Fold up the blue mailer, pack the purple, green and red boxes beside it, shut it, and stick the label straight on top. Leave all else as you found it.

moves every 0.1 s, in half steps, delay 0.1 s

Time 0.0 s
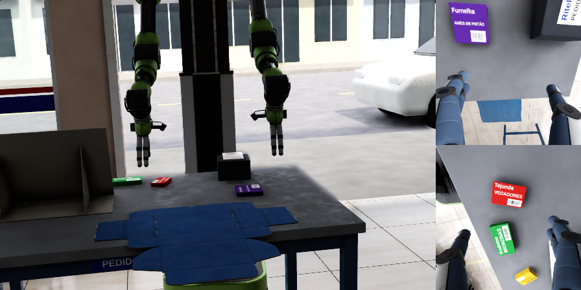C512 R429611734500600500501500400126t500425646i512574647m488574647e428523797 L545603723500600500499500600126t500575645i512426647m488426647e541515785

R500498503 L500498503
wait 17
R497496500499504501500t500501500i500499500m500499500 L496498504499496499500t500499500i500501500m500501500
R482486492494526503500t500509500i500491500m500491500 L478498506496474496500t500491500i500509500m500509500
R464476481490550507500t500512500i500488500m500488500 L457500509491450492500t500488500i500512500m500512500
R449464476487570509500t500511500i500489500m500489500 L441496515488430489500t500489500i500511500m500511500
R440456475485578511500t500510499i500490499m500490499 L434488522489422488500t500489500i500511500m500511500
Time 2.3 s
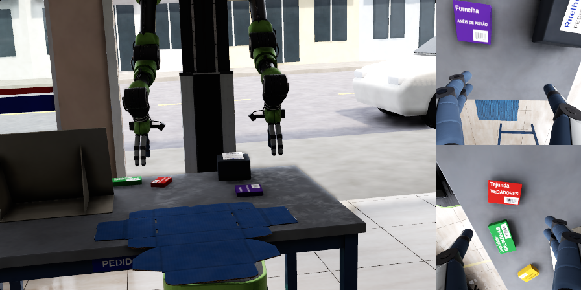C512 R426609732498600497485497401112t500435646i512564647m488564647e426524798 L542604723503600498484503599113t500566646i512436647m488436647e540518790

R439448477487582509500t500511500i500489500m500489500 L431478527491418490500t500489500i500511500m500511500
R439442480487584509500t500511500i500489500m500489500 L430470533492416491500t500489500i500511500m500511500
R439432480490584509500t500512500i500488500m500488500 L431464537492416491500t500489500i500511500m500511500
R437426484491584508500t500508499i500494499m500494499 L433458542493416490500t500489498i500510498m500510498
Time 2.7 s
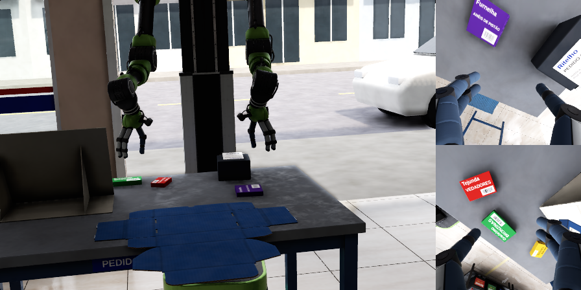C512 R416601727490599492444488418088t500447646i512552647m488552647e422526802 L531600726511599495443510582088t500553646i512448647m488448647e537525801

R436418485495584507500t500508500i500494500m500494500 L432454544495416491500t500492500i500506500m500506500
R434414489495584507500t500502500i500498500m500498500 L431450546493416493500t500498500i500502500m500502500
R433408491497586505500t500508500i500493500m500493500 L432448547492416494500t500499499i500502499m500502499
R434406492496586504500t500519498i500485499m500485499 L434448549493416495500t500499499i500502499m500502499
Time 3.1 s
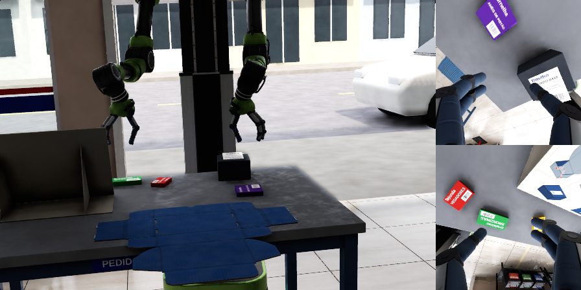C512 R405588725483598495414483452074t500455646i512545647m488545647e418526803 L520593733519598498414517548073t500545645i512455646m488455646e534530813

R434404492496586504500t500505500i500496500m500496500 L434446549493414495500
R435402494496584504500t500495499i500502499m500502499 L435446550495414497500
R434400495496584504500i500507499m500507499 L435444550495414497500
R434400498496584504500t500493499 L435444553495416497500
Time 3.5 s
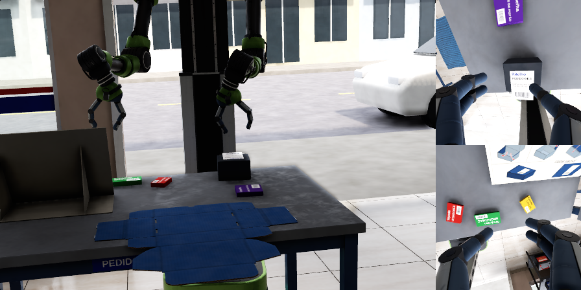C512 R395573723480598502402480496062t500460645i512540646m488540646e414525803 L510585740521598504402521503070t500544644i512457645m488457645e533533823

R434398498497586503500 L435444553493416498500
R438402499497582503500 L439446552492420500500
R455426500499560501500 L455460537493440501500
R476458503499534501500 L475476523
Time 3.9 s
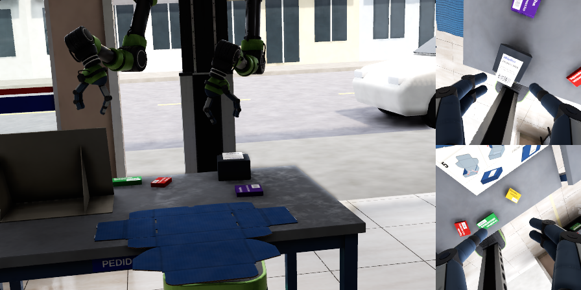C512 R384558722481598509411479540070t500456644i512543645m488543645e410524801 L499576748520598510411522460070t500544644i512457645m488457645e533535830

hold
hold
hold
hold
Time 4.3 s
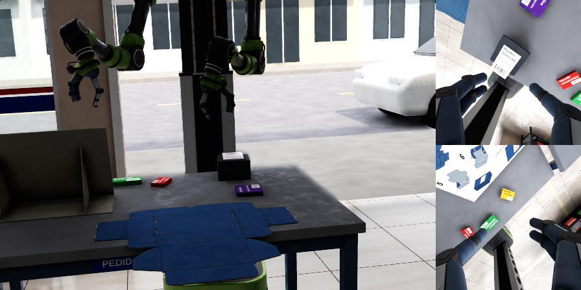C512 R382555723482598511415479549070t500456644i512543645m488543645e409523801 L497574749518598510415521451070t500544644i512457645m488457645e533535831

hold
hold
L504498504
R504496504 L504498504
hold
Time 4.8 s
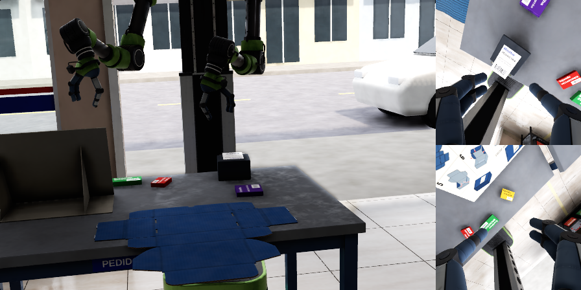C512 R382555723482598511415479549070t500456644i512543645m488543645e409523801 L497574750518598510415521451070t500544644i512457645m488457645e533535831

hold
hold
hold
hold
B504499502
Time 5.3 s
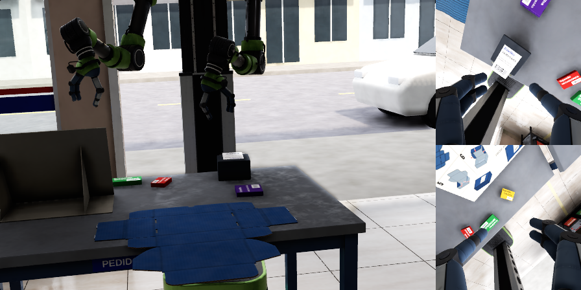C512 R382554723482598511415479549070t500456644i512543645m488543645e409523801 L497574750518598510415521451070t500544644i512457645m488457645e533535832

B510498505
B517497509
B524495512
B531494515
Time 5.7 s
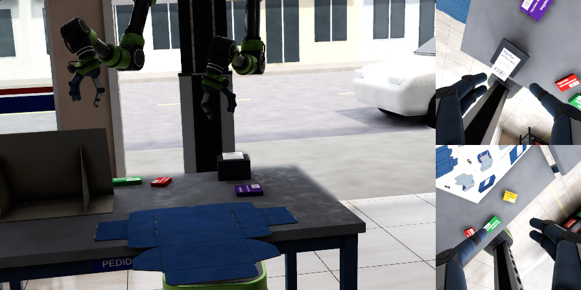C512 R384554715482598510414479547070t500456644i512543645m488543645e410523793 L499574744518598511417521449070t500544644i512457645m488457645e532535826

B537493518
B542492522
B547491524
B550491526
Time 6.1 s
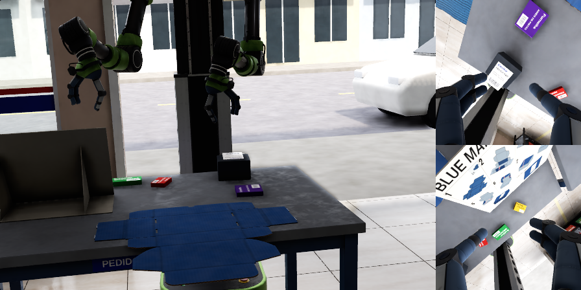C512 R390554691481598509411479541070t500456644i512543645m488543645e411523771 L503574728517598512420521444070t500544644i512457645m488457645e532535812

B553491527
B556490529
B558490529
B558490529
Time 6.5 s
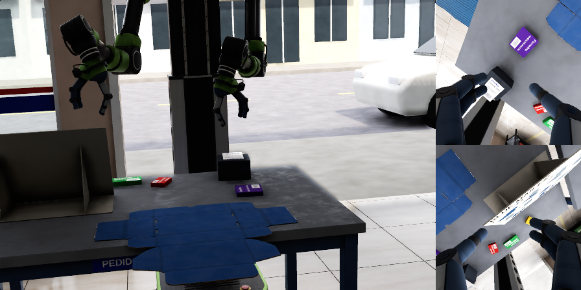C512 R402554661480598507408479534070t500456644i512543645m488543645e415523742 L511574706516598513425521438070t500544644i512457645m488457645e532535793

B557490529
B555490528
B553491527
B549491525
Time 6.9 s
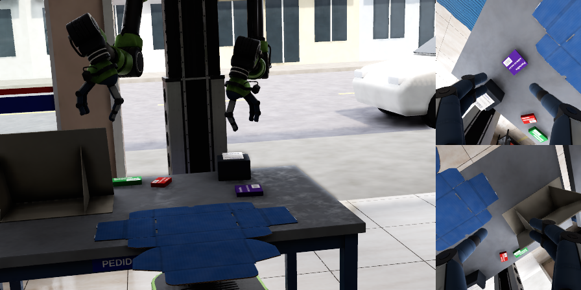C512 R415555631480598506406479526070t500456644i512543645m488543645e422524714 L520574685515598515430521432070t500544644i512457645m488457645e534535774

B545492523
B540492521
B535493518
B529494515
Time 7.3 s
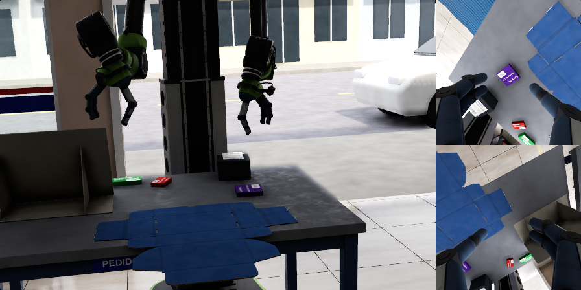C512 R427555609479598505404479520070t500456644i512543645m488543645e429524693 L528574671514598516435521427070t500544644i512457645m488457645e537535760

B522496511
B515497507
B507499504
hold
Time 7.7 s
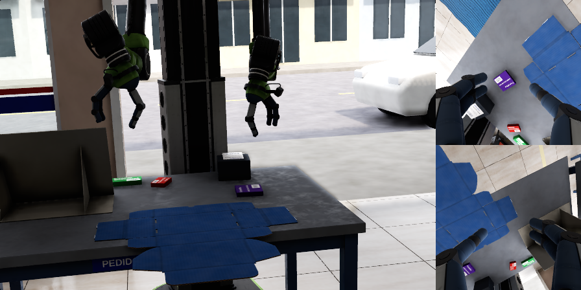C512 R432555601479598504404479518070t500456644i512543645m488543645e432524685 L532575665514598516436521426070t500544644i512457645m488457645e538535754

hold
hold
hold
hold
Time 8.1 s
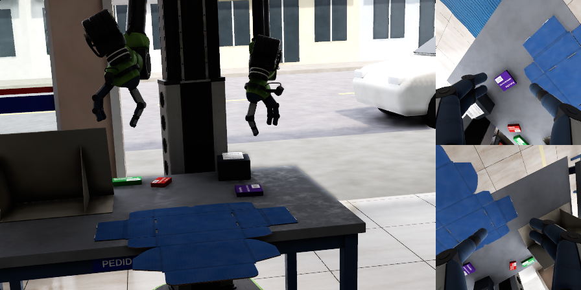C512 R432554602479598504404479518070t500456644i512543645m488543645e432523685 L532574666514598516436521426070t500544644i512457645m488457645e538535754

R501502499 L501502499
R501506501e500506500 L500506503e500506500
R500514506e500518500 L500516506e500518500
R500528506e500532497 L500530506e500534497
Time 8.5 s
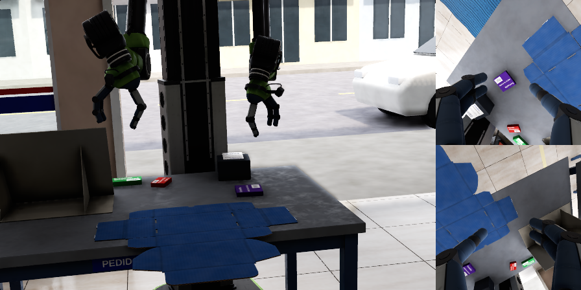C512 R432556601479598504404479518070t500456644i512543645m488543645e432524685 L532575665514598516436521426070t500544644i512457645m488457645e538536754

R500544506e500546497 L501546504e500546497
R501560501e500554500 L501560501e500554497
R501566501e500558500 L501568501e500556500
R501564501e500558500 L501564501e500558500
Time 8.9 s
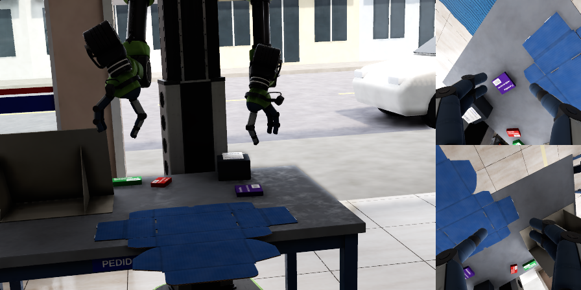C512 R432564602479598504404479518070t500456644i512543645m488543645e432532685 L532584665514598516436521426070t500544644i512457645m488457645e538544754

R503558503e500558500 L500560503e500558500
R501556504e501556499 L501556504e500558497
R501556504e501556499 L501556504e500556497
R500556503e500556497 L503558503e500556497
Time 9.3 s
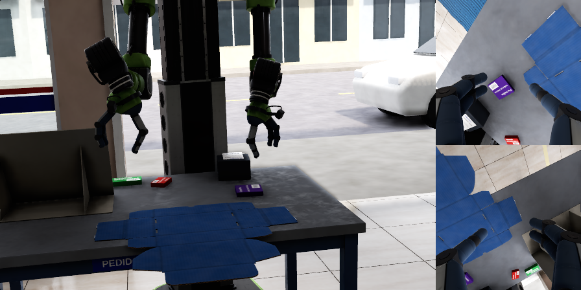C512 R432574602479598504404479518070t500456644i512543645m488543645e432541685 L532594666514598516436521426070t500544644i512457645m488457645e538553755

R501556501e500556497 L501558501e500556497
R501554501e500556497 L501554501e500556497
R501552501e500556497 L501552501e500556497
R500554503e500556497 L500554503e500556497
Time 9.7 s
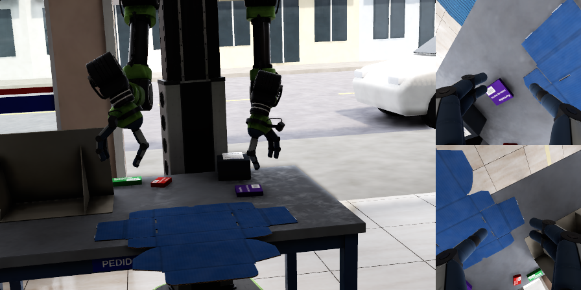C512 R432583602479598504404479518070t500456644i512543645m488543645e432550685 L532603665514598516436521426070t500544644i512457645m488457645e538562755

R500554503e500556497 L500556503e500556497
R500554503e500556497 L500556503e500556497
R501554504e500556497 L500556503e500556497
R503552503e500556497 L501554501e500556497
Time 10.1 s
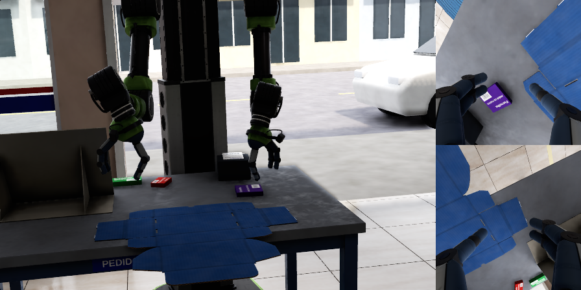C512 R432592602479598504404479518070t500456644i512543645m488543645e432559685 L532612666514598516436521426070t500544644i512457645m488457645e538571755

R503546503e502554496 L501548501e499556496
R501536501e500546494 L501536501e500550494
hold
hold
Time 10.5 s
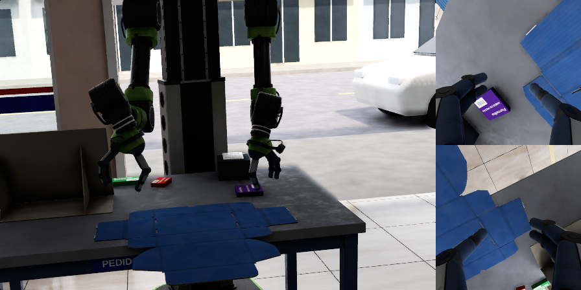C512 R432598602479598504404479518070t500456644i512543645m488543645e432567685 L532618665514598516436521426070t500544644i512457645m488457645e538579754

hold
hold
R478538493 L502502496
R456578481 L503502492
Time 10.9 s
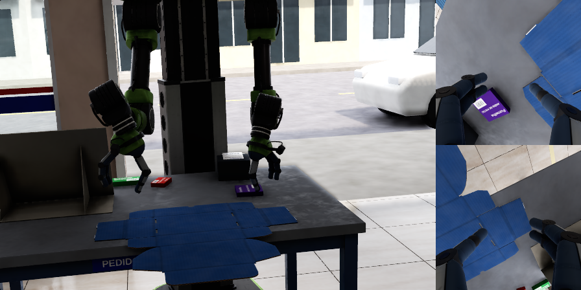C512 R431599601479598504404479518070t500456644i512543645m488543645e432567684 L532618665514598516436521426070t500544644i512457645m488457645e538579754

R436610471
R434616471
R450586480 L500500500
hold
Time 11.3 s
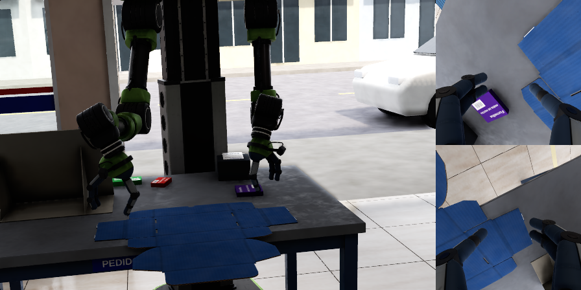C512 R422616597480598505404479518070t500456644i512543645m488543645e428566683 L532619664514598516436521426070t500544644i512457645m488457645e538579753

R489516499
hold
R500500503 L501500501
hold
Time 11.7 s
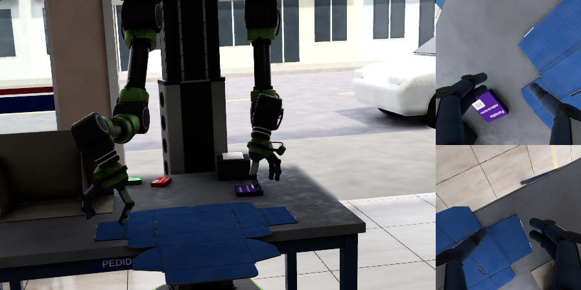C512 R420619596479598504404479518070t500456644i512543645m488543645e427566683 L532619664514598516436521426070t500544644i512457645m488457645e538579753

hold
hold
R501498501
L501500501
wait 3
R501538501 L500538500
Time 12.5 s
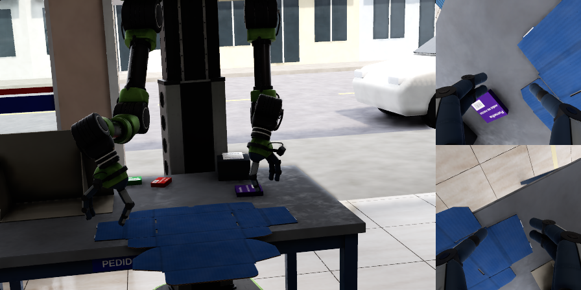C512 R420619596479598504404479518070t500456644i512543645m488543645e427566682 L532619664514598516436521426070t500544644i512457645m488457645e538579753

R503574503 L499574499
R504582504 L499584499
R505560506 L497564497
R508532512 L493534493
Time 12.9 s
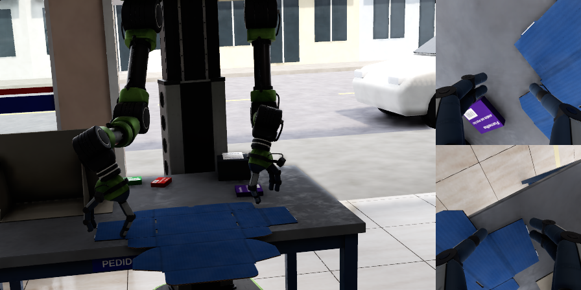C512 R421630596479598505404479518070t500456644i512543645m488543645e428566682 L532630663514598516436521426070t500544644i512457645m488457645e538579753

R516512518 L492514491
R536508513 L507508505t500502500
R559508506 L526506523t500505500
R576506501t500497501 L548506535
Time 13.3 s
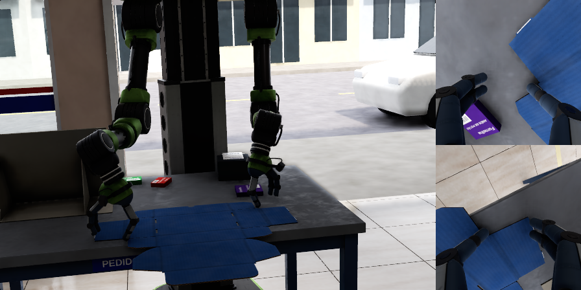C512 R425630597480598503404480518066t500460644i512543645m488543645e429567684 L532631663513598515436520426068t500542644i512457645m488457645e538579753

R586506503t500494501 L563506540t500504501
R590506508t500492501 L570506539
R590506511t500490501 L573506539
R590506513t500489501 L573508537t500499501
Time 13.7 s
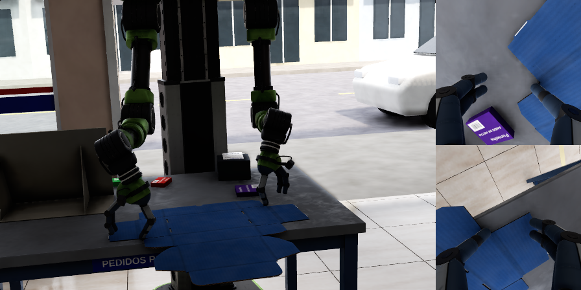C512 R438630598480598503404480518065t500461644i512543645m488543645e434568685 L541630668512598514436519425073t500547644i512457645m488457645e539580759

R590506513t500489501 L575508535
R591506515t500489500 L576508534t500497501
R591508518501498501500t500489500 L578508533
R591508518 L578508533
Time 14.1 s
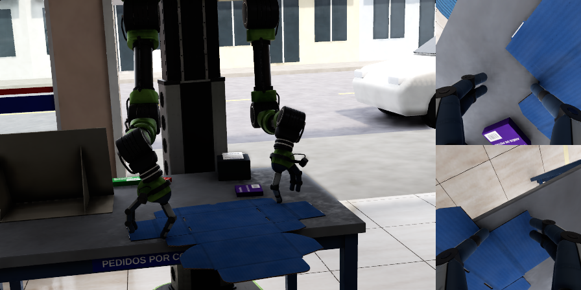C512 R451630599480598503404480518069t500457644i512543645m488543645e438568686 L552630673512598514436519425071t500545644i512457645m488457645e540580762

R590508519 L576508531t500498500
R590508519t500491500 L576508531
R591508521 L575508530
R591508521t500492501 L576508531
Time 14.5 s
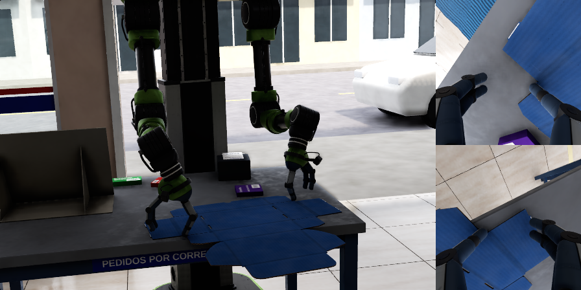C512 R465630601480598503404480518071t500455644i512543645m488543645e443569687 L564631677512598514436519425069t500543644i512457645m488457645e541580764

R591508521 L575508530
R588508520 L575508530
R588508520 L576506528
R589510522 L576506528t500501501
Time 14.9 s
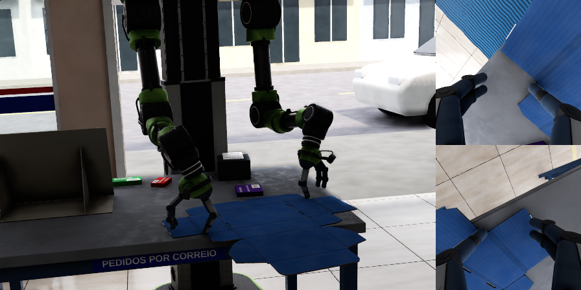C512 R478630603480598503404480518071t500455645i512543645m488543645e448568687 L575631681512598514436519425068t500543644i512457645m488457645e541580763

R585510520t500493500 L574506528
R563510519 L554506521
R536508513 Lt500502501
R514508506 L516506512
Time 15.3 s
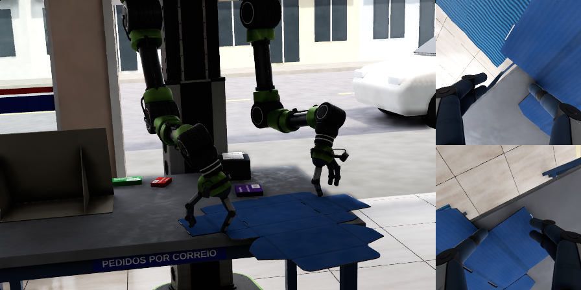C512 R489630605480598503404480518070t500456645i512543645m488543645e452567687 L584631684512598514436519425069t500543644i512457645m488457645e543580762

R501502499 L509500513t500502501
R500480497 L508480515
R499458496 L506460513
R500456497 L504456507t500499500
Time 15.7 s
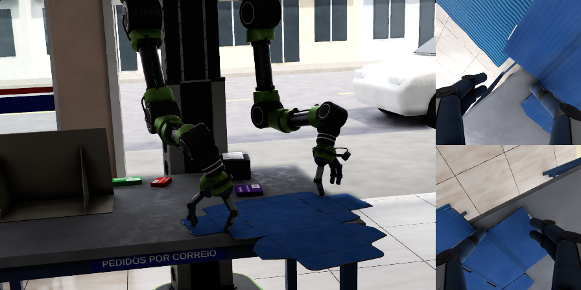C512 R489628605480598504404480517076t500450645i512543645m488543645e452567686 L586629686513598515436520426071t500545645i512457645m488457645e543580763

Rt500503499 Lt500499499
Rt500506499
Rt500507500
hold
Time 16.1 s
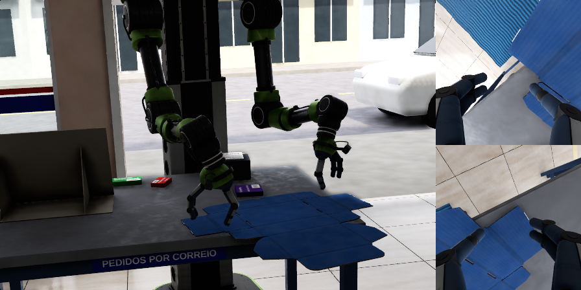C512 R489624604479598504404479517072t500454644i512543645m488543645e452567686 L586625687514598516436521426070t500544644i512457645m488457645e543580763

hold
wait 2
R497498503
hold
hold
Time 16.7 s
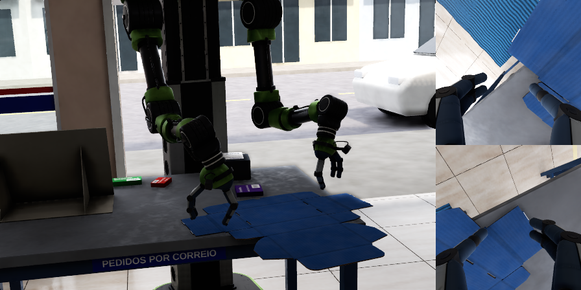C512 R489624604479598504404479517070t500456644i512543645m488543645e452567686 L586625686514598516436521426070t500544644i512457645m488457645e543580762

hold
R534500517502490496500t500496501i500504501m500504501 L482500500500522494500t500496495i500504494m500504494
R569500535500480492500t500487501i500513501m500513501 L463502501499544490500t500488485i500512485m500512485
R599500551502472487500t500479501i500520501m500520501 L448502501499564484500i500512486m500512486
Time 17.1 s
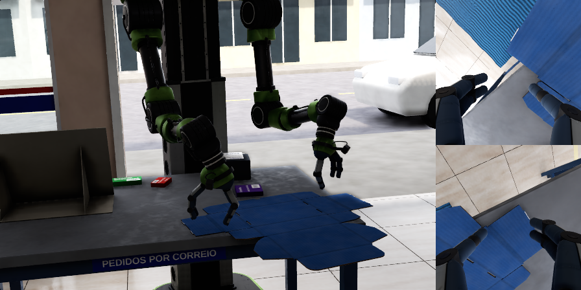C512 R493625606481598503403480513078t500452645i512547646m488547646e453567687 L584625686517597515431522432060t500539640i512462640m488462640e542580763

R609498556501468486500t500480501i500520501m500520501 L445502501499570484500t500489490i500510491m500510491
R613496557502468485500t500483500i500516500m500516500 L445502501499574484500t500499499i500500499m500500499
R613496557502466485500i500510500m500510500 L443502503499574484500t500490495i500507497m500507497
R611496559502468485500 L445502501501574483500t500496498i500504498m500504498
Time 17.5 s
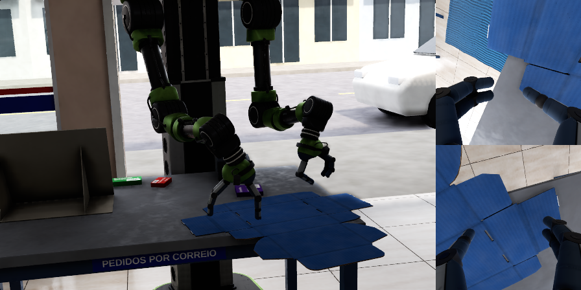C512 R510624615488599502401488496122t500430646i512569647m488569647e458567689 L575625686530595505412530463043t500530631i512470632m488470632e539580768

R610496563501468486500 L442502501501574483500t500489494i500509496m500509496
R608500564501468483500 L443504500502574485500t500502502i500499501m500499501
R608504564501468483500 L445504501501574486500t500503502
R606518561501468486500 L445504501502574487500
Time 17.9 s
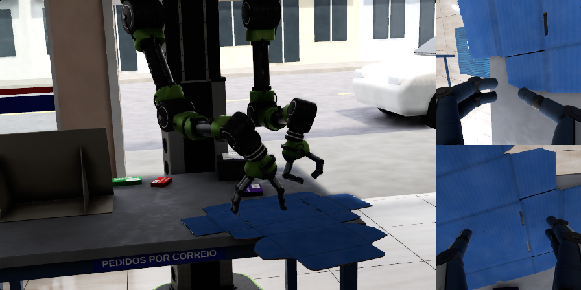C512 R528624625495600501402496478125t500428646i512571647m488571647e463566691 L567626685538592492408538501034t500525629i512475630m488475630e538580772

R599530556499470490500 L445504501502574487500
R570540542 L445506501502574487500
R538546525499488496500 L445508501502574487500
R513546512 L445512501501574486500
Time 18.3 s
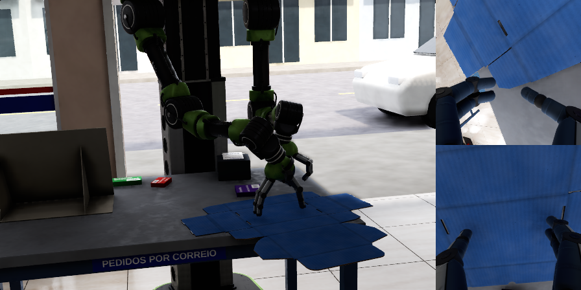C512 R541630632499600500406499466125t500428646i512571647m488571647e469564691 L558627685538590477419544537037t500528629i512473631m488473631e538580776

R504542504 L448516501501570486500
R500530503 L462514502502550490500
R496530501
Ri500497501m500497501 L492504497
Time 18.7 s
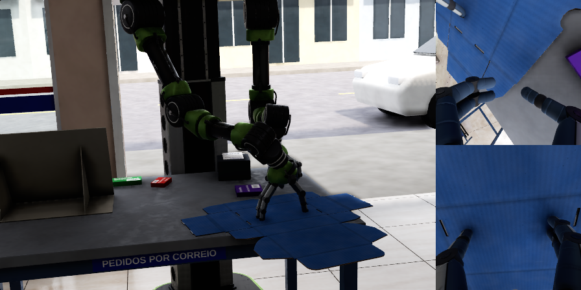C512 R542632632501600499406500465126t500429646i512573646m488573646e470563690 L551629685535587466437549560037t500528629i512473631m488473631e538579778

R494530503t500499499 L499502496500504500500
Ri500496501m500496501
Rt500498499i500495501
Ri500495502m500495502
Ri500494502m500494502
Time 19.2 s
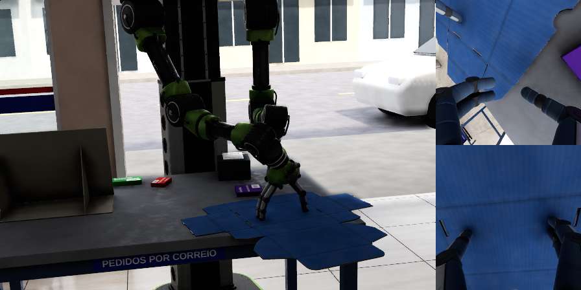C512 R542632632500600499406500465126t500429645i512573645m488573645e470563691 L551629685534587465438549561037t500528629i512473631m488473631e538580779

Rm500494503
Ri500493503m500493503 L502500496
L503500495
Ri500493503m500493503
Rm500492503 L502502496
Rt500498500i500492502
Ri500492503m500492503
Rm500491503
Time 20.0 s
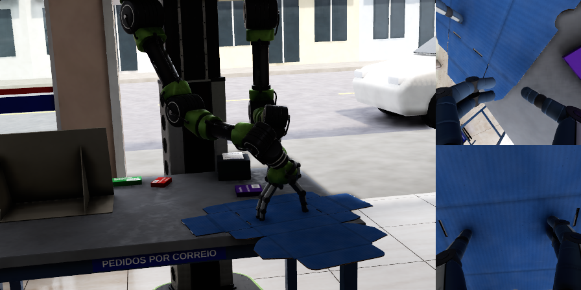C512 R542632632500600499406499465126t500428645i512572646m488572646e470563691 L551629685534587465438549561037t500528629i512473631m488473631e538580778

Rt500499500i500492503
L503506495503500503500
Ri500491502m500491503 L505518493507500505500
L508528491509500508500
L509536489511500509500
Ri500491503m500490503 L509532486509500510500
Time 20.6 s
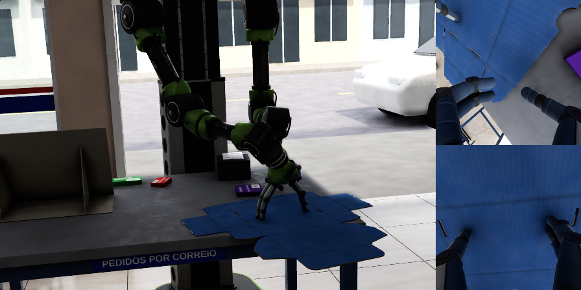C512 R542632632500600499406499465126t500428645i512571646m488572646e470563691 L552631684532589468437545563037t500528629i512473631m488473631e538580775

L510520481
L508510479
Rt500500501i500491503 L510508481t500503502
Rm500490503 L507504483493500493500
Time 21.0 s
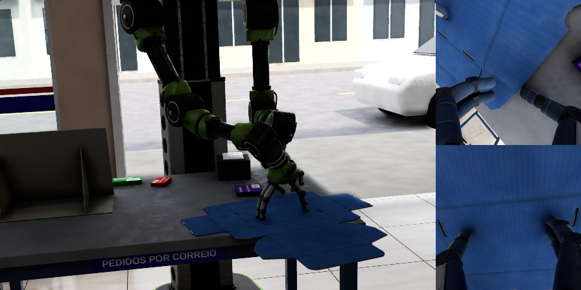C512 R542632632500600499406499465126t500428645i512571646m488571646e470563690 L553634682528591471435541564035t500526628i512473631m488473631e539580771

L503500489481500482500
L500498492469500469500t500503503
Rt500501500m500489503 L500496494461500462500t500503503
Ri500491503 L500494494458500459500t500503503
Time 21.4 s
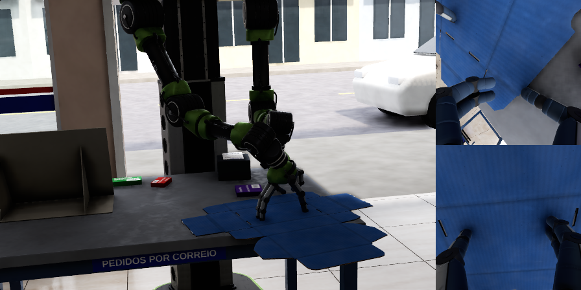C512 R542632632500600499406500465126t500428646i512571646m488571646e470563690 L553633681537585463440552560037t500527628i512473631m488473631e538580778

L500492494460500461500t500503503
Rt500501500 L499490493461500462500
Rm500489504 L499486493462500467500
L500484492468500473500t500502503
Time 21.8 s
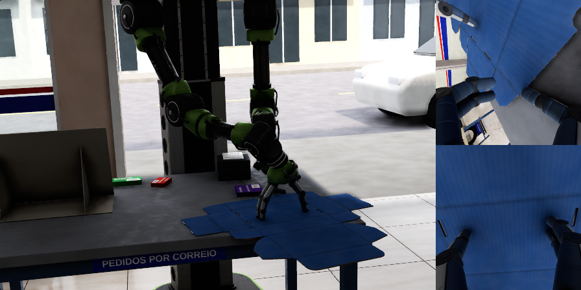C512 R542632632500600499406499465126t500427645i512571647m488571646e470563690 L553630681553567448453574548039t500529629i512473631m488473631e541578788

Rt500502500 L502482490476500479500
L504478486483500483500
Rm500488504 L507470481488500489500t500496500
Rt500502501i500490503 L507464475t500494499
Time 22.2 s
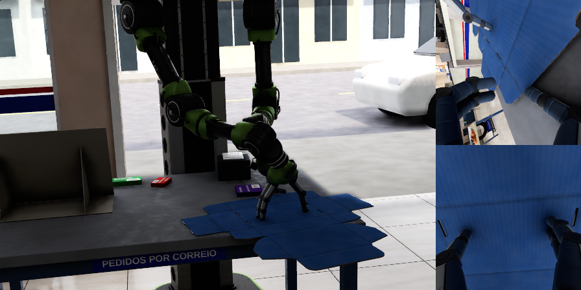C512 R542632632499600499406499466126t500428645i512571647m488572647e470563690 L553627681559556442461583540044t500534632i512473631m488473631e543577791

Rm500487503 L507460469496498498500t500493499
L511458461499496501500t500492498
Rt500503502 L514460453501494504500t500491498
L517466441502488509500t500491498
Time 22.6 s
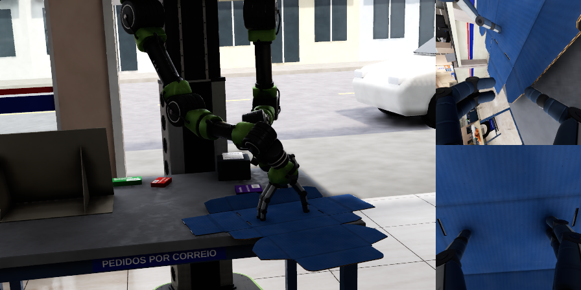C512 R542632631499600498406499466126t500427644i512571647m488571646e470563690 L554621678560555442462583539041t500531631i512473631m488473631e542578787

L524474430505480512500t500493498
Rt500505503 L530484422506474513500
L534494418509468513500t500500501
Rt500506503m500488504 L534504421511468515500t500501501
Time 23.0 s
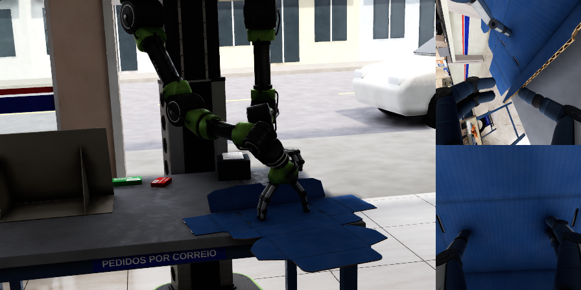C512 R542632631499600498406499466126t500426645i512570647m488570646e470563690 L558618669562561450453579538033t500524628i512473631m488473631e539580773

Rt500507502 L534510424512472516500t500502501
Rt500504502i500494502m500492503 L532522428512480519500t500502501
R492530509t500506502i500495502m500494502 L531532432512488519500t500503501
Rt500510503i500492502m500492502 L526542439509494516500t500503501
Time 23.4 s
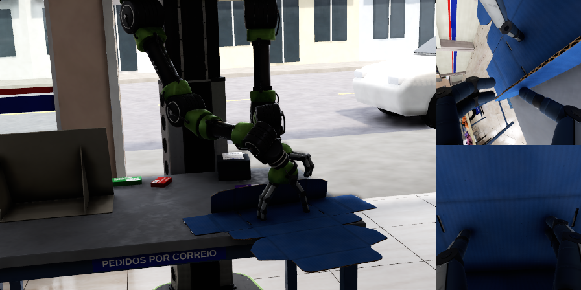C512 R542632631500600498406499466126t500426646i512570647m488571647e470563690 L563620658562569463441572536035t500525629i512473631m488473631e539579756

Rt500512504i500490503m500490503 L521546449t500504502
Rt500513504m500489503 L511526477503498506500
Rt500511503i500490503m500490503 L498486510t500505503
Rt500509503i500491503 L488460543497500497500t500507504
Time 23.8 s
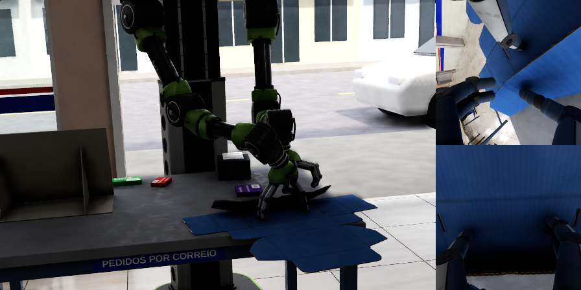C512 R542632631500600498406500466126t500429646i512571647m488571646e470563690 L565624653558574467436567537034t500524627i512473631m488473631e540578750

Rm500491503 L475448574495500491500t500507504
Rt500507503i500492503 L467440589491500487500
Rt500507502i500492502m500492502 L467428586491498484500
Rt500506502 L477432564491498487500
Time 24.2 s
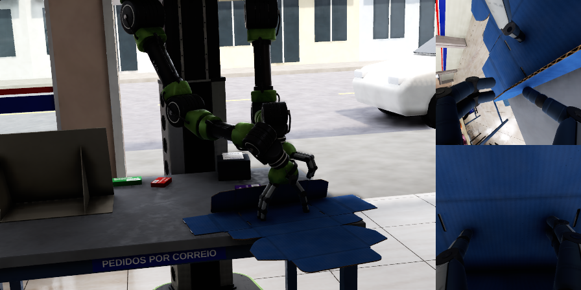C512 R542632631501600499406500466126t500429646i512571646m488572646e470563690 L561616663561571464439570536041t500531631i512473631m488473631e539580763

Rt500508503i500491503m500491503 L487454536t500498499
Rt500508503i500492503 L495478515t500497499
Rt500506502i500493502m500493503
L499498501501500499500t500498499
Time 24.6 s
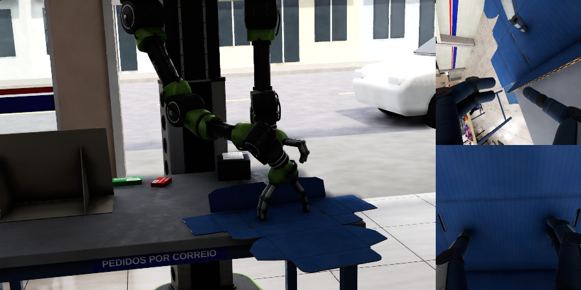C512 R542632631501600499406500466126t500429646i512571646m488572646e470563690 L559609669564567463442574533039t500529631i512473631m488473631e539580767

Rt500508502i500492502m500491503
hold
Rt500507502 L500500500
Rt500505502i500494502m500493502 L498498504496508498500
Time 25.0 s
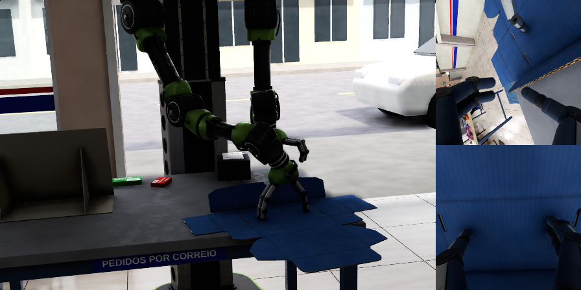C512 R542632631500600499406500466126t500429646i512571646m488572646e470563690 L559609669564567463442574533038t500528630i512473631m488473631e539580767

Rt500504502i500495502m500494502 L494492511490520495500
Rt500503501m500495502 L490498519488532489500
Rt500502501i500496502m500496502 L487512525489540485500
Rt500503501m500495502 L490522522492538485500
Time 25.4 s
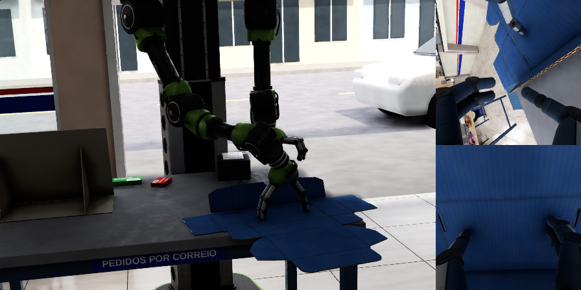C512 R542632631500600499406500466126t500428646i512571646m488572646e470563690 L558608671561562451450578537038t500528630i512473631m488473631e539580775

L492518515
Rt500504502i500495502m500494502
Rt500505502i500494502m500493502
hold
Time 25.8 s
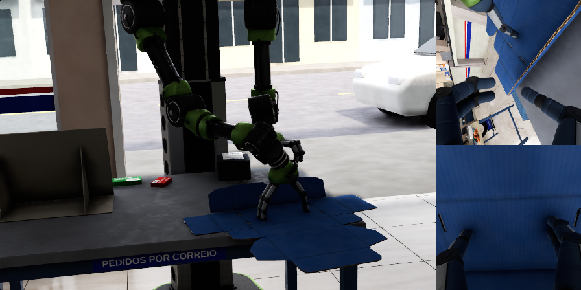C512 R542632631500600499406500466126t500428646i512571646m488572646e470563690 L557610673558559443458581540038t500528630i512473631m488473631e540579781

Rt500507502i500492502m500492502
Rt500508502
hold
Rt500506502i500493502
Rt500505502i500495502m500494502
Rt500503501m500495502
Rt500502501i500496502m500496502
Ri500497502
Rt500501500i500497501m500497501
hold
Rt500502501
Rt500501501 L500506497
Ri500498501 L502524487
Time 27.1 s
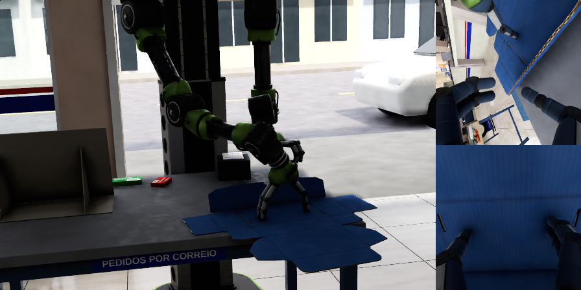C512 R542632631500600498406500466126t500428645i512572646m488572646e470563690 L557611673558559443458581540038t500528630i512473631m488473631e540579781

L507544475
L511544458503496503500
L517532444504490504500
Rm500498501 L521516433508482509500
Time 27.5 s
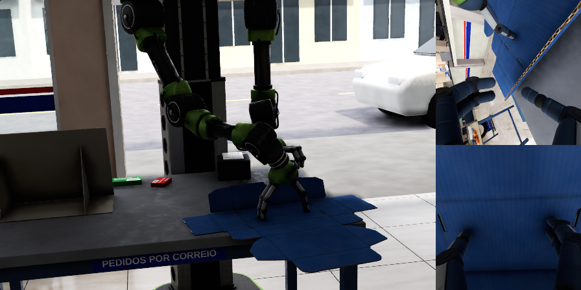C512 R542632631500600499406500466126t500428646i512572646m488572645e470563690 L558616669558559444457581540038t500528630i512473631m488473631e539580776

L527510428509476510500
L527510425513474515500
L527518425513476518500
L527528428515484519500
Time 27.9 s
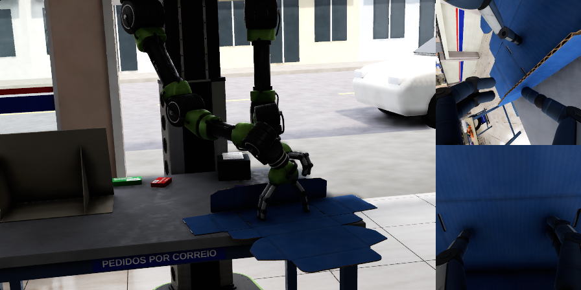C512 R542632631500600498406500466126t500428646i512572646m488572645e470563690 L562618658561566455447576539038t500528629i512473631m488473631e539580759

L524538433513490518500
L517546444509496513500
L514544458
Rt500501500 L507516483
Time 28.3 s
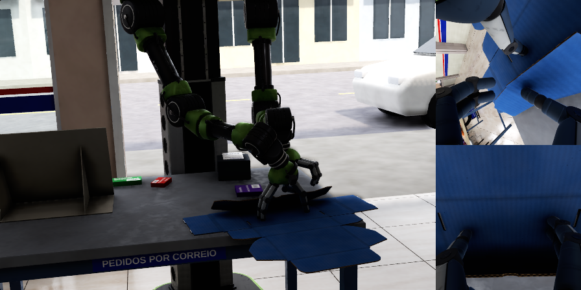C512 R542632631501600498406500465126t500427645i512573646m488573645e470563690 L565624650557574464438567541035t500525627i512473631m488473631e540578747

Rt500503501i500496502m500496502 L498484510t500505504
Rt500504501i500494502m500494502 L491462538t500508506
Ri500495502m500495502 L483454559t500508505
Rt500503501 L477458577493500490500
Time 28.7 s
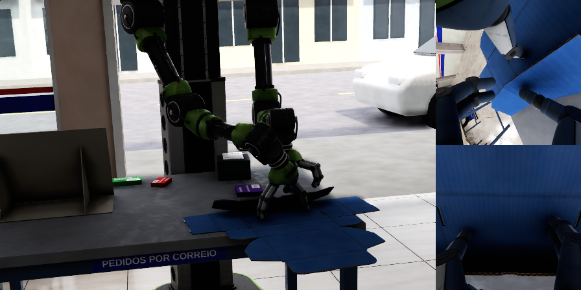C512 R543632631500600499406500465126t500427645i512574645m488574645e470563690 L564621651556575463438567541037t500527629i512473631m488473631e540578751

L474460582488500484500t500504502
L476452572490500482500
Rt500502501i500496501m500496502 L483440556492500488500t500500499
L490450533t500497498
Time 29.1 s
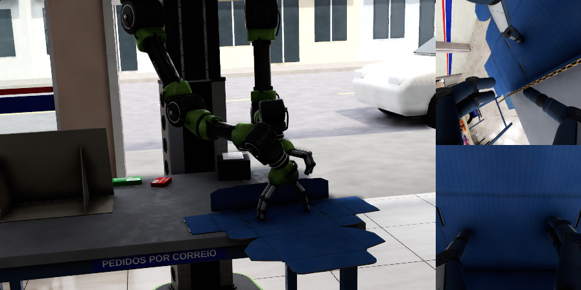C512 R542632631500600498406500465126t500427645i512574645m488574645e470563690 L561614663561569460443573537041t500532632i512473631m488473631e539580763

hold
L498488507
hold
L499498501
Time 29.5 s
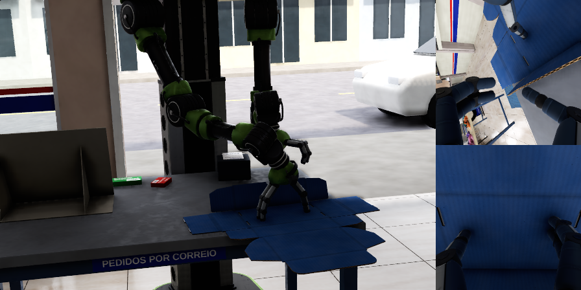C512 R542632631500600499406500465126t500427645i512573645m488574645e470563690 L560609666562567459444574537039t500529630i512473631m488473631e539580765

Lt500499500
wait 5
R491530511
Re497492500 L499502501e500490503
Re500478497 Le500480506
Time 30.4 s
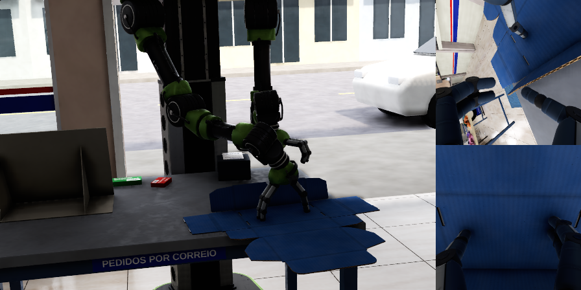C512 R543632631500600499406500465126t500427645i512574645m488574645e470563690 L560609666562567459444574537038t500528630i512473631m488473631e539580765

Re502466496 Le501470507
R490528509e503462495 L500500500e501466507
Re502468496 L500498500e500472506
hold
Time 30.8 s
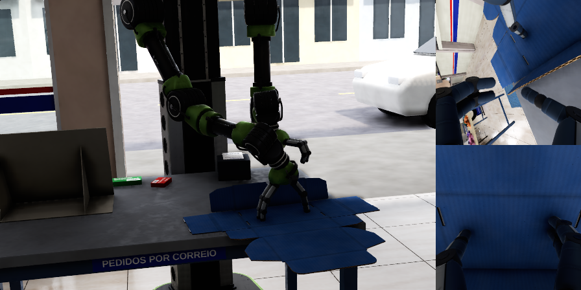C512 R543632631500600499406500465126t500427645i512574645m488574645e471557689 L560609666562567459444574537038t500528630i512473631m488473631e539575766

hold
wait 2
R491528511
R494528514503498500500 L501500504499498499500 B501500498
R499528520503496500500 L505500512 B502501494
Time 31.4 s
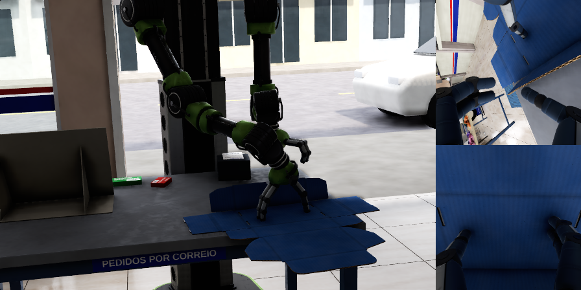C512 R543632631500600499406500465126t500427645i512574645m488574645e471556689 L560609666562567459444574537038t500528630i512473631m488473631e539574766

R506528527503494500500 L509500519500494500500 B504502489
R511528536503492500500 L514500528500494500500 B506503485
R515528540501492499500 L518502535500492500500 B507503483
R520528544501490499500 L520502541500490500500 B508503481
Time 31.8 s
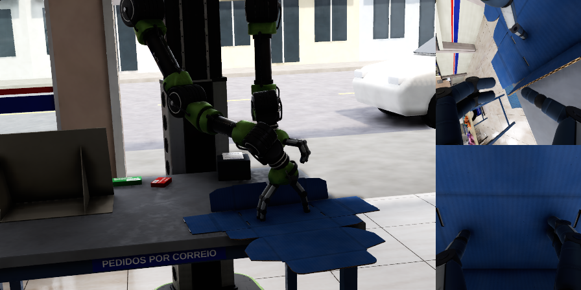C512 R542632631499600499406499466126t500426644i512572645m488573646e472555689 L559609665562567458444574537038t500528630i512473631m488473631e541574766

R522528545501490499500 L520500544500488500500 B508504479
R523528547501488499500 L520500546501488499500 B508504478
R523528547501490499500 L522500545501488499500 B508504479
R520528544503490497500 L520500544501490499500 B508503481
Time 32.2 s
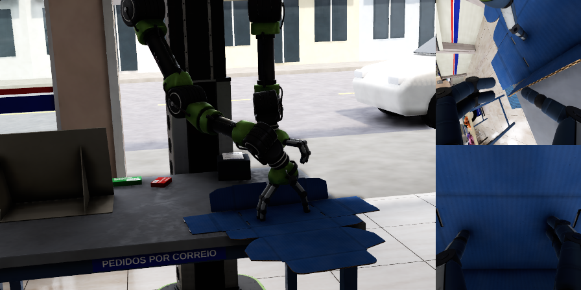C512 R542632631499600499406499466126t500425644i512571646m488572646e472556689 L559609665562567458444574537038t500528630i512473631m488473631e544574765

R516528539503492497500 L516500536500490500500 B507503484
R511528533503492497500 L514500531 B505502487
R506528527 L509500522500494500500 B503501491
R499528520501496499500 L505500514 B502501495
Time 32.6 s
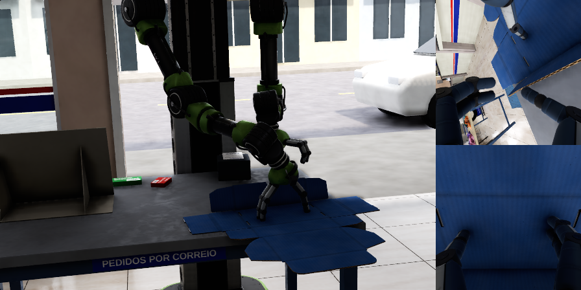C512 R542632631499600499406499466126t500425644i512572645m488572646e472556689 L560609665562567459444574537038t500528630i512473631m488473631e545573766

hold
hold
R491528511
hold
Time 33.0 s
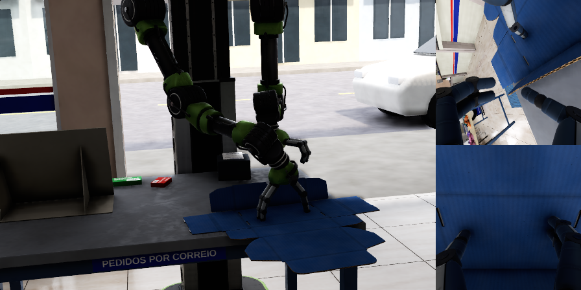C512 R542632631500600499406500465126t500427645i512573645m488574645e472556689 L560609666562567459444574536038t500528630i512473631m488473631e546573766

L500500500
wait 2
R500472500500500500500 L501498510496486520500t500506501i500495501m500495501
R497452500500502500500 L503498521492472539500t500514512i500486512m500486512
R479452497500512500500 L505498530488460556500t500518515i500482515m500482515
R453472496500522500500i500500501m500499500 L505498536487454563500t500519513i500485512m500485512
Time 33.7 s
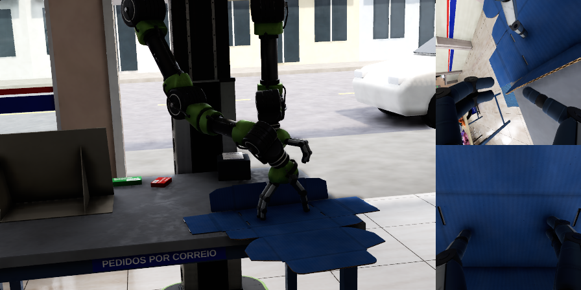C512 R543629631500600499406500466126t500428645i512570646m488571647e470558691 L560609667557573463433568530055t500537636i512465637m488465637e545573768

R434500498501530499500 L504502537485452564500i500490505m500490505
R429516496501532499500 L501504534485452564500t500506502i500494502m500494502
R446538497501524499500 L500508533485452564500
R469556498500514500500 L501512528486452566500
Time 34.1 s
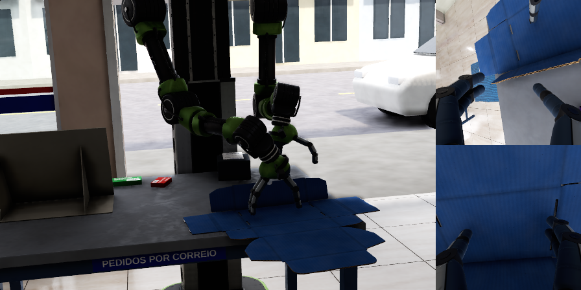C512 R533628630500600500402500481125t500428646i512571647m488570647e463563695 L560610673538587469409541504083t500552645i512451646m488451646e540572773

R487552501 L502520523488452564500
R496532501 L503524516488454562500
L500522508492466545500
Ri500497501
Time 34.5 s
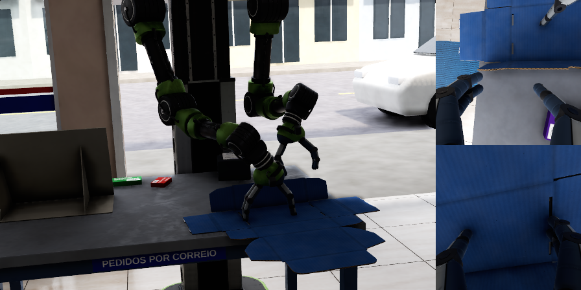C512 R532632630500600499401500485126t500429646i512573646m488572646e463562695 L560613677513594469403507478085t500552645i512450646m488450646e534571775

Ri500496501m500498502
L500502497
Ri500496501m500497502
Ri500496501
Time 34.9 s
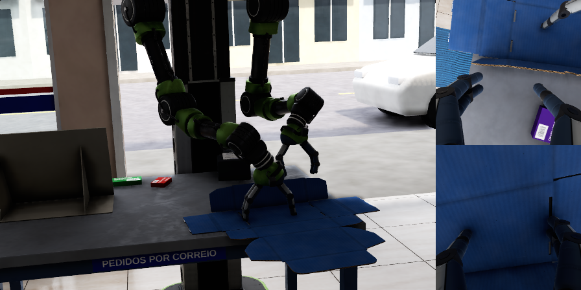C512 R532632630500600499401500485126t500428645i512572646m488572646e463562695 L560614677508594468404499472085t500552645i512450646m488450646e533571775

Ri500496501
hold
Ri500496501m500497501 L499502496
Rm500496501 L500502494
hold
Ri500496502m500496502
hold
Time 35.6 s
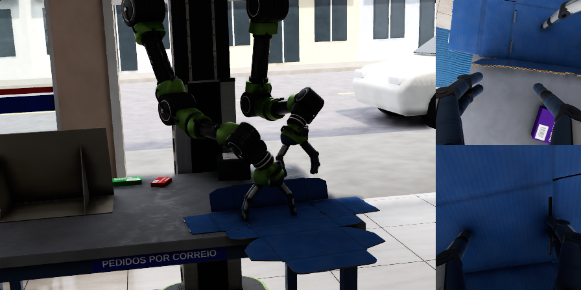C512 R531632630499600499401499485126t500428645i512571646m488571646e463562695 L560614677508594468404499472085t500552645i512450646m488450646e533571775

Ri500495502
hold
Rm500495502
L497522497
Ri500495502 L497562497
L505578488
L519562473
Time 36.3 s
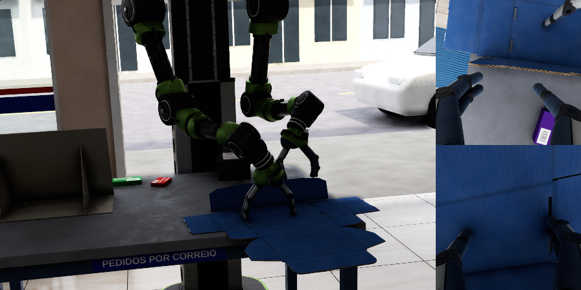C512 R531632630499600499401499485126t500428645i512571646m488571646e463562695 L560621676508594468404499472085t500552645i512450646m488450646e533571775

Rm500495502 L527530455500510497500
L527506446502524493500
L516494448505540488500
Rt500502501 L501492456507550483500
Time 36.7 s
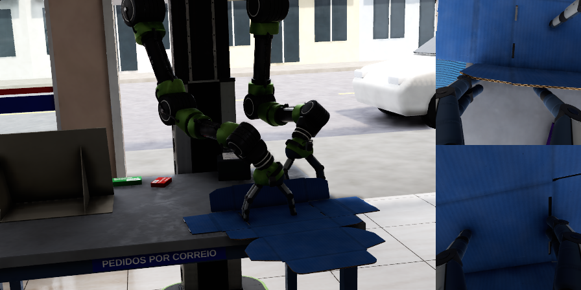C512 R531632630499600499401499485126t500428645i512571647m488571646e463562695 L564624669508594468402502482085t500552645i512450646m488450646e537573767

Rm500494502 L485494460505554482500
Ri500494502 L470496460505554482500
L458498459504548483500
L448500460504540486500
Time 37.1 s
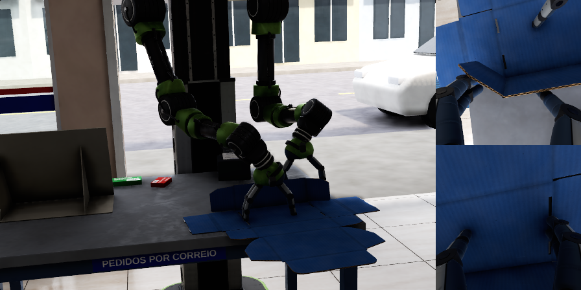C512 R531632630499600499401499485126t500428645i512571647m488571646e463562695 L560623663508594468401512511086t500552645i512447646m488450646e542574759

L444502464503528492500i500503500
L441504470i500504501
L443504476500506500500
Rm500493502 L446504481500496503500
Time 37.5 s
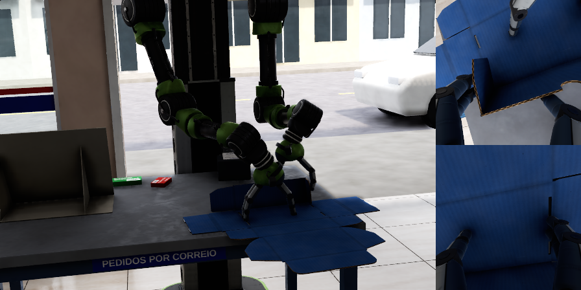C512 R531632630499600499401499485126t500428645i512571647m488571646e463562695 L552623658508595469404516523085t500552645i512448647m488450646e544574755

L450504486500486506500
L454502493500476508500
Rt500503501 L472502496498486504500i500499499
Ri500494502 L500500494500508497500m500504500
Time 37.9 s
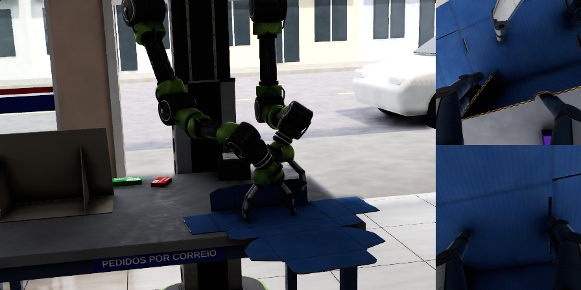C512 R531632630499600499401499485126t500428645i512571647m488571646e463562695 L544624657508595469402513514085t500552645i512451647m488447646e544574756

L534500496500528492500
Rt500503502 L561500502502532490500i500499500m500504501
Rm500493503 L577502511503528492500
L582504520502522493500
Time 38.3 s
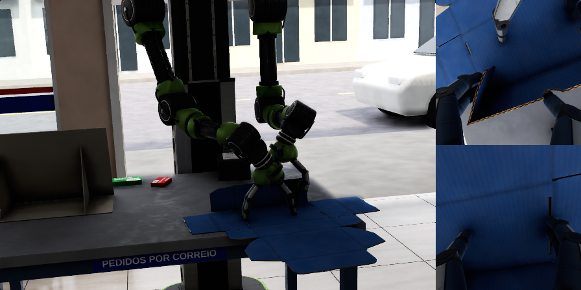C512 R531632630499600499401499485126t500428646i512571647m488571646e463562695 L551624658508594468406518528085t500552645i512449646m488450647e544574754

Ri500494502 L575496524502510496500m500501500
Rt500504501 L558484526501494501500m500499499
Rm500492502 L537456520501484504500
L519422512m500498500
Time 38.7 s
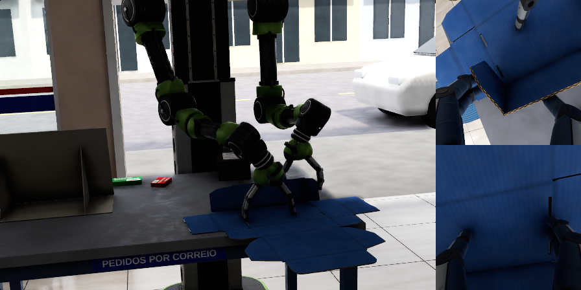C512 R531632630499600499401499485126t500428646i512571647m488571647e463562695 L562621662507595468406517530085t500552645i512449647m488451646e544574754

L508414503
Ri500493502 L501436499500496500500
Rm500492503
hold
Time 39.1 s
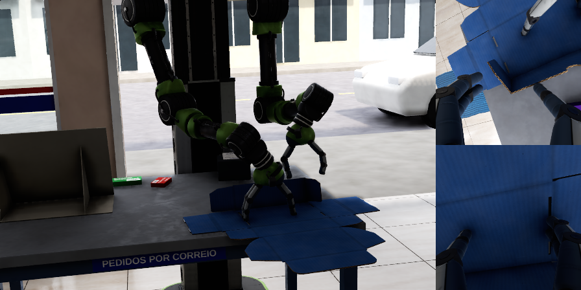C512 R531632630499600499401499485126t500428645i512571646m488571646e463562695 L563610663508595468405517526085t500552645i512449647m488449647e544574753

hold
hold
Rm500491503
L505500493501498501500t500495500i500504500m500504500
L522492464502482509500t500488493i500512493m500512494
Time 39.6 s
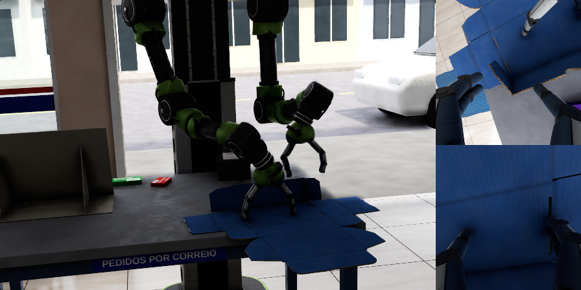C512 R531632630499600499401499485126t500428645i512571646m488571646e463562695 L563610663508595469405517526085t500552645i512449647m488449647e544574753

Rt500505502 L545488430506464516500t500488492i500512492m500512493
L561498403510450520500t500486485i500513486m500513487
L570514392513444521500t500488489i500512489m500512488
L570536392515442519500t500494497i500501500m500502499
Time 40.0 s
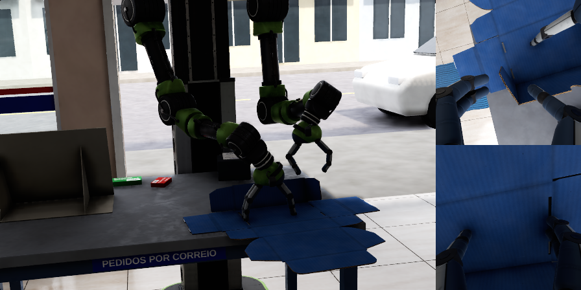C512 R531632630499600499401499485126t500428645i512571646m488571646e463562695 L569609653506596473401509508055t500536635i512465636m488464637e550573740

L568550396515440519500t500491497i500506498m500506498
Rm500490503 L567558397515438519500t500498498i500503497m500502497
L568560399513438521500t500499497i500502495m500502495
Ri500492503 L568562399513436521500t500501499i500501498m500500497
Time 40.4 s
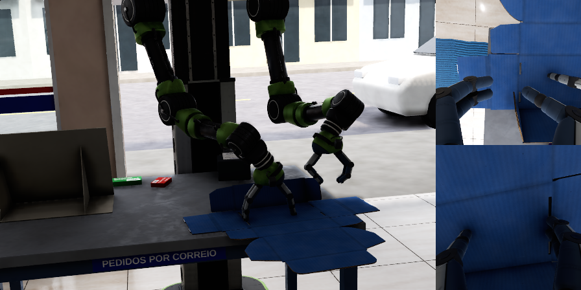C512 R531632630499600499401499485126t500428645i512571646m488571646e463562695 L580617637502599483403498476040t500528630i512471632m488471633e559568725

L568564399515436519500t500498499i500503499m500503499
L568564399515434519500t500499500i500502500m500502500
L565560404513436518500
Rt500506501 L548542433508452512500t500501500
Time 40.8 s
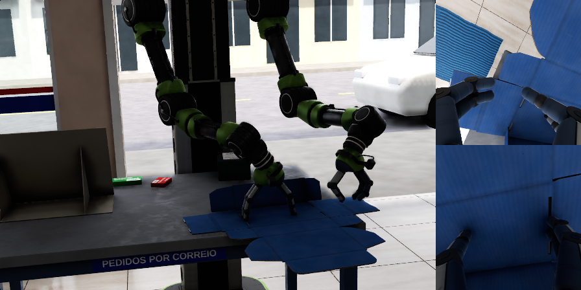C512 R531632630499600499401499485126t500428645i512571647m488571646e463562695 L591627621495599491418491444039t500528629i512472631m488472631e569559708

L526524463
hold
Rt500506502m500489503 L502504496
hold
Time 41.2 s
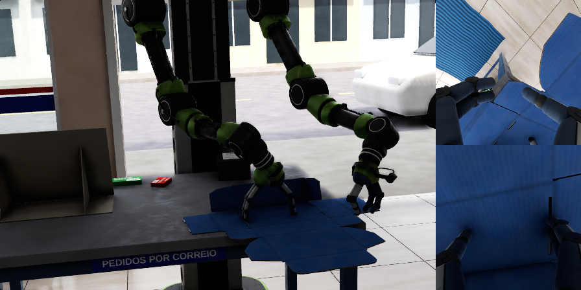C512 R531632630499600499401499485126t500428645i512571647m488571646e463562695 L596631615492599493428489431040t500529629i512472631m488472631e572555703

Rt500506503
L499504499
L492524497
Ri500491502 L486542494
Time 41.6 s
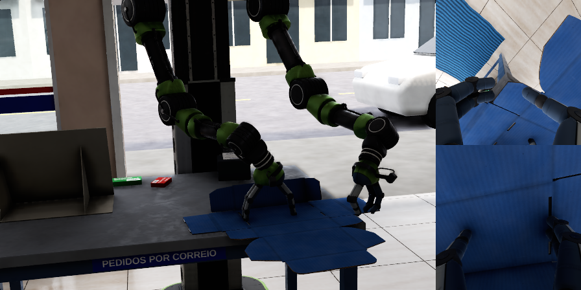C512 R531632630499600499401499485126t500428645i512571647m488571646e463562695 L596631614493599492428489431040t500529629i512472631m488472631e572555703

Rm500489503 L479540492
Rm500488503 L476526492
L476512494497500503500
Ri500491503 L479504497495500507500
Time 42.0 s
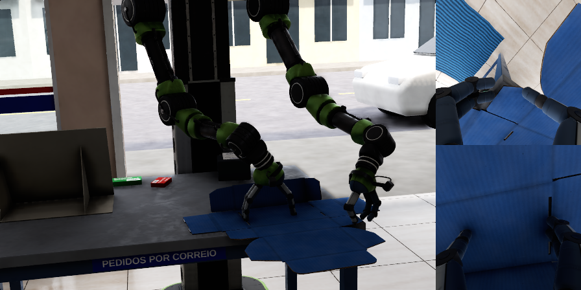C512 R531632630499600499401499485126t500428645i512571646m488571646e463562695 L593636613493599492428489431040t500529629i512472631m488472630e571554701

Rt500507503m500488504 L486502499494500508500
L490500501492500509500
L491498502489500512500m500502500
L494492503485500516500
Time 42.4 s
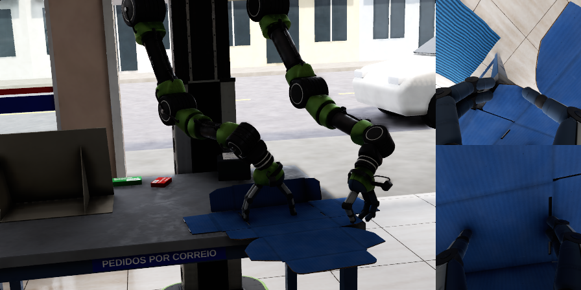C512 R531632630500600499401500485126t500428646i512571646m488571646e463562695 L592635613488599488429483432041t500529629i512472631m488469631e572554702

L496488504482498522500m500504500
Rm500487504 L496482504477498526500
Ri500490503 L496480504476498527500m500505499
Rt500506502 L496478504474500528500m500506498
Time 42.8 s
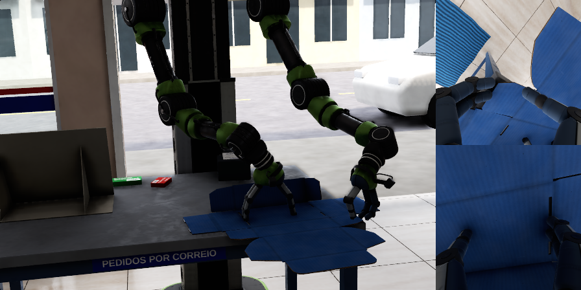C512 R531632630500600500401500485126t500428646i512571646m488571646e463562695 L592633613477595477432467434042t500529629i512472631m488468632e574556706

L496478504474500528500m500507498
L494478503473500530500m500508498
Rm500486504 L491476502470500535500m500508498
L491472502467500538500m500508498
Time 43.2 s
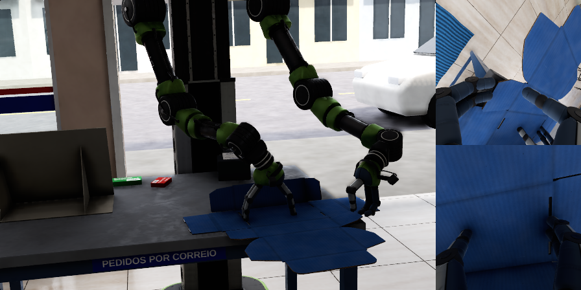C512 R531632630500600499401500485126t500428646i512571646m488571646e463562695 L591629613463586464438448441041t500529629i512472631m488470631e577556708

Ri500489504 L486470502465500539500m500508498
L483468502467498535500m500508499
Rt500506501 L477470499474498528500
L472476496482498519500
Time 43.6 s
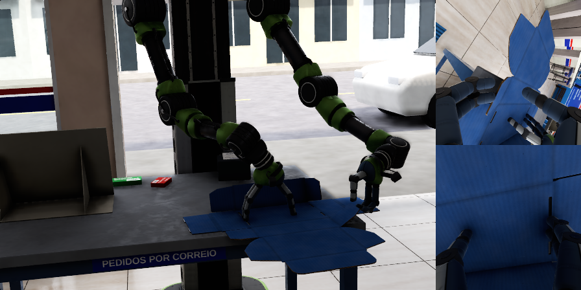C512 R531632630500600499401499485126t500428646i512571647m488571646e463562695 L589623613448570450450428452038t500529629i512472631m488476629e580554708

Ri500489503m500486504 L464478489497500503500m500501502
Rm500486504 L455482486512500489500
L446488484525500474500m500499501
Rt500507503 L439498482533500465500m500498501
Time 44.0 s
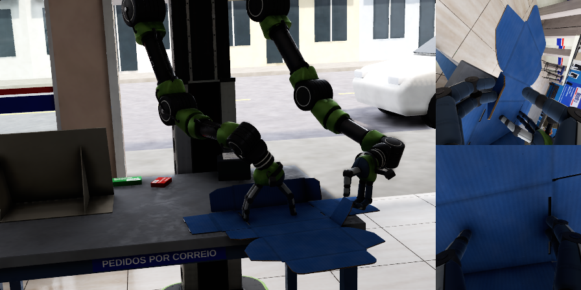C512 R531632630499600499401499485126t500428645i512570647m488571647e463562695 L583620611450572452448431450038t500529629i512472631m488476630e574559711

L436506479536498460500m500498501
L436512479539498457500m500498501
L435520478539498457500m500498500
L435524478539498457500m500498500
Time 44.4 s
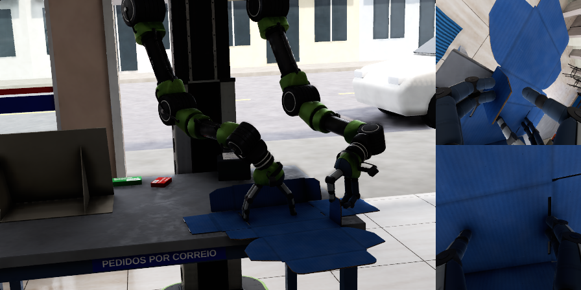C512 R531632630499600499401499485126t500428645i512570647m488570647e463562695 L574622609468590470435456438039t500529629i512472631m488473631e565562712

L433534479536500462500
Rt500508503 L437542481530500468500m500499500
L447550486520500480500
L461546489
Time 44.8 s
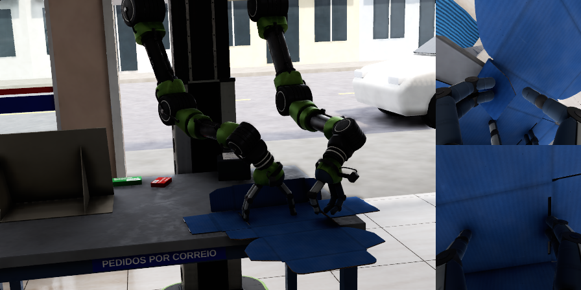C512 R531632630499600499401499485125t500428645i512570647m488570647e463562695 L564629606486598487429480432040t500529629i512472631m488471631e559560706

L486510496m500500499
Ri500490502 L510470502500500497500
L536444508
L556440512
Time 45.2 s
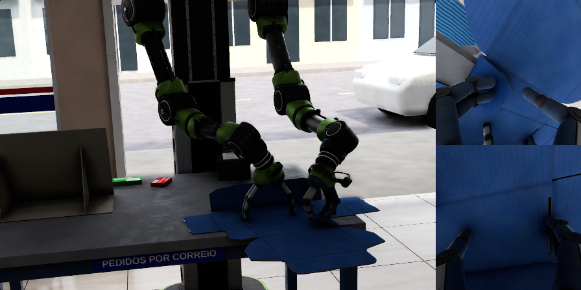C512 R531632630499600499401499485125t500428645i512570647m488570647e463562695 L564627606488598488429483432040t500529629i512472631m488472630e559560706

L567446515
L568450517
L555440513m500501500
Rt500509503i500491503 L541432509
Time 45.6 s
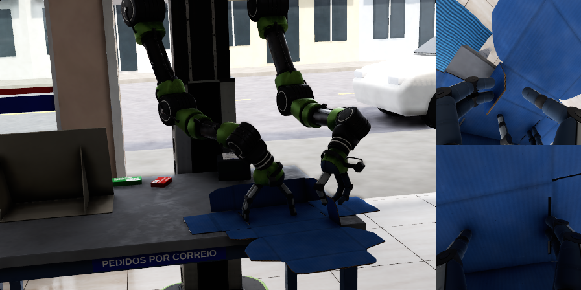C512 R531632630499600499401499485125t500428645i512570646m488570647e463562695 L574618609488598488429483432040t500529629i512472631m488471630e562560708

L522444504
Ri500492503m500486503
hold
hold
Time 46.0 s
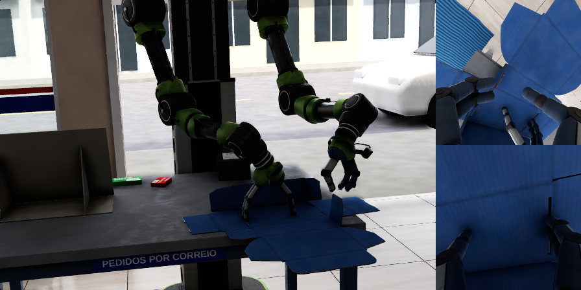C512 R531632630499600499401499485125t500428645i512570647m488570647e463562695 L577611610488598488429483432040t500529629i512472631m488472630e563560708

hold
hold
Rm500487504 L528510528496502501500
L559520557494504503500
Ri500492503 L583532584491504502500
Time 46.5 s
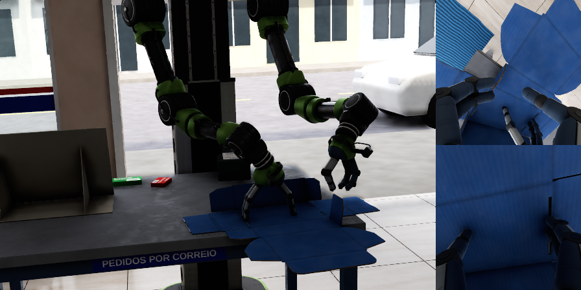C512 R531632630499600499401499485125t500428645i512570647m488570646e463562695 L579612611488598487429482432040t500529629i512472631m488472630e564561710

L593538592490504504500
L594544596491502505500
L593546594493502507500
L591548596494500511500
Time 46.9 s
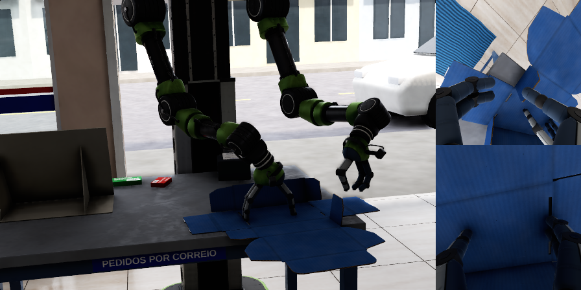C512 R532632630499600499401499485125t500429646i512570647m488571647e463562695 L593617626485597482428477435040t500529629i512472631m488472630e567565720

L588550596495498512500
Ri500492502 L588552596494496514500
L583550590494496514500
Rt500507503 L560538567
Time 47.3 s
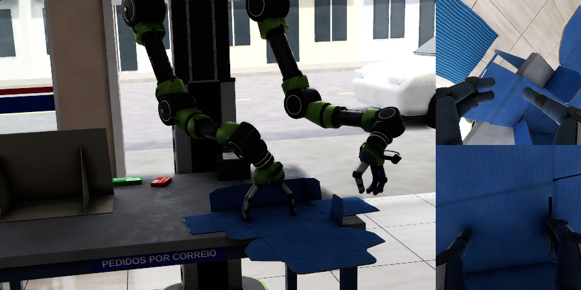C512 R532632630499600499401499485125t500429646i512570647m488571647e463562695 L607625641479595478431469435040t500529629i512472631m488472630e572566726

hold
L512508513
hold
Rt500507502
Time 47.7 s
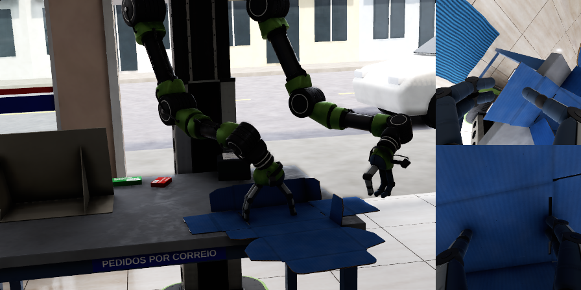C512 R531632630500600499401500485125t500429646i512570647m488570647e463562695 L613629648476594476432466435040t500529629i512472631m488472630e574565727

hold
L499504499
L493518495
Ri500493502 L489536494
Rt500507502 L485550492
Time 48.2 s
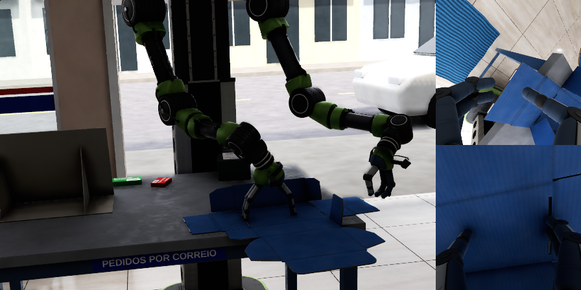C512 R531632630499600499401499485125t500429646i512570647m488570647e463562695 L613630648476594476432466435040t500529629i512472631m488472630e574565727

L481554493
L475542493
L468524491
L462510491
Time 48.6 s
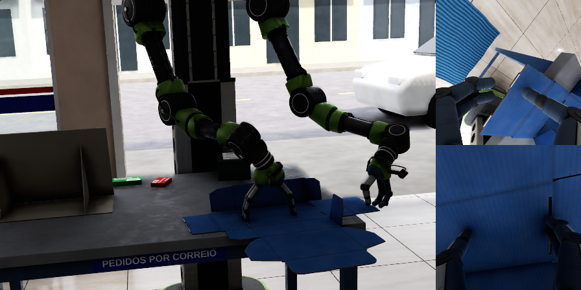C512 R531632630499600499401499485125t500429646i512570647m488571647e463562695 L610638647476594476432466435040t500529629i512472631m488472630e574565726

L461500489499500501500
L468486491494500505500
L476470494489500512500
L486456496485500516500
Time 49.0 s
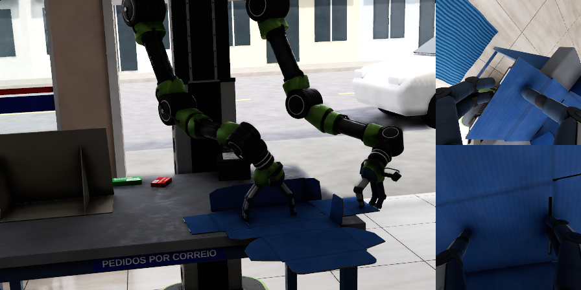C512 R531632630499600499401499485125t500429646i512570647m488570647e463562695 L604637645474593475433464435040t500529629i512472631m488472630e571567728

Rt500506502 L490448498482500519500
L487444498482500519500
L485446498483500517500
L486460496489500512500
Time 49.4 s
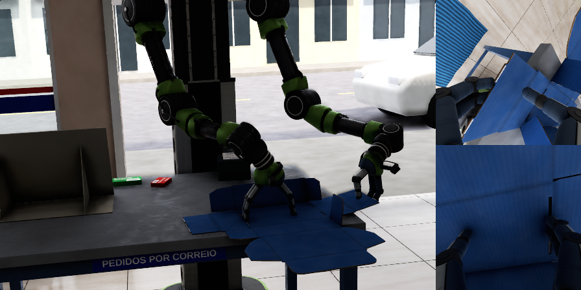C512 R531632630499600499401499485125t500429645i512570647m488570647e463562695 L602629645466588466437452439040t500529629i512472631m488472630e570568730

hold
L495490497m500500501
L496494498500500503500
Ri500494502 L486476496495500507500m500501500
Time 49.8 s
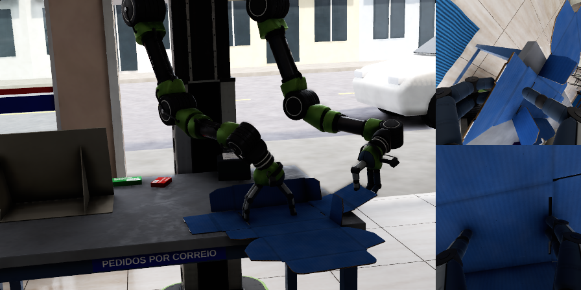C512 R531632630499600499401499485125t500429645i512570647m488570647e463562695 L601625645462585463439447441040t500529629i512472631m488471631e570568731

L476454494491500511500
L468434494485500516500m500502499
L464422492483500517500
L452424489491500511500m500503499
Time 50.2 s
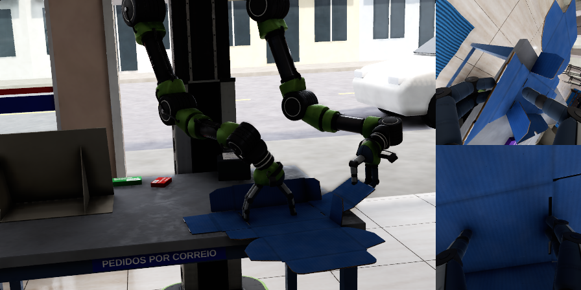C512 R531632630499600499401499485125t500429645i512570647m488570647e463562695 L598618644457581459442441444040t500529629i512472631m488471631e567569733

L441432485501500499500
L425446479512500487500
L414458475523500477500
L404472473528500472500
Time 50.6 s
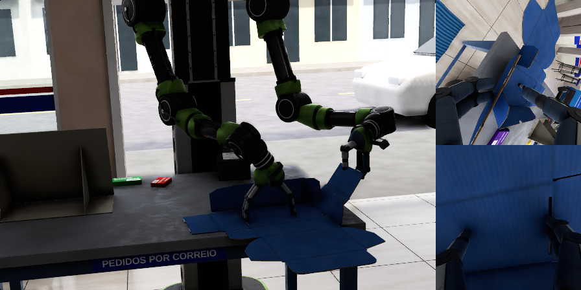C512 R531632630499600499401499485125t500429645i512570647m488571647e463562695 L589607642458581460441442444040t500529629i512472631m488472630e561571735

L401482473529500469500
L401492473529500469500
L402498472527500470500
Rt500505502 L405506475526500472500
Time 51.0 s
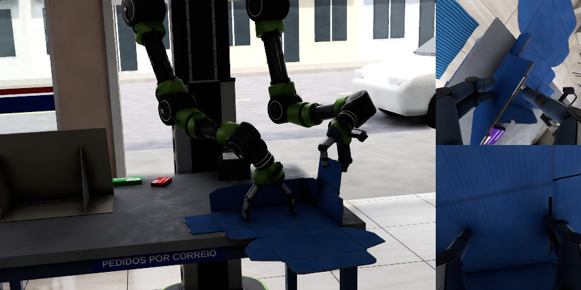C512 R531632630499600499401499485125t500429645i512570647m488570647e463562695 L574605638473593474433462436039t500529629i512472631m488473630e555572735

L421510477521500476500
L478502493515500484500
L542492508
L595494522
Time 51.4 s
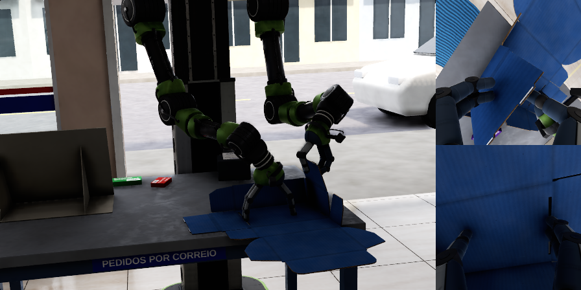C512 R531632630499600499401499485125t500428645i512570647m488570647e463562695 L564605636485598485429478433039t500529629i512472631m488473630e553572733

Ri500495502 L620502526m500501500
Rm500488503 L627510528m500500501
L627510528
L622502528m500499500
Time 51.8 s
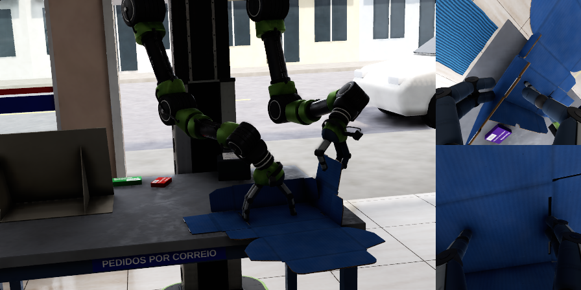C512 R531632630499600499401499485125t500428645i512570647m488570647e463562695 L582606640485598485430479432039t500529629i512472631m488473631e559570731

Ri500495502 L609484526
L566450514
L521422503
L495428497
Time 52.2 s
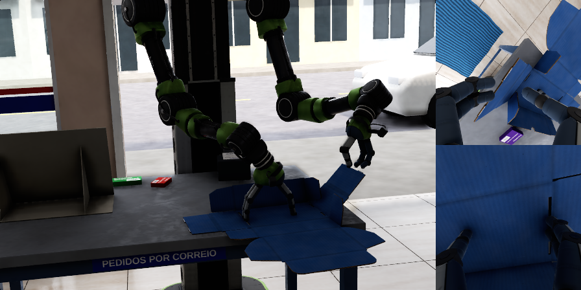C512 R531632630499600499401499485125t500429646i512570647m488570647e463562695 L598602644484598485430479432040t500529629i512472631m488472631e565568728

Ri500495502
L493482498
hold
Ri500496502m500488504
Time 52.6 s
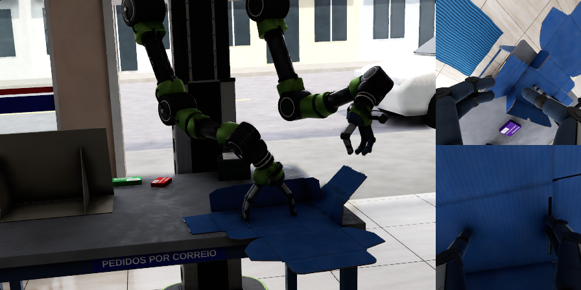C512 R531632630499600499401499485125t500429646i512570647m488570647e463562695 L597594644485598485429479432040t500529629i512472631m488472631e565568727

hold
R493526504 L496502498t500504500i500495500m500496500
R493514504t500505502i500496501 L485506498501496499500t500513511i500487511m500487511
R493496504 L470512497501494499500t500520516i500483515m500483515
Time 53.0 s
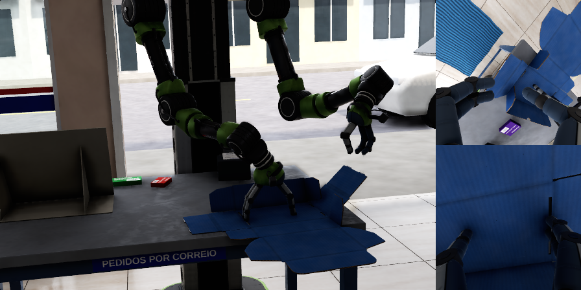C512 R531632630499600499401499485124t500429646i512570647m488570647e463562695 L596594644485598486430479432048t500533631i512468633m488468633e565568727

R494456503 L459516496503492500500t500524514i500479513m500479513
R491416508500500497500t500507501i500496500m500492501 L452516497503490500500t500525507i500475507m500475507
R467392527490496495500t500510499i500491499m500493498 L452514500503490497500t500524502i500478503m500478503
R438396553481492493500i500491499m500497497 L450514502503490497500
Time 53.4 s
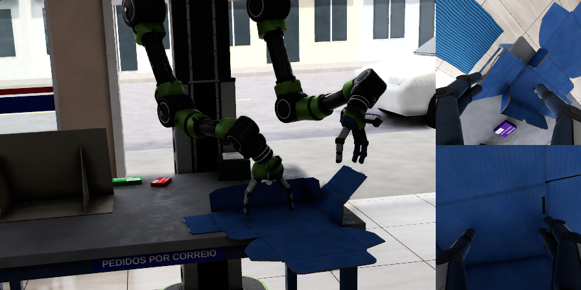C512 R530623630500600499401500484109t500436647i512564648m488559649e461565698 L590597642486598487433481428106t500563646i512440647m488440647e561570730

R412414579472488496500t500508499i500491499m500495498 L452514500503490497500i500490500m500490500
R401430594468486497500t500509499i500490499m500493499 L452516497504490496500
R404450605469486495500t500512501i500492501m500492501 L453518496504490496500
R410470615471488494500t500501500i500499500m500499500 L452520495506490495500
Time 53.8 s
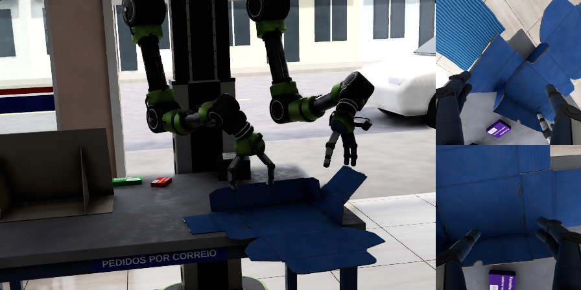C512 R516610643504598483403500478088t500447646i512552647m488552647e447572717 L583600642489599489437484424125t500572645i512430647m488430647e557571733

R427502622475498493500t500504500i500496500m500497500 L452520495504490496500
R444528620478506493500t500515499i500487499m500488499 L453520496504490496500
R464532589483508496500t500503500i500498500m500499500 L453518496504490496500
R479520551490506498500t500497500i500502500m500502500 L455520498504490496500
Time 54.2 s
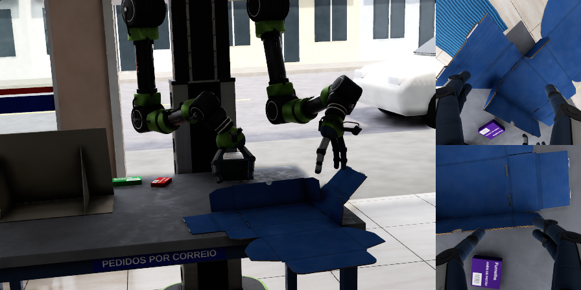C512 R506612660508595470402501478070t500457646i512544647m488545647e430574738 L576603641492599491441488420125t500572645i512430647m488429647e553572735

R490508519m500506500 L453520496504492496500
Rt500495499m500503499 L455522495504492496500
L456522496504492496500
L456522499504490496500
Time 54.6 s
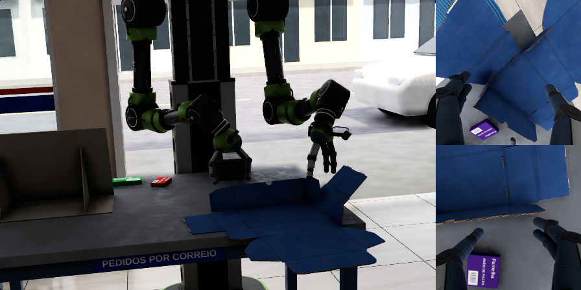C512 R505613662508595468402501479084t500449645i512550647m488550647e428573741 L569607640494600494444491417125t500572645i512430647m488429647e551572736

L456522499504490496500
L456522499505492493500
L456524499505492493500
L458526498504492496500
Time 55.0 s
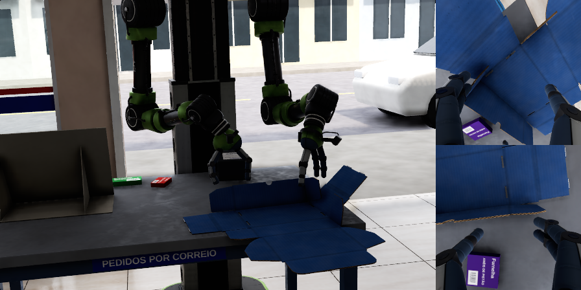C512 R505613662508595468402501479085t500449645i512550647m488550646e428573741 L562610640497600496448495414125t500572645i512430647m488429647e549573738

L460530498504492496500
L465538499503492497500
L467548500501492499500m500508503
L469554501499492501500m500514505
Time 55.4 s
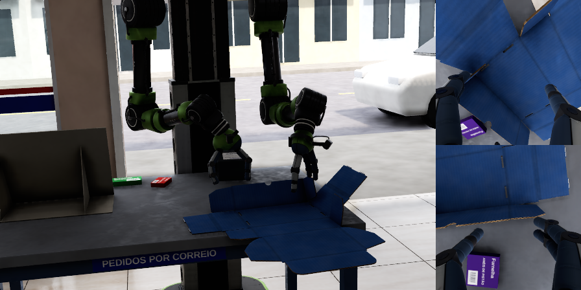C512 R505613663508595468402501479085t500449645i512550647m488550646e428573741 L556613638501600501452501412126t500572645i512428646m488416641e548572736

L470560503497492503500m500519507
L474570504494492505500i500503501m500525510
L484594506i500504501m500531513
L494618508i500505501m500539516
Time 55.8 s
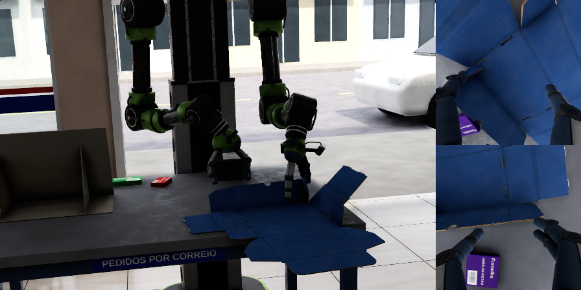C512 R504613663508595468402501479085t500449645i512550647m488550646e428573741 L551617637504600507457508410126t500572645i512425645m488404632e547572733

R506500500500500500500 L501628510i500508502m500546519
L507628510i500512504m500555523
R506500497 L506452492500498500500t500501500i500507503m500539510
L502410496509496495500m500516503
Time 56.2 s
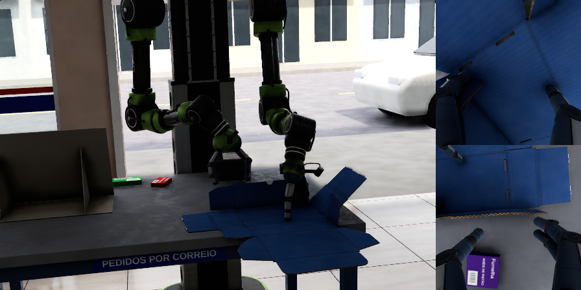C512 R506613662508595468402501479085t500449645i512550647m488550646e428574741 L552631638502600506456506410116t500573645i512432647m488448651e546573736

Li500501502m500500501
Li500497500m500480497
Li500496499m500476495
Lm500480495
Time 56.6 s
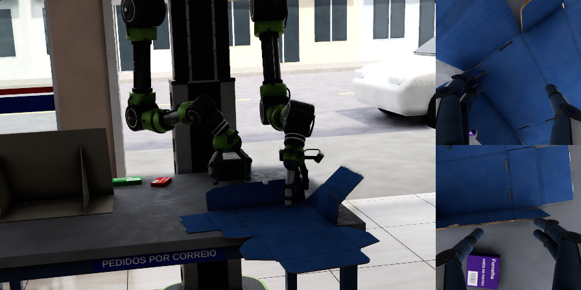C512 R505614662508595468402501479085t500449645i512550647m488550646e428573741 L552620637505599511459512410121t500573645i512431648m488440650e546572732

hold
L501498501m500495498
hold
hold
L499488501t500497501i500501500m500501500
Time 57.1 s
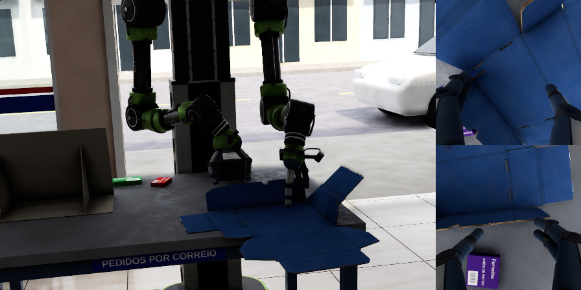C512 R505613662508595468402501479085t500449645i512550647m488550646e428573741 L552620637505599510459512410126t500573645i512429647m488429647e546572732

R500498503 L500474503t500499500m500501500
L500460503t500499500
L500450503
L499440501
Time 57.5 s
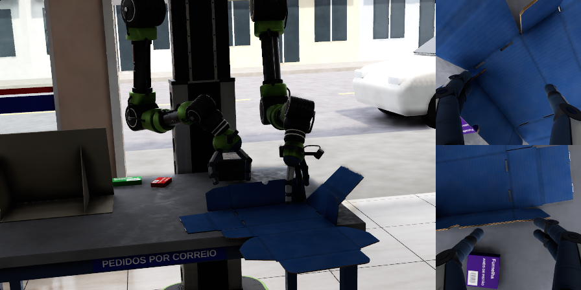C512 R505613662508595468402501479085t500449645i512550647m488550646e428573741 L552616637505599510458511410124t500572645i512430647m488430647e547572732

L499434501
L499448501
hold
hold
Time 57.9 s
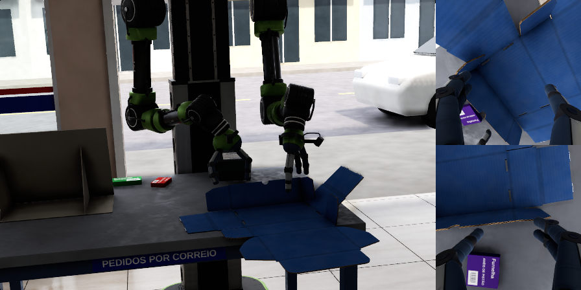C512 R505613662508595468402501479085t500449645i512550647m488550646e428573741 L552607637505599510459511410124t500572645i512430647m488430647e547571730

hold
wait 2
L500498503
R497500503 Lt500497500i500502500m500502500
R486502515 L494500508497508503500t500493502i500504501m500504501
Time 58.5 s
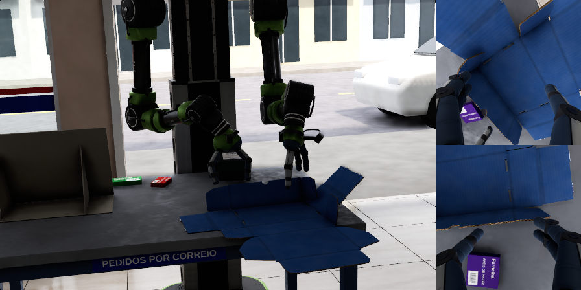C512 R505613662508595468402501479085t500449645i512550647m488550646e428573741 L552606637505599510459512410124t500571645i512430647m488430647e547571730

R475506526 L489504515496516504500t500497500i500502500m500503500
R476506527 L485508519494522505500t500495502i500503501m500504501
L483508523493524507500t500486502i500511502m500511502
R494500508 L483510523493524507500t500497499i500503499m500503499
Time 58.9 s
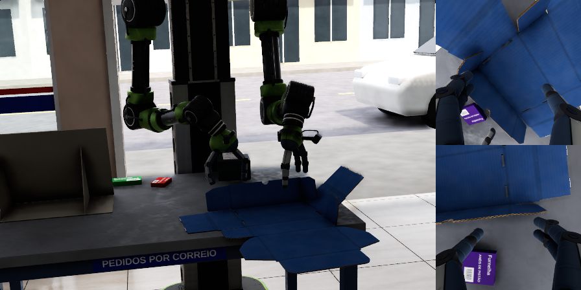C512 R502614666508594468402501479085t500449645i512550647m488550646e425573745 L550607639504600507450508414111t500564647i512435648m488436648e547572733

L483508523493526507500m500502499
L483510523493526507500t500503498i500499498m500500498
L483510523493524507500t500499500i500501500m500501500
L488520516494518505500t500487501i500509501m500509501
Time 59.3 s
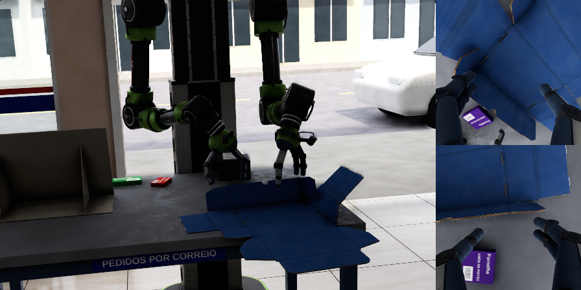C512 R502614666508595468402501479085t500449645i512550647m488550646e425573745 L547609642501600503438503422106t500562646i512438647m488439647e546573738

L492534509t500497500i500502500m500502500
L497560505t500491501i500508501m500508501
L499582501t500507499i500497499m500496499
L500596503t500506499
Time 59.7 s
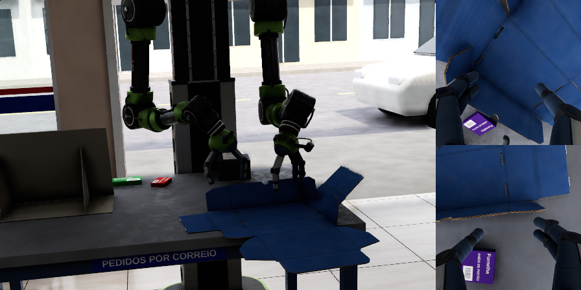C512 R502614666508595468402501479085t500449645i512550647m488550646e425573745 L546617643499600501434501424093t500555647i512444648m488445648e546573740

L500598503500500500500
L500586503
L500570503
L499546501
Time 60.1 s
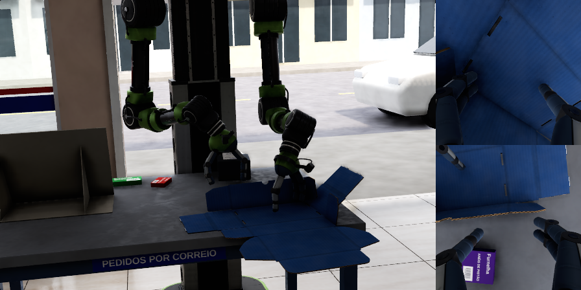C512 R502614666508595468402501479085t500449645i512550647m488550646e425573745 L546631643499600502434501424104t500561646i512440647m488440647e546573741

hold
hold
hold
Li500502501
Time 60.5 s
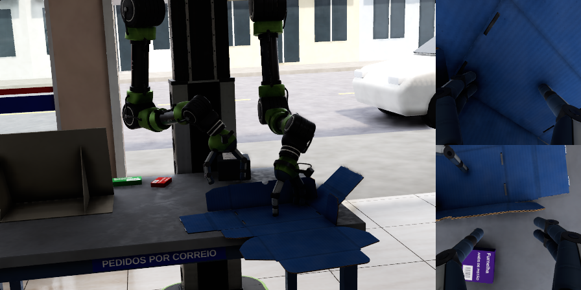C512 R502614666508594468402501479085t500449645i512550647m488550646e425572745 L546632643500600501435500424105t500561645i512438646m488439646e546573741

Lm500501501
Lt500502500
Li500503501m500502501
R500500497
Li500503501
hold
R500500497 Lt500503500i500504501m500502501
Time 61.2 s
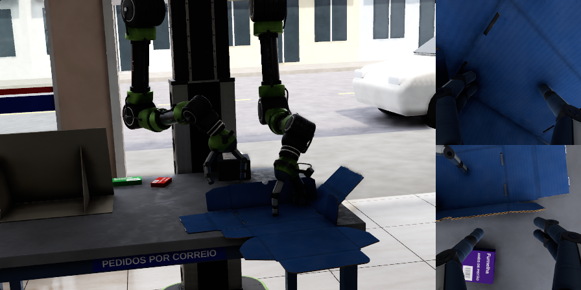C512 R501614666508594468402501479085t500449645i512550647m488550646e425573745 L546632643500600501435501424105t500561645i512438646m488439646e546573741

hold
hold
R501542499 L501518504i500504502m500502501
R500576494500502500500
R496578477 Li500504502m500502501
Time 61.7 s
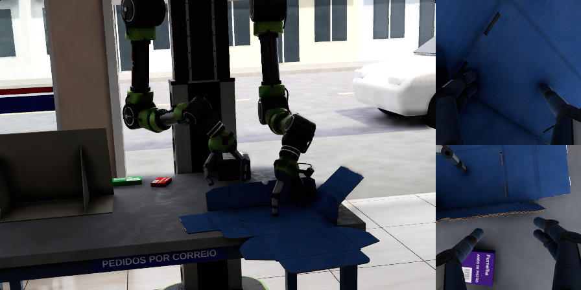C512 R502619666508595468402501479085t500449645i512550647m488550646e425573745 L546632643500600501435501424105t500562646i512439647m488439647e546573741

R494548457499498501500 Lm500502501
R497514443500484506500 Li500504501
R503496444498468510500
R512488454498454515500
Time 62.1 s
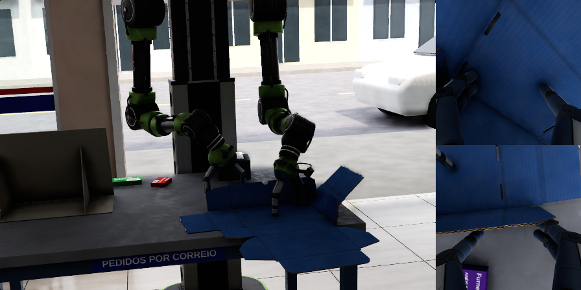C512 R501624658508595468404499473085t500449645i512550647m488550646e429573741 L546632643500600501435501424105t500562646i512439647m488440647e546573741

R523488466496448517500 Li500504501
R538490474496446520500
R551492479496448520500
R562494485498456515500 Li500505501m500502500
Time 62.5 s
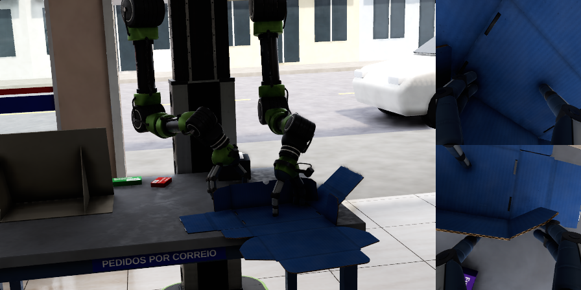C512 R506623654507594468416489448086t500449645i512553647m488550646e436574731 L546632643500600501435501424105t500562646i512439647m488440647e546573741

R566498489498466513500
R565502495498478507500i500496499
R564504499 Li500505501
R559506503501498499500i500496500
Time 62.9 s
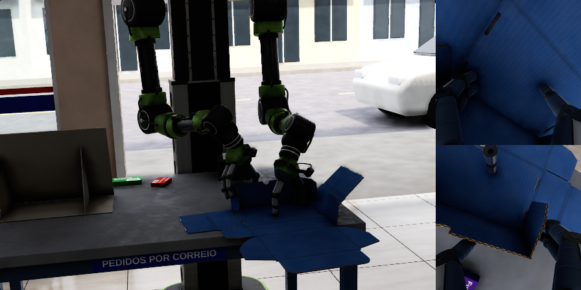C512 R516623653507594468425484436085t500449645i512551646m488550646e442574724 L546632643500600501435501424105t500562645i512439647m488440647e546573741

R555506507502508496500
R549502510502518493500
R538502512502522493500i500500501
R515500502500504497500i500501500
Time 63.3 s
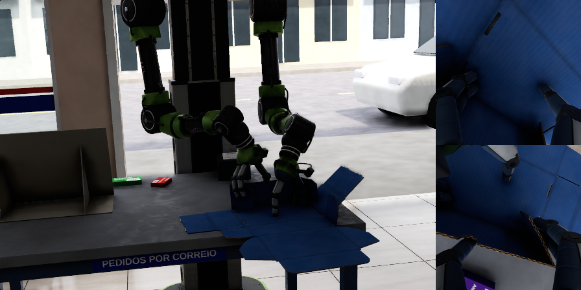C512 R523624654507595468421486441085t500449645i512549647m488553646e445573722 L546632643500600501435501424105t500562645i512439646m488440646e546573741

R488498489498482504500i500502500m500496501 Lt500501500
R457500479498468510500t500500501
R435500475498468510500m500496501 Lm500501501
R419502479500474508500m500497500
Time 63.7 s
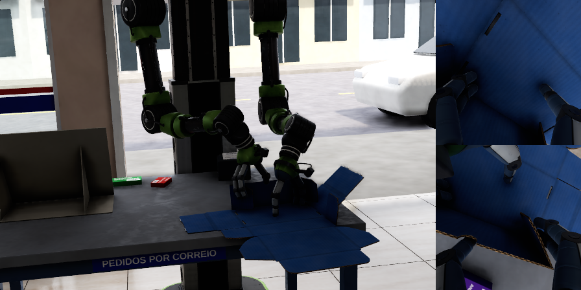C512 R519623652508594468429483432086t500447646i512550647m488550647e445573722 L546632643500600501435501424105t500562645i512439646m488440646e546573741

R414500485498482507500
R428490495500498503500m500501500
R445474501500514497500m500502500
R467438502502518496500t500500499 Lt500501500
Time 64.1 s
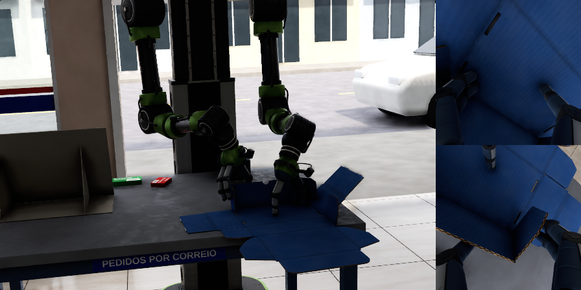C512 R507622651508594468432482429085t500448646i512551647m488549647e441574725 L546632643500600501435501424105t500562645i512439646m488440647e546573741

R484412503
R494422500
R500452500
hold
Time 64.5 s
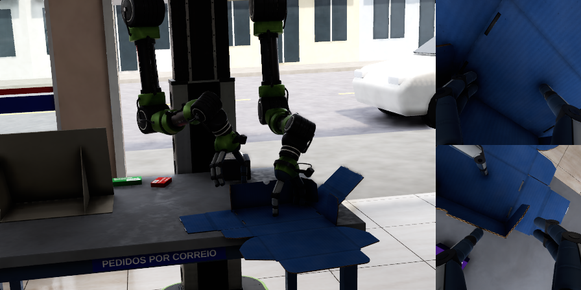C512 R505611651507595468428483433085t500448645i512551647m488550647e440574725 L546632643500600501435501424105t500562645i512439646m488440647e546573741

R501494499 Li500506501
hold
hold
R498492459507518493500t500505500i500496500m500497500 Lt500501500
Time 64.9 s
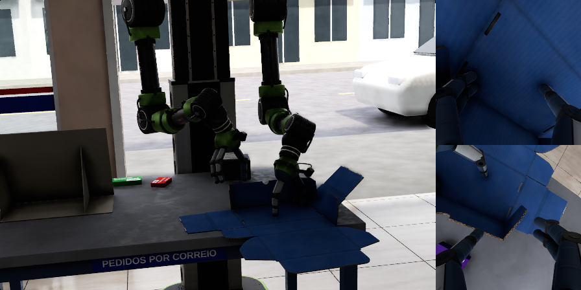C512 R505610651507595468428483433085t500448645i512551647m488550647e440574725 L546632643500600501435501424105t500562645i512439646m488440647e546573741

R493488417513538488500t500513492i500488493m500489493 Lt500501500
R492498383519552485500t500513491i500488492m500489493 Lt500501500
R489516373521558487500t500514485i500487486m500487487 Lt500499500
R487536375522560488500t500512490i500488489m500488489
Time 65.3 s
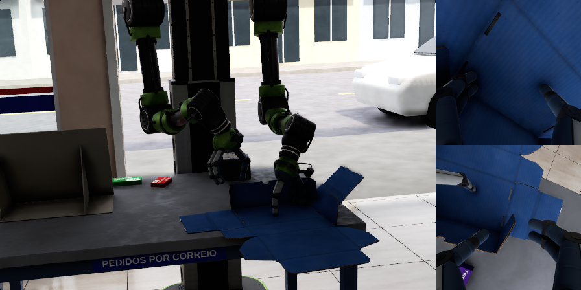C512 R504610637507597475414493450058t500462636i512537639m488538640e445572715 L546632643500600501435501424105t500562645i512439646m488440647e546573741

R486550376520560490500t500503499i500499499m500498499
R483556379522562488500t500509497i500494498m500494498 Li500506502
R483558379522562488500t500502498i500497498m500498497
R481560380522564488500t500501497i500497496m500498495
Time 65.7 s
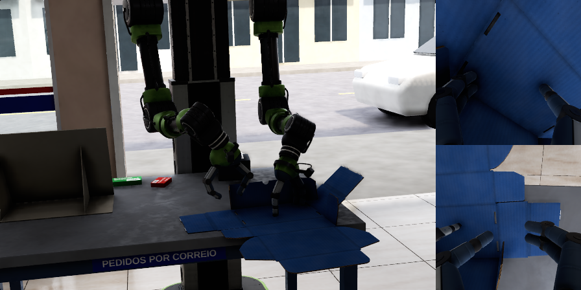C512 R502618617506599486402503481041t500472631i512530633m488530634e449568701 L546632643500600501435501424105t500562645i512439647m488439647e546573741

R481562380520564490500t500499499i500499498m500499497 Lt500500501
R481562383520564490500t500501500i500499499m500498499
R479558390518562490500t500501499m500498499
R483542421512548492500 Li500507501m500502500
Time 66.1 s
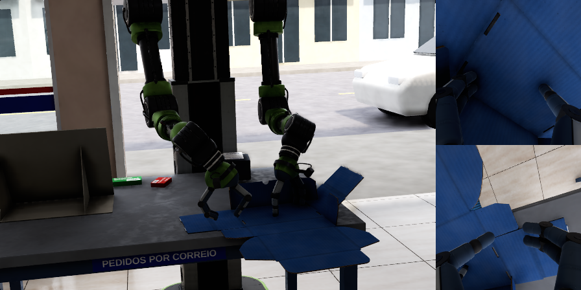C512 R499627599508600496402509516040t500471630i512528631m488529631e451560685 L546632643500600501435501424105t500561646i512439647m488439647e546573741

R490524456
hold
hold
hold
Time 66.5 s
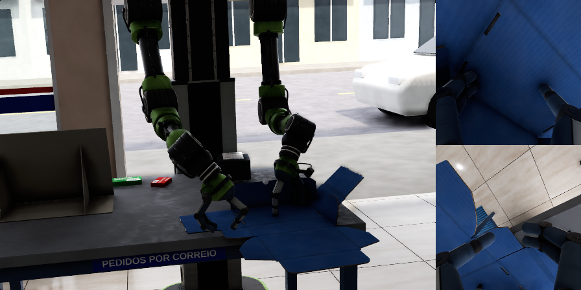C512 R498630593510599497405510528040t500471629i512528631m488528630e451557680 L546632643500600501435501424105t500562646i512439646m488439646e546573741

Li500507502
R503504500
R508524500
R514542501
R520542504 Li500508502
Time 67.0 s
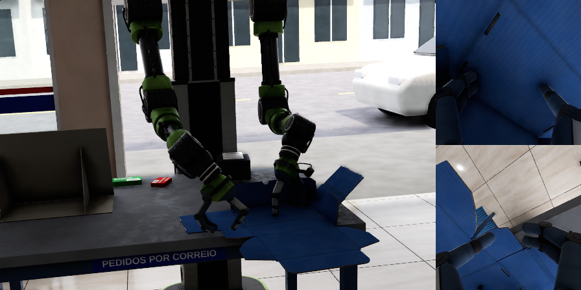C512 R499632593510599497405510528040t500471629i512528631m488528630e452556679 L546632643500600501435501424105t500562646i512439646m488439646e546573741

R524526506 Lm500502501
R522510507499500496500
R519502507498500491500 Lt500500499
R512500505496500490500
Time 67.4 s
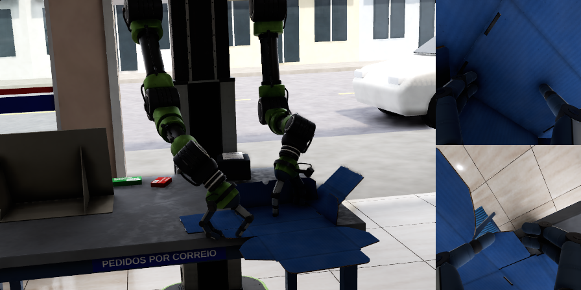C512 R502636594511599497405511528040t500471629i512528631m488528629e453555678 L546632643500600501435501424105t500562646i512439647m488439647e546573741

R508498503496500487500m500500502
R504496504497500484500
R503492506494500478500m500497502 Lt500500501
R501488504492500473500m500496501
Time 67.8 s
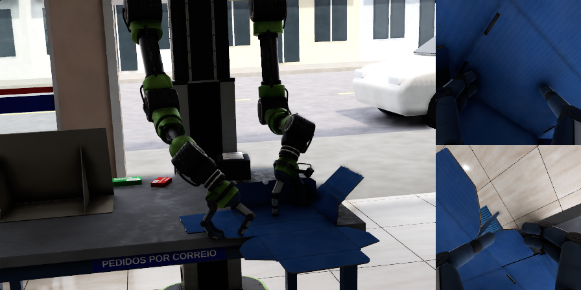C512 R503635593517598495406518528041t500471629i512528631m488531631e452557680 L546632643500600501435501424105t500561645i512439647m488439647e546573741

R500484506490500468500
R500480506489500464500m500495499 Li500509502
R501478504489500464500m500494499
R503478506489502461500m500493498 Lt500501501
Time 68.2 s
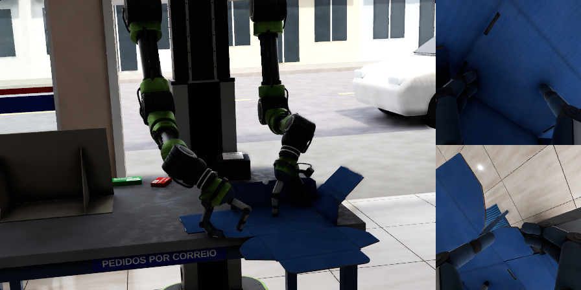C512 R503632594533594490410535526042t500471629i512528631m488532633e448560684 L546632643500600501435501424105t500561645i512439647m488439647e546573741

R504476504489502461500m500492498
R505474506488500457500m500491497 Lm500503501
R509470508486500451500m500490497 Lt500501500
R511468509484500450500m500490497 Li500506502
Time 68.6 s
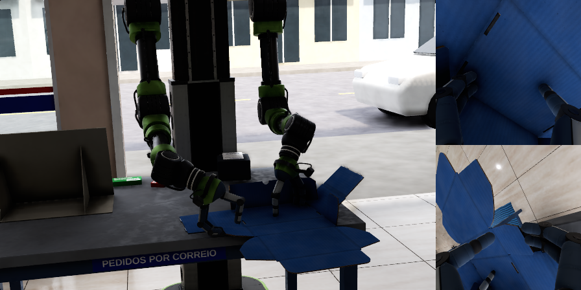C512 R503628594552584485419554523041t500471629i512528631m488531632e444562686 L546632643500600501435500424105t500561646i512439647m488439647e546573741

R515468511487502453500m500490497 Lt500496501i500506501m500505501
R521470511489502461500 Lt500491501i500508501m500508501
R529474512 Lt500489501i500510501m500510501
R541480509499500496500m500498503
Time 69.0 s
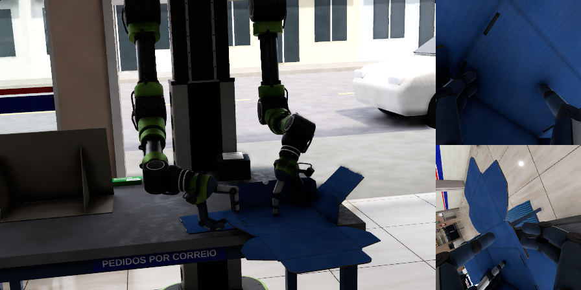C512 R504622595570568480434573519037t500471629i512528631m488522626e442563688 L546632643500600501435500424105t500561646i512438646m488439646e546573741

R552482510505500514500m500502505 Lt500491501i500509501m500509501
R562492512511500533500m500505506 Lt500494501i500507501m500506501
R569504514514500546500m500509508 Lt500497501i500504501m500504501
R570510512515502553500m500509505 Lt500498501i500503501m500503501
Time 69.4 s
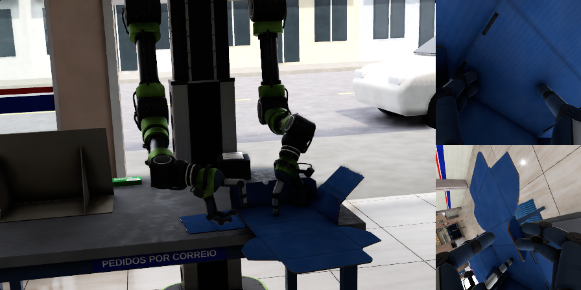C512 R512621597564575482428567521037t500471629i512528631m488522630e446564690 L546632643500600501435500424101t500559646i512440646m488440646e546573741

R567510509515502556500m500507503 Lt500499501i500502501m500502501
R566516511515502556500m500504501 Lt500500501m500501501
R569522511514502555500m500502500 Li500501501
R567532512513502550500m500500499 Lt500501500
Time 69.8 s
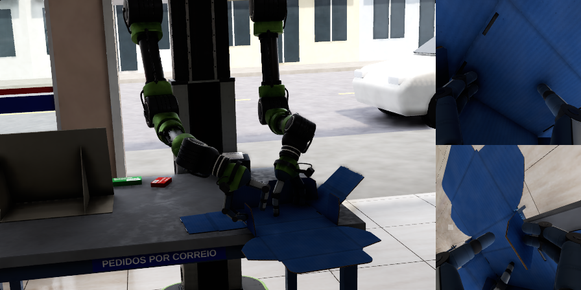C512 R522623599539592489412540526041t500471629i512528631m488531633e455561687 L546632643500600501435500424101t500559646i512440646m488440647e546573741

R564540512512500543500
R553546511m500499498
R539542511505500514500m500498498
R514508506m500497498 Lm500499500
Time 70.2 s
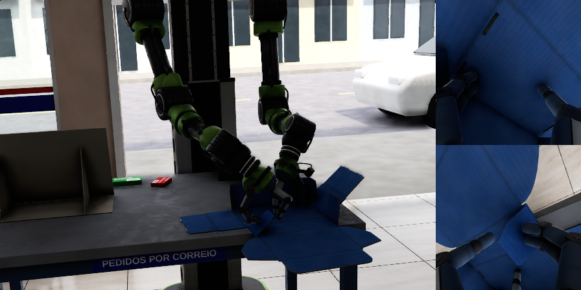C512 R531630600518598495406519528041t500471629i512528631m488531632e465553680 L546632643500600501435500424101t500559646i512440647m488441647e546573741

R489468499
R462442491 Lt500502500
R443438487m500498500
R433446485
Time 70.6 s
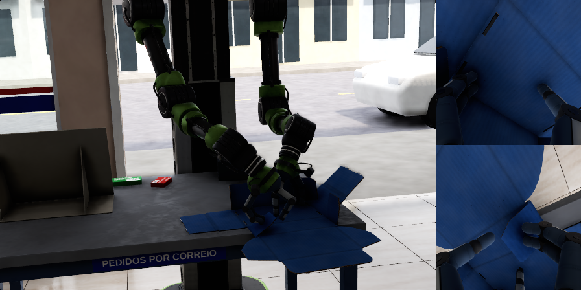C512 R529626600517598495406518528040t500471629i512528631m488529630e462556682 L546632643500600501435500424101t500559646i512440647m488441647e546573741

R432450483m500499500
R445440487
R461432492m500501500
R478444496
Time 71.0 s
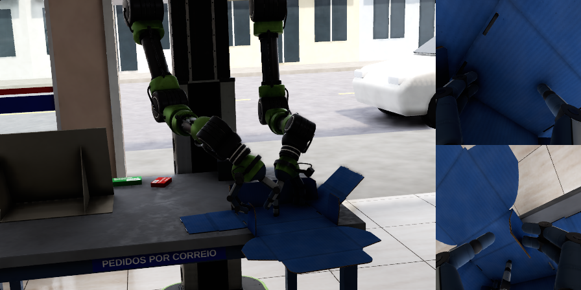C512 R519617598517598495406518528039t500471629i512528631m488527630e457558684 L546632643500600501435500424101t500559646i512440647m488441647e546573741

R490466498
hold
hold
R500498500
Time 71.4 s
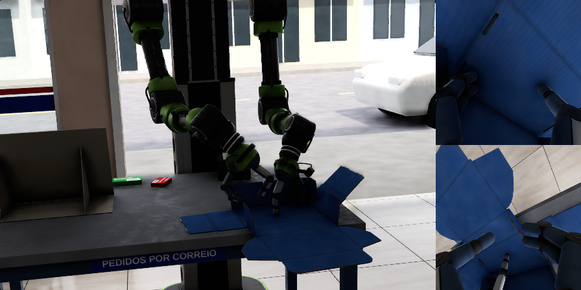C512 R517611597517598495406518528040t500471629i512528631m488528630e457559684 L546632643500600501435500424101t500559646i512440647m488441647e546573741

hold
R494500503499500501500
R463510512497498503500
R425520524493496504500
R393530534493496504500
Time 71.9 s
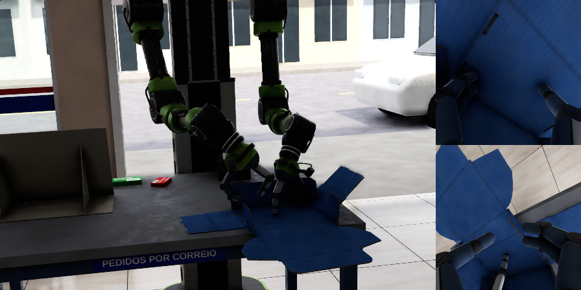C512 R514612598516599494405517527040t500471629i512528631m488528630e454561687 L546632643500600501435500424101t500559646i512440647m488441647e546573741

R380534540494496505500
R379540541
R383546543500498506500
R386554543505500506500
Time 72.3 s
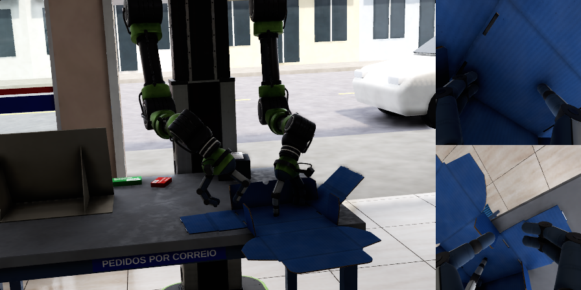C512 R496617604514599491404516525040t500471629i512528631m488528630e446567697 L546632643500600501435500424102t500559646i512440647m488441647e546573741

R387558545508500506500
R388560546510502505500
R396558545510502505500
R425542533
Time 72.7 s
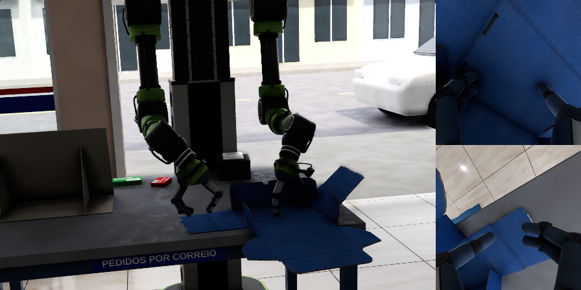C512 R478626611512599495404513526040t500471629i512528631m488528630e440570704 L546632643500600501435500424102t500559646i512440647m488441647e546573741

hold
R485510508
hold
hold
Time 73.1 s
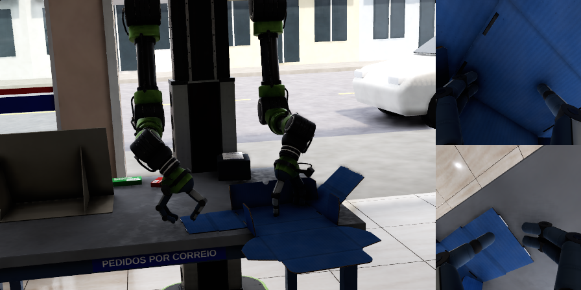C512 R470630614511599497404511527040t500471629i512528631m488528630e439570706 L546632643500600501435500424102t500559646i512440647m488441647e546573741

hold
R508524503
R515542505
R522542507
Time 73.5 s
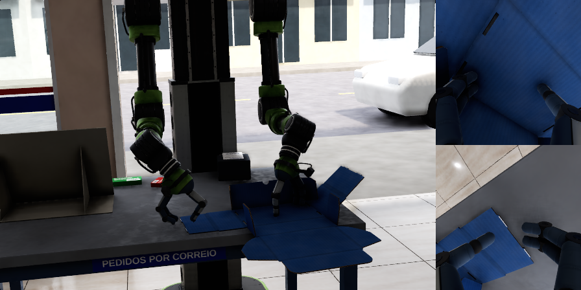C512 R471633614510599497404511527040t500471629i512528631m488528630e439570705 L546632643500600501435500424102t500559646i512440647m488440647e546573741

R525526507
R524510506500500497500
R519504507499500493500
R514502506498502489500m500500501
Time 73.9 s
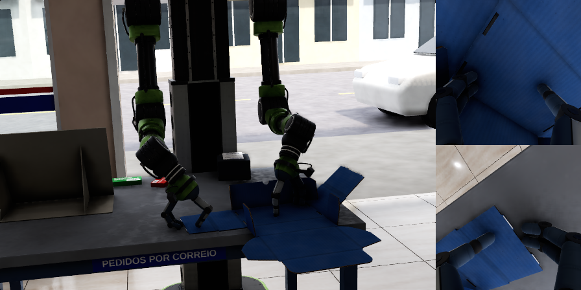C512 R474636615511599497404512527039t500471629i512527630m488528630e439570706 L546632643500600501435500424102t500559646i512440647m488441647e546573741

R508500503498502489500i500501501
R505500503498500491500
R504502504m500498501
Rm500497501
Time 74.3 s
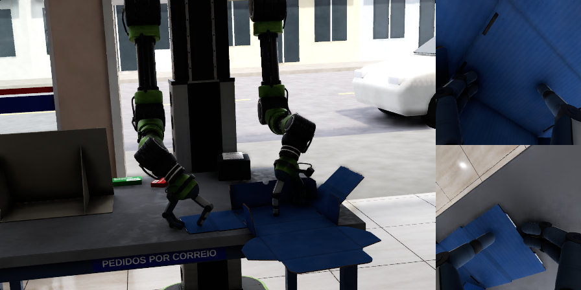C512 R475635615516599495405516526041t500471629i512528630m488530630e439571706 L546632643500600500435500424102t500559646i512440647m488440647e546573741

R504502504499500496500
R504500504499502490500
R501494504495502483500m500496501
R501488504493502474500
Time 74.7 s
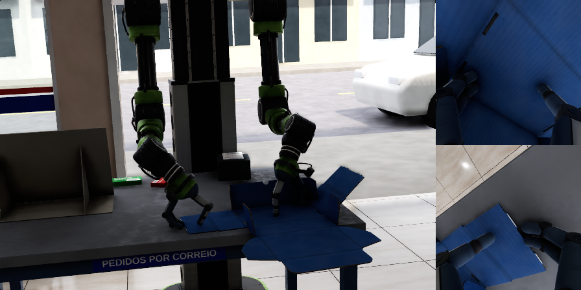C512 R475635615519598494406520526041t500471629i512528631m488531631e439571707 L546632643500600501435500424102t500559646i512440647m488440647e546573741

R501484504490500468500m500494500
R501480504491500465500
R501478504491500463500
R501476504491502463500m500494498
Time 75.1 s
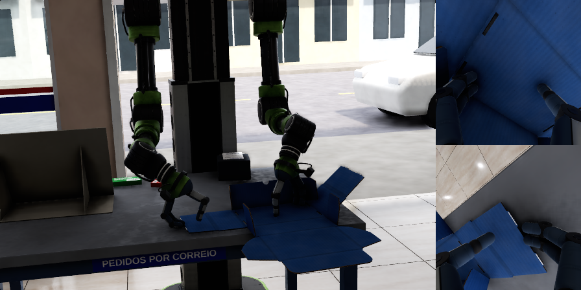C512 R475632615536593490410537525041t500471629i512528631m488530632e437572710 L546632643500600500435500424102t500559646i512440647m488440647e546573741

R501476504489502461500
R501472504487500455500m500493498
R503470506486500448500m500493498
R503466506483500445500m500493498
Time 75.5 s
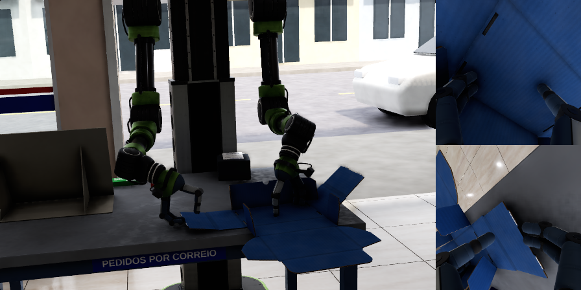C512 R475627615556582485421558522041t500471629i512528631m488529631e435572711 L546632643500600500435500424102t500559646i512440647m488440647e546573741

R504466507485502447500m500493498
R508468506488502460500
R512470505492502470500
R517464504
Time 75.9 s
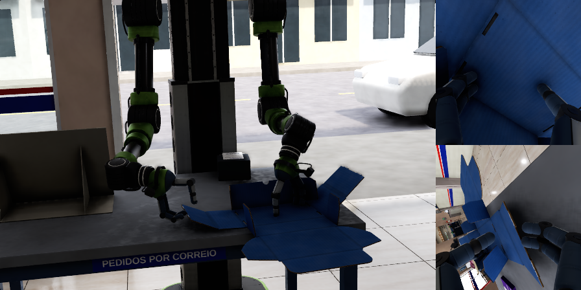C512 R476622616573565479438576517038t500471629i512528631m488525629e433572712 L546632643500600500435500424102t500559646i512440647m488440647e546573741

R521458505m500498501
R528452507499500499500m500500501
R532450509500500503500
R541454509504500510500m500501501
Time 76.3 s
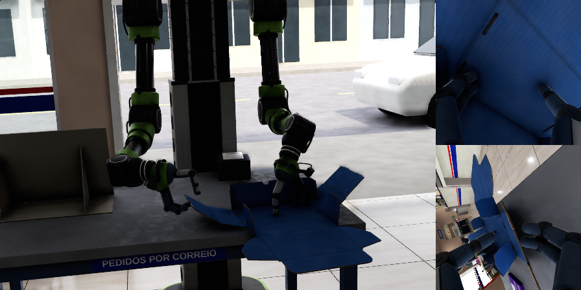C512 R479615617575562479440578517038t500471629i512528631m488525630e434573715 L546632643500600501435500424102t500559646i512440647m488440647e546573741

R548460511506500519500m500501501
R559462512508500530500m500502501
R569462514512500540500
R581462516513500545500m500501501
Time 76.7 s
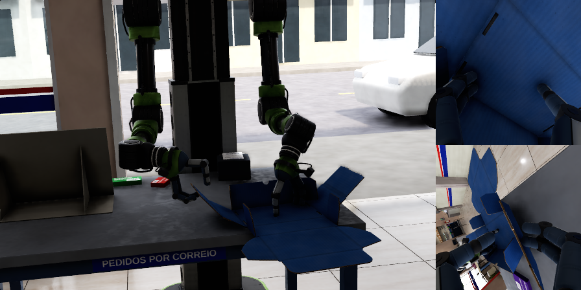C512 R487609619566573482429568520039t500471629i512528631m488527631e436573718 L546632643500600501435500424102t500559646i512440647m488440647e546573741

R591462518513502545500m500501500
R598470520512502543500
R602476521512502543500
R604488523512500543500
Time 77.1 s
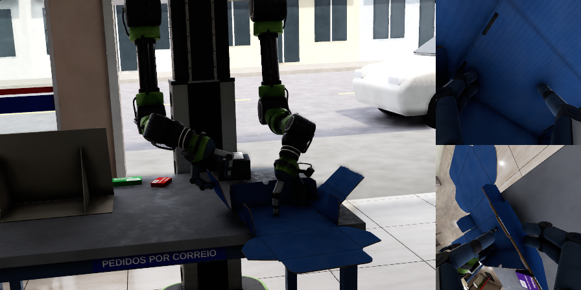C512 R501605622545588488415547524040t500471629i512528631m488529631e440573716 L546632643500600501435500424102t500559646i512440647m488440647e546573741

R604496523510500542500
R599504521511500539500
R584508519510500532500
R524500506506500522500
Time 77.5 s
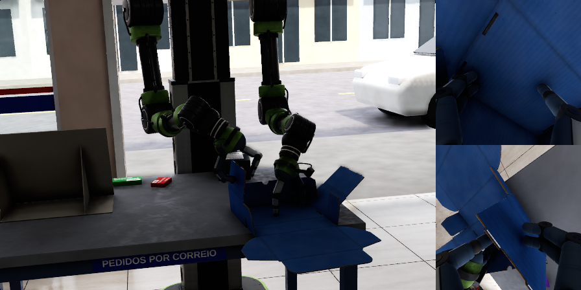C512 R516605625525597493407526526040t500471629i512528631m488529631e447571709 L546632643500600501435500424102t500559646i512440647m488440647e546573741

R458492489
R405492478m500498500
R381502472m500498500
R371508470m500498499
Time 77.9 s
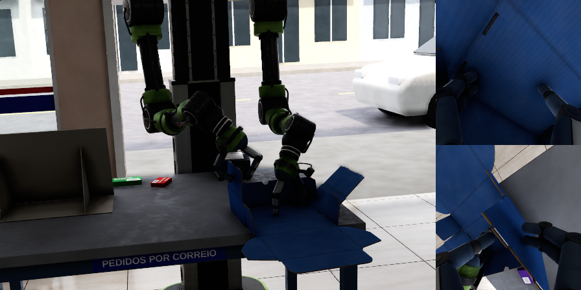C512 R507605623520598494406521526040t500471629i512528631m488528631e446571709 L546632643500600501435500424102t500559646i512440647m488440647e546573741

R373508469
R378500472
R392486476m500501500
R436452485
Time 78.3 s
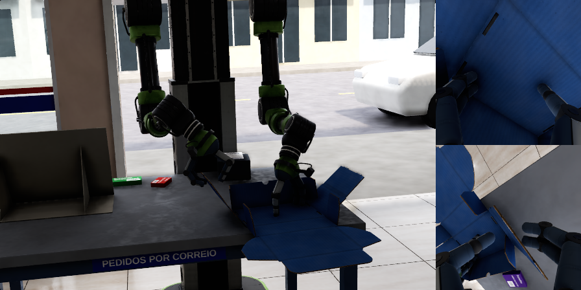C512 R487605618521598494406521526039t500471629i512528631m488527630e441571708 L546632643500600501435500424102t500559646i512440647m488440647e546573741

R479422495
R506428500
R511454503
hold
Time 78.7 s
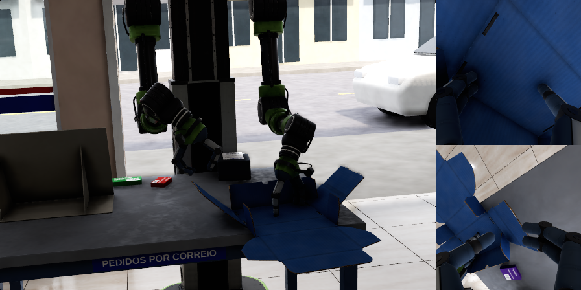C512 R485595617520598494406521526040t500471629i512528631m488528630e441570706 L546632643500600501435500424102t500559646i512440647m488440647e546573741

hold
hold
hold
R497500500 L497518505 B500500501
R490500498500502500500 L492518500503504500500 B499499505
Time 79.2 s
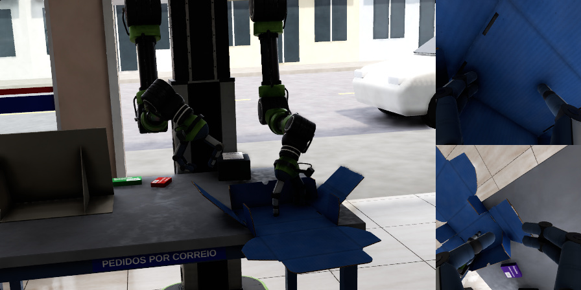C512 R485594618520598494406521526040t500471629i512528631m488528630e441570706 L546632643500600501435500424102t500559646i512440647m488440647e546573741

R482500495500506500500 L485518492503506500500 B497498510
R473500494500508500500 L478518487503508500500 B496498515
R465498494500508500500 L474518483501508501500 B496498517
R464498492500508500500 L471518480501510501500 B496498518
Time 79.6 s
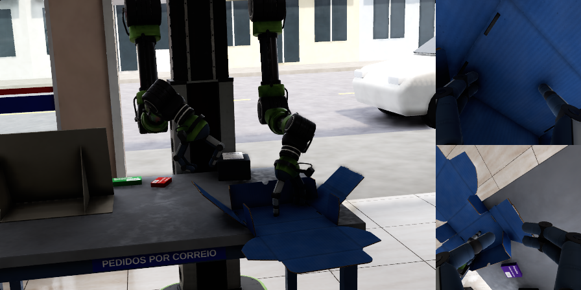C512 R486594618520598494406521526040t500471629i512528631m488528630e441571705 L547632643500600501435501424103t500562646i512443647m488440647e546573741

R466498492501508501500 L473518481501508501500 B496498517
R472500493501508501500 L478518485501506501500 B497498514
R480500496 L485518492501504501500 B498498508
hold
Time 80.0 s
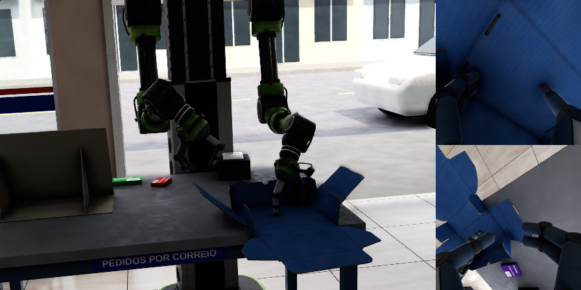C512 R485594618520598495406521526040t500471629i512528631m488528630e441571705 L547632643501600501435501424103t500561646i512442647m488440647e545572741

R496500498 L496518501
hold
hold
hold
R529518482497486505500t500504501i500495500m500495501 L501514504
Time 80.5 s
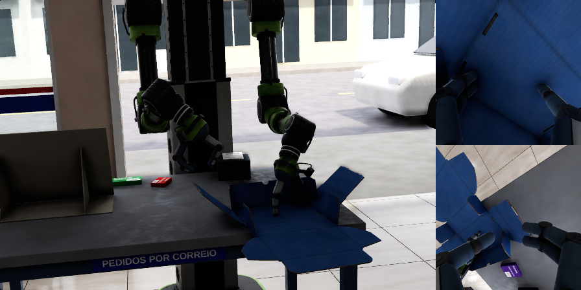C512 R485594617520598495406520526040t500471629i512528631m488528630e441571705 L546632643500600500435500424103t500559646i512440646m488439646e545572741

R560538462497472511500 L503526506503502500500
R587554447495460515500t500502500i500498500m500498500 L503530506
R597560440495456518500t500505498i500496499m500496499
R600562440495454518500t500501500i500499500m500499500
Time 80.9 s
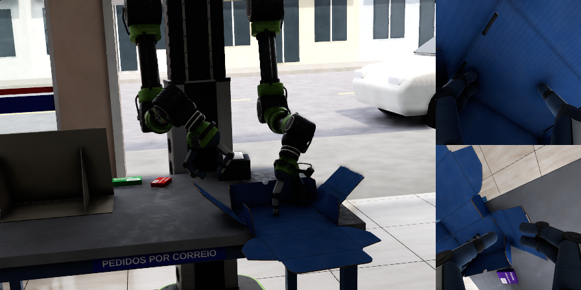C512 R495601611514599496401514509033t500475629i512524631m488524631e446567695 L546632643500600500435500424103t500559646i512439646m488438646e545572741

R602562441493452519500t500505498i500496498m500496498
R601564442493452519500t500499501i500499500m500499500
R596560446492454518500i500500501m500501500
R570544461495466512500t500498501i500501501m500501501
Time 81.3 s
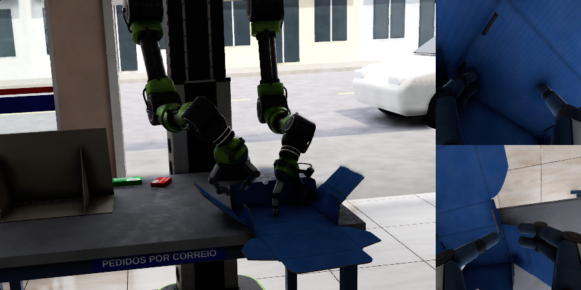C512 R511611602504600495401503483028t500477629i512522630m488522630e457557680 L546632643500600500435500424103t500559646i512439646m488438646e545572741

R541524477495480507500
hold
hold
hold
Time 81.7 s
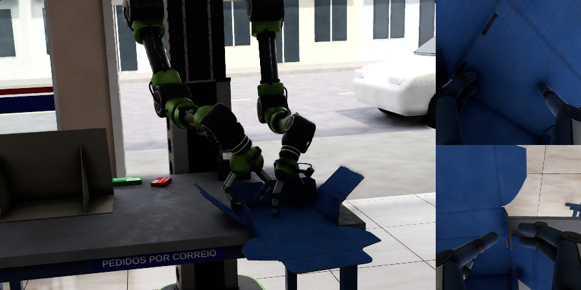C512 R516614599502600493403500475030t500476629i512523631m488523631e461553676 L546632643500600500435500424103t500559646i512439646m488438646e545572741

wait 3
R503502500
hold
hold
R501526501t500501500i500499500m500499500
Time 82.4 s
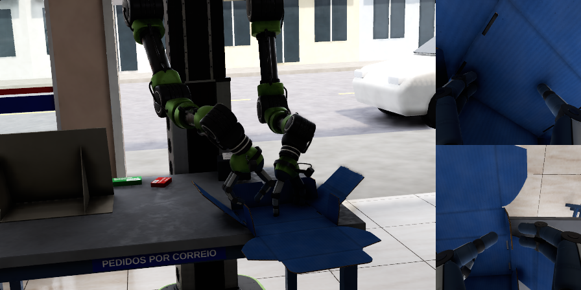C512 R516614599502600493403500475030t500476629i512523631m488523631e461553676 L546632643500600500435500424103t500559646i512439646m488438646e545572741

R500550503t500503499i500497499m500497499
R500570503t500501500i500499500m500499500
R499572501t500503499i500498499m500498499
R500554500t500502500i500498500m500498500
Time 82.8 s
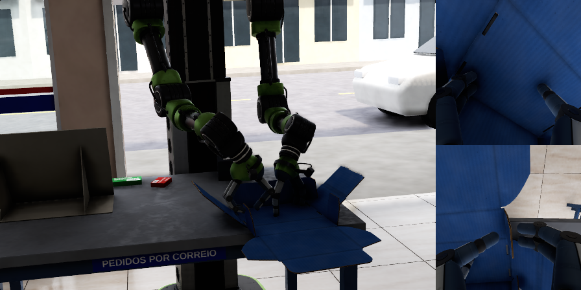C512 R516623599502600493403500474027t500478629i512521630m488521630e462552675 L546632643500600500435500424103t500559646i512439646m488438646e545572741

R500532500t500501500i500499500m500499500
Rt500503499i500497499m500497499
Rt500500501i500499500m500499500
Rt500502499i500498499m500498499
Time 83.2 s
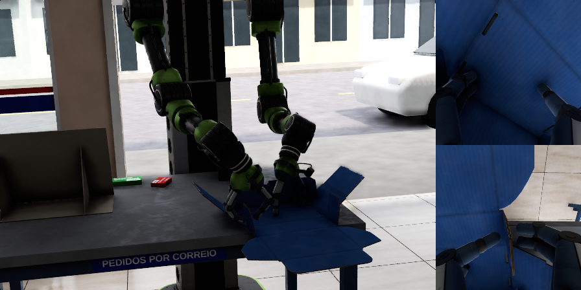C512 R516627599502600493403500475022t500480629i512519630m488519630e462552675 L546632643500600500435500424103t500559646i512439646m488438646e545572741

Rt500504501i500496501m500496501
hold
Rt500504501i500496501m500496501
Rt500504500i500495500m500495500
Rt500505500i500495500m500495500
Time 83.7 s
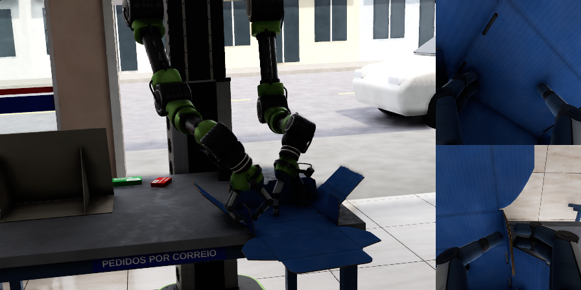C512 R515627600502600493403500475014t500484629i512515631m488515631e462552675 L546632643500600500435500424103t500559646i512439646m488438646e545572741

Rt500505500i500495500m500495500
Rt500505500i500495500m500495500
Rt500505500i500495500m500495500
Rt500505500i500495500m500495500
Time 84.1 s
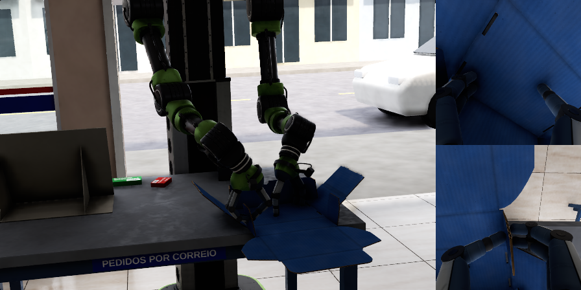C512 R515627600502600493403500475003t500490629i512509631m488509631e462552675 L546632643500600500435500424103t500559646i512439646m488438646e545572741

Rt500501500i500499500m500499500
Rt500502498i500498498m500499498
Rt500504496i500497497m500497497
R501500501t500505496i500496497
R507492510492500500500
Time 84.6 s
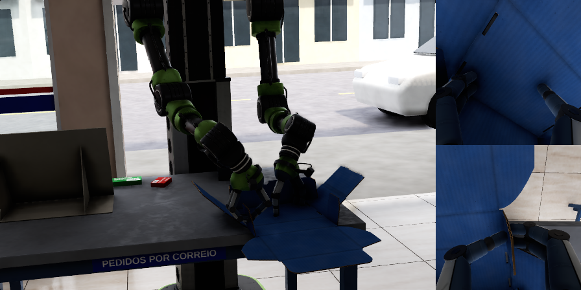C512 R515627600502600493403500475000t500492629i512508630m488508630e462552675 L546632643500600500435500424103t500559646i512439646m488438646e545572741

R509484522482500498500i500496498m500496498
R508480533473502497500
R502478541469502495500
R496480547468502497500
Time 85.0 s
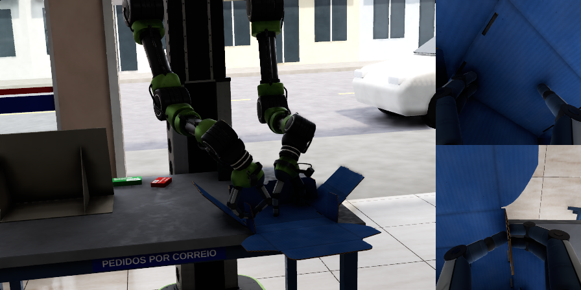C512 R516625602503599483403499475000t500492629i512508630m488508630e459560685 L546632643500600500435500424103t500559646i512439646m488438646e545572741

R493484549466500495500
R490490552465500497500
R490496552465502497500
R489502553465502497500
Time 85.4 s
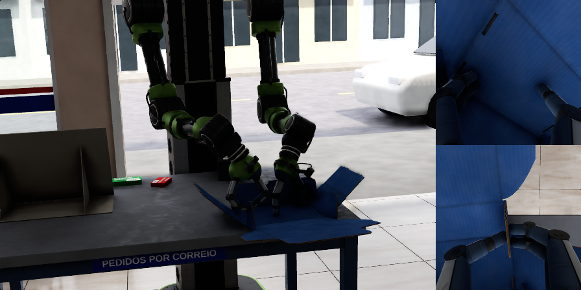C512 R515622609505594466403497476000t500492629i512508630m488508630e453568701 L546632643500600500435500424103t500559646i512439646m488438646e545572741

R487508552463502495500
R489514550463502495500
R488520546463502495500t500503499
R491526541463502495500
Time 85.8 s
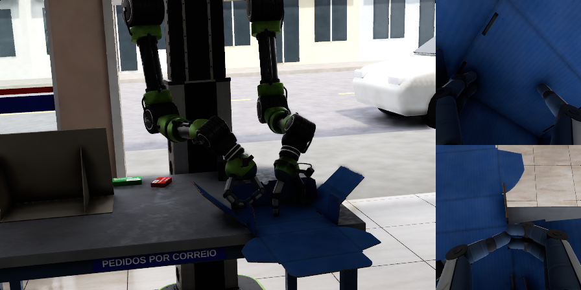C512 R513623617507585448403495478000t500495627i512505629m488505629e445573716 L546632643500600500435500424103t500559646i512439646m488438646e545572741

R491528538466502495500i500498500m500498500
R494522527475502496500
R496514514t500502499i500498499
Rt500503499i500498499
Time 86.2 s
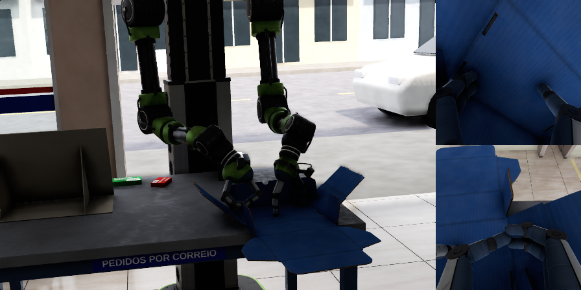C512 R512626622508575435402494480000t500495627i512505629m488504629e440574725 L546632643500600500435500424103t500559646i512440646m488439646e545572741

R500504500499500501500t500501500i500499500m500499500
Rt500499501i500500501m500500501
R501502499t500499501
hold
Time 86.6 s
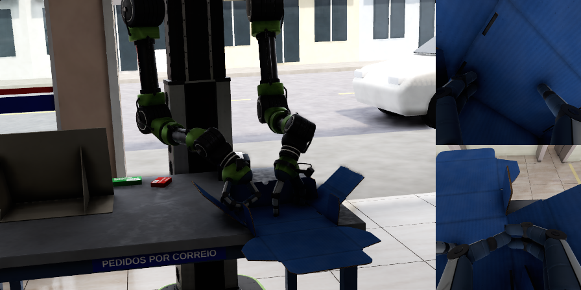C512 R512626623508574433402493481000t500494628i512505630m488505630e440574725 L546632643500600500435500424103t500559646i512440646m488439646e545572741

Rt500501500
R501510499t500506496i500495497m500495497
R501516499t500513491i500490494m500490494
R500516497t500514489i500488492m500488492
Rt500509493i500492495m500492495
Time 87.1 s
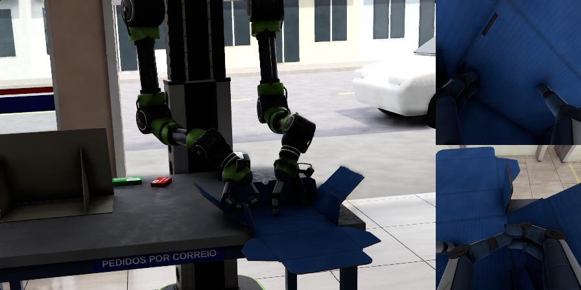C512 R512628623508574433402493481000t500499626i512502629m488502629e440574725 L546632643500600500435500424103t500559646i512440646m488439646e545572741

Rt500502500i500497499m500497499
Rt500498502i500500501m500500501
R501502499t500497503i500502502m500502502
Rm500502501
Ri500501500
Rt500499500
hold
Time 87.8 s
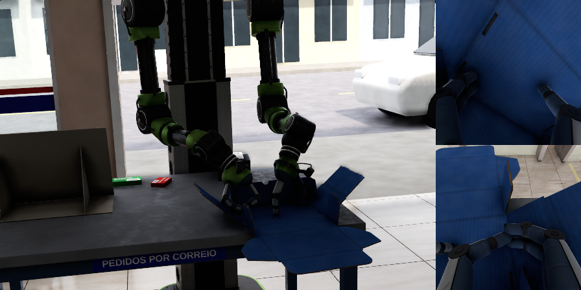C512 R512628623508574433402493481000t500496628i512504630m488504630e440574725 L546632643500600500435500424103t500559646i512440646m488439646e545572741

hold
Rm500499499
Rt500501500i500499499
hold
hold
Ri500499500m500499500
hold
hold
Rt500500501
hold
hold
Rt500499500
Ri500500499
hold
hold
Rt500501500i500499500
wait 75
R501486499
R501468499t500500501
R501454499t500495501i500504500m500505500
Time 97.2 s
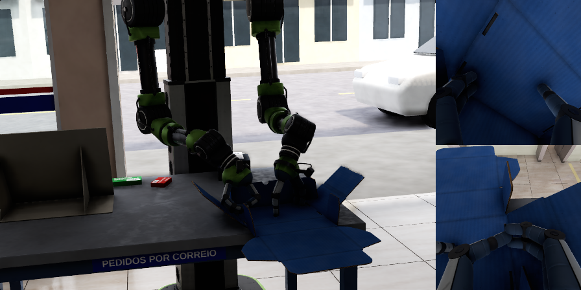C512 R512626623508574433402493481000t500496629i512504631m488504631e440574725 L546632643500600500435500424103t500559646i512440646m488439646e545572741

R503448495503500500500m500504500
R506444473521500503500t500488501i500511500m500511500
R510440448544498504500t500496500i500504500m500503500
R514438429562498506500t500490500i500510500m500510500
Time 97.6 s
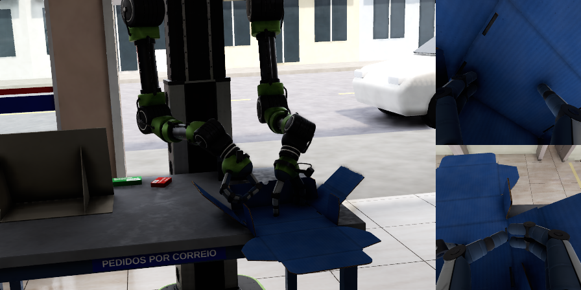C512 R512618620508580440402494480007t500487630i512511631m488511631e442573721 L546632643500600500435500424103t500559646i512440646m488439646e545572741

R513442419569498508500t500497500i500503500m500503500
R513462419565498509500t500492500i500508500m500509500
R512488420559498509500t500497500i500503500m500503500
R513508421555496507500t500493500i500508500m500507500
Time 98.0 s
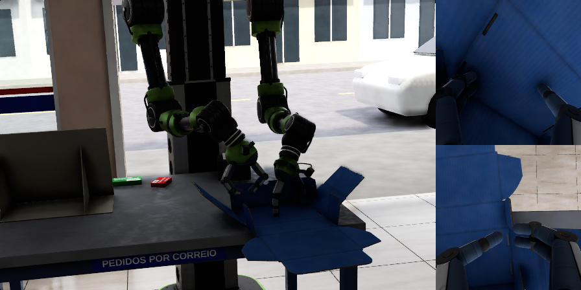C512 R514612608504596471403497477020t500481630i512517631m488518631e454566696 L546632643500600500435500424103t500559646i512440646m488439646e545572741

R511518426548498505500m500505500
R507514445535498503500
R505508469
hold
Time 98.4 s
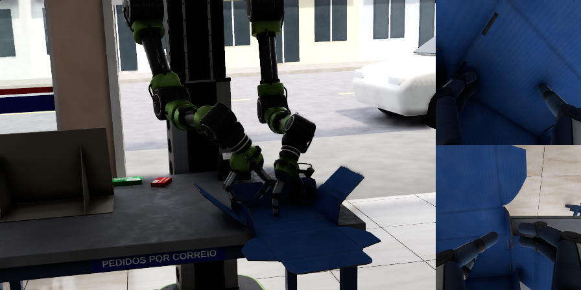C512 R516614599502600493403500476030t500476630i512523631m488523631e461553677 L546632643500600500435500424103t500559646i512439646m488438646e545572741

hold
hold
hold
R500526500t500501500i500499500m500499500
R500550500t500503499i500497499m500498499
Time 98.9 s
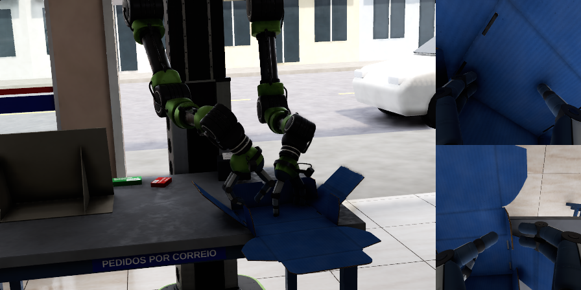C512 R516614599502600493403500475030t500476630i512523631m488523631e461553676 L546632643500600500435500424103t500559646i512439646m488438646e545572741

R500570503t500504500i500496500m500496500
R500572503t500503499i500498499m500498499
R500554503t500506497i500495498m500495498
R500532500t500502500i500499500m500499500
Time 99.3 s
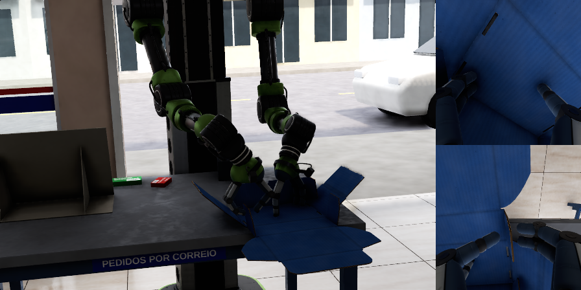C512 R516624599502600494403500475024t500480629i512520630m488520630e462552675 L546632643500600500435500424103t500559646i512439646m488438646e545572741

Rt500504498i500497499m500497499
Rt500499501i500500501m500500501
Rt500503499i500497499m500497499
Rt500503502i500496501m500496501
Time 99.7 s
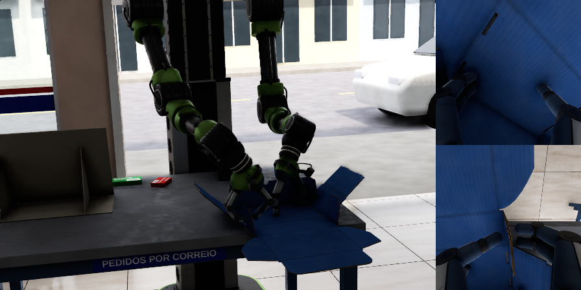C512 R516627599502600493403500475018t500483628i512518630m488518630e462551674 L546632643500600500435500424103t500559646i512439646m488438646e545572741

hold
Rt500503502i500496501m500496501
Rt500504500i500495500m500496500
Rt500505500i500495500m500495500
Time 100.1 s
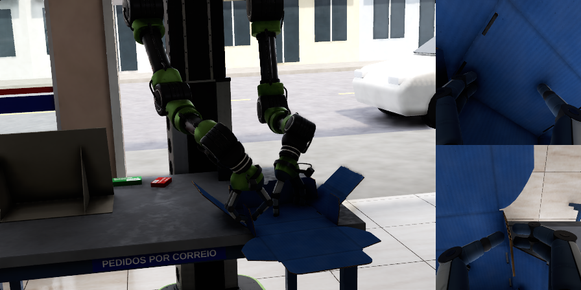C512 R516627599502600493403500475009t500487630i512513631m488513630e462551674 L546632643500600500435500424103t500559646i512439646m488438646e545572741

Rt500505500i500495500m500495500
Rt500505500i500495500m500495500
Rt500505500i500495500m500495500
Rt500501500i500499500m500499500
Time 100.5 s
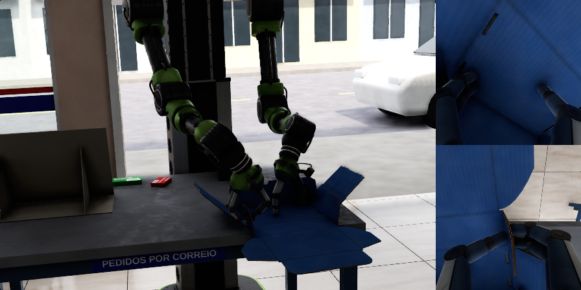C512 R516627599502600493403500475000t500492630i512508631m488508631e462551674 L546632643500600500435500424103t500559646i512439646m488438646e545572741

Rt500504497i500497498m500498498
Rt500507494i500495496m500495496
Rt500509493i500493495m500493496
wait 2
Rt500508495
hold
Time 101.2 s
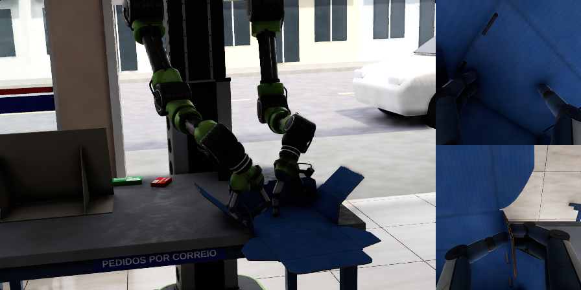C512 R516627599502600493403500475000t500493628i512508630m488508630e462551674 L546632643500600500435500424103t500559646i512439646m488438646e545572741

R503496503496498501500t500509494i500492496m500493496
R507490510490500501500
R509486519483500499500
R509484525480500496500
R505482530478500496500 L501530507503502500500
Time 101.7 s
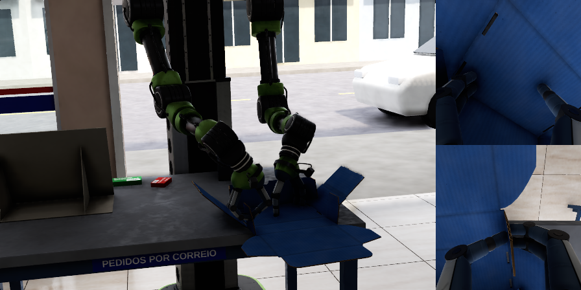C512 R516626601502599488403499475000t500493628i512507630m488508630e460556681 L546632643500600500435500424103t500559646i512439646m488438646e545572741

R500482533476500497500
R498486531480500499500
hold
hold
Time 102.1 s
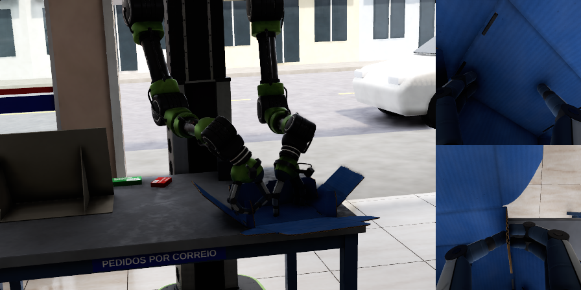C512 R516623604504597476403497476000t500492629i512507630m488508630e457563690 L546632643500600500435500424103t500559646i512439646m488438646e545572741

R501498507
hold
hold
hold
R498496518490500498500
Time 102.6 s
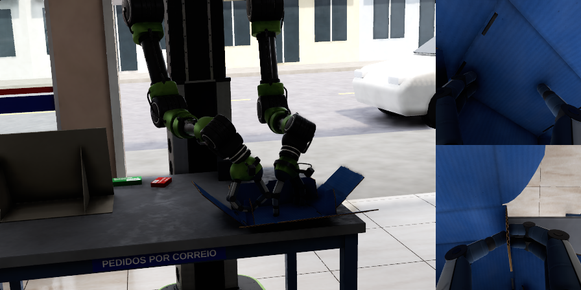C512 R516623605504597474403497476000t500492629i512507630m488508630e457563691 L546632643500600500435500424103t500559646i512439646m488438646e545572741

R494494532479500497500
R492496545472500496500t500509494i500494497
R490498552468502497500
R489504553468502497500
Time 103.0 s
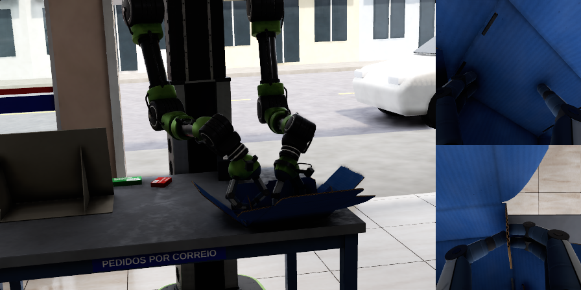C512 R515621610506592462403496477000t500493629i512508630m488508630e452568701 L546632643500600500435500424103t500559646i512439646m488438646e545572741

R489510553466502495500
R489518553466502495500
R489524550466502495500
R489530548466502495500
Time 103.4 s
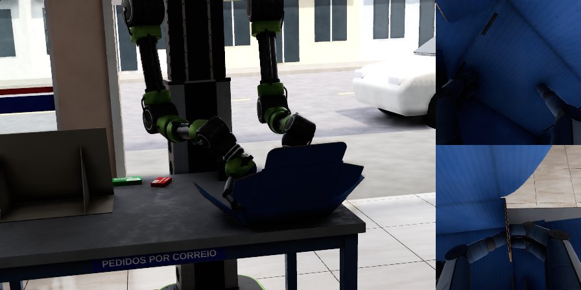C512 R513622617507583445402495479000t500493629i512508629m488508630e445573716 L546632643500600500435500424103t500559646i512439646m488438646e545572741

R491532543468502497500
R493528531476500497500
R496520520
Rt500508495i500494498m500493495
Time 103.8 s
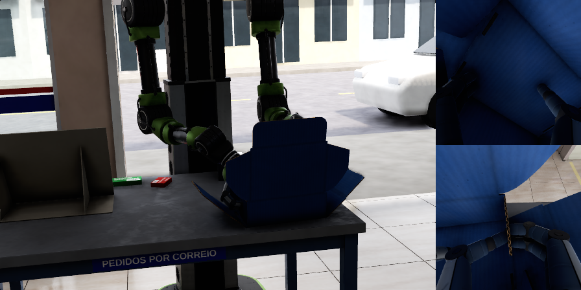C512 R512625621509574433402494481000t500493629i512508629m488508630e440574724 L546632643500600500435500424103t500559646i512439646m488438646e545572741

hold
R500508506501500501500
hold
R500506503
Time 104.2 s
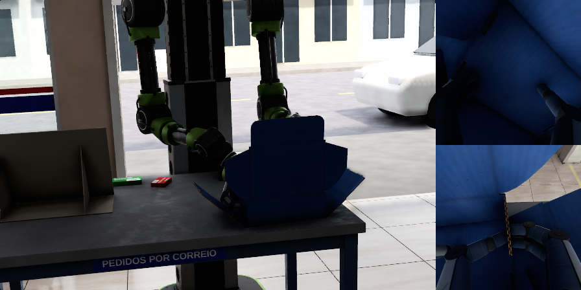C512 R512626622509574433402494481000t500493629i512508630m488508630e440574725 L546632643500600500435500424103t500559646i512439646m488438646e545572741

R500506503
R500508503t500510494i500493498m500491494
R500514503t500515488i500488494m500487490
R500520503t500517487i500487493m500485489
R500522503
hold
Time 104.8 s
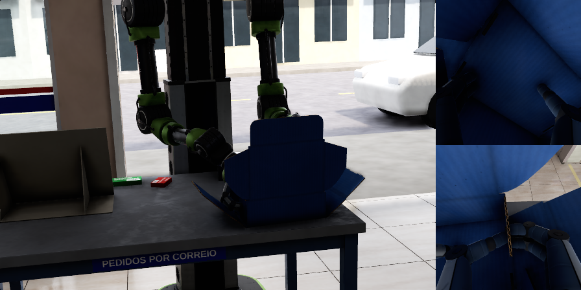C512 R512626622509573433402494481000t500493628i512508629m488507630e440574725 L546632643500600500435500424103t500559646i512439646m488438646e545572741

hold
hold
R500514500
hold
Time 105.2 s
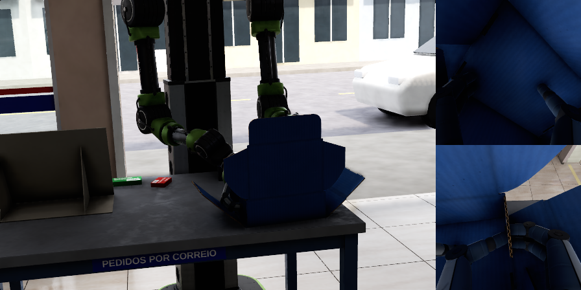C512 R512627622509573432402494481000t500494628i512508629m488507630e440574725 L546632643500600500435500424103t500559646i512440646m488438646e545572740

L501528507
L503516506
L503496506
L503456506
L501414504
L500374500i500499500
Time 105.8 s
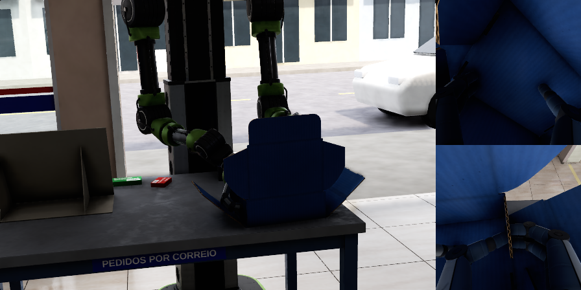C512 R512627622508573433402494481000t500494627i512508629m488508630e440574725 L547629643500600502434501425104t500561646i512441647m488439647e545572741

Rt500515490 L505364503499500501500t500497500i500503500m500504500
L539380511487496506500t500496500m500505500
L581406516475490511500m500505500
L616436525474488513500t500496500i500504500m500504500
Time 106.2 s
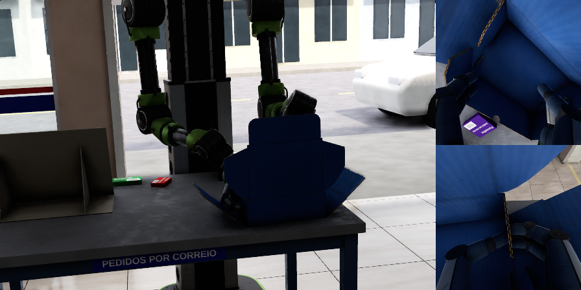C512 R512627622509574433402494481000t500494627i512508629m488508630e440574725 L549609644498600498435497424098t500558646i512443647m488443647e546572742

L634458530483486508500i500502500
L638472543496490501500t500486501i500510501m500511501
L634478554509494498500t500496500i500502500m500504500
Rm500484489 L631482565515498502500t500486500i500511500m500511500
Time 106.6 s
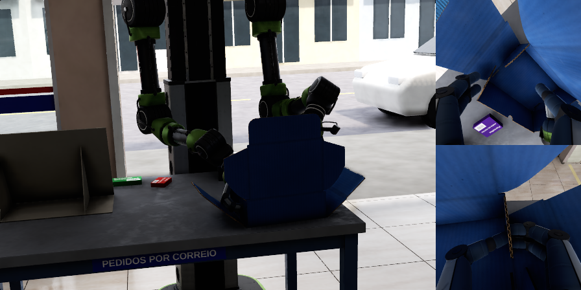C512 R512627622508574433402494481000t500494627i512508629m488507630e440574725 L570602649494599488440487421085t500551646i512448647m488449647e550573745

L631488571519498512500t500506499i500497499m500495500
L633498571518494529500m500495500
L635508570515490543500
L635522570508484557500
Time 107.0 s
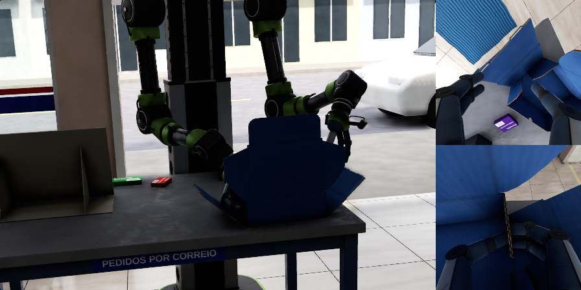C512 R512627622509574433402494481000t500494627i512508629m488507630e440574725 L590601660486599497443489419087t500552646i512448647m488448647e559571740

L625538573501482564500
L592566576497484559500
L554586572495488545500
L521574554496492528500
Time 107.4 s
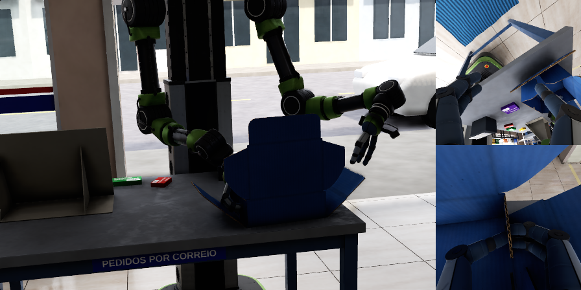C512 R512627622508574433402494481000t500494627i512508629m488507630e440574725 L608607671454589495456473414091t500555646i512447647m488447647e572567740

hold
hold
Rt500514491m500484488
L499502501
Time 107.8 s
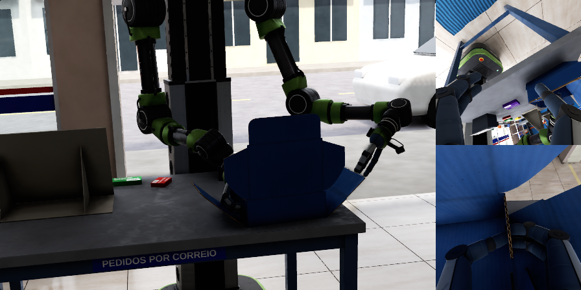C512 R512627622508574433402494481000t500494627i512508629m488507630e440574725 L609615676447584492462468414091t500555646i512447647m488447647e573567741

hold
L496502501
L479512495500502503500t500495500i500504500m500503500
L459520491497504505500t500499500i500501500m500500499
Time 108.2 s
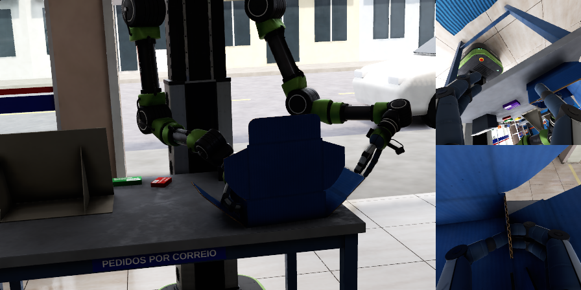C512 R512627622508574433402494481000t500494627i512508629m488507630e440574725 L609616676447584492461468414090t500554646i512447647m488447647e572567741

L441512488494500514500i500499500
L430498488490492519500t500502500i500498500m500498500
L426486489483480523500m500499500
L423484489475468523500
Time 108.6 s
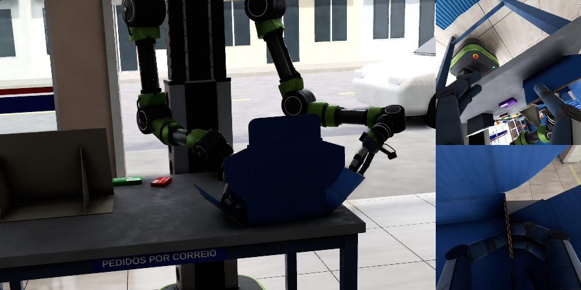C512 R512627622508574433402494481000t500494627i512508629m488507630e440574725 L599616674440579487467461414090t500554646i512447647m488447646e567569744

L420484488466462522500
L418484490464458519500t500501500
Rm500483487 L418484490464458519500
L420486488467458517500
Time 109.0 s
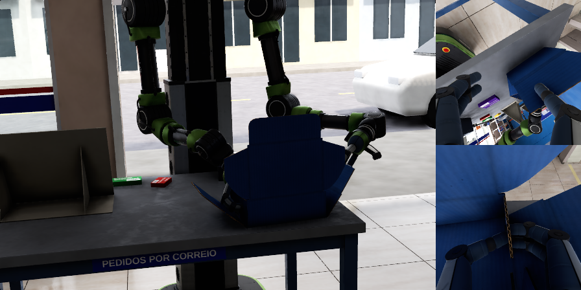C512 R512627622508574433402494481000t500494627i512508629m488507630e440574725 L587614671438568460490443418090t500554646i512447647m488447646e551574754

L421490487474458513500
L423492486481460506500
L426494486487462504500
L430494488490466501500m500501500
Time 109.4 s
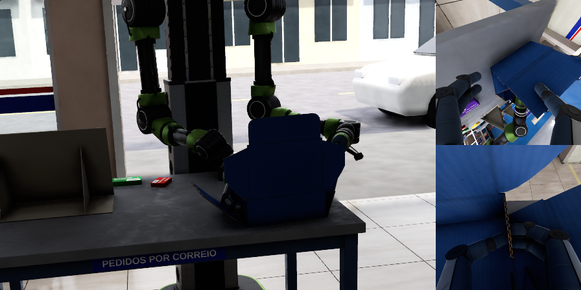C512 R512627622508574433402494481000t500494627i512508629m488507630e440574725 L575612668446559440510433426090t500554646i512447647m488447646e535574765

L436498488493474501500t500495500i500504500m500505500
L445500487493484501500t500487500i500510500m500510500
L460502488492494500500t500476499i500518500m500518500
L475502487489500499500t500472497i500522499m500521499
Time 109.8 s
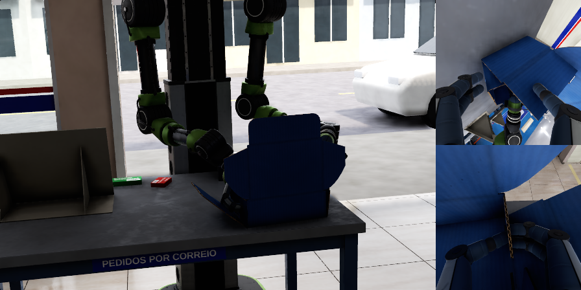C512 R512627622509573433402494481000t500494627i512507629m488507630e440574725 L566612666453556432519431430072t500544646i512455647m488455646e528572773

L485504489487506498500t500503500i500499500m500499500
L492506488486510496500t500509500i500495500m500496500
L494504487485512495500t500516500i500491499m500491499
Rt500514492i500486493m500483486 L495504486485512495500t500505495i500499495m500499495
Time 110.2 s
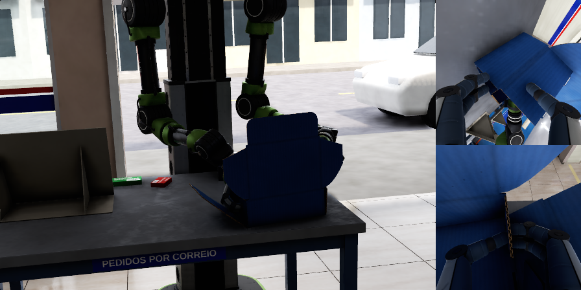C512 R512627622508573433402494481000t500494627i512508629m488507629e440574725 L564612664451552429515425435067t500543645i512458647m488458646e530572772

L496504487485510495500t500491499i500507500m500507500
L496504487483510493500t500481497i500513499m500514499
L495506486485508489500t500486500i500508501m500510501
L492506483485506484500t500496499i500502499m500506499
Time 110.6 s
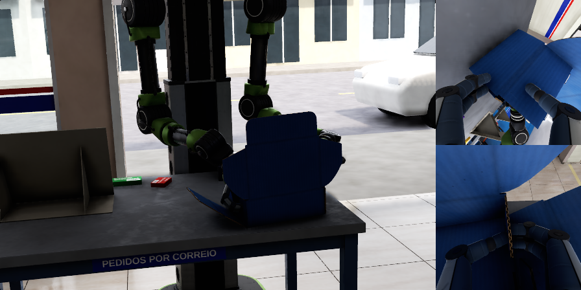C512 R512627621508573433402494481000t500494628i512508630m488507629e440574725 L564613662450547428509420441050t500531642i512467645m488461645e532573770

L488508481488506478500t500506500i500495499m500501499
L485510481490506474500
L484514482499512466500
L483518483506516459500
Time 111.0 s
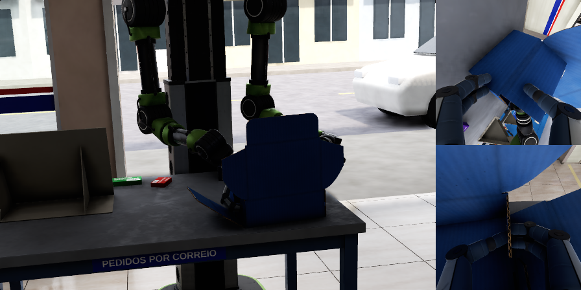C512 R512627621508573432402494481000t500493628i512509630m488507630e440574725 L563615660453551427496417444057t500535642i512463644m488460643e534573769

L482524486511520458500
L484530491512520462500
L488536492506518471500
L489538494504516478500
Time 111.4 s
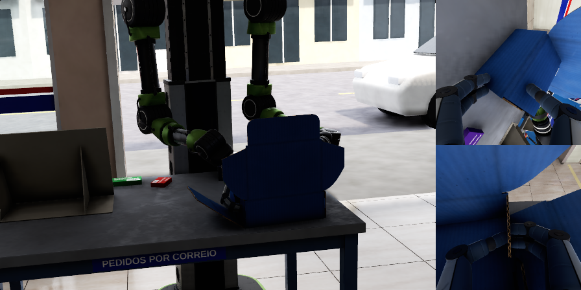C512 R512627621508573432402494481000t500493628i512509630m488507630e440574725 L561618659458564435474423441060t500539642i512462644m488460643e535574768

L493534495505512482500
L493528495510510481500
L496522496517508480500
L495516494521506478500t500495500m500498501
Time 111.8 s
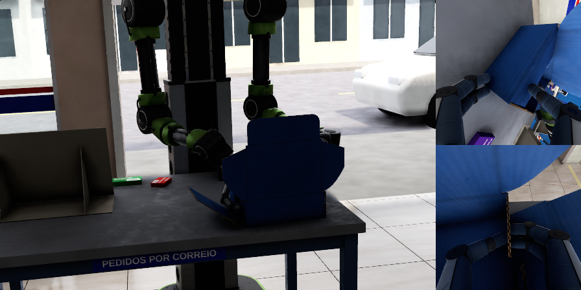C512 R512627621508573432402494481000t500494628i512509630m488507630e440574725 L560622659461570441464429440061t500541642i512462644m488462643e536574767

L496512496524506479500
L497510497525506480500
L497512500527510479500t500496500m500500501
L497514500530514476500t500497500m500501500
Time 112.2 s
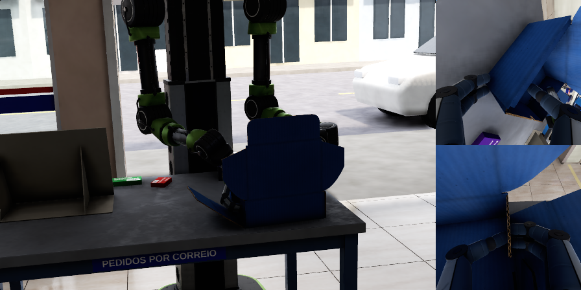C512 R512627621508573432402494481000t500494628i512508630m488507629e440574725 L559624658467581451455441433060t500539642i512462644m488461644e538574767

Ri500485491 L497518503534520472500t500498500m500502500
L497522505537522469500
L500522506542522465500m500501499
L500522506542518463500t500497499
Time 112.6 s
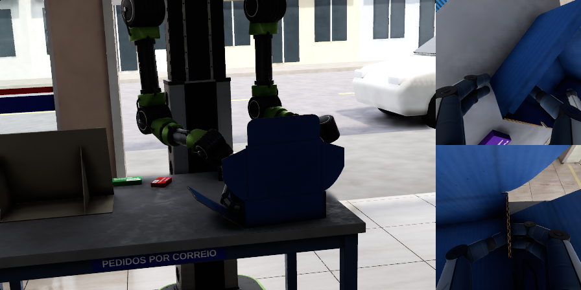C512 R512627621508573433402494481000t500494628i512508630m488507629e440574725 L559627659476593471440462430060t500539642i512462644m488462644e541574762

L501518504542516460500
L500518506540514461500t500497499i500501499m500501499
L503512506534508469500t500496499i500502499
L503506506528500480500m500502499
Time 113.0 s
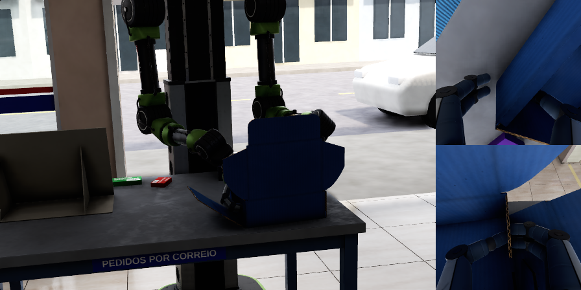C512 R512627621508573433402494481000t500494628i512508630m488507629e440574725 L559630660494600494429491430057t500537641i512463643m488464643e544574756

L505500506520492490500i500501499
L508498506517486495500t500497499i500501499
L508496506514484498500
L508496506513486499500t500497499i500501499
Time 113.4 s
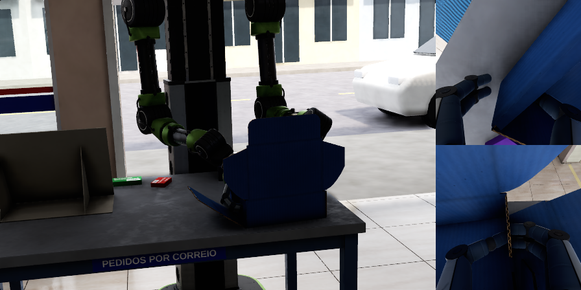C512 R512627621508573433402494481000t500494628i512508630m488507629e440574725 L560630661498600505433502426054t500536640i512465642m488465642e545574753

L510496502503500497500t500497499i500501499m500502499
L511498498493518495500t500496499i500502499
L513498496486532494500t500495498i500502499m500503499
L512500495483538493500t500495498i500502499m500503499
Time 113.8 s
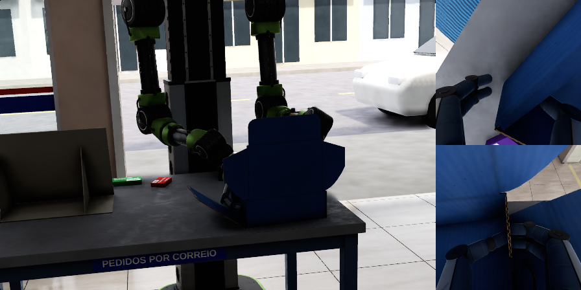C512 R512627621508573433402494481000t500494628i512508630m488507629e440574725 L562630661501600504429503429051t500534640i512466641m488466641e545574753

L510500496488528495500t500494498i500503499m500503499
L506500497t500494498i500503499m500503499
Lt500494497i500503498m500503498
L500498500499502499500i500503498m500503498
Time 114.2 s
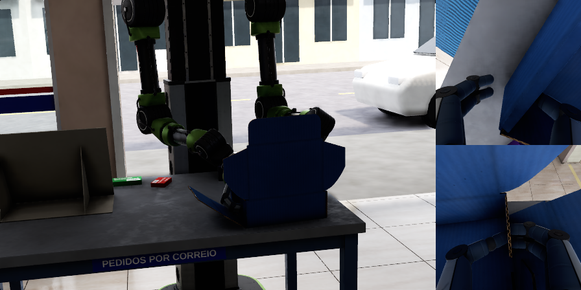C512 R512627621508573433402494481000t500494628i512508630m488507629e440574725 L563630661503600498421501438043t500530638i512469640m488470640e545574753

Rt500513492i500485491 Lt500495497i500503498m500503498
Lt500495497i500503498m500502498
L501500501t500495497m500502498
Lt500495497i500503498m500503498
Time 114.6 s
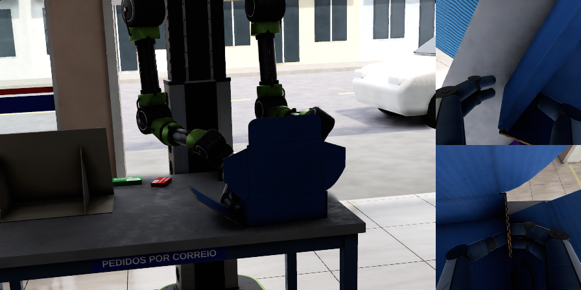C512 R512627621508573433402494481000t500493628i512508630m488507629e440574725 L563630660504600498421502439037t500527635i512473637m488473637e545574753

Lt500495497i500503498m500503498
Lt500495496i500503497m500503497
Lt500507495i500495494m500495494
Lt500509495
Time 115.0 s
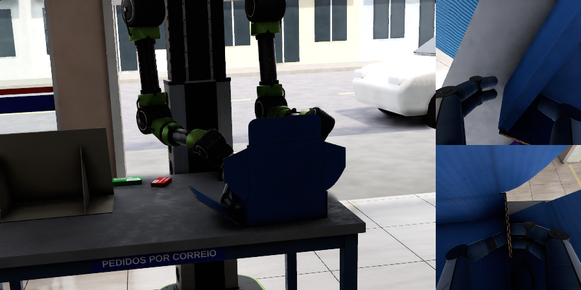C512 R512627621508573433402494481000t500493628i512508630m488507629e440574725 L563630660504600498421502439032t500525632i512475634m488476634e545574753

Lt500509496m500494497
Lt500505497i500497499
hold
hold
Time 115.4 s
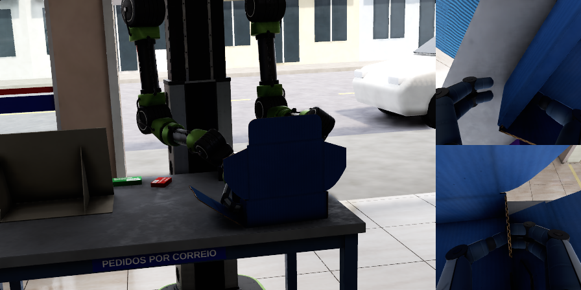C512 R512627621508573433402494481000t500493628i512508630m488507629e440574725 L563630661503600498421502439048t500535627i512470630m488470631e545574753

L500500497497502500500t500501500i500501500m500501500
L502500485489514497500t500497501i500502500m500502500
L506500471481530493500t500491499i500505498m500505498
L508500458472540490500t500484496i500510497m500510497
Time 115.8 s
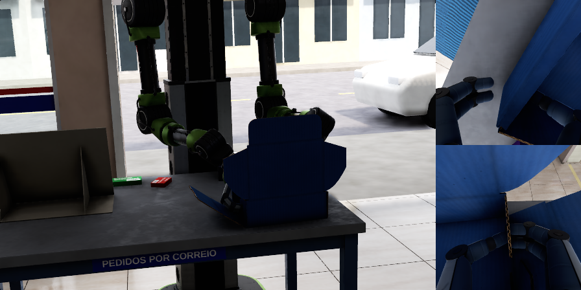C512 R512627621508573433402494481000t500493628i512508630m488507629e440574725 L564630659505600494417500444044t500533628i512472630m488472630e545574753

L510500451469546490500t500484494i500510496m500511496
L511500450468544488500t500485493i500510496m500510496
L510500451468540488500t500489495i500508497m500509496
L508500455469530490500t500495498
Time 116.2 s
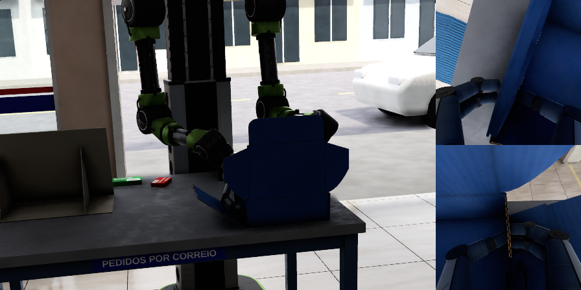C512 R512627621508573433402494481000t500493628i512508630m488507629e440574725 L566630651507597476406498465018t500516622i512482626m488479627e546574750

L506498459469520490500t500492499i500510498m500515495
L505498461471512491500t500493500i500511498m500516496
L504498462471508491500i500511497
Ri500483489 L502498463471506491500t500493499i500511496m500516495
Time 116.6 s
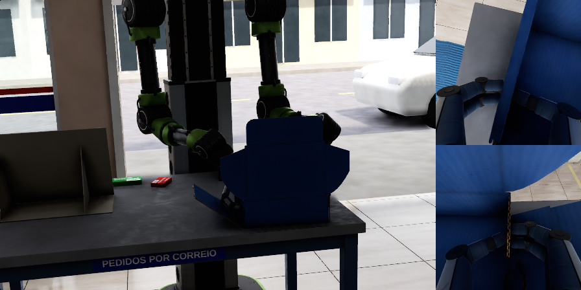C512 R512627621508573432402494482000t500493629i512510631m488507629e440574725 L568630644509591460403499475008t500510622i512487627m488483627e546574750

L502498466472506490500t500493498i500512495m500516494
L499496474481504493500t500493498i500512495m500516494
Lt500493498i500512494m500517493
Rt500517485i500482490m500487492 Li500513493m500517493
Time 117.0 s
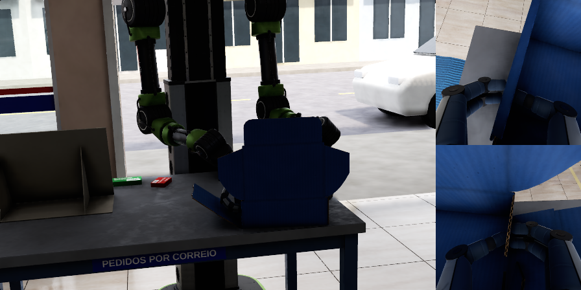C512 R512627621508573432402494482000t500493629i512511631m488507629e440574725 L569630640512585449403500477004t500508624i512489628m488485628e546574751

hold
Li500513492m500517492
Li500513491
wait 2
R502506509t500514490i500484492m500489494 L492510497t500496499i500510492m500513494
R504502507t500511492i500486493m500491495 L492522497t500499501i500509494m500511496
R503498506507496502500t500510493i500487494m500492496 L490534498t500501502i500507494m500510496
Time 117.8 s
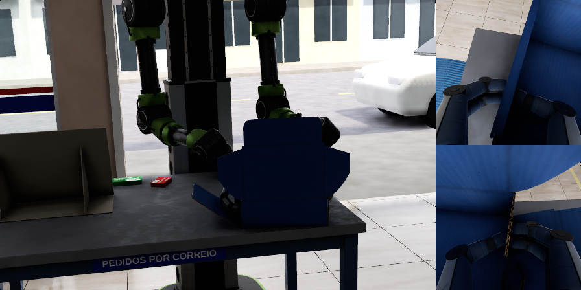C512 R512627621508574433402494482000t500493629i512512631m488507630e440574725 L569630639512585448403501478004t500509624i512490628m488485629e546574751

R504496504510498502500t500509494i500488494m500493496 L492544500t500499500i500504499m500508498
Rt500508495i500488495 L491546502i500502501m500507499
Rt500507495i500489495m500494496 L493538504i500501502m500505499
R503498503 L493530507t500499499i500502500m500506498
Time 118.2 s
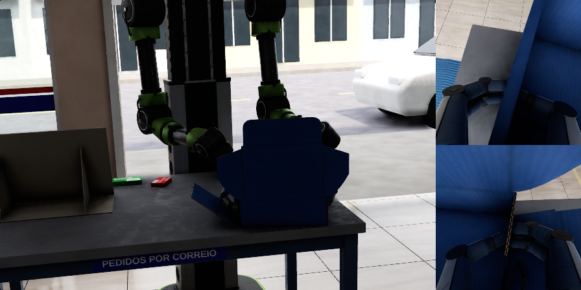C512 R512626621507576436402494482000t500493629i512512632m488507630e440574724 L569634638512585448403500478005t500510625i512489628m488486630e547573750

Rt500507496m500494497 L494532505
Rt500506496m500495497 L494532505t500500501m500506498
Ri500490495
Li500502500
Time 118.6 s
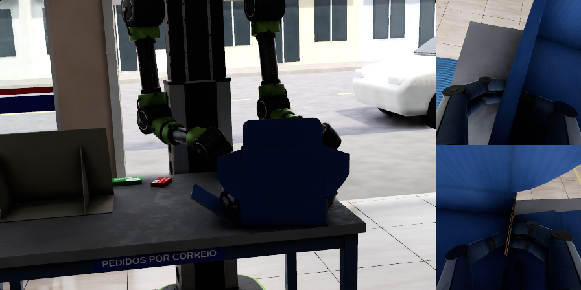C512 R511626621507576436402494482000t500493629i512512632m488507630e441574724 L569634639510585449402499478006t500510625i512489628m488485630e547573749

hold
hold
L494520505t500496497i500505498m500509497
L494512505t500491493i500509495m500513494
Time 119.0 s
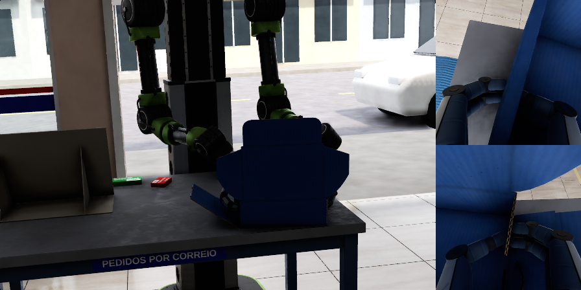C512 R511626621507576436402494482000t500493629i512512632m488507630e441574724 L569635639510586450403499478006t500510626i512489629m488485630e547573749

L494506505
L493500507t500490494i500510495m500515494
L489500518
L486500529
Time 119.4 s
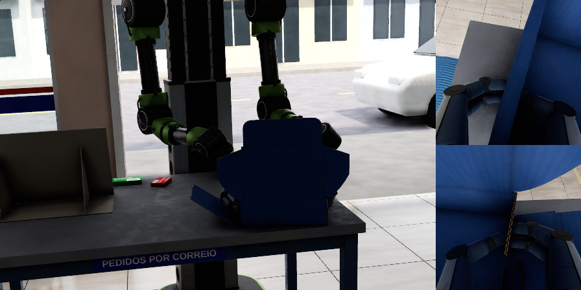C512 R512626621507576436402494482000t500493629i512512632m488507630e441574724 L569634639511586450403499478004t500509626i512490629m488486630e547574750

L482500537m500514493
L481502541
L479502543i500511494
L479502543
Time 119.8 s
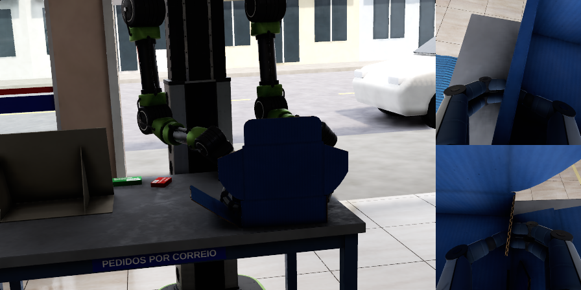C512 R512626621507576436402494481000t500493629i512511632m488507630e440574724 L567634645512585449403500477004t500509626i512489629m488487630e544574756

L478502541497500500500
L478502541
L475502541
L475502541
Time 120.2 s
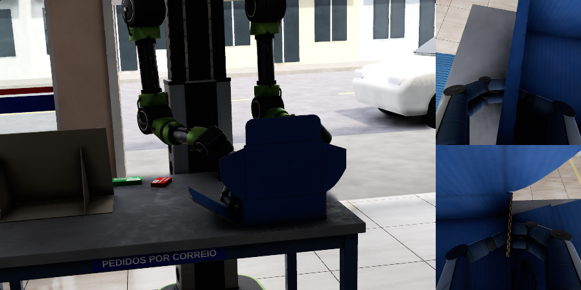C512 R512626622507576436402494481000t500493629i512510631m488507629e440574724 L564634650513585450403501476004t500509626i512489630m488488630e542574762

L480502531
Rt500505498i500493497
R500504500
hold
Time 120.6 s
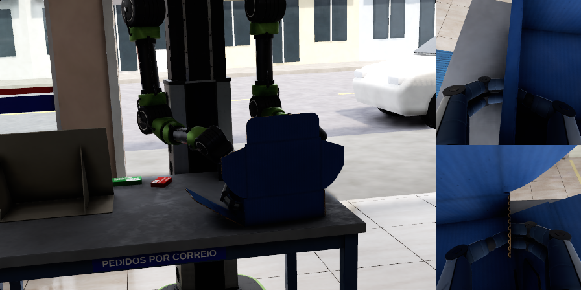C512 R512626622507576436402494481000t500493629i512510631m488508629e440574724 L562634653514586451403501474004t500509626i512488629m488488630e540574765

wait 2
R499512499t500509494i500490495m500491495 Lt500495496i500507497m500506497
R499520499t500515488i500485491m500486491 Lt500501500i500501500m500501500
R500526500t500516487i500484490m500485490 Lt500502500i500499500m500499500
R500526500i500485491 Lt500503501i500498500m500498500
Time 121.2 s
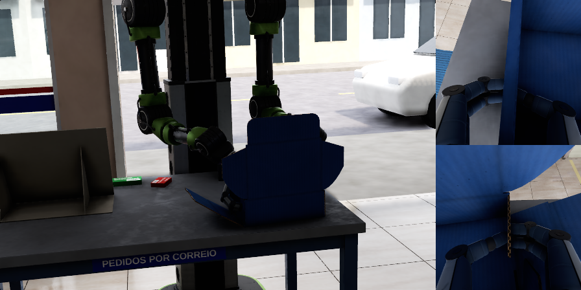C512 R512627622507576436402494481000t500494628i512509630m488508629e441574724 L562634654514586451403501475005t500510626i512487630m488487630e540574765

Rt500515490 Lt500502500
R499520501 L497502500
Rt500516488i500485492m500486493 L502500490i500501499
L506494476
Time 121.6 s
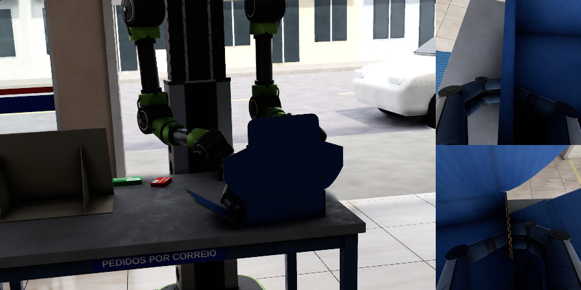C512 R512627621507576435402494481000t500494627i512508629m488508629e441574723 L562634654513585450403500476011t500512626i512484630m488485631e540574765

L511490464497500500500i500502499
L514488455m500501499
L515488451i500502499
L514486453
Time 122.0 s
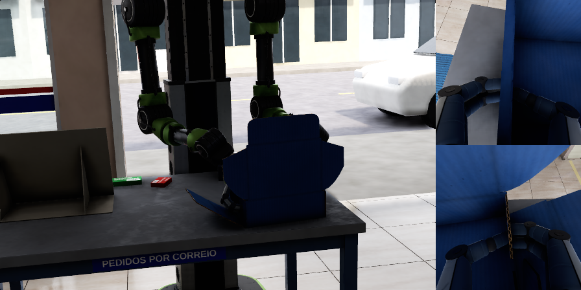C512 R512627621507576435402494481000t500494627i512509630m488508629e441574723 L564633649513585448403500476012t500513626i512484630m488484631e542574760

L513484451500498500500i500503499
L510484454t500501502m500504498
L506488465t500494497i500509496m500510495
L500492479t500487492i500514493m500517492
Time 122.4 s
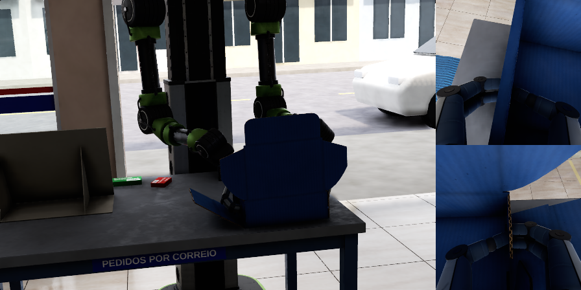C512 R512627621507576435402494482000t500495627i512510630m488508629e441574723 L567631642513585448403500475014t500513627i512483631m488480631e545574754

Lt500485489i500516491m500519490
Lt500489493i500515493m500519491
Lt500492496i500515493m500519491
hold
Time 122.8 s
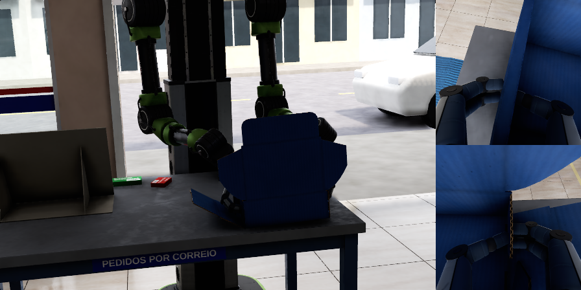C512 R512628621507576435402494482000t500495626i512511630m488508629e441574723 L568630640514585448403501475004t500506624i512486630m488483630e545574753

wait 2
R501512507 L487500506504500502500t500493496i500514492
R501506507t500514490i500484492m500487493 L484504515508500503500
L480506523510500505500t500494496i500513492m500518490
L479508527510500505500t500494497m500517491
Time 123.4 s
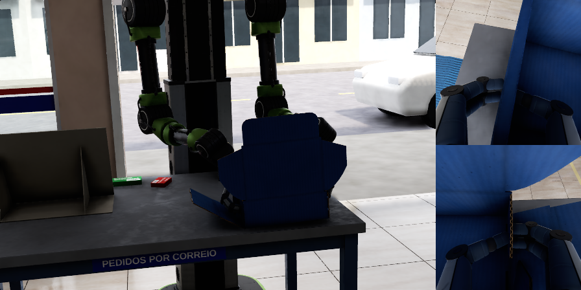C512 R512627621507576436402494482000t500495627i512511630m488508629e441574723 L567631642513586451403501475004t500506624i512486630m488484631e545574754

L479508530511500503500i500513493m500516491
Rt500513490m500487493 L480508531512500505500t500494497
Ri500485492 L480508529512500505500
L481508527511500503500
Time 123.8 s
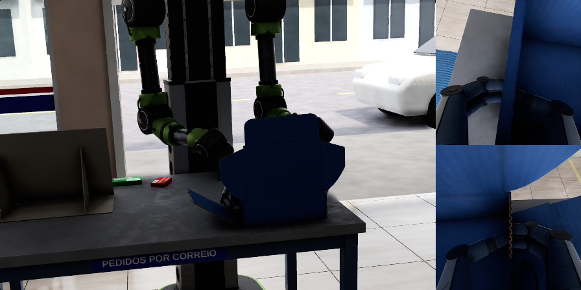C512 R512627621507576436402494482000t500495627i512510630m488508630e441574723 L564632647511589455403500476004t500507625i512486630m488486631e544574756

L486506520
L491502514
L495500507504500502500i500512493m500512492
L496500504
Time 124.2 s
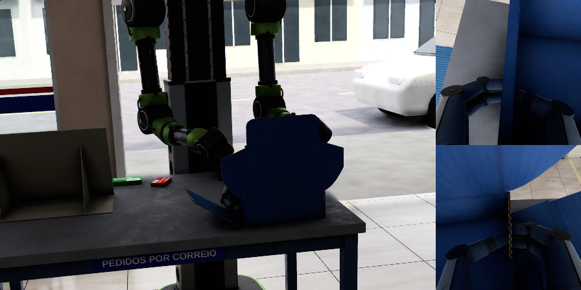C512 R512627621507576436402493482000t500495627i512510630m488508630e441574723 L563633649511590458403500476004t500507625i512487630m488487630e543574757

hold
hold
R500504503t500511493i500488494m500489495 L497508503t500495498i500510495m500510494
R500502503t500509494i500489495m500491495 L497518503t500497499i500508496m500508495
R501500501507498502500t500508495i500490496m500492496 L497526503t500498500i500507497
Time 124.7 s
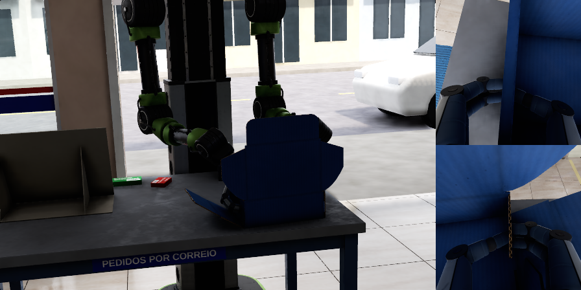C512 R512627621507576436402493481000t500494627i512510631m488508630e441574723 L563633649511590458403500476004t500508626i512487629m488487630e544574757

R501496499510498502500t500507495i500491496 L497532503t500499500i500506497m500506496
R501496499510498502500t500506496i500492496m500493497 L496534504t500499500i500505499m500505498
L496536504t500498498i500504499m500504499
Rt500506496i500492496m500494497 L496536504
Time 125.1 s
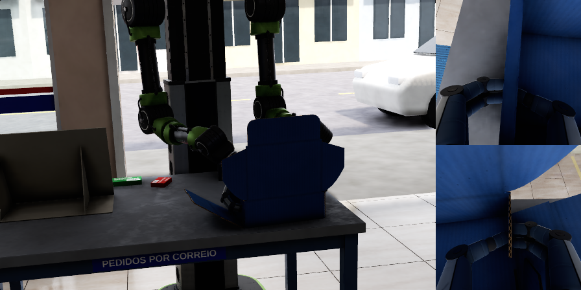C512 R512627621507579439402493480000t500494628i512510631m488508630e442573722 L563635649511591459403500476005t500509626i512487629m488487628e544574756

L496536504t500498499
Ri500493497
Rt500506496m500495497 Lm500504500
Li500503499
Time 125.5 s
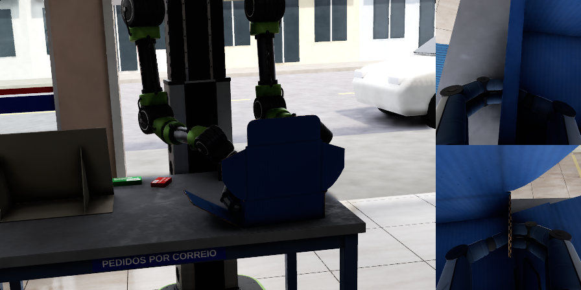C512 R512627621507579439402493480000t500494628i512510631m488508630e442574722 L563635649510591460403500476005t500509626i512487629m488487629e544574755

hold
hold
Rt500503499i500496499m500497499 L497528503
R503494500t500499500i500499500m500499500 L497524503
R501458499t500498500i500501500m500502500
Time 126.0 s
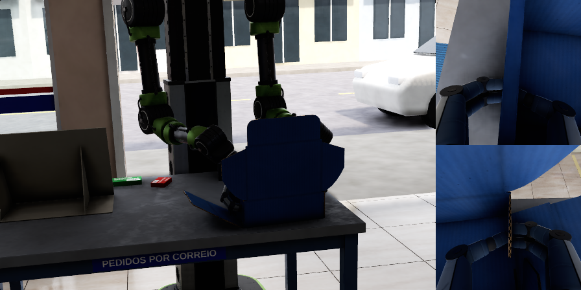C512 R512626621507579439402493480000t500493628i512510631m488508630e442574722 L563635649510591461403500476005t500509626i512487629m488487630e544574755

R501414499t500497500i500503500m500503500 Lt500499499
R501380499t500497499i500504499m500504499 L496522501t500498499i500504499
R492374500503502500500t500501499i500500499m500500499
R456412502517510495500t500492500i500507500m500508500
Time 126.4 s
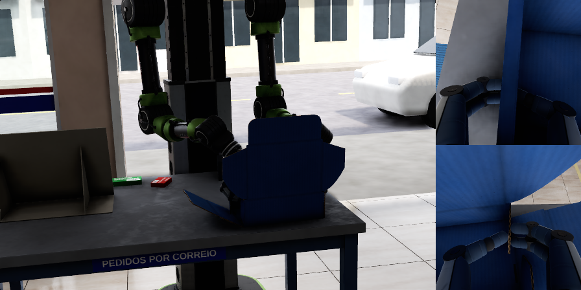C512 R512614621507579440402494480005t500490628i512513631m488511630e442574722 L563636649510591460403501476005t500510626i512487629m488487628e544574755

R413456502530520489500t500483501i500515500m500516501
R381490505542530484500t500475505i500523505m500524505
R366506507548534481500t500472515i500523514m500527516
R362510511549536480500t500477516i500521515m500521515
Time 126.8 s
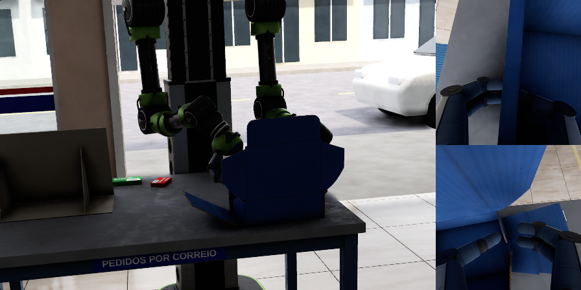C512 R499606622506588452401502490039t500472631i512529634m488528633e440574722 L563636649510591460403500476005t500510626i512487629m488487628e544574755

R360514515551534482500i500513510
R362514519551534482500m500505503
R361516522551536482500t500498501
R364522525551536479500
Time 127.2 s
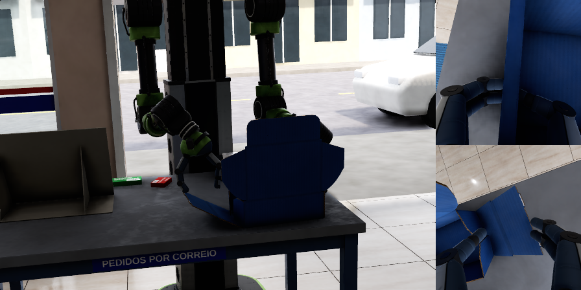C512 R477608625510597476401512511075t500453646i512546646m488545646e437574722 L563635649510591461403500476005t500510626i512487629m488487629e544574755

R370532528552538475500 L497522503
R389554535556532469500 Lm500504499
R413568541554526465500
R446558532541518471500
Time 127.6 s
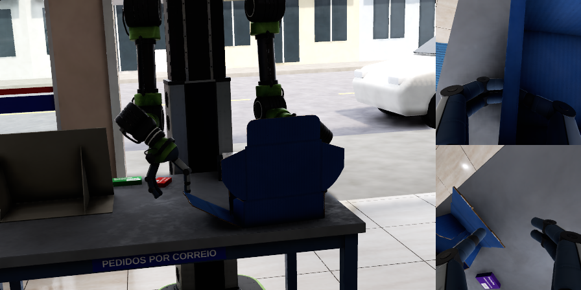C512 R458614630522598502408520534076t500453645i512546646m488545646e435574720 L563635649510592461403500476005t500510627i512487629m488487629e544574755

hold
hold
hold
hold
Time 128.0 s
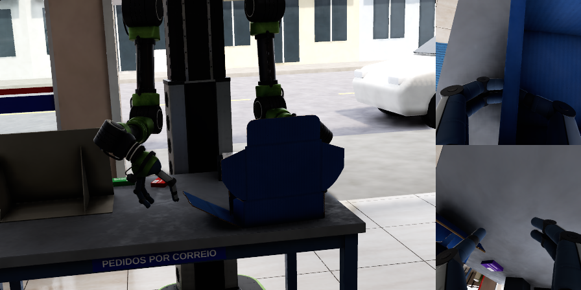C512 R453620634532594514413524542076t500453645i512546646m488545646e434573718 L563635649510592461403500476005t500510627i512487629m488487629e544574755

hold
R522512504500498500500
R541518509501496499500
R556508514506496486500
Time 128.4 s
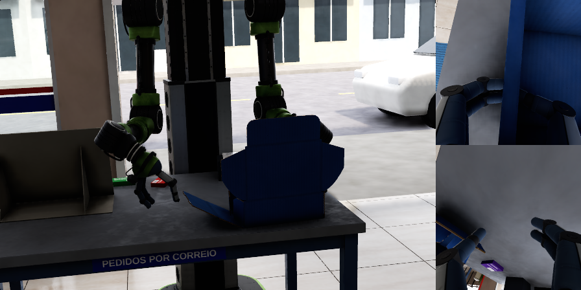C512 R455621634532594514412524542076t500453645i512546646m488545646e434573719 L563635649510592461403500476005t500510627i512487629m488487629e544574755

R557488513513498472500t500501500i500499500m500499500
R553474511519500459500m500499500
R553476514522502453500m500500501
R553476514514506453500t500498500m500500501
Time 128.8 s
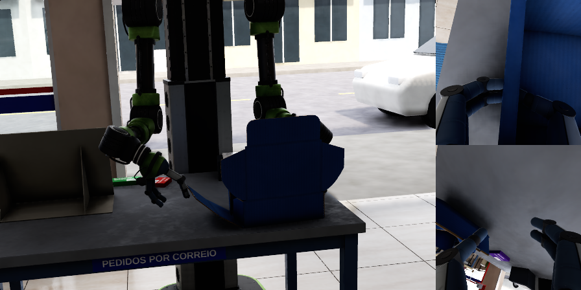C512 R464618637548585522418536544074t500455645i512545646m488545646e434573717 L563635649510592461403500476005t500510627i512487629m488487629e544574755

R550476514505516455500m500501500
R550482517494526460500
R553488520485534462500 Li500504499
R556490520479538465500
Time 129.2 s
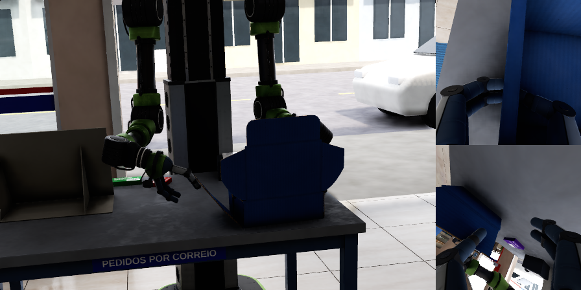C512 R473615639569571515433553552075t500454645i512545646m488546647e435574724 L563635649510592461403500476005t500510627i512487629m488487629e544574755

R560492522478540466500t500499500i500501500
R560492522476542468500
R556494520478540469500
R537498515484530476500t500499500
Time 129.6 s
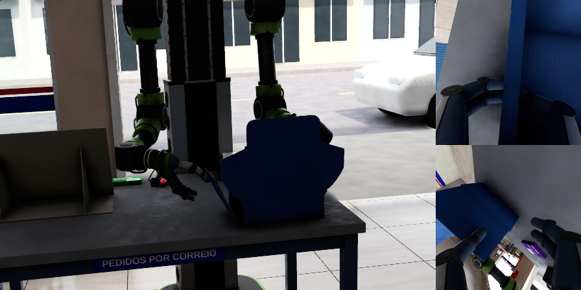C512 R482613642581558491456570556076t500453645i512546646m488546647e437574740 L563635649510592461403500476005t500510627i512487629m488487629e544574755

R521500508491518487500
hold
Rt500499500
hold
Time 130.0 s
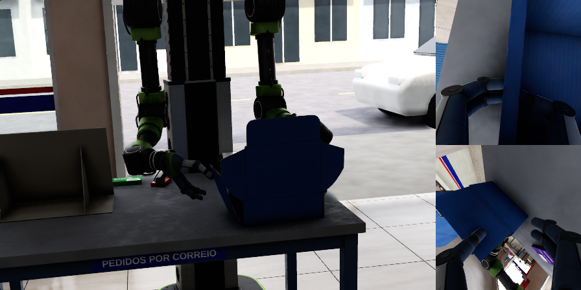C512 R485613643583553482465575556076t500453645i512546646m488546647e437573745 L563635649510592461403500476005t500510627i512487629m488487629e544574755

hold
R525498507497518497500
R549496515493534495500
R565494522491546492500
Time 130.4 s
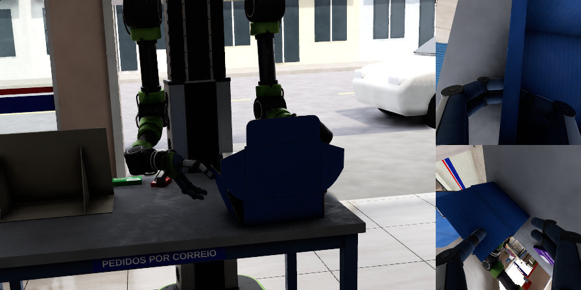C512 R488612643582551475470576557076t500453645i512546646m488546647e436572749 L563635649510592461403500476005t500510627i512487629m488487629e544574755

R567496526489548494500i500499500
R561502523493540495500t500506500i500496500m500496500
R553508517496526498500t500513499i500490500m500490500
R545512508496508498500t500524497i500483499m500482499
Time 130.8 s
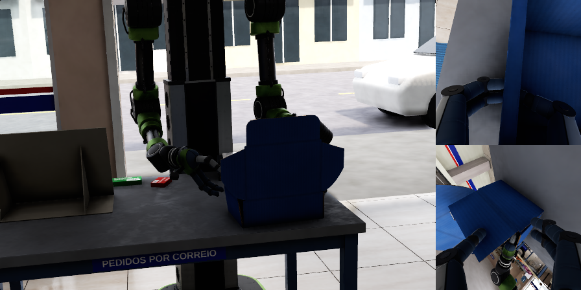C512 R497611646576546455486580558069t500457645i512543646m488543647e427569758 L563635649510592461403500476005t500510627i512487629m488487629e544574755

R537512502494494500500t500525495i500480497m500480497
R530512495490484501500t500523493i500481496m500481496
R525512491488482505500t500513495i500489496m500488496
R522512488485484511500t500502497i500498497m500496497
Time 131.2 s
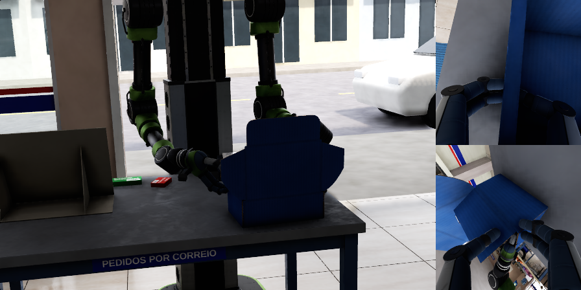C512 R502613647578545456483582554025t500481640i512523643m488525644e426570755 L563635649510592461403500476005t500510627i512487630m488487629e544574755

R523512487483488517500t500498497i500498495m500496494
R526514490486488529500t500508484i500491485m500489484
R527518492487484539500t500506487i500494488m500492487
R524522494491482543500t500509491i500492492m500490491
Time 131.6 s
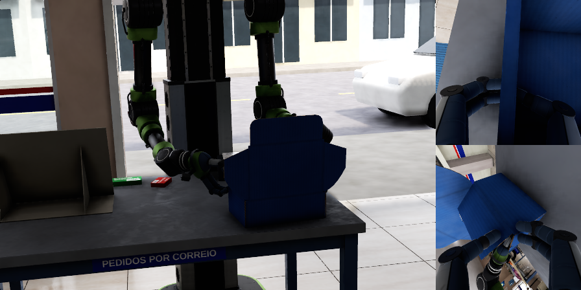C512 R505615645575551458469583546016t500484629i512516631m488518632e427571752 L563635649510592461403500475005t500509627i512486630m488487629e544574755

R519528497493480544500t500508498i500492498m500490497
R516536499495482537500i500492501m500491500
R516540499496482528500t500506500i500496502m500495501
R518540500499486523500t500501498i500502501m500503501
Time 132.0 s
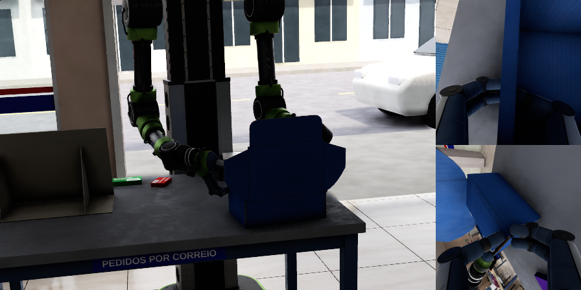C512 R505618645567564462449577538006t500485629i512509626m488508627e428572749 L563635649510591461403501475006t500509626i512486630m488486629e544574755

R518540500502488523500t500502498i500503502m500504502
R518538500509490525500t500500498i500506504m500507502
R517534501511492528500m500504502
R518532502515494529500t500501500i500507506m500505502
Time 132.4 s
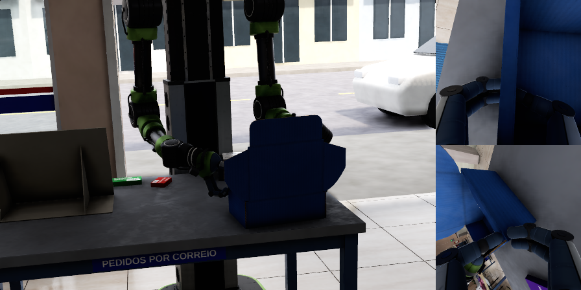C512 R506620645561571466438570535011t500481628i512507620m488513628e429572747 L563635649510591461403500475006t500509626i512486630m488486629e544574755

R518530502517494531500t500498500i500512507m500507501
R518532502519492534500t500493501i500519509m500511501
R518534505519488536500t500495501i500522514m500507501
R515534505520482541500t500497502i500520514m500505501
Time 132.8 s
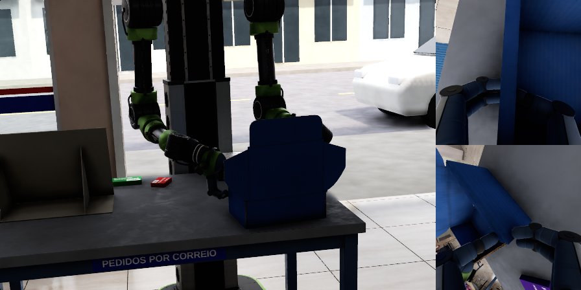C512 R507623646550582474426557537031t500474628i512521624m488522629e430573743 L563635649510592461403500475005t500509626i512486630m488486629e544574755

R509532508522478545500t500498501i500510509m500500501
R504532507523478549500t500503500i500495500m500498500
R498528504522482555500t500504499
R496524501521484556500
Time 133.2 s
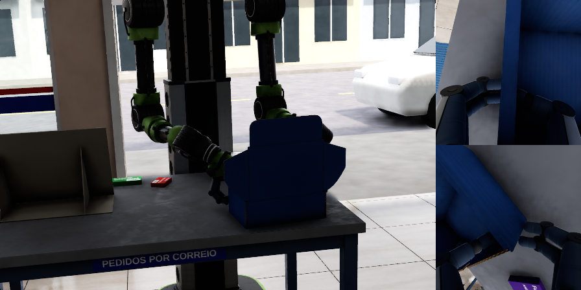C512 R508628647530595488411532532035t500473629i512528631m488521630e434574734 L563635649510592461403500475005t500509626i512486630m488487629e544574755

R496520501520486555500t500504499i500496499
R496516501519492545500t500504499m500498500
R494510500518500532500t500503499
R492504500516508521500t500499500i500500501m500499500
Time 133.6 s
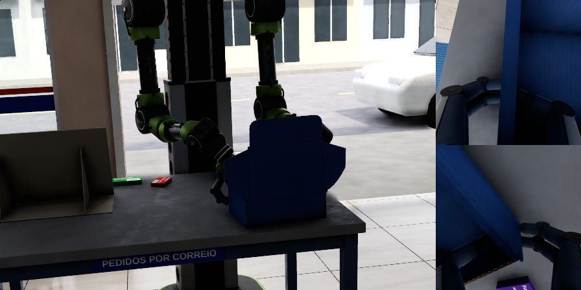C512 R507630648505600499404505529029t500476628i512524630m488519630e439574725 L563635649510592461403500475005t500509626i512486630m488487629e544574755

R492498500515514514500i500501500m500501500
R490496501514516509500t500496501i500503500m500503500
R489496499511514506500t500499501i500501500m500501500
R490498495501500504500t500499500i500502500m500502500
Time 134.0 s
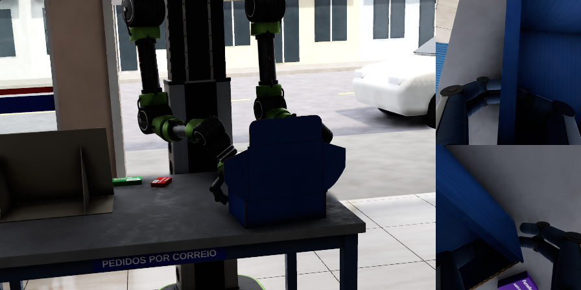C512 R505630648499600506407496536034t500473629i512526630m488521630e441574722 L563635649510592461403500475005t500509626i512486630m488487629e544574755

R489500491491482502500t500497500i500504500m500505500
R492502488484468501500t500496500i500503500
R491502487483464499500t500496500
R493502490487472498500
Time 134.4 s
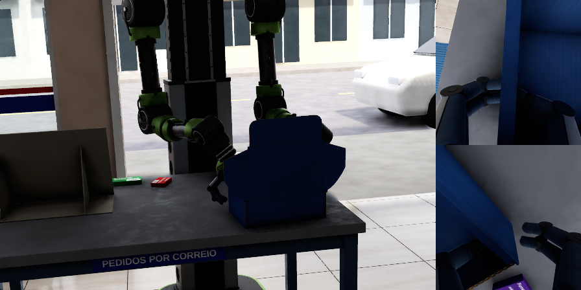C512 R504630647497600500403497524041t500469629i512529630m488525630e441574723 L563635649510592461403500475005t500509626i512486630m488487629e544574755

hold
Rt500500499
hold
hold
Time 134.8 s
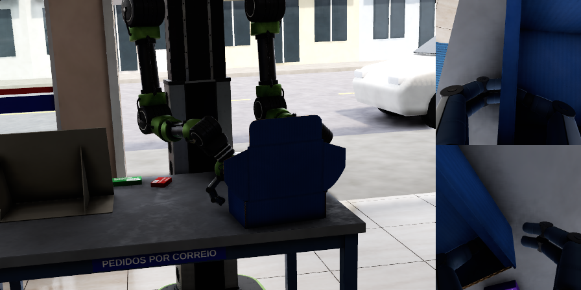C512 R504630646498600497402499517043t500467629i512529630m488526630e441574723 L563635649510592461403500475005t500509626i512486630m488487629e544574755

Rt500501500
R502502496497498500500m500500501
R505502485489486499500t500503500i500498500m500499500
R510502469480472499500t500506499i500496499m500497499
R514502458473460497500t500510497i500493498m500493498
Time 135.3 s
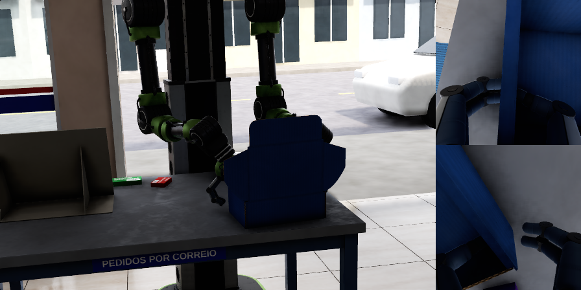C512 R504630644499600492401500511041t500469628i512528630m488525630e441574723 L563635649510592461403500475005t500509626i512486630m488487629e544574755

R514502453472454496500t500510497i500493498m500493498
R515502451469452495500t500510496i500494498m500493498
R515502451469454495500t500497503i500502502m500502502
R512502457469466495500t500498503i500502502m500502502
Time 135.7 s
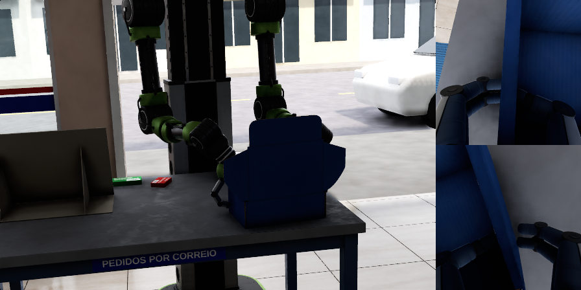C512 R507630637505597477401502486026t500477626i512521628m488518628e442573720 L563635649510592461403500475005t500509627i512486630m488487629e544574755

R509500462472478496500t500496504i500500503
R506502468475488496500t500506498i500496499m500496499 L497522503494500500500
R505500469478494496500t500513495i500491497m500491497
R505500469478496496500t500518490i500488494m500488494
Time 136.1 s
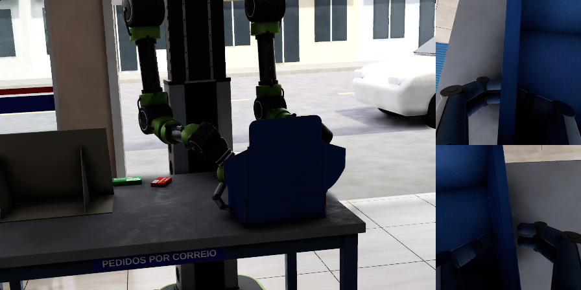C512 R509630631510593464403501476025t500477628i512520629m488518629e442574721 L563635649510591461403500475005t500509627i512487630m488487629e544574755

R503500468478496496500m500490495
R505500466475496496500t500514491i500492496m500490495
R503500468476496494500t500513493i500494497 L496522504
R501500475483496496500t500516492i500491497m500487496
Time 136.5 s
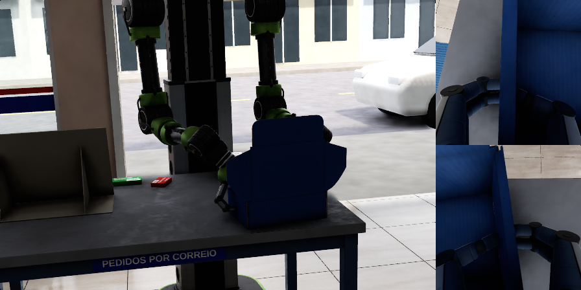C512 R510630626513587453404500473017t500480625i512514627m488515627e441574721 L563635649511591461403501475005t500510627i512486630m488488629e544574755

R499498484490498498500
hold
Rt500516492i500491496m500487495
Ri500491495m500486494
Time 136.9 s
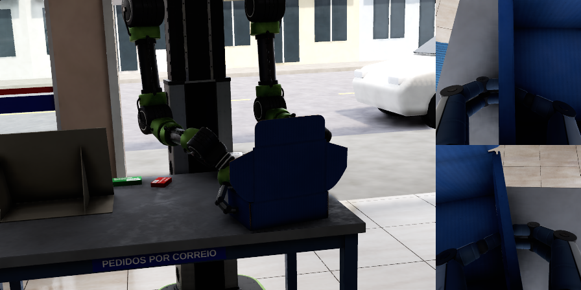C512 R510630624514585449404499472010t500485625i512512628m488513628e441574721 L563635649511591461403501474005t500510627i512486630m488488629e544574755

hold
Rt500511495i500491496m500486495
Rt500510496i500491496
hold
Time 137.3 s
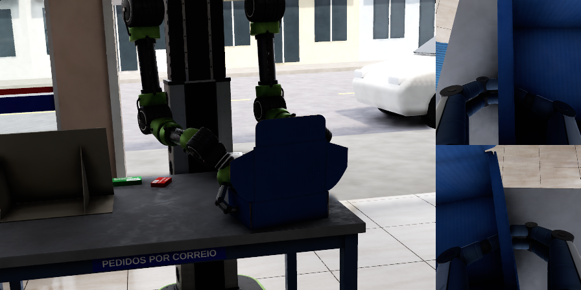C512 R509630624514585449404499472004t500489625i512509628m488511628e441574721 L563635649511591461403501474006t500510627i512486630m488488629e544574755

Rt500511494i500490494m500485493
R503502500t500511495i500490494m500486494
R503512500t500507497i500492496m500489496 L497516505
R503524500t500505499i500494497m500490497 L497512505
R503534500t500504499i500495497m500492497 L498510507
R501544501t500503500i500496497
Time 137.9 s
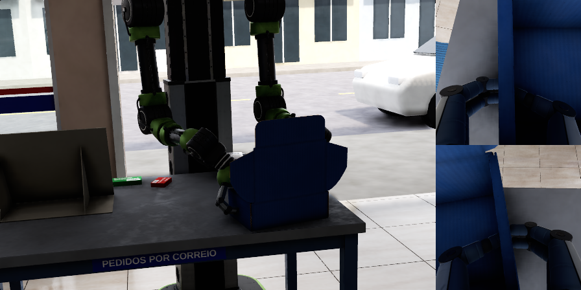C512 R510630624514585449404500472004t500489626i512509628m488511629e441574721 L563635649511591461403501474006t500510627i512486630m488488629e544574755

R501548501t500504499i500497500m500493498
R503540503t500504498i500498500m500494498
R501540504t500503498
R500540503t500502499 Lt500497499i500506498
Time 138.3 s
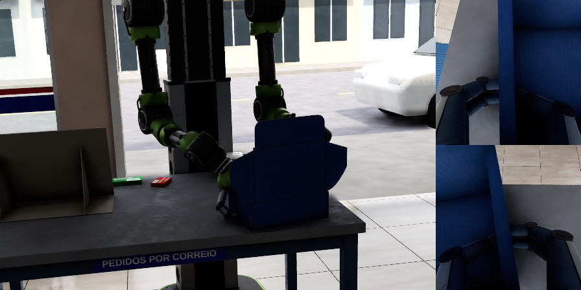C512 R510633624514585449404500473005t500489626i512510628m488511630e442573720 L563635649511591461403501475006t500510627i512486630m488488629e544574755

R500540503i500498500m500494498
Lm500504499
Lt500496498
hold
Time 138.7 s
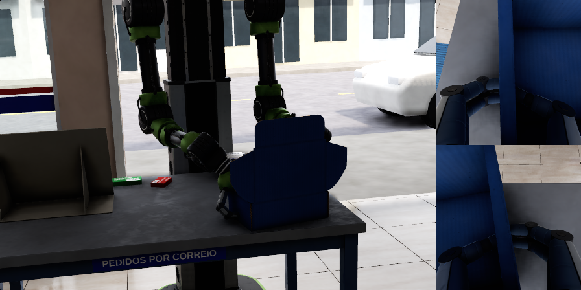C512 R510634624514586451404500473005t500488626i512510629m488511630e442573719 L563635649511591460403501475006t500510627i512486631m488488630e544574755

hold
R500522503t500504498i500496498m500492497 L497508503t500494496i500508496m500506497
R501508501t500505498 L499504501t500493496
R501504501t500506498i500495498m500491497 L499502501i500509496m500507497
R500504503m500491496 L497502503
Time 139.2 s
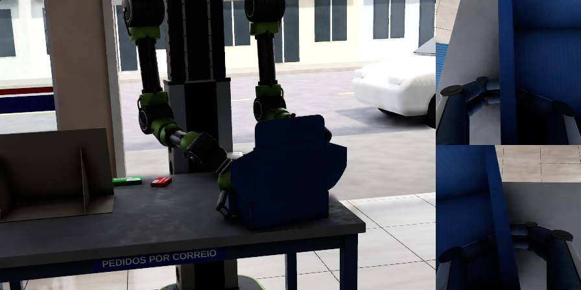C512 R510634624514586451404500472005t500489626i512510629m488511630e442574720 L563635649511591460403501475005t500509627i512486631m488488630e544574756

R493506507 L491502505
R482506510t500506497 L483502508
R469506517 L470504508
R459508523t500506496 L461504511
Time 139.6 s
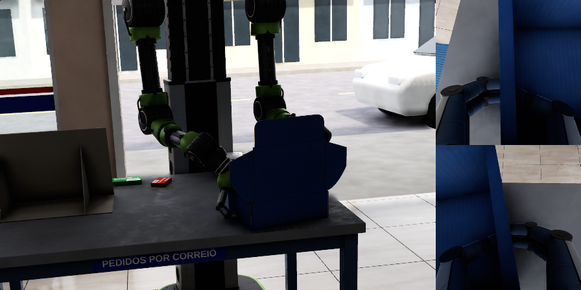C512 R509633624514586450404500472005t500489627i512510629m488511631e441574722 L562635649511591460403500475005t500509627i512486631m488488630e543574757

R452508527 L454504512
R447508528 L451504511
R447508528 L453504510
R452508527 L457504509
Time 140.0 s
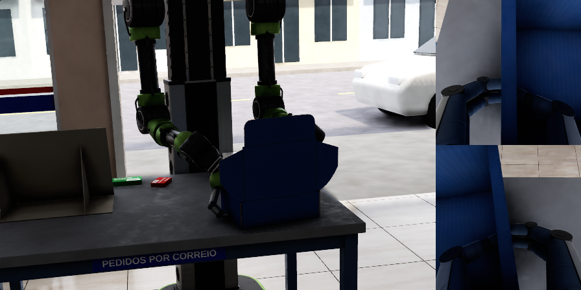C512 R502633628513585450404499473005t500489627i512510630m488511631e437574727 L556635650511591460403500475005t500509627i512487631m488488630e542574760

R462508523 L464504508
R471508518 L473504506
R481508515
hold
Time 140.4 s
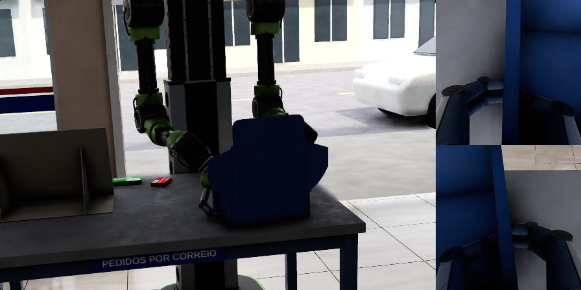C512 R496633630513585450404499474005t500489627i512510630m488511631e436574731 L550635651510591459403500476004t500509627i512487631m488488630e542574761

L494504503
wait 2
Rt500503498i500497498m500496498 Lt500496498i500504498m500504498
R498506507t500499500i500499500m500499500 L497502503t500500499i500501500m500501500
Rt500498500i500501500m500501500 Lt500502500i500499500m500499500
Rt500497500i500503500m500503500 Lt500503500i500497500m500497500
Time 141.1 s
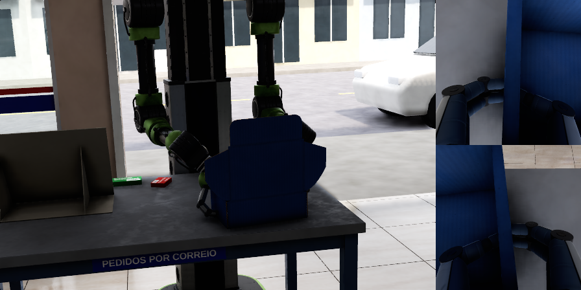C512 R495633631513586450404499474007t500488627i512511630m488512631e435574732 L550635651510591459403500476006t500511628i512487631m488488630e542574761

R497506505t500496500i500504500m500504500 Lt500504500i500496500m500496500
Rt500493501i500509500m500509499 Lt500509501i500492500m500491500
Lt500510501i500494500m500493500
Rt500495502 Lt500507501
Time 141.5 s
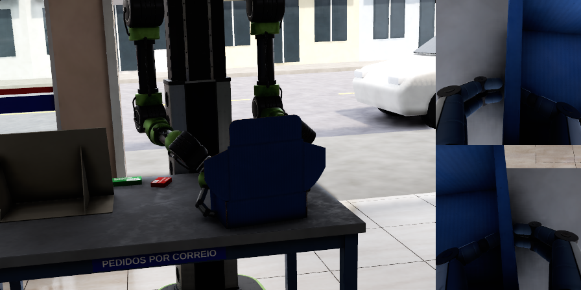C512 R495633631513586450404499473020t500482628i512519630m488519631e435574732 L550635651510591459403500476021t500519629i512480631m488481630e542574762

hold
Rt500498501
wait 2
R498504504t500497500i500502500m500502500 L497500503t500502500i500498499m500498500
R498498504 L497496503
R498488504t500497500i500503500m500502500 L497486503t500503501i500497500m500497500
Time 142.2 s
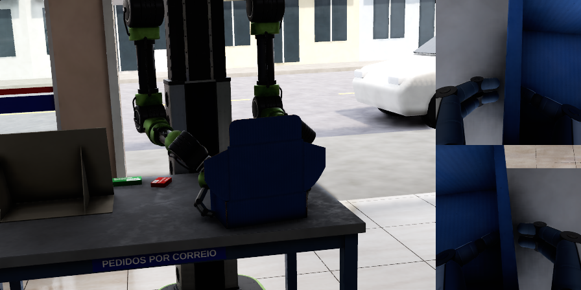C512 R495633631513586450404499473029t500477629i512522630m488522630e435574732 L550635651510591459403500476028t500523629i512478630m488478630e542574762

R498474504 L498470504
R498468504i500501500m500501500 L498466504m500499500
Lt500501500
L500488503
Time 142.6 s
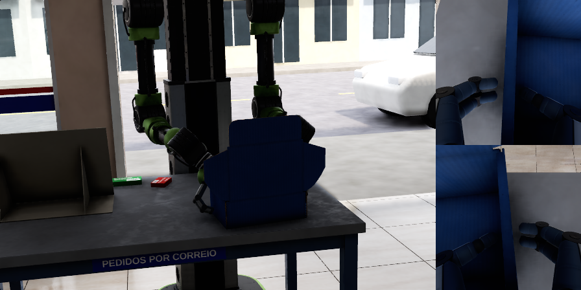C512 R495629631514585449404500473032t500475629i512524630m488524630e435574733 L549630651510591459403500475031t500525630i512476631m488476630e542574763

hold
L500498500
R500498500
hold
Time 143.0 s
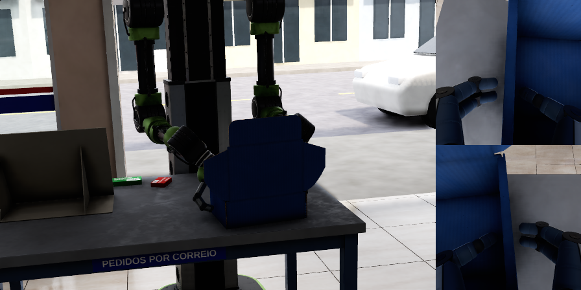C512 R495629631514585449404500473032t500475629i512524630m488524630e435574733 L550630651510591459403500475032t500525630i512476631m488476630e542574762

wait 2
R500498503 L500498506
R498496504
L500498506
hold
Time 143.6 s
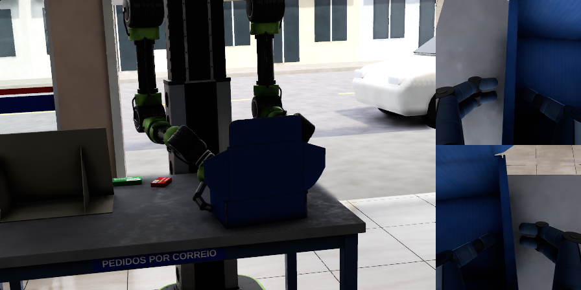C512 R495629631514585449404500472032t500475629i512524630m488524630e435574733 L550630652510591459403500475032t500525630i512476631m488476630e542574763

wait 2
L500498503
R500490500e500490500 L500488503e500490500
R499472501e500472500 L499472501e500472500
R499452501e500456500 L499452501e500456497
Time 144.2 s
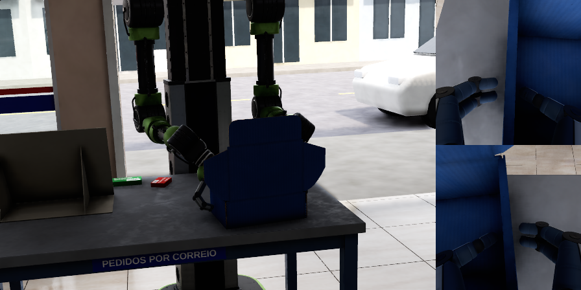C512 R495628631514585449404500473032t500475629i512524630m488524630e435573733 L550629652510591459403500475032t500525630i512476631m488476630e542573763

R499438501e500446500 L499438501e500446497
R500434503e500444500 L499432501e501444499
R500438503e500444500 L500438503e501444499
R500452503e500444500 L500452503e500444497
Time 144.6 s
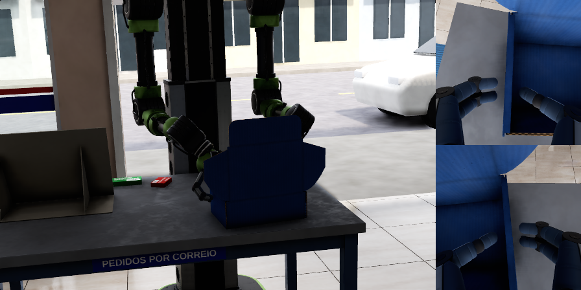C512 R495619631514585449404500473032t500475629i512524630m488524630e435564733 L550620652510591459403500475032t500525630i512476631m488476630e542564763

hold
R500488500
L500496500
hold
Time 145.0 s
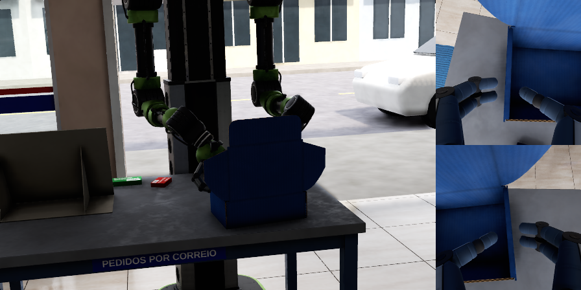C512 R495614631514585449404500473032t500475629i512524630m488524630e435560733 L550615652510591459403500475032t500525630i512476631m488476630e542560763

hold
hold
hold
Lt500503504i500497504m500497504
Lt500516512i500484512m500484512
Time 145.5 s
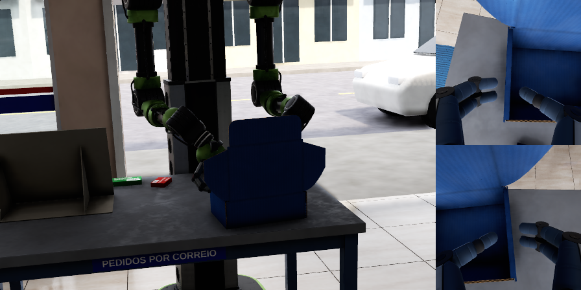C512 R495614631514585449404500473032t500475629i512524630m488524630e435560733 L550615652510591459403500475033t500526630i512475631m488476631e542560763

Lt500535517i500466517m500466517
Lt500541513i500457512m500457512
Lt500534505i500469505m500469505
hold
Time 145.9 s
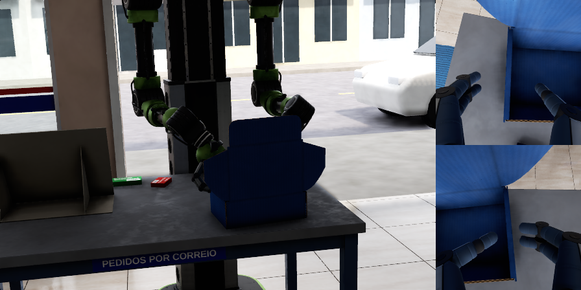C512 R495614631514585449404500473032t500475629i512524630m488524630e435560733 L550615652510591459403500475115t500566647i512434648m488434648e542560763

Lt500509498i500492499m500492499
Lm500494499
hold
Rt500496504i500503504m500503504
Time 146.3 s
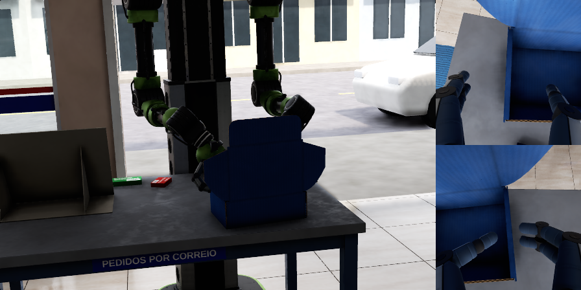C512 R495614631514585449404500473032t500475629i512524630m488524631e435560733 L550615652510591459403500475126t500575645i512426647m488426646e542560763

Rt500483513i500516512m500516512
Rt500465517i500534517m500534517
Rt500460513i500543512m500544512
Rt500466505i500531506m500531506
hold
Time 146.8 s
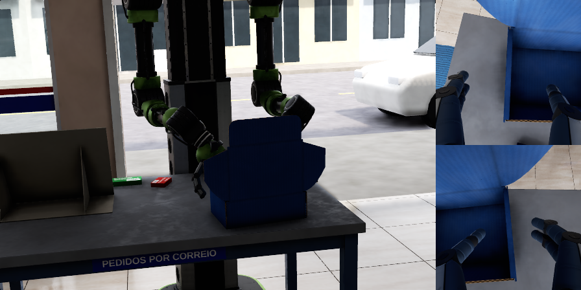C512 R495614631514585449404500473106t500439647i512561648m488562648e435560733 L550615652510591459403500475126t500575645i512426647m488426646e542560763

Rt500491499i500508499m500508499
Rt500497499m500505499
Rt500500499i500501499m500501499 L499498501t500498500i500502500m500502500
R494482500490486501500t500510500i500490500m500490500 L475482493507498502500t500495502i500504501m500504502
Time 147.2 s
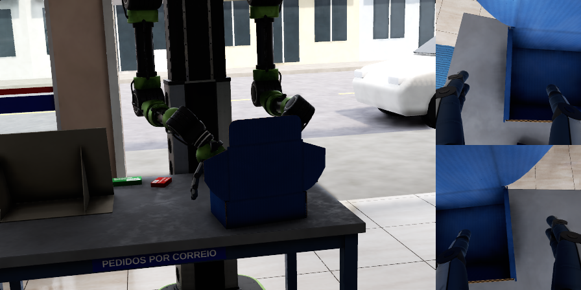C512 R495614631514585449404500473126t500425646i512573647m488574647e435560733 L550615652510591459403500475126t500575645i512426647m488426646e542560763

R490460495476468500500t500512500i500489500m500489500 L443462478514494504500t500499500i500501500m500501500
R485440492464450502500t500512500i500489500m500490500 L410446468522490507500t500494502i500504501m500505501
R482432489456442502500t500511499i500490499m500490499 L388446468528486507500t500501499i500499499m500499499
R481430490453438502500t500511499i500490499m500490499 L378470472531484510500t500496501i500503501m500503501
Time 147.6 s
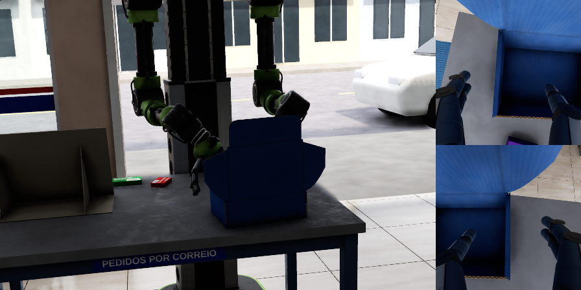C512 R494608630523578442410495457106t500438646i512561647m488561647e434559736 L541610648510594466404500472124t500571647i512430647m488430647e543560756

R482430489453436502500t500511500i500490500m500490500 L375502478530484513500t500502499i500499499m500499499
R482430489455436500500t500511500i500489500m500489500 L402548486523488511500t500495501i500504501m500504501
R484430488455436500500t500506500i500495500m500495500 L440588492514492509500t500489503i500509502m500509502
R487432485455436500500t500501500i500499500m500499500 L475612499t500502499i500499499m500499499
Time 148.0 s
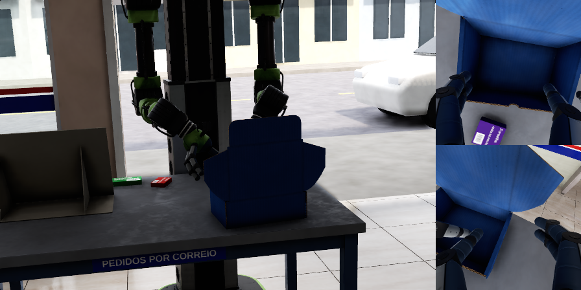C512 R491597628544563436430480432081t500451645i512548647m488549647e435559735 L523612645506598482407500464120t500569647i512431647m488431647e541559747

R491436484453436499500t500501500i500499500m500499500 L491620502m500497499
R494440481453436499500t500514499i500489500m500490500 L500604503
R496444477455436500500t500503500i500496500m500496500 L500586503i500497499
R497450470455436500500t500511500i500492500m500492500 L500556503
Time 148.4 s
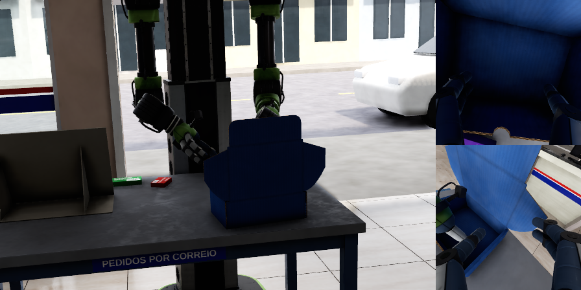C512 R490586625567547442456461419069t500458645i512543647m488544647e436560728 L521629645505599484407499463123t500571646i512430647m488430647e541558745

R500456467456436499500t500495501i500503500m500502500 L500532503
R504462462456436499500t500496500 L504526507
R509466457455436498500 Lm500505502
R517468456452438497500 Lm500506503
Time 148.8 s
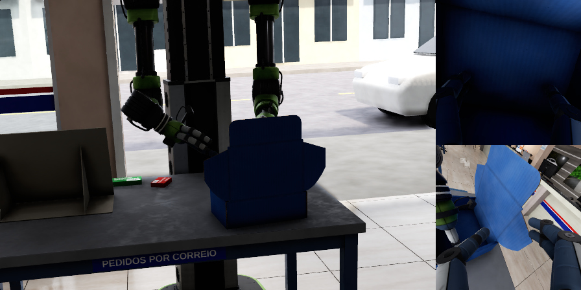C512 R490579620585534459484441421070t500456646i512543647m488544647e437558713 L520632644507598484407501463126t500572645i512430647m488425645e541558743

R521472454449440497500 Lm500507503
R525474456448442496500 Lt500499500m500507503
R531476459448444496500 Lm500508503
R527482470459456496500 Lt500499501m500509504
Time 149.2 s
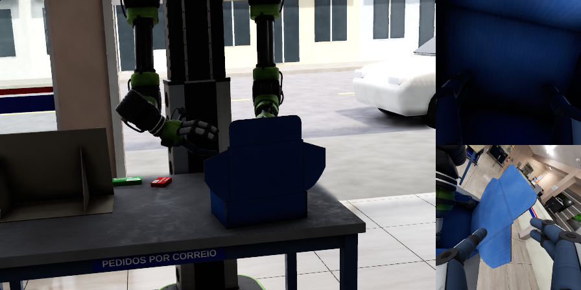C512 R493575614596523481506422438073t500455645i512544647m488544647e438554697 L520632644508598484407501463126t500572645i512430647m488426645e541558743

R519488483475472499500
R509494495487488501500 Lt500498501m500510504
Lm500511504
Lm500511504
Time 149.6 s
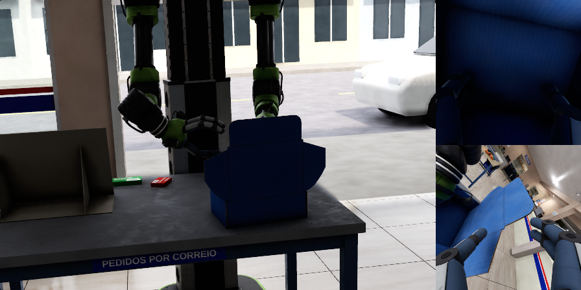C512 R496573611598519493514413452073t500455645i512544647m488544647e439552692 L520632644508598484407501463126t500573645i512430647m488426645e541558743

Lm500512504
R504500502 Lt500497501
Lm500513505
hold
R506500500 Lm500514505
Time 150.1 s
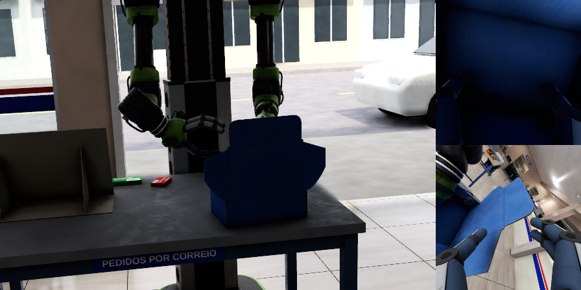C512 R496573611598520493514413453073t500455645i512544647m488544647e439552692 L520632644508598484407502463126t500573645i512430647m488426646e541558743

R507500499 Lt500496502m500515505
hold
R506500500 Lm500516505
hold
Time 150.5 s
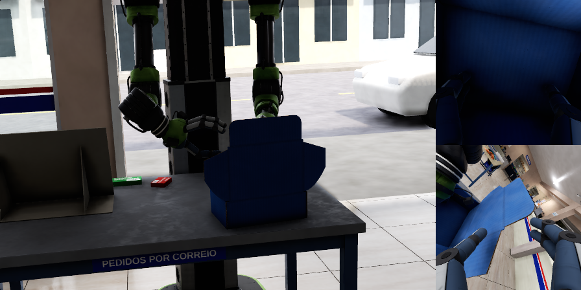C512 R497573611598520493514413453073t500455645i512544647m488544647e439552692 L520632644508598484407501463126t500573645i512430647m488427646e541558743

Lm500517505
Lt500495502
Lm500518505
R518502500 Lm500519505
R535506501
R551508500 Lt500494501m500519505
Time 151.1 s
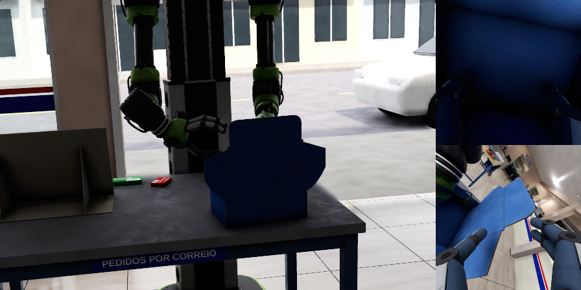C512 R499574611598520493514413453073t500455645i512544647m488544647e439552692 L521632644508598484407501463126t500573645i512430647m488427646e541558743

R558508502t500501500 Lm500520505
R555508502497500500500i500499500m500499500
R551508503493502498500i500500499m500500499 Lt500494502m500521505
R534506505480504496500t500504500i500497500m500497500
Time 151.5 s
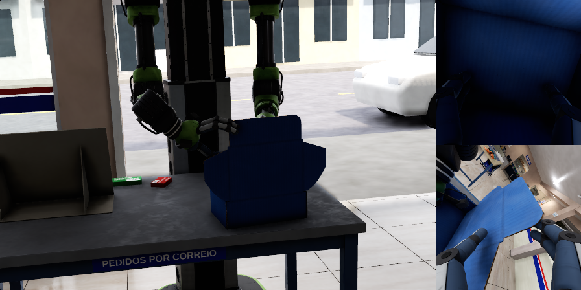C512 R507575611598519493514412454072t500455645i512544647m488544647e442551692 L521632644508598485407502463126t500572645i512430647m488427646e541558743

R519504510466508492500t500507500i500495500m500495500 Lm500522505
R505502514454510490500t500505500i500496500m500497500
R500502518447510489500t500499500i500499500m500499500 Lt500493503
R497506521444508488500t500496500i500502500m500503500 Lm500523506
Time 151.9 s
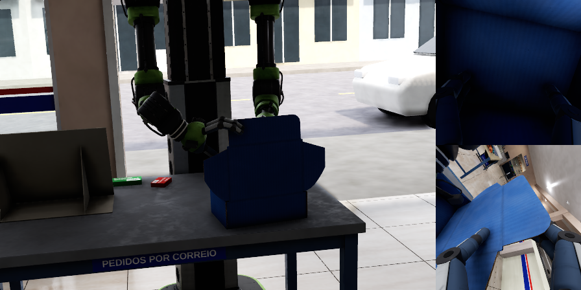C512 R509575613598512485508404472065t500459645i512542646m488541647e441555701 L521632644508598484407502463126t500573645i512430647m488427646e541558743

R497510521443508487500t500496500
R496514520441506485500t500495500 Lm500524506
R496518520440506484500t500497500i500498500m500499500 Lt500493502
R496524520440504484500i500497500 Lm500525506
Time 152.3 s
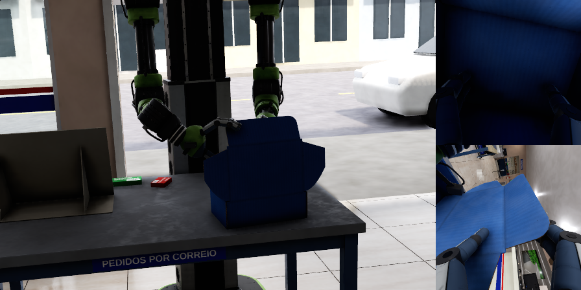C512 R508576616598499481499400501069t500458645i512545646m488543647e439558712 L521632644508598484407501463126t500572645i512430647m488427646e541558743

R496528520440502484500t500501500i500499500m500497500 Lt500493502
R496530517447500486500t500509499i500492500m500493499
R498530513458500489500t500520496i500483498m500485498 Lm500526506
R500526508466500492500t500529492i500474497m500477496
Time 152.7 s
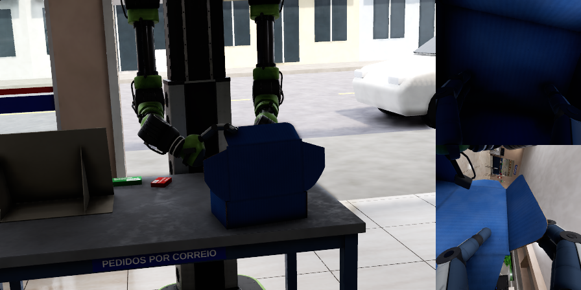C512 R507580619598486483491405529056t500467644i512543646m488536646e438559718 L521632644508598484407501463126t500572645i512430647m488428646e541558743

R500526508473500494500t500525492i500475496m500480496 Lm500527506
R498530507480500496500t500519494i500474495m500482496
R498536504486500496500t500508499i500478496m500490498
R500542503494500500500t500498503i500484497m500496500 Lm500527506
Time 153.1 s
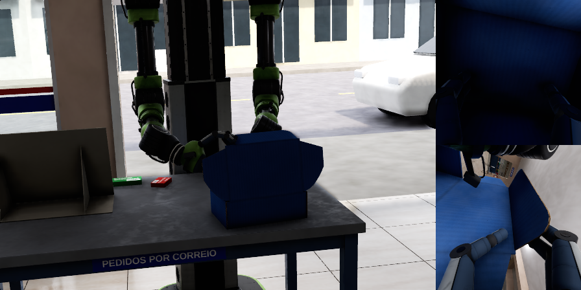C512 R507582621597480486488410541015t500493637i512529645m488521644e438559718 L521632644508598484407502463125t500571645i512430647m488428646e541558743

R500544500501500501500t500486507i500494500m500502502 Lm500527506
R501544499508500503500t500479508i500501501m500505502 Lm500528506
R503542497515500505500t500484506i500499501m500500501
R505536493521502505500t500488503m500494500
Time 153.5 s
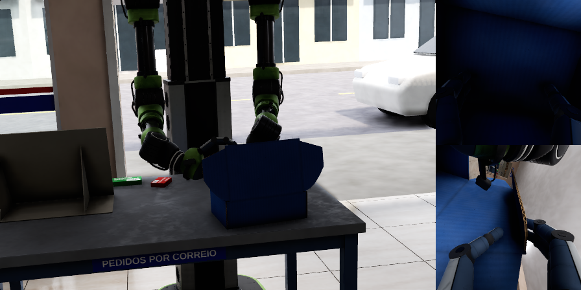C512 R507588621597481485488409539039t500477644i512533647m488535648e438559717 L521632644508598484407502463125t500571646i512430647m488428646e541558743

R505532493525502507500t500497501i500498499m500497499
R506530492525502507500t500511497i500490497m500486497
R503526492525502507500t500521493i500484496m500480495 Lm500529506
R503514495515500505500t500525489i500479494m500473493
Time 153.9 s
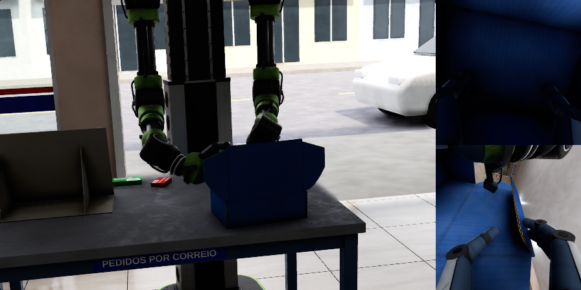C512 R507592620597486482491404528031t500483643i512527646m488535647e438559716 L521632644508598484407502463125t500571645i512430647m488428646e541558743

R501502499501500501500t500520491i500482495m500475494 Lm500529507
R500490503490498498500t500506497i500493498m500484496
R498486504483498496500t500488506i500505503m500496500 Lm500530506
R498484504482498495500t500471509i500518505m500508502 Lm500530506
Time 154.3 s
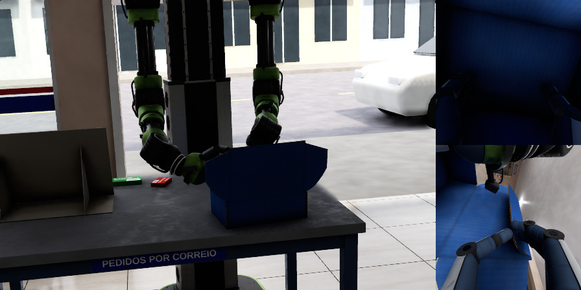C512 R507591620597486483491405530004t500496637i512513642m488521644e438559716 L521632644508598484407502463125t500571645i512430647m488429647e541558743

R500482503480498496500t500479508i500511504m500503502 Lt500495503
R500480503482498495500t500479504i500515502m500511502
R500480503483498496500t500493501i500506501m500504501
R501478501492500497500t500489500i500513500m500512500
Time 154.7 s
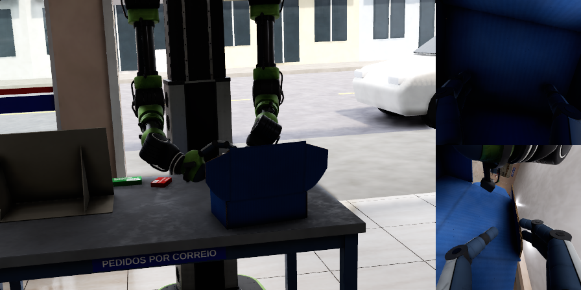C512 R507588621597481485488409539043t500470645i512531647m488531647e438559717 L521632644508598484407502463125t500571647i512430647m488429647e541558743

R501476501500500500500t500496500i500506500m500503500 Lt500497501i500502501m500512504
R501474499510502502500t500491500i500512499m500507499 Lt500493502i500506502m500508503
R501474499514502504500t500496501i500507500m500502500 Lt500488503i500510503m500511503
R503474497517502504500t500492500i500510499m500506499 Lt500487503i500510502
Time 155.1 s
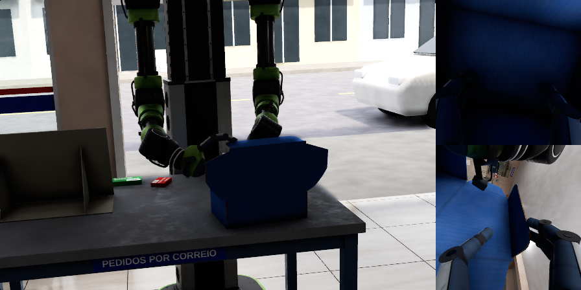C512 R507584621597482484489408537060t500463645i512542646m488538647e438559719 L521632644507598484407501463121t500569647i512434648m488427646e541558743

R504476496518502505500t500496500i500503500m500505500 Lt500489503
R503480495521500505500t500494500m500508500 Lt500491502i500503501m500513504
R502482493524500506500t500496500m500504500 Lt500493501i500501500m500511503
R495484494524502506500t500495500i500500501m500504500 Lt500496501i500499500m500509503
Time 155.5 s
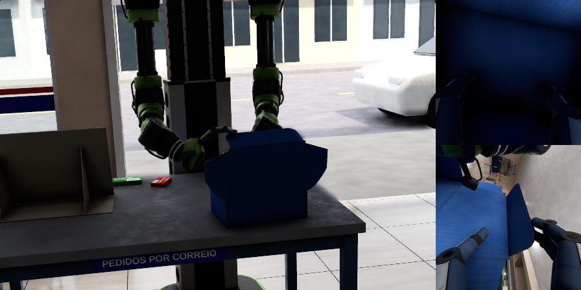C512 R507580620598487482492404527072t500457646i512546646m488544647e438559719 L520632644507598484407500463119t500568647i512437649m488426646e541558743

R482486495521502505500m500501500 Lt500497501i500497500m500508503
R452494500515502505500m500501500 Lt500498500i500496499m500507502
R422500506i500499500 Lt500499500i500495499m500506502
R427504506 Lt500501500
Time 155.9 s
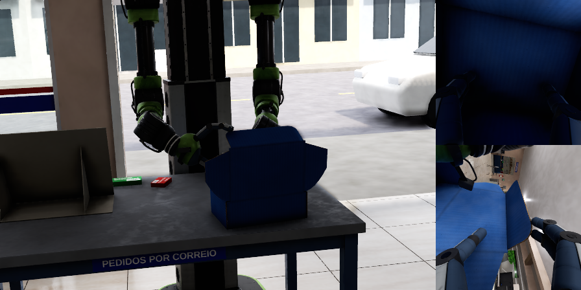C512 R501579620598491480495402518075t500454646i512547647m488545647e437559720 L520632644507598483407500463120t500569646i512437648m488426645e541558743

R453502504 Li500494499m500505502
Lt500501500
hold
Lm500504502
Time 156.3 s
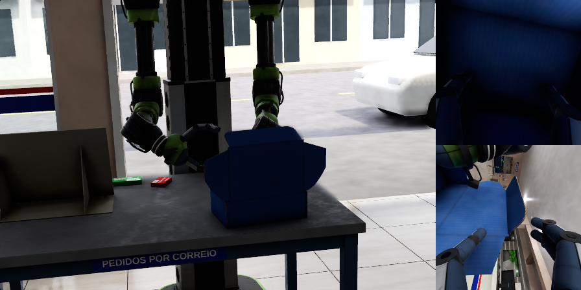C512 R494579620598491480495402518075t500454646i512546647m488545647e436559720 L521632644507598484407500463124t500570646i512431647m488426645e541558743

hold
Lt500501500
hold
hold
R500502497
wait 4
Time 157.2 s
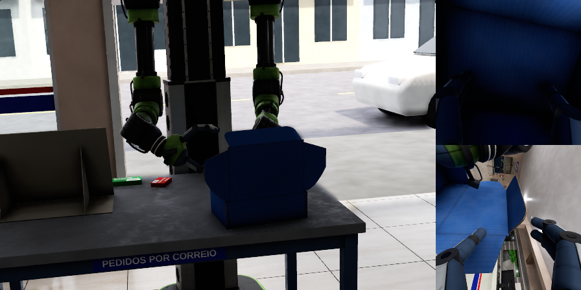C512 R494579620598491480495402518075t500454646i512546647m488545647e436559720 L521632644507598484407500463124t500570646i512431647m488426645e541558743

R489478497482486513500t500505500i500493500m500495500
R474456491463474528500i500490500
R459442481447468540500t500505500i500495500m500495500
R458444471440468543500t500505500i500495500m500495500
R467458451433474542500t500505500m500495500
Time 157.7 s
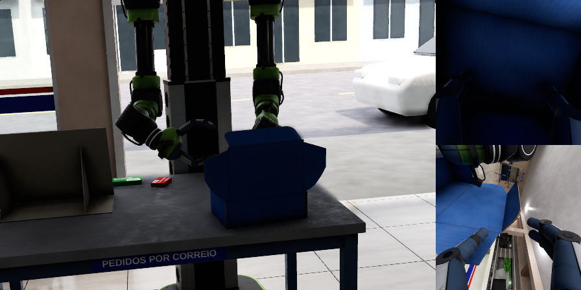C512 R490574619600502493505407536065t500458646i512539647m488541647e436558714 L521632644507598484407500463124t500570646i512431647m488426645e541558743

R485474430429484537500i500496500m500497500
R515496406429498531500t500514498i500488498m500490499
R538516393429508526500t500505499i500496499m500496499
R538528396430510530500t500499500i500502500m500499500
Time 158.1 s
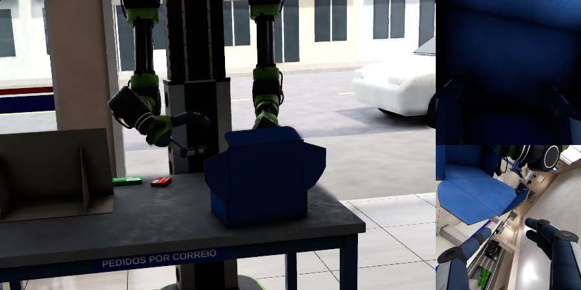C512 R488570608598520496517429569049t500467645i512532646m488534646e436557706 L521632644507598484407500463124t500570646i512431647m488426645e541558743

R519532405431508537500
R483534421436500549500m500503501
R455540435443490556500
R453556456457482566500 Lt500499500
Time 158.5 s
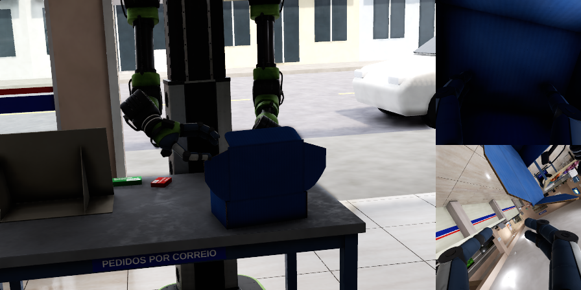C512 R490576593592536485529464589055t500464645i512536647m488535647e438555702 L521632644507598484407500463124t500570646i512431647m488426645e541558743

R470574476468478572500
R493582498480478580500
R508580512487482579500 L505524509t500501500
R512556513493488558500
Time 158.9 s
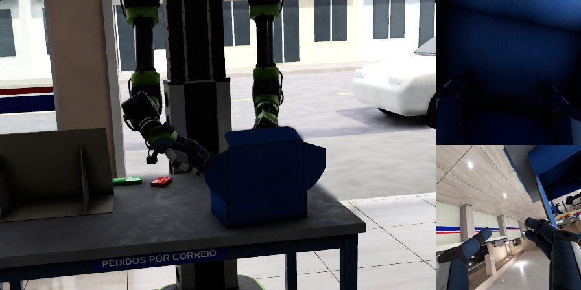C512 R484588589574566486526492596056t500463645i512536647m488536647e440554699 L520632644507598484407500463124t500570646i512431647m488426645e541558743

R508530509
R504512504499498514500
hold
hold
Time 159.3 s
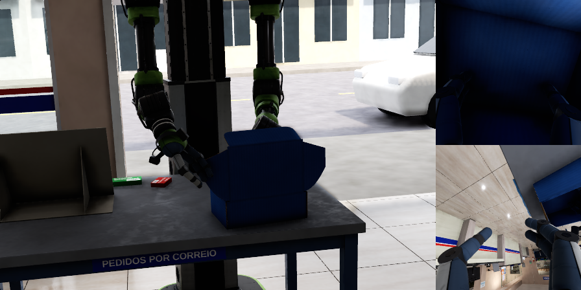C512 R485593590560579486523499597056t500463645i512536647m488536647e441554700 L521632644507598484407500463124t500570646i512431647m488426645e541558743

hold
R520516498
R537532496
R553546496
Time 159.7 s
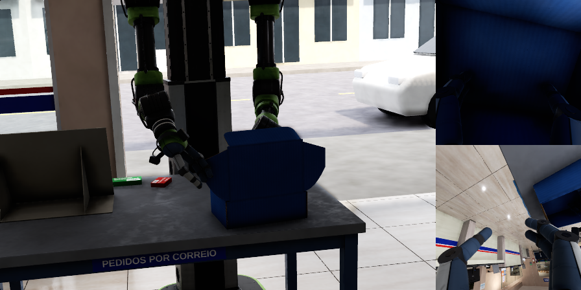C512 R486594590560579486524499597056t500463645i512536647m488536647e442554699 L521632644507598484407500463124t500570646i512431647m488426645e541558743

R552548499
R528538513
R498524528
R476512545
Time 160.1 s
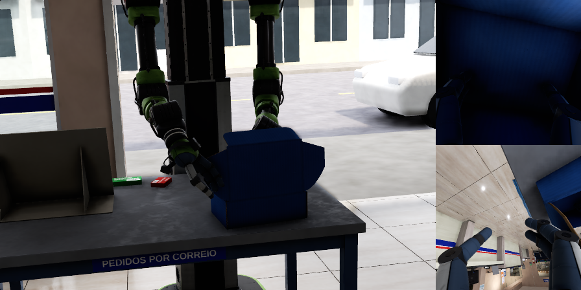C512 R493601590560579487523499597056t500463645i512536647m488536647e443554699 L521632644507598484407500463124t500570646i512431647m488426645e541558743

R470504559
R474500567
R482500573
R496500573500498500500i500501500
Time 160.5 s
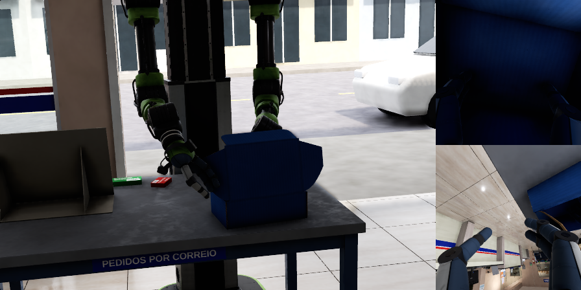C512 R488602599560579486524499597055t500463645i512535647m488536647e441557709 L521632644507598484407500463124t500570646i512431647m488426645e541558743

R512500573i500501500m500499500
R529500565
R541500555t500503500i500497500m500499500
R550500541t500506499i500495499m500497499
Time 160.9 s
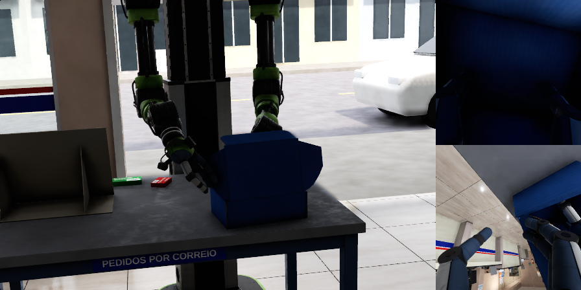C512 R489602610560579487523499597053t500463645i512535647m488531647e439559719 L521632644507598484407500463124t500570646i512431647m488426645e541558743

R554500527t500513498i500490499m500493499
R550500517t500522494i500483496m500485496
R545500511t500523493i500481496m500486497
R539500508t500517495i500485497m500491498
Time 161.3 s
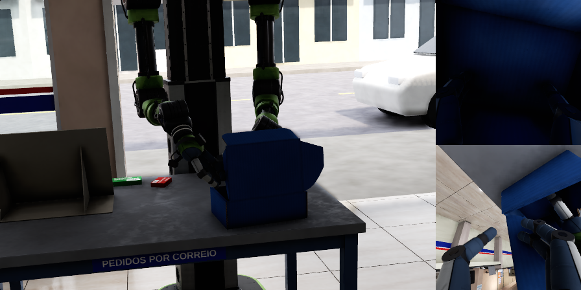C512 R496602615560579487523499597024t500480642i512523645m488517643e439559720 L521632644507598484407500463124t500570646i512431647m488426645e541558743

R538500506t500491505i500505503m500511505
R535500503m500518507
R532500503t500488505i500507503
R530500500t500496502m500513504 Lm500505502
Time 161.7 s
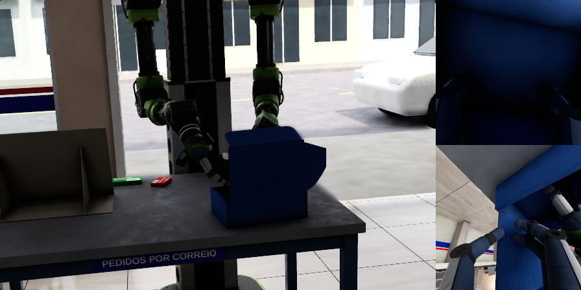C512 R501602616560579487523499597027t500478645i512522646m488521646e440559720 L521632644507598484407500463124t500570646i512431647m488426645e541558743

R530500500t500503500i500497500m500500501
R530500500t500506498i500497499m500494498 Lt500499500
R530502500t500507498m500492498
R527502500 Li500501500
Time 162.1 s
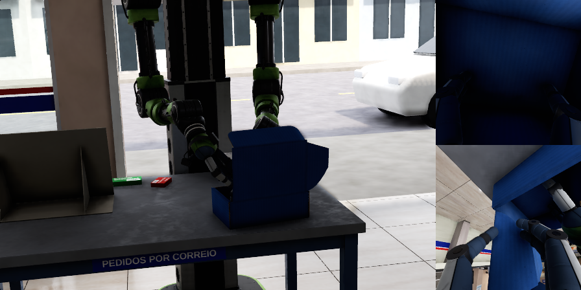C512 R504602616559579486523499597031t500474646i512520646m488524647e441559719 L521632644506598483407500462126t500571646i512430647m488422643e541558743

R524500500 Lm500510504
R514500501 Lm500510504
R503500503m500497499 Lt500499501
R493500504
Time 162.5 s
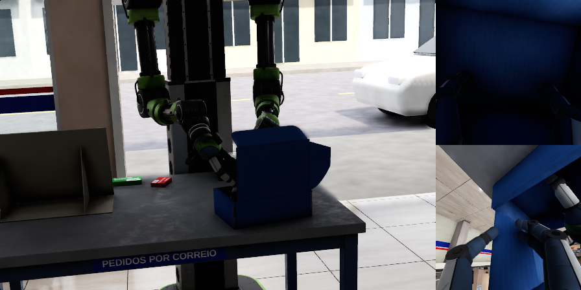C512 R507602616559579486523499597029t500475645i512520645m488521646e441559719 L521633644506598483408499462126t500571645i512427646m488419642e541558744

R486500505 Li500503501
R483500505t500503499i500501500m500500499 Li500504501
R480500505t500497501i500505501m500504501 Lt500496501i500505502m500512505
R479500500t500493501i500507501m500507501 Lt500495501m500513505
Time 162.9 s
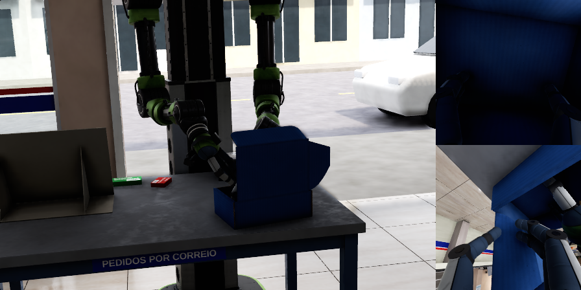C512 R505602617560579487523499597023t500480644i512520645m488519645e441559720 L521632644506598483408499462126t500572646i512428646m488420643e541558744

R476500497t500493501m500507501 Li500505502
R473500494t500493501i500506501m500510501 Lt500496501
R473500494t500496500m500509501 Lt500497501i500504501m500512505
R474500491t500495500i500505500m500511500
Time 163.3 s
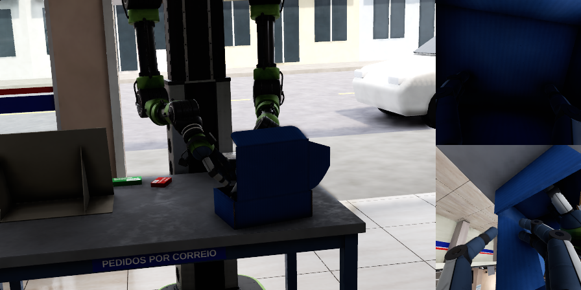C512 R501602616560579487523499597038t500472646i512527647m488527646e440559721 L521633644506598483408499462126t500572645i512428646m488420642e541558744

R474502491m500509500 Lt500498501
R470502487t500495500i500505500m500510500 Li500503501m500511504
R464500481t500496500i500504500m500508500
R458500471t500495500i500505500m500508500 Lt500499501
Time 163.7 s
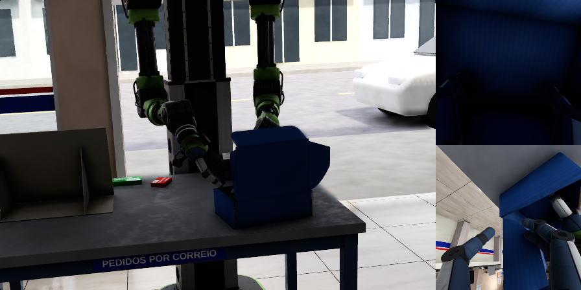C512 R496602614560579487523499597050t500467645i512532647m488537646e439559720 L521633644506598483408499462126t500572645i512428646m488420642e541558744

R448498463m500503500
R431490459m500498500
R416482463m500495500
R431484474m500495500
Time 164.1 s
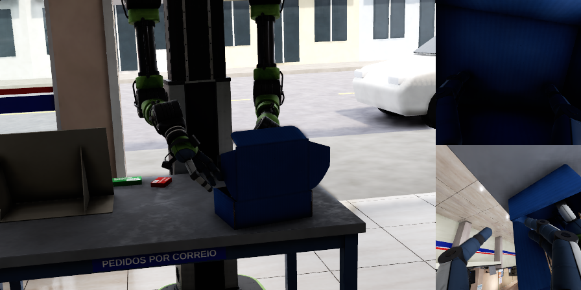C512 R488601609560579487523499597058t500463645i512535647m488540646e439559717 L521632644506598483408499462126t500572645i512428646m488420642e541558744

hold
hold
hold
R499500501
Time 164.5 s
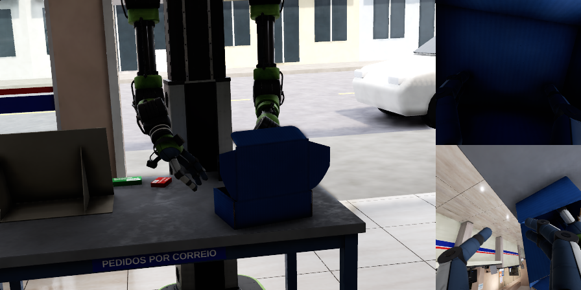C512 R481600606560579487523499597056t500463645i512536647m488536646e438558716 L521632644506598483407499462126t500572645i512428646m488420642e541558744

hold
R494496500 L500518508
R472480490 L500506508
R453466486502502496500t500496500i500505500m500504500 L500486508t500496501i500507501m500513505
R460478503510508478500t500487500i500513500m500512500 L500452508t500484504i500516503m500521507
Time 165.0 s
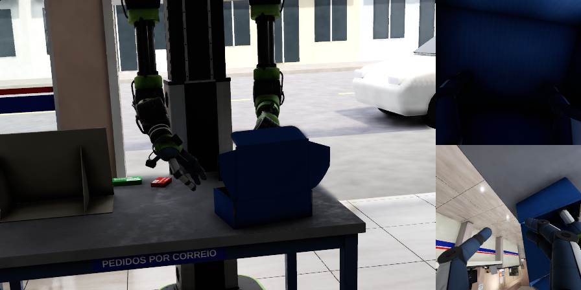C512 R479598605560579487523499597056t500463645i512536647m488536646e438558715 L521632644506598483407499462126t500572645i512428646m488420642e541558744

R481502533521518457500t500479500i500521500m500520500 L500414506t500471505i500524504m500530508
R505522557527526441500t500474500i500525500m500525500 L500386503t500463502i500529503m500532505
R519526566530530435500t500476500i500520500m500525500 L503378506497502497500i500522501m500524502
R528522564533534435500i500516500 L516402518488516484500t500514495i500494497m500493496
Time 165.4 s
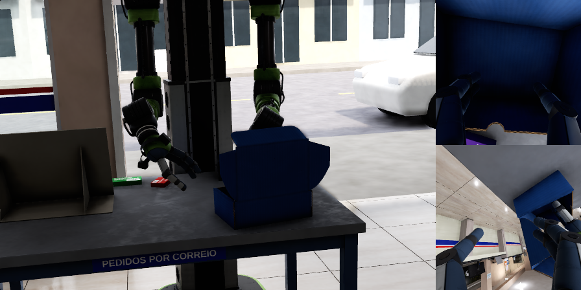C512 R476598609575566488530483594101t500440646i512558647m488558647e436559720 L521620644505598483407498463071t500541650i512454650m488452651e541559747

R531518558536536435500 L532432530478530469500t500516496i500494497m500493496
R537514556539540438500 L545452538470544457500t500507496i500501497m500498496
R539512556541542441500 L553456538466550450500t500495498i500507498m500506498
R542506556544544444500 L557454537465552448500t500490499i500510499m500510499
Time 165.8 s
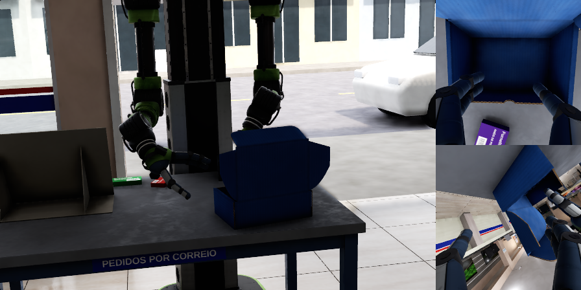C512 R481600618590540482537453580125t500428646i512570647m488571647e436560730 L526608648517594470403510478078t500549646i512455647m488451647e542560757

R544504555547544447500 L563450535466552450500i500505500m500511500
R545500551547546450500 L569448529467554451500t500495500i500505500m500505500
R544498549548548452500 L572448524467556451500t500495500m500505500
R540492545549548453500 L575450518469558453500t500492500i500506500m500505500
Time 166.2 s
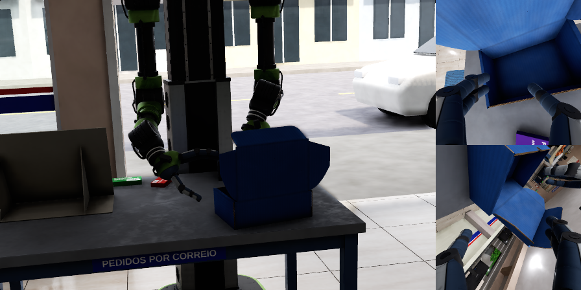C512 R488601626592520467536425555125t500428646i512570647m488571647e435559740 L536600653528580447406535502062t500541645i512462646m488461646e543559769

R535488542549548453500 L577454514469560453500t500480496i500515498m500515498
R526482538548550454500 L579458510470562454500t500496500i500503500m500503500
R519480534547550453500 L579462507470564457500t500504500i500497500m500498500
R511478528547550450500 L576466504470564457500t500510502m500494501
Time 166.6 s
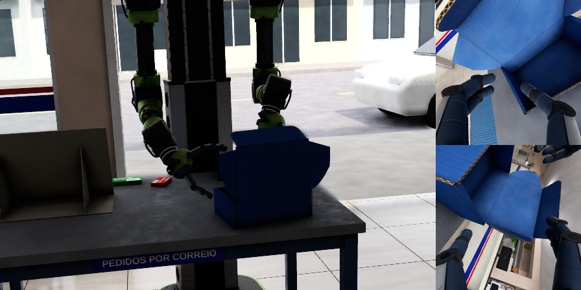C512 R494598632584509447526406524125t500428646i512570647m488571647e431557749 L549593654525562426422559523041t500529644i512471646m488469646e540558778

R503478521547548450500 L575470503468564459500
R498482515548546449500 L572472500468562459500
R494484511548544449500 L570474497468562456500
R493488504548544449500 L567476494470560454500
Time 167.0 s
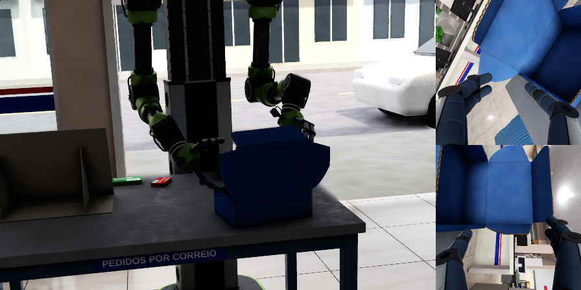C512 R494595635569505428502400494125t500428646i512570647m488571647e427556754 L560587654508544411448578535055t500537645i512465646m488465647e535558778

R491494502549544450500 L564478491470560452500
R494502500552542450500 L563480486472558450500
R497508497554542452500 L560484484473556446500
R502516493555542453500 L557486476475554445500
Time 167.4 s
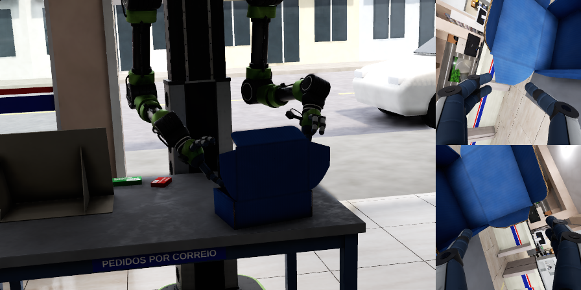C512 R493594635552511415471409470125t500428646i512570647m488571647e425556755 L570584652487530406482593532055t500537646i512465646m488465647e535559771

R506522492556542458500 L555488472478554442500
R515532492557544462500 L553490463479552441500
R522538494560546468500 L552492459482552438500
R530542497561550472500 L551496452482550438500
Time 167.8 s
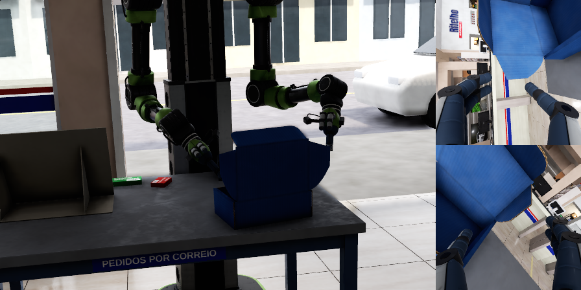C512 R493599633536528411443431455125t500428646i512570647m488571647e425557750 L579582647468526409520596520055t500537646i512465646m488465647e542560761

R535542501559552476500 L548498449484548437500
R544538504556558479500 L545500446485546435500
R551532508552562483500 L541500447487546434500
R557522513548566481500 L536504447487546434500
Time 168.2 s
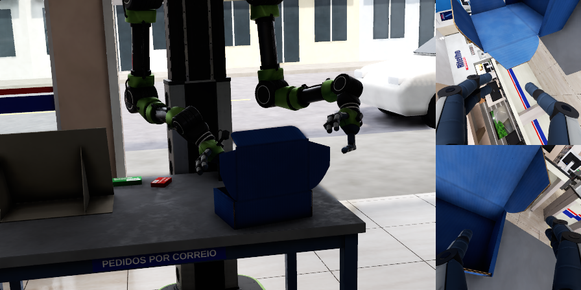C512 R499606633515553417423454457125t500428646i512570647m488571647e428559741 L586582639454532417555584502055t500537646i512464646m488465647e550559751

R563512516544568480500 L530506449488546433500
R567506518541568477500 L521512452489546434500
R570502518541568471500 L511516455491546433500
R566502516543564467500 L499520460494546433500
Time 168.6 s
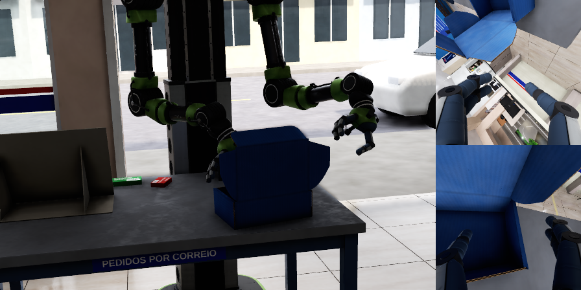C512 R508609635493571430407471479125t500428646i512570647m488571647e436560731 L591584631447545428578559480055t500537646i512464646m488465647e555557743

R560504513547560463500 L491524465497546433500
R551506506552552462500 L479526471499548433500
R543506500556546458500 L473530476499548433500
R533502489559540455500 L466532480501548435500
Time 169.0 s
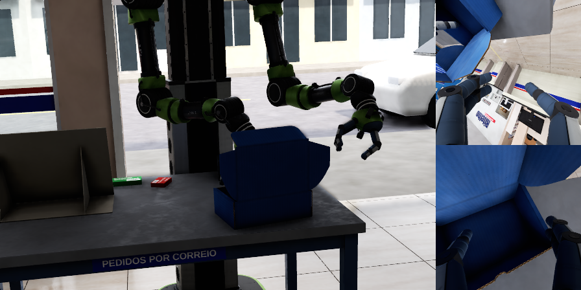C512 R518610638490588454401491506125t500428646i512570647m488571647e444559723 L590588626450563441586528457055t500537646i512464646m488465647e556556738

R526504484556534455500 L463530482501546438500
R516538485540524467500 L469520490500534455500
R508578491522512480500
R501608499
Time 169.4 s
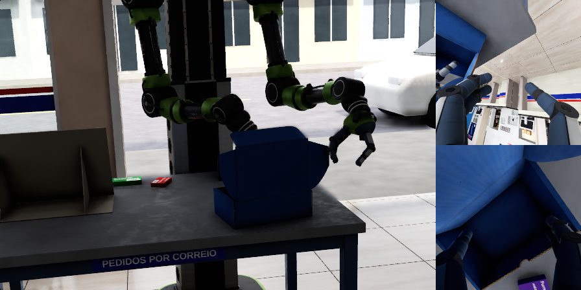C512 R523614636504598481403508523125t500428646i512570647m488571647e448558716 L585593623459578452578503438055t500537646i512464646m488465647e554556737

R499612501
R497598503
R499576501
R497548500
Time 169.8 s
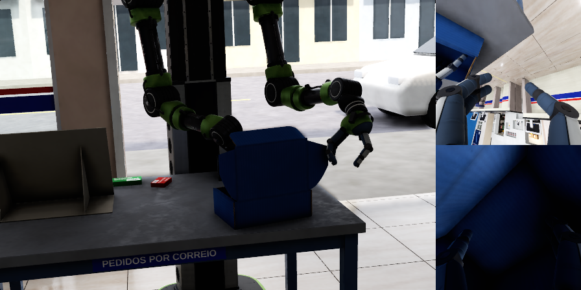C512 R523630636506598483404510524126t500428646i512570647m488574646e450557714 L585593623460579453577500436055t500537646i512464646m488465647e554556738

R491542505m500495502 L497500500501500499500
Rm500492503
Rm500490504 L496500496
Rm500489505
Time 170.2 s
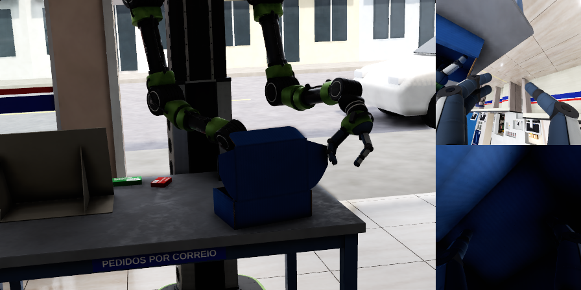C512 R524631635501599484404505526126t500428646i512571647m488577644e452556711 L585593624461579453577500436055t500537646i512464646m488465647e554556737

Ri500500499m500488505
Rm500487505
Rm500486506
Ri500501500m500485506 L497498497
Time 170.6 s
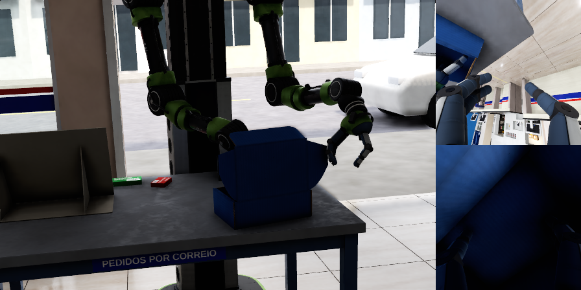C512 R524631635500599485404504527126t500428646i512570646m488576644e452556711 L585593623461579453577500436055t500537646i512464646m488465647e554556737

Rm500484506 L495498494
Rm500483506
Rm500483506 L495498497
Rm500482506
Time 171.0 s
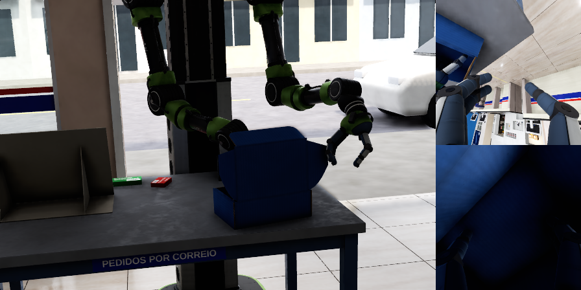C512 R524631635499599486404503527126t500428646i512571646m488575645e452556711 L584593623461579453577500436055t500537646i512464646m488465647e554556737

Rm500481506
Rm500480507
hold
Rm500479507 L492508494
L483524483
Rm500478506 L470540473
Rm500477506 L464550468500498500500
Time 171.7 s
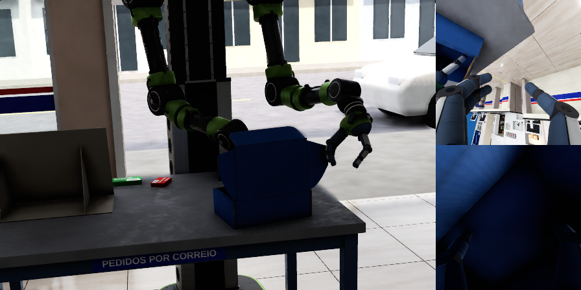C512 R523631635499599486404503527126t500428646i512571646m488574646e452556711 L583595622461579453577500436055t500537646i512464646m488465647e554556736

L467546481
Rm500476506 L482532513
L492516542
Rm500475507 L492506563i500499501
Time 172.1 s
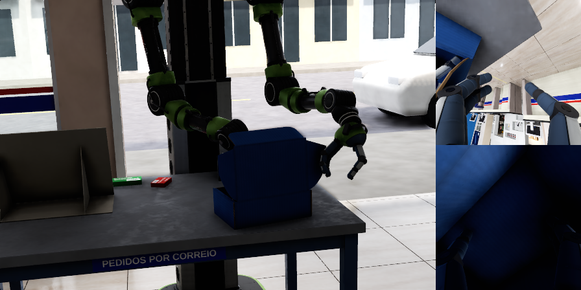C512 R523631635498599485404502527126t500428646i512571646m488573646e452556711 L579602620461579453578501437055t500537646i512465646m488465647e552556737

L483500568
L474500569
Rm500474507 L463500563
Rm500473507 L452500554i500498500
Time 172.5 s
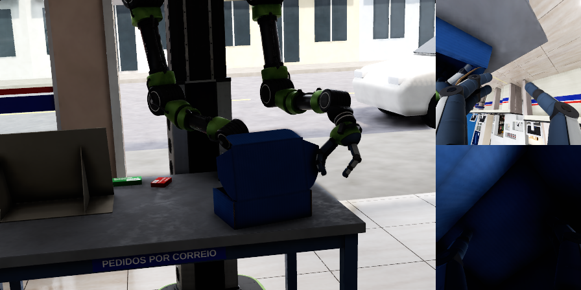C512 R523631635498599485404503527126t500428646i512571646m488573646e452556711 L577602631461579453578500437055t500537646i512465647m488465647e548559748

L443500541t500499500i500500499m500501500
Rm500472506 L436500525m500498500
L434500508t500498500i500502500m500501500
Rm500471506 L440500492t500491498i500507499m500505499
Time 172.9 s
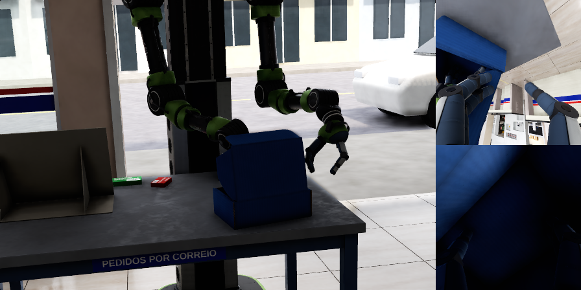C512 R523631635498599485404502527126t500428646i512571646m488573646e452556711 L569602638461579453578500437052t500537646i512465646m488469646e544559755

L447500483t500483496i500513498m500511498
Rm500471506 L453502480t500473492i500521495m500517496
L461502481t500477492i500520495m500515496
L466502483t500507503i500497502m500490504
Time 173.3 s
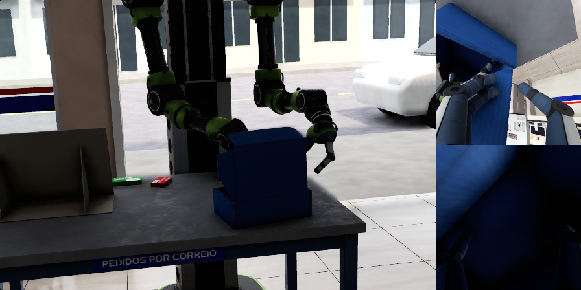C512 R523631635498599486404502527126t500428646i512571646m488572646e452556711 L561602636461579453578500437016t500516641i512480644m488486642e544559755

Rm500471506 L468502483t500513506i500492504m500486506
Rm500470506 L471502483m500481507
L474502480t500503502i500499501m500489504
L478500482t500499501
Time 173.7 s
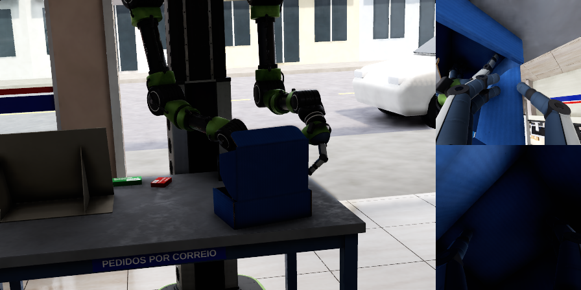C512 R523631635498599486404502527126t500428646i512571646m488572646e452556711 L556602634461579453578500437032t500525645i512476647m488476647e544559755

Rm500470506 L478502482t500500501i500501500m500499500
Rm500469506 L478502482t500494498i500504499m500506498
L478502485i500503499m500507498
L481502485
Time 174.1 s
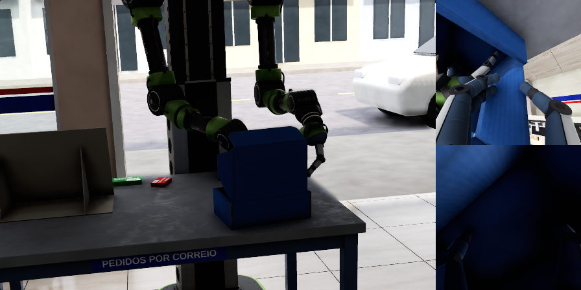C512 R523631635498599485403502526126t500428646i512571646m488572646e452556711 L554602632462579452578500437034t500528646i512478646m488475647e544559753

Rm500468507 Lt500492498i500502499m500505499
L493500498t500490498i500502500
L500500506t500489498i500503500m500504499
Rm500467507 L504500510t500488497i500503499m500505498
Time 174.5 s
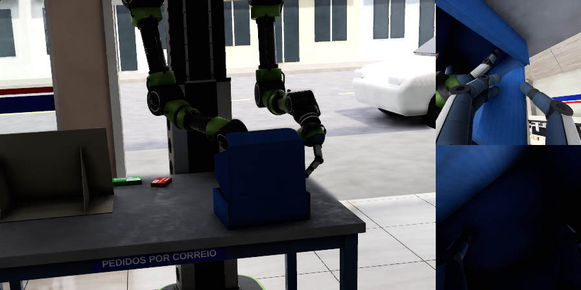C512 R523631634498599485403502525126t500428646i512571646m488573646e452556711 L553602631462579452578500437031t500528645i512481645m488479646e544559753

Rm500466507 L508500515
L511500515t500489497i500502499m500505499
Rm500466506 L515500514t500495499m500501500
Rm500466506 L519500510t500503501i500497501m500496501
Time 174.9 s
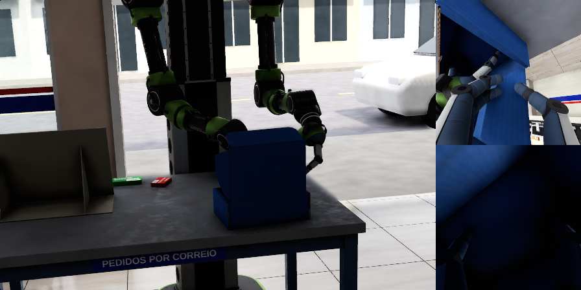C512 R523631634498599485403502525126t500428646i512571646m488572646e452556711 L554602633461579453578500437016t500517643i512484644m488484644e543559755

Rm500466506 L522500510t500511503i500490502m500489502
L524502508t500514503i500487502m500487502
L526502509i500490501m500488502
L526502509t500508500i500492500m500488501
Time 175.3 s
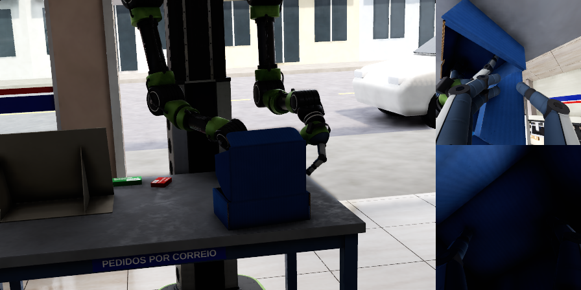C512 R523631634498599485403502525126t500428646i512571646m488571646e452556711 L558602635461579453578500437034t500527645i512475646m488475646e543559756

Rm500465506 L528500507t500506500i500494500m500489501
L534500505t500505500i500495500m500489500
L542500502t500505500i500494500m500490500
L555502499
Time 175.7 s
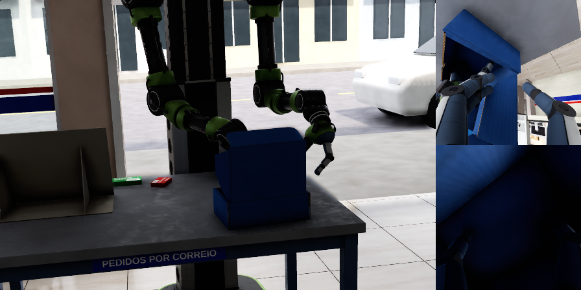C512 R523631634498599485403502525126t500428646i512571646m488571647e452556711 L562602636461579453578500437051t500534646i512468646m488463647e544559755

L571498501m500499500
Rm500465505 L586488512m500504500
L584482519
L559486517m500504500
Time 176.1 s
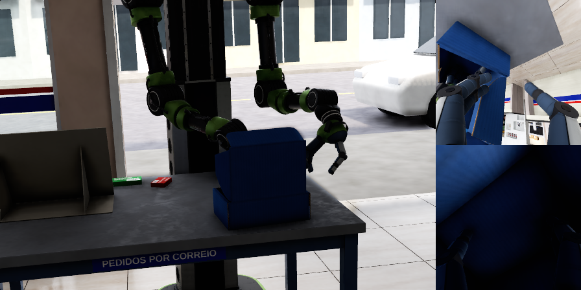C512 R523631634498599485403502525126t500428646i512571646m488571646e452556711 L574601638461579453578501437056t500536645i512464646m488461647e546559753

Rm500464505
hold
Rm500464506
hold
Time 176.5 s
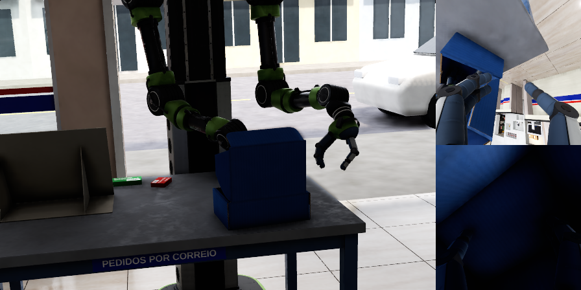C512 R522631634498599485403502525125t500428646i512571646m488571646e452556711 L579599639461579453578500437055t500537645i512464646m488464647e546559752

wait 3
Rm500464506 L501502499
L503504497
hold
L500502497
Rm500463506
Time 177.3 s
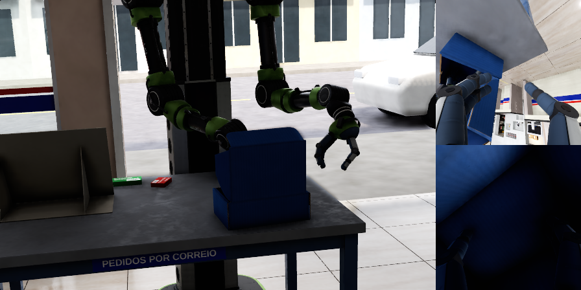C512 R522631634498599485403502525125t500428646i512571646m488571646e452556711 L580600639461579453578500437055t500537645i512464646m488464647e547559752

hold
hold
R501518513t500502501i500498501m500486504 L475508520507492499500t500508500i500493500m500493500
R501502513t500510502i500492502m500488503 L450514540513486499500t500516500i500484500m500484500
R501474513t500521504i500483504m500482504 L429518558517478498500t500524500i500477500m500477500
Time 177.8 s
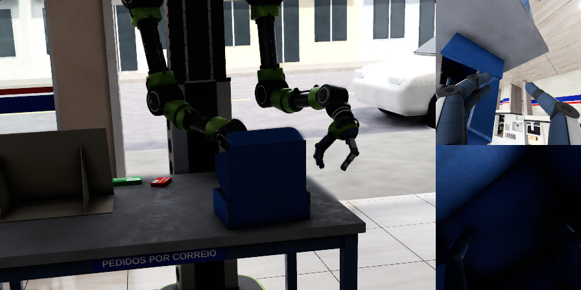C512 R523631635499599485403503524122t500431646i512569647m488572646e452556711 L577601641463580454580502439067t500543646i512459646m488459647e545559755

R498446513t500524504i500481504m500478505 L421516568519476497500t500526500i500477501m500473500
R498420507t500529501i500477502m500472504 L419514575520474495500t500519500i500481500
R498406504t500526498i500479500m500477500 L419514575520474495500
R497408503i500484498m500483498 L421518574519474497500i500494499
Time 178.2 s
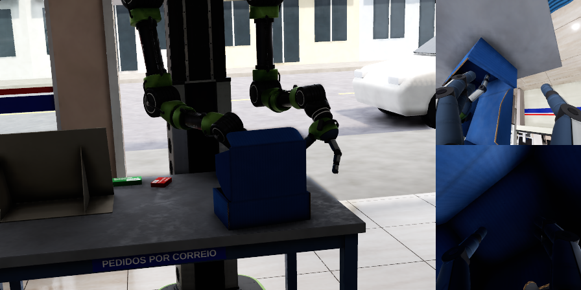C512 R523621636505598483403509524065t500462649i512544650m488544650e448558716 L564603652470586458587506451118t500568646i512434647m488433647e540559767

R495416507501502499500t500482496i500514496m500514496 L421520571517474495500
R477428531510506499500t500481497i500511497m500511497 L421520571517474495500
R456438558520512501500t500497498i500496498m500496498 L421520571517474495500
R436444581525516501500t500501499i500495499m500495499 L421520574514474495500
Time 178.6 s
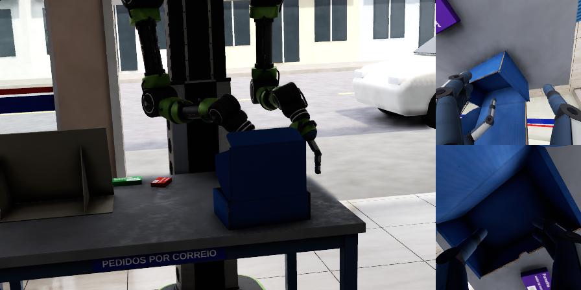C512 R520609639506599487404509527078t500453646i512548647m488548647e445558719 L552607663478590463593508465120t500569646i512432646m488432647e541558776

R426446591527520503500t500496499i500502499m500502499 L421518574514474495500
R418446592525520501500 L422520575513476494500
R414446587524520503500t500493500 L424518574513476494500
R409448581523520501500m500503500 L424520574513474494500
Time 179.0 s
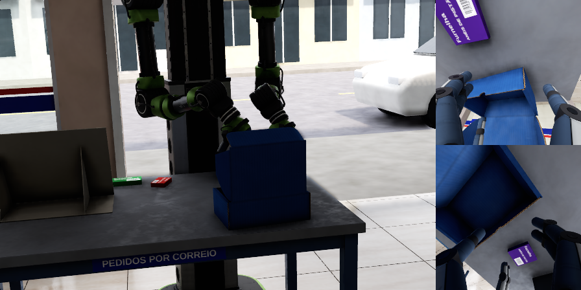C512 R508600654505600500407504538082t500450645i512549647m488548646e438560728 L540610675486593467598507479120t500569646i512432646m488432647e546557782

R405448577520520501500i500501500 L424520574513474494500
R397448571516520499500 L425520575512474492500
R392450562511520498500 L425520575512474492500
R385452549507520496500 L424520577512474492500
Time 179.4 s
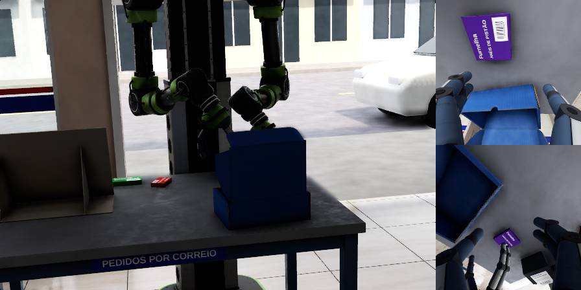C512 R492592665506599508412501548084t500449646i512550647m488550647e430559740 L528613686495596471600503494120t500569646i512432646m488432647e553557780

R380454537505520493500 L428520573512476492500
R374458521502522490500 L447514555509484495500
R378464510499522490500
R410476505499516493500
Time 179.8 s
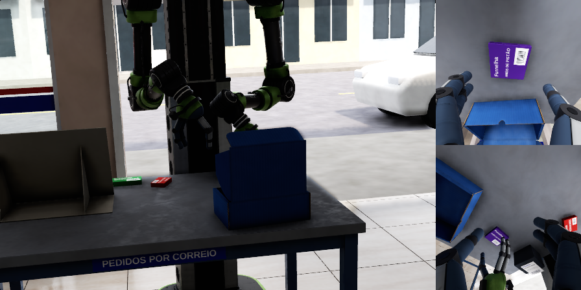C512 R473585669512599509419505558084t500449646i512550647m488550647e430557753 L519615695502597475600499505120t500569646i512432646m488432647e555557775

R449488503
hold
hold
hold
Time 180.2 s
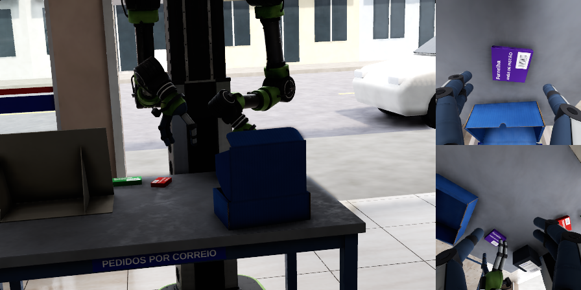C512 R467583669514599508421506561084t500449646i512550647m488550647e432556756 L519615696501597476600500505120t500569646i512432646m488432647e555558775

L499500501
hold
hold
R499498501
R497498503 L498500504
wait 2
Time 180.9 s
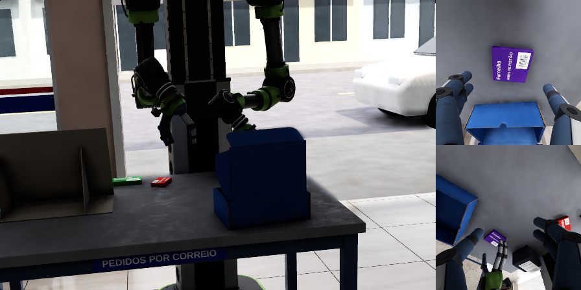C512 R467583669514599508421506561084t500449646i512550647m488550647e432556756 L518616696501597476600500505120t500569646i512432646m488432647e555558775

hold
hold
L503528500t500498500i500502500m500501500
L506554500500498500500t500494502i500505502m500504501
L506566500t500499500i500502500m500500499
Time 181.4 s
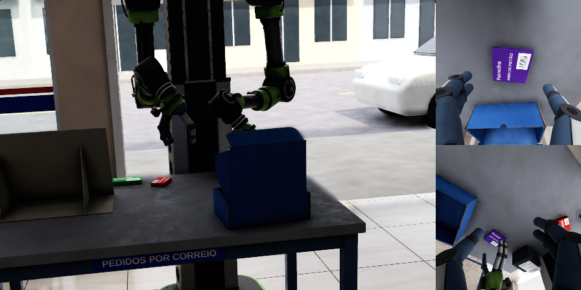C512 R466583669514599508421506561084t500449646i512550647m488550647e432556756 L519617696501597476600500505118t500568646i512433646m488432647e555558775

L506558500t500496501i500504501m500503501
L503546500t500500499i500501499m500501499
L501540501i500501500m500501500
L501536501t500496501i500504501m500504501
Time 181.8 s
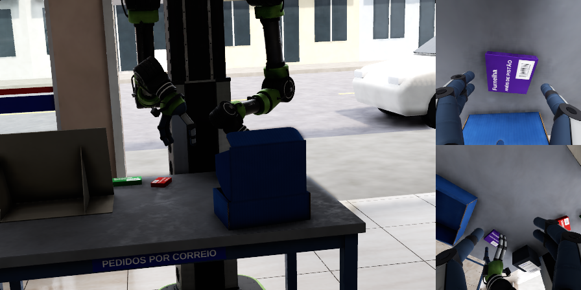C512 R466583669514599508421506561084t500449646i512550647m488550647e432556756 L519627696502597476600500506112t500565646i512436647m488435647e554558774

L500532503t500497500i500503500m500504500
L500522500i500502500m500502500
Lt500494501i500505501m500505501
Lt500502499i500499499m500499499
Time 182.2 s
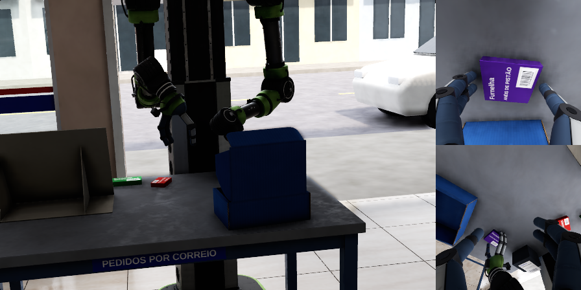C512 R466583669514599508421506561084t500449646i512550647m488550647e432556756 L519631696501597476600500506106t500562646i512439647m488439647e553558774

L500502503t500497500i500503500m500503500
Lt500494500i500506500m500505500
R500500500 Lt500487501i500511501m500510501
Lt500487501i500512501m500510501
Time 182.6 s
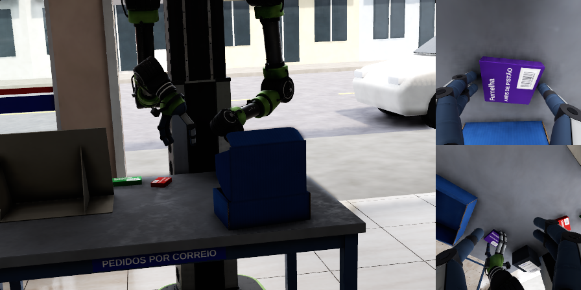C512 R466583669514599508421506561084t500449646i512550647m488550647e432556756 L519632696501597476600500506099t500557647i512441647m488442647e554558774

Lt500489500i500513501m500509500
Lt500491499i500512500m500508499
Lt500492499i500511500m500510499
Lt500491499i500511500m500512500
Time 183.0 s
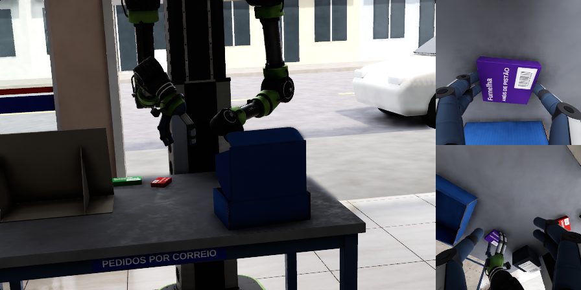C512 R466583669514599508421506561084t500449646i512550647m488550647e432556756 L519631696501597476600501506084t500549647i512447647m488448647e554558774

Lt500489499i500512500m500513500
Lt500488499
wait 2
L501490501
L501474499
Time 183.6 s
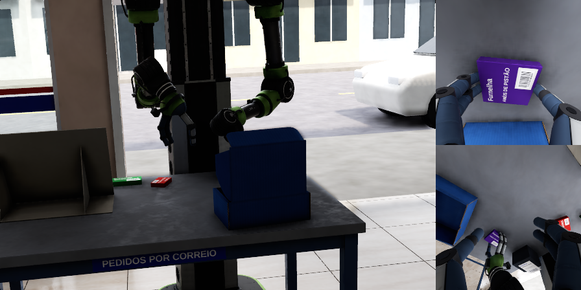C512 R466583669514599508421506561084t500449646i512550647m488550647e432556756 L519632696501597476600501506083t500549646i512449647m488449647e554558774

L498440483500498500500
L494410463497496503500
L491396433497492505500
L489398410497490505500
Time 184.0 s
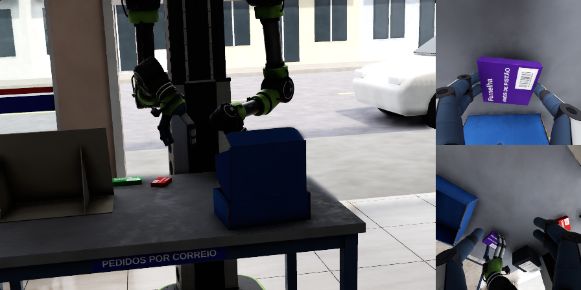C512 R466583669514599508421506561084t500449646i512550647m488550647e432556756 L519622693500597475600501507083t500549646i512449647m488449647e552558773

L492410389496490504500
L494424376494488500500
L499442367492486497500
L503460360493484493500
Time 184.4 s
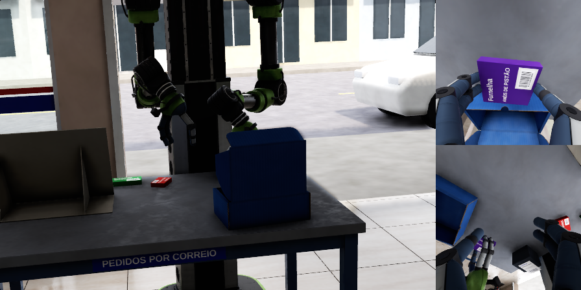C512 R466583669514599508421506561084t500449646i512550647m488550647e432556756 L518609675500596473599503513083t500549646i512449647m488449647e542560760

L511474356497482494500
L518484355503482495500
L526498356506484497500
L532514364508488500500
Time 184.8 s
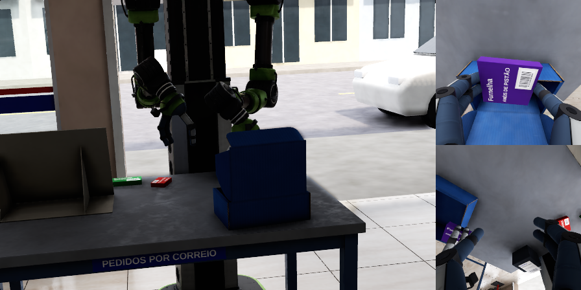C512 R466583669514599508421506561084t500449646i512550647m488550647e432556756 L520605652506596473598500522083t500549646i512449647m488449647e533557739

L525538402
L517560447
L507576483500498500500
L501582499
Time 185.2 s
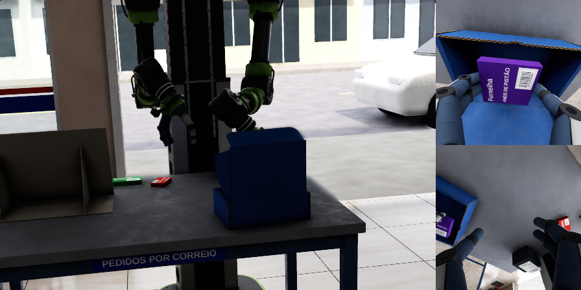C512 R466584669514599508421506561084t500449646i512550647m488550647e432556756 L524611637506597477597500526083t500549646i512449647m488449647e531553727

L500584503
L500582503
L500570503
L500552503
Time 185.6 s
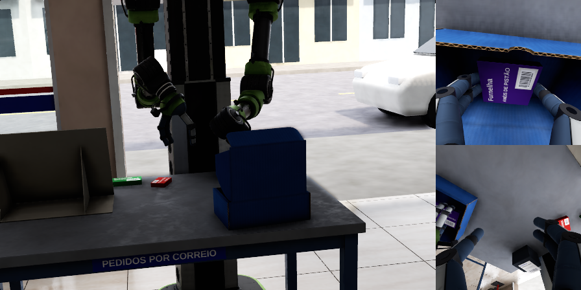C512 R466583669514599508421506561084t500449646i512550647m488550647e432556756 L524625637507597477596500527083t500549646i512449647m488449647e530552724

L500536503
L501524504
L501514504
hold
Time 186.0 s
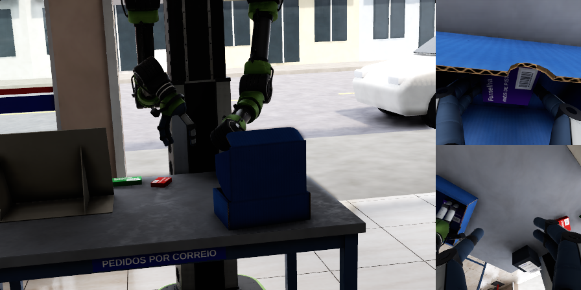C512 R466583669514599508421506561084t500449646i512550647m488550647e432556756 L523631637506597477596500527083t500549646i512449646m488449647e530551723

hold
hold
Lt500490500i500507500m500509500
Lt500497500i500503500m500503500
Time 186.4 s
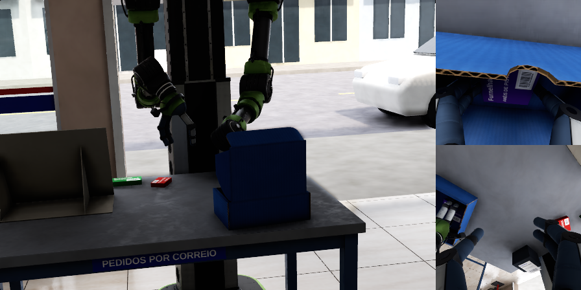C512 R466583669514599508421506561084t500449646i512550647m488550647e432556756 L523631637505597476596501527083t500549646i512449646m488449647e530551723

Lt500501500i500499500m500499500
L501498504t500502500i500498500m500498500
L501468504t500503500i500496501m500496500
L500436503t500504500i500495501m500495500
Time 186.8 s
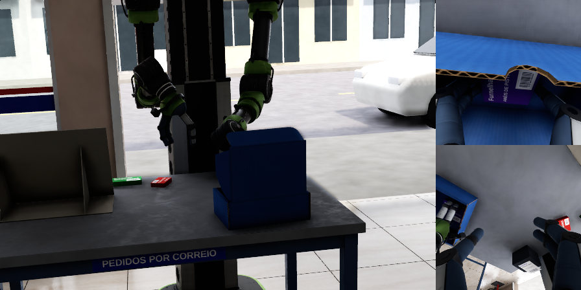C512 R466584669514599508421506561084t500449646i512550647m488550647e432556756 L524631637506597477596501527087t500552646i512448646m488448647e530552724

L499406501t500510500i500491501m500491500
L500394503i500494500m500494500
L500390503
L508394506
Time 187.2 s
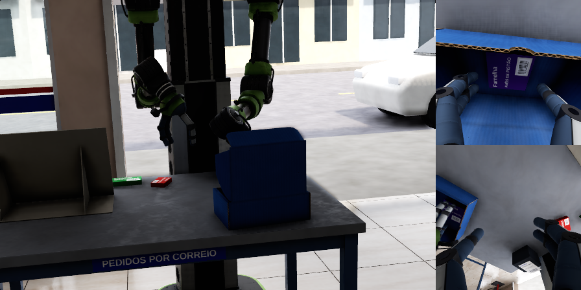C512 R466583669514599508421506561084t500449646i512550647m488550647e432556756 L523617637506597477596500526103t500561646i512440647m488440647e531553727

L543418524
L584446543503500500500
L614470562504500502500
L629480572
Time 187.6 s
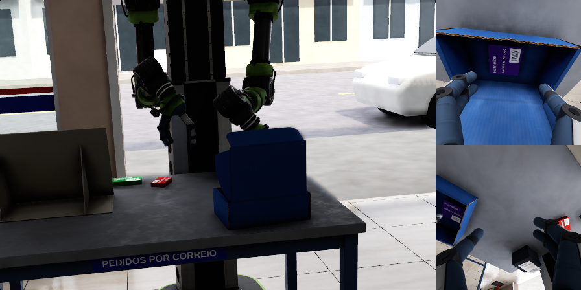C512 R466584669514599509421506561084t500449646i512550647m488550647e432556756 L530605641506597477596500526105t500562646i512439646m488440647e535555733

L630482579501500501500
L629482581
L627482582
L627482582499500499500
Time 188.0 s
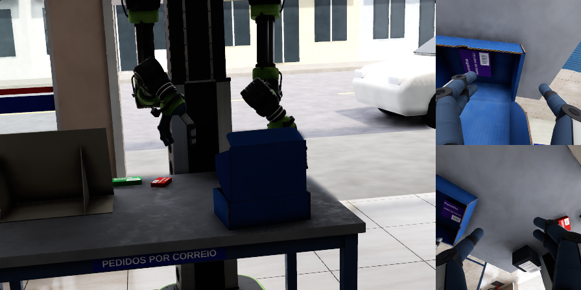C512 R466583669514599508421506561084t500449646i512550647m488550647e432556756 L551602653505597478597501526105t500562646i512439646m488440647e541559747

L626480583
L626480583
L624478585
L624478588
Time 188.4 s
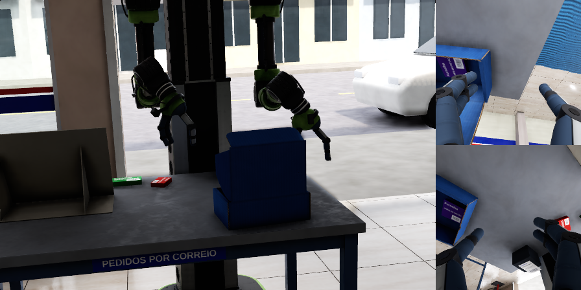C512 R466583669514599508421506561084t500449646i512550647m488550647e432556756 L571599666504597478597502526105t500562646i512439646m488440647e542560759

L623478589
L623478589
L621478587499500496500
L616480584
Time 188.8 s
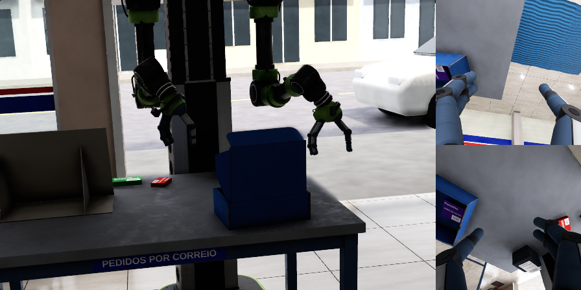C512 R466583669514599508421506561084t500449646i512550647m488550647e432556756 L590596679504597477597502526105t500562646i512439646m488440647e540559766

L583484563499498496500
L546490537
hold
L504498504
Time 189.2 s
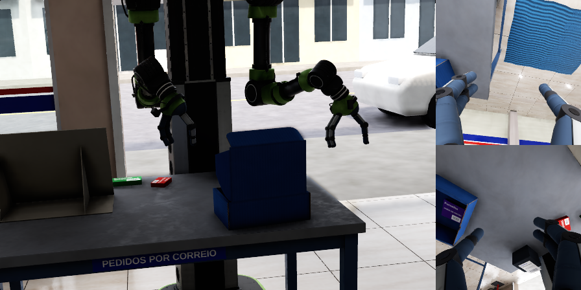C512 R467583669514599508421506561084t500449646i512550647m488550647e432556756 L603594689506597477596501526105t500562646i512439646m488440647e537559768

hold
hold
hold
B496501490
B489502473
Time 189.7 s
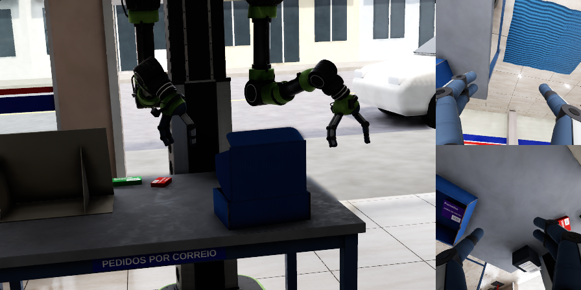C512 R466583669514599508421506561084t500449646i512550647m488550647e432556757 L603594689506597477596500526105t500562646i512439646m488440647e537559768

B482503455
L498496507 B477503443
B475504438
B475504440
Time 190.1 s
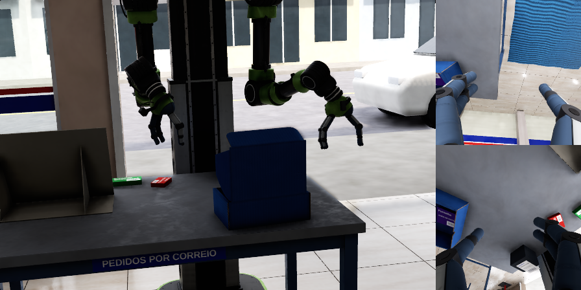C512 R453583680515599507430506571084t500449646i512550647m488550647e431556774 L591594681503597476599500513105t500562646i512439646m488440647e536559769

B479503449
B486502464
B494501482
hold
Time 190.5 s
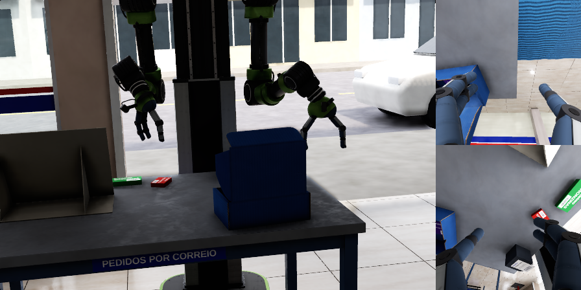C512 R441583694516599504440506580084t500449646i512550647m488550647e431556786 L578593676500597476600500500105t500562646i512439646m488440647e536559769

hold
hold
hold
hold
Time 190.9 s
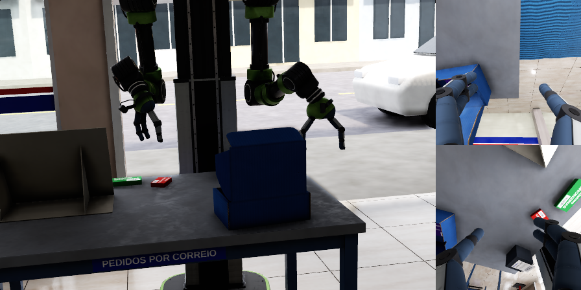C512 R441584692516599505440506580084t500449646i512550647m488550647e431556786 L578594675500597476600500500105t500562646i512439646m488440647e536559769

hold
R500508503e500508500 L500508503e500508500
R500524500e500524500 L500524500e500524500
R500544500e500540500 L500544500e500540500
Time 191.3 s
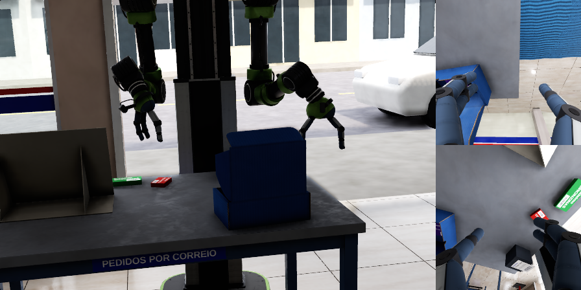C512 R441584693516599504440506580084t500449646i512550647m488550647e431557786 L578594676500597476600500500105t500562646i512439646m488440647e536560769

R500558500e500550503 L500558500e499552501
R499564501e500554503 L499564501e500556503
R500562503e500556503 L500562503e500556503
R500556503e500556500 L500556503e500556500
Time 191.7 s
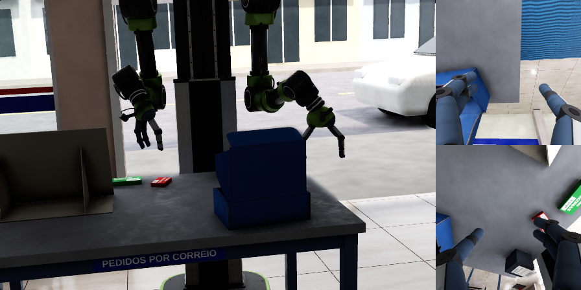C512 R441593693516599504440506580084t500449646i512550647m488550647e431565786 L578603675500597476600500500105t500562646i512439646m488440647e536568769

R500542503e499556496 L500542503e500556497
hold
hold
hold
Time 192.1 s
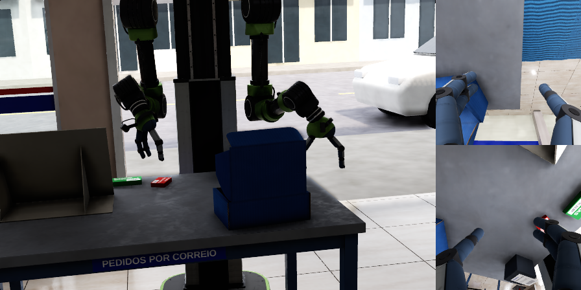C512 R441599693516599504440506580084t500449646i512550647m488550647e431572786 L578610675500597476600500500105t500562646i512439646m488440647e536575769

hold
R461510522510510502500
R421520541520520501500
R386526556529526496500
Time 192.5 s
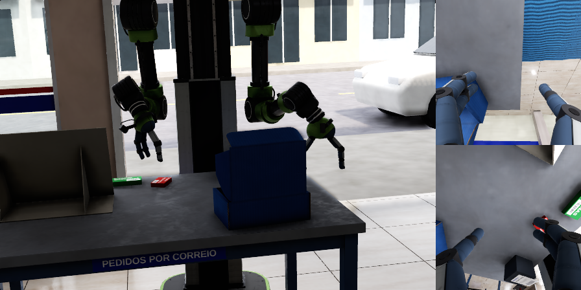C512 R436601695515599508443502582084t500449646i512550647m488550647e433572786 L578610675500597476600500500105t500562646i512439646m488440647e536575769

R375528564530528492500
R373528571525526486500
R377528581518526481500
R386530594507526478500
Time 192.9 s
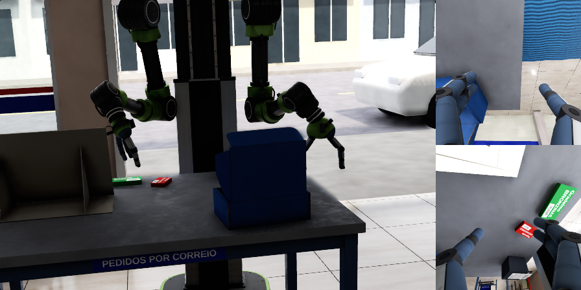C512 R417605705524595518456494590084t500449646i512550647m488550647e442572780 L578610675500597476600500500105t500562646i512439646m488440647e536575769

R401532608500528479500
R428536623492532488500
R461540634489534499500
R504540636489534515500
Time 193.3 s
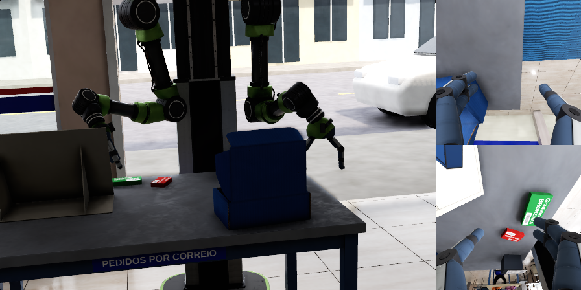C512 R404611723535593511472500596084t500449646i512550647m488550647e454571774 L578610675500597476600500500105t500562646i512439646m488440647e536575769

R534536628494532527500
R539524591499524525500
R527512551
hold
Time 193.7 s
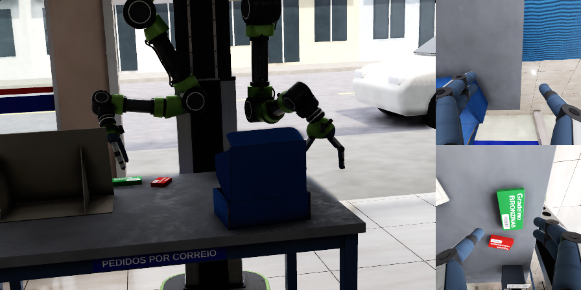C512 R408615739525597502486501599084t500449646i512550647m488550647e476562766 L579610676500597476600500500105t500562646i512439646m488440647e536575769

R501502507
hold
hold
R503530503
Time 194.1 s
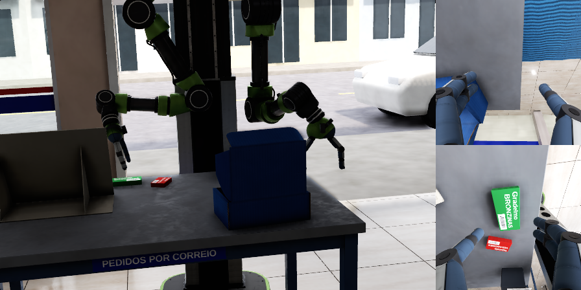C512 R408616739524597503487500599084t500449646i512550647m488550647e477562766 L578610675500597476600500500105t500562646i512439646m488440647e536575769

R504556502
R504566502t500504500i500497500m500497500
R503560500t500502500
R501546501t500502500
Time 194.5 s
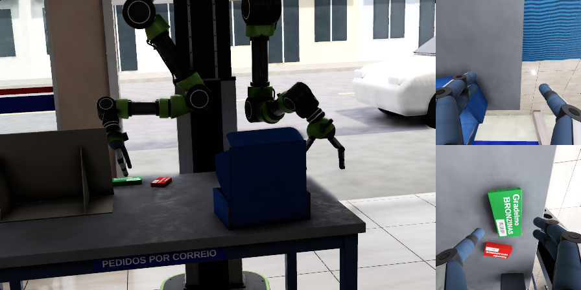C512 R409624739524597503487500599080t500451646i512548647m488548647e477562766 L578610675500597476600500500105t500562646i512439646m488440647e536575769

R501540501t500506500i500494500m500494500 L499498501
R500534503t500500499i500499500m500499500
R499532501t500505500i500495500m500495500
R499522501t500500499i500499500m500499500
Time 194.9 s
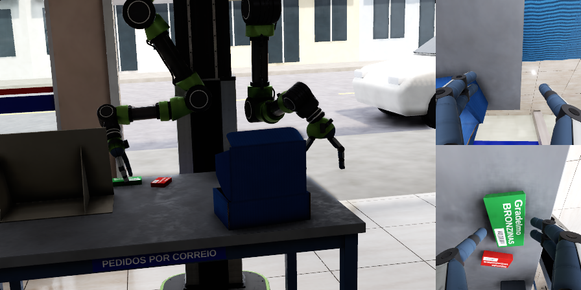C512 R409630740524597503486500599074t500453645i512545647m488545647e477562766 L578610675500597476600500500105t500562646i512439646m488440647e536575769

Rt500501500
hold
Rt500505500i500496500m500496500
R499504501i500495500m500495500
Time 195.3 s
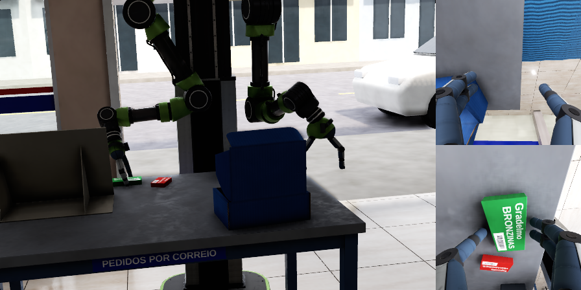C512 R409631740524597504487500599071t500455645i512543646m488543647e477562766 L578610675500597476600500500105t500562646i512439646m488440647e536575769

Rt500505500m500495500
Rt500505500i500495500m500495500
Rt500505500i500494501m500495500
Rt500505500m500495500
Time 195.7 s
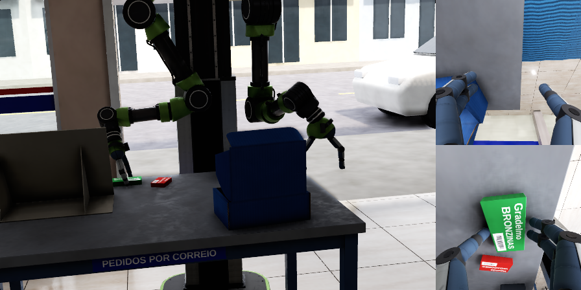C512 R409631740524597504487499599061t500462645i512542646m488537647e477562766 L578610675500597476600500500105t500562646i512439646m488440647e536575769

Rt500505500i500499501m500495500
Rt500499500m500495500
Rt500501500m500499500
Rt500505499i500495500m500496499
Rt500512498i500491500m500493499
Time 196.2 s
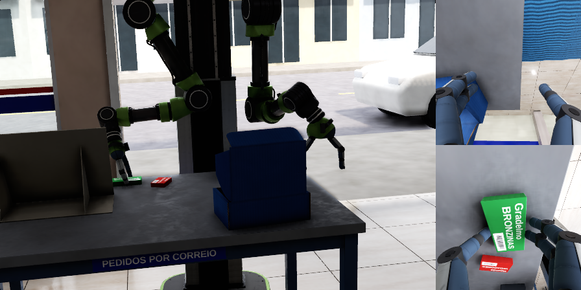C512 R409631740524597504487499599058t500463645i512543646m488534647e477562766 L578610675500597476600500500105t500562646i512439646m488440647e536575769

Rt500514497i500488499m500490498
Rm500489498
Rt500512498i500489500m500485498
Rt500512498i500493500m500483497
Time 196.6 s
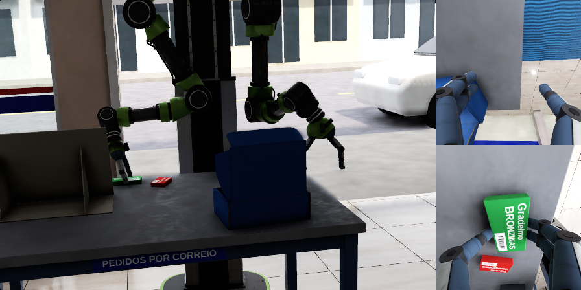C512 R409631740524597504487499599051t500468645i512537646m488535647e477562766 L578610675500597476600500500105t500562646i512439646m488440647e536575769

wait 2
R500492500
R499476496497498500500
R493446480492494497500
R484418461486490494500
R474406432476482492500
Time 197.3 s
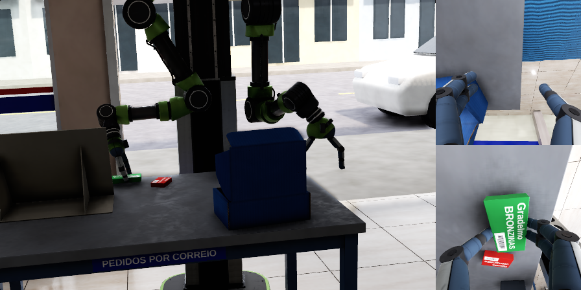C512 R408625737525597502484502599051t500467645i512536646m488535647e475563767 L578610675500597476600500500105t500562646i512439646m488440647e536575769

R472406409471472488500
R479410395468462488500
R490410390468452491500
R506412393469444495500
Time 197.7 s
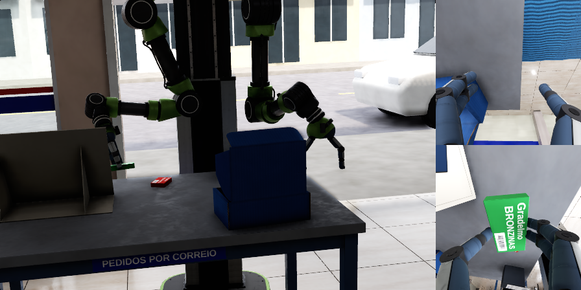C512 R404611722531595492468518593051t500467645i512536646m488535647e462569772 L578610675500597476600500500105t500562646i512439646m488440647e536575769

R523418399473440503500
R539428412474438510500
R551438422475438517500
R559450434476438521500
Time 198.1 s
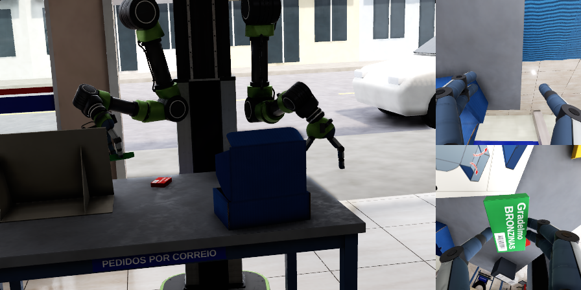C512 R409599707530595489439528574051t500467645i512536646m488535647e449572775 L578610675500597476600500500105t500562646i512439646m488440647e536575769

R564458443476440527500
R566466451476442530500
R566472457474444531500
R566478463473444532500
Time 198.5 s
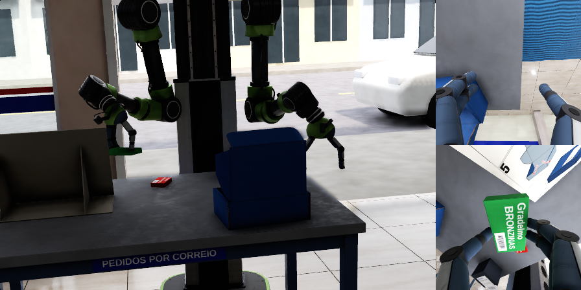C512 R419593698519597485415524547051t500467645i512536646m488535647e443573779 L578610675500597476600500500105t500562646i512439646m488440647e536575769

R564482467473444532500
R563484471473446532500
R561486472471446534500
R559488476471446534500
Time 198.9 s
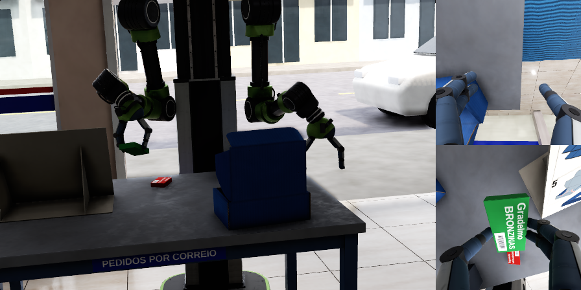C512 R429591692507597475402511516051t500467645i512536646m488535647e438572783 L578610675500597476600500500105t500562646i512439646m488440647e536575769

R558490478471446534500
R555492478471448534500
R554494479471448534500
R552496477470446532500
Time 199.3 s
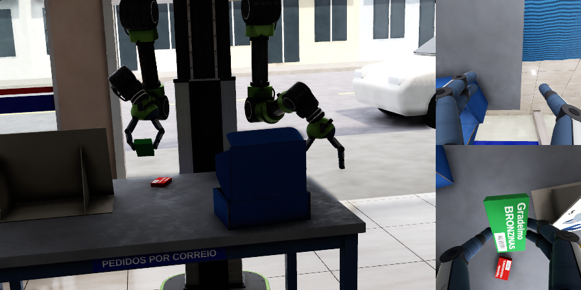C512 R438590688498592460401492487051t500467645i512536646m488535647e432572786 L578610675500597476600500500105t500562646i512439646m488440647e536575769

R552498477471446534500
R552500475473446532500
R552502475473444532500
R553506472474444531500
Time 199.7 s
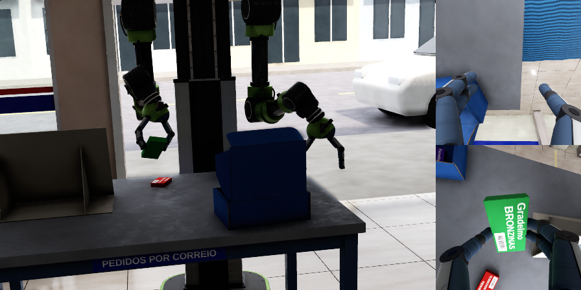C512 R446590684496584446413470462051t500467645i512536646m488535647e426572786 L578610675500597476600500500105t500562646i512439646m488440647e536575769

R554510470476444533500
R557512468478444533500
R559514464478444533500
R562518461481442533500
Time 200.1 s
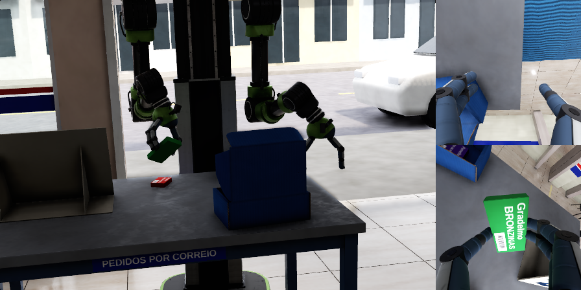C512 R455591678500576435435450443051t500467645i512536646m488535647e422573782 L578610675500597476600500500105t500562646i512439646m488440647e536575769

R562522458481442533500
R563522454484442533500
R565522450485442535500
R567520448487440533500
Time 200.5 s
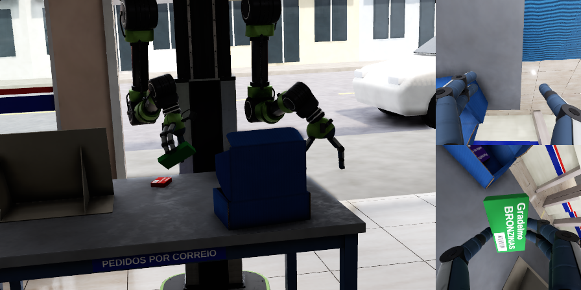C512 R465595671508570429466435432051t500467645i512536646m488535647e423575773 L578610675500597476600500500105t500562646i512439646m488440647e536575769

R567518446488440535500
R567516443490440533500
R567512443491442535500
R565508444491442535500
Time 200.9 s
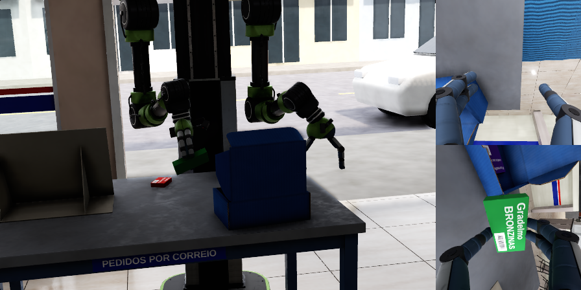C512 R476598661519568429501427431051t500467645i512536646m488535647e428576761 L578610675500597476600500500105t500562646i512439646m488440647e536575769

R565502444492442536500
R562498447494440535500
R562494450495440537500
R559492452495440537500
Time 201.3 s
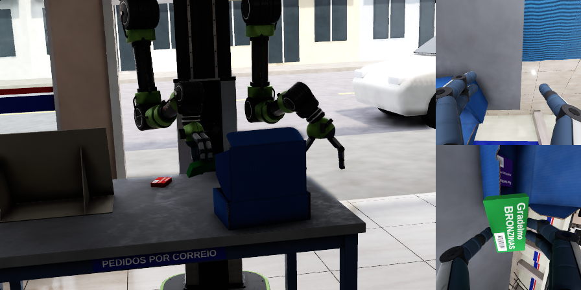C512 R487599653528569434537428441051t500467645i512536646m488535647e435575749 L578610675500597476600500500105t500562646i512439646m488440647e536575769

R559492455495442537500
R560492459498442537500
R560494462499444538500
R560496465501444540500
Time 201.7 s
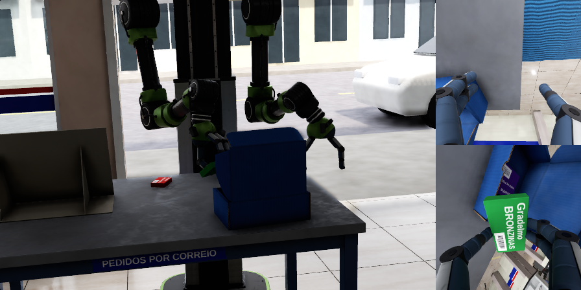C512 R496598646533575442567438459051t500467645i512536646m488535647e443572738 L578610675500597476600500500105t500562646i512439646m488440647e536575769

R560500468501444540500
R558504469503444540500
R560508471506446543500
R561512472507448544500
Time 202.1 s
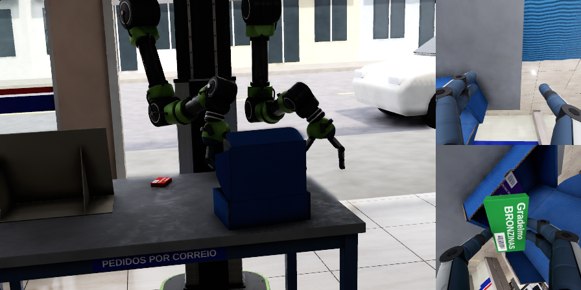C512 R506599640532583454588456482051t500467645i512536646m488535647e452567729 L578610675500597476600500500105t500562646i512439646m488440647e536575769

R562518474509448546500
R562522477512450546500
R562524479514452546500
R559524485517452546500
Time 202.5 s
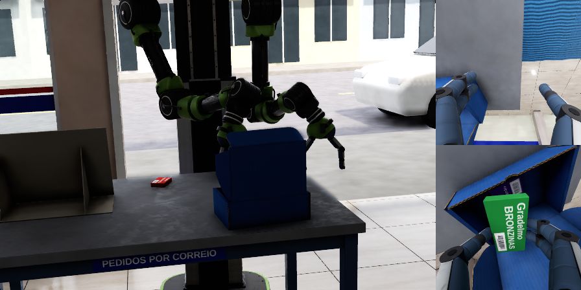C512 R516603636520592467598481507051t500467645i512536646m488535647e464559720 L578610675500597476600500500105t500562646i512439646m488440647e536575769

R553528490516456545500
R537548496512468532500
R520572501506482519500
R505592503
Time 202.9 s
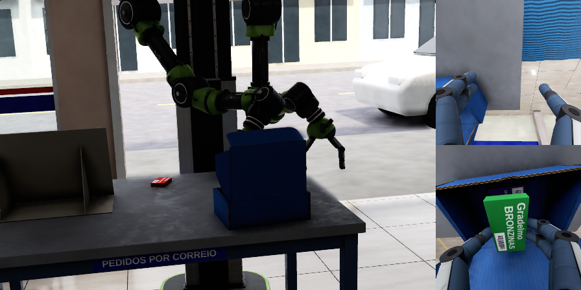C512 R523611635507597477597499525051t500467645i512536646m488535647e475549713 L579610675500597476600500500105t500562646i512439646m488440647e536575769

R500598503
R497582503
R497558503 L499498501
R497538503
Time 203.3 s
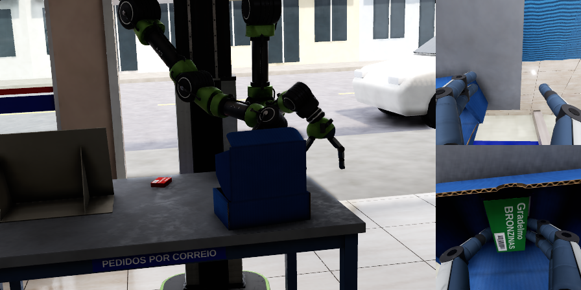C512 R523625635506597477596500526051t500467645i512536646m488535647e478545711 L578610675500597476600500500105t500562646i512439646m488440647e536575769

R497524503
R497514503
R496512504
hold
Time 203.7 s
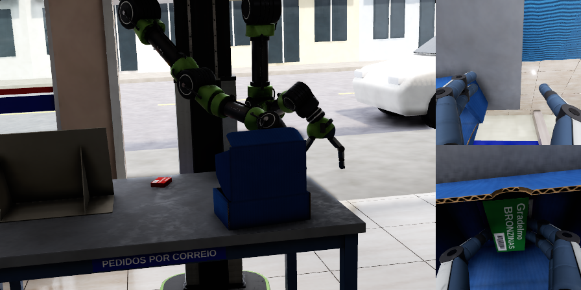C512 R524627635507597476596499526051t500467645i512535645m488534647e479543710 L578610676500597476600500500105t500562646i512439646m488440647e536575769

hold
Ri500496501m500485497
hold
Rt500510499i500497501m500489498
Rt500503499i500499500m500496499
R496510504t500499500i500501500m500501500
Rt500498500i500502500m500502500
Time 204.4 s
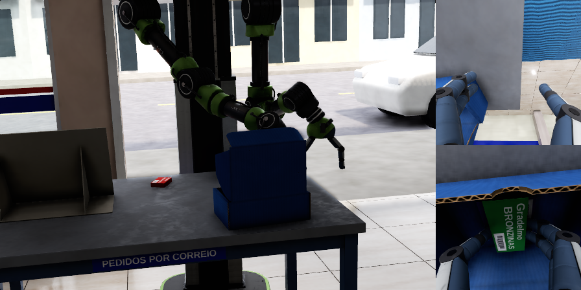C512 R524627635507597477596499526053t500465645i512535645m488535646e479543709 L578610675500597476600500500105t500562646i512439646m488440647e536575769

R496504504t500497500i500504501m500503500
R496478504t500496500i500506501m500504500
R496448504t500490500i500512502m500508500
R496420504i500512502
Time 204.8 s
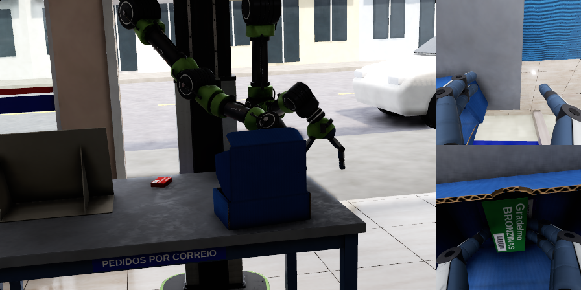C512 R524625635507597477596500526062t500460645i512540645m488539646e478545711 L579610675500597476600500500105t500562646i512439646m488440647e536575769

R496406504t500494500i500505501
R496402504
R492408509500496500500t500496500i500501500m500505500
R468434536500484500500t500488500i500510500m500513500
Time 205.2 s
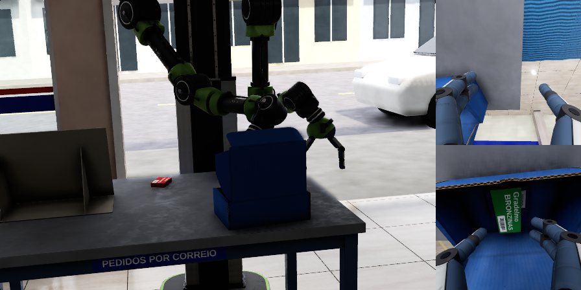C512 R523610635507597476596500527074t500454645i512546646m488544646e475549714 L578610675500597476600500500105t500562646i512439646m488440647e536575769

R440466567501472501500t500484500i500515500m500517500
R414492596500462500500
R401502608499458499500
R396510615497458497500t500497500i500503500
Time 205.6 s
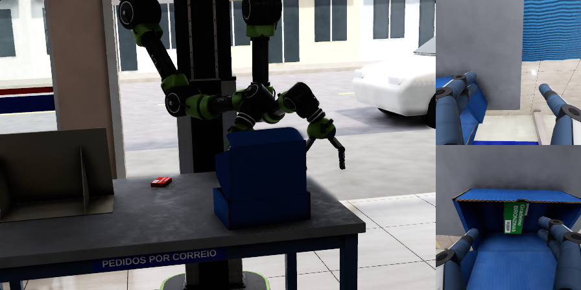C512 R513606647511597478590500543104t500439645i512560646m488560647e462563727 L578610675500597476600500500105t500562646i512439646m488440647e536575769

R395514613499458496500
R397518613499460496500
R399518612499460496500
R400518611499462499500
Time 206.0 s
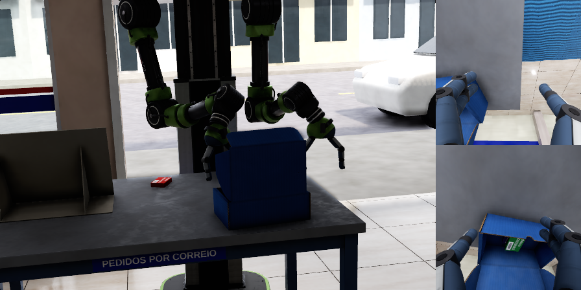C512 R497609664518596480579498562106t500438645i512561646m488561646e442574746 L578610675500597476600500500105t500562646i512439646m488440647e536575769

R400516611499464499500
R400516611500466500500
R400514611500468500500
R402514612500468500500
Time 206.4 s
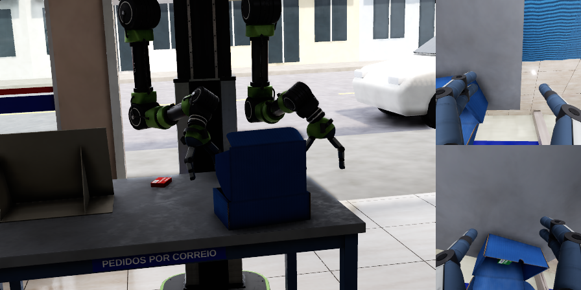C512 R481611681522596484565498576106t500438645i512561646m488561646e423575766 L578610675500597476600500500105t500562646i512439646m488440647e536575769

R403512614500468497500
R404510615500468497500
R406508617499470499500
R409508617500470500500
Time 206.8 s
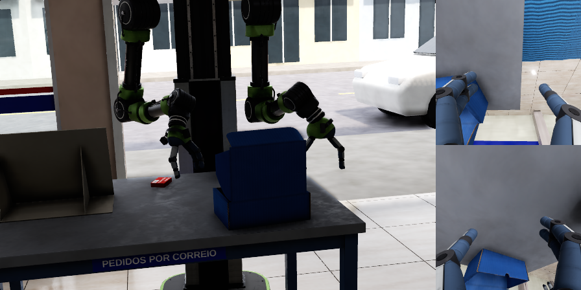C512 R466613699525596488551498586106t500438645i512561646m488561646e406569787 L578610675500597476600500500105t500562646i512439646m488440647e536575769

R410508618500470500500
R411508617499470501500
R413508618498472504500
R417506620498472507500
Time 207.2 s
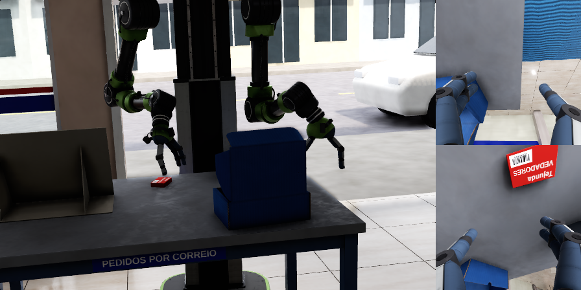C512 R451615717526596492536498593106t500438645i512561646m488561646e393554809 L578610675500597476600500500105t500562646i512439646m488440647e536575769

R426504618498474507500
R447502588500482506500
R470500551
hold
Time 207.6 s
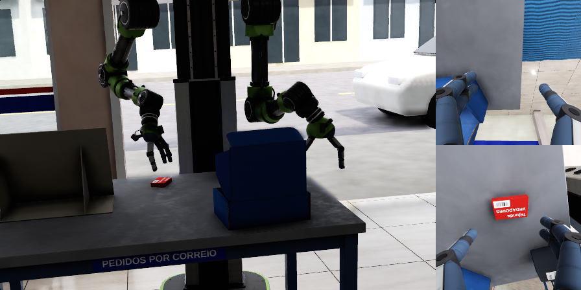C512 R441615732524597494525500597106t500438645i512561646m488561646e387539822 L578610676500597476600500500105t500562646i512439646m488440647e536575769

hold
hold
hold
R500530500
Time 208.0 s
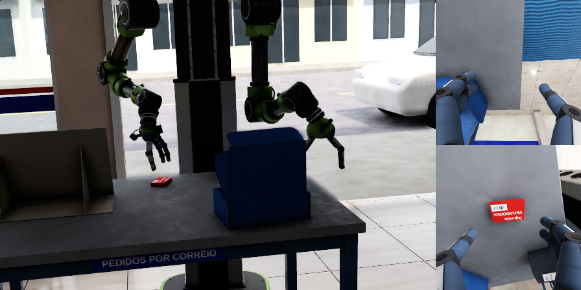C512 R441615733524597494525500597106t500438645i512561646m488561646e386538823 L578610675500597476600500500105t500562646i512439646m488440647e536575769

R501556499t500502500i500499500m500499500
R501568499t500505501i500496501m500496501
R501560499t500504500i500496500m500497500
R500548500t500505501i500496501m500496501
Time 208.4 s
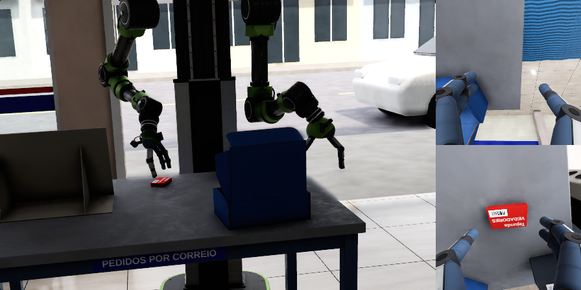C512 R441624733523597494525500597100t500441646i512558647m488558647e388541821 L578610675500597476600500500105t500562646i512439646m488440647e536575769

R500538500t500502500i500498500m500498500
R499534501t500502500m500498500
R500532503t500507500i500495500m500495500
R501522501t500501500i500499500m500499500
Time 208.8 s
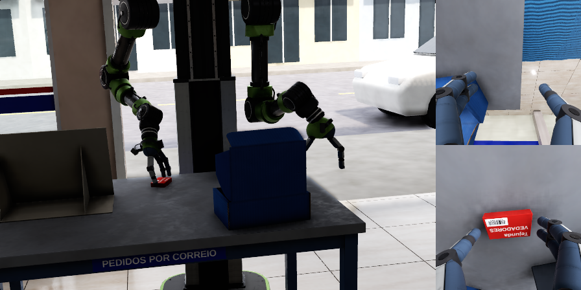C512 R441630733524597494525500597094t500445646i512556647m488555647e389543820 L578610675500597476600500500105t500562646i512439646m488440647e536575769

Rt500507500i500495500m500495500
Rt500497500i500501500m500501500
Rt500503500i500497500m500497500
Rt500504500i500495500m500496500
Rt500504500m500496500
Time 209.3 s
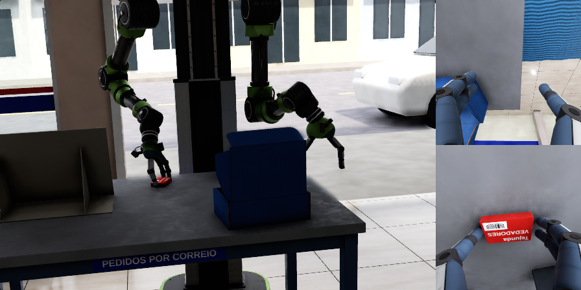C512 R441631733524597495525499597089t500447646i512554647m488553647e388543819 L578610675500597476600500500105t500562646i512439646m488440647e536575769

Rt500504499i500495500m500496499
Rt500504500i500494501m500496500
Rt500504500m500495500
Rt500505500i500494500m500495500
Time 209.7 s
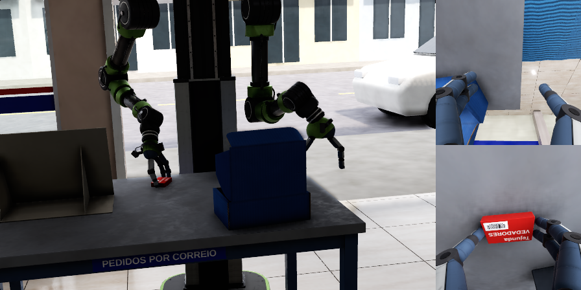C512 R441631733524597495525499597080t500453646i512552646m488548647e388543819 L578610676500597476600500500105t500562646i512439646m488440647e536575769

Rt500499500m500499500
Rt500499500
Ri500494501
R499502499i500493501
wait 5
Rt500503500i500496501m500497500
Rt500509500i500492501m500493500
Rt500514499i500488500m500489500
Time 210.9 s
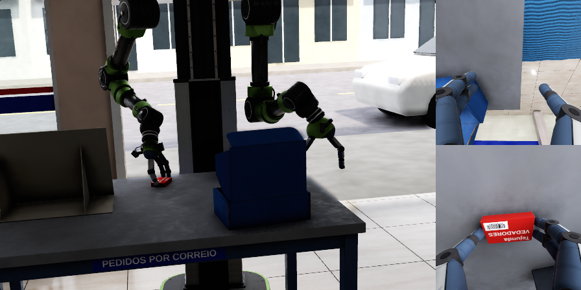C512 R441631733524597495525499597079t500453646i512550646m488547647e388543819 L578610676500597476600500500105t500562646i512439646m488440647e536575769

Rt500513499i500487500m500488500
Rt500513499i500485500m500486500
Rm500485499
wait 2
R499492496t500513499
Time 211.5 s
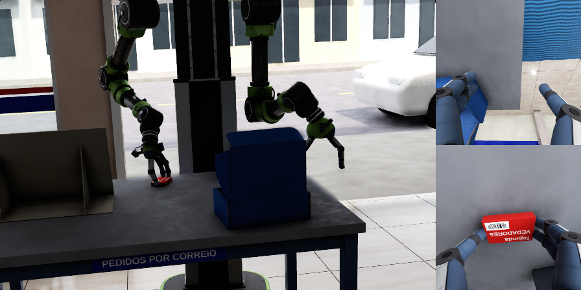C512 R441631733524597495525499597075t500456645i512548646m488547647e388543819 L578610676500597476600500500105t500562646i512439646m488440647e536575769

R500476494
R510452478495502497500
R523434460493504495500
R542434430489506491500
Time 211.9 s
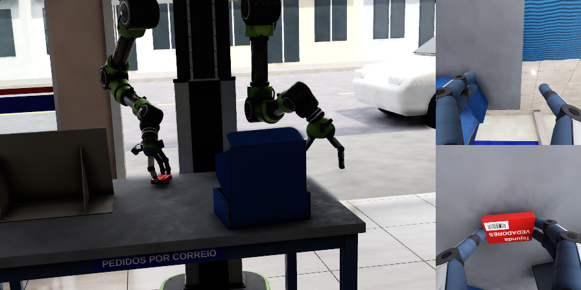C512 R443626731525597493526501597074t500455645i512547647m488546646e389543819 L578610675500597476600500500105t500562646i512439646m488440647e536575769

R559444407487508488500
R571452393487510485500
R578456390487512482500
R581454390487514482500
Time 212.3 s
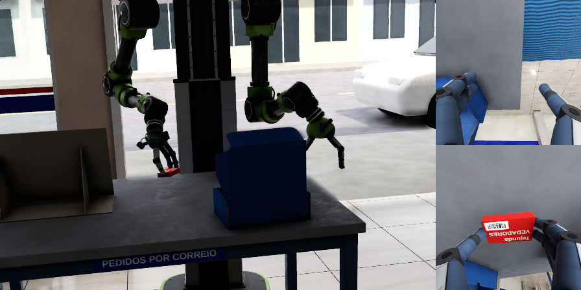C512 R453617715531594485531505595074t500455645i512547647m488546646e394553811 L578610675500597476600500500105t500562646i512439646m488440647e536575769

R584454393487514482500
R586452396490514482500
R591454397491516481500
R595454399493516480500
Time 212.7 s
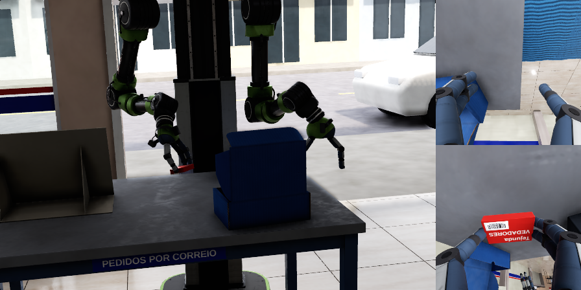C512 R467610698539589477539507592074t500455645i512547647m488546646e401564797 L578610675500597476600500500105t500562646i512439646m488440647e536575769

R596458401494518481500
R599460401497520481500
R600466402499522484500
R603470402502524485500
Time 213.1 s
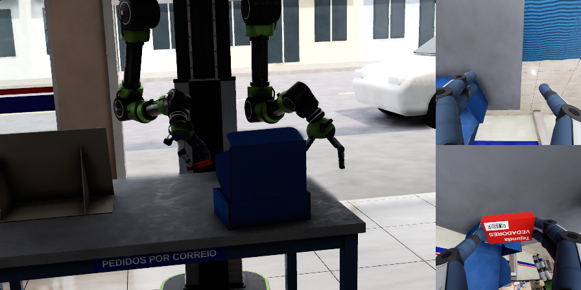C512 R482604682545585471549504587074t500455645i512547647m488546646e412572779 L578610675500597476600500500105t500562646i512439646m488440647e536575769

R604476404505526485500
R606482402508528488500
R605490401510532491500
R603498399514536495500
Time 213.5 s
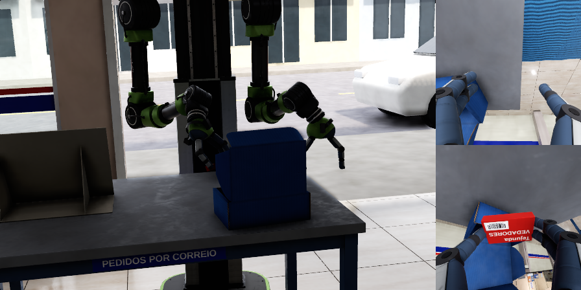C512 R499602666546583467562497579074t500455645i512547647m488546646e428576760 L578610675500597476600500500105t500562646i512439646m488440647e536575769

R602506398518540500500
R596514398524544506500
R589520399526550511500
R575522406527552519500
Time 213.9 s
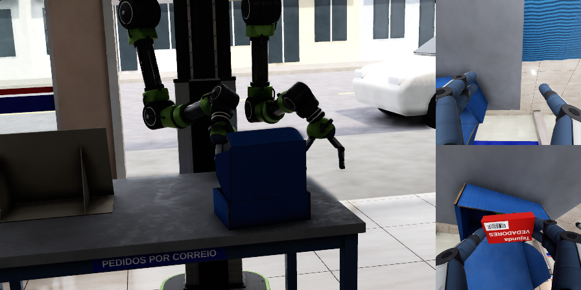C512 R515604650537587467578490561074t500455645i512547647m488546646e449571739 L578610675500597476600500500105t500562646i512439646m488440647e536575769

R558518418528554523500
R539510436528554528500
R521506452525550531500
R507522472517536525500
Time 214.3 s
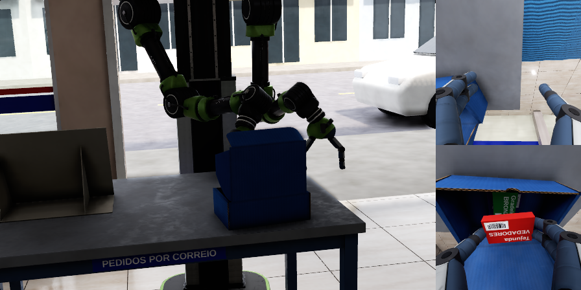C512 R523607638515595473594495535074t500455645i512547647m488546646e469556720 L579610675500597476600500500105t500562646i512439646m488440647e536575769

R499546487
R496570498
R497578503
R497568503
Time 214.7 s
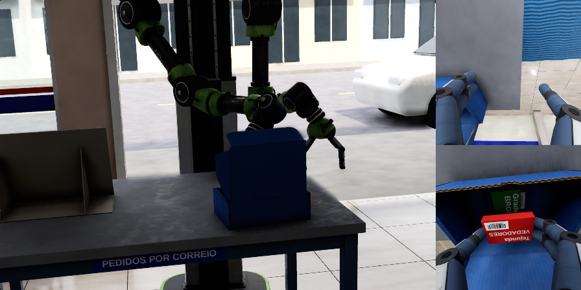C512 R523616636506597476597500526074t500455645i512547647m488546646e475549714 L578610675500597476600500500105t500562646i512439646m488440647e536575769

R498550504
R499534501
R497526503
R497516503
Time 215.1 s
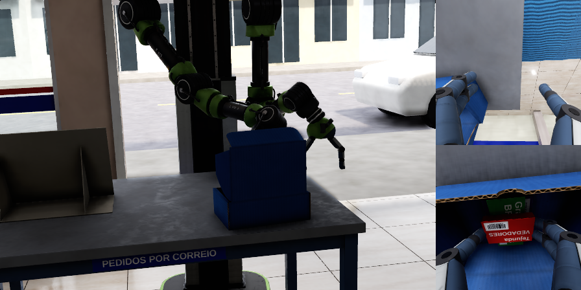C512 R523623636507597476597500526074t500455645i512546646m488546646e477547713 L578610675500597476600500500105t500562646i512439646m488440647e536575769

hold
Ri500489500m500488500
hold
hold
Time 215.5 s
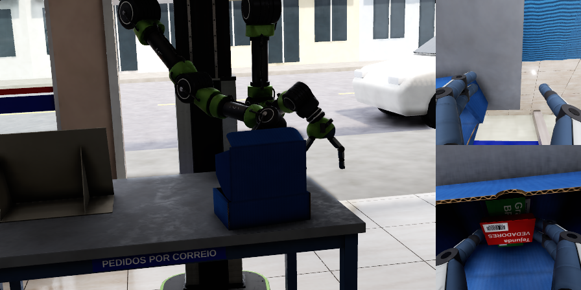C512 R523623636507597476597500526074t500455645i512546646m488546646e477547712 L578610675500597476600500500105t500562646i512439646m488440647e536575769

hold
Rt500511499i500492500m500491500
Rt500504500i500497500m500497500
R497506503t500499500i500501500m500501500
R497500503t500498500i500502500m500502500
R497464503t500497500i500503500m500503500
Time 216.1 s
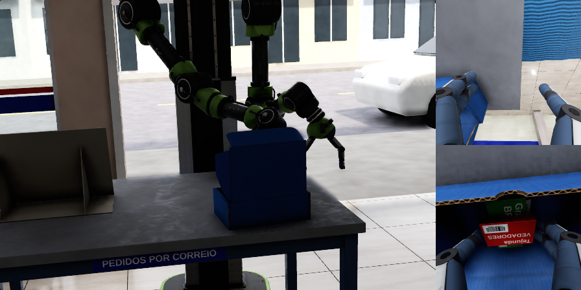C512 R523624636506597476597500526077t500453645i512548646m488547646e477547712 L578610675500597476600500500105t500562646i512439646m488440647e536575769

R497426503t500496500i500504500m500504500
R497394503t500490500i500508500m500508500
R496390504500504497500t500505500i500495500m500495500
R496418501499522487500t500512500i500488500m500487500
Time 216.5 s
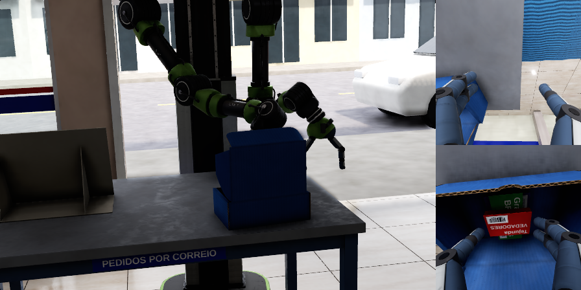C512 R523614636507597476596500526089t500447645i512553647m488553646e475550714 L578610675500597476600500500105t500562646i512439646m488440647e536575769

R492458500497542473500t500512500i500488500m500487500
R487486498496558463500t500512500i500488500m500487500
R486498496495564459500t500512500i500488500m500488500
R482498495495568459500t500512500i500488500m500488500
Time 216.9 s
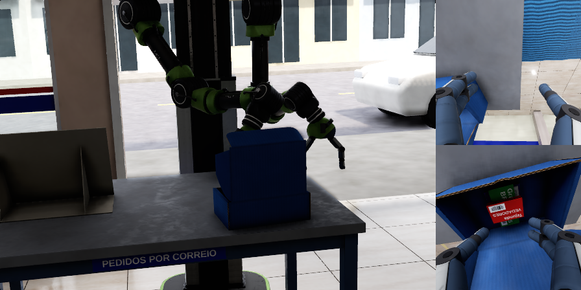C512 R522606636515595472599486505061t500461645i512539647m488538646e471552715 L578610675500597476600500500105t500562646i512439646m488440647e536575769

R482500495498570459500t500512500i500488500m500488500
R482498495498570459500t500502500i500498500m500499500
R481498493500570457500t500506498i500495499m500495499
R480496496501570459500t500501500i500499500m500500501
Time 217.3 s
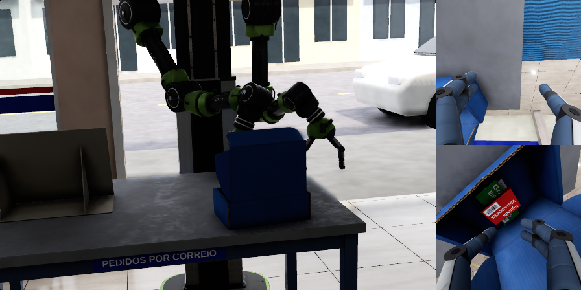C512 R520606634523590464588465469040t500472645i512529647m488528646e466555715 L578610675500597476600500500105t500562646i512439646m488440647e536575769

R478494496501572459500t500506499i500495499m500495499
R477492499504572462500t500501501i500498500m500498500
R474490501504572462500t500502500i500498500m500497500
R473488508508572464500t500506498i500494499m500494499
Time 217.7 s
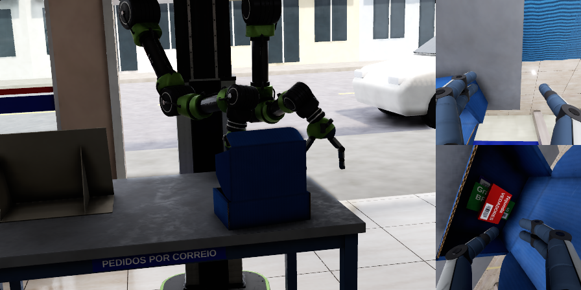C512 R517605633526585454560448439033t500476645i512525646m488525646e460559717 L578610675500597476600500500105t500562646i512439646m488440647e536575769

R469488514509572465500t500502500i500499500m500499500
R465486521513574467500t500498501
R460486525515574468500m500502501
R454486530517574471500t500497501i500501501
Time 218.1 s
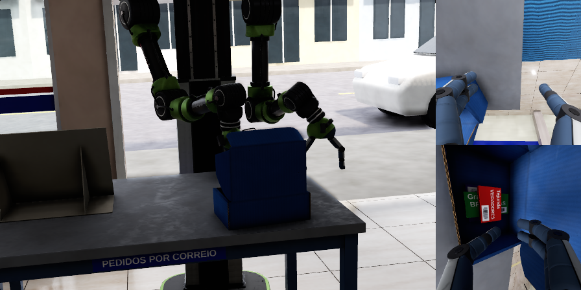C512 R513604635523583449521444420029t500477645i512524646m488523646e455563720 L578610675500597476600500500105t500562646i512439646m488440647e536575769

R451488536521574473500
R448488538525572474500
R445490538528572475500
R443494538531572478500
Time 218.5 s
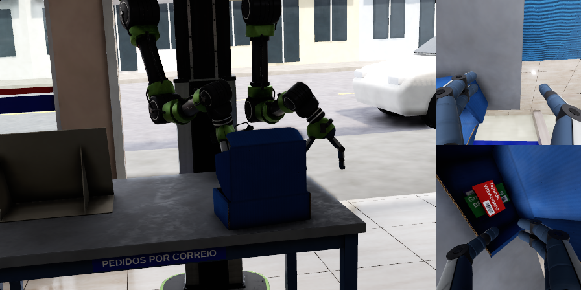C512 R505602640514586451479454414032t500475646i512524647m488524647e449566725 L578610675500597476600500500105t500562646i512439646m488440647e536575769

R443496532534572478500
R443500527535570479500
R446502521537570478500
R448506514539568478500
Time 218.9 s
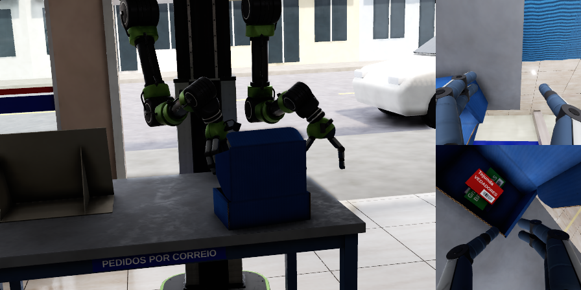C512 R496601645508593463442474423032t500475646i512524647m488524647e444568727 L578610675500597476600500500105t500562646i512439646m488440647e536575769

R450506504539568478500
R452508497541566477500
R455510492541566477500
R457510485540566475500
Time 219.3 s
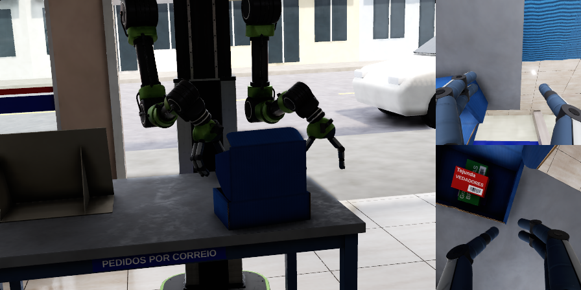C512 R488603646509598481416497446032t500475646i512524647m488524647e440569726 L578610675500597476600500500105t500562646i512439646m488440647e536575769

R459508481538568477500
R460508477538568477500
R460508474541566477500
R462508472541566477500
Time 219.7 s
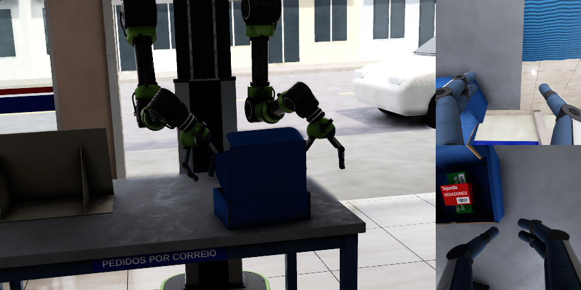C512 R482605643518598498403517482032t500475646i512524647m488524647e436568723 L578610675500597476600500500105t500562646i512439646m488440647e536575769

R461508471541566477500
R462508470541566477500
R462508467541566477500
R461506465541566477500
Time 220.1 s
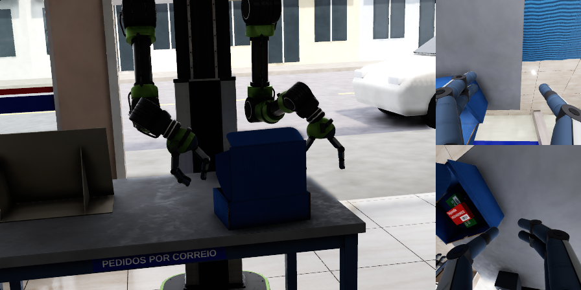C512 R477606638532594512407528523032t500475646i512524647m488524647e432567721 L578610675500597476600500500105t500562646i512439646m488440647e536575769

R462506464542566478500
R461506462541566477500
R462506464539562478500
R472502474528546483500
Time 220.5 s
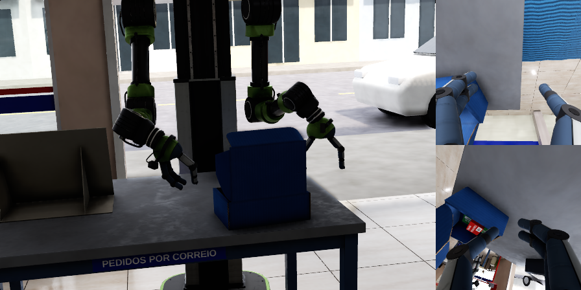C512 R471607632549585519426529561032t500475646i512524647m488524647e428566719 L578610675500597476600500500105t500562646i512439646m488440647e536575769

R484500485
hold
hold
hold
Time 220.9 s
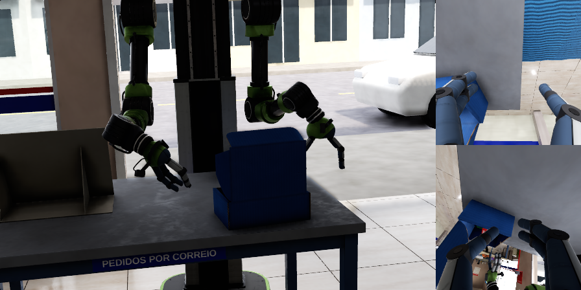C512 R469607629556580519438526574032t500475646i512524647m488524647e427566718 L578610675500597476600500500105t500562646i512439646m488440647e536575769

hold
R500490503e500490497 L499490501e500490497
R500474503e500474497 L499474501e500476497
R500454503e500458497 L500454503e500458497
R500438503e500446497 L500438503e502448496
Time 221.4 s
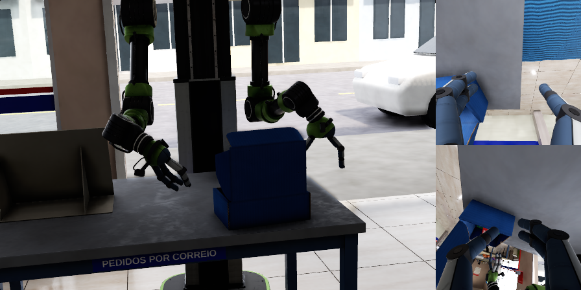C512 R469605629556581519438526574032t500475646i512524647m488524647e427563719 L578608675500597476600500500105t500562646i512439646m488440647e536573769

R500432503e500442497 L500432503e502444496
R500434503e500440497 L500434503e502444496
R499438501e500442497 L500438503e502444496
R499442501e500442497 L500444500e500444497
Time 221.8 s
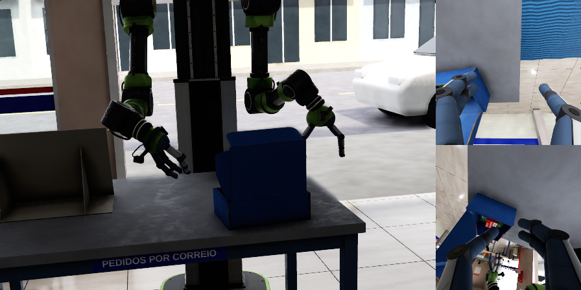C512 R469595629556581519438526574032t500475646i512524647m488524647e427554719 L578597675500597476600500500105t500562646i512439646m488440647e536564769

R499442501e500442497 L500444500e500444497
R500448503e500442497 L499450501e500444500
R500462503e500448497 L500462503e499450501
R500478503
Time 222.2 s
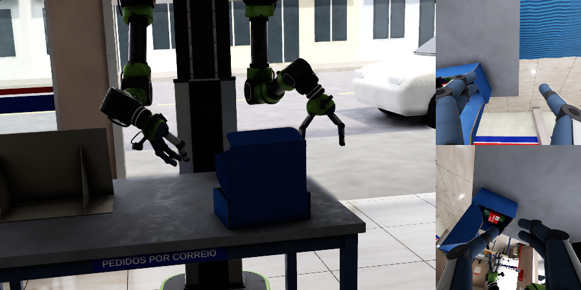C512 R469586629556581519438526574032t500475646i512524647m488524647e427546719 L578589675500597476600500500105t500562646i512439646m488440647e536555769

L500490503
hold
hold
hold
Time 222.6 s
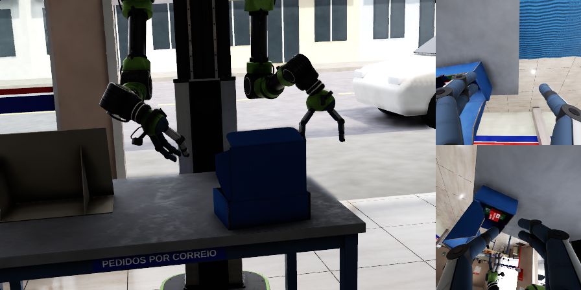C512 R469585629556581519438526574032t500475646i512524647m488524647e427544719 L578587675500597476600500500105t500562646i512439646m488440647e536553769

hold
B501500501
B507495510
B518487526
B530479544
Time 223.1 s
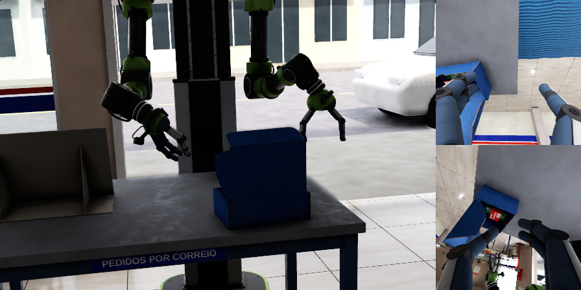C512 R472584627555581520435527572032t500475646i512524647m488524647e427544713 L580587676500597476600500503105t500562646i512439646m488440647e534553767

B537475553
B537475553
B529480542
B516489525
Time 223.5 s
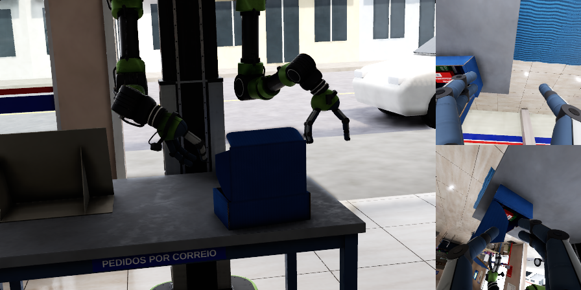C512 R484586609552580529426526562032t500475646i512524647m488524647e428544691 L583587674504597477598500517105t500562646i512439646m488440647e526553760

hold
hold
hold
hold
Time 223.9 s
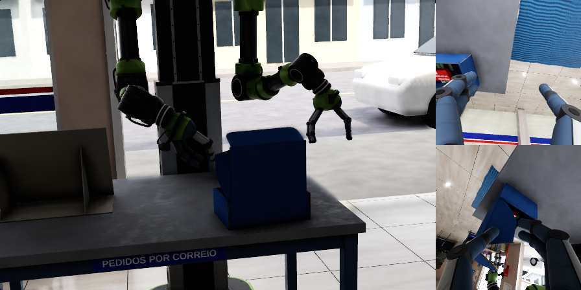C512 R487584612551581529425527560032t500475646i512524647m488524647e429544690 L585587678504597476598500519105t500562646i512439646m488440647e525553761

hold
hold
hold
hold
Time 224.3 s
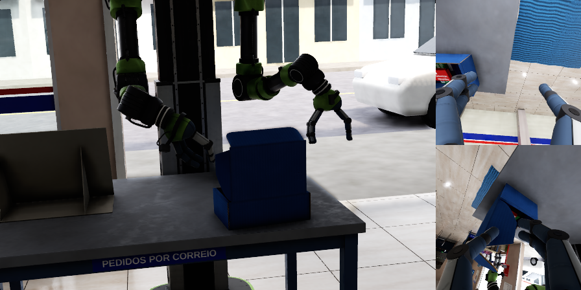C512 R486585609552580529425526561032t500475646i512524647m488524647e429544689 L585587675505597477598500519105t500562646i512439646m488440647e525553760

hold
hold
hold
hold
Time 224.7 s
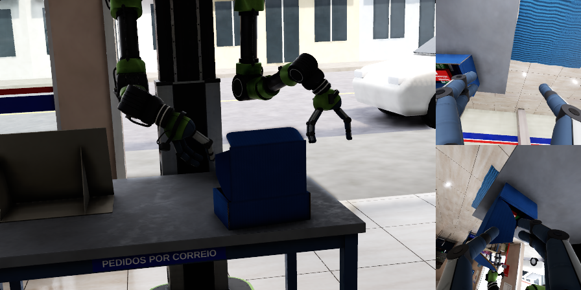C512 R486584610552581529425526560032t500475646i512524647m488524647e429544690 L585587676504597476598500519105t500562646i512439646m488440647e525553760

hold
R503500495516514488500t500499500m500501500 L495504497488480511500t500495500i500506500m500504499
R508502491534526475500 L490510495476460521500t500488500i500513500m500511499
R511504485546536464500 L488512492466444531500
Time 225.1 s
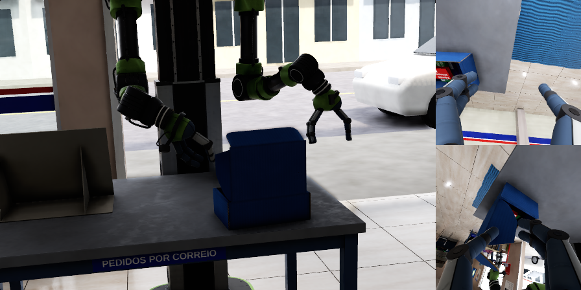C512 R487585609557576531429525566033t500475646i512524647m488524647e428543689 L584588675502596472596505526096t500558646i512444646m488444647e525553760

R512504481552540459500 L488512489463436533500t500489500i500513500m500512500
R511506479555542459500 L489510485463434533500t500489500i500513500m500513500
R511506479555544459500 L492510485464432532500t500488500i500512500m500513500
R512506481555544459500 L492510485466432534500t500488500i500512500m500512500
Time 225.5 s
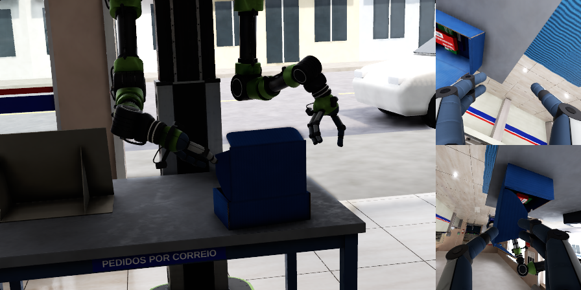C512 R489585606578551535451516586033t500474646i512524647m488525647e427542686 L583590672499588453579530554067t500544646i512460646m488459646e524553761

R512506484552540462500 L494508487467432535500t500488500i500512500m500512500
R508504488538530471500 L495508486468432536500t500488500i500512500m500512500
L495506483470430535500t500488500i500510500m500511500
L494506481471430537500t500496499i500503500m500503500
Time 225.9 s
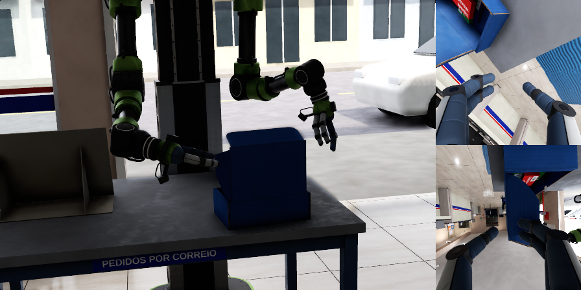C512 R491586603591528529469501595033t500474646i512524647m488525647e426542685 L582591669504579438547553571040t500530646i512473646m488472646e523553761

L494504481474430537500t500497500i500502500m500502500
L494504481475430538500t500497499i500502500m500502500
L494504481477432540500t500491498i500506499m500506499
L494504481478432541500t500498500i500501500m500501500
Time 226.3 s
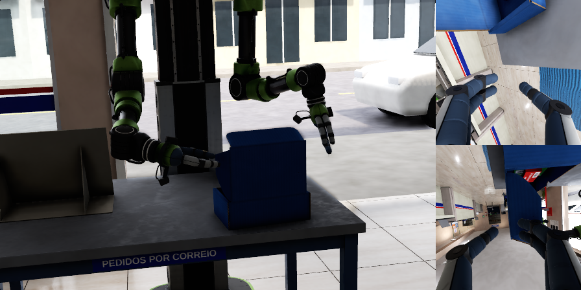C512 R491586603592527529470500595033t500474646i512524647m488525647e426542685 L581592666515571431506569572032t500525645i512476646m488475646e523552761

L493504480481432541500t500494499i500505499m500505499
L494504478483430544500t500503501i500499500m500499500
L494504478486430545500m500500501
L494502478489432548500i500498501
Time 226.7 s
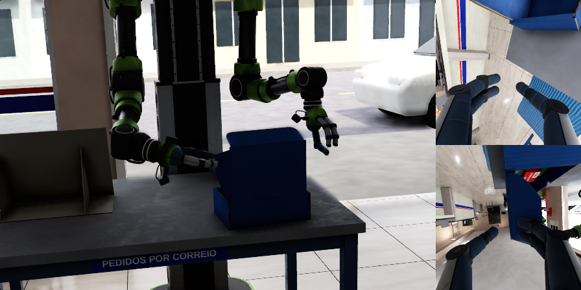C512 R491586603592527529470500595033t500474646i512524647m488525647e426542685 L581592662525568431464572559029t500523645i512477646m488477646e524553760

L494500478492432548500
L494498476494434551500
L494498476497434551500
L493498474500434551500
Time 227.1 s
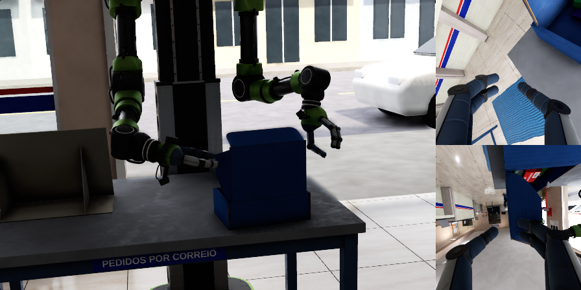C512 R491586603592527529470500595033t500474646i512524647m488525647e426542685 L580593658530573439428559536031t500525645i512476647m488476647e527553756

L494496473503436551500
L496496471506436554500
L497494470508438554500
L497492470511438554500
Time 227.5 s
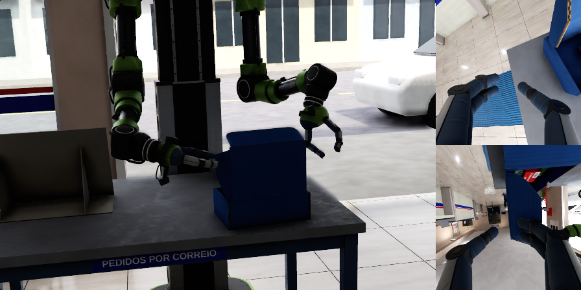C512 R491586603592527529470500595033t500474646i512524647m488525647e426542685 L579593654528583451407535507031t500525645i512476647m488476647e531553750

L496492469512438556500
L496492469515440556500
L496492469517442558500
L495492470518444556500
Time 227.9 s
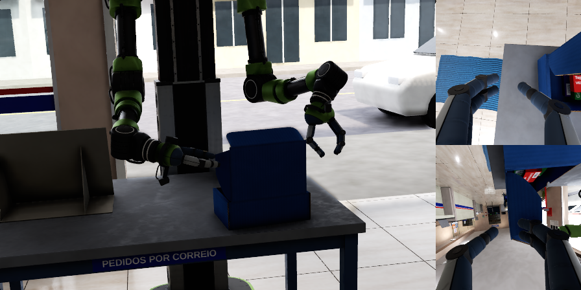C512 R492586603592528529470500595033t500474646i512524647m488525647e426542685 L579592649514593465403506476031t500525645i512476647m488476647e537552741

L493492468519444558500
L490492468521446559500
L490492468524446559500
L488492468525448561500
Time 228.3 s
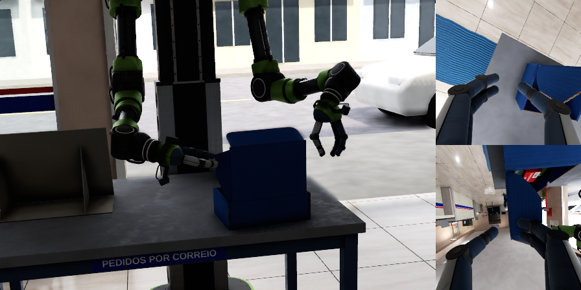C512 R492586603592528529470500595033t500474646i512524647m488525647e426542685 L577591644492597477417481447031t500525645i512476647m488476647e543550734

L486492469526450562500
L486492469528452564500
L486492469528454564500
L486492469529456563500
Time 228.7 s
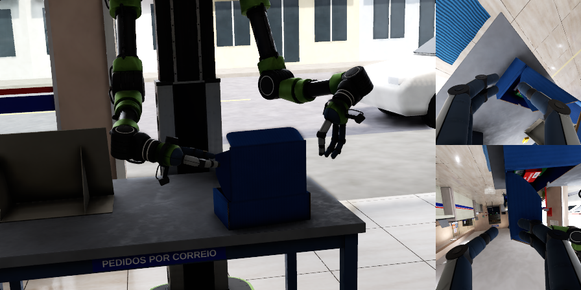C512 R492586603592528529470500595033t500474646i512524647m488525647e426542685 L574590639464592486444466424031t500525645i512476647m488476647e550548727

L485492471530458564500
L486492472530458564500
L487492471532458565500
L490492471532460565500
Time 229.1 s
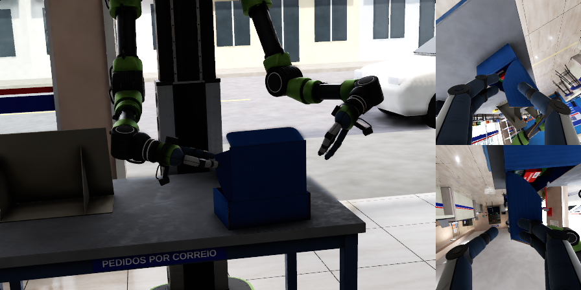C512 R492586603592528529470500595033t500474646i512524647m488525647e426542685 L572589634436576488476466409031t500525645i512476647m488476647e555545722

L492492473532460565500
L494492473532462565500
L497492473533462564500
L503492473535462566500
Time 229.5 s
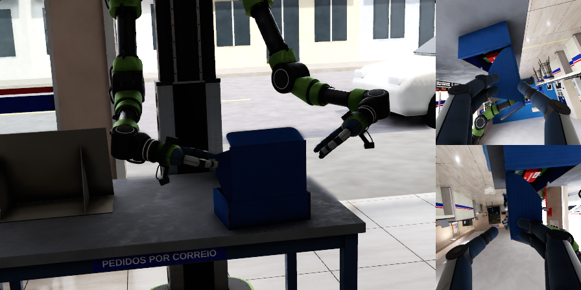C512 R492586603592528529470500595033t500474646i512524647m488525647e426542685 L570587629416551484506480402031t500525645i512476647m488476647e560542718

L506492473532464563500
L505494482523474547500
hold
hold
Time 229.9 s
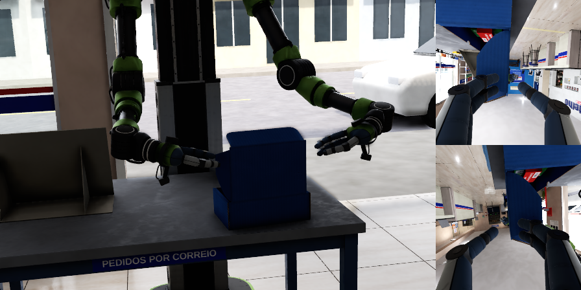C512 R492586603592528529470500595033t500474646i512524647m488525647e426542686 L571586625407528476525499403031t500525645i512476647m488476647e563539715

L499496501
hold
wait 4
R498496504 L497496503
hold
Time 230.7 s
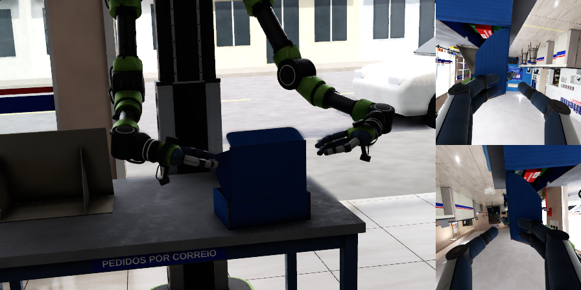C512 R492586603592528529470500595033t500474646i512524647m488525647e426542686 L571586625407528475526499403031t500525645i512476647m488476647e563539715

hold
hold
hold
R515502505500502500500 L480502496503500500500
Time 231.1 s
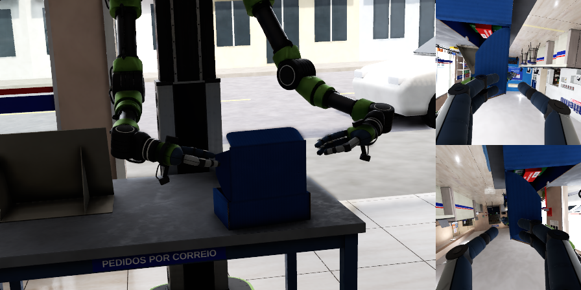C512 R492585603592528529470500595033t500474646i512524647m488525647e426542686 L571586625407528475526499403031t500525645i512476647m488476647e563539715

R531506510503502500500t500499500i500501500m500501500 L464506489t500502501i500499500m500498500
R540506515503492500500 L451506490503510500500
R539504519501480501500t500498500i500502500m500502500 L452504495500522500500t500503500i500497500m500497500
R537502520499470501500i500502500 L455500500500532500500
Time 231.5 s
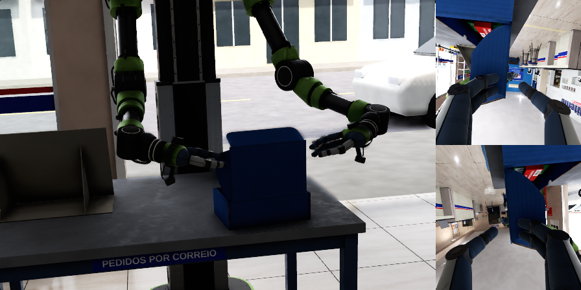C512 R497586605591527532467499594035t500473646i512525647m488526647e428541685 L565587624406528479522501402034t500527646i512475647m488475647e562539714

R537500523499466501500t500501500i500500499m500499500 L455500500500538500500t500500499i500500499m500500499
R543498524499466501500i500499500 L449498500501538499500t500499500i500501500m500501500
R545498527497468503500t500501500i500499500m500499500 L445498501499534496500t500499500i500501500
R531498531484476503500t500504499i500497500m500497500 L453498513487526488500t500497500i500503500m500503500
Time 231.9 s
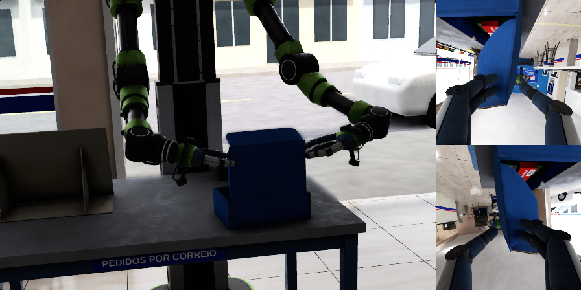C512 R503587609583528548451500587034t500474646i512525647m488525646e432535675 L558587623404528499502501400035t500527645i512475647m488475646e565533705

R513500542469486504500t500506498i500495499m500496499 L464500529474516480500t500495499i500504499m500504499
R497502548457492503500 L476502543465510475500
R489502553453496504500 L482502549460506474500
R489506550450498504500t500498501i500501500m500499500 L483504547459502472500t500496499i500503499m500505499
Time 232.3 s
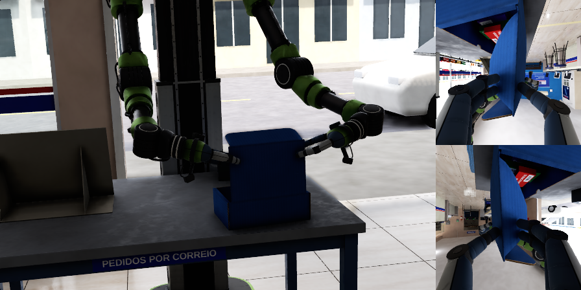C512 R504588615579539547444515582027t500478644i512521646m488523646e432540684 L554588628408540501493486401029t500523645i512478646m488476646e558540712

R489510548450500504500i500502501m500499501 L485508546459500472500i500502500
R489514545450502504500t500497502 L485512543459498472500i500502500
R488514543450504502500 L485516543458496474500
R489516542450504502500 L485518543458496474500t500497499i500501500m500503500
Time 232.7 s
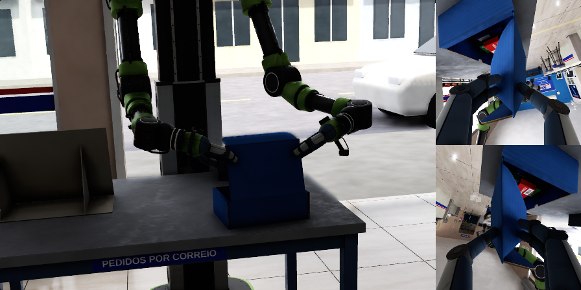C512 R503590622578553534444535575032t500475646i512523647m488524647e429547698 L552590635416553490490465407026t500522645i512480646m488478646e550547724

R489520542450506502500 L485522543458494474500i500501500
R491522541450508502500 L486524542458494474500t500497500
R489524539450508502500 L487528539458492474500t500499500m500501500
R491526538450510502500t500501499m500499499 L487530536457490476500m500501500
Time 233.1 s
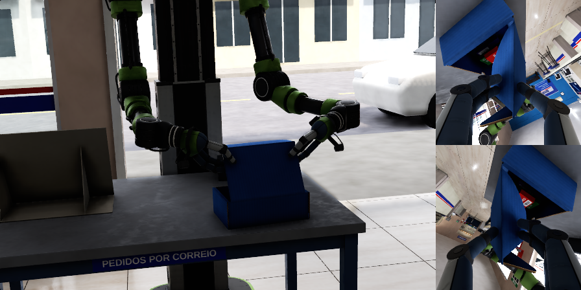C512 R501593627579560515446554565032t500474646i512523647m488524647e426551712 L550593641425560474486446417025t500522645i512481646m488479646e542551736

R491530535450510502500 L488532535457490476500t500500499i500499500m500499500
R492532534450510499500 L488534532457490476500
R493532531453510499500 L490534531459490478500
R494524524466508498500t500502500 L493526522470492484500t500499500
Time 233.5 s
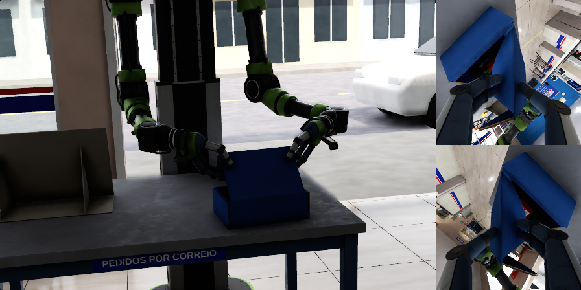C512 R500598632579561495449570551032t500474646i512523647m488524646e423553724 L549598645435562456481431430027t500524644i512480646m488478646e535553746

Rm500499500 Lm500501500
L497506505
Rm500498500 Lt500498500
hold
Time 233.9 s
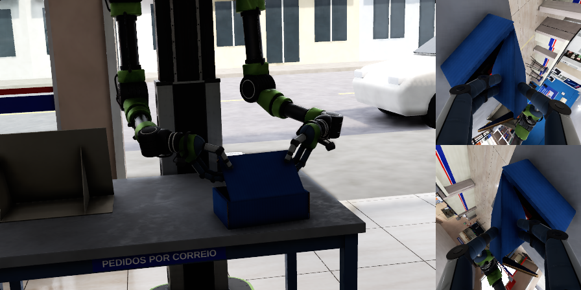C512 R499600633579560488451574546032t500475646i512523647m488524647e422553727 L548600647438561450480426435028t500524644i512480646m488477646e533553748

Rt500502499 Lt500497500m500502499
R496498501t500500499i500503500m500501500
R481484503t500499499 Lm500503499
R466468507t500497500i500504500m500503500
R453456507t500496500i500504500m500504499
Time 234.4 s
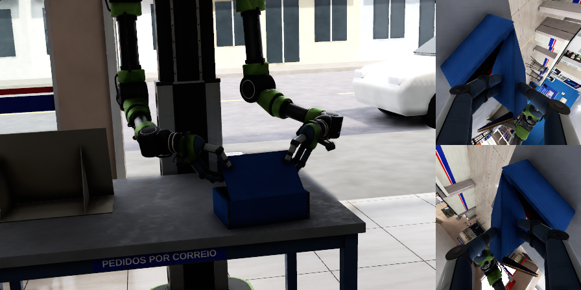C512 R498599633579560488451574546034t500474645i512525647m488525647e422553728 L549600647438561450480426435027t500523645i512480646m488478646e533553748

R452450506496496501500t500495500i500504500m500505499 Lt500497499
R468460497485480508500t500488500i500511500m500513499
R491470487471462515500t500481501i500519500m500520500 Lt500496499m500503499
R511482477462450526500t500475500i500525499m500525500 Lm500504499
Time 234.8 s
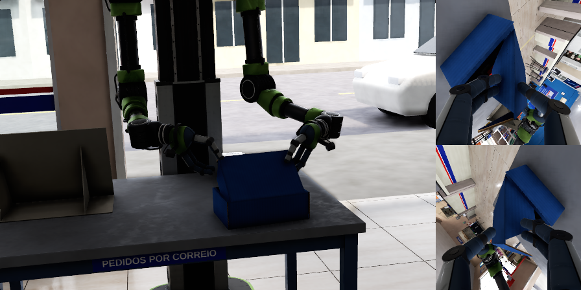C512 R492592634578561489447575540050t500466645i512532647m488534646e422553728 L548600647438560450480426435027t500523645i512480646m488478646e533553748

R523492474457446536500t500477500i500524499m500523500
R530496473455448543500m500515500
R531496472452452546500i500509500 Lt500496499m500504500
R536492471449456545500t500497500
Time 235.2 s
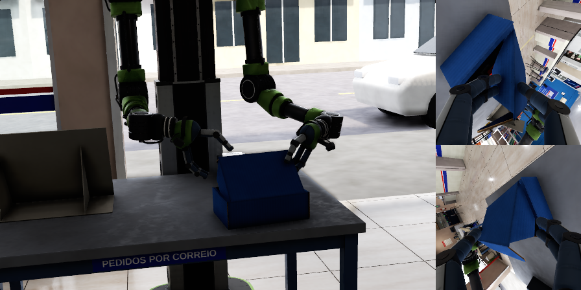C512 R495591630568573494427568505100t500441646i512557646m488558647e425552716 L548600647438561450480426435027t500523645i512480646m488478646e533553748

R540486472445458544500
R547476487443456535500
R556468506440452526500
R562462536445444517500 Lt500496499m500503499
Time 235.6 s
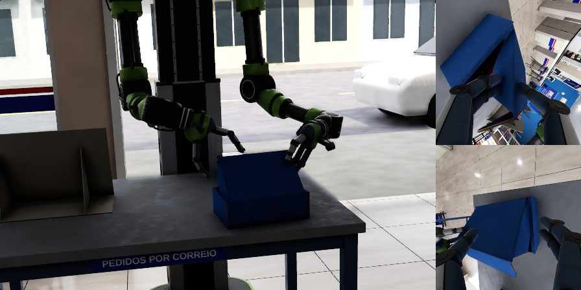C512 R501590626552584484417546469103t500439646i512560647m488559647e429551710 L548600647438561450480426435026t500523645i512480646m488479646e533553748

R565466560454436514500
R561472574462432518500
R554482575468430524500
R549494569471430531500
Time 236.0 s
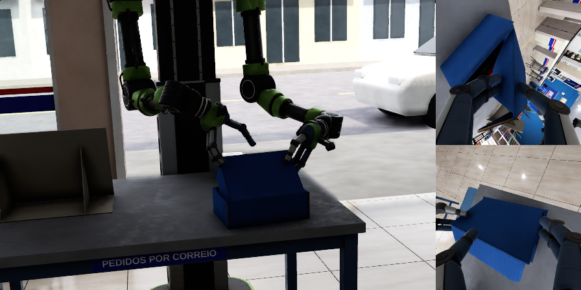C512 R511585634551584480431526433103t500439646i512560647m488559647e432550710 L548600647438561450480426435026t500523645i512480646m488479646e533553748

R543502560473430535500
R542514553478430536500 Lt500495499
R541518546481432533500
R529516533490450525500
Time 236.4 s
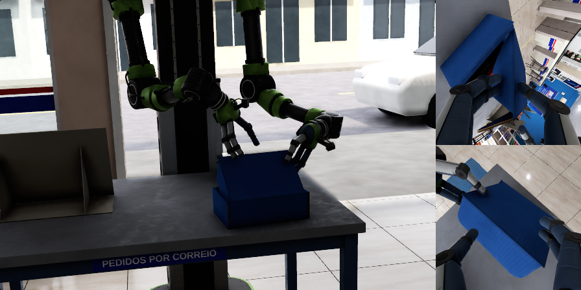C512 R518586644542590485459504409103t500439646i512560647m488559647e439548705 L548600647438561450480426435026t500523645i512480646m488479646e533553748

hold
hold
Lm500502499
Lm500502498
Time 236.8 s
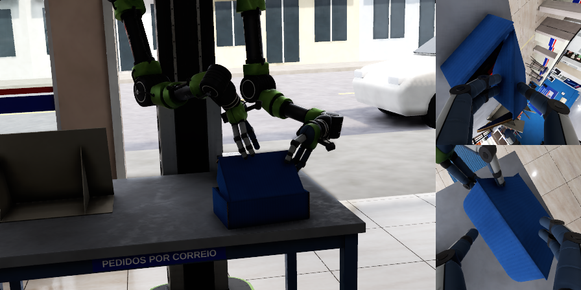C512 R521588647536593488475498403103t500439646i512560647m488559647e443547703 L549600647438561450480426435026t500522645i512480646m488479646e533553748

hold
R499500501t500503500i500497500m500498500
R498504504499504499500t500504501m500497501
R498508504497506497500t500503500i500497500m500497500 Lm500503500
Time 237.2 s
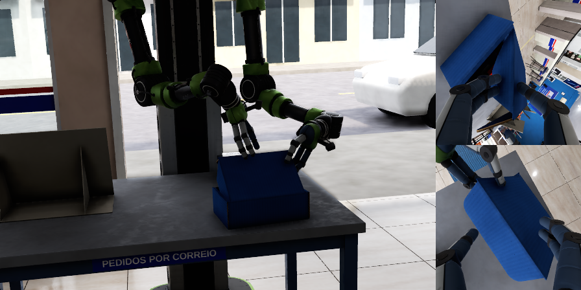C512 R521588647536593489475498403101t500440646i512559647m488559647e443547703 L548600647438561450480426435026t500522645i512480646m488478645e533553748

R497512505497508494500 Lt500497498
R497512505497510494500t500505500i500495501m500495500
R497512505497510494500t500504500i500495500
R498512507497510494500t500500499i500499500m500499500
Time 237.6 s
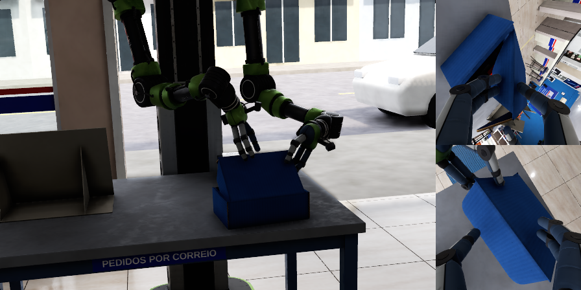C512 R521589648538591486471497404094t500444646i512555647m488555647e441548706 L548600647438561450480426435025t500522644i512480646m488479645e533553748

Rt500504500i500496500m500496500
R498504504t500501500i500499500m500499500 L500496503t500499500i500497500m500499500
R497502503499502499500t500505500i500496500m500496500 L511484512t500501500
Rt500500499i500499500m500500499 L526468523t500503500i500496500m500496500
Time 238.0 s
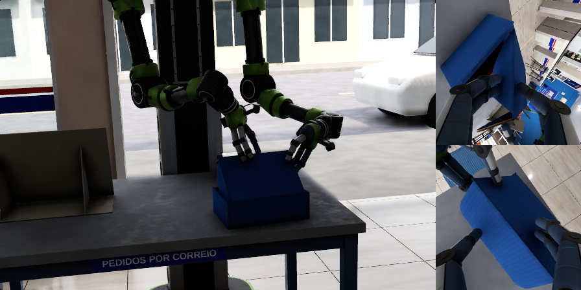C512 R521591648539591484467497406088t500447646i512552647m488552647e440549708 L549600647438561450480426435026t500522644i512479646m488478645e533553748

Rt500499500m500500499 L538456530t500504500i500497500m500496500
Rt500498500i500501500 L541450528499502496500t500505500i500496500m500495500
Rm500500501 L538458498497512479500t500513502i500487501m500485501
L532470461495524459500t500521502i500479501m500479501
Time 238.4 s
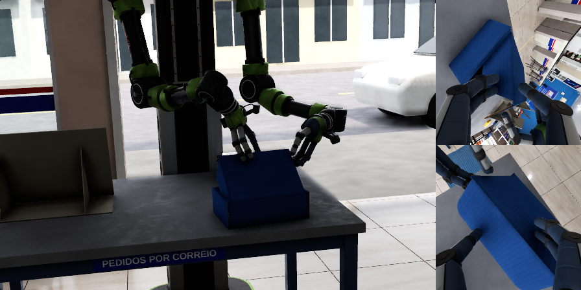C512 R521591648539590483467497406088t500447645i512551647m488552646e439549708 L554594651438561450479426436036t500527644i512475646m488473646e533553749

L515480427493532442500t500523502i500476501m500478501
L498488411495534435500t500516500
L480498403497538433500
Rm500498500 L467508403497540433500
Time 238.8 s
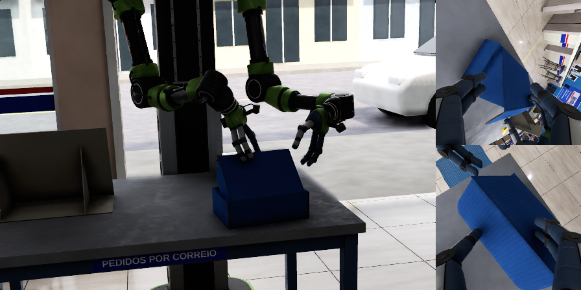C512 R521591648539590483467497406088t500447645i512552647m488553647e439549708 L557592640452577458448436443081t500550646i512452647m488451647e539552739

L458524406498544435500
L451538412498544435500t500501500
L445550418498544435500
L439558423499542433500
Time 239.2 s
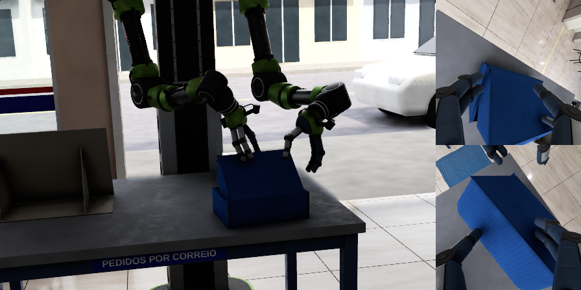C512 R521591648539590483467497406088t500447645i512552647m488552647e439549708 L552596625473590466418460459085t500552645i512450647m488450647e542549727

L436564426499542433500
L437562433499540436500
Rm500498500 L454546452498530453500
hold
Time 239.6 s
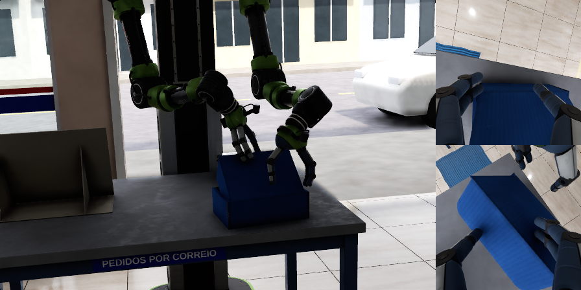C512 R521591648539590483467497406088t500447645i512552647m488552647e439549708 L543607613499595470402493480085t500552646i512450647m488450647e538546716

hold
hold
hold
Rm500498500
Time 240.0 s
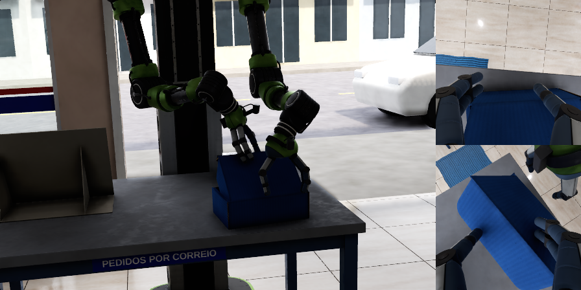C512 R521591648539590483467497406088t500447645i512552647m488552647e439549708 L542609611505595469401500485085t500552646i512450647m488450647e538545715

R499498501 L497502503
R497494500503500497500 L498526504
R497490497506498495500m500497500 L497550508
L495562515
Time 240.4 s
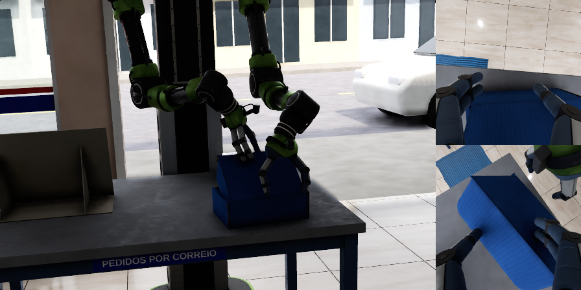C512 R521591648540590484467498406088t500447645i512552647m488552647e439549707 L541611611505595470401500485085t500552646i512450647m488450647e538545715

R497496500501500499500t500501500m500498500 L493558519500498500500
R498506504491504505500t500505500i500497500m500496500 L493538519
R501516507478508512500t500507500i500496500
R502522509468510515500t500507500i500495500m500495500 L498506507
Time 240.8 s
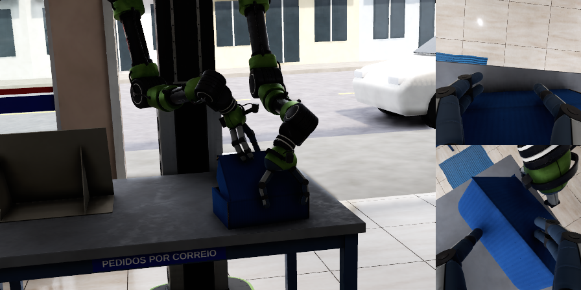C512 R521590647540590483467497406085t500449645i512551647m488551646e439549708 L541620614505595470401500484085t500552646i512450647m488450647e537546716

R501522507461512516500t500506500i500495500m500494500
R501520501460516515500t500506500i500495500m500493500
R503516495460520512500t500506500i500495500m500493500
R505512490463524509500t500506500i500495500m500493500
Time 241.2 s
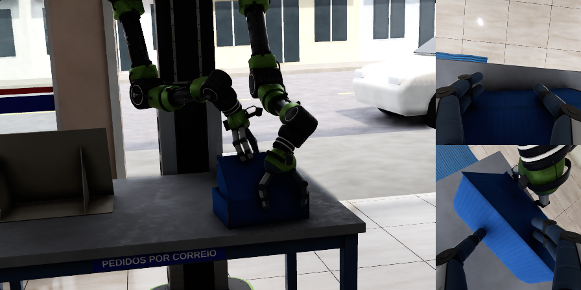C512 R521594648530588463462475411075t500454645i512545647m488547646e437551715 L541620614505595470401500484085t500552646i512450647m488450647e537546716

R505510490464524508500t500506500i500496500m500493500
R503516497467524505500t500506500i500496500m500493500
R501524504467524505500t500506500i500496500m500494500
R498536515470522505500t500503500i500498500m500496500
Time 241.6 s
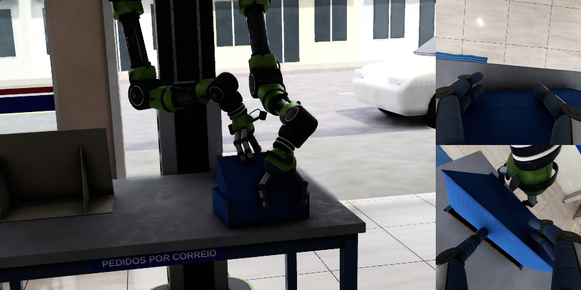C512 R522596646520580443452458423066t500458645i512540647m488543646e435552719 L541620614505595470401500484085t500552646i512450647m488450647e537546716

R496542522471520504500t500499500i500501500m500499500
R496534520479514503500t500497500i500504500m500501500
R496522514
Rt500497500
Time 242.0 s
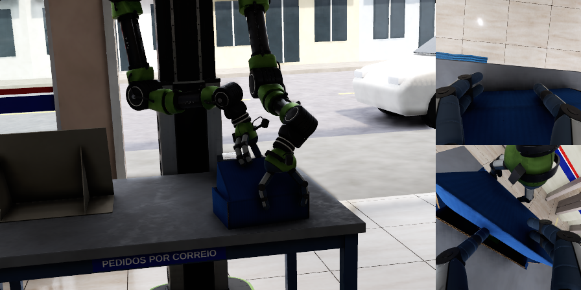C512 R521602648512571431446446435068t500457645i512541647m488543646e433552723 L541620614505595470401500484085t500552646i512450647m488450647e537546716

L499498501
Rm500498501
hold
Rt500503501i500498500m500499501
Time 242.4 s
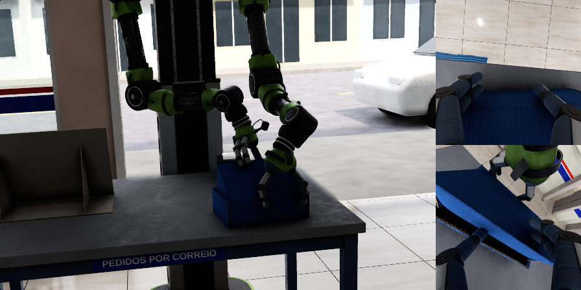C512 R521602649512570430446445436071t500455645i512543647m488544647e433552723 L541620614505595470401500484085t500552646i512450647m488450647e537546716

R495508507505504493500t500506500i500496500m500496500
R495516512512506487500t500511499i500492499m500492499
R491522516522502483500t500515498i500490499m500488499
R489522518529494479500
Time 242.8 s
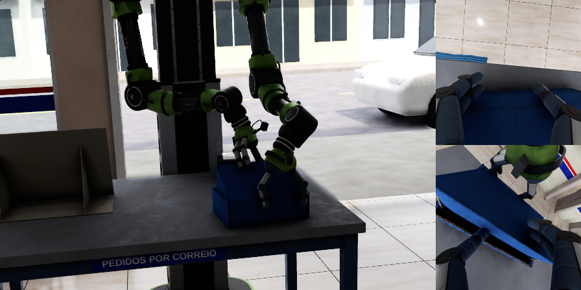C512 R521604650514573433443451434060t500462645i512536646m488543647e431552724 L541620614505595470401500484085t500552646i512450647m488450647e537546716

R488520519534488478500t500510499i500493499m500487499
R489518518535488474500t500503500i500497500m500491500
R491520514537490472500t500499500i500501500m500498500
R491522511537492469500m500501500
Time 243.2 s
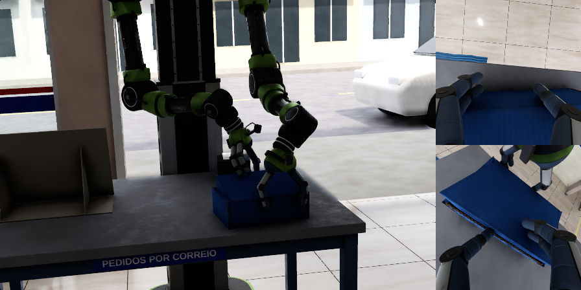C512 R520608653527582449443472423050t500468644i512531646m488539647e429553724 L541620614505595470401500484085t500552646i512450647m488450647e537546716

R492526509534494469500t500496500i500504500m500503500
R494528508530498470500i500504500m500503500
R494522505521500478500
R496514504
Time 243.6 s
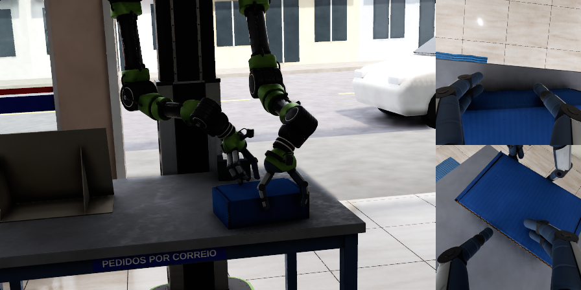C512 R519612654541584464442494419058t500465644i512535646m488544647e428553723 L541620614505595470401500484085t500552646i512450647m488450647e537546716

Rt500499500
hold
hold
hold
R497492503 L502458490
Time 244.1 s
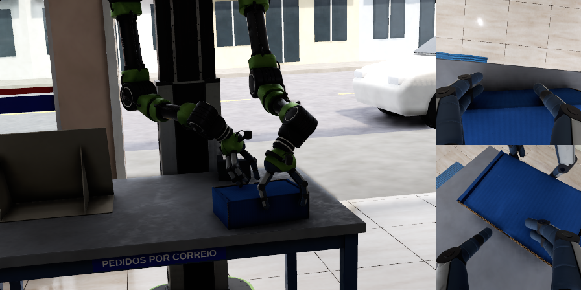C512 R519612654543584466442496419059t500464644i512535646m488544646e428553723 L541620614505595470401500484085t500552646i512450647m488450647e537546716

R497474503 L504418480
R499442501 L504382480
R499420501t500498500i500502500m500498500 L503374489
R500430503t500497501i500502501m500496500 L500404497
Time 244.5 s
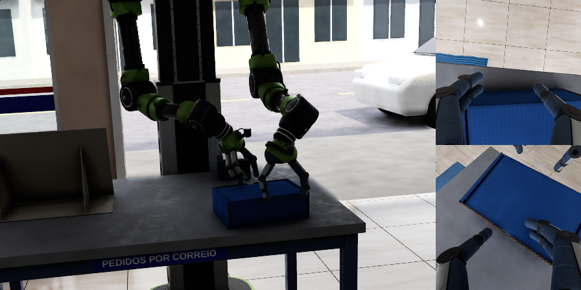C512 R519607654543584466442497419059t500464644i512535646m488544647e427553723 L541608611505595469401500484085t500552646i512450647m488450647e537546716

Ri500502501m500495500
hold
Rm500497500
hold
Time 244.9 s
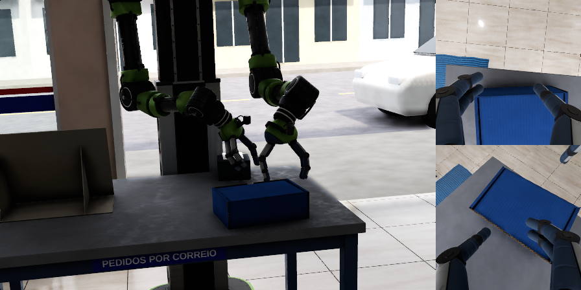C512 R519600655542584466442497419061t500461645i512538647m488539647e427553724 L541599611505595470401500484085t500552646i512450647m488450647e538546715

hold
B499500500
B494501500
B484504500
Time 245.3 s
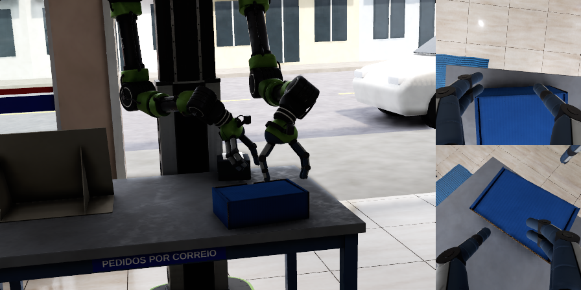C512 R519600655542584466442497419060t500461645i512538647m488538647e427553724 L541599611505595470401500484085t500552646i512450647m488450647e537546716

B472506500
B461509500
B451511500
L500494508 B444513500
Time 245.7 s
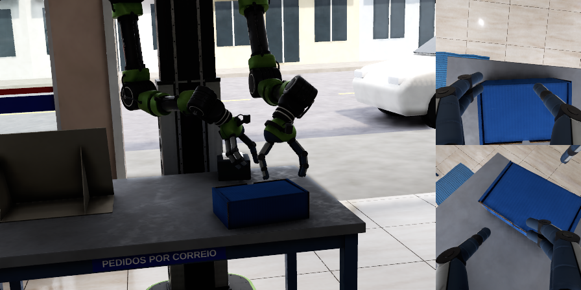C512 R519600668543584467442497419060t500461645i512538647m488538647e427553741 L542599624505595470401500484085t500552646i512450647m488450647e538546733

B438513500
B435514500
B434514500
B436514500
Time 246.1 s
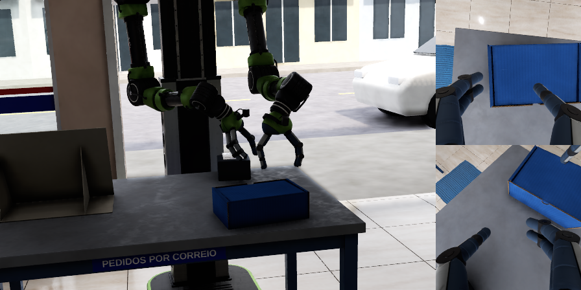C512 R520600695543584466442497419060t500461645i512538647m488538647e428553768 L542599652505595470401500484085t500552646i512450647m488450647e538546760

B439513500
B445513500
B452511500
B461509500
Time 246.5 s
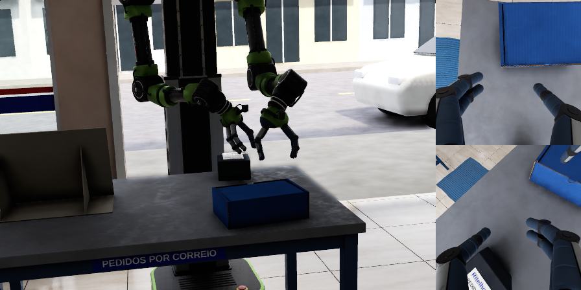C512 R520600721543584466442497419060t500461645i512538647m488538647e429553792 L543598678505595469401500484085t500552646i512450647m488450647e539546783

B472506501
B484503501
hold
hold
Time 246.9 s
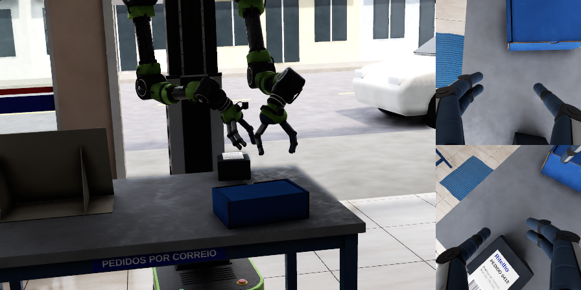C512 R521600732542584466442496419060t500461645i512538647m488538647e429553800 L543598689505595469401500484085t500552646i512450647m488450647e539546792

hold
hold
hold
hold
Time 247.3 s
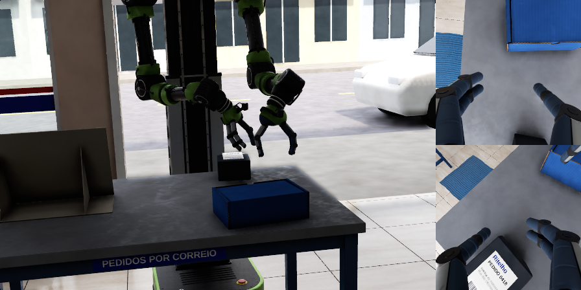C512 R521600730543584467442497419060t500461645i512538647m488538647e429553800 L543599687505595470401500484085t500552646i512450647m488450647e539546792

hold
hold
hold
hold
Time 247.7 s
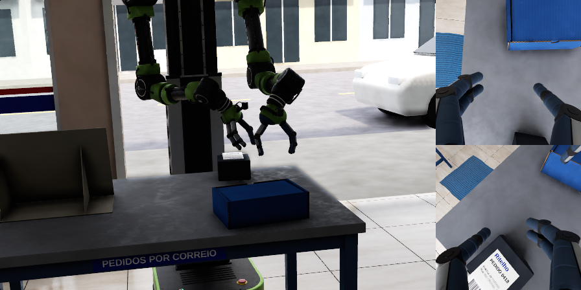C512 R521600731543584466442497419060t500461645i512538647m488538647e429553800 L543599688505595470401500484085t500552646i512450647m488450647e539546792

hold
hold
R494498538477494510500t500503500i500497500m500497500 L485486543503498516500t500498500i500502500m500502500
R489500572454490520500t500511500i500489500m500489500 L471476582508494533500t500489500i500510500m500510500
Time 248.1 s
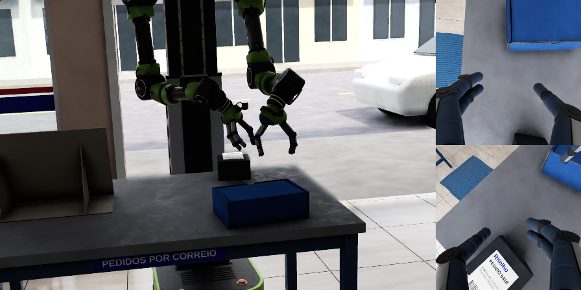C512 R521600731542584466442497419060t500461645i512538647m488538647e428553801 L543599688505595470401500484085t500552646i512450647m488450647e539546793

R483502598436484528500t500512500i500488500m500488500 L458468615512492546500t500488500i500511500m500511500
R480504607428480530500t500512500i500488500m500488500 L456466622511492549500t500499500i500501500m500501500
R477510606425478527500t500503499i500498499m500498499 L465474593509494537500t500495500i500504500m500504500
R474516603424474526500t500507499i500494499m500494499 L480486553i500503500m500503500
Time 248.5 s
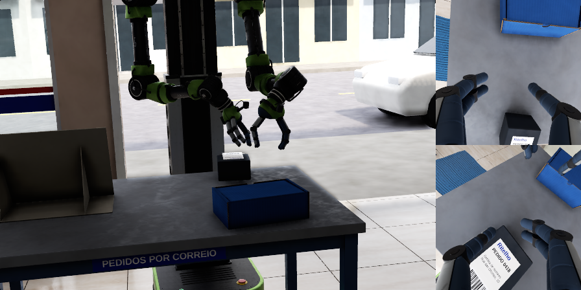C512 R518601745535574443452462421036t500473645i512526647m488526647e416553810 L537594704484595474404479480070t500544646i512457647m488457647e538550806

R473516608425470524500t500501500i500499500m500499500 Li500504500m500504500
R470516616429466526500t500506499i500495499m500495499 Lt500491499i500507499m500507499
R463520627435464529500t500500501i500499501m500499501 L497500503t500498500i500502500m500502500
R459528631440464532500t500503500i500498500m500497500 Lt500493499i500506499m500506499
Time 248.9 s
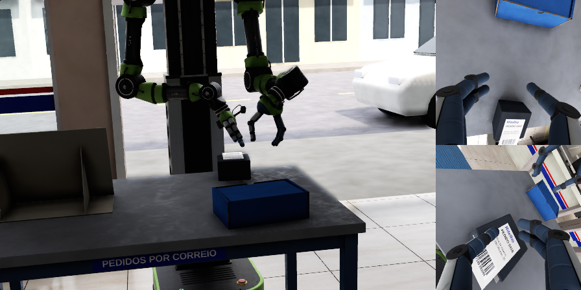C512 R514604762536552423471427438029t500477645i512523646m488523646e403551809 L535593708478595476406473478058t500537645i512462647m488462647e538551807

R458550624447464534500t500498501i500501501m500501501 Lt500503500i500499500m500499500
R462568607454468533500m500500501
R473560572469476525500m500501500
R484536539
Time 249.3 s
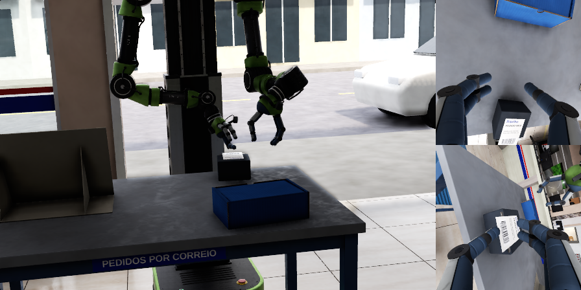C512 R507611780544536417496409458030t500476645i512523647m488523647e402551801 L535593708478595476406473478058t500538645i512463646m488463646e538551808

hold
R497504505
hold
hold
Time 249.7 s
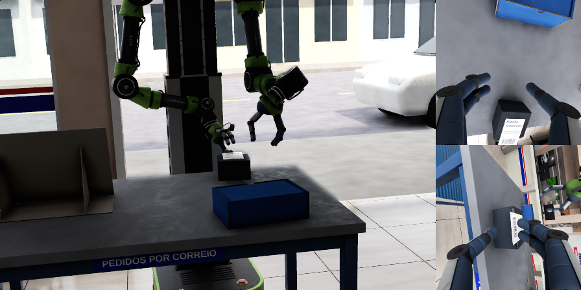C512 R506614783546534418501407463030t500476645i512523647m488523647e402551801 L535593708478595476406473478059t500539645i512462646m488462646e538551808

hold
hold
R501500501 L501500501
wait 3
R498506480i500499500
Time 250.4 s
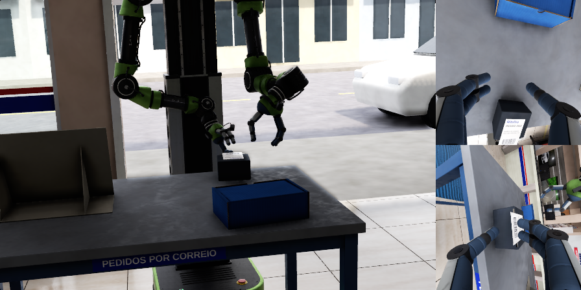C512 R506614783546534418501407462030t500476645i512523647m488523647e403551801 L535593708478595476406473478059t500539645i512462646m488462646e538551808

R500512457t500504499i500497499m500497499
R500516446t500503500i500497500m500497500
R500512449t500504499i500497499m500497499
R501508459t500502500i500498500m500498500
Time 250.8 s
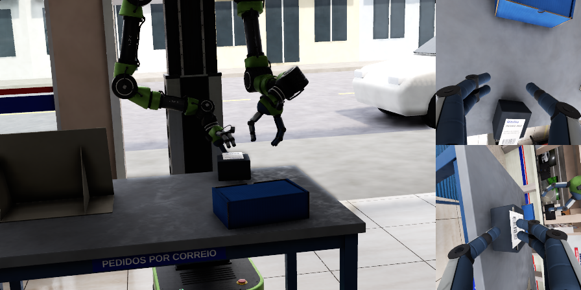C512 R507616776545534418501407462025t500479645i512521646m488521646e402551803 L535593708478595476406473478059t500539645i512462646m488462646e538551808

R499504466t500503500i500498500m500498500
R500502470t500507498i500494499m500495499
R500502473t500501500i500499500m500500501
R500500482t500506498i500495499m500495499
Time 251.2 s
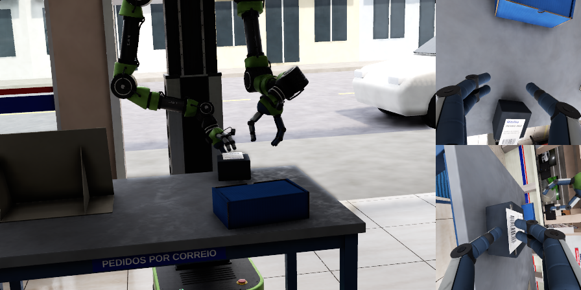C512 R507617771546534418501407462017t500484644i512517646m488518646e401551805 L535593708478595476406473478059t500539645i512462646m488462646e538551808

R499500490t500497502i500501501m500500501
hold
Rt500500502i500498501m500498501
Rt500504500i500496500m500496500
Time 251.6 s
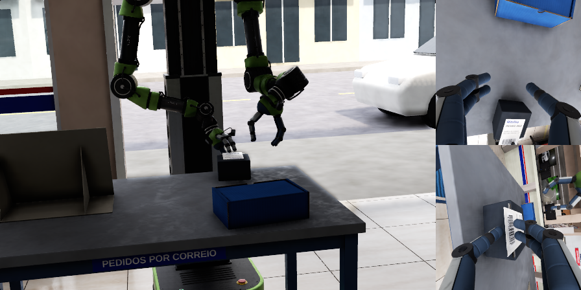C512 R507617769546534418501407462018t500482646i512517647m488517647e401551806 L535593708478595476406473478059t500539645i512462646m488462646e538551808

Rt500506500i500495500m500495500
Rt500506500i500495500m500495500
Rt500505500i500495500m500495500
Rt500505500i500495500m500495500
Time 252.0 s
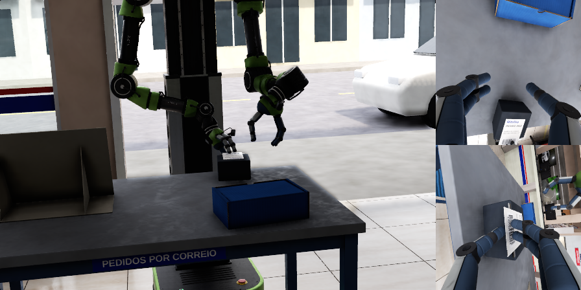C512 R507617769545534418501407462006t500489646i512511647m488512647e401551806 L535593708478595476406473478059t500539645i512462646m488462646e538551808

Rt500506500i500495500m500499500
Ri500495500
Rt500503499i500498499m500496499
Rt500508496i500494497m500491497
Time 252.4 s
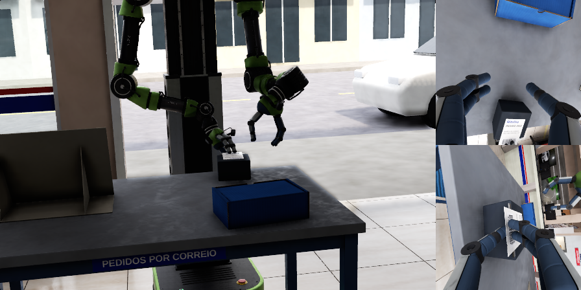C512 R507617769546534418501407463000t500492646i512508647m488512647e401551806 L535593708478595476406473478059t500539645i512462646m488462646e538551808

Rt500513492i500490494m500486494
Rt500514491i500489494m500486494
Rt500515492i500488495m500485494
Rt500514493
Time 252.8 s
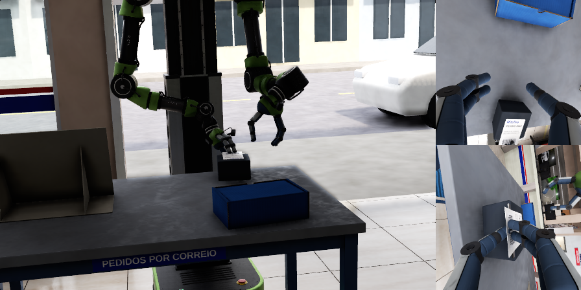C512 R507617769545534418501407463000t500495644i512507646m488510647e401551806 L535593708478595476406473478059t500539645i512462646m488462646e538551808

hold
R497500503t500513494i500488495
R499492501
R499482501
R499472499504502502500
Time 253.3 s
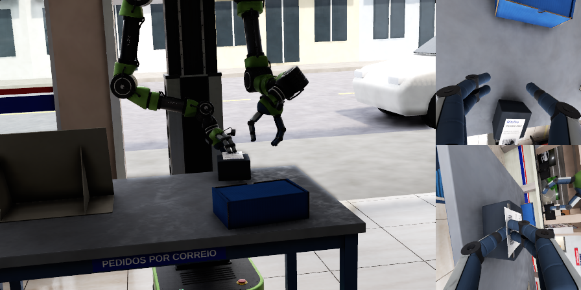C512 R507616769546534418501407463000t500495644i512507646m488509647e401551806 L535593708478595476406473478059t500539645i512462646m488462646e538551808

R499464496508502500500
R499458493511500501500t500510495i500490496m500491496
R499456487513500499500t500508496i500491496m500493497
R498452483513500499500
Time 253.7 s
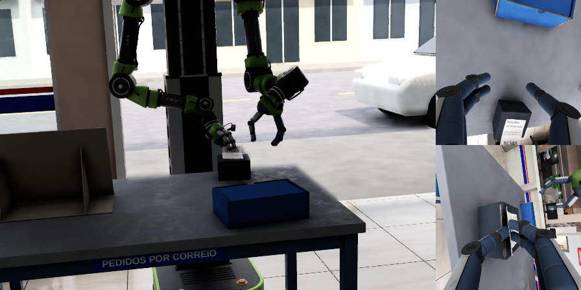C512 R507611768545538419502409459000t500495644i512507646m488508646e399550807 L535593708478595476406473478059t500539645i512462646m488462646e538551808

R500448479513500499500
R500446476511500501500
R501442475511500501500
R500434476
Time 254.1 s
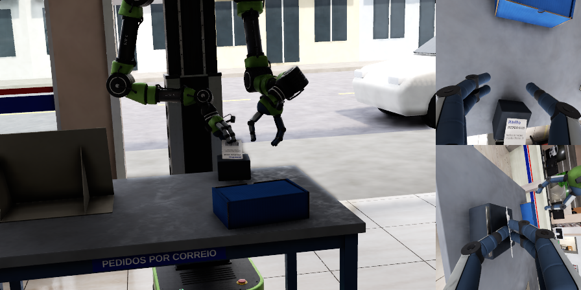C512 R507603765545543422502412452000t500495644i512507646m488508646e397550810 L535593708478595476406473478059t500539645i512462646m488462646e538551808

R501424477
R500418482
R499418487
R499438493
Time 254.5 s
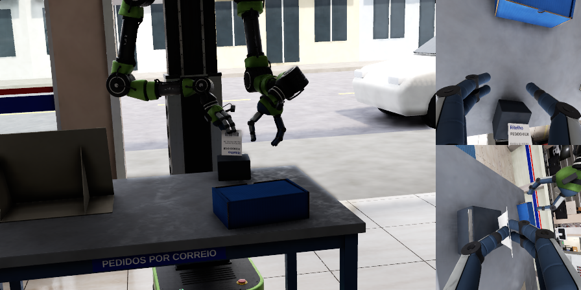C512 R507592761545546423502414450000t500495644i512507646m488508646e398550811 L535593708478595476406473478059t500539645i512462646m488462646e538551808

hold
hold
hold
hold
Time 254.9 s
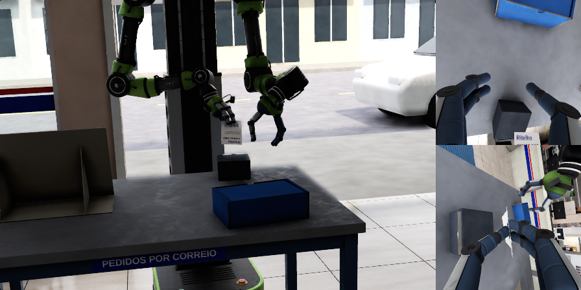C512 R507586760545546423502414450000t500495644i512507646m488508646e398550812 L535593708478595476406473478059t500539645i512462646m488462646e538551808

hold
B503500500
Rt500507497m500492497 B511499500
B523497500
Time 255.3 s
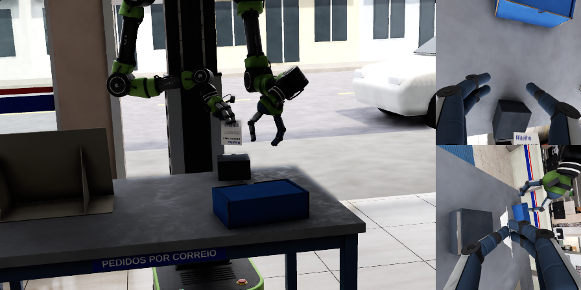C512 R507586760545545423502413450000t500495644i512507646m488508646e398550810 L535593708478595476406473478059t500539645i512462646m488462646e538551806

B535496500
B545496500
B551495500
B555494500
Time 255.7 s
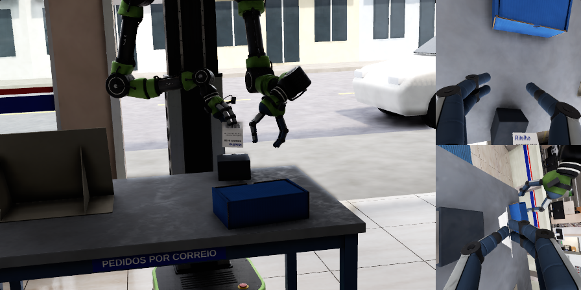C512 R508586744545545423502413450000t500495644i512507646m488508647e400550792 L536593692478595476406473478059t500539645i512462646m488462646e540551788

B555494500
B552495500
B545495500
B537496500
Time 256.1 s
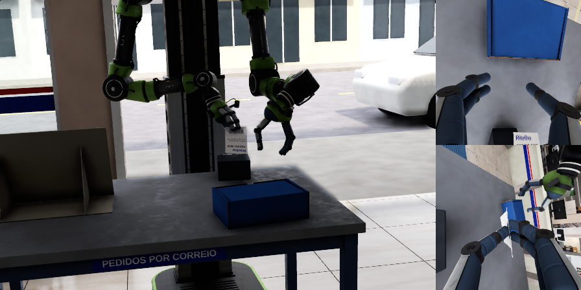C512 R511586721545546423502414450000t500495644i512507646m488508647e402550770 L539594669478595476406473478059t500539645i512462646m488462646e541551767

B527497500
B515498500
hold
hold
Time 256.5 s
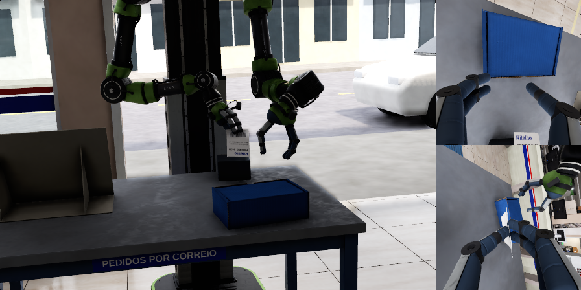C512 R511586711545546423502414450000t500495644i512507646m488508647e402550763 L539594659478595476406473478059t500539645i512462646m488462646e542551759

hold
hold
hold
hold
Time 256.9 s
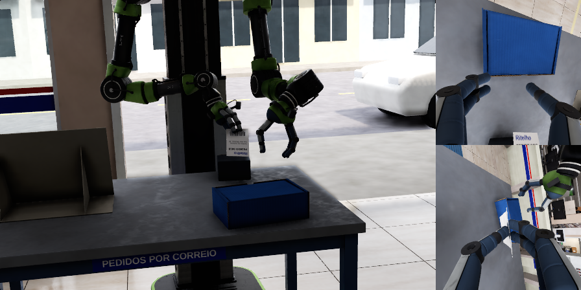C512 R511586712545545423502413450000t500495644i512507646m488508647e402550763 L539593660478595476406473478059t500539645i512462646m488462646e542551759

hold
hold
hold
Ri500490496m500491496
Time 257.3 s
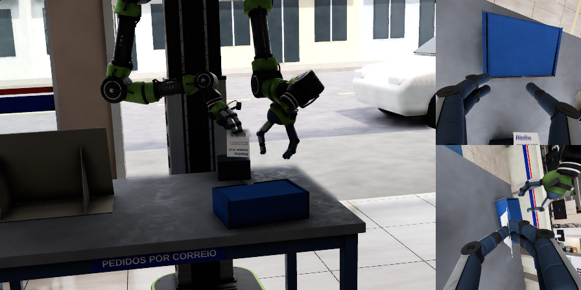C512 R511586711545545423502413450000t500495644i512507646m488508647e402550763 L539593659478595476406473478059t500539645i512462646m488462646e542551759

hold
hold
hold
R502496460497500500500 L499480466492498497500
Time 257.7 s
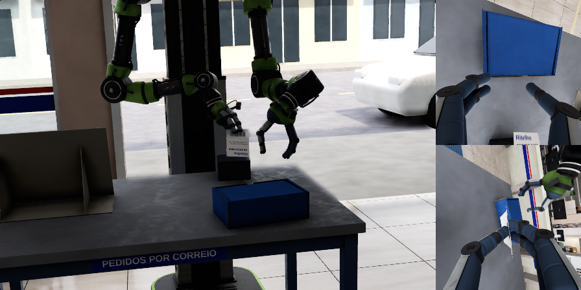C512 R511586712545545423502413450000t500495644i512507646m488508647e402550763 L539593660478595476406473478059t500539645i512462646m488462646e542551759

R503492419 L498464432483496496500
R504490384494500500500 L494458398482496498500
R503490371 L488464382486494499500
R500492365497496500500i500490495m500491495 L477472376490494501500
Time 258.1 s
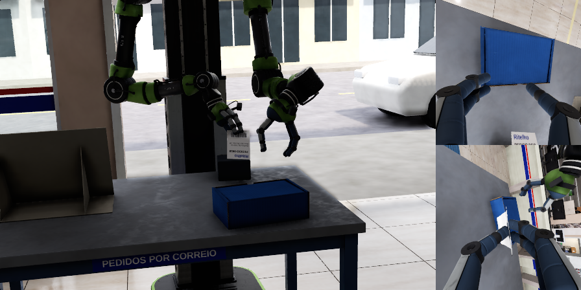C512 R512585699545544422502413451000t500495645i512507646m488508646e409551766 L539589649480593469406473479059t500539645i512462646m488462646e544548751

R499492364499494499500t500509496i500489494m500489495 L470484379494492500500
R495496365499492496500t500510495i500487493m500488494 L479516395507498502500
R493498366499492496500t500511495 L493544417518506502500
R496500367500490494500 L503546449520508504500
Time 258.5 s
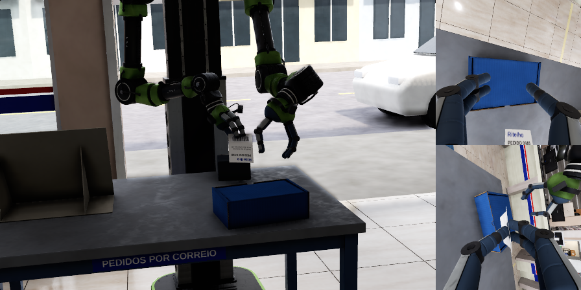C512 R513584678548543424503412452000t500494644i512506646m488507646e420553764 L536588630480593468407472476059t500539645i512462646m488462646e545541734

R500504365500488494500 L504528475513506502500
R516512371499484493500
R532518377499482493500
R553528388499478493500
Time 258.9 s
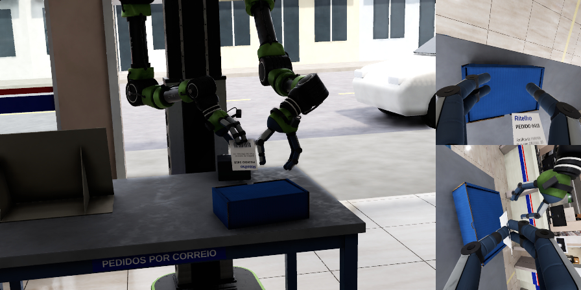C512 R514586656555542428503412452000t500495644i512506646m488507646e431553754 L537594625478595476407473477059t500539645i512462646m488462646e547536727

R561532400499476493500
R549526429500482494500
hold
hold
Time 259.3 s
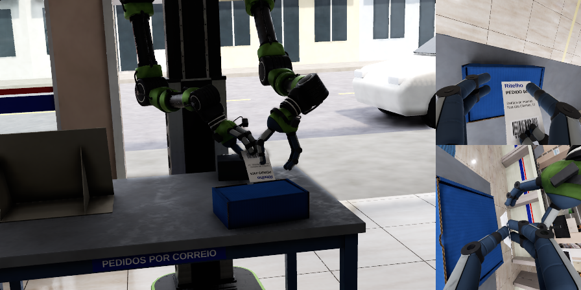C512 R523590641565539434505412453000t500495644i512506646m488507646e439551741 L537594625478595476406473477059t500539645i512462646m488462646e547536727

Rt500509496i500489495m500490495
Rt500506498i500491496m500492496
hold
hold
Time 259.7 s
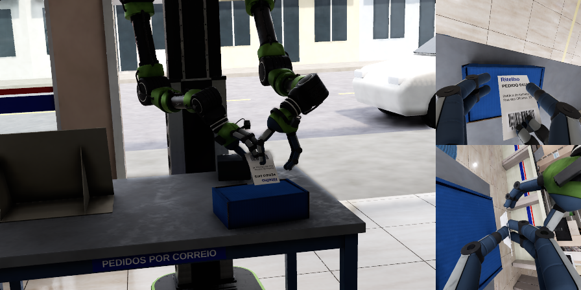C512 R524590641565539435505412453000t500494645i512506646m488507646e439551740 L537593625478595476406473477059t500539645i512462646m488462646e547536727

R499510499500500497500t500507497
R496520498500500494500
R496534498
R496542501
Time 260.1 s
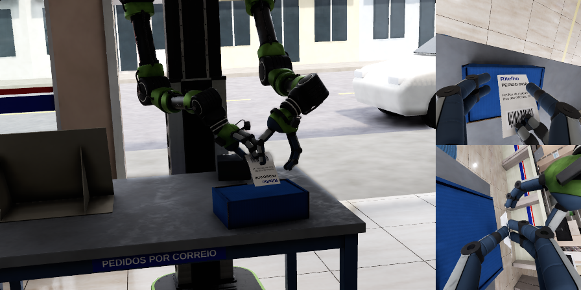C512 R524592640566538435504412452000t500494645i512506646m488507646e439551740 L537594625478595476407473477059t500539645i512462646m488462646e547536727

R495544507
R494540514 L497500503
R493536519 L483504499
R493536522 L466508498
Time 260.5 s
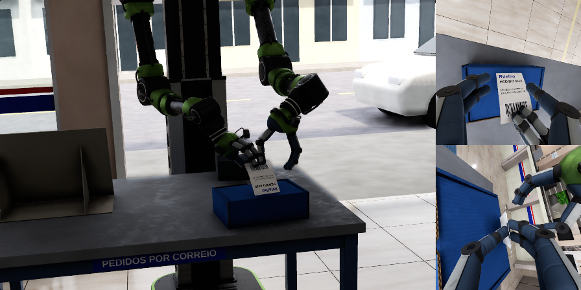C512 R523599641566538435503412452000t500494645i512506646m488507646e439551741 L537594625478595476407473477059t500539645i512462646m488462646e547536727

R493534519 L453510496
R495532518 L446512497
R493530517 L446514497
R495530515 L446514497
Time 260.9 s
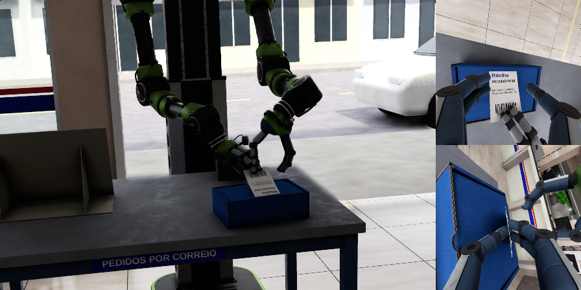C512 R522605644566538435503412452000t500494645i512506646m488507646e438551742 L530595624478595476406473477059t500539645i512462646m488462646e544536727

R496530514 L448514496
R496530514 L449514497
R498520510 L463524498
L479538500
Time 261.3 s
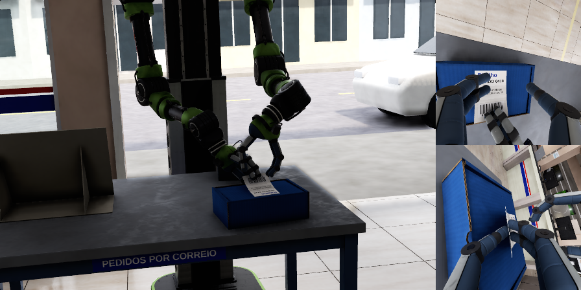C512 R522609646566537435503412453000t500494645i512506646m488508646e438551743 L522598623478595476406473477059t500539645i512462646m488462646e541536726

R497512505t500507497i500489495m500490496 L492548500
Rt500508496i500487494m500488495 L499550501
Rt500510495i500486493m500487494 L500544500
L501536501
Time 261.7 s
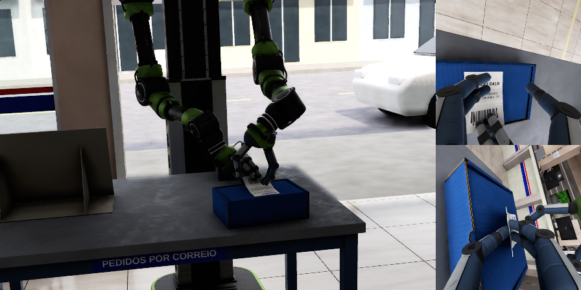C512 R522609646566538435503412452000t500495645i512507646m488508646e438551742 L520605623478595476406473477059t500539645i512462646m488462646e541534723

L500528500
L499522501
R498510504499500499500
hold
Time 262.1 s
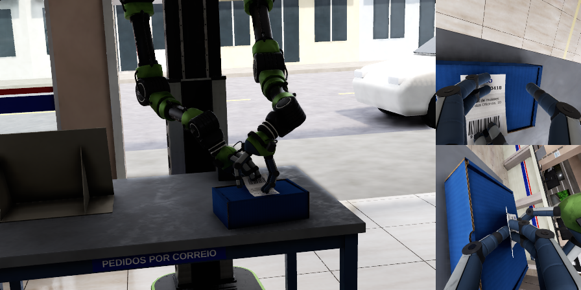C512 R522610646566538435504412452000t500496645i512507646m488508646e438551742 L520609623478595476406473477059t500539645i512462646m488463646e541533722

hold
Lm500497502
hold
hold
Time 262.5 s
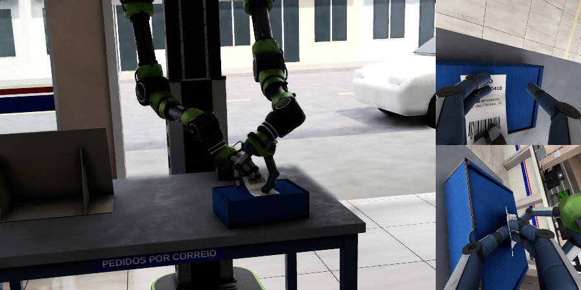C512 R522610646566538436503413451000t500496645i512507646m488508646e438551742 L520610623479595476406474477059t500539645i512462646m488464645e541533721

R498508504t500505498i500492497m500493497 Lm500496502
R497506503t500501500i500499500m500499500
R499504501t500498500i500502500m500501500 Lm500496502
R499502501t500499500i500500499 Lm500495502
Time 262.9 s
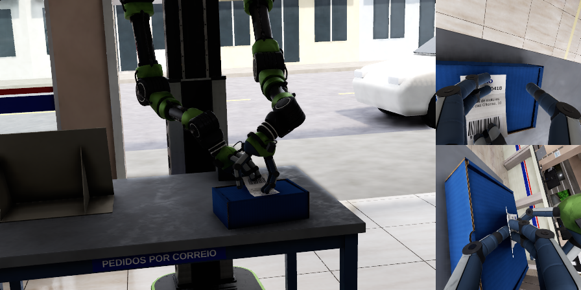C512 R522610646566538436504413451000t500496645i512508647m488510647e438551742 L520610623479595476406474477059t500539645i512462646m488464646e541533721

R497500500t500498499i500500499m500501499 L498508504
R499500499t500496500i500502500m500502500 Lm500494502
Rt500489500i500506499m500506499
R499500501t500487501i500506500m500506500 Lm500493502
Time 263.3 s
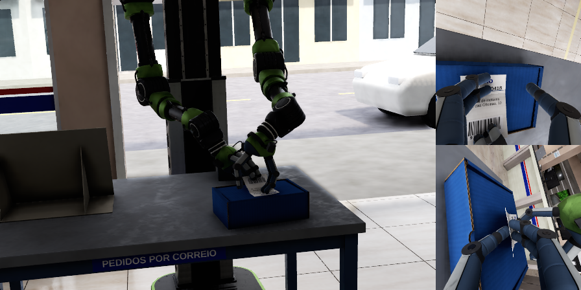C512 R522609646566538435503413452000t500495644i512510647m488512647e438551742 L520609623479595476406474477059t500539645i512462646m488464646e541533721

Rt500486501i500504500m500502500
Rt500485501i500503500m500502500 Lm500493502
R495506512t500485501i500502500 Lm500492502
R492506521t500484501i500504500m500503500
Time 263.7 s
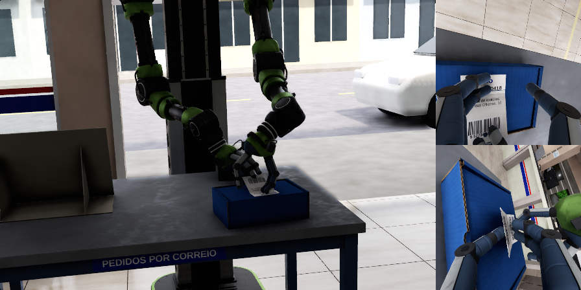C512 R522608645566538435503412452012t500486644i512515646m488516646e438551742 L520609623479595476406474477059t500539645i512462646m488464646e541533721

R488506532t500486501
R486506542t500487501i500504500m500504500 L500510503m500491502
R482504549t500489501 L500510503499502501500
R483502550m500502500 Lm500490502
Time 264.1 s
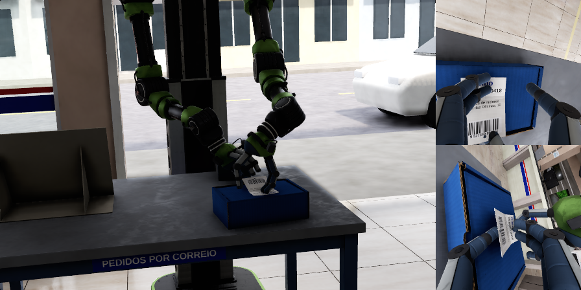C512 R521607648566538435503412452025t500476645i512519646m488519646e436552745 L520609623479595477406474477058t500539645i512462646m488465647e541533722

R481500557 Lm500489502
R481496557t500497500
R483498556t500501500 Lm500488501
R486506553t500500499m500499500
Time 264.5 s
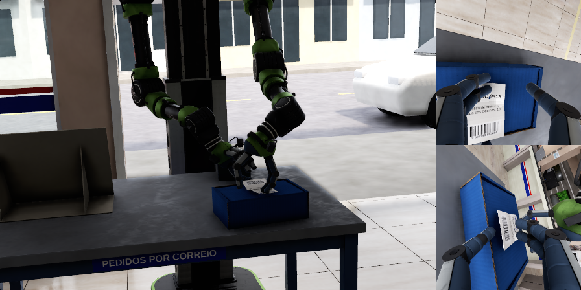C512 R518607657566538435503412452034t500469646i512520646m488520646e431553753 L520609623479595477406474478059t500539645i512462646m488464647e541533721

R491526543t500507499i500496499m500496499 Lm500488501
R495546531t500505500i500501500m500501500 Lm500488501
R497560521 L500510506m500487501
R499566517t500504501
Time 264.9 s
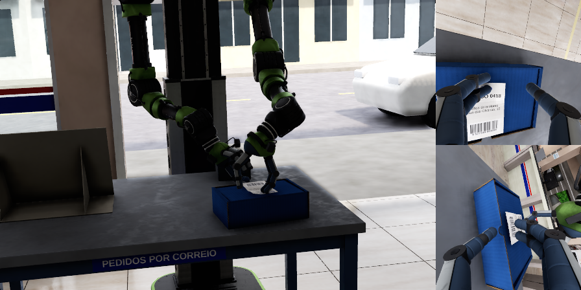C512 R516612663566538435503412452027t500474645i512519646m488519646e429553756 L520609623479595476406474478059t500539645i512462646m488464647e541533721

R499564511t500501500i500499500m500499500 Lm500487501
R501558507t500506498i500495499m500495499 Lm500487501
R502546496t500503499i500499500m500499500
R503534489t500501500i500502500m500502500 Lm500486501
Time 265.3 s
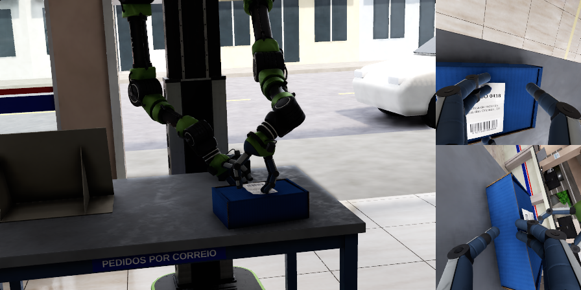C512 R516621665566537435503412452023t500478645i512518646m488518646e430553754 L520609623479595477406474478059t500539645i512462646m488463647e541533721

R504520486t500499501i500503501m500503501
hold
hold
Lm500486501
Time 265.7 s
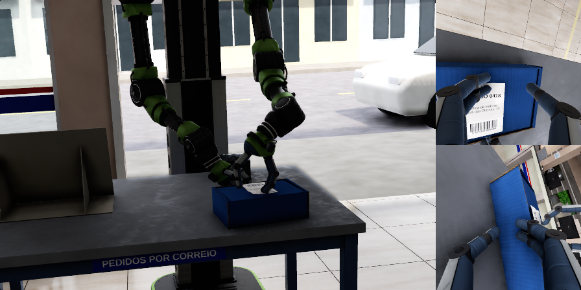C512 R517625663566537435503412452025t500478645i512521647m488520646e432553752 L520609623479595476406474478059t500539645i512462646m488463647e541533721

Rm500501500
Rm500502500
L501510507
Rm500502501 L498510518m500485500
Rm500502501 L494510532
L491510543
Rm500503501 L489512550m500487501
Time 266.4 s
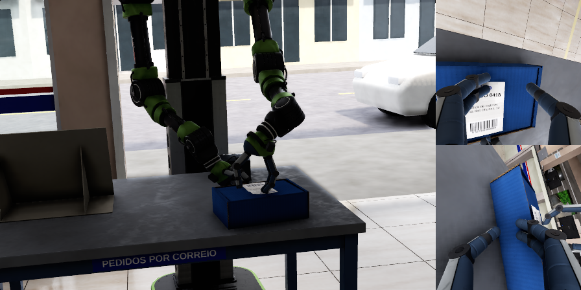C512 R517625663566537435503412452025t500478645i512521647m488520646e432553752 L519609624479595476406474478061t500539645i512462646m488460646e540536725

L487512552m500489501
L486512553m500491501
L486512553m500493501
L484512552m500495501
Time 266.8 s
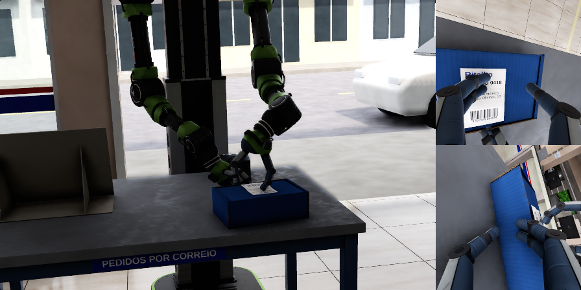C512 R517625663566537435503412452025t500478645i512521647m488520646e432553752 L518609631480595476406474478063t500539645i512462646m488456646e539541733

Rm500504502 L486514553m500496501
L486514553m500497502
L486512550m500499502
L486510547m500499502
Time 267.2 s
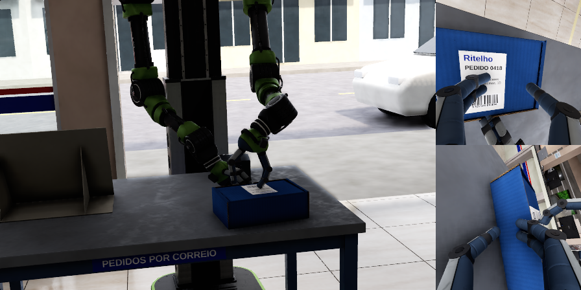C512 R517625663566537435503412452025t500478645i512521647m488520647e432553752 L516609638480595476406474478062t500539645i512462646m488457647e538545741

L488510538m500499501
Rm500504501 L493510525m500499501
Rm500505501 Lm500499500
hold
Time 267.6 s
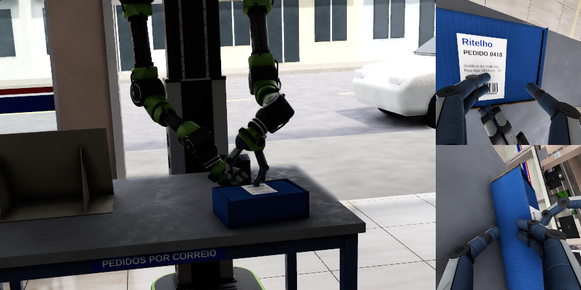C512 R517625663566538435503412452025t500478645i512521647m488520647e432553752 L514609642479595476406474478061t500539645i512462646m488460647e538546744

Lm500499500
Lm500499501
R500498503t500498500i500503500m500508501 L498504507
R492490518 L497482508m500500501
R484482536t500496500i500504500m500511501 L498458510t500501500m500499501
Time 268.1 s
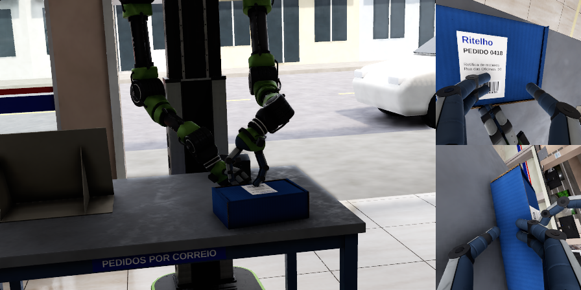C512 R517625663566538435503412452027t500477645i512522647m488521646e431553753 L514610643479595476406474478060t500539645i512462646m488461647e538547745

R473474548i500503500m500509501 L501436510
R467466551t500496500i500504500m500503500 L509426516t500503500i500497500m500498499
R462462545t500496500i500504500m500499499 L524434527m500499499
R461458538t500495500i500505500m500500499 L538446536t500504500i500495500m500497499
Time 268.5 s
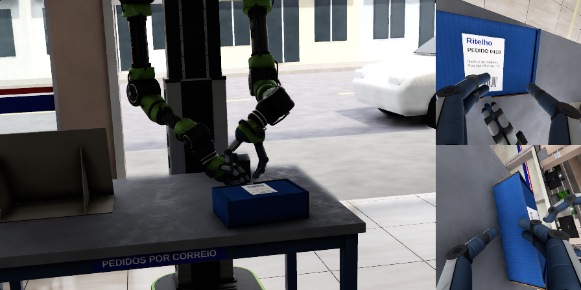C512 R513621670566538435503412452038t500473645i512526647m488530647e425553761 L515601644478595476406473478063t500540645i512461646m488459647e538548748

R460456533t500496500i500504500 L549454542t500504500
R460456530t500496500i500504500m500503500 L554458545t500504500i500496500m500497500
R460456530t500496500i500504500m500503500 L555456547t500504500i500496500m500497500
R460456530t500496500i500504500m500504500 L555456550t500504500i500496500m500496500
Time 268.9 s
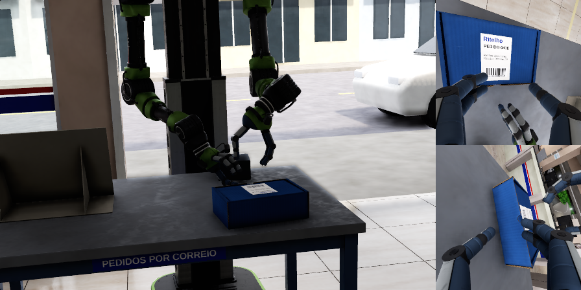C512 R506614675566538435503412452045t500468645i512530647m488531647e419552769 L522593651478595476406473478071t500545645i512457646m488457647e539550754

R459456532t500496500i500505500m500504500 L554456548t500504500i500496500m500496500
R459454532t500496500m500504500 L555458550i500496500m500496500
R459454532t500495500i500505500m500505500 L554458548t500504500i500495500m500495500
R462458529 L551460545
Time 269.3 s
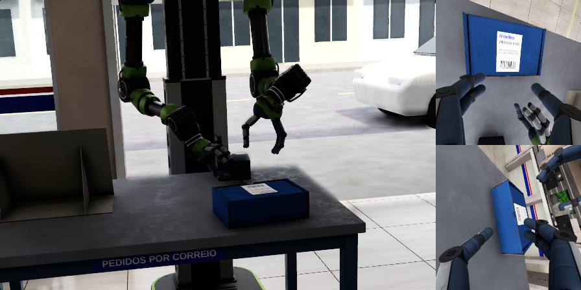C512 R500607679566538435503412452054t500464645i512535647m488535647e414550776 L531586658478595476406473478079t500549645i512452646m488453647e541551759

R473468521 L538472533i500498500
R485482513 Lm500499500
L508494509
hold
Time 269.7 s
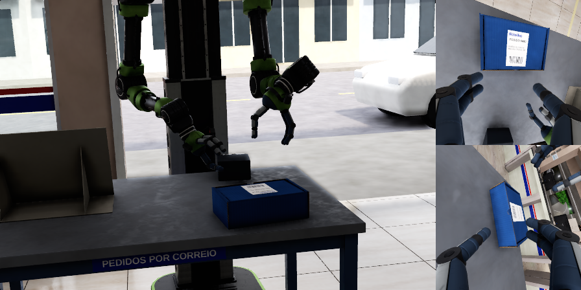C512 R496602682566538435503412452060t500461645i512538647m488538647e412549780 L537582663478595476406473478084t500551645i512450646m488450647e541551761

L500498503
hold
hold
hold
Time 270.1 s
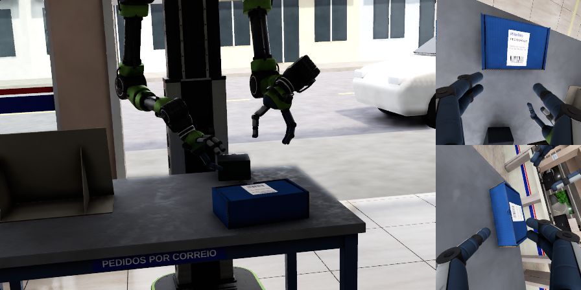C512 R496602682566538435503412452060t500461645i512538647m488538647e412549781 L537582663478595476406473478084t500551645i512450646m488450647e541551761

hold
hold
hold
hold
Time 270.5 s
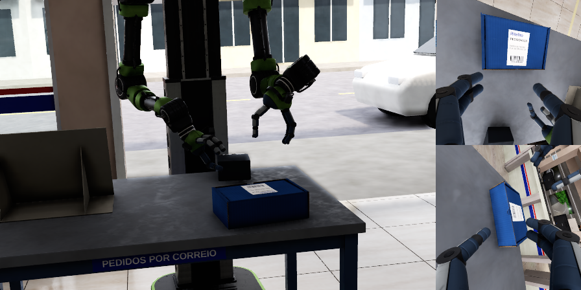C512 R496602682566538435503412452060t500461645i512538647m488538647e412549781 L537582663478595476406473478084t500551645i512450646m488450647e541551761

hold
hold
hold
hold
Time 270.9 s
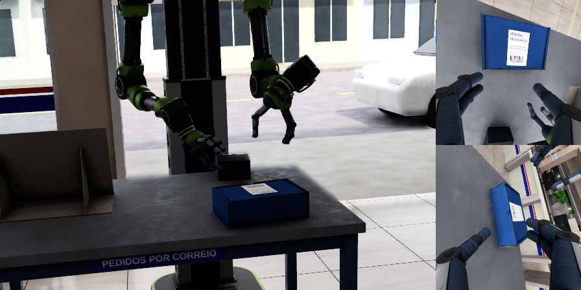C512 R496602682566538435503412452060t500461645i512538647m488538647e412549781 L537582663478595476406473478084t500551645i512450646m488450647e541551761

done
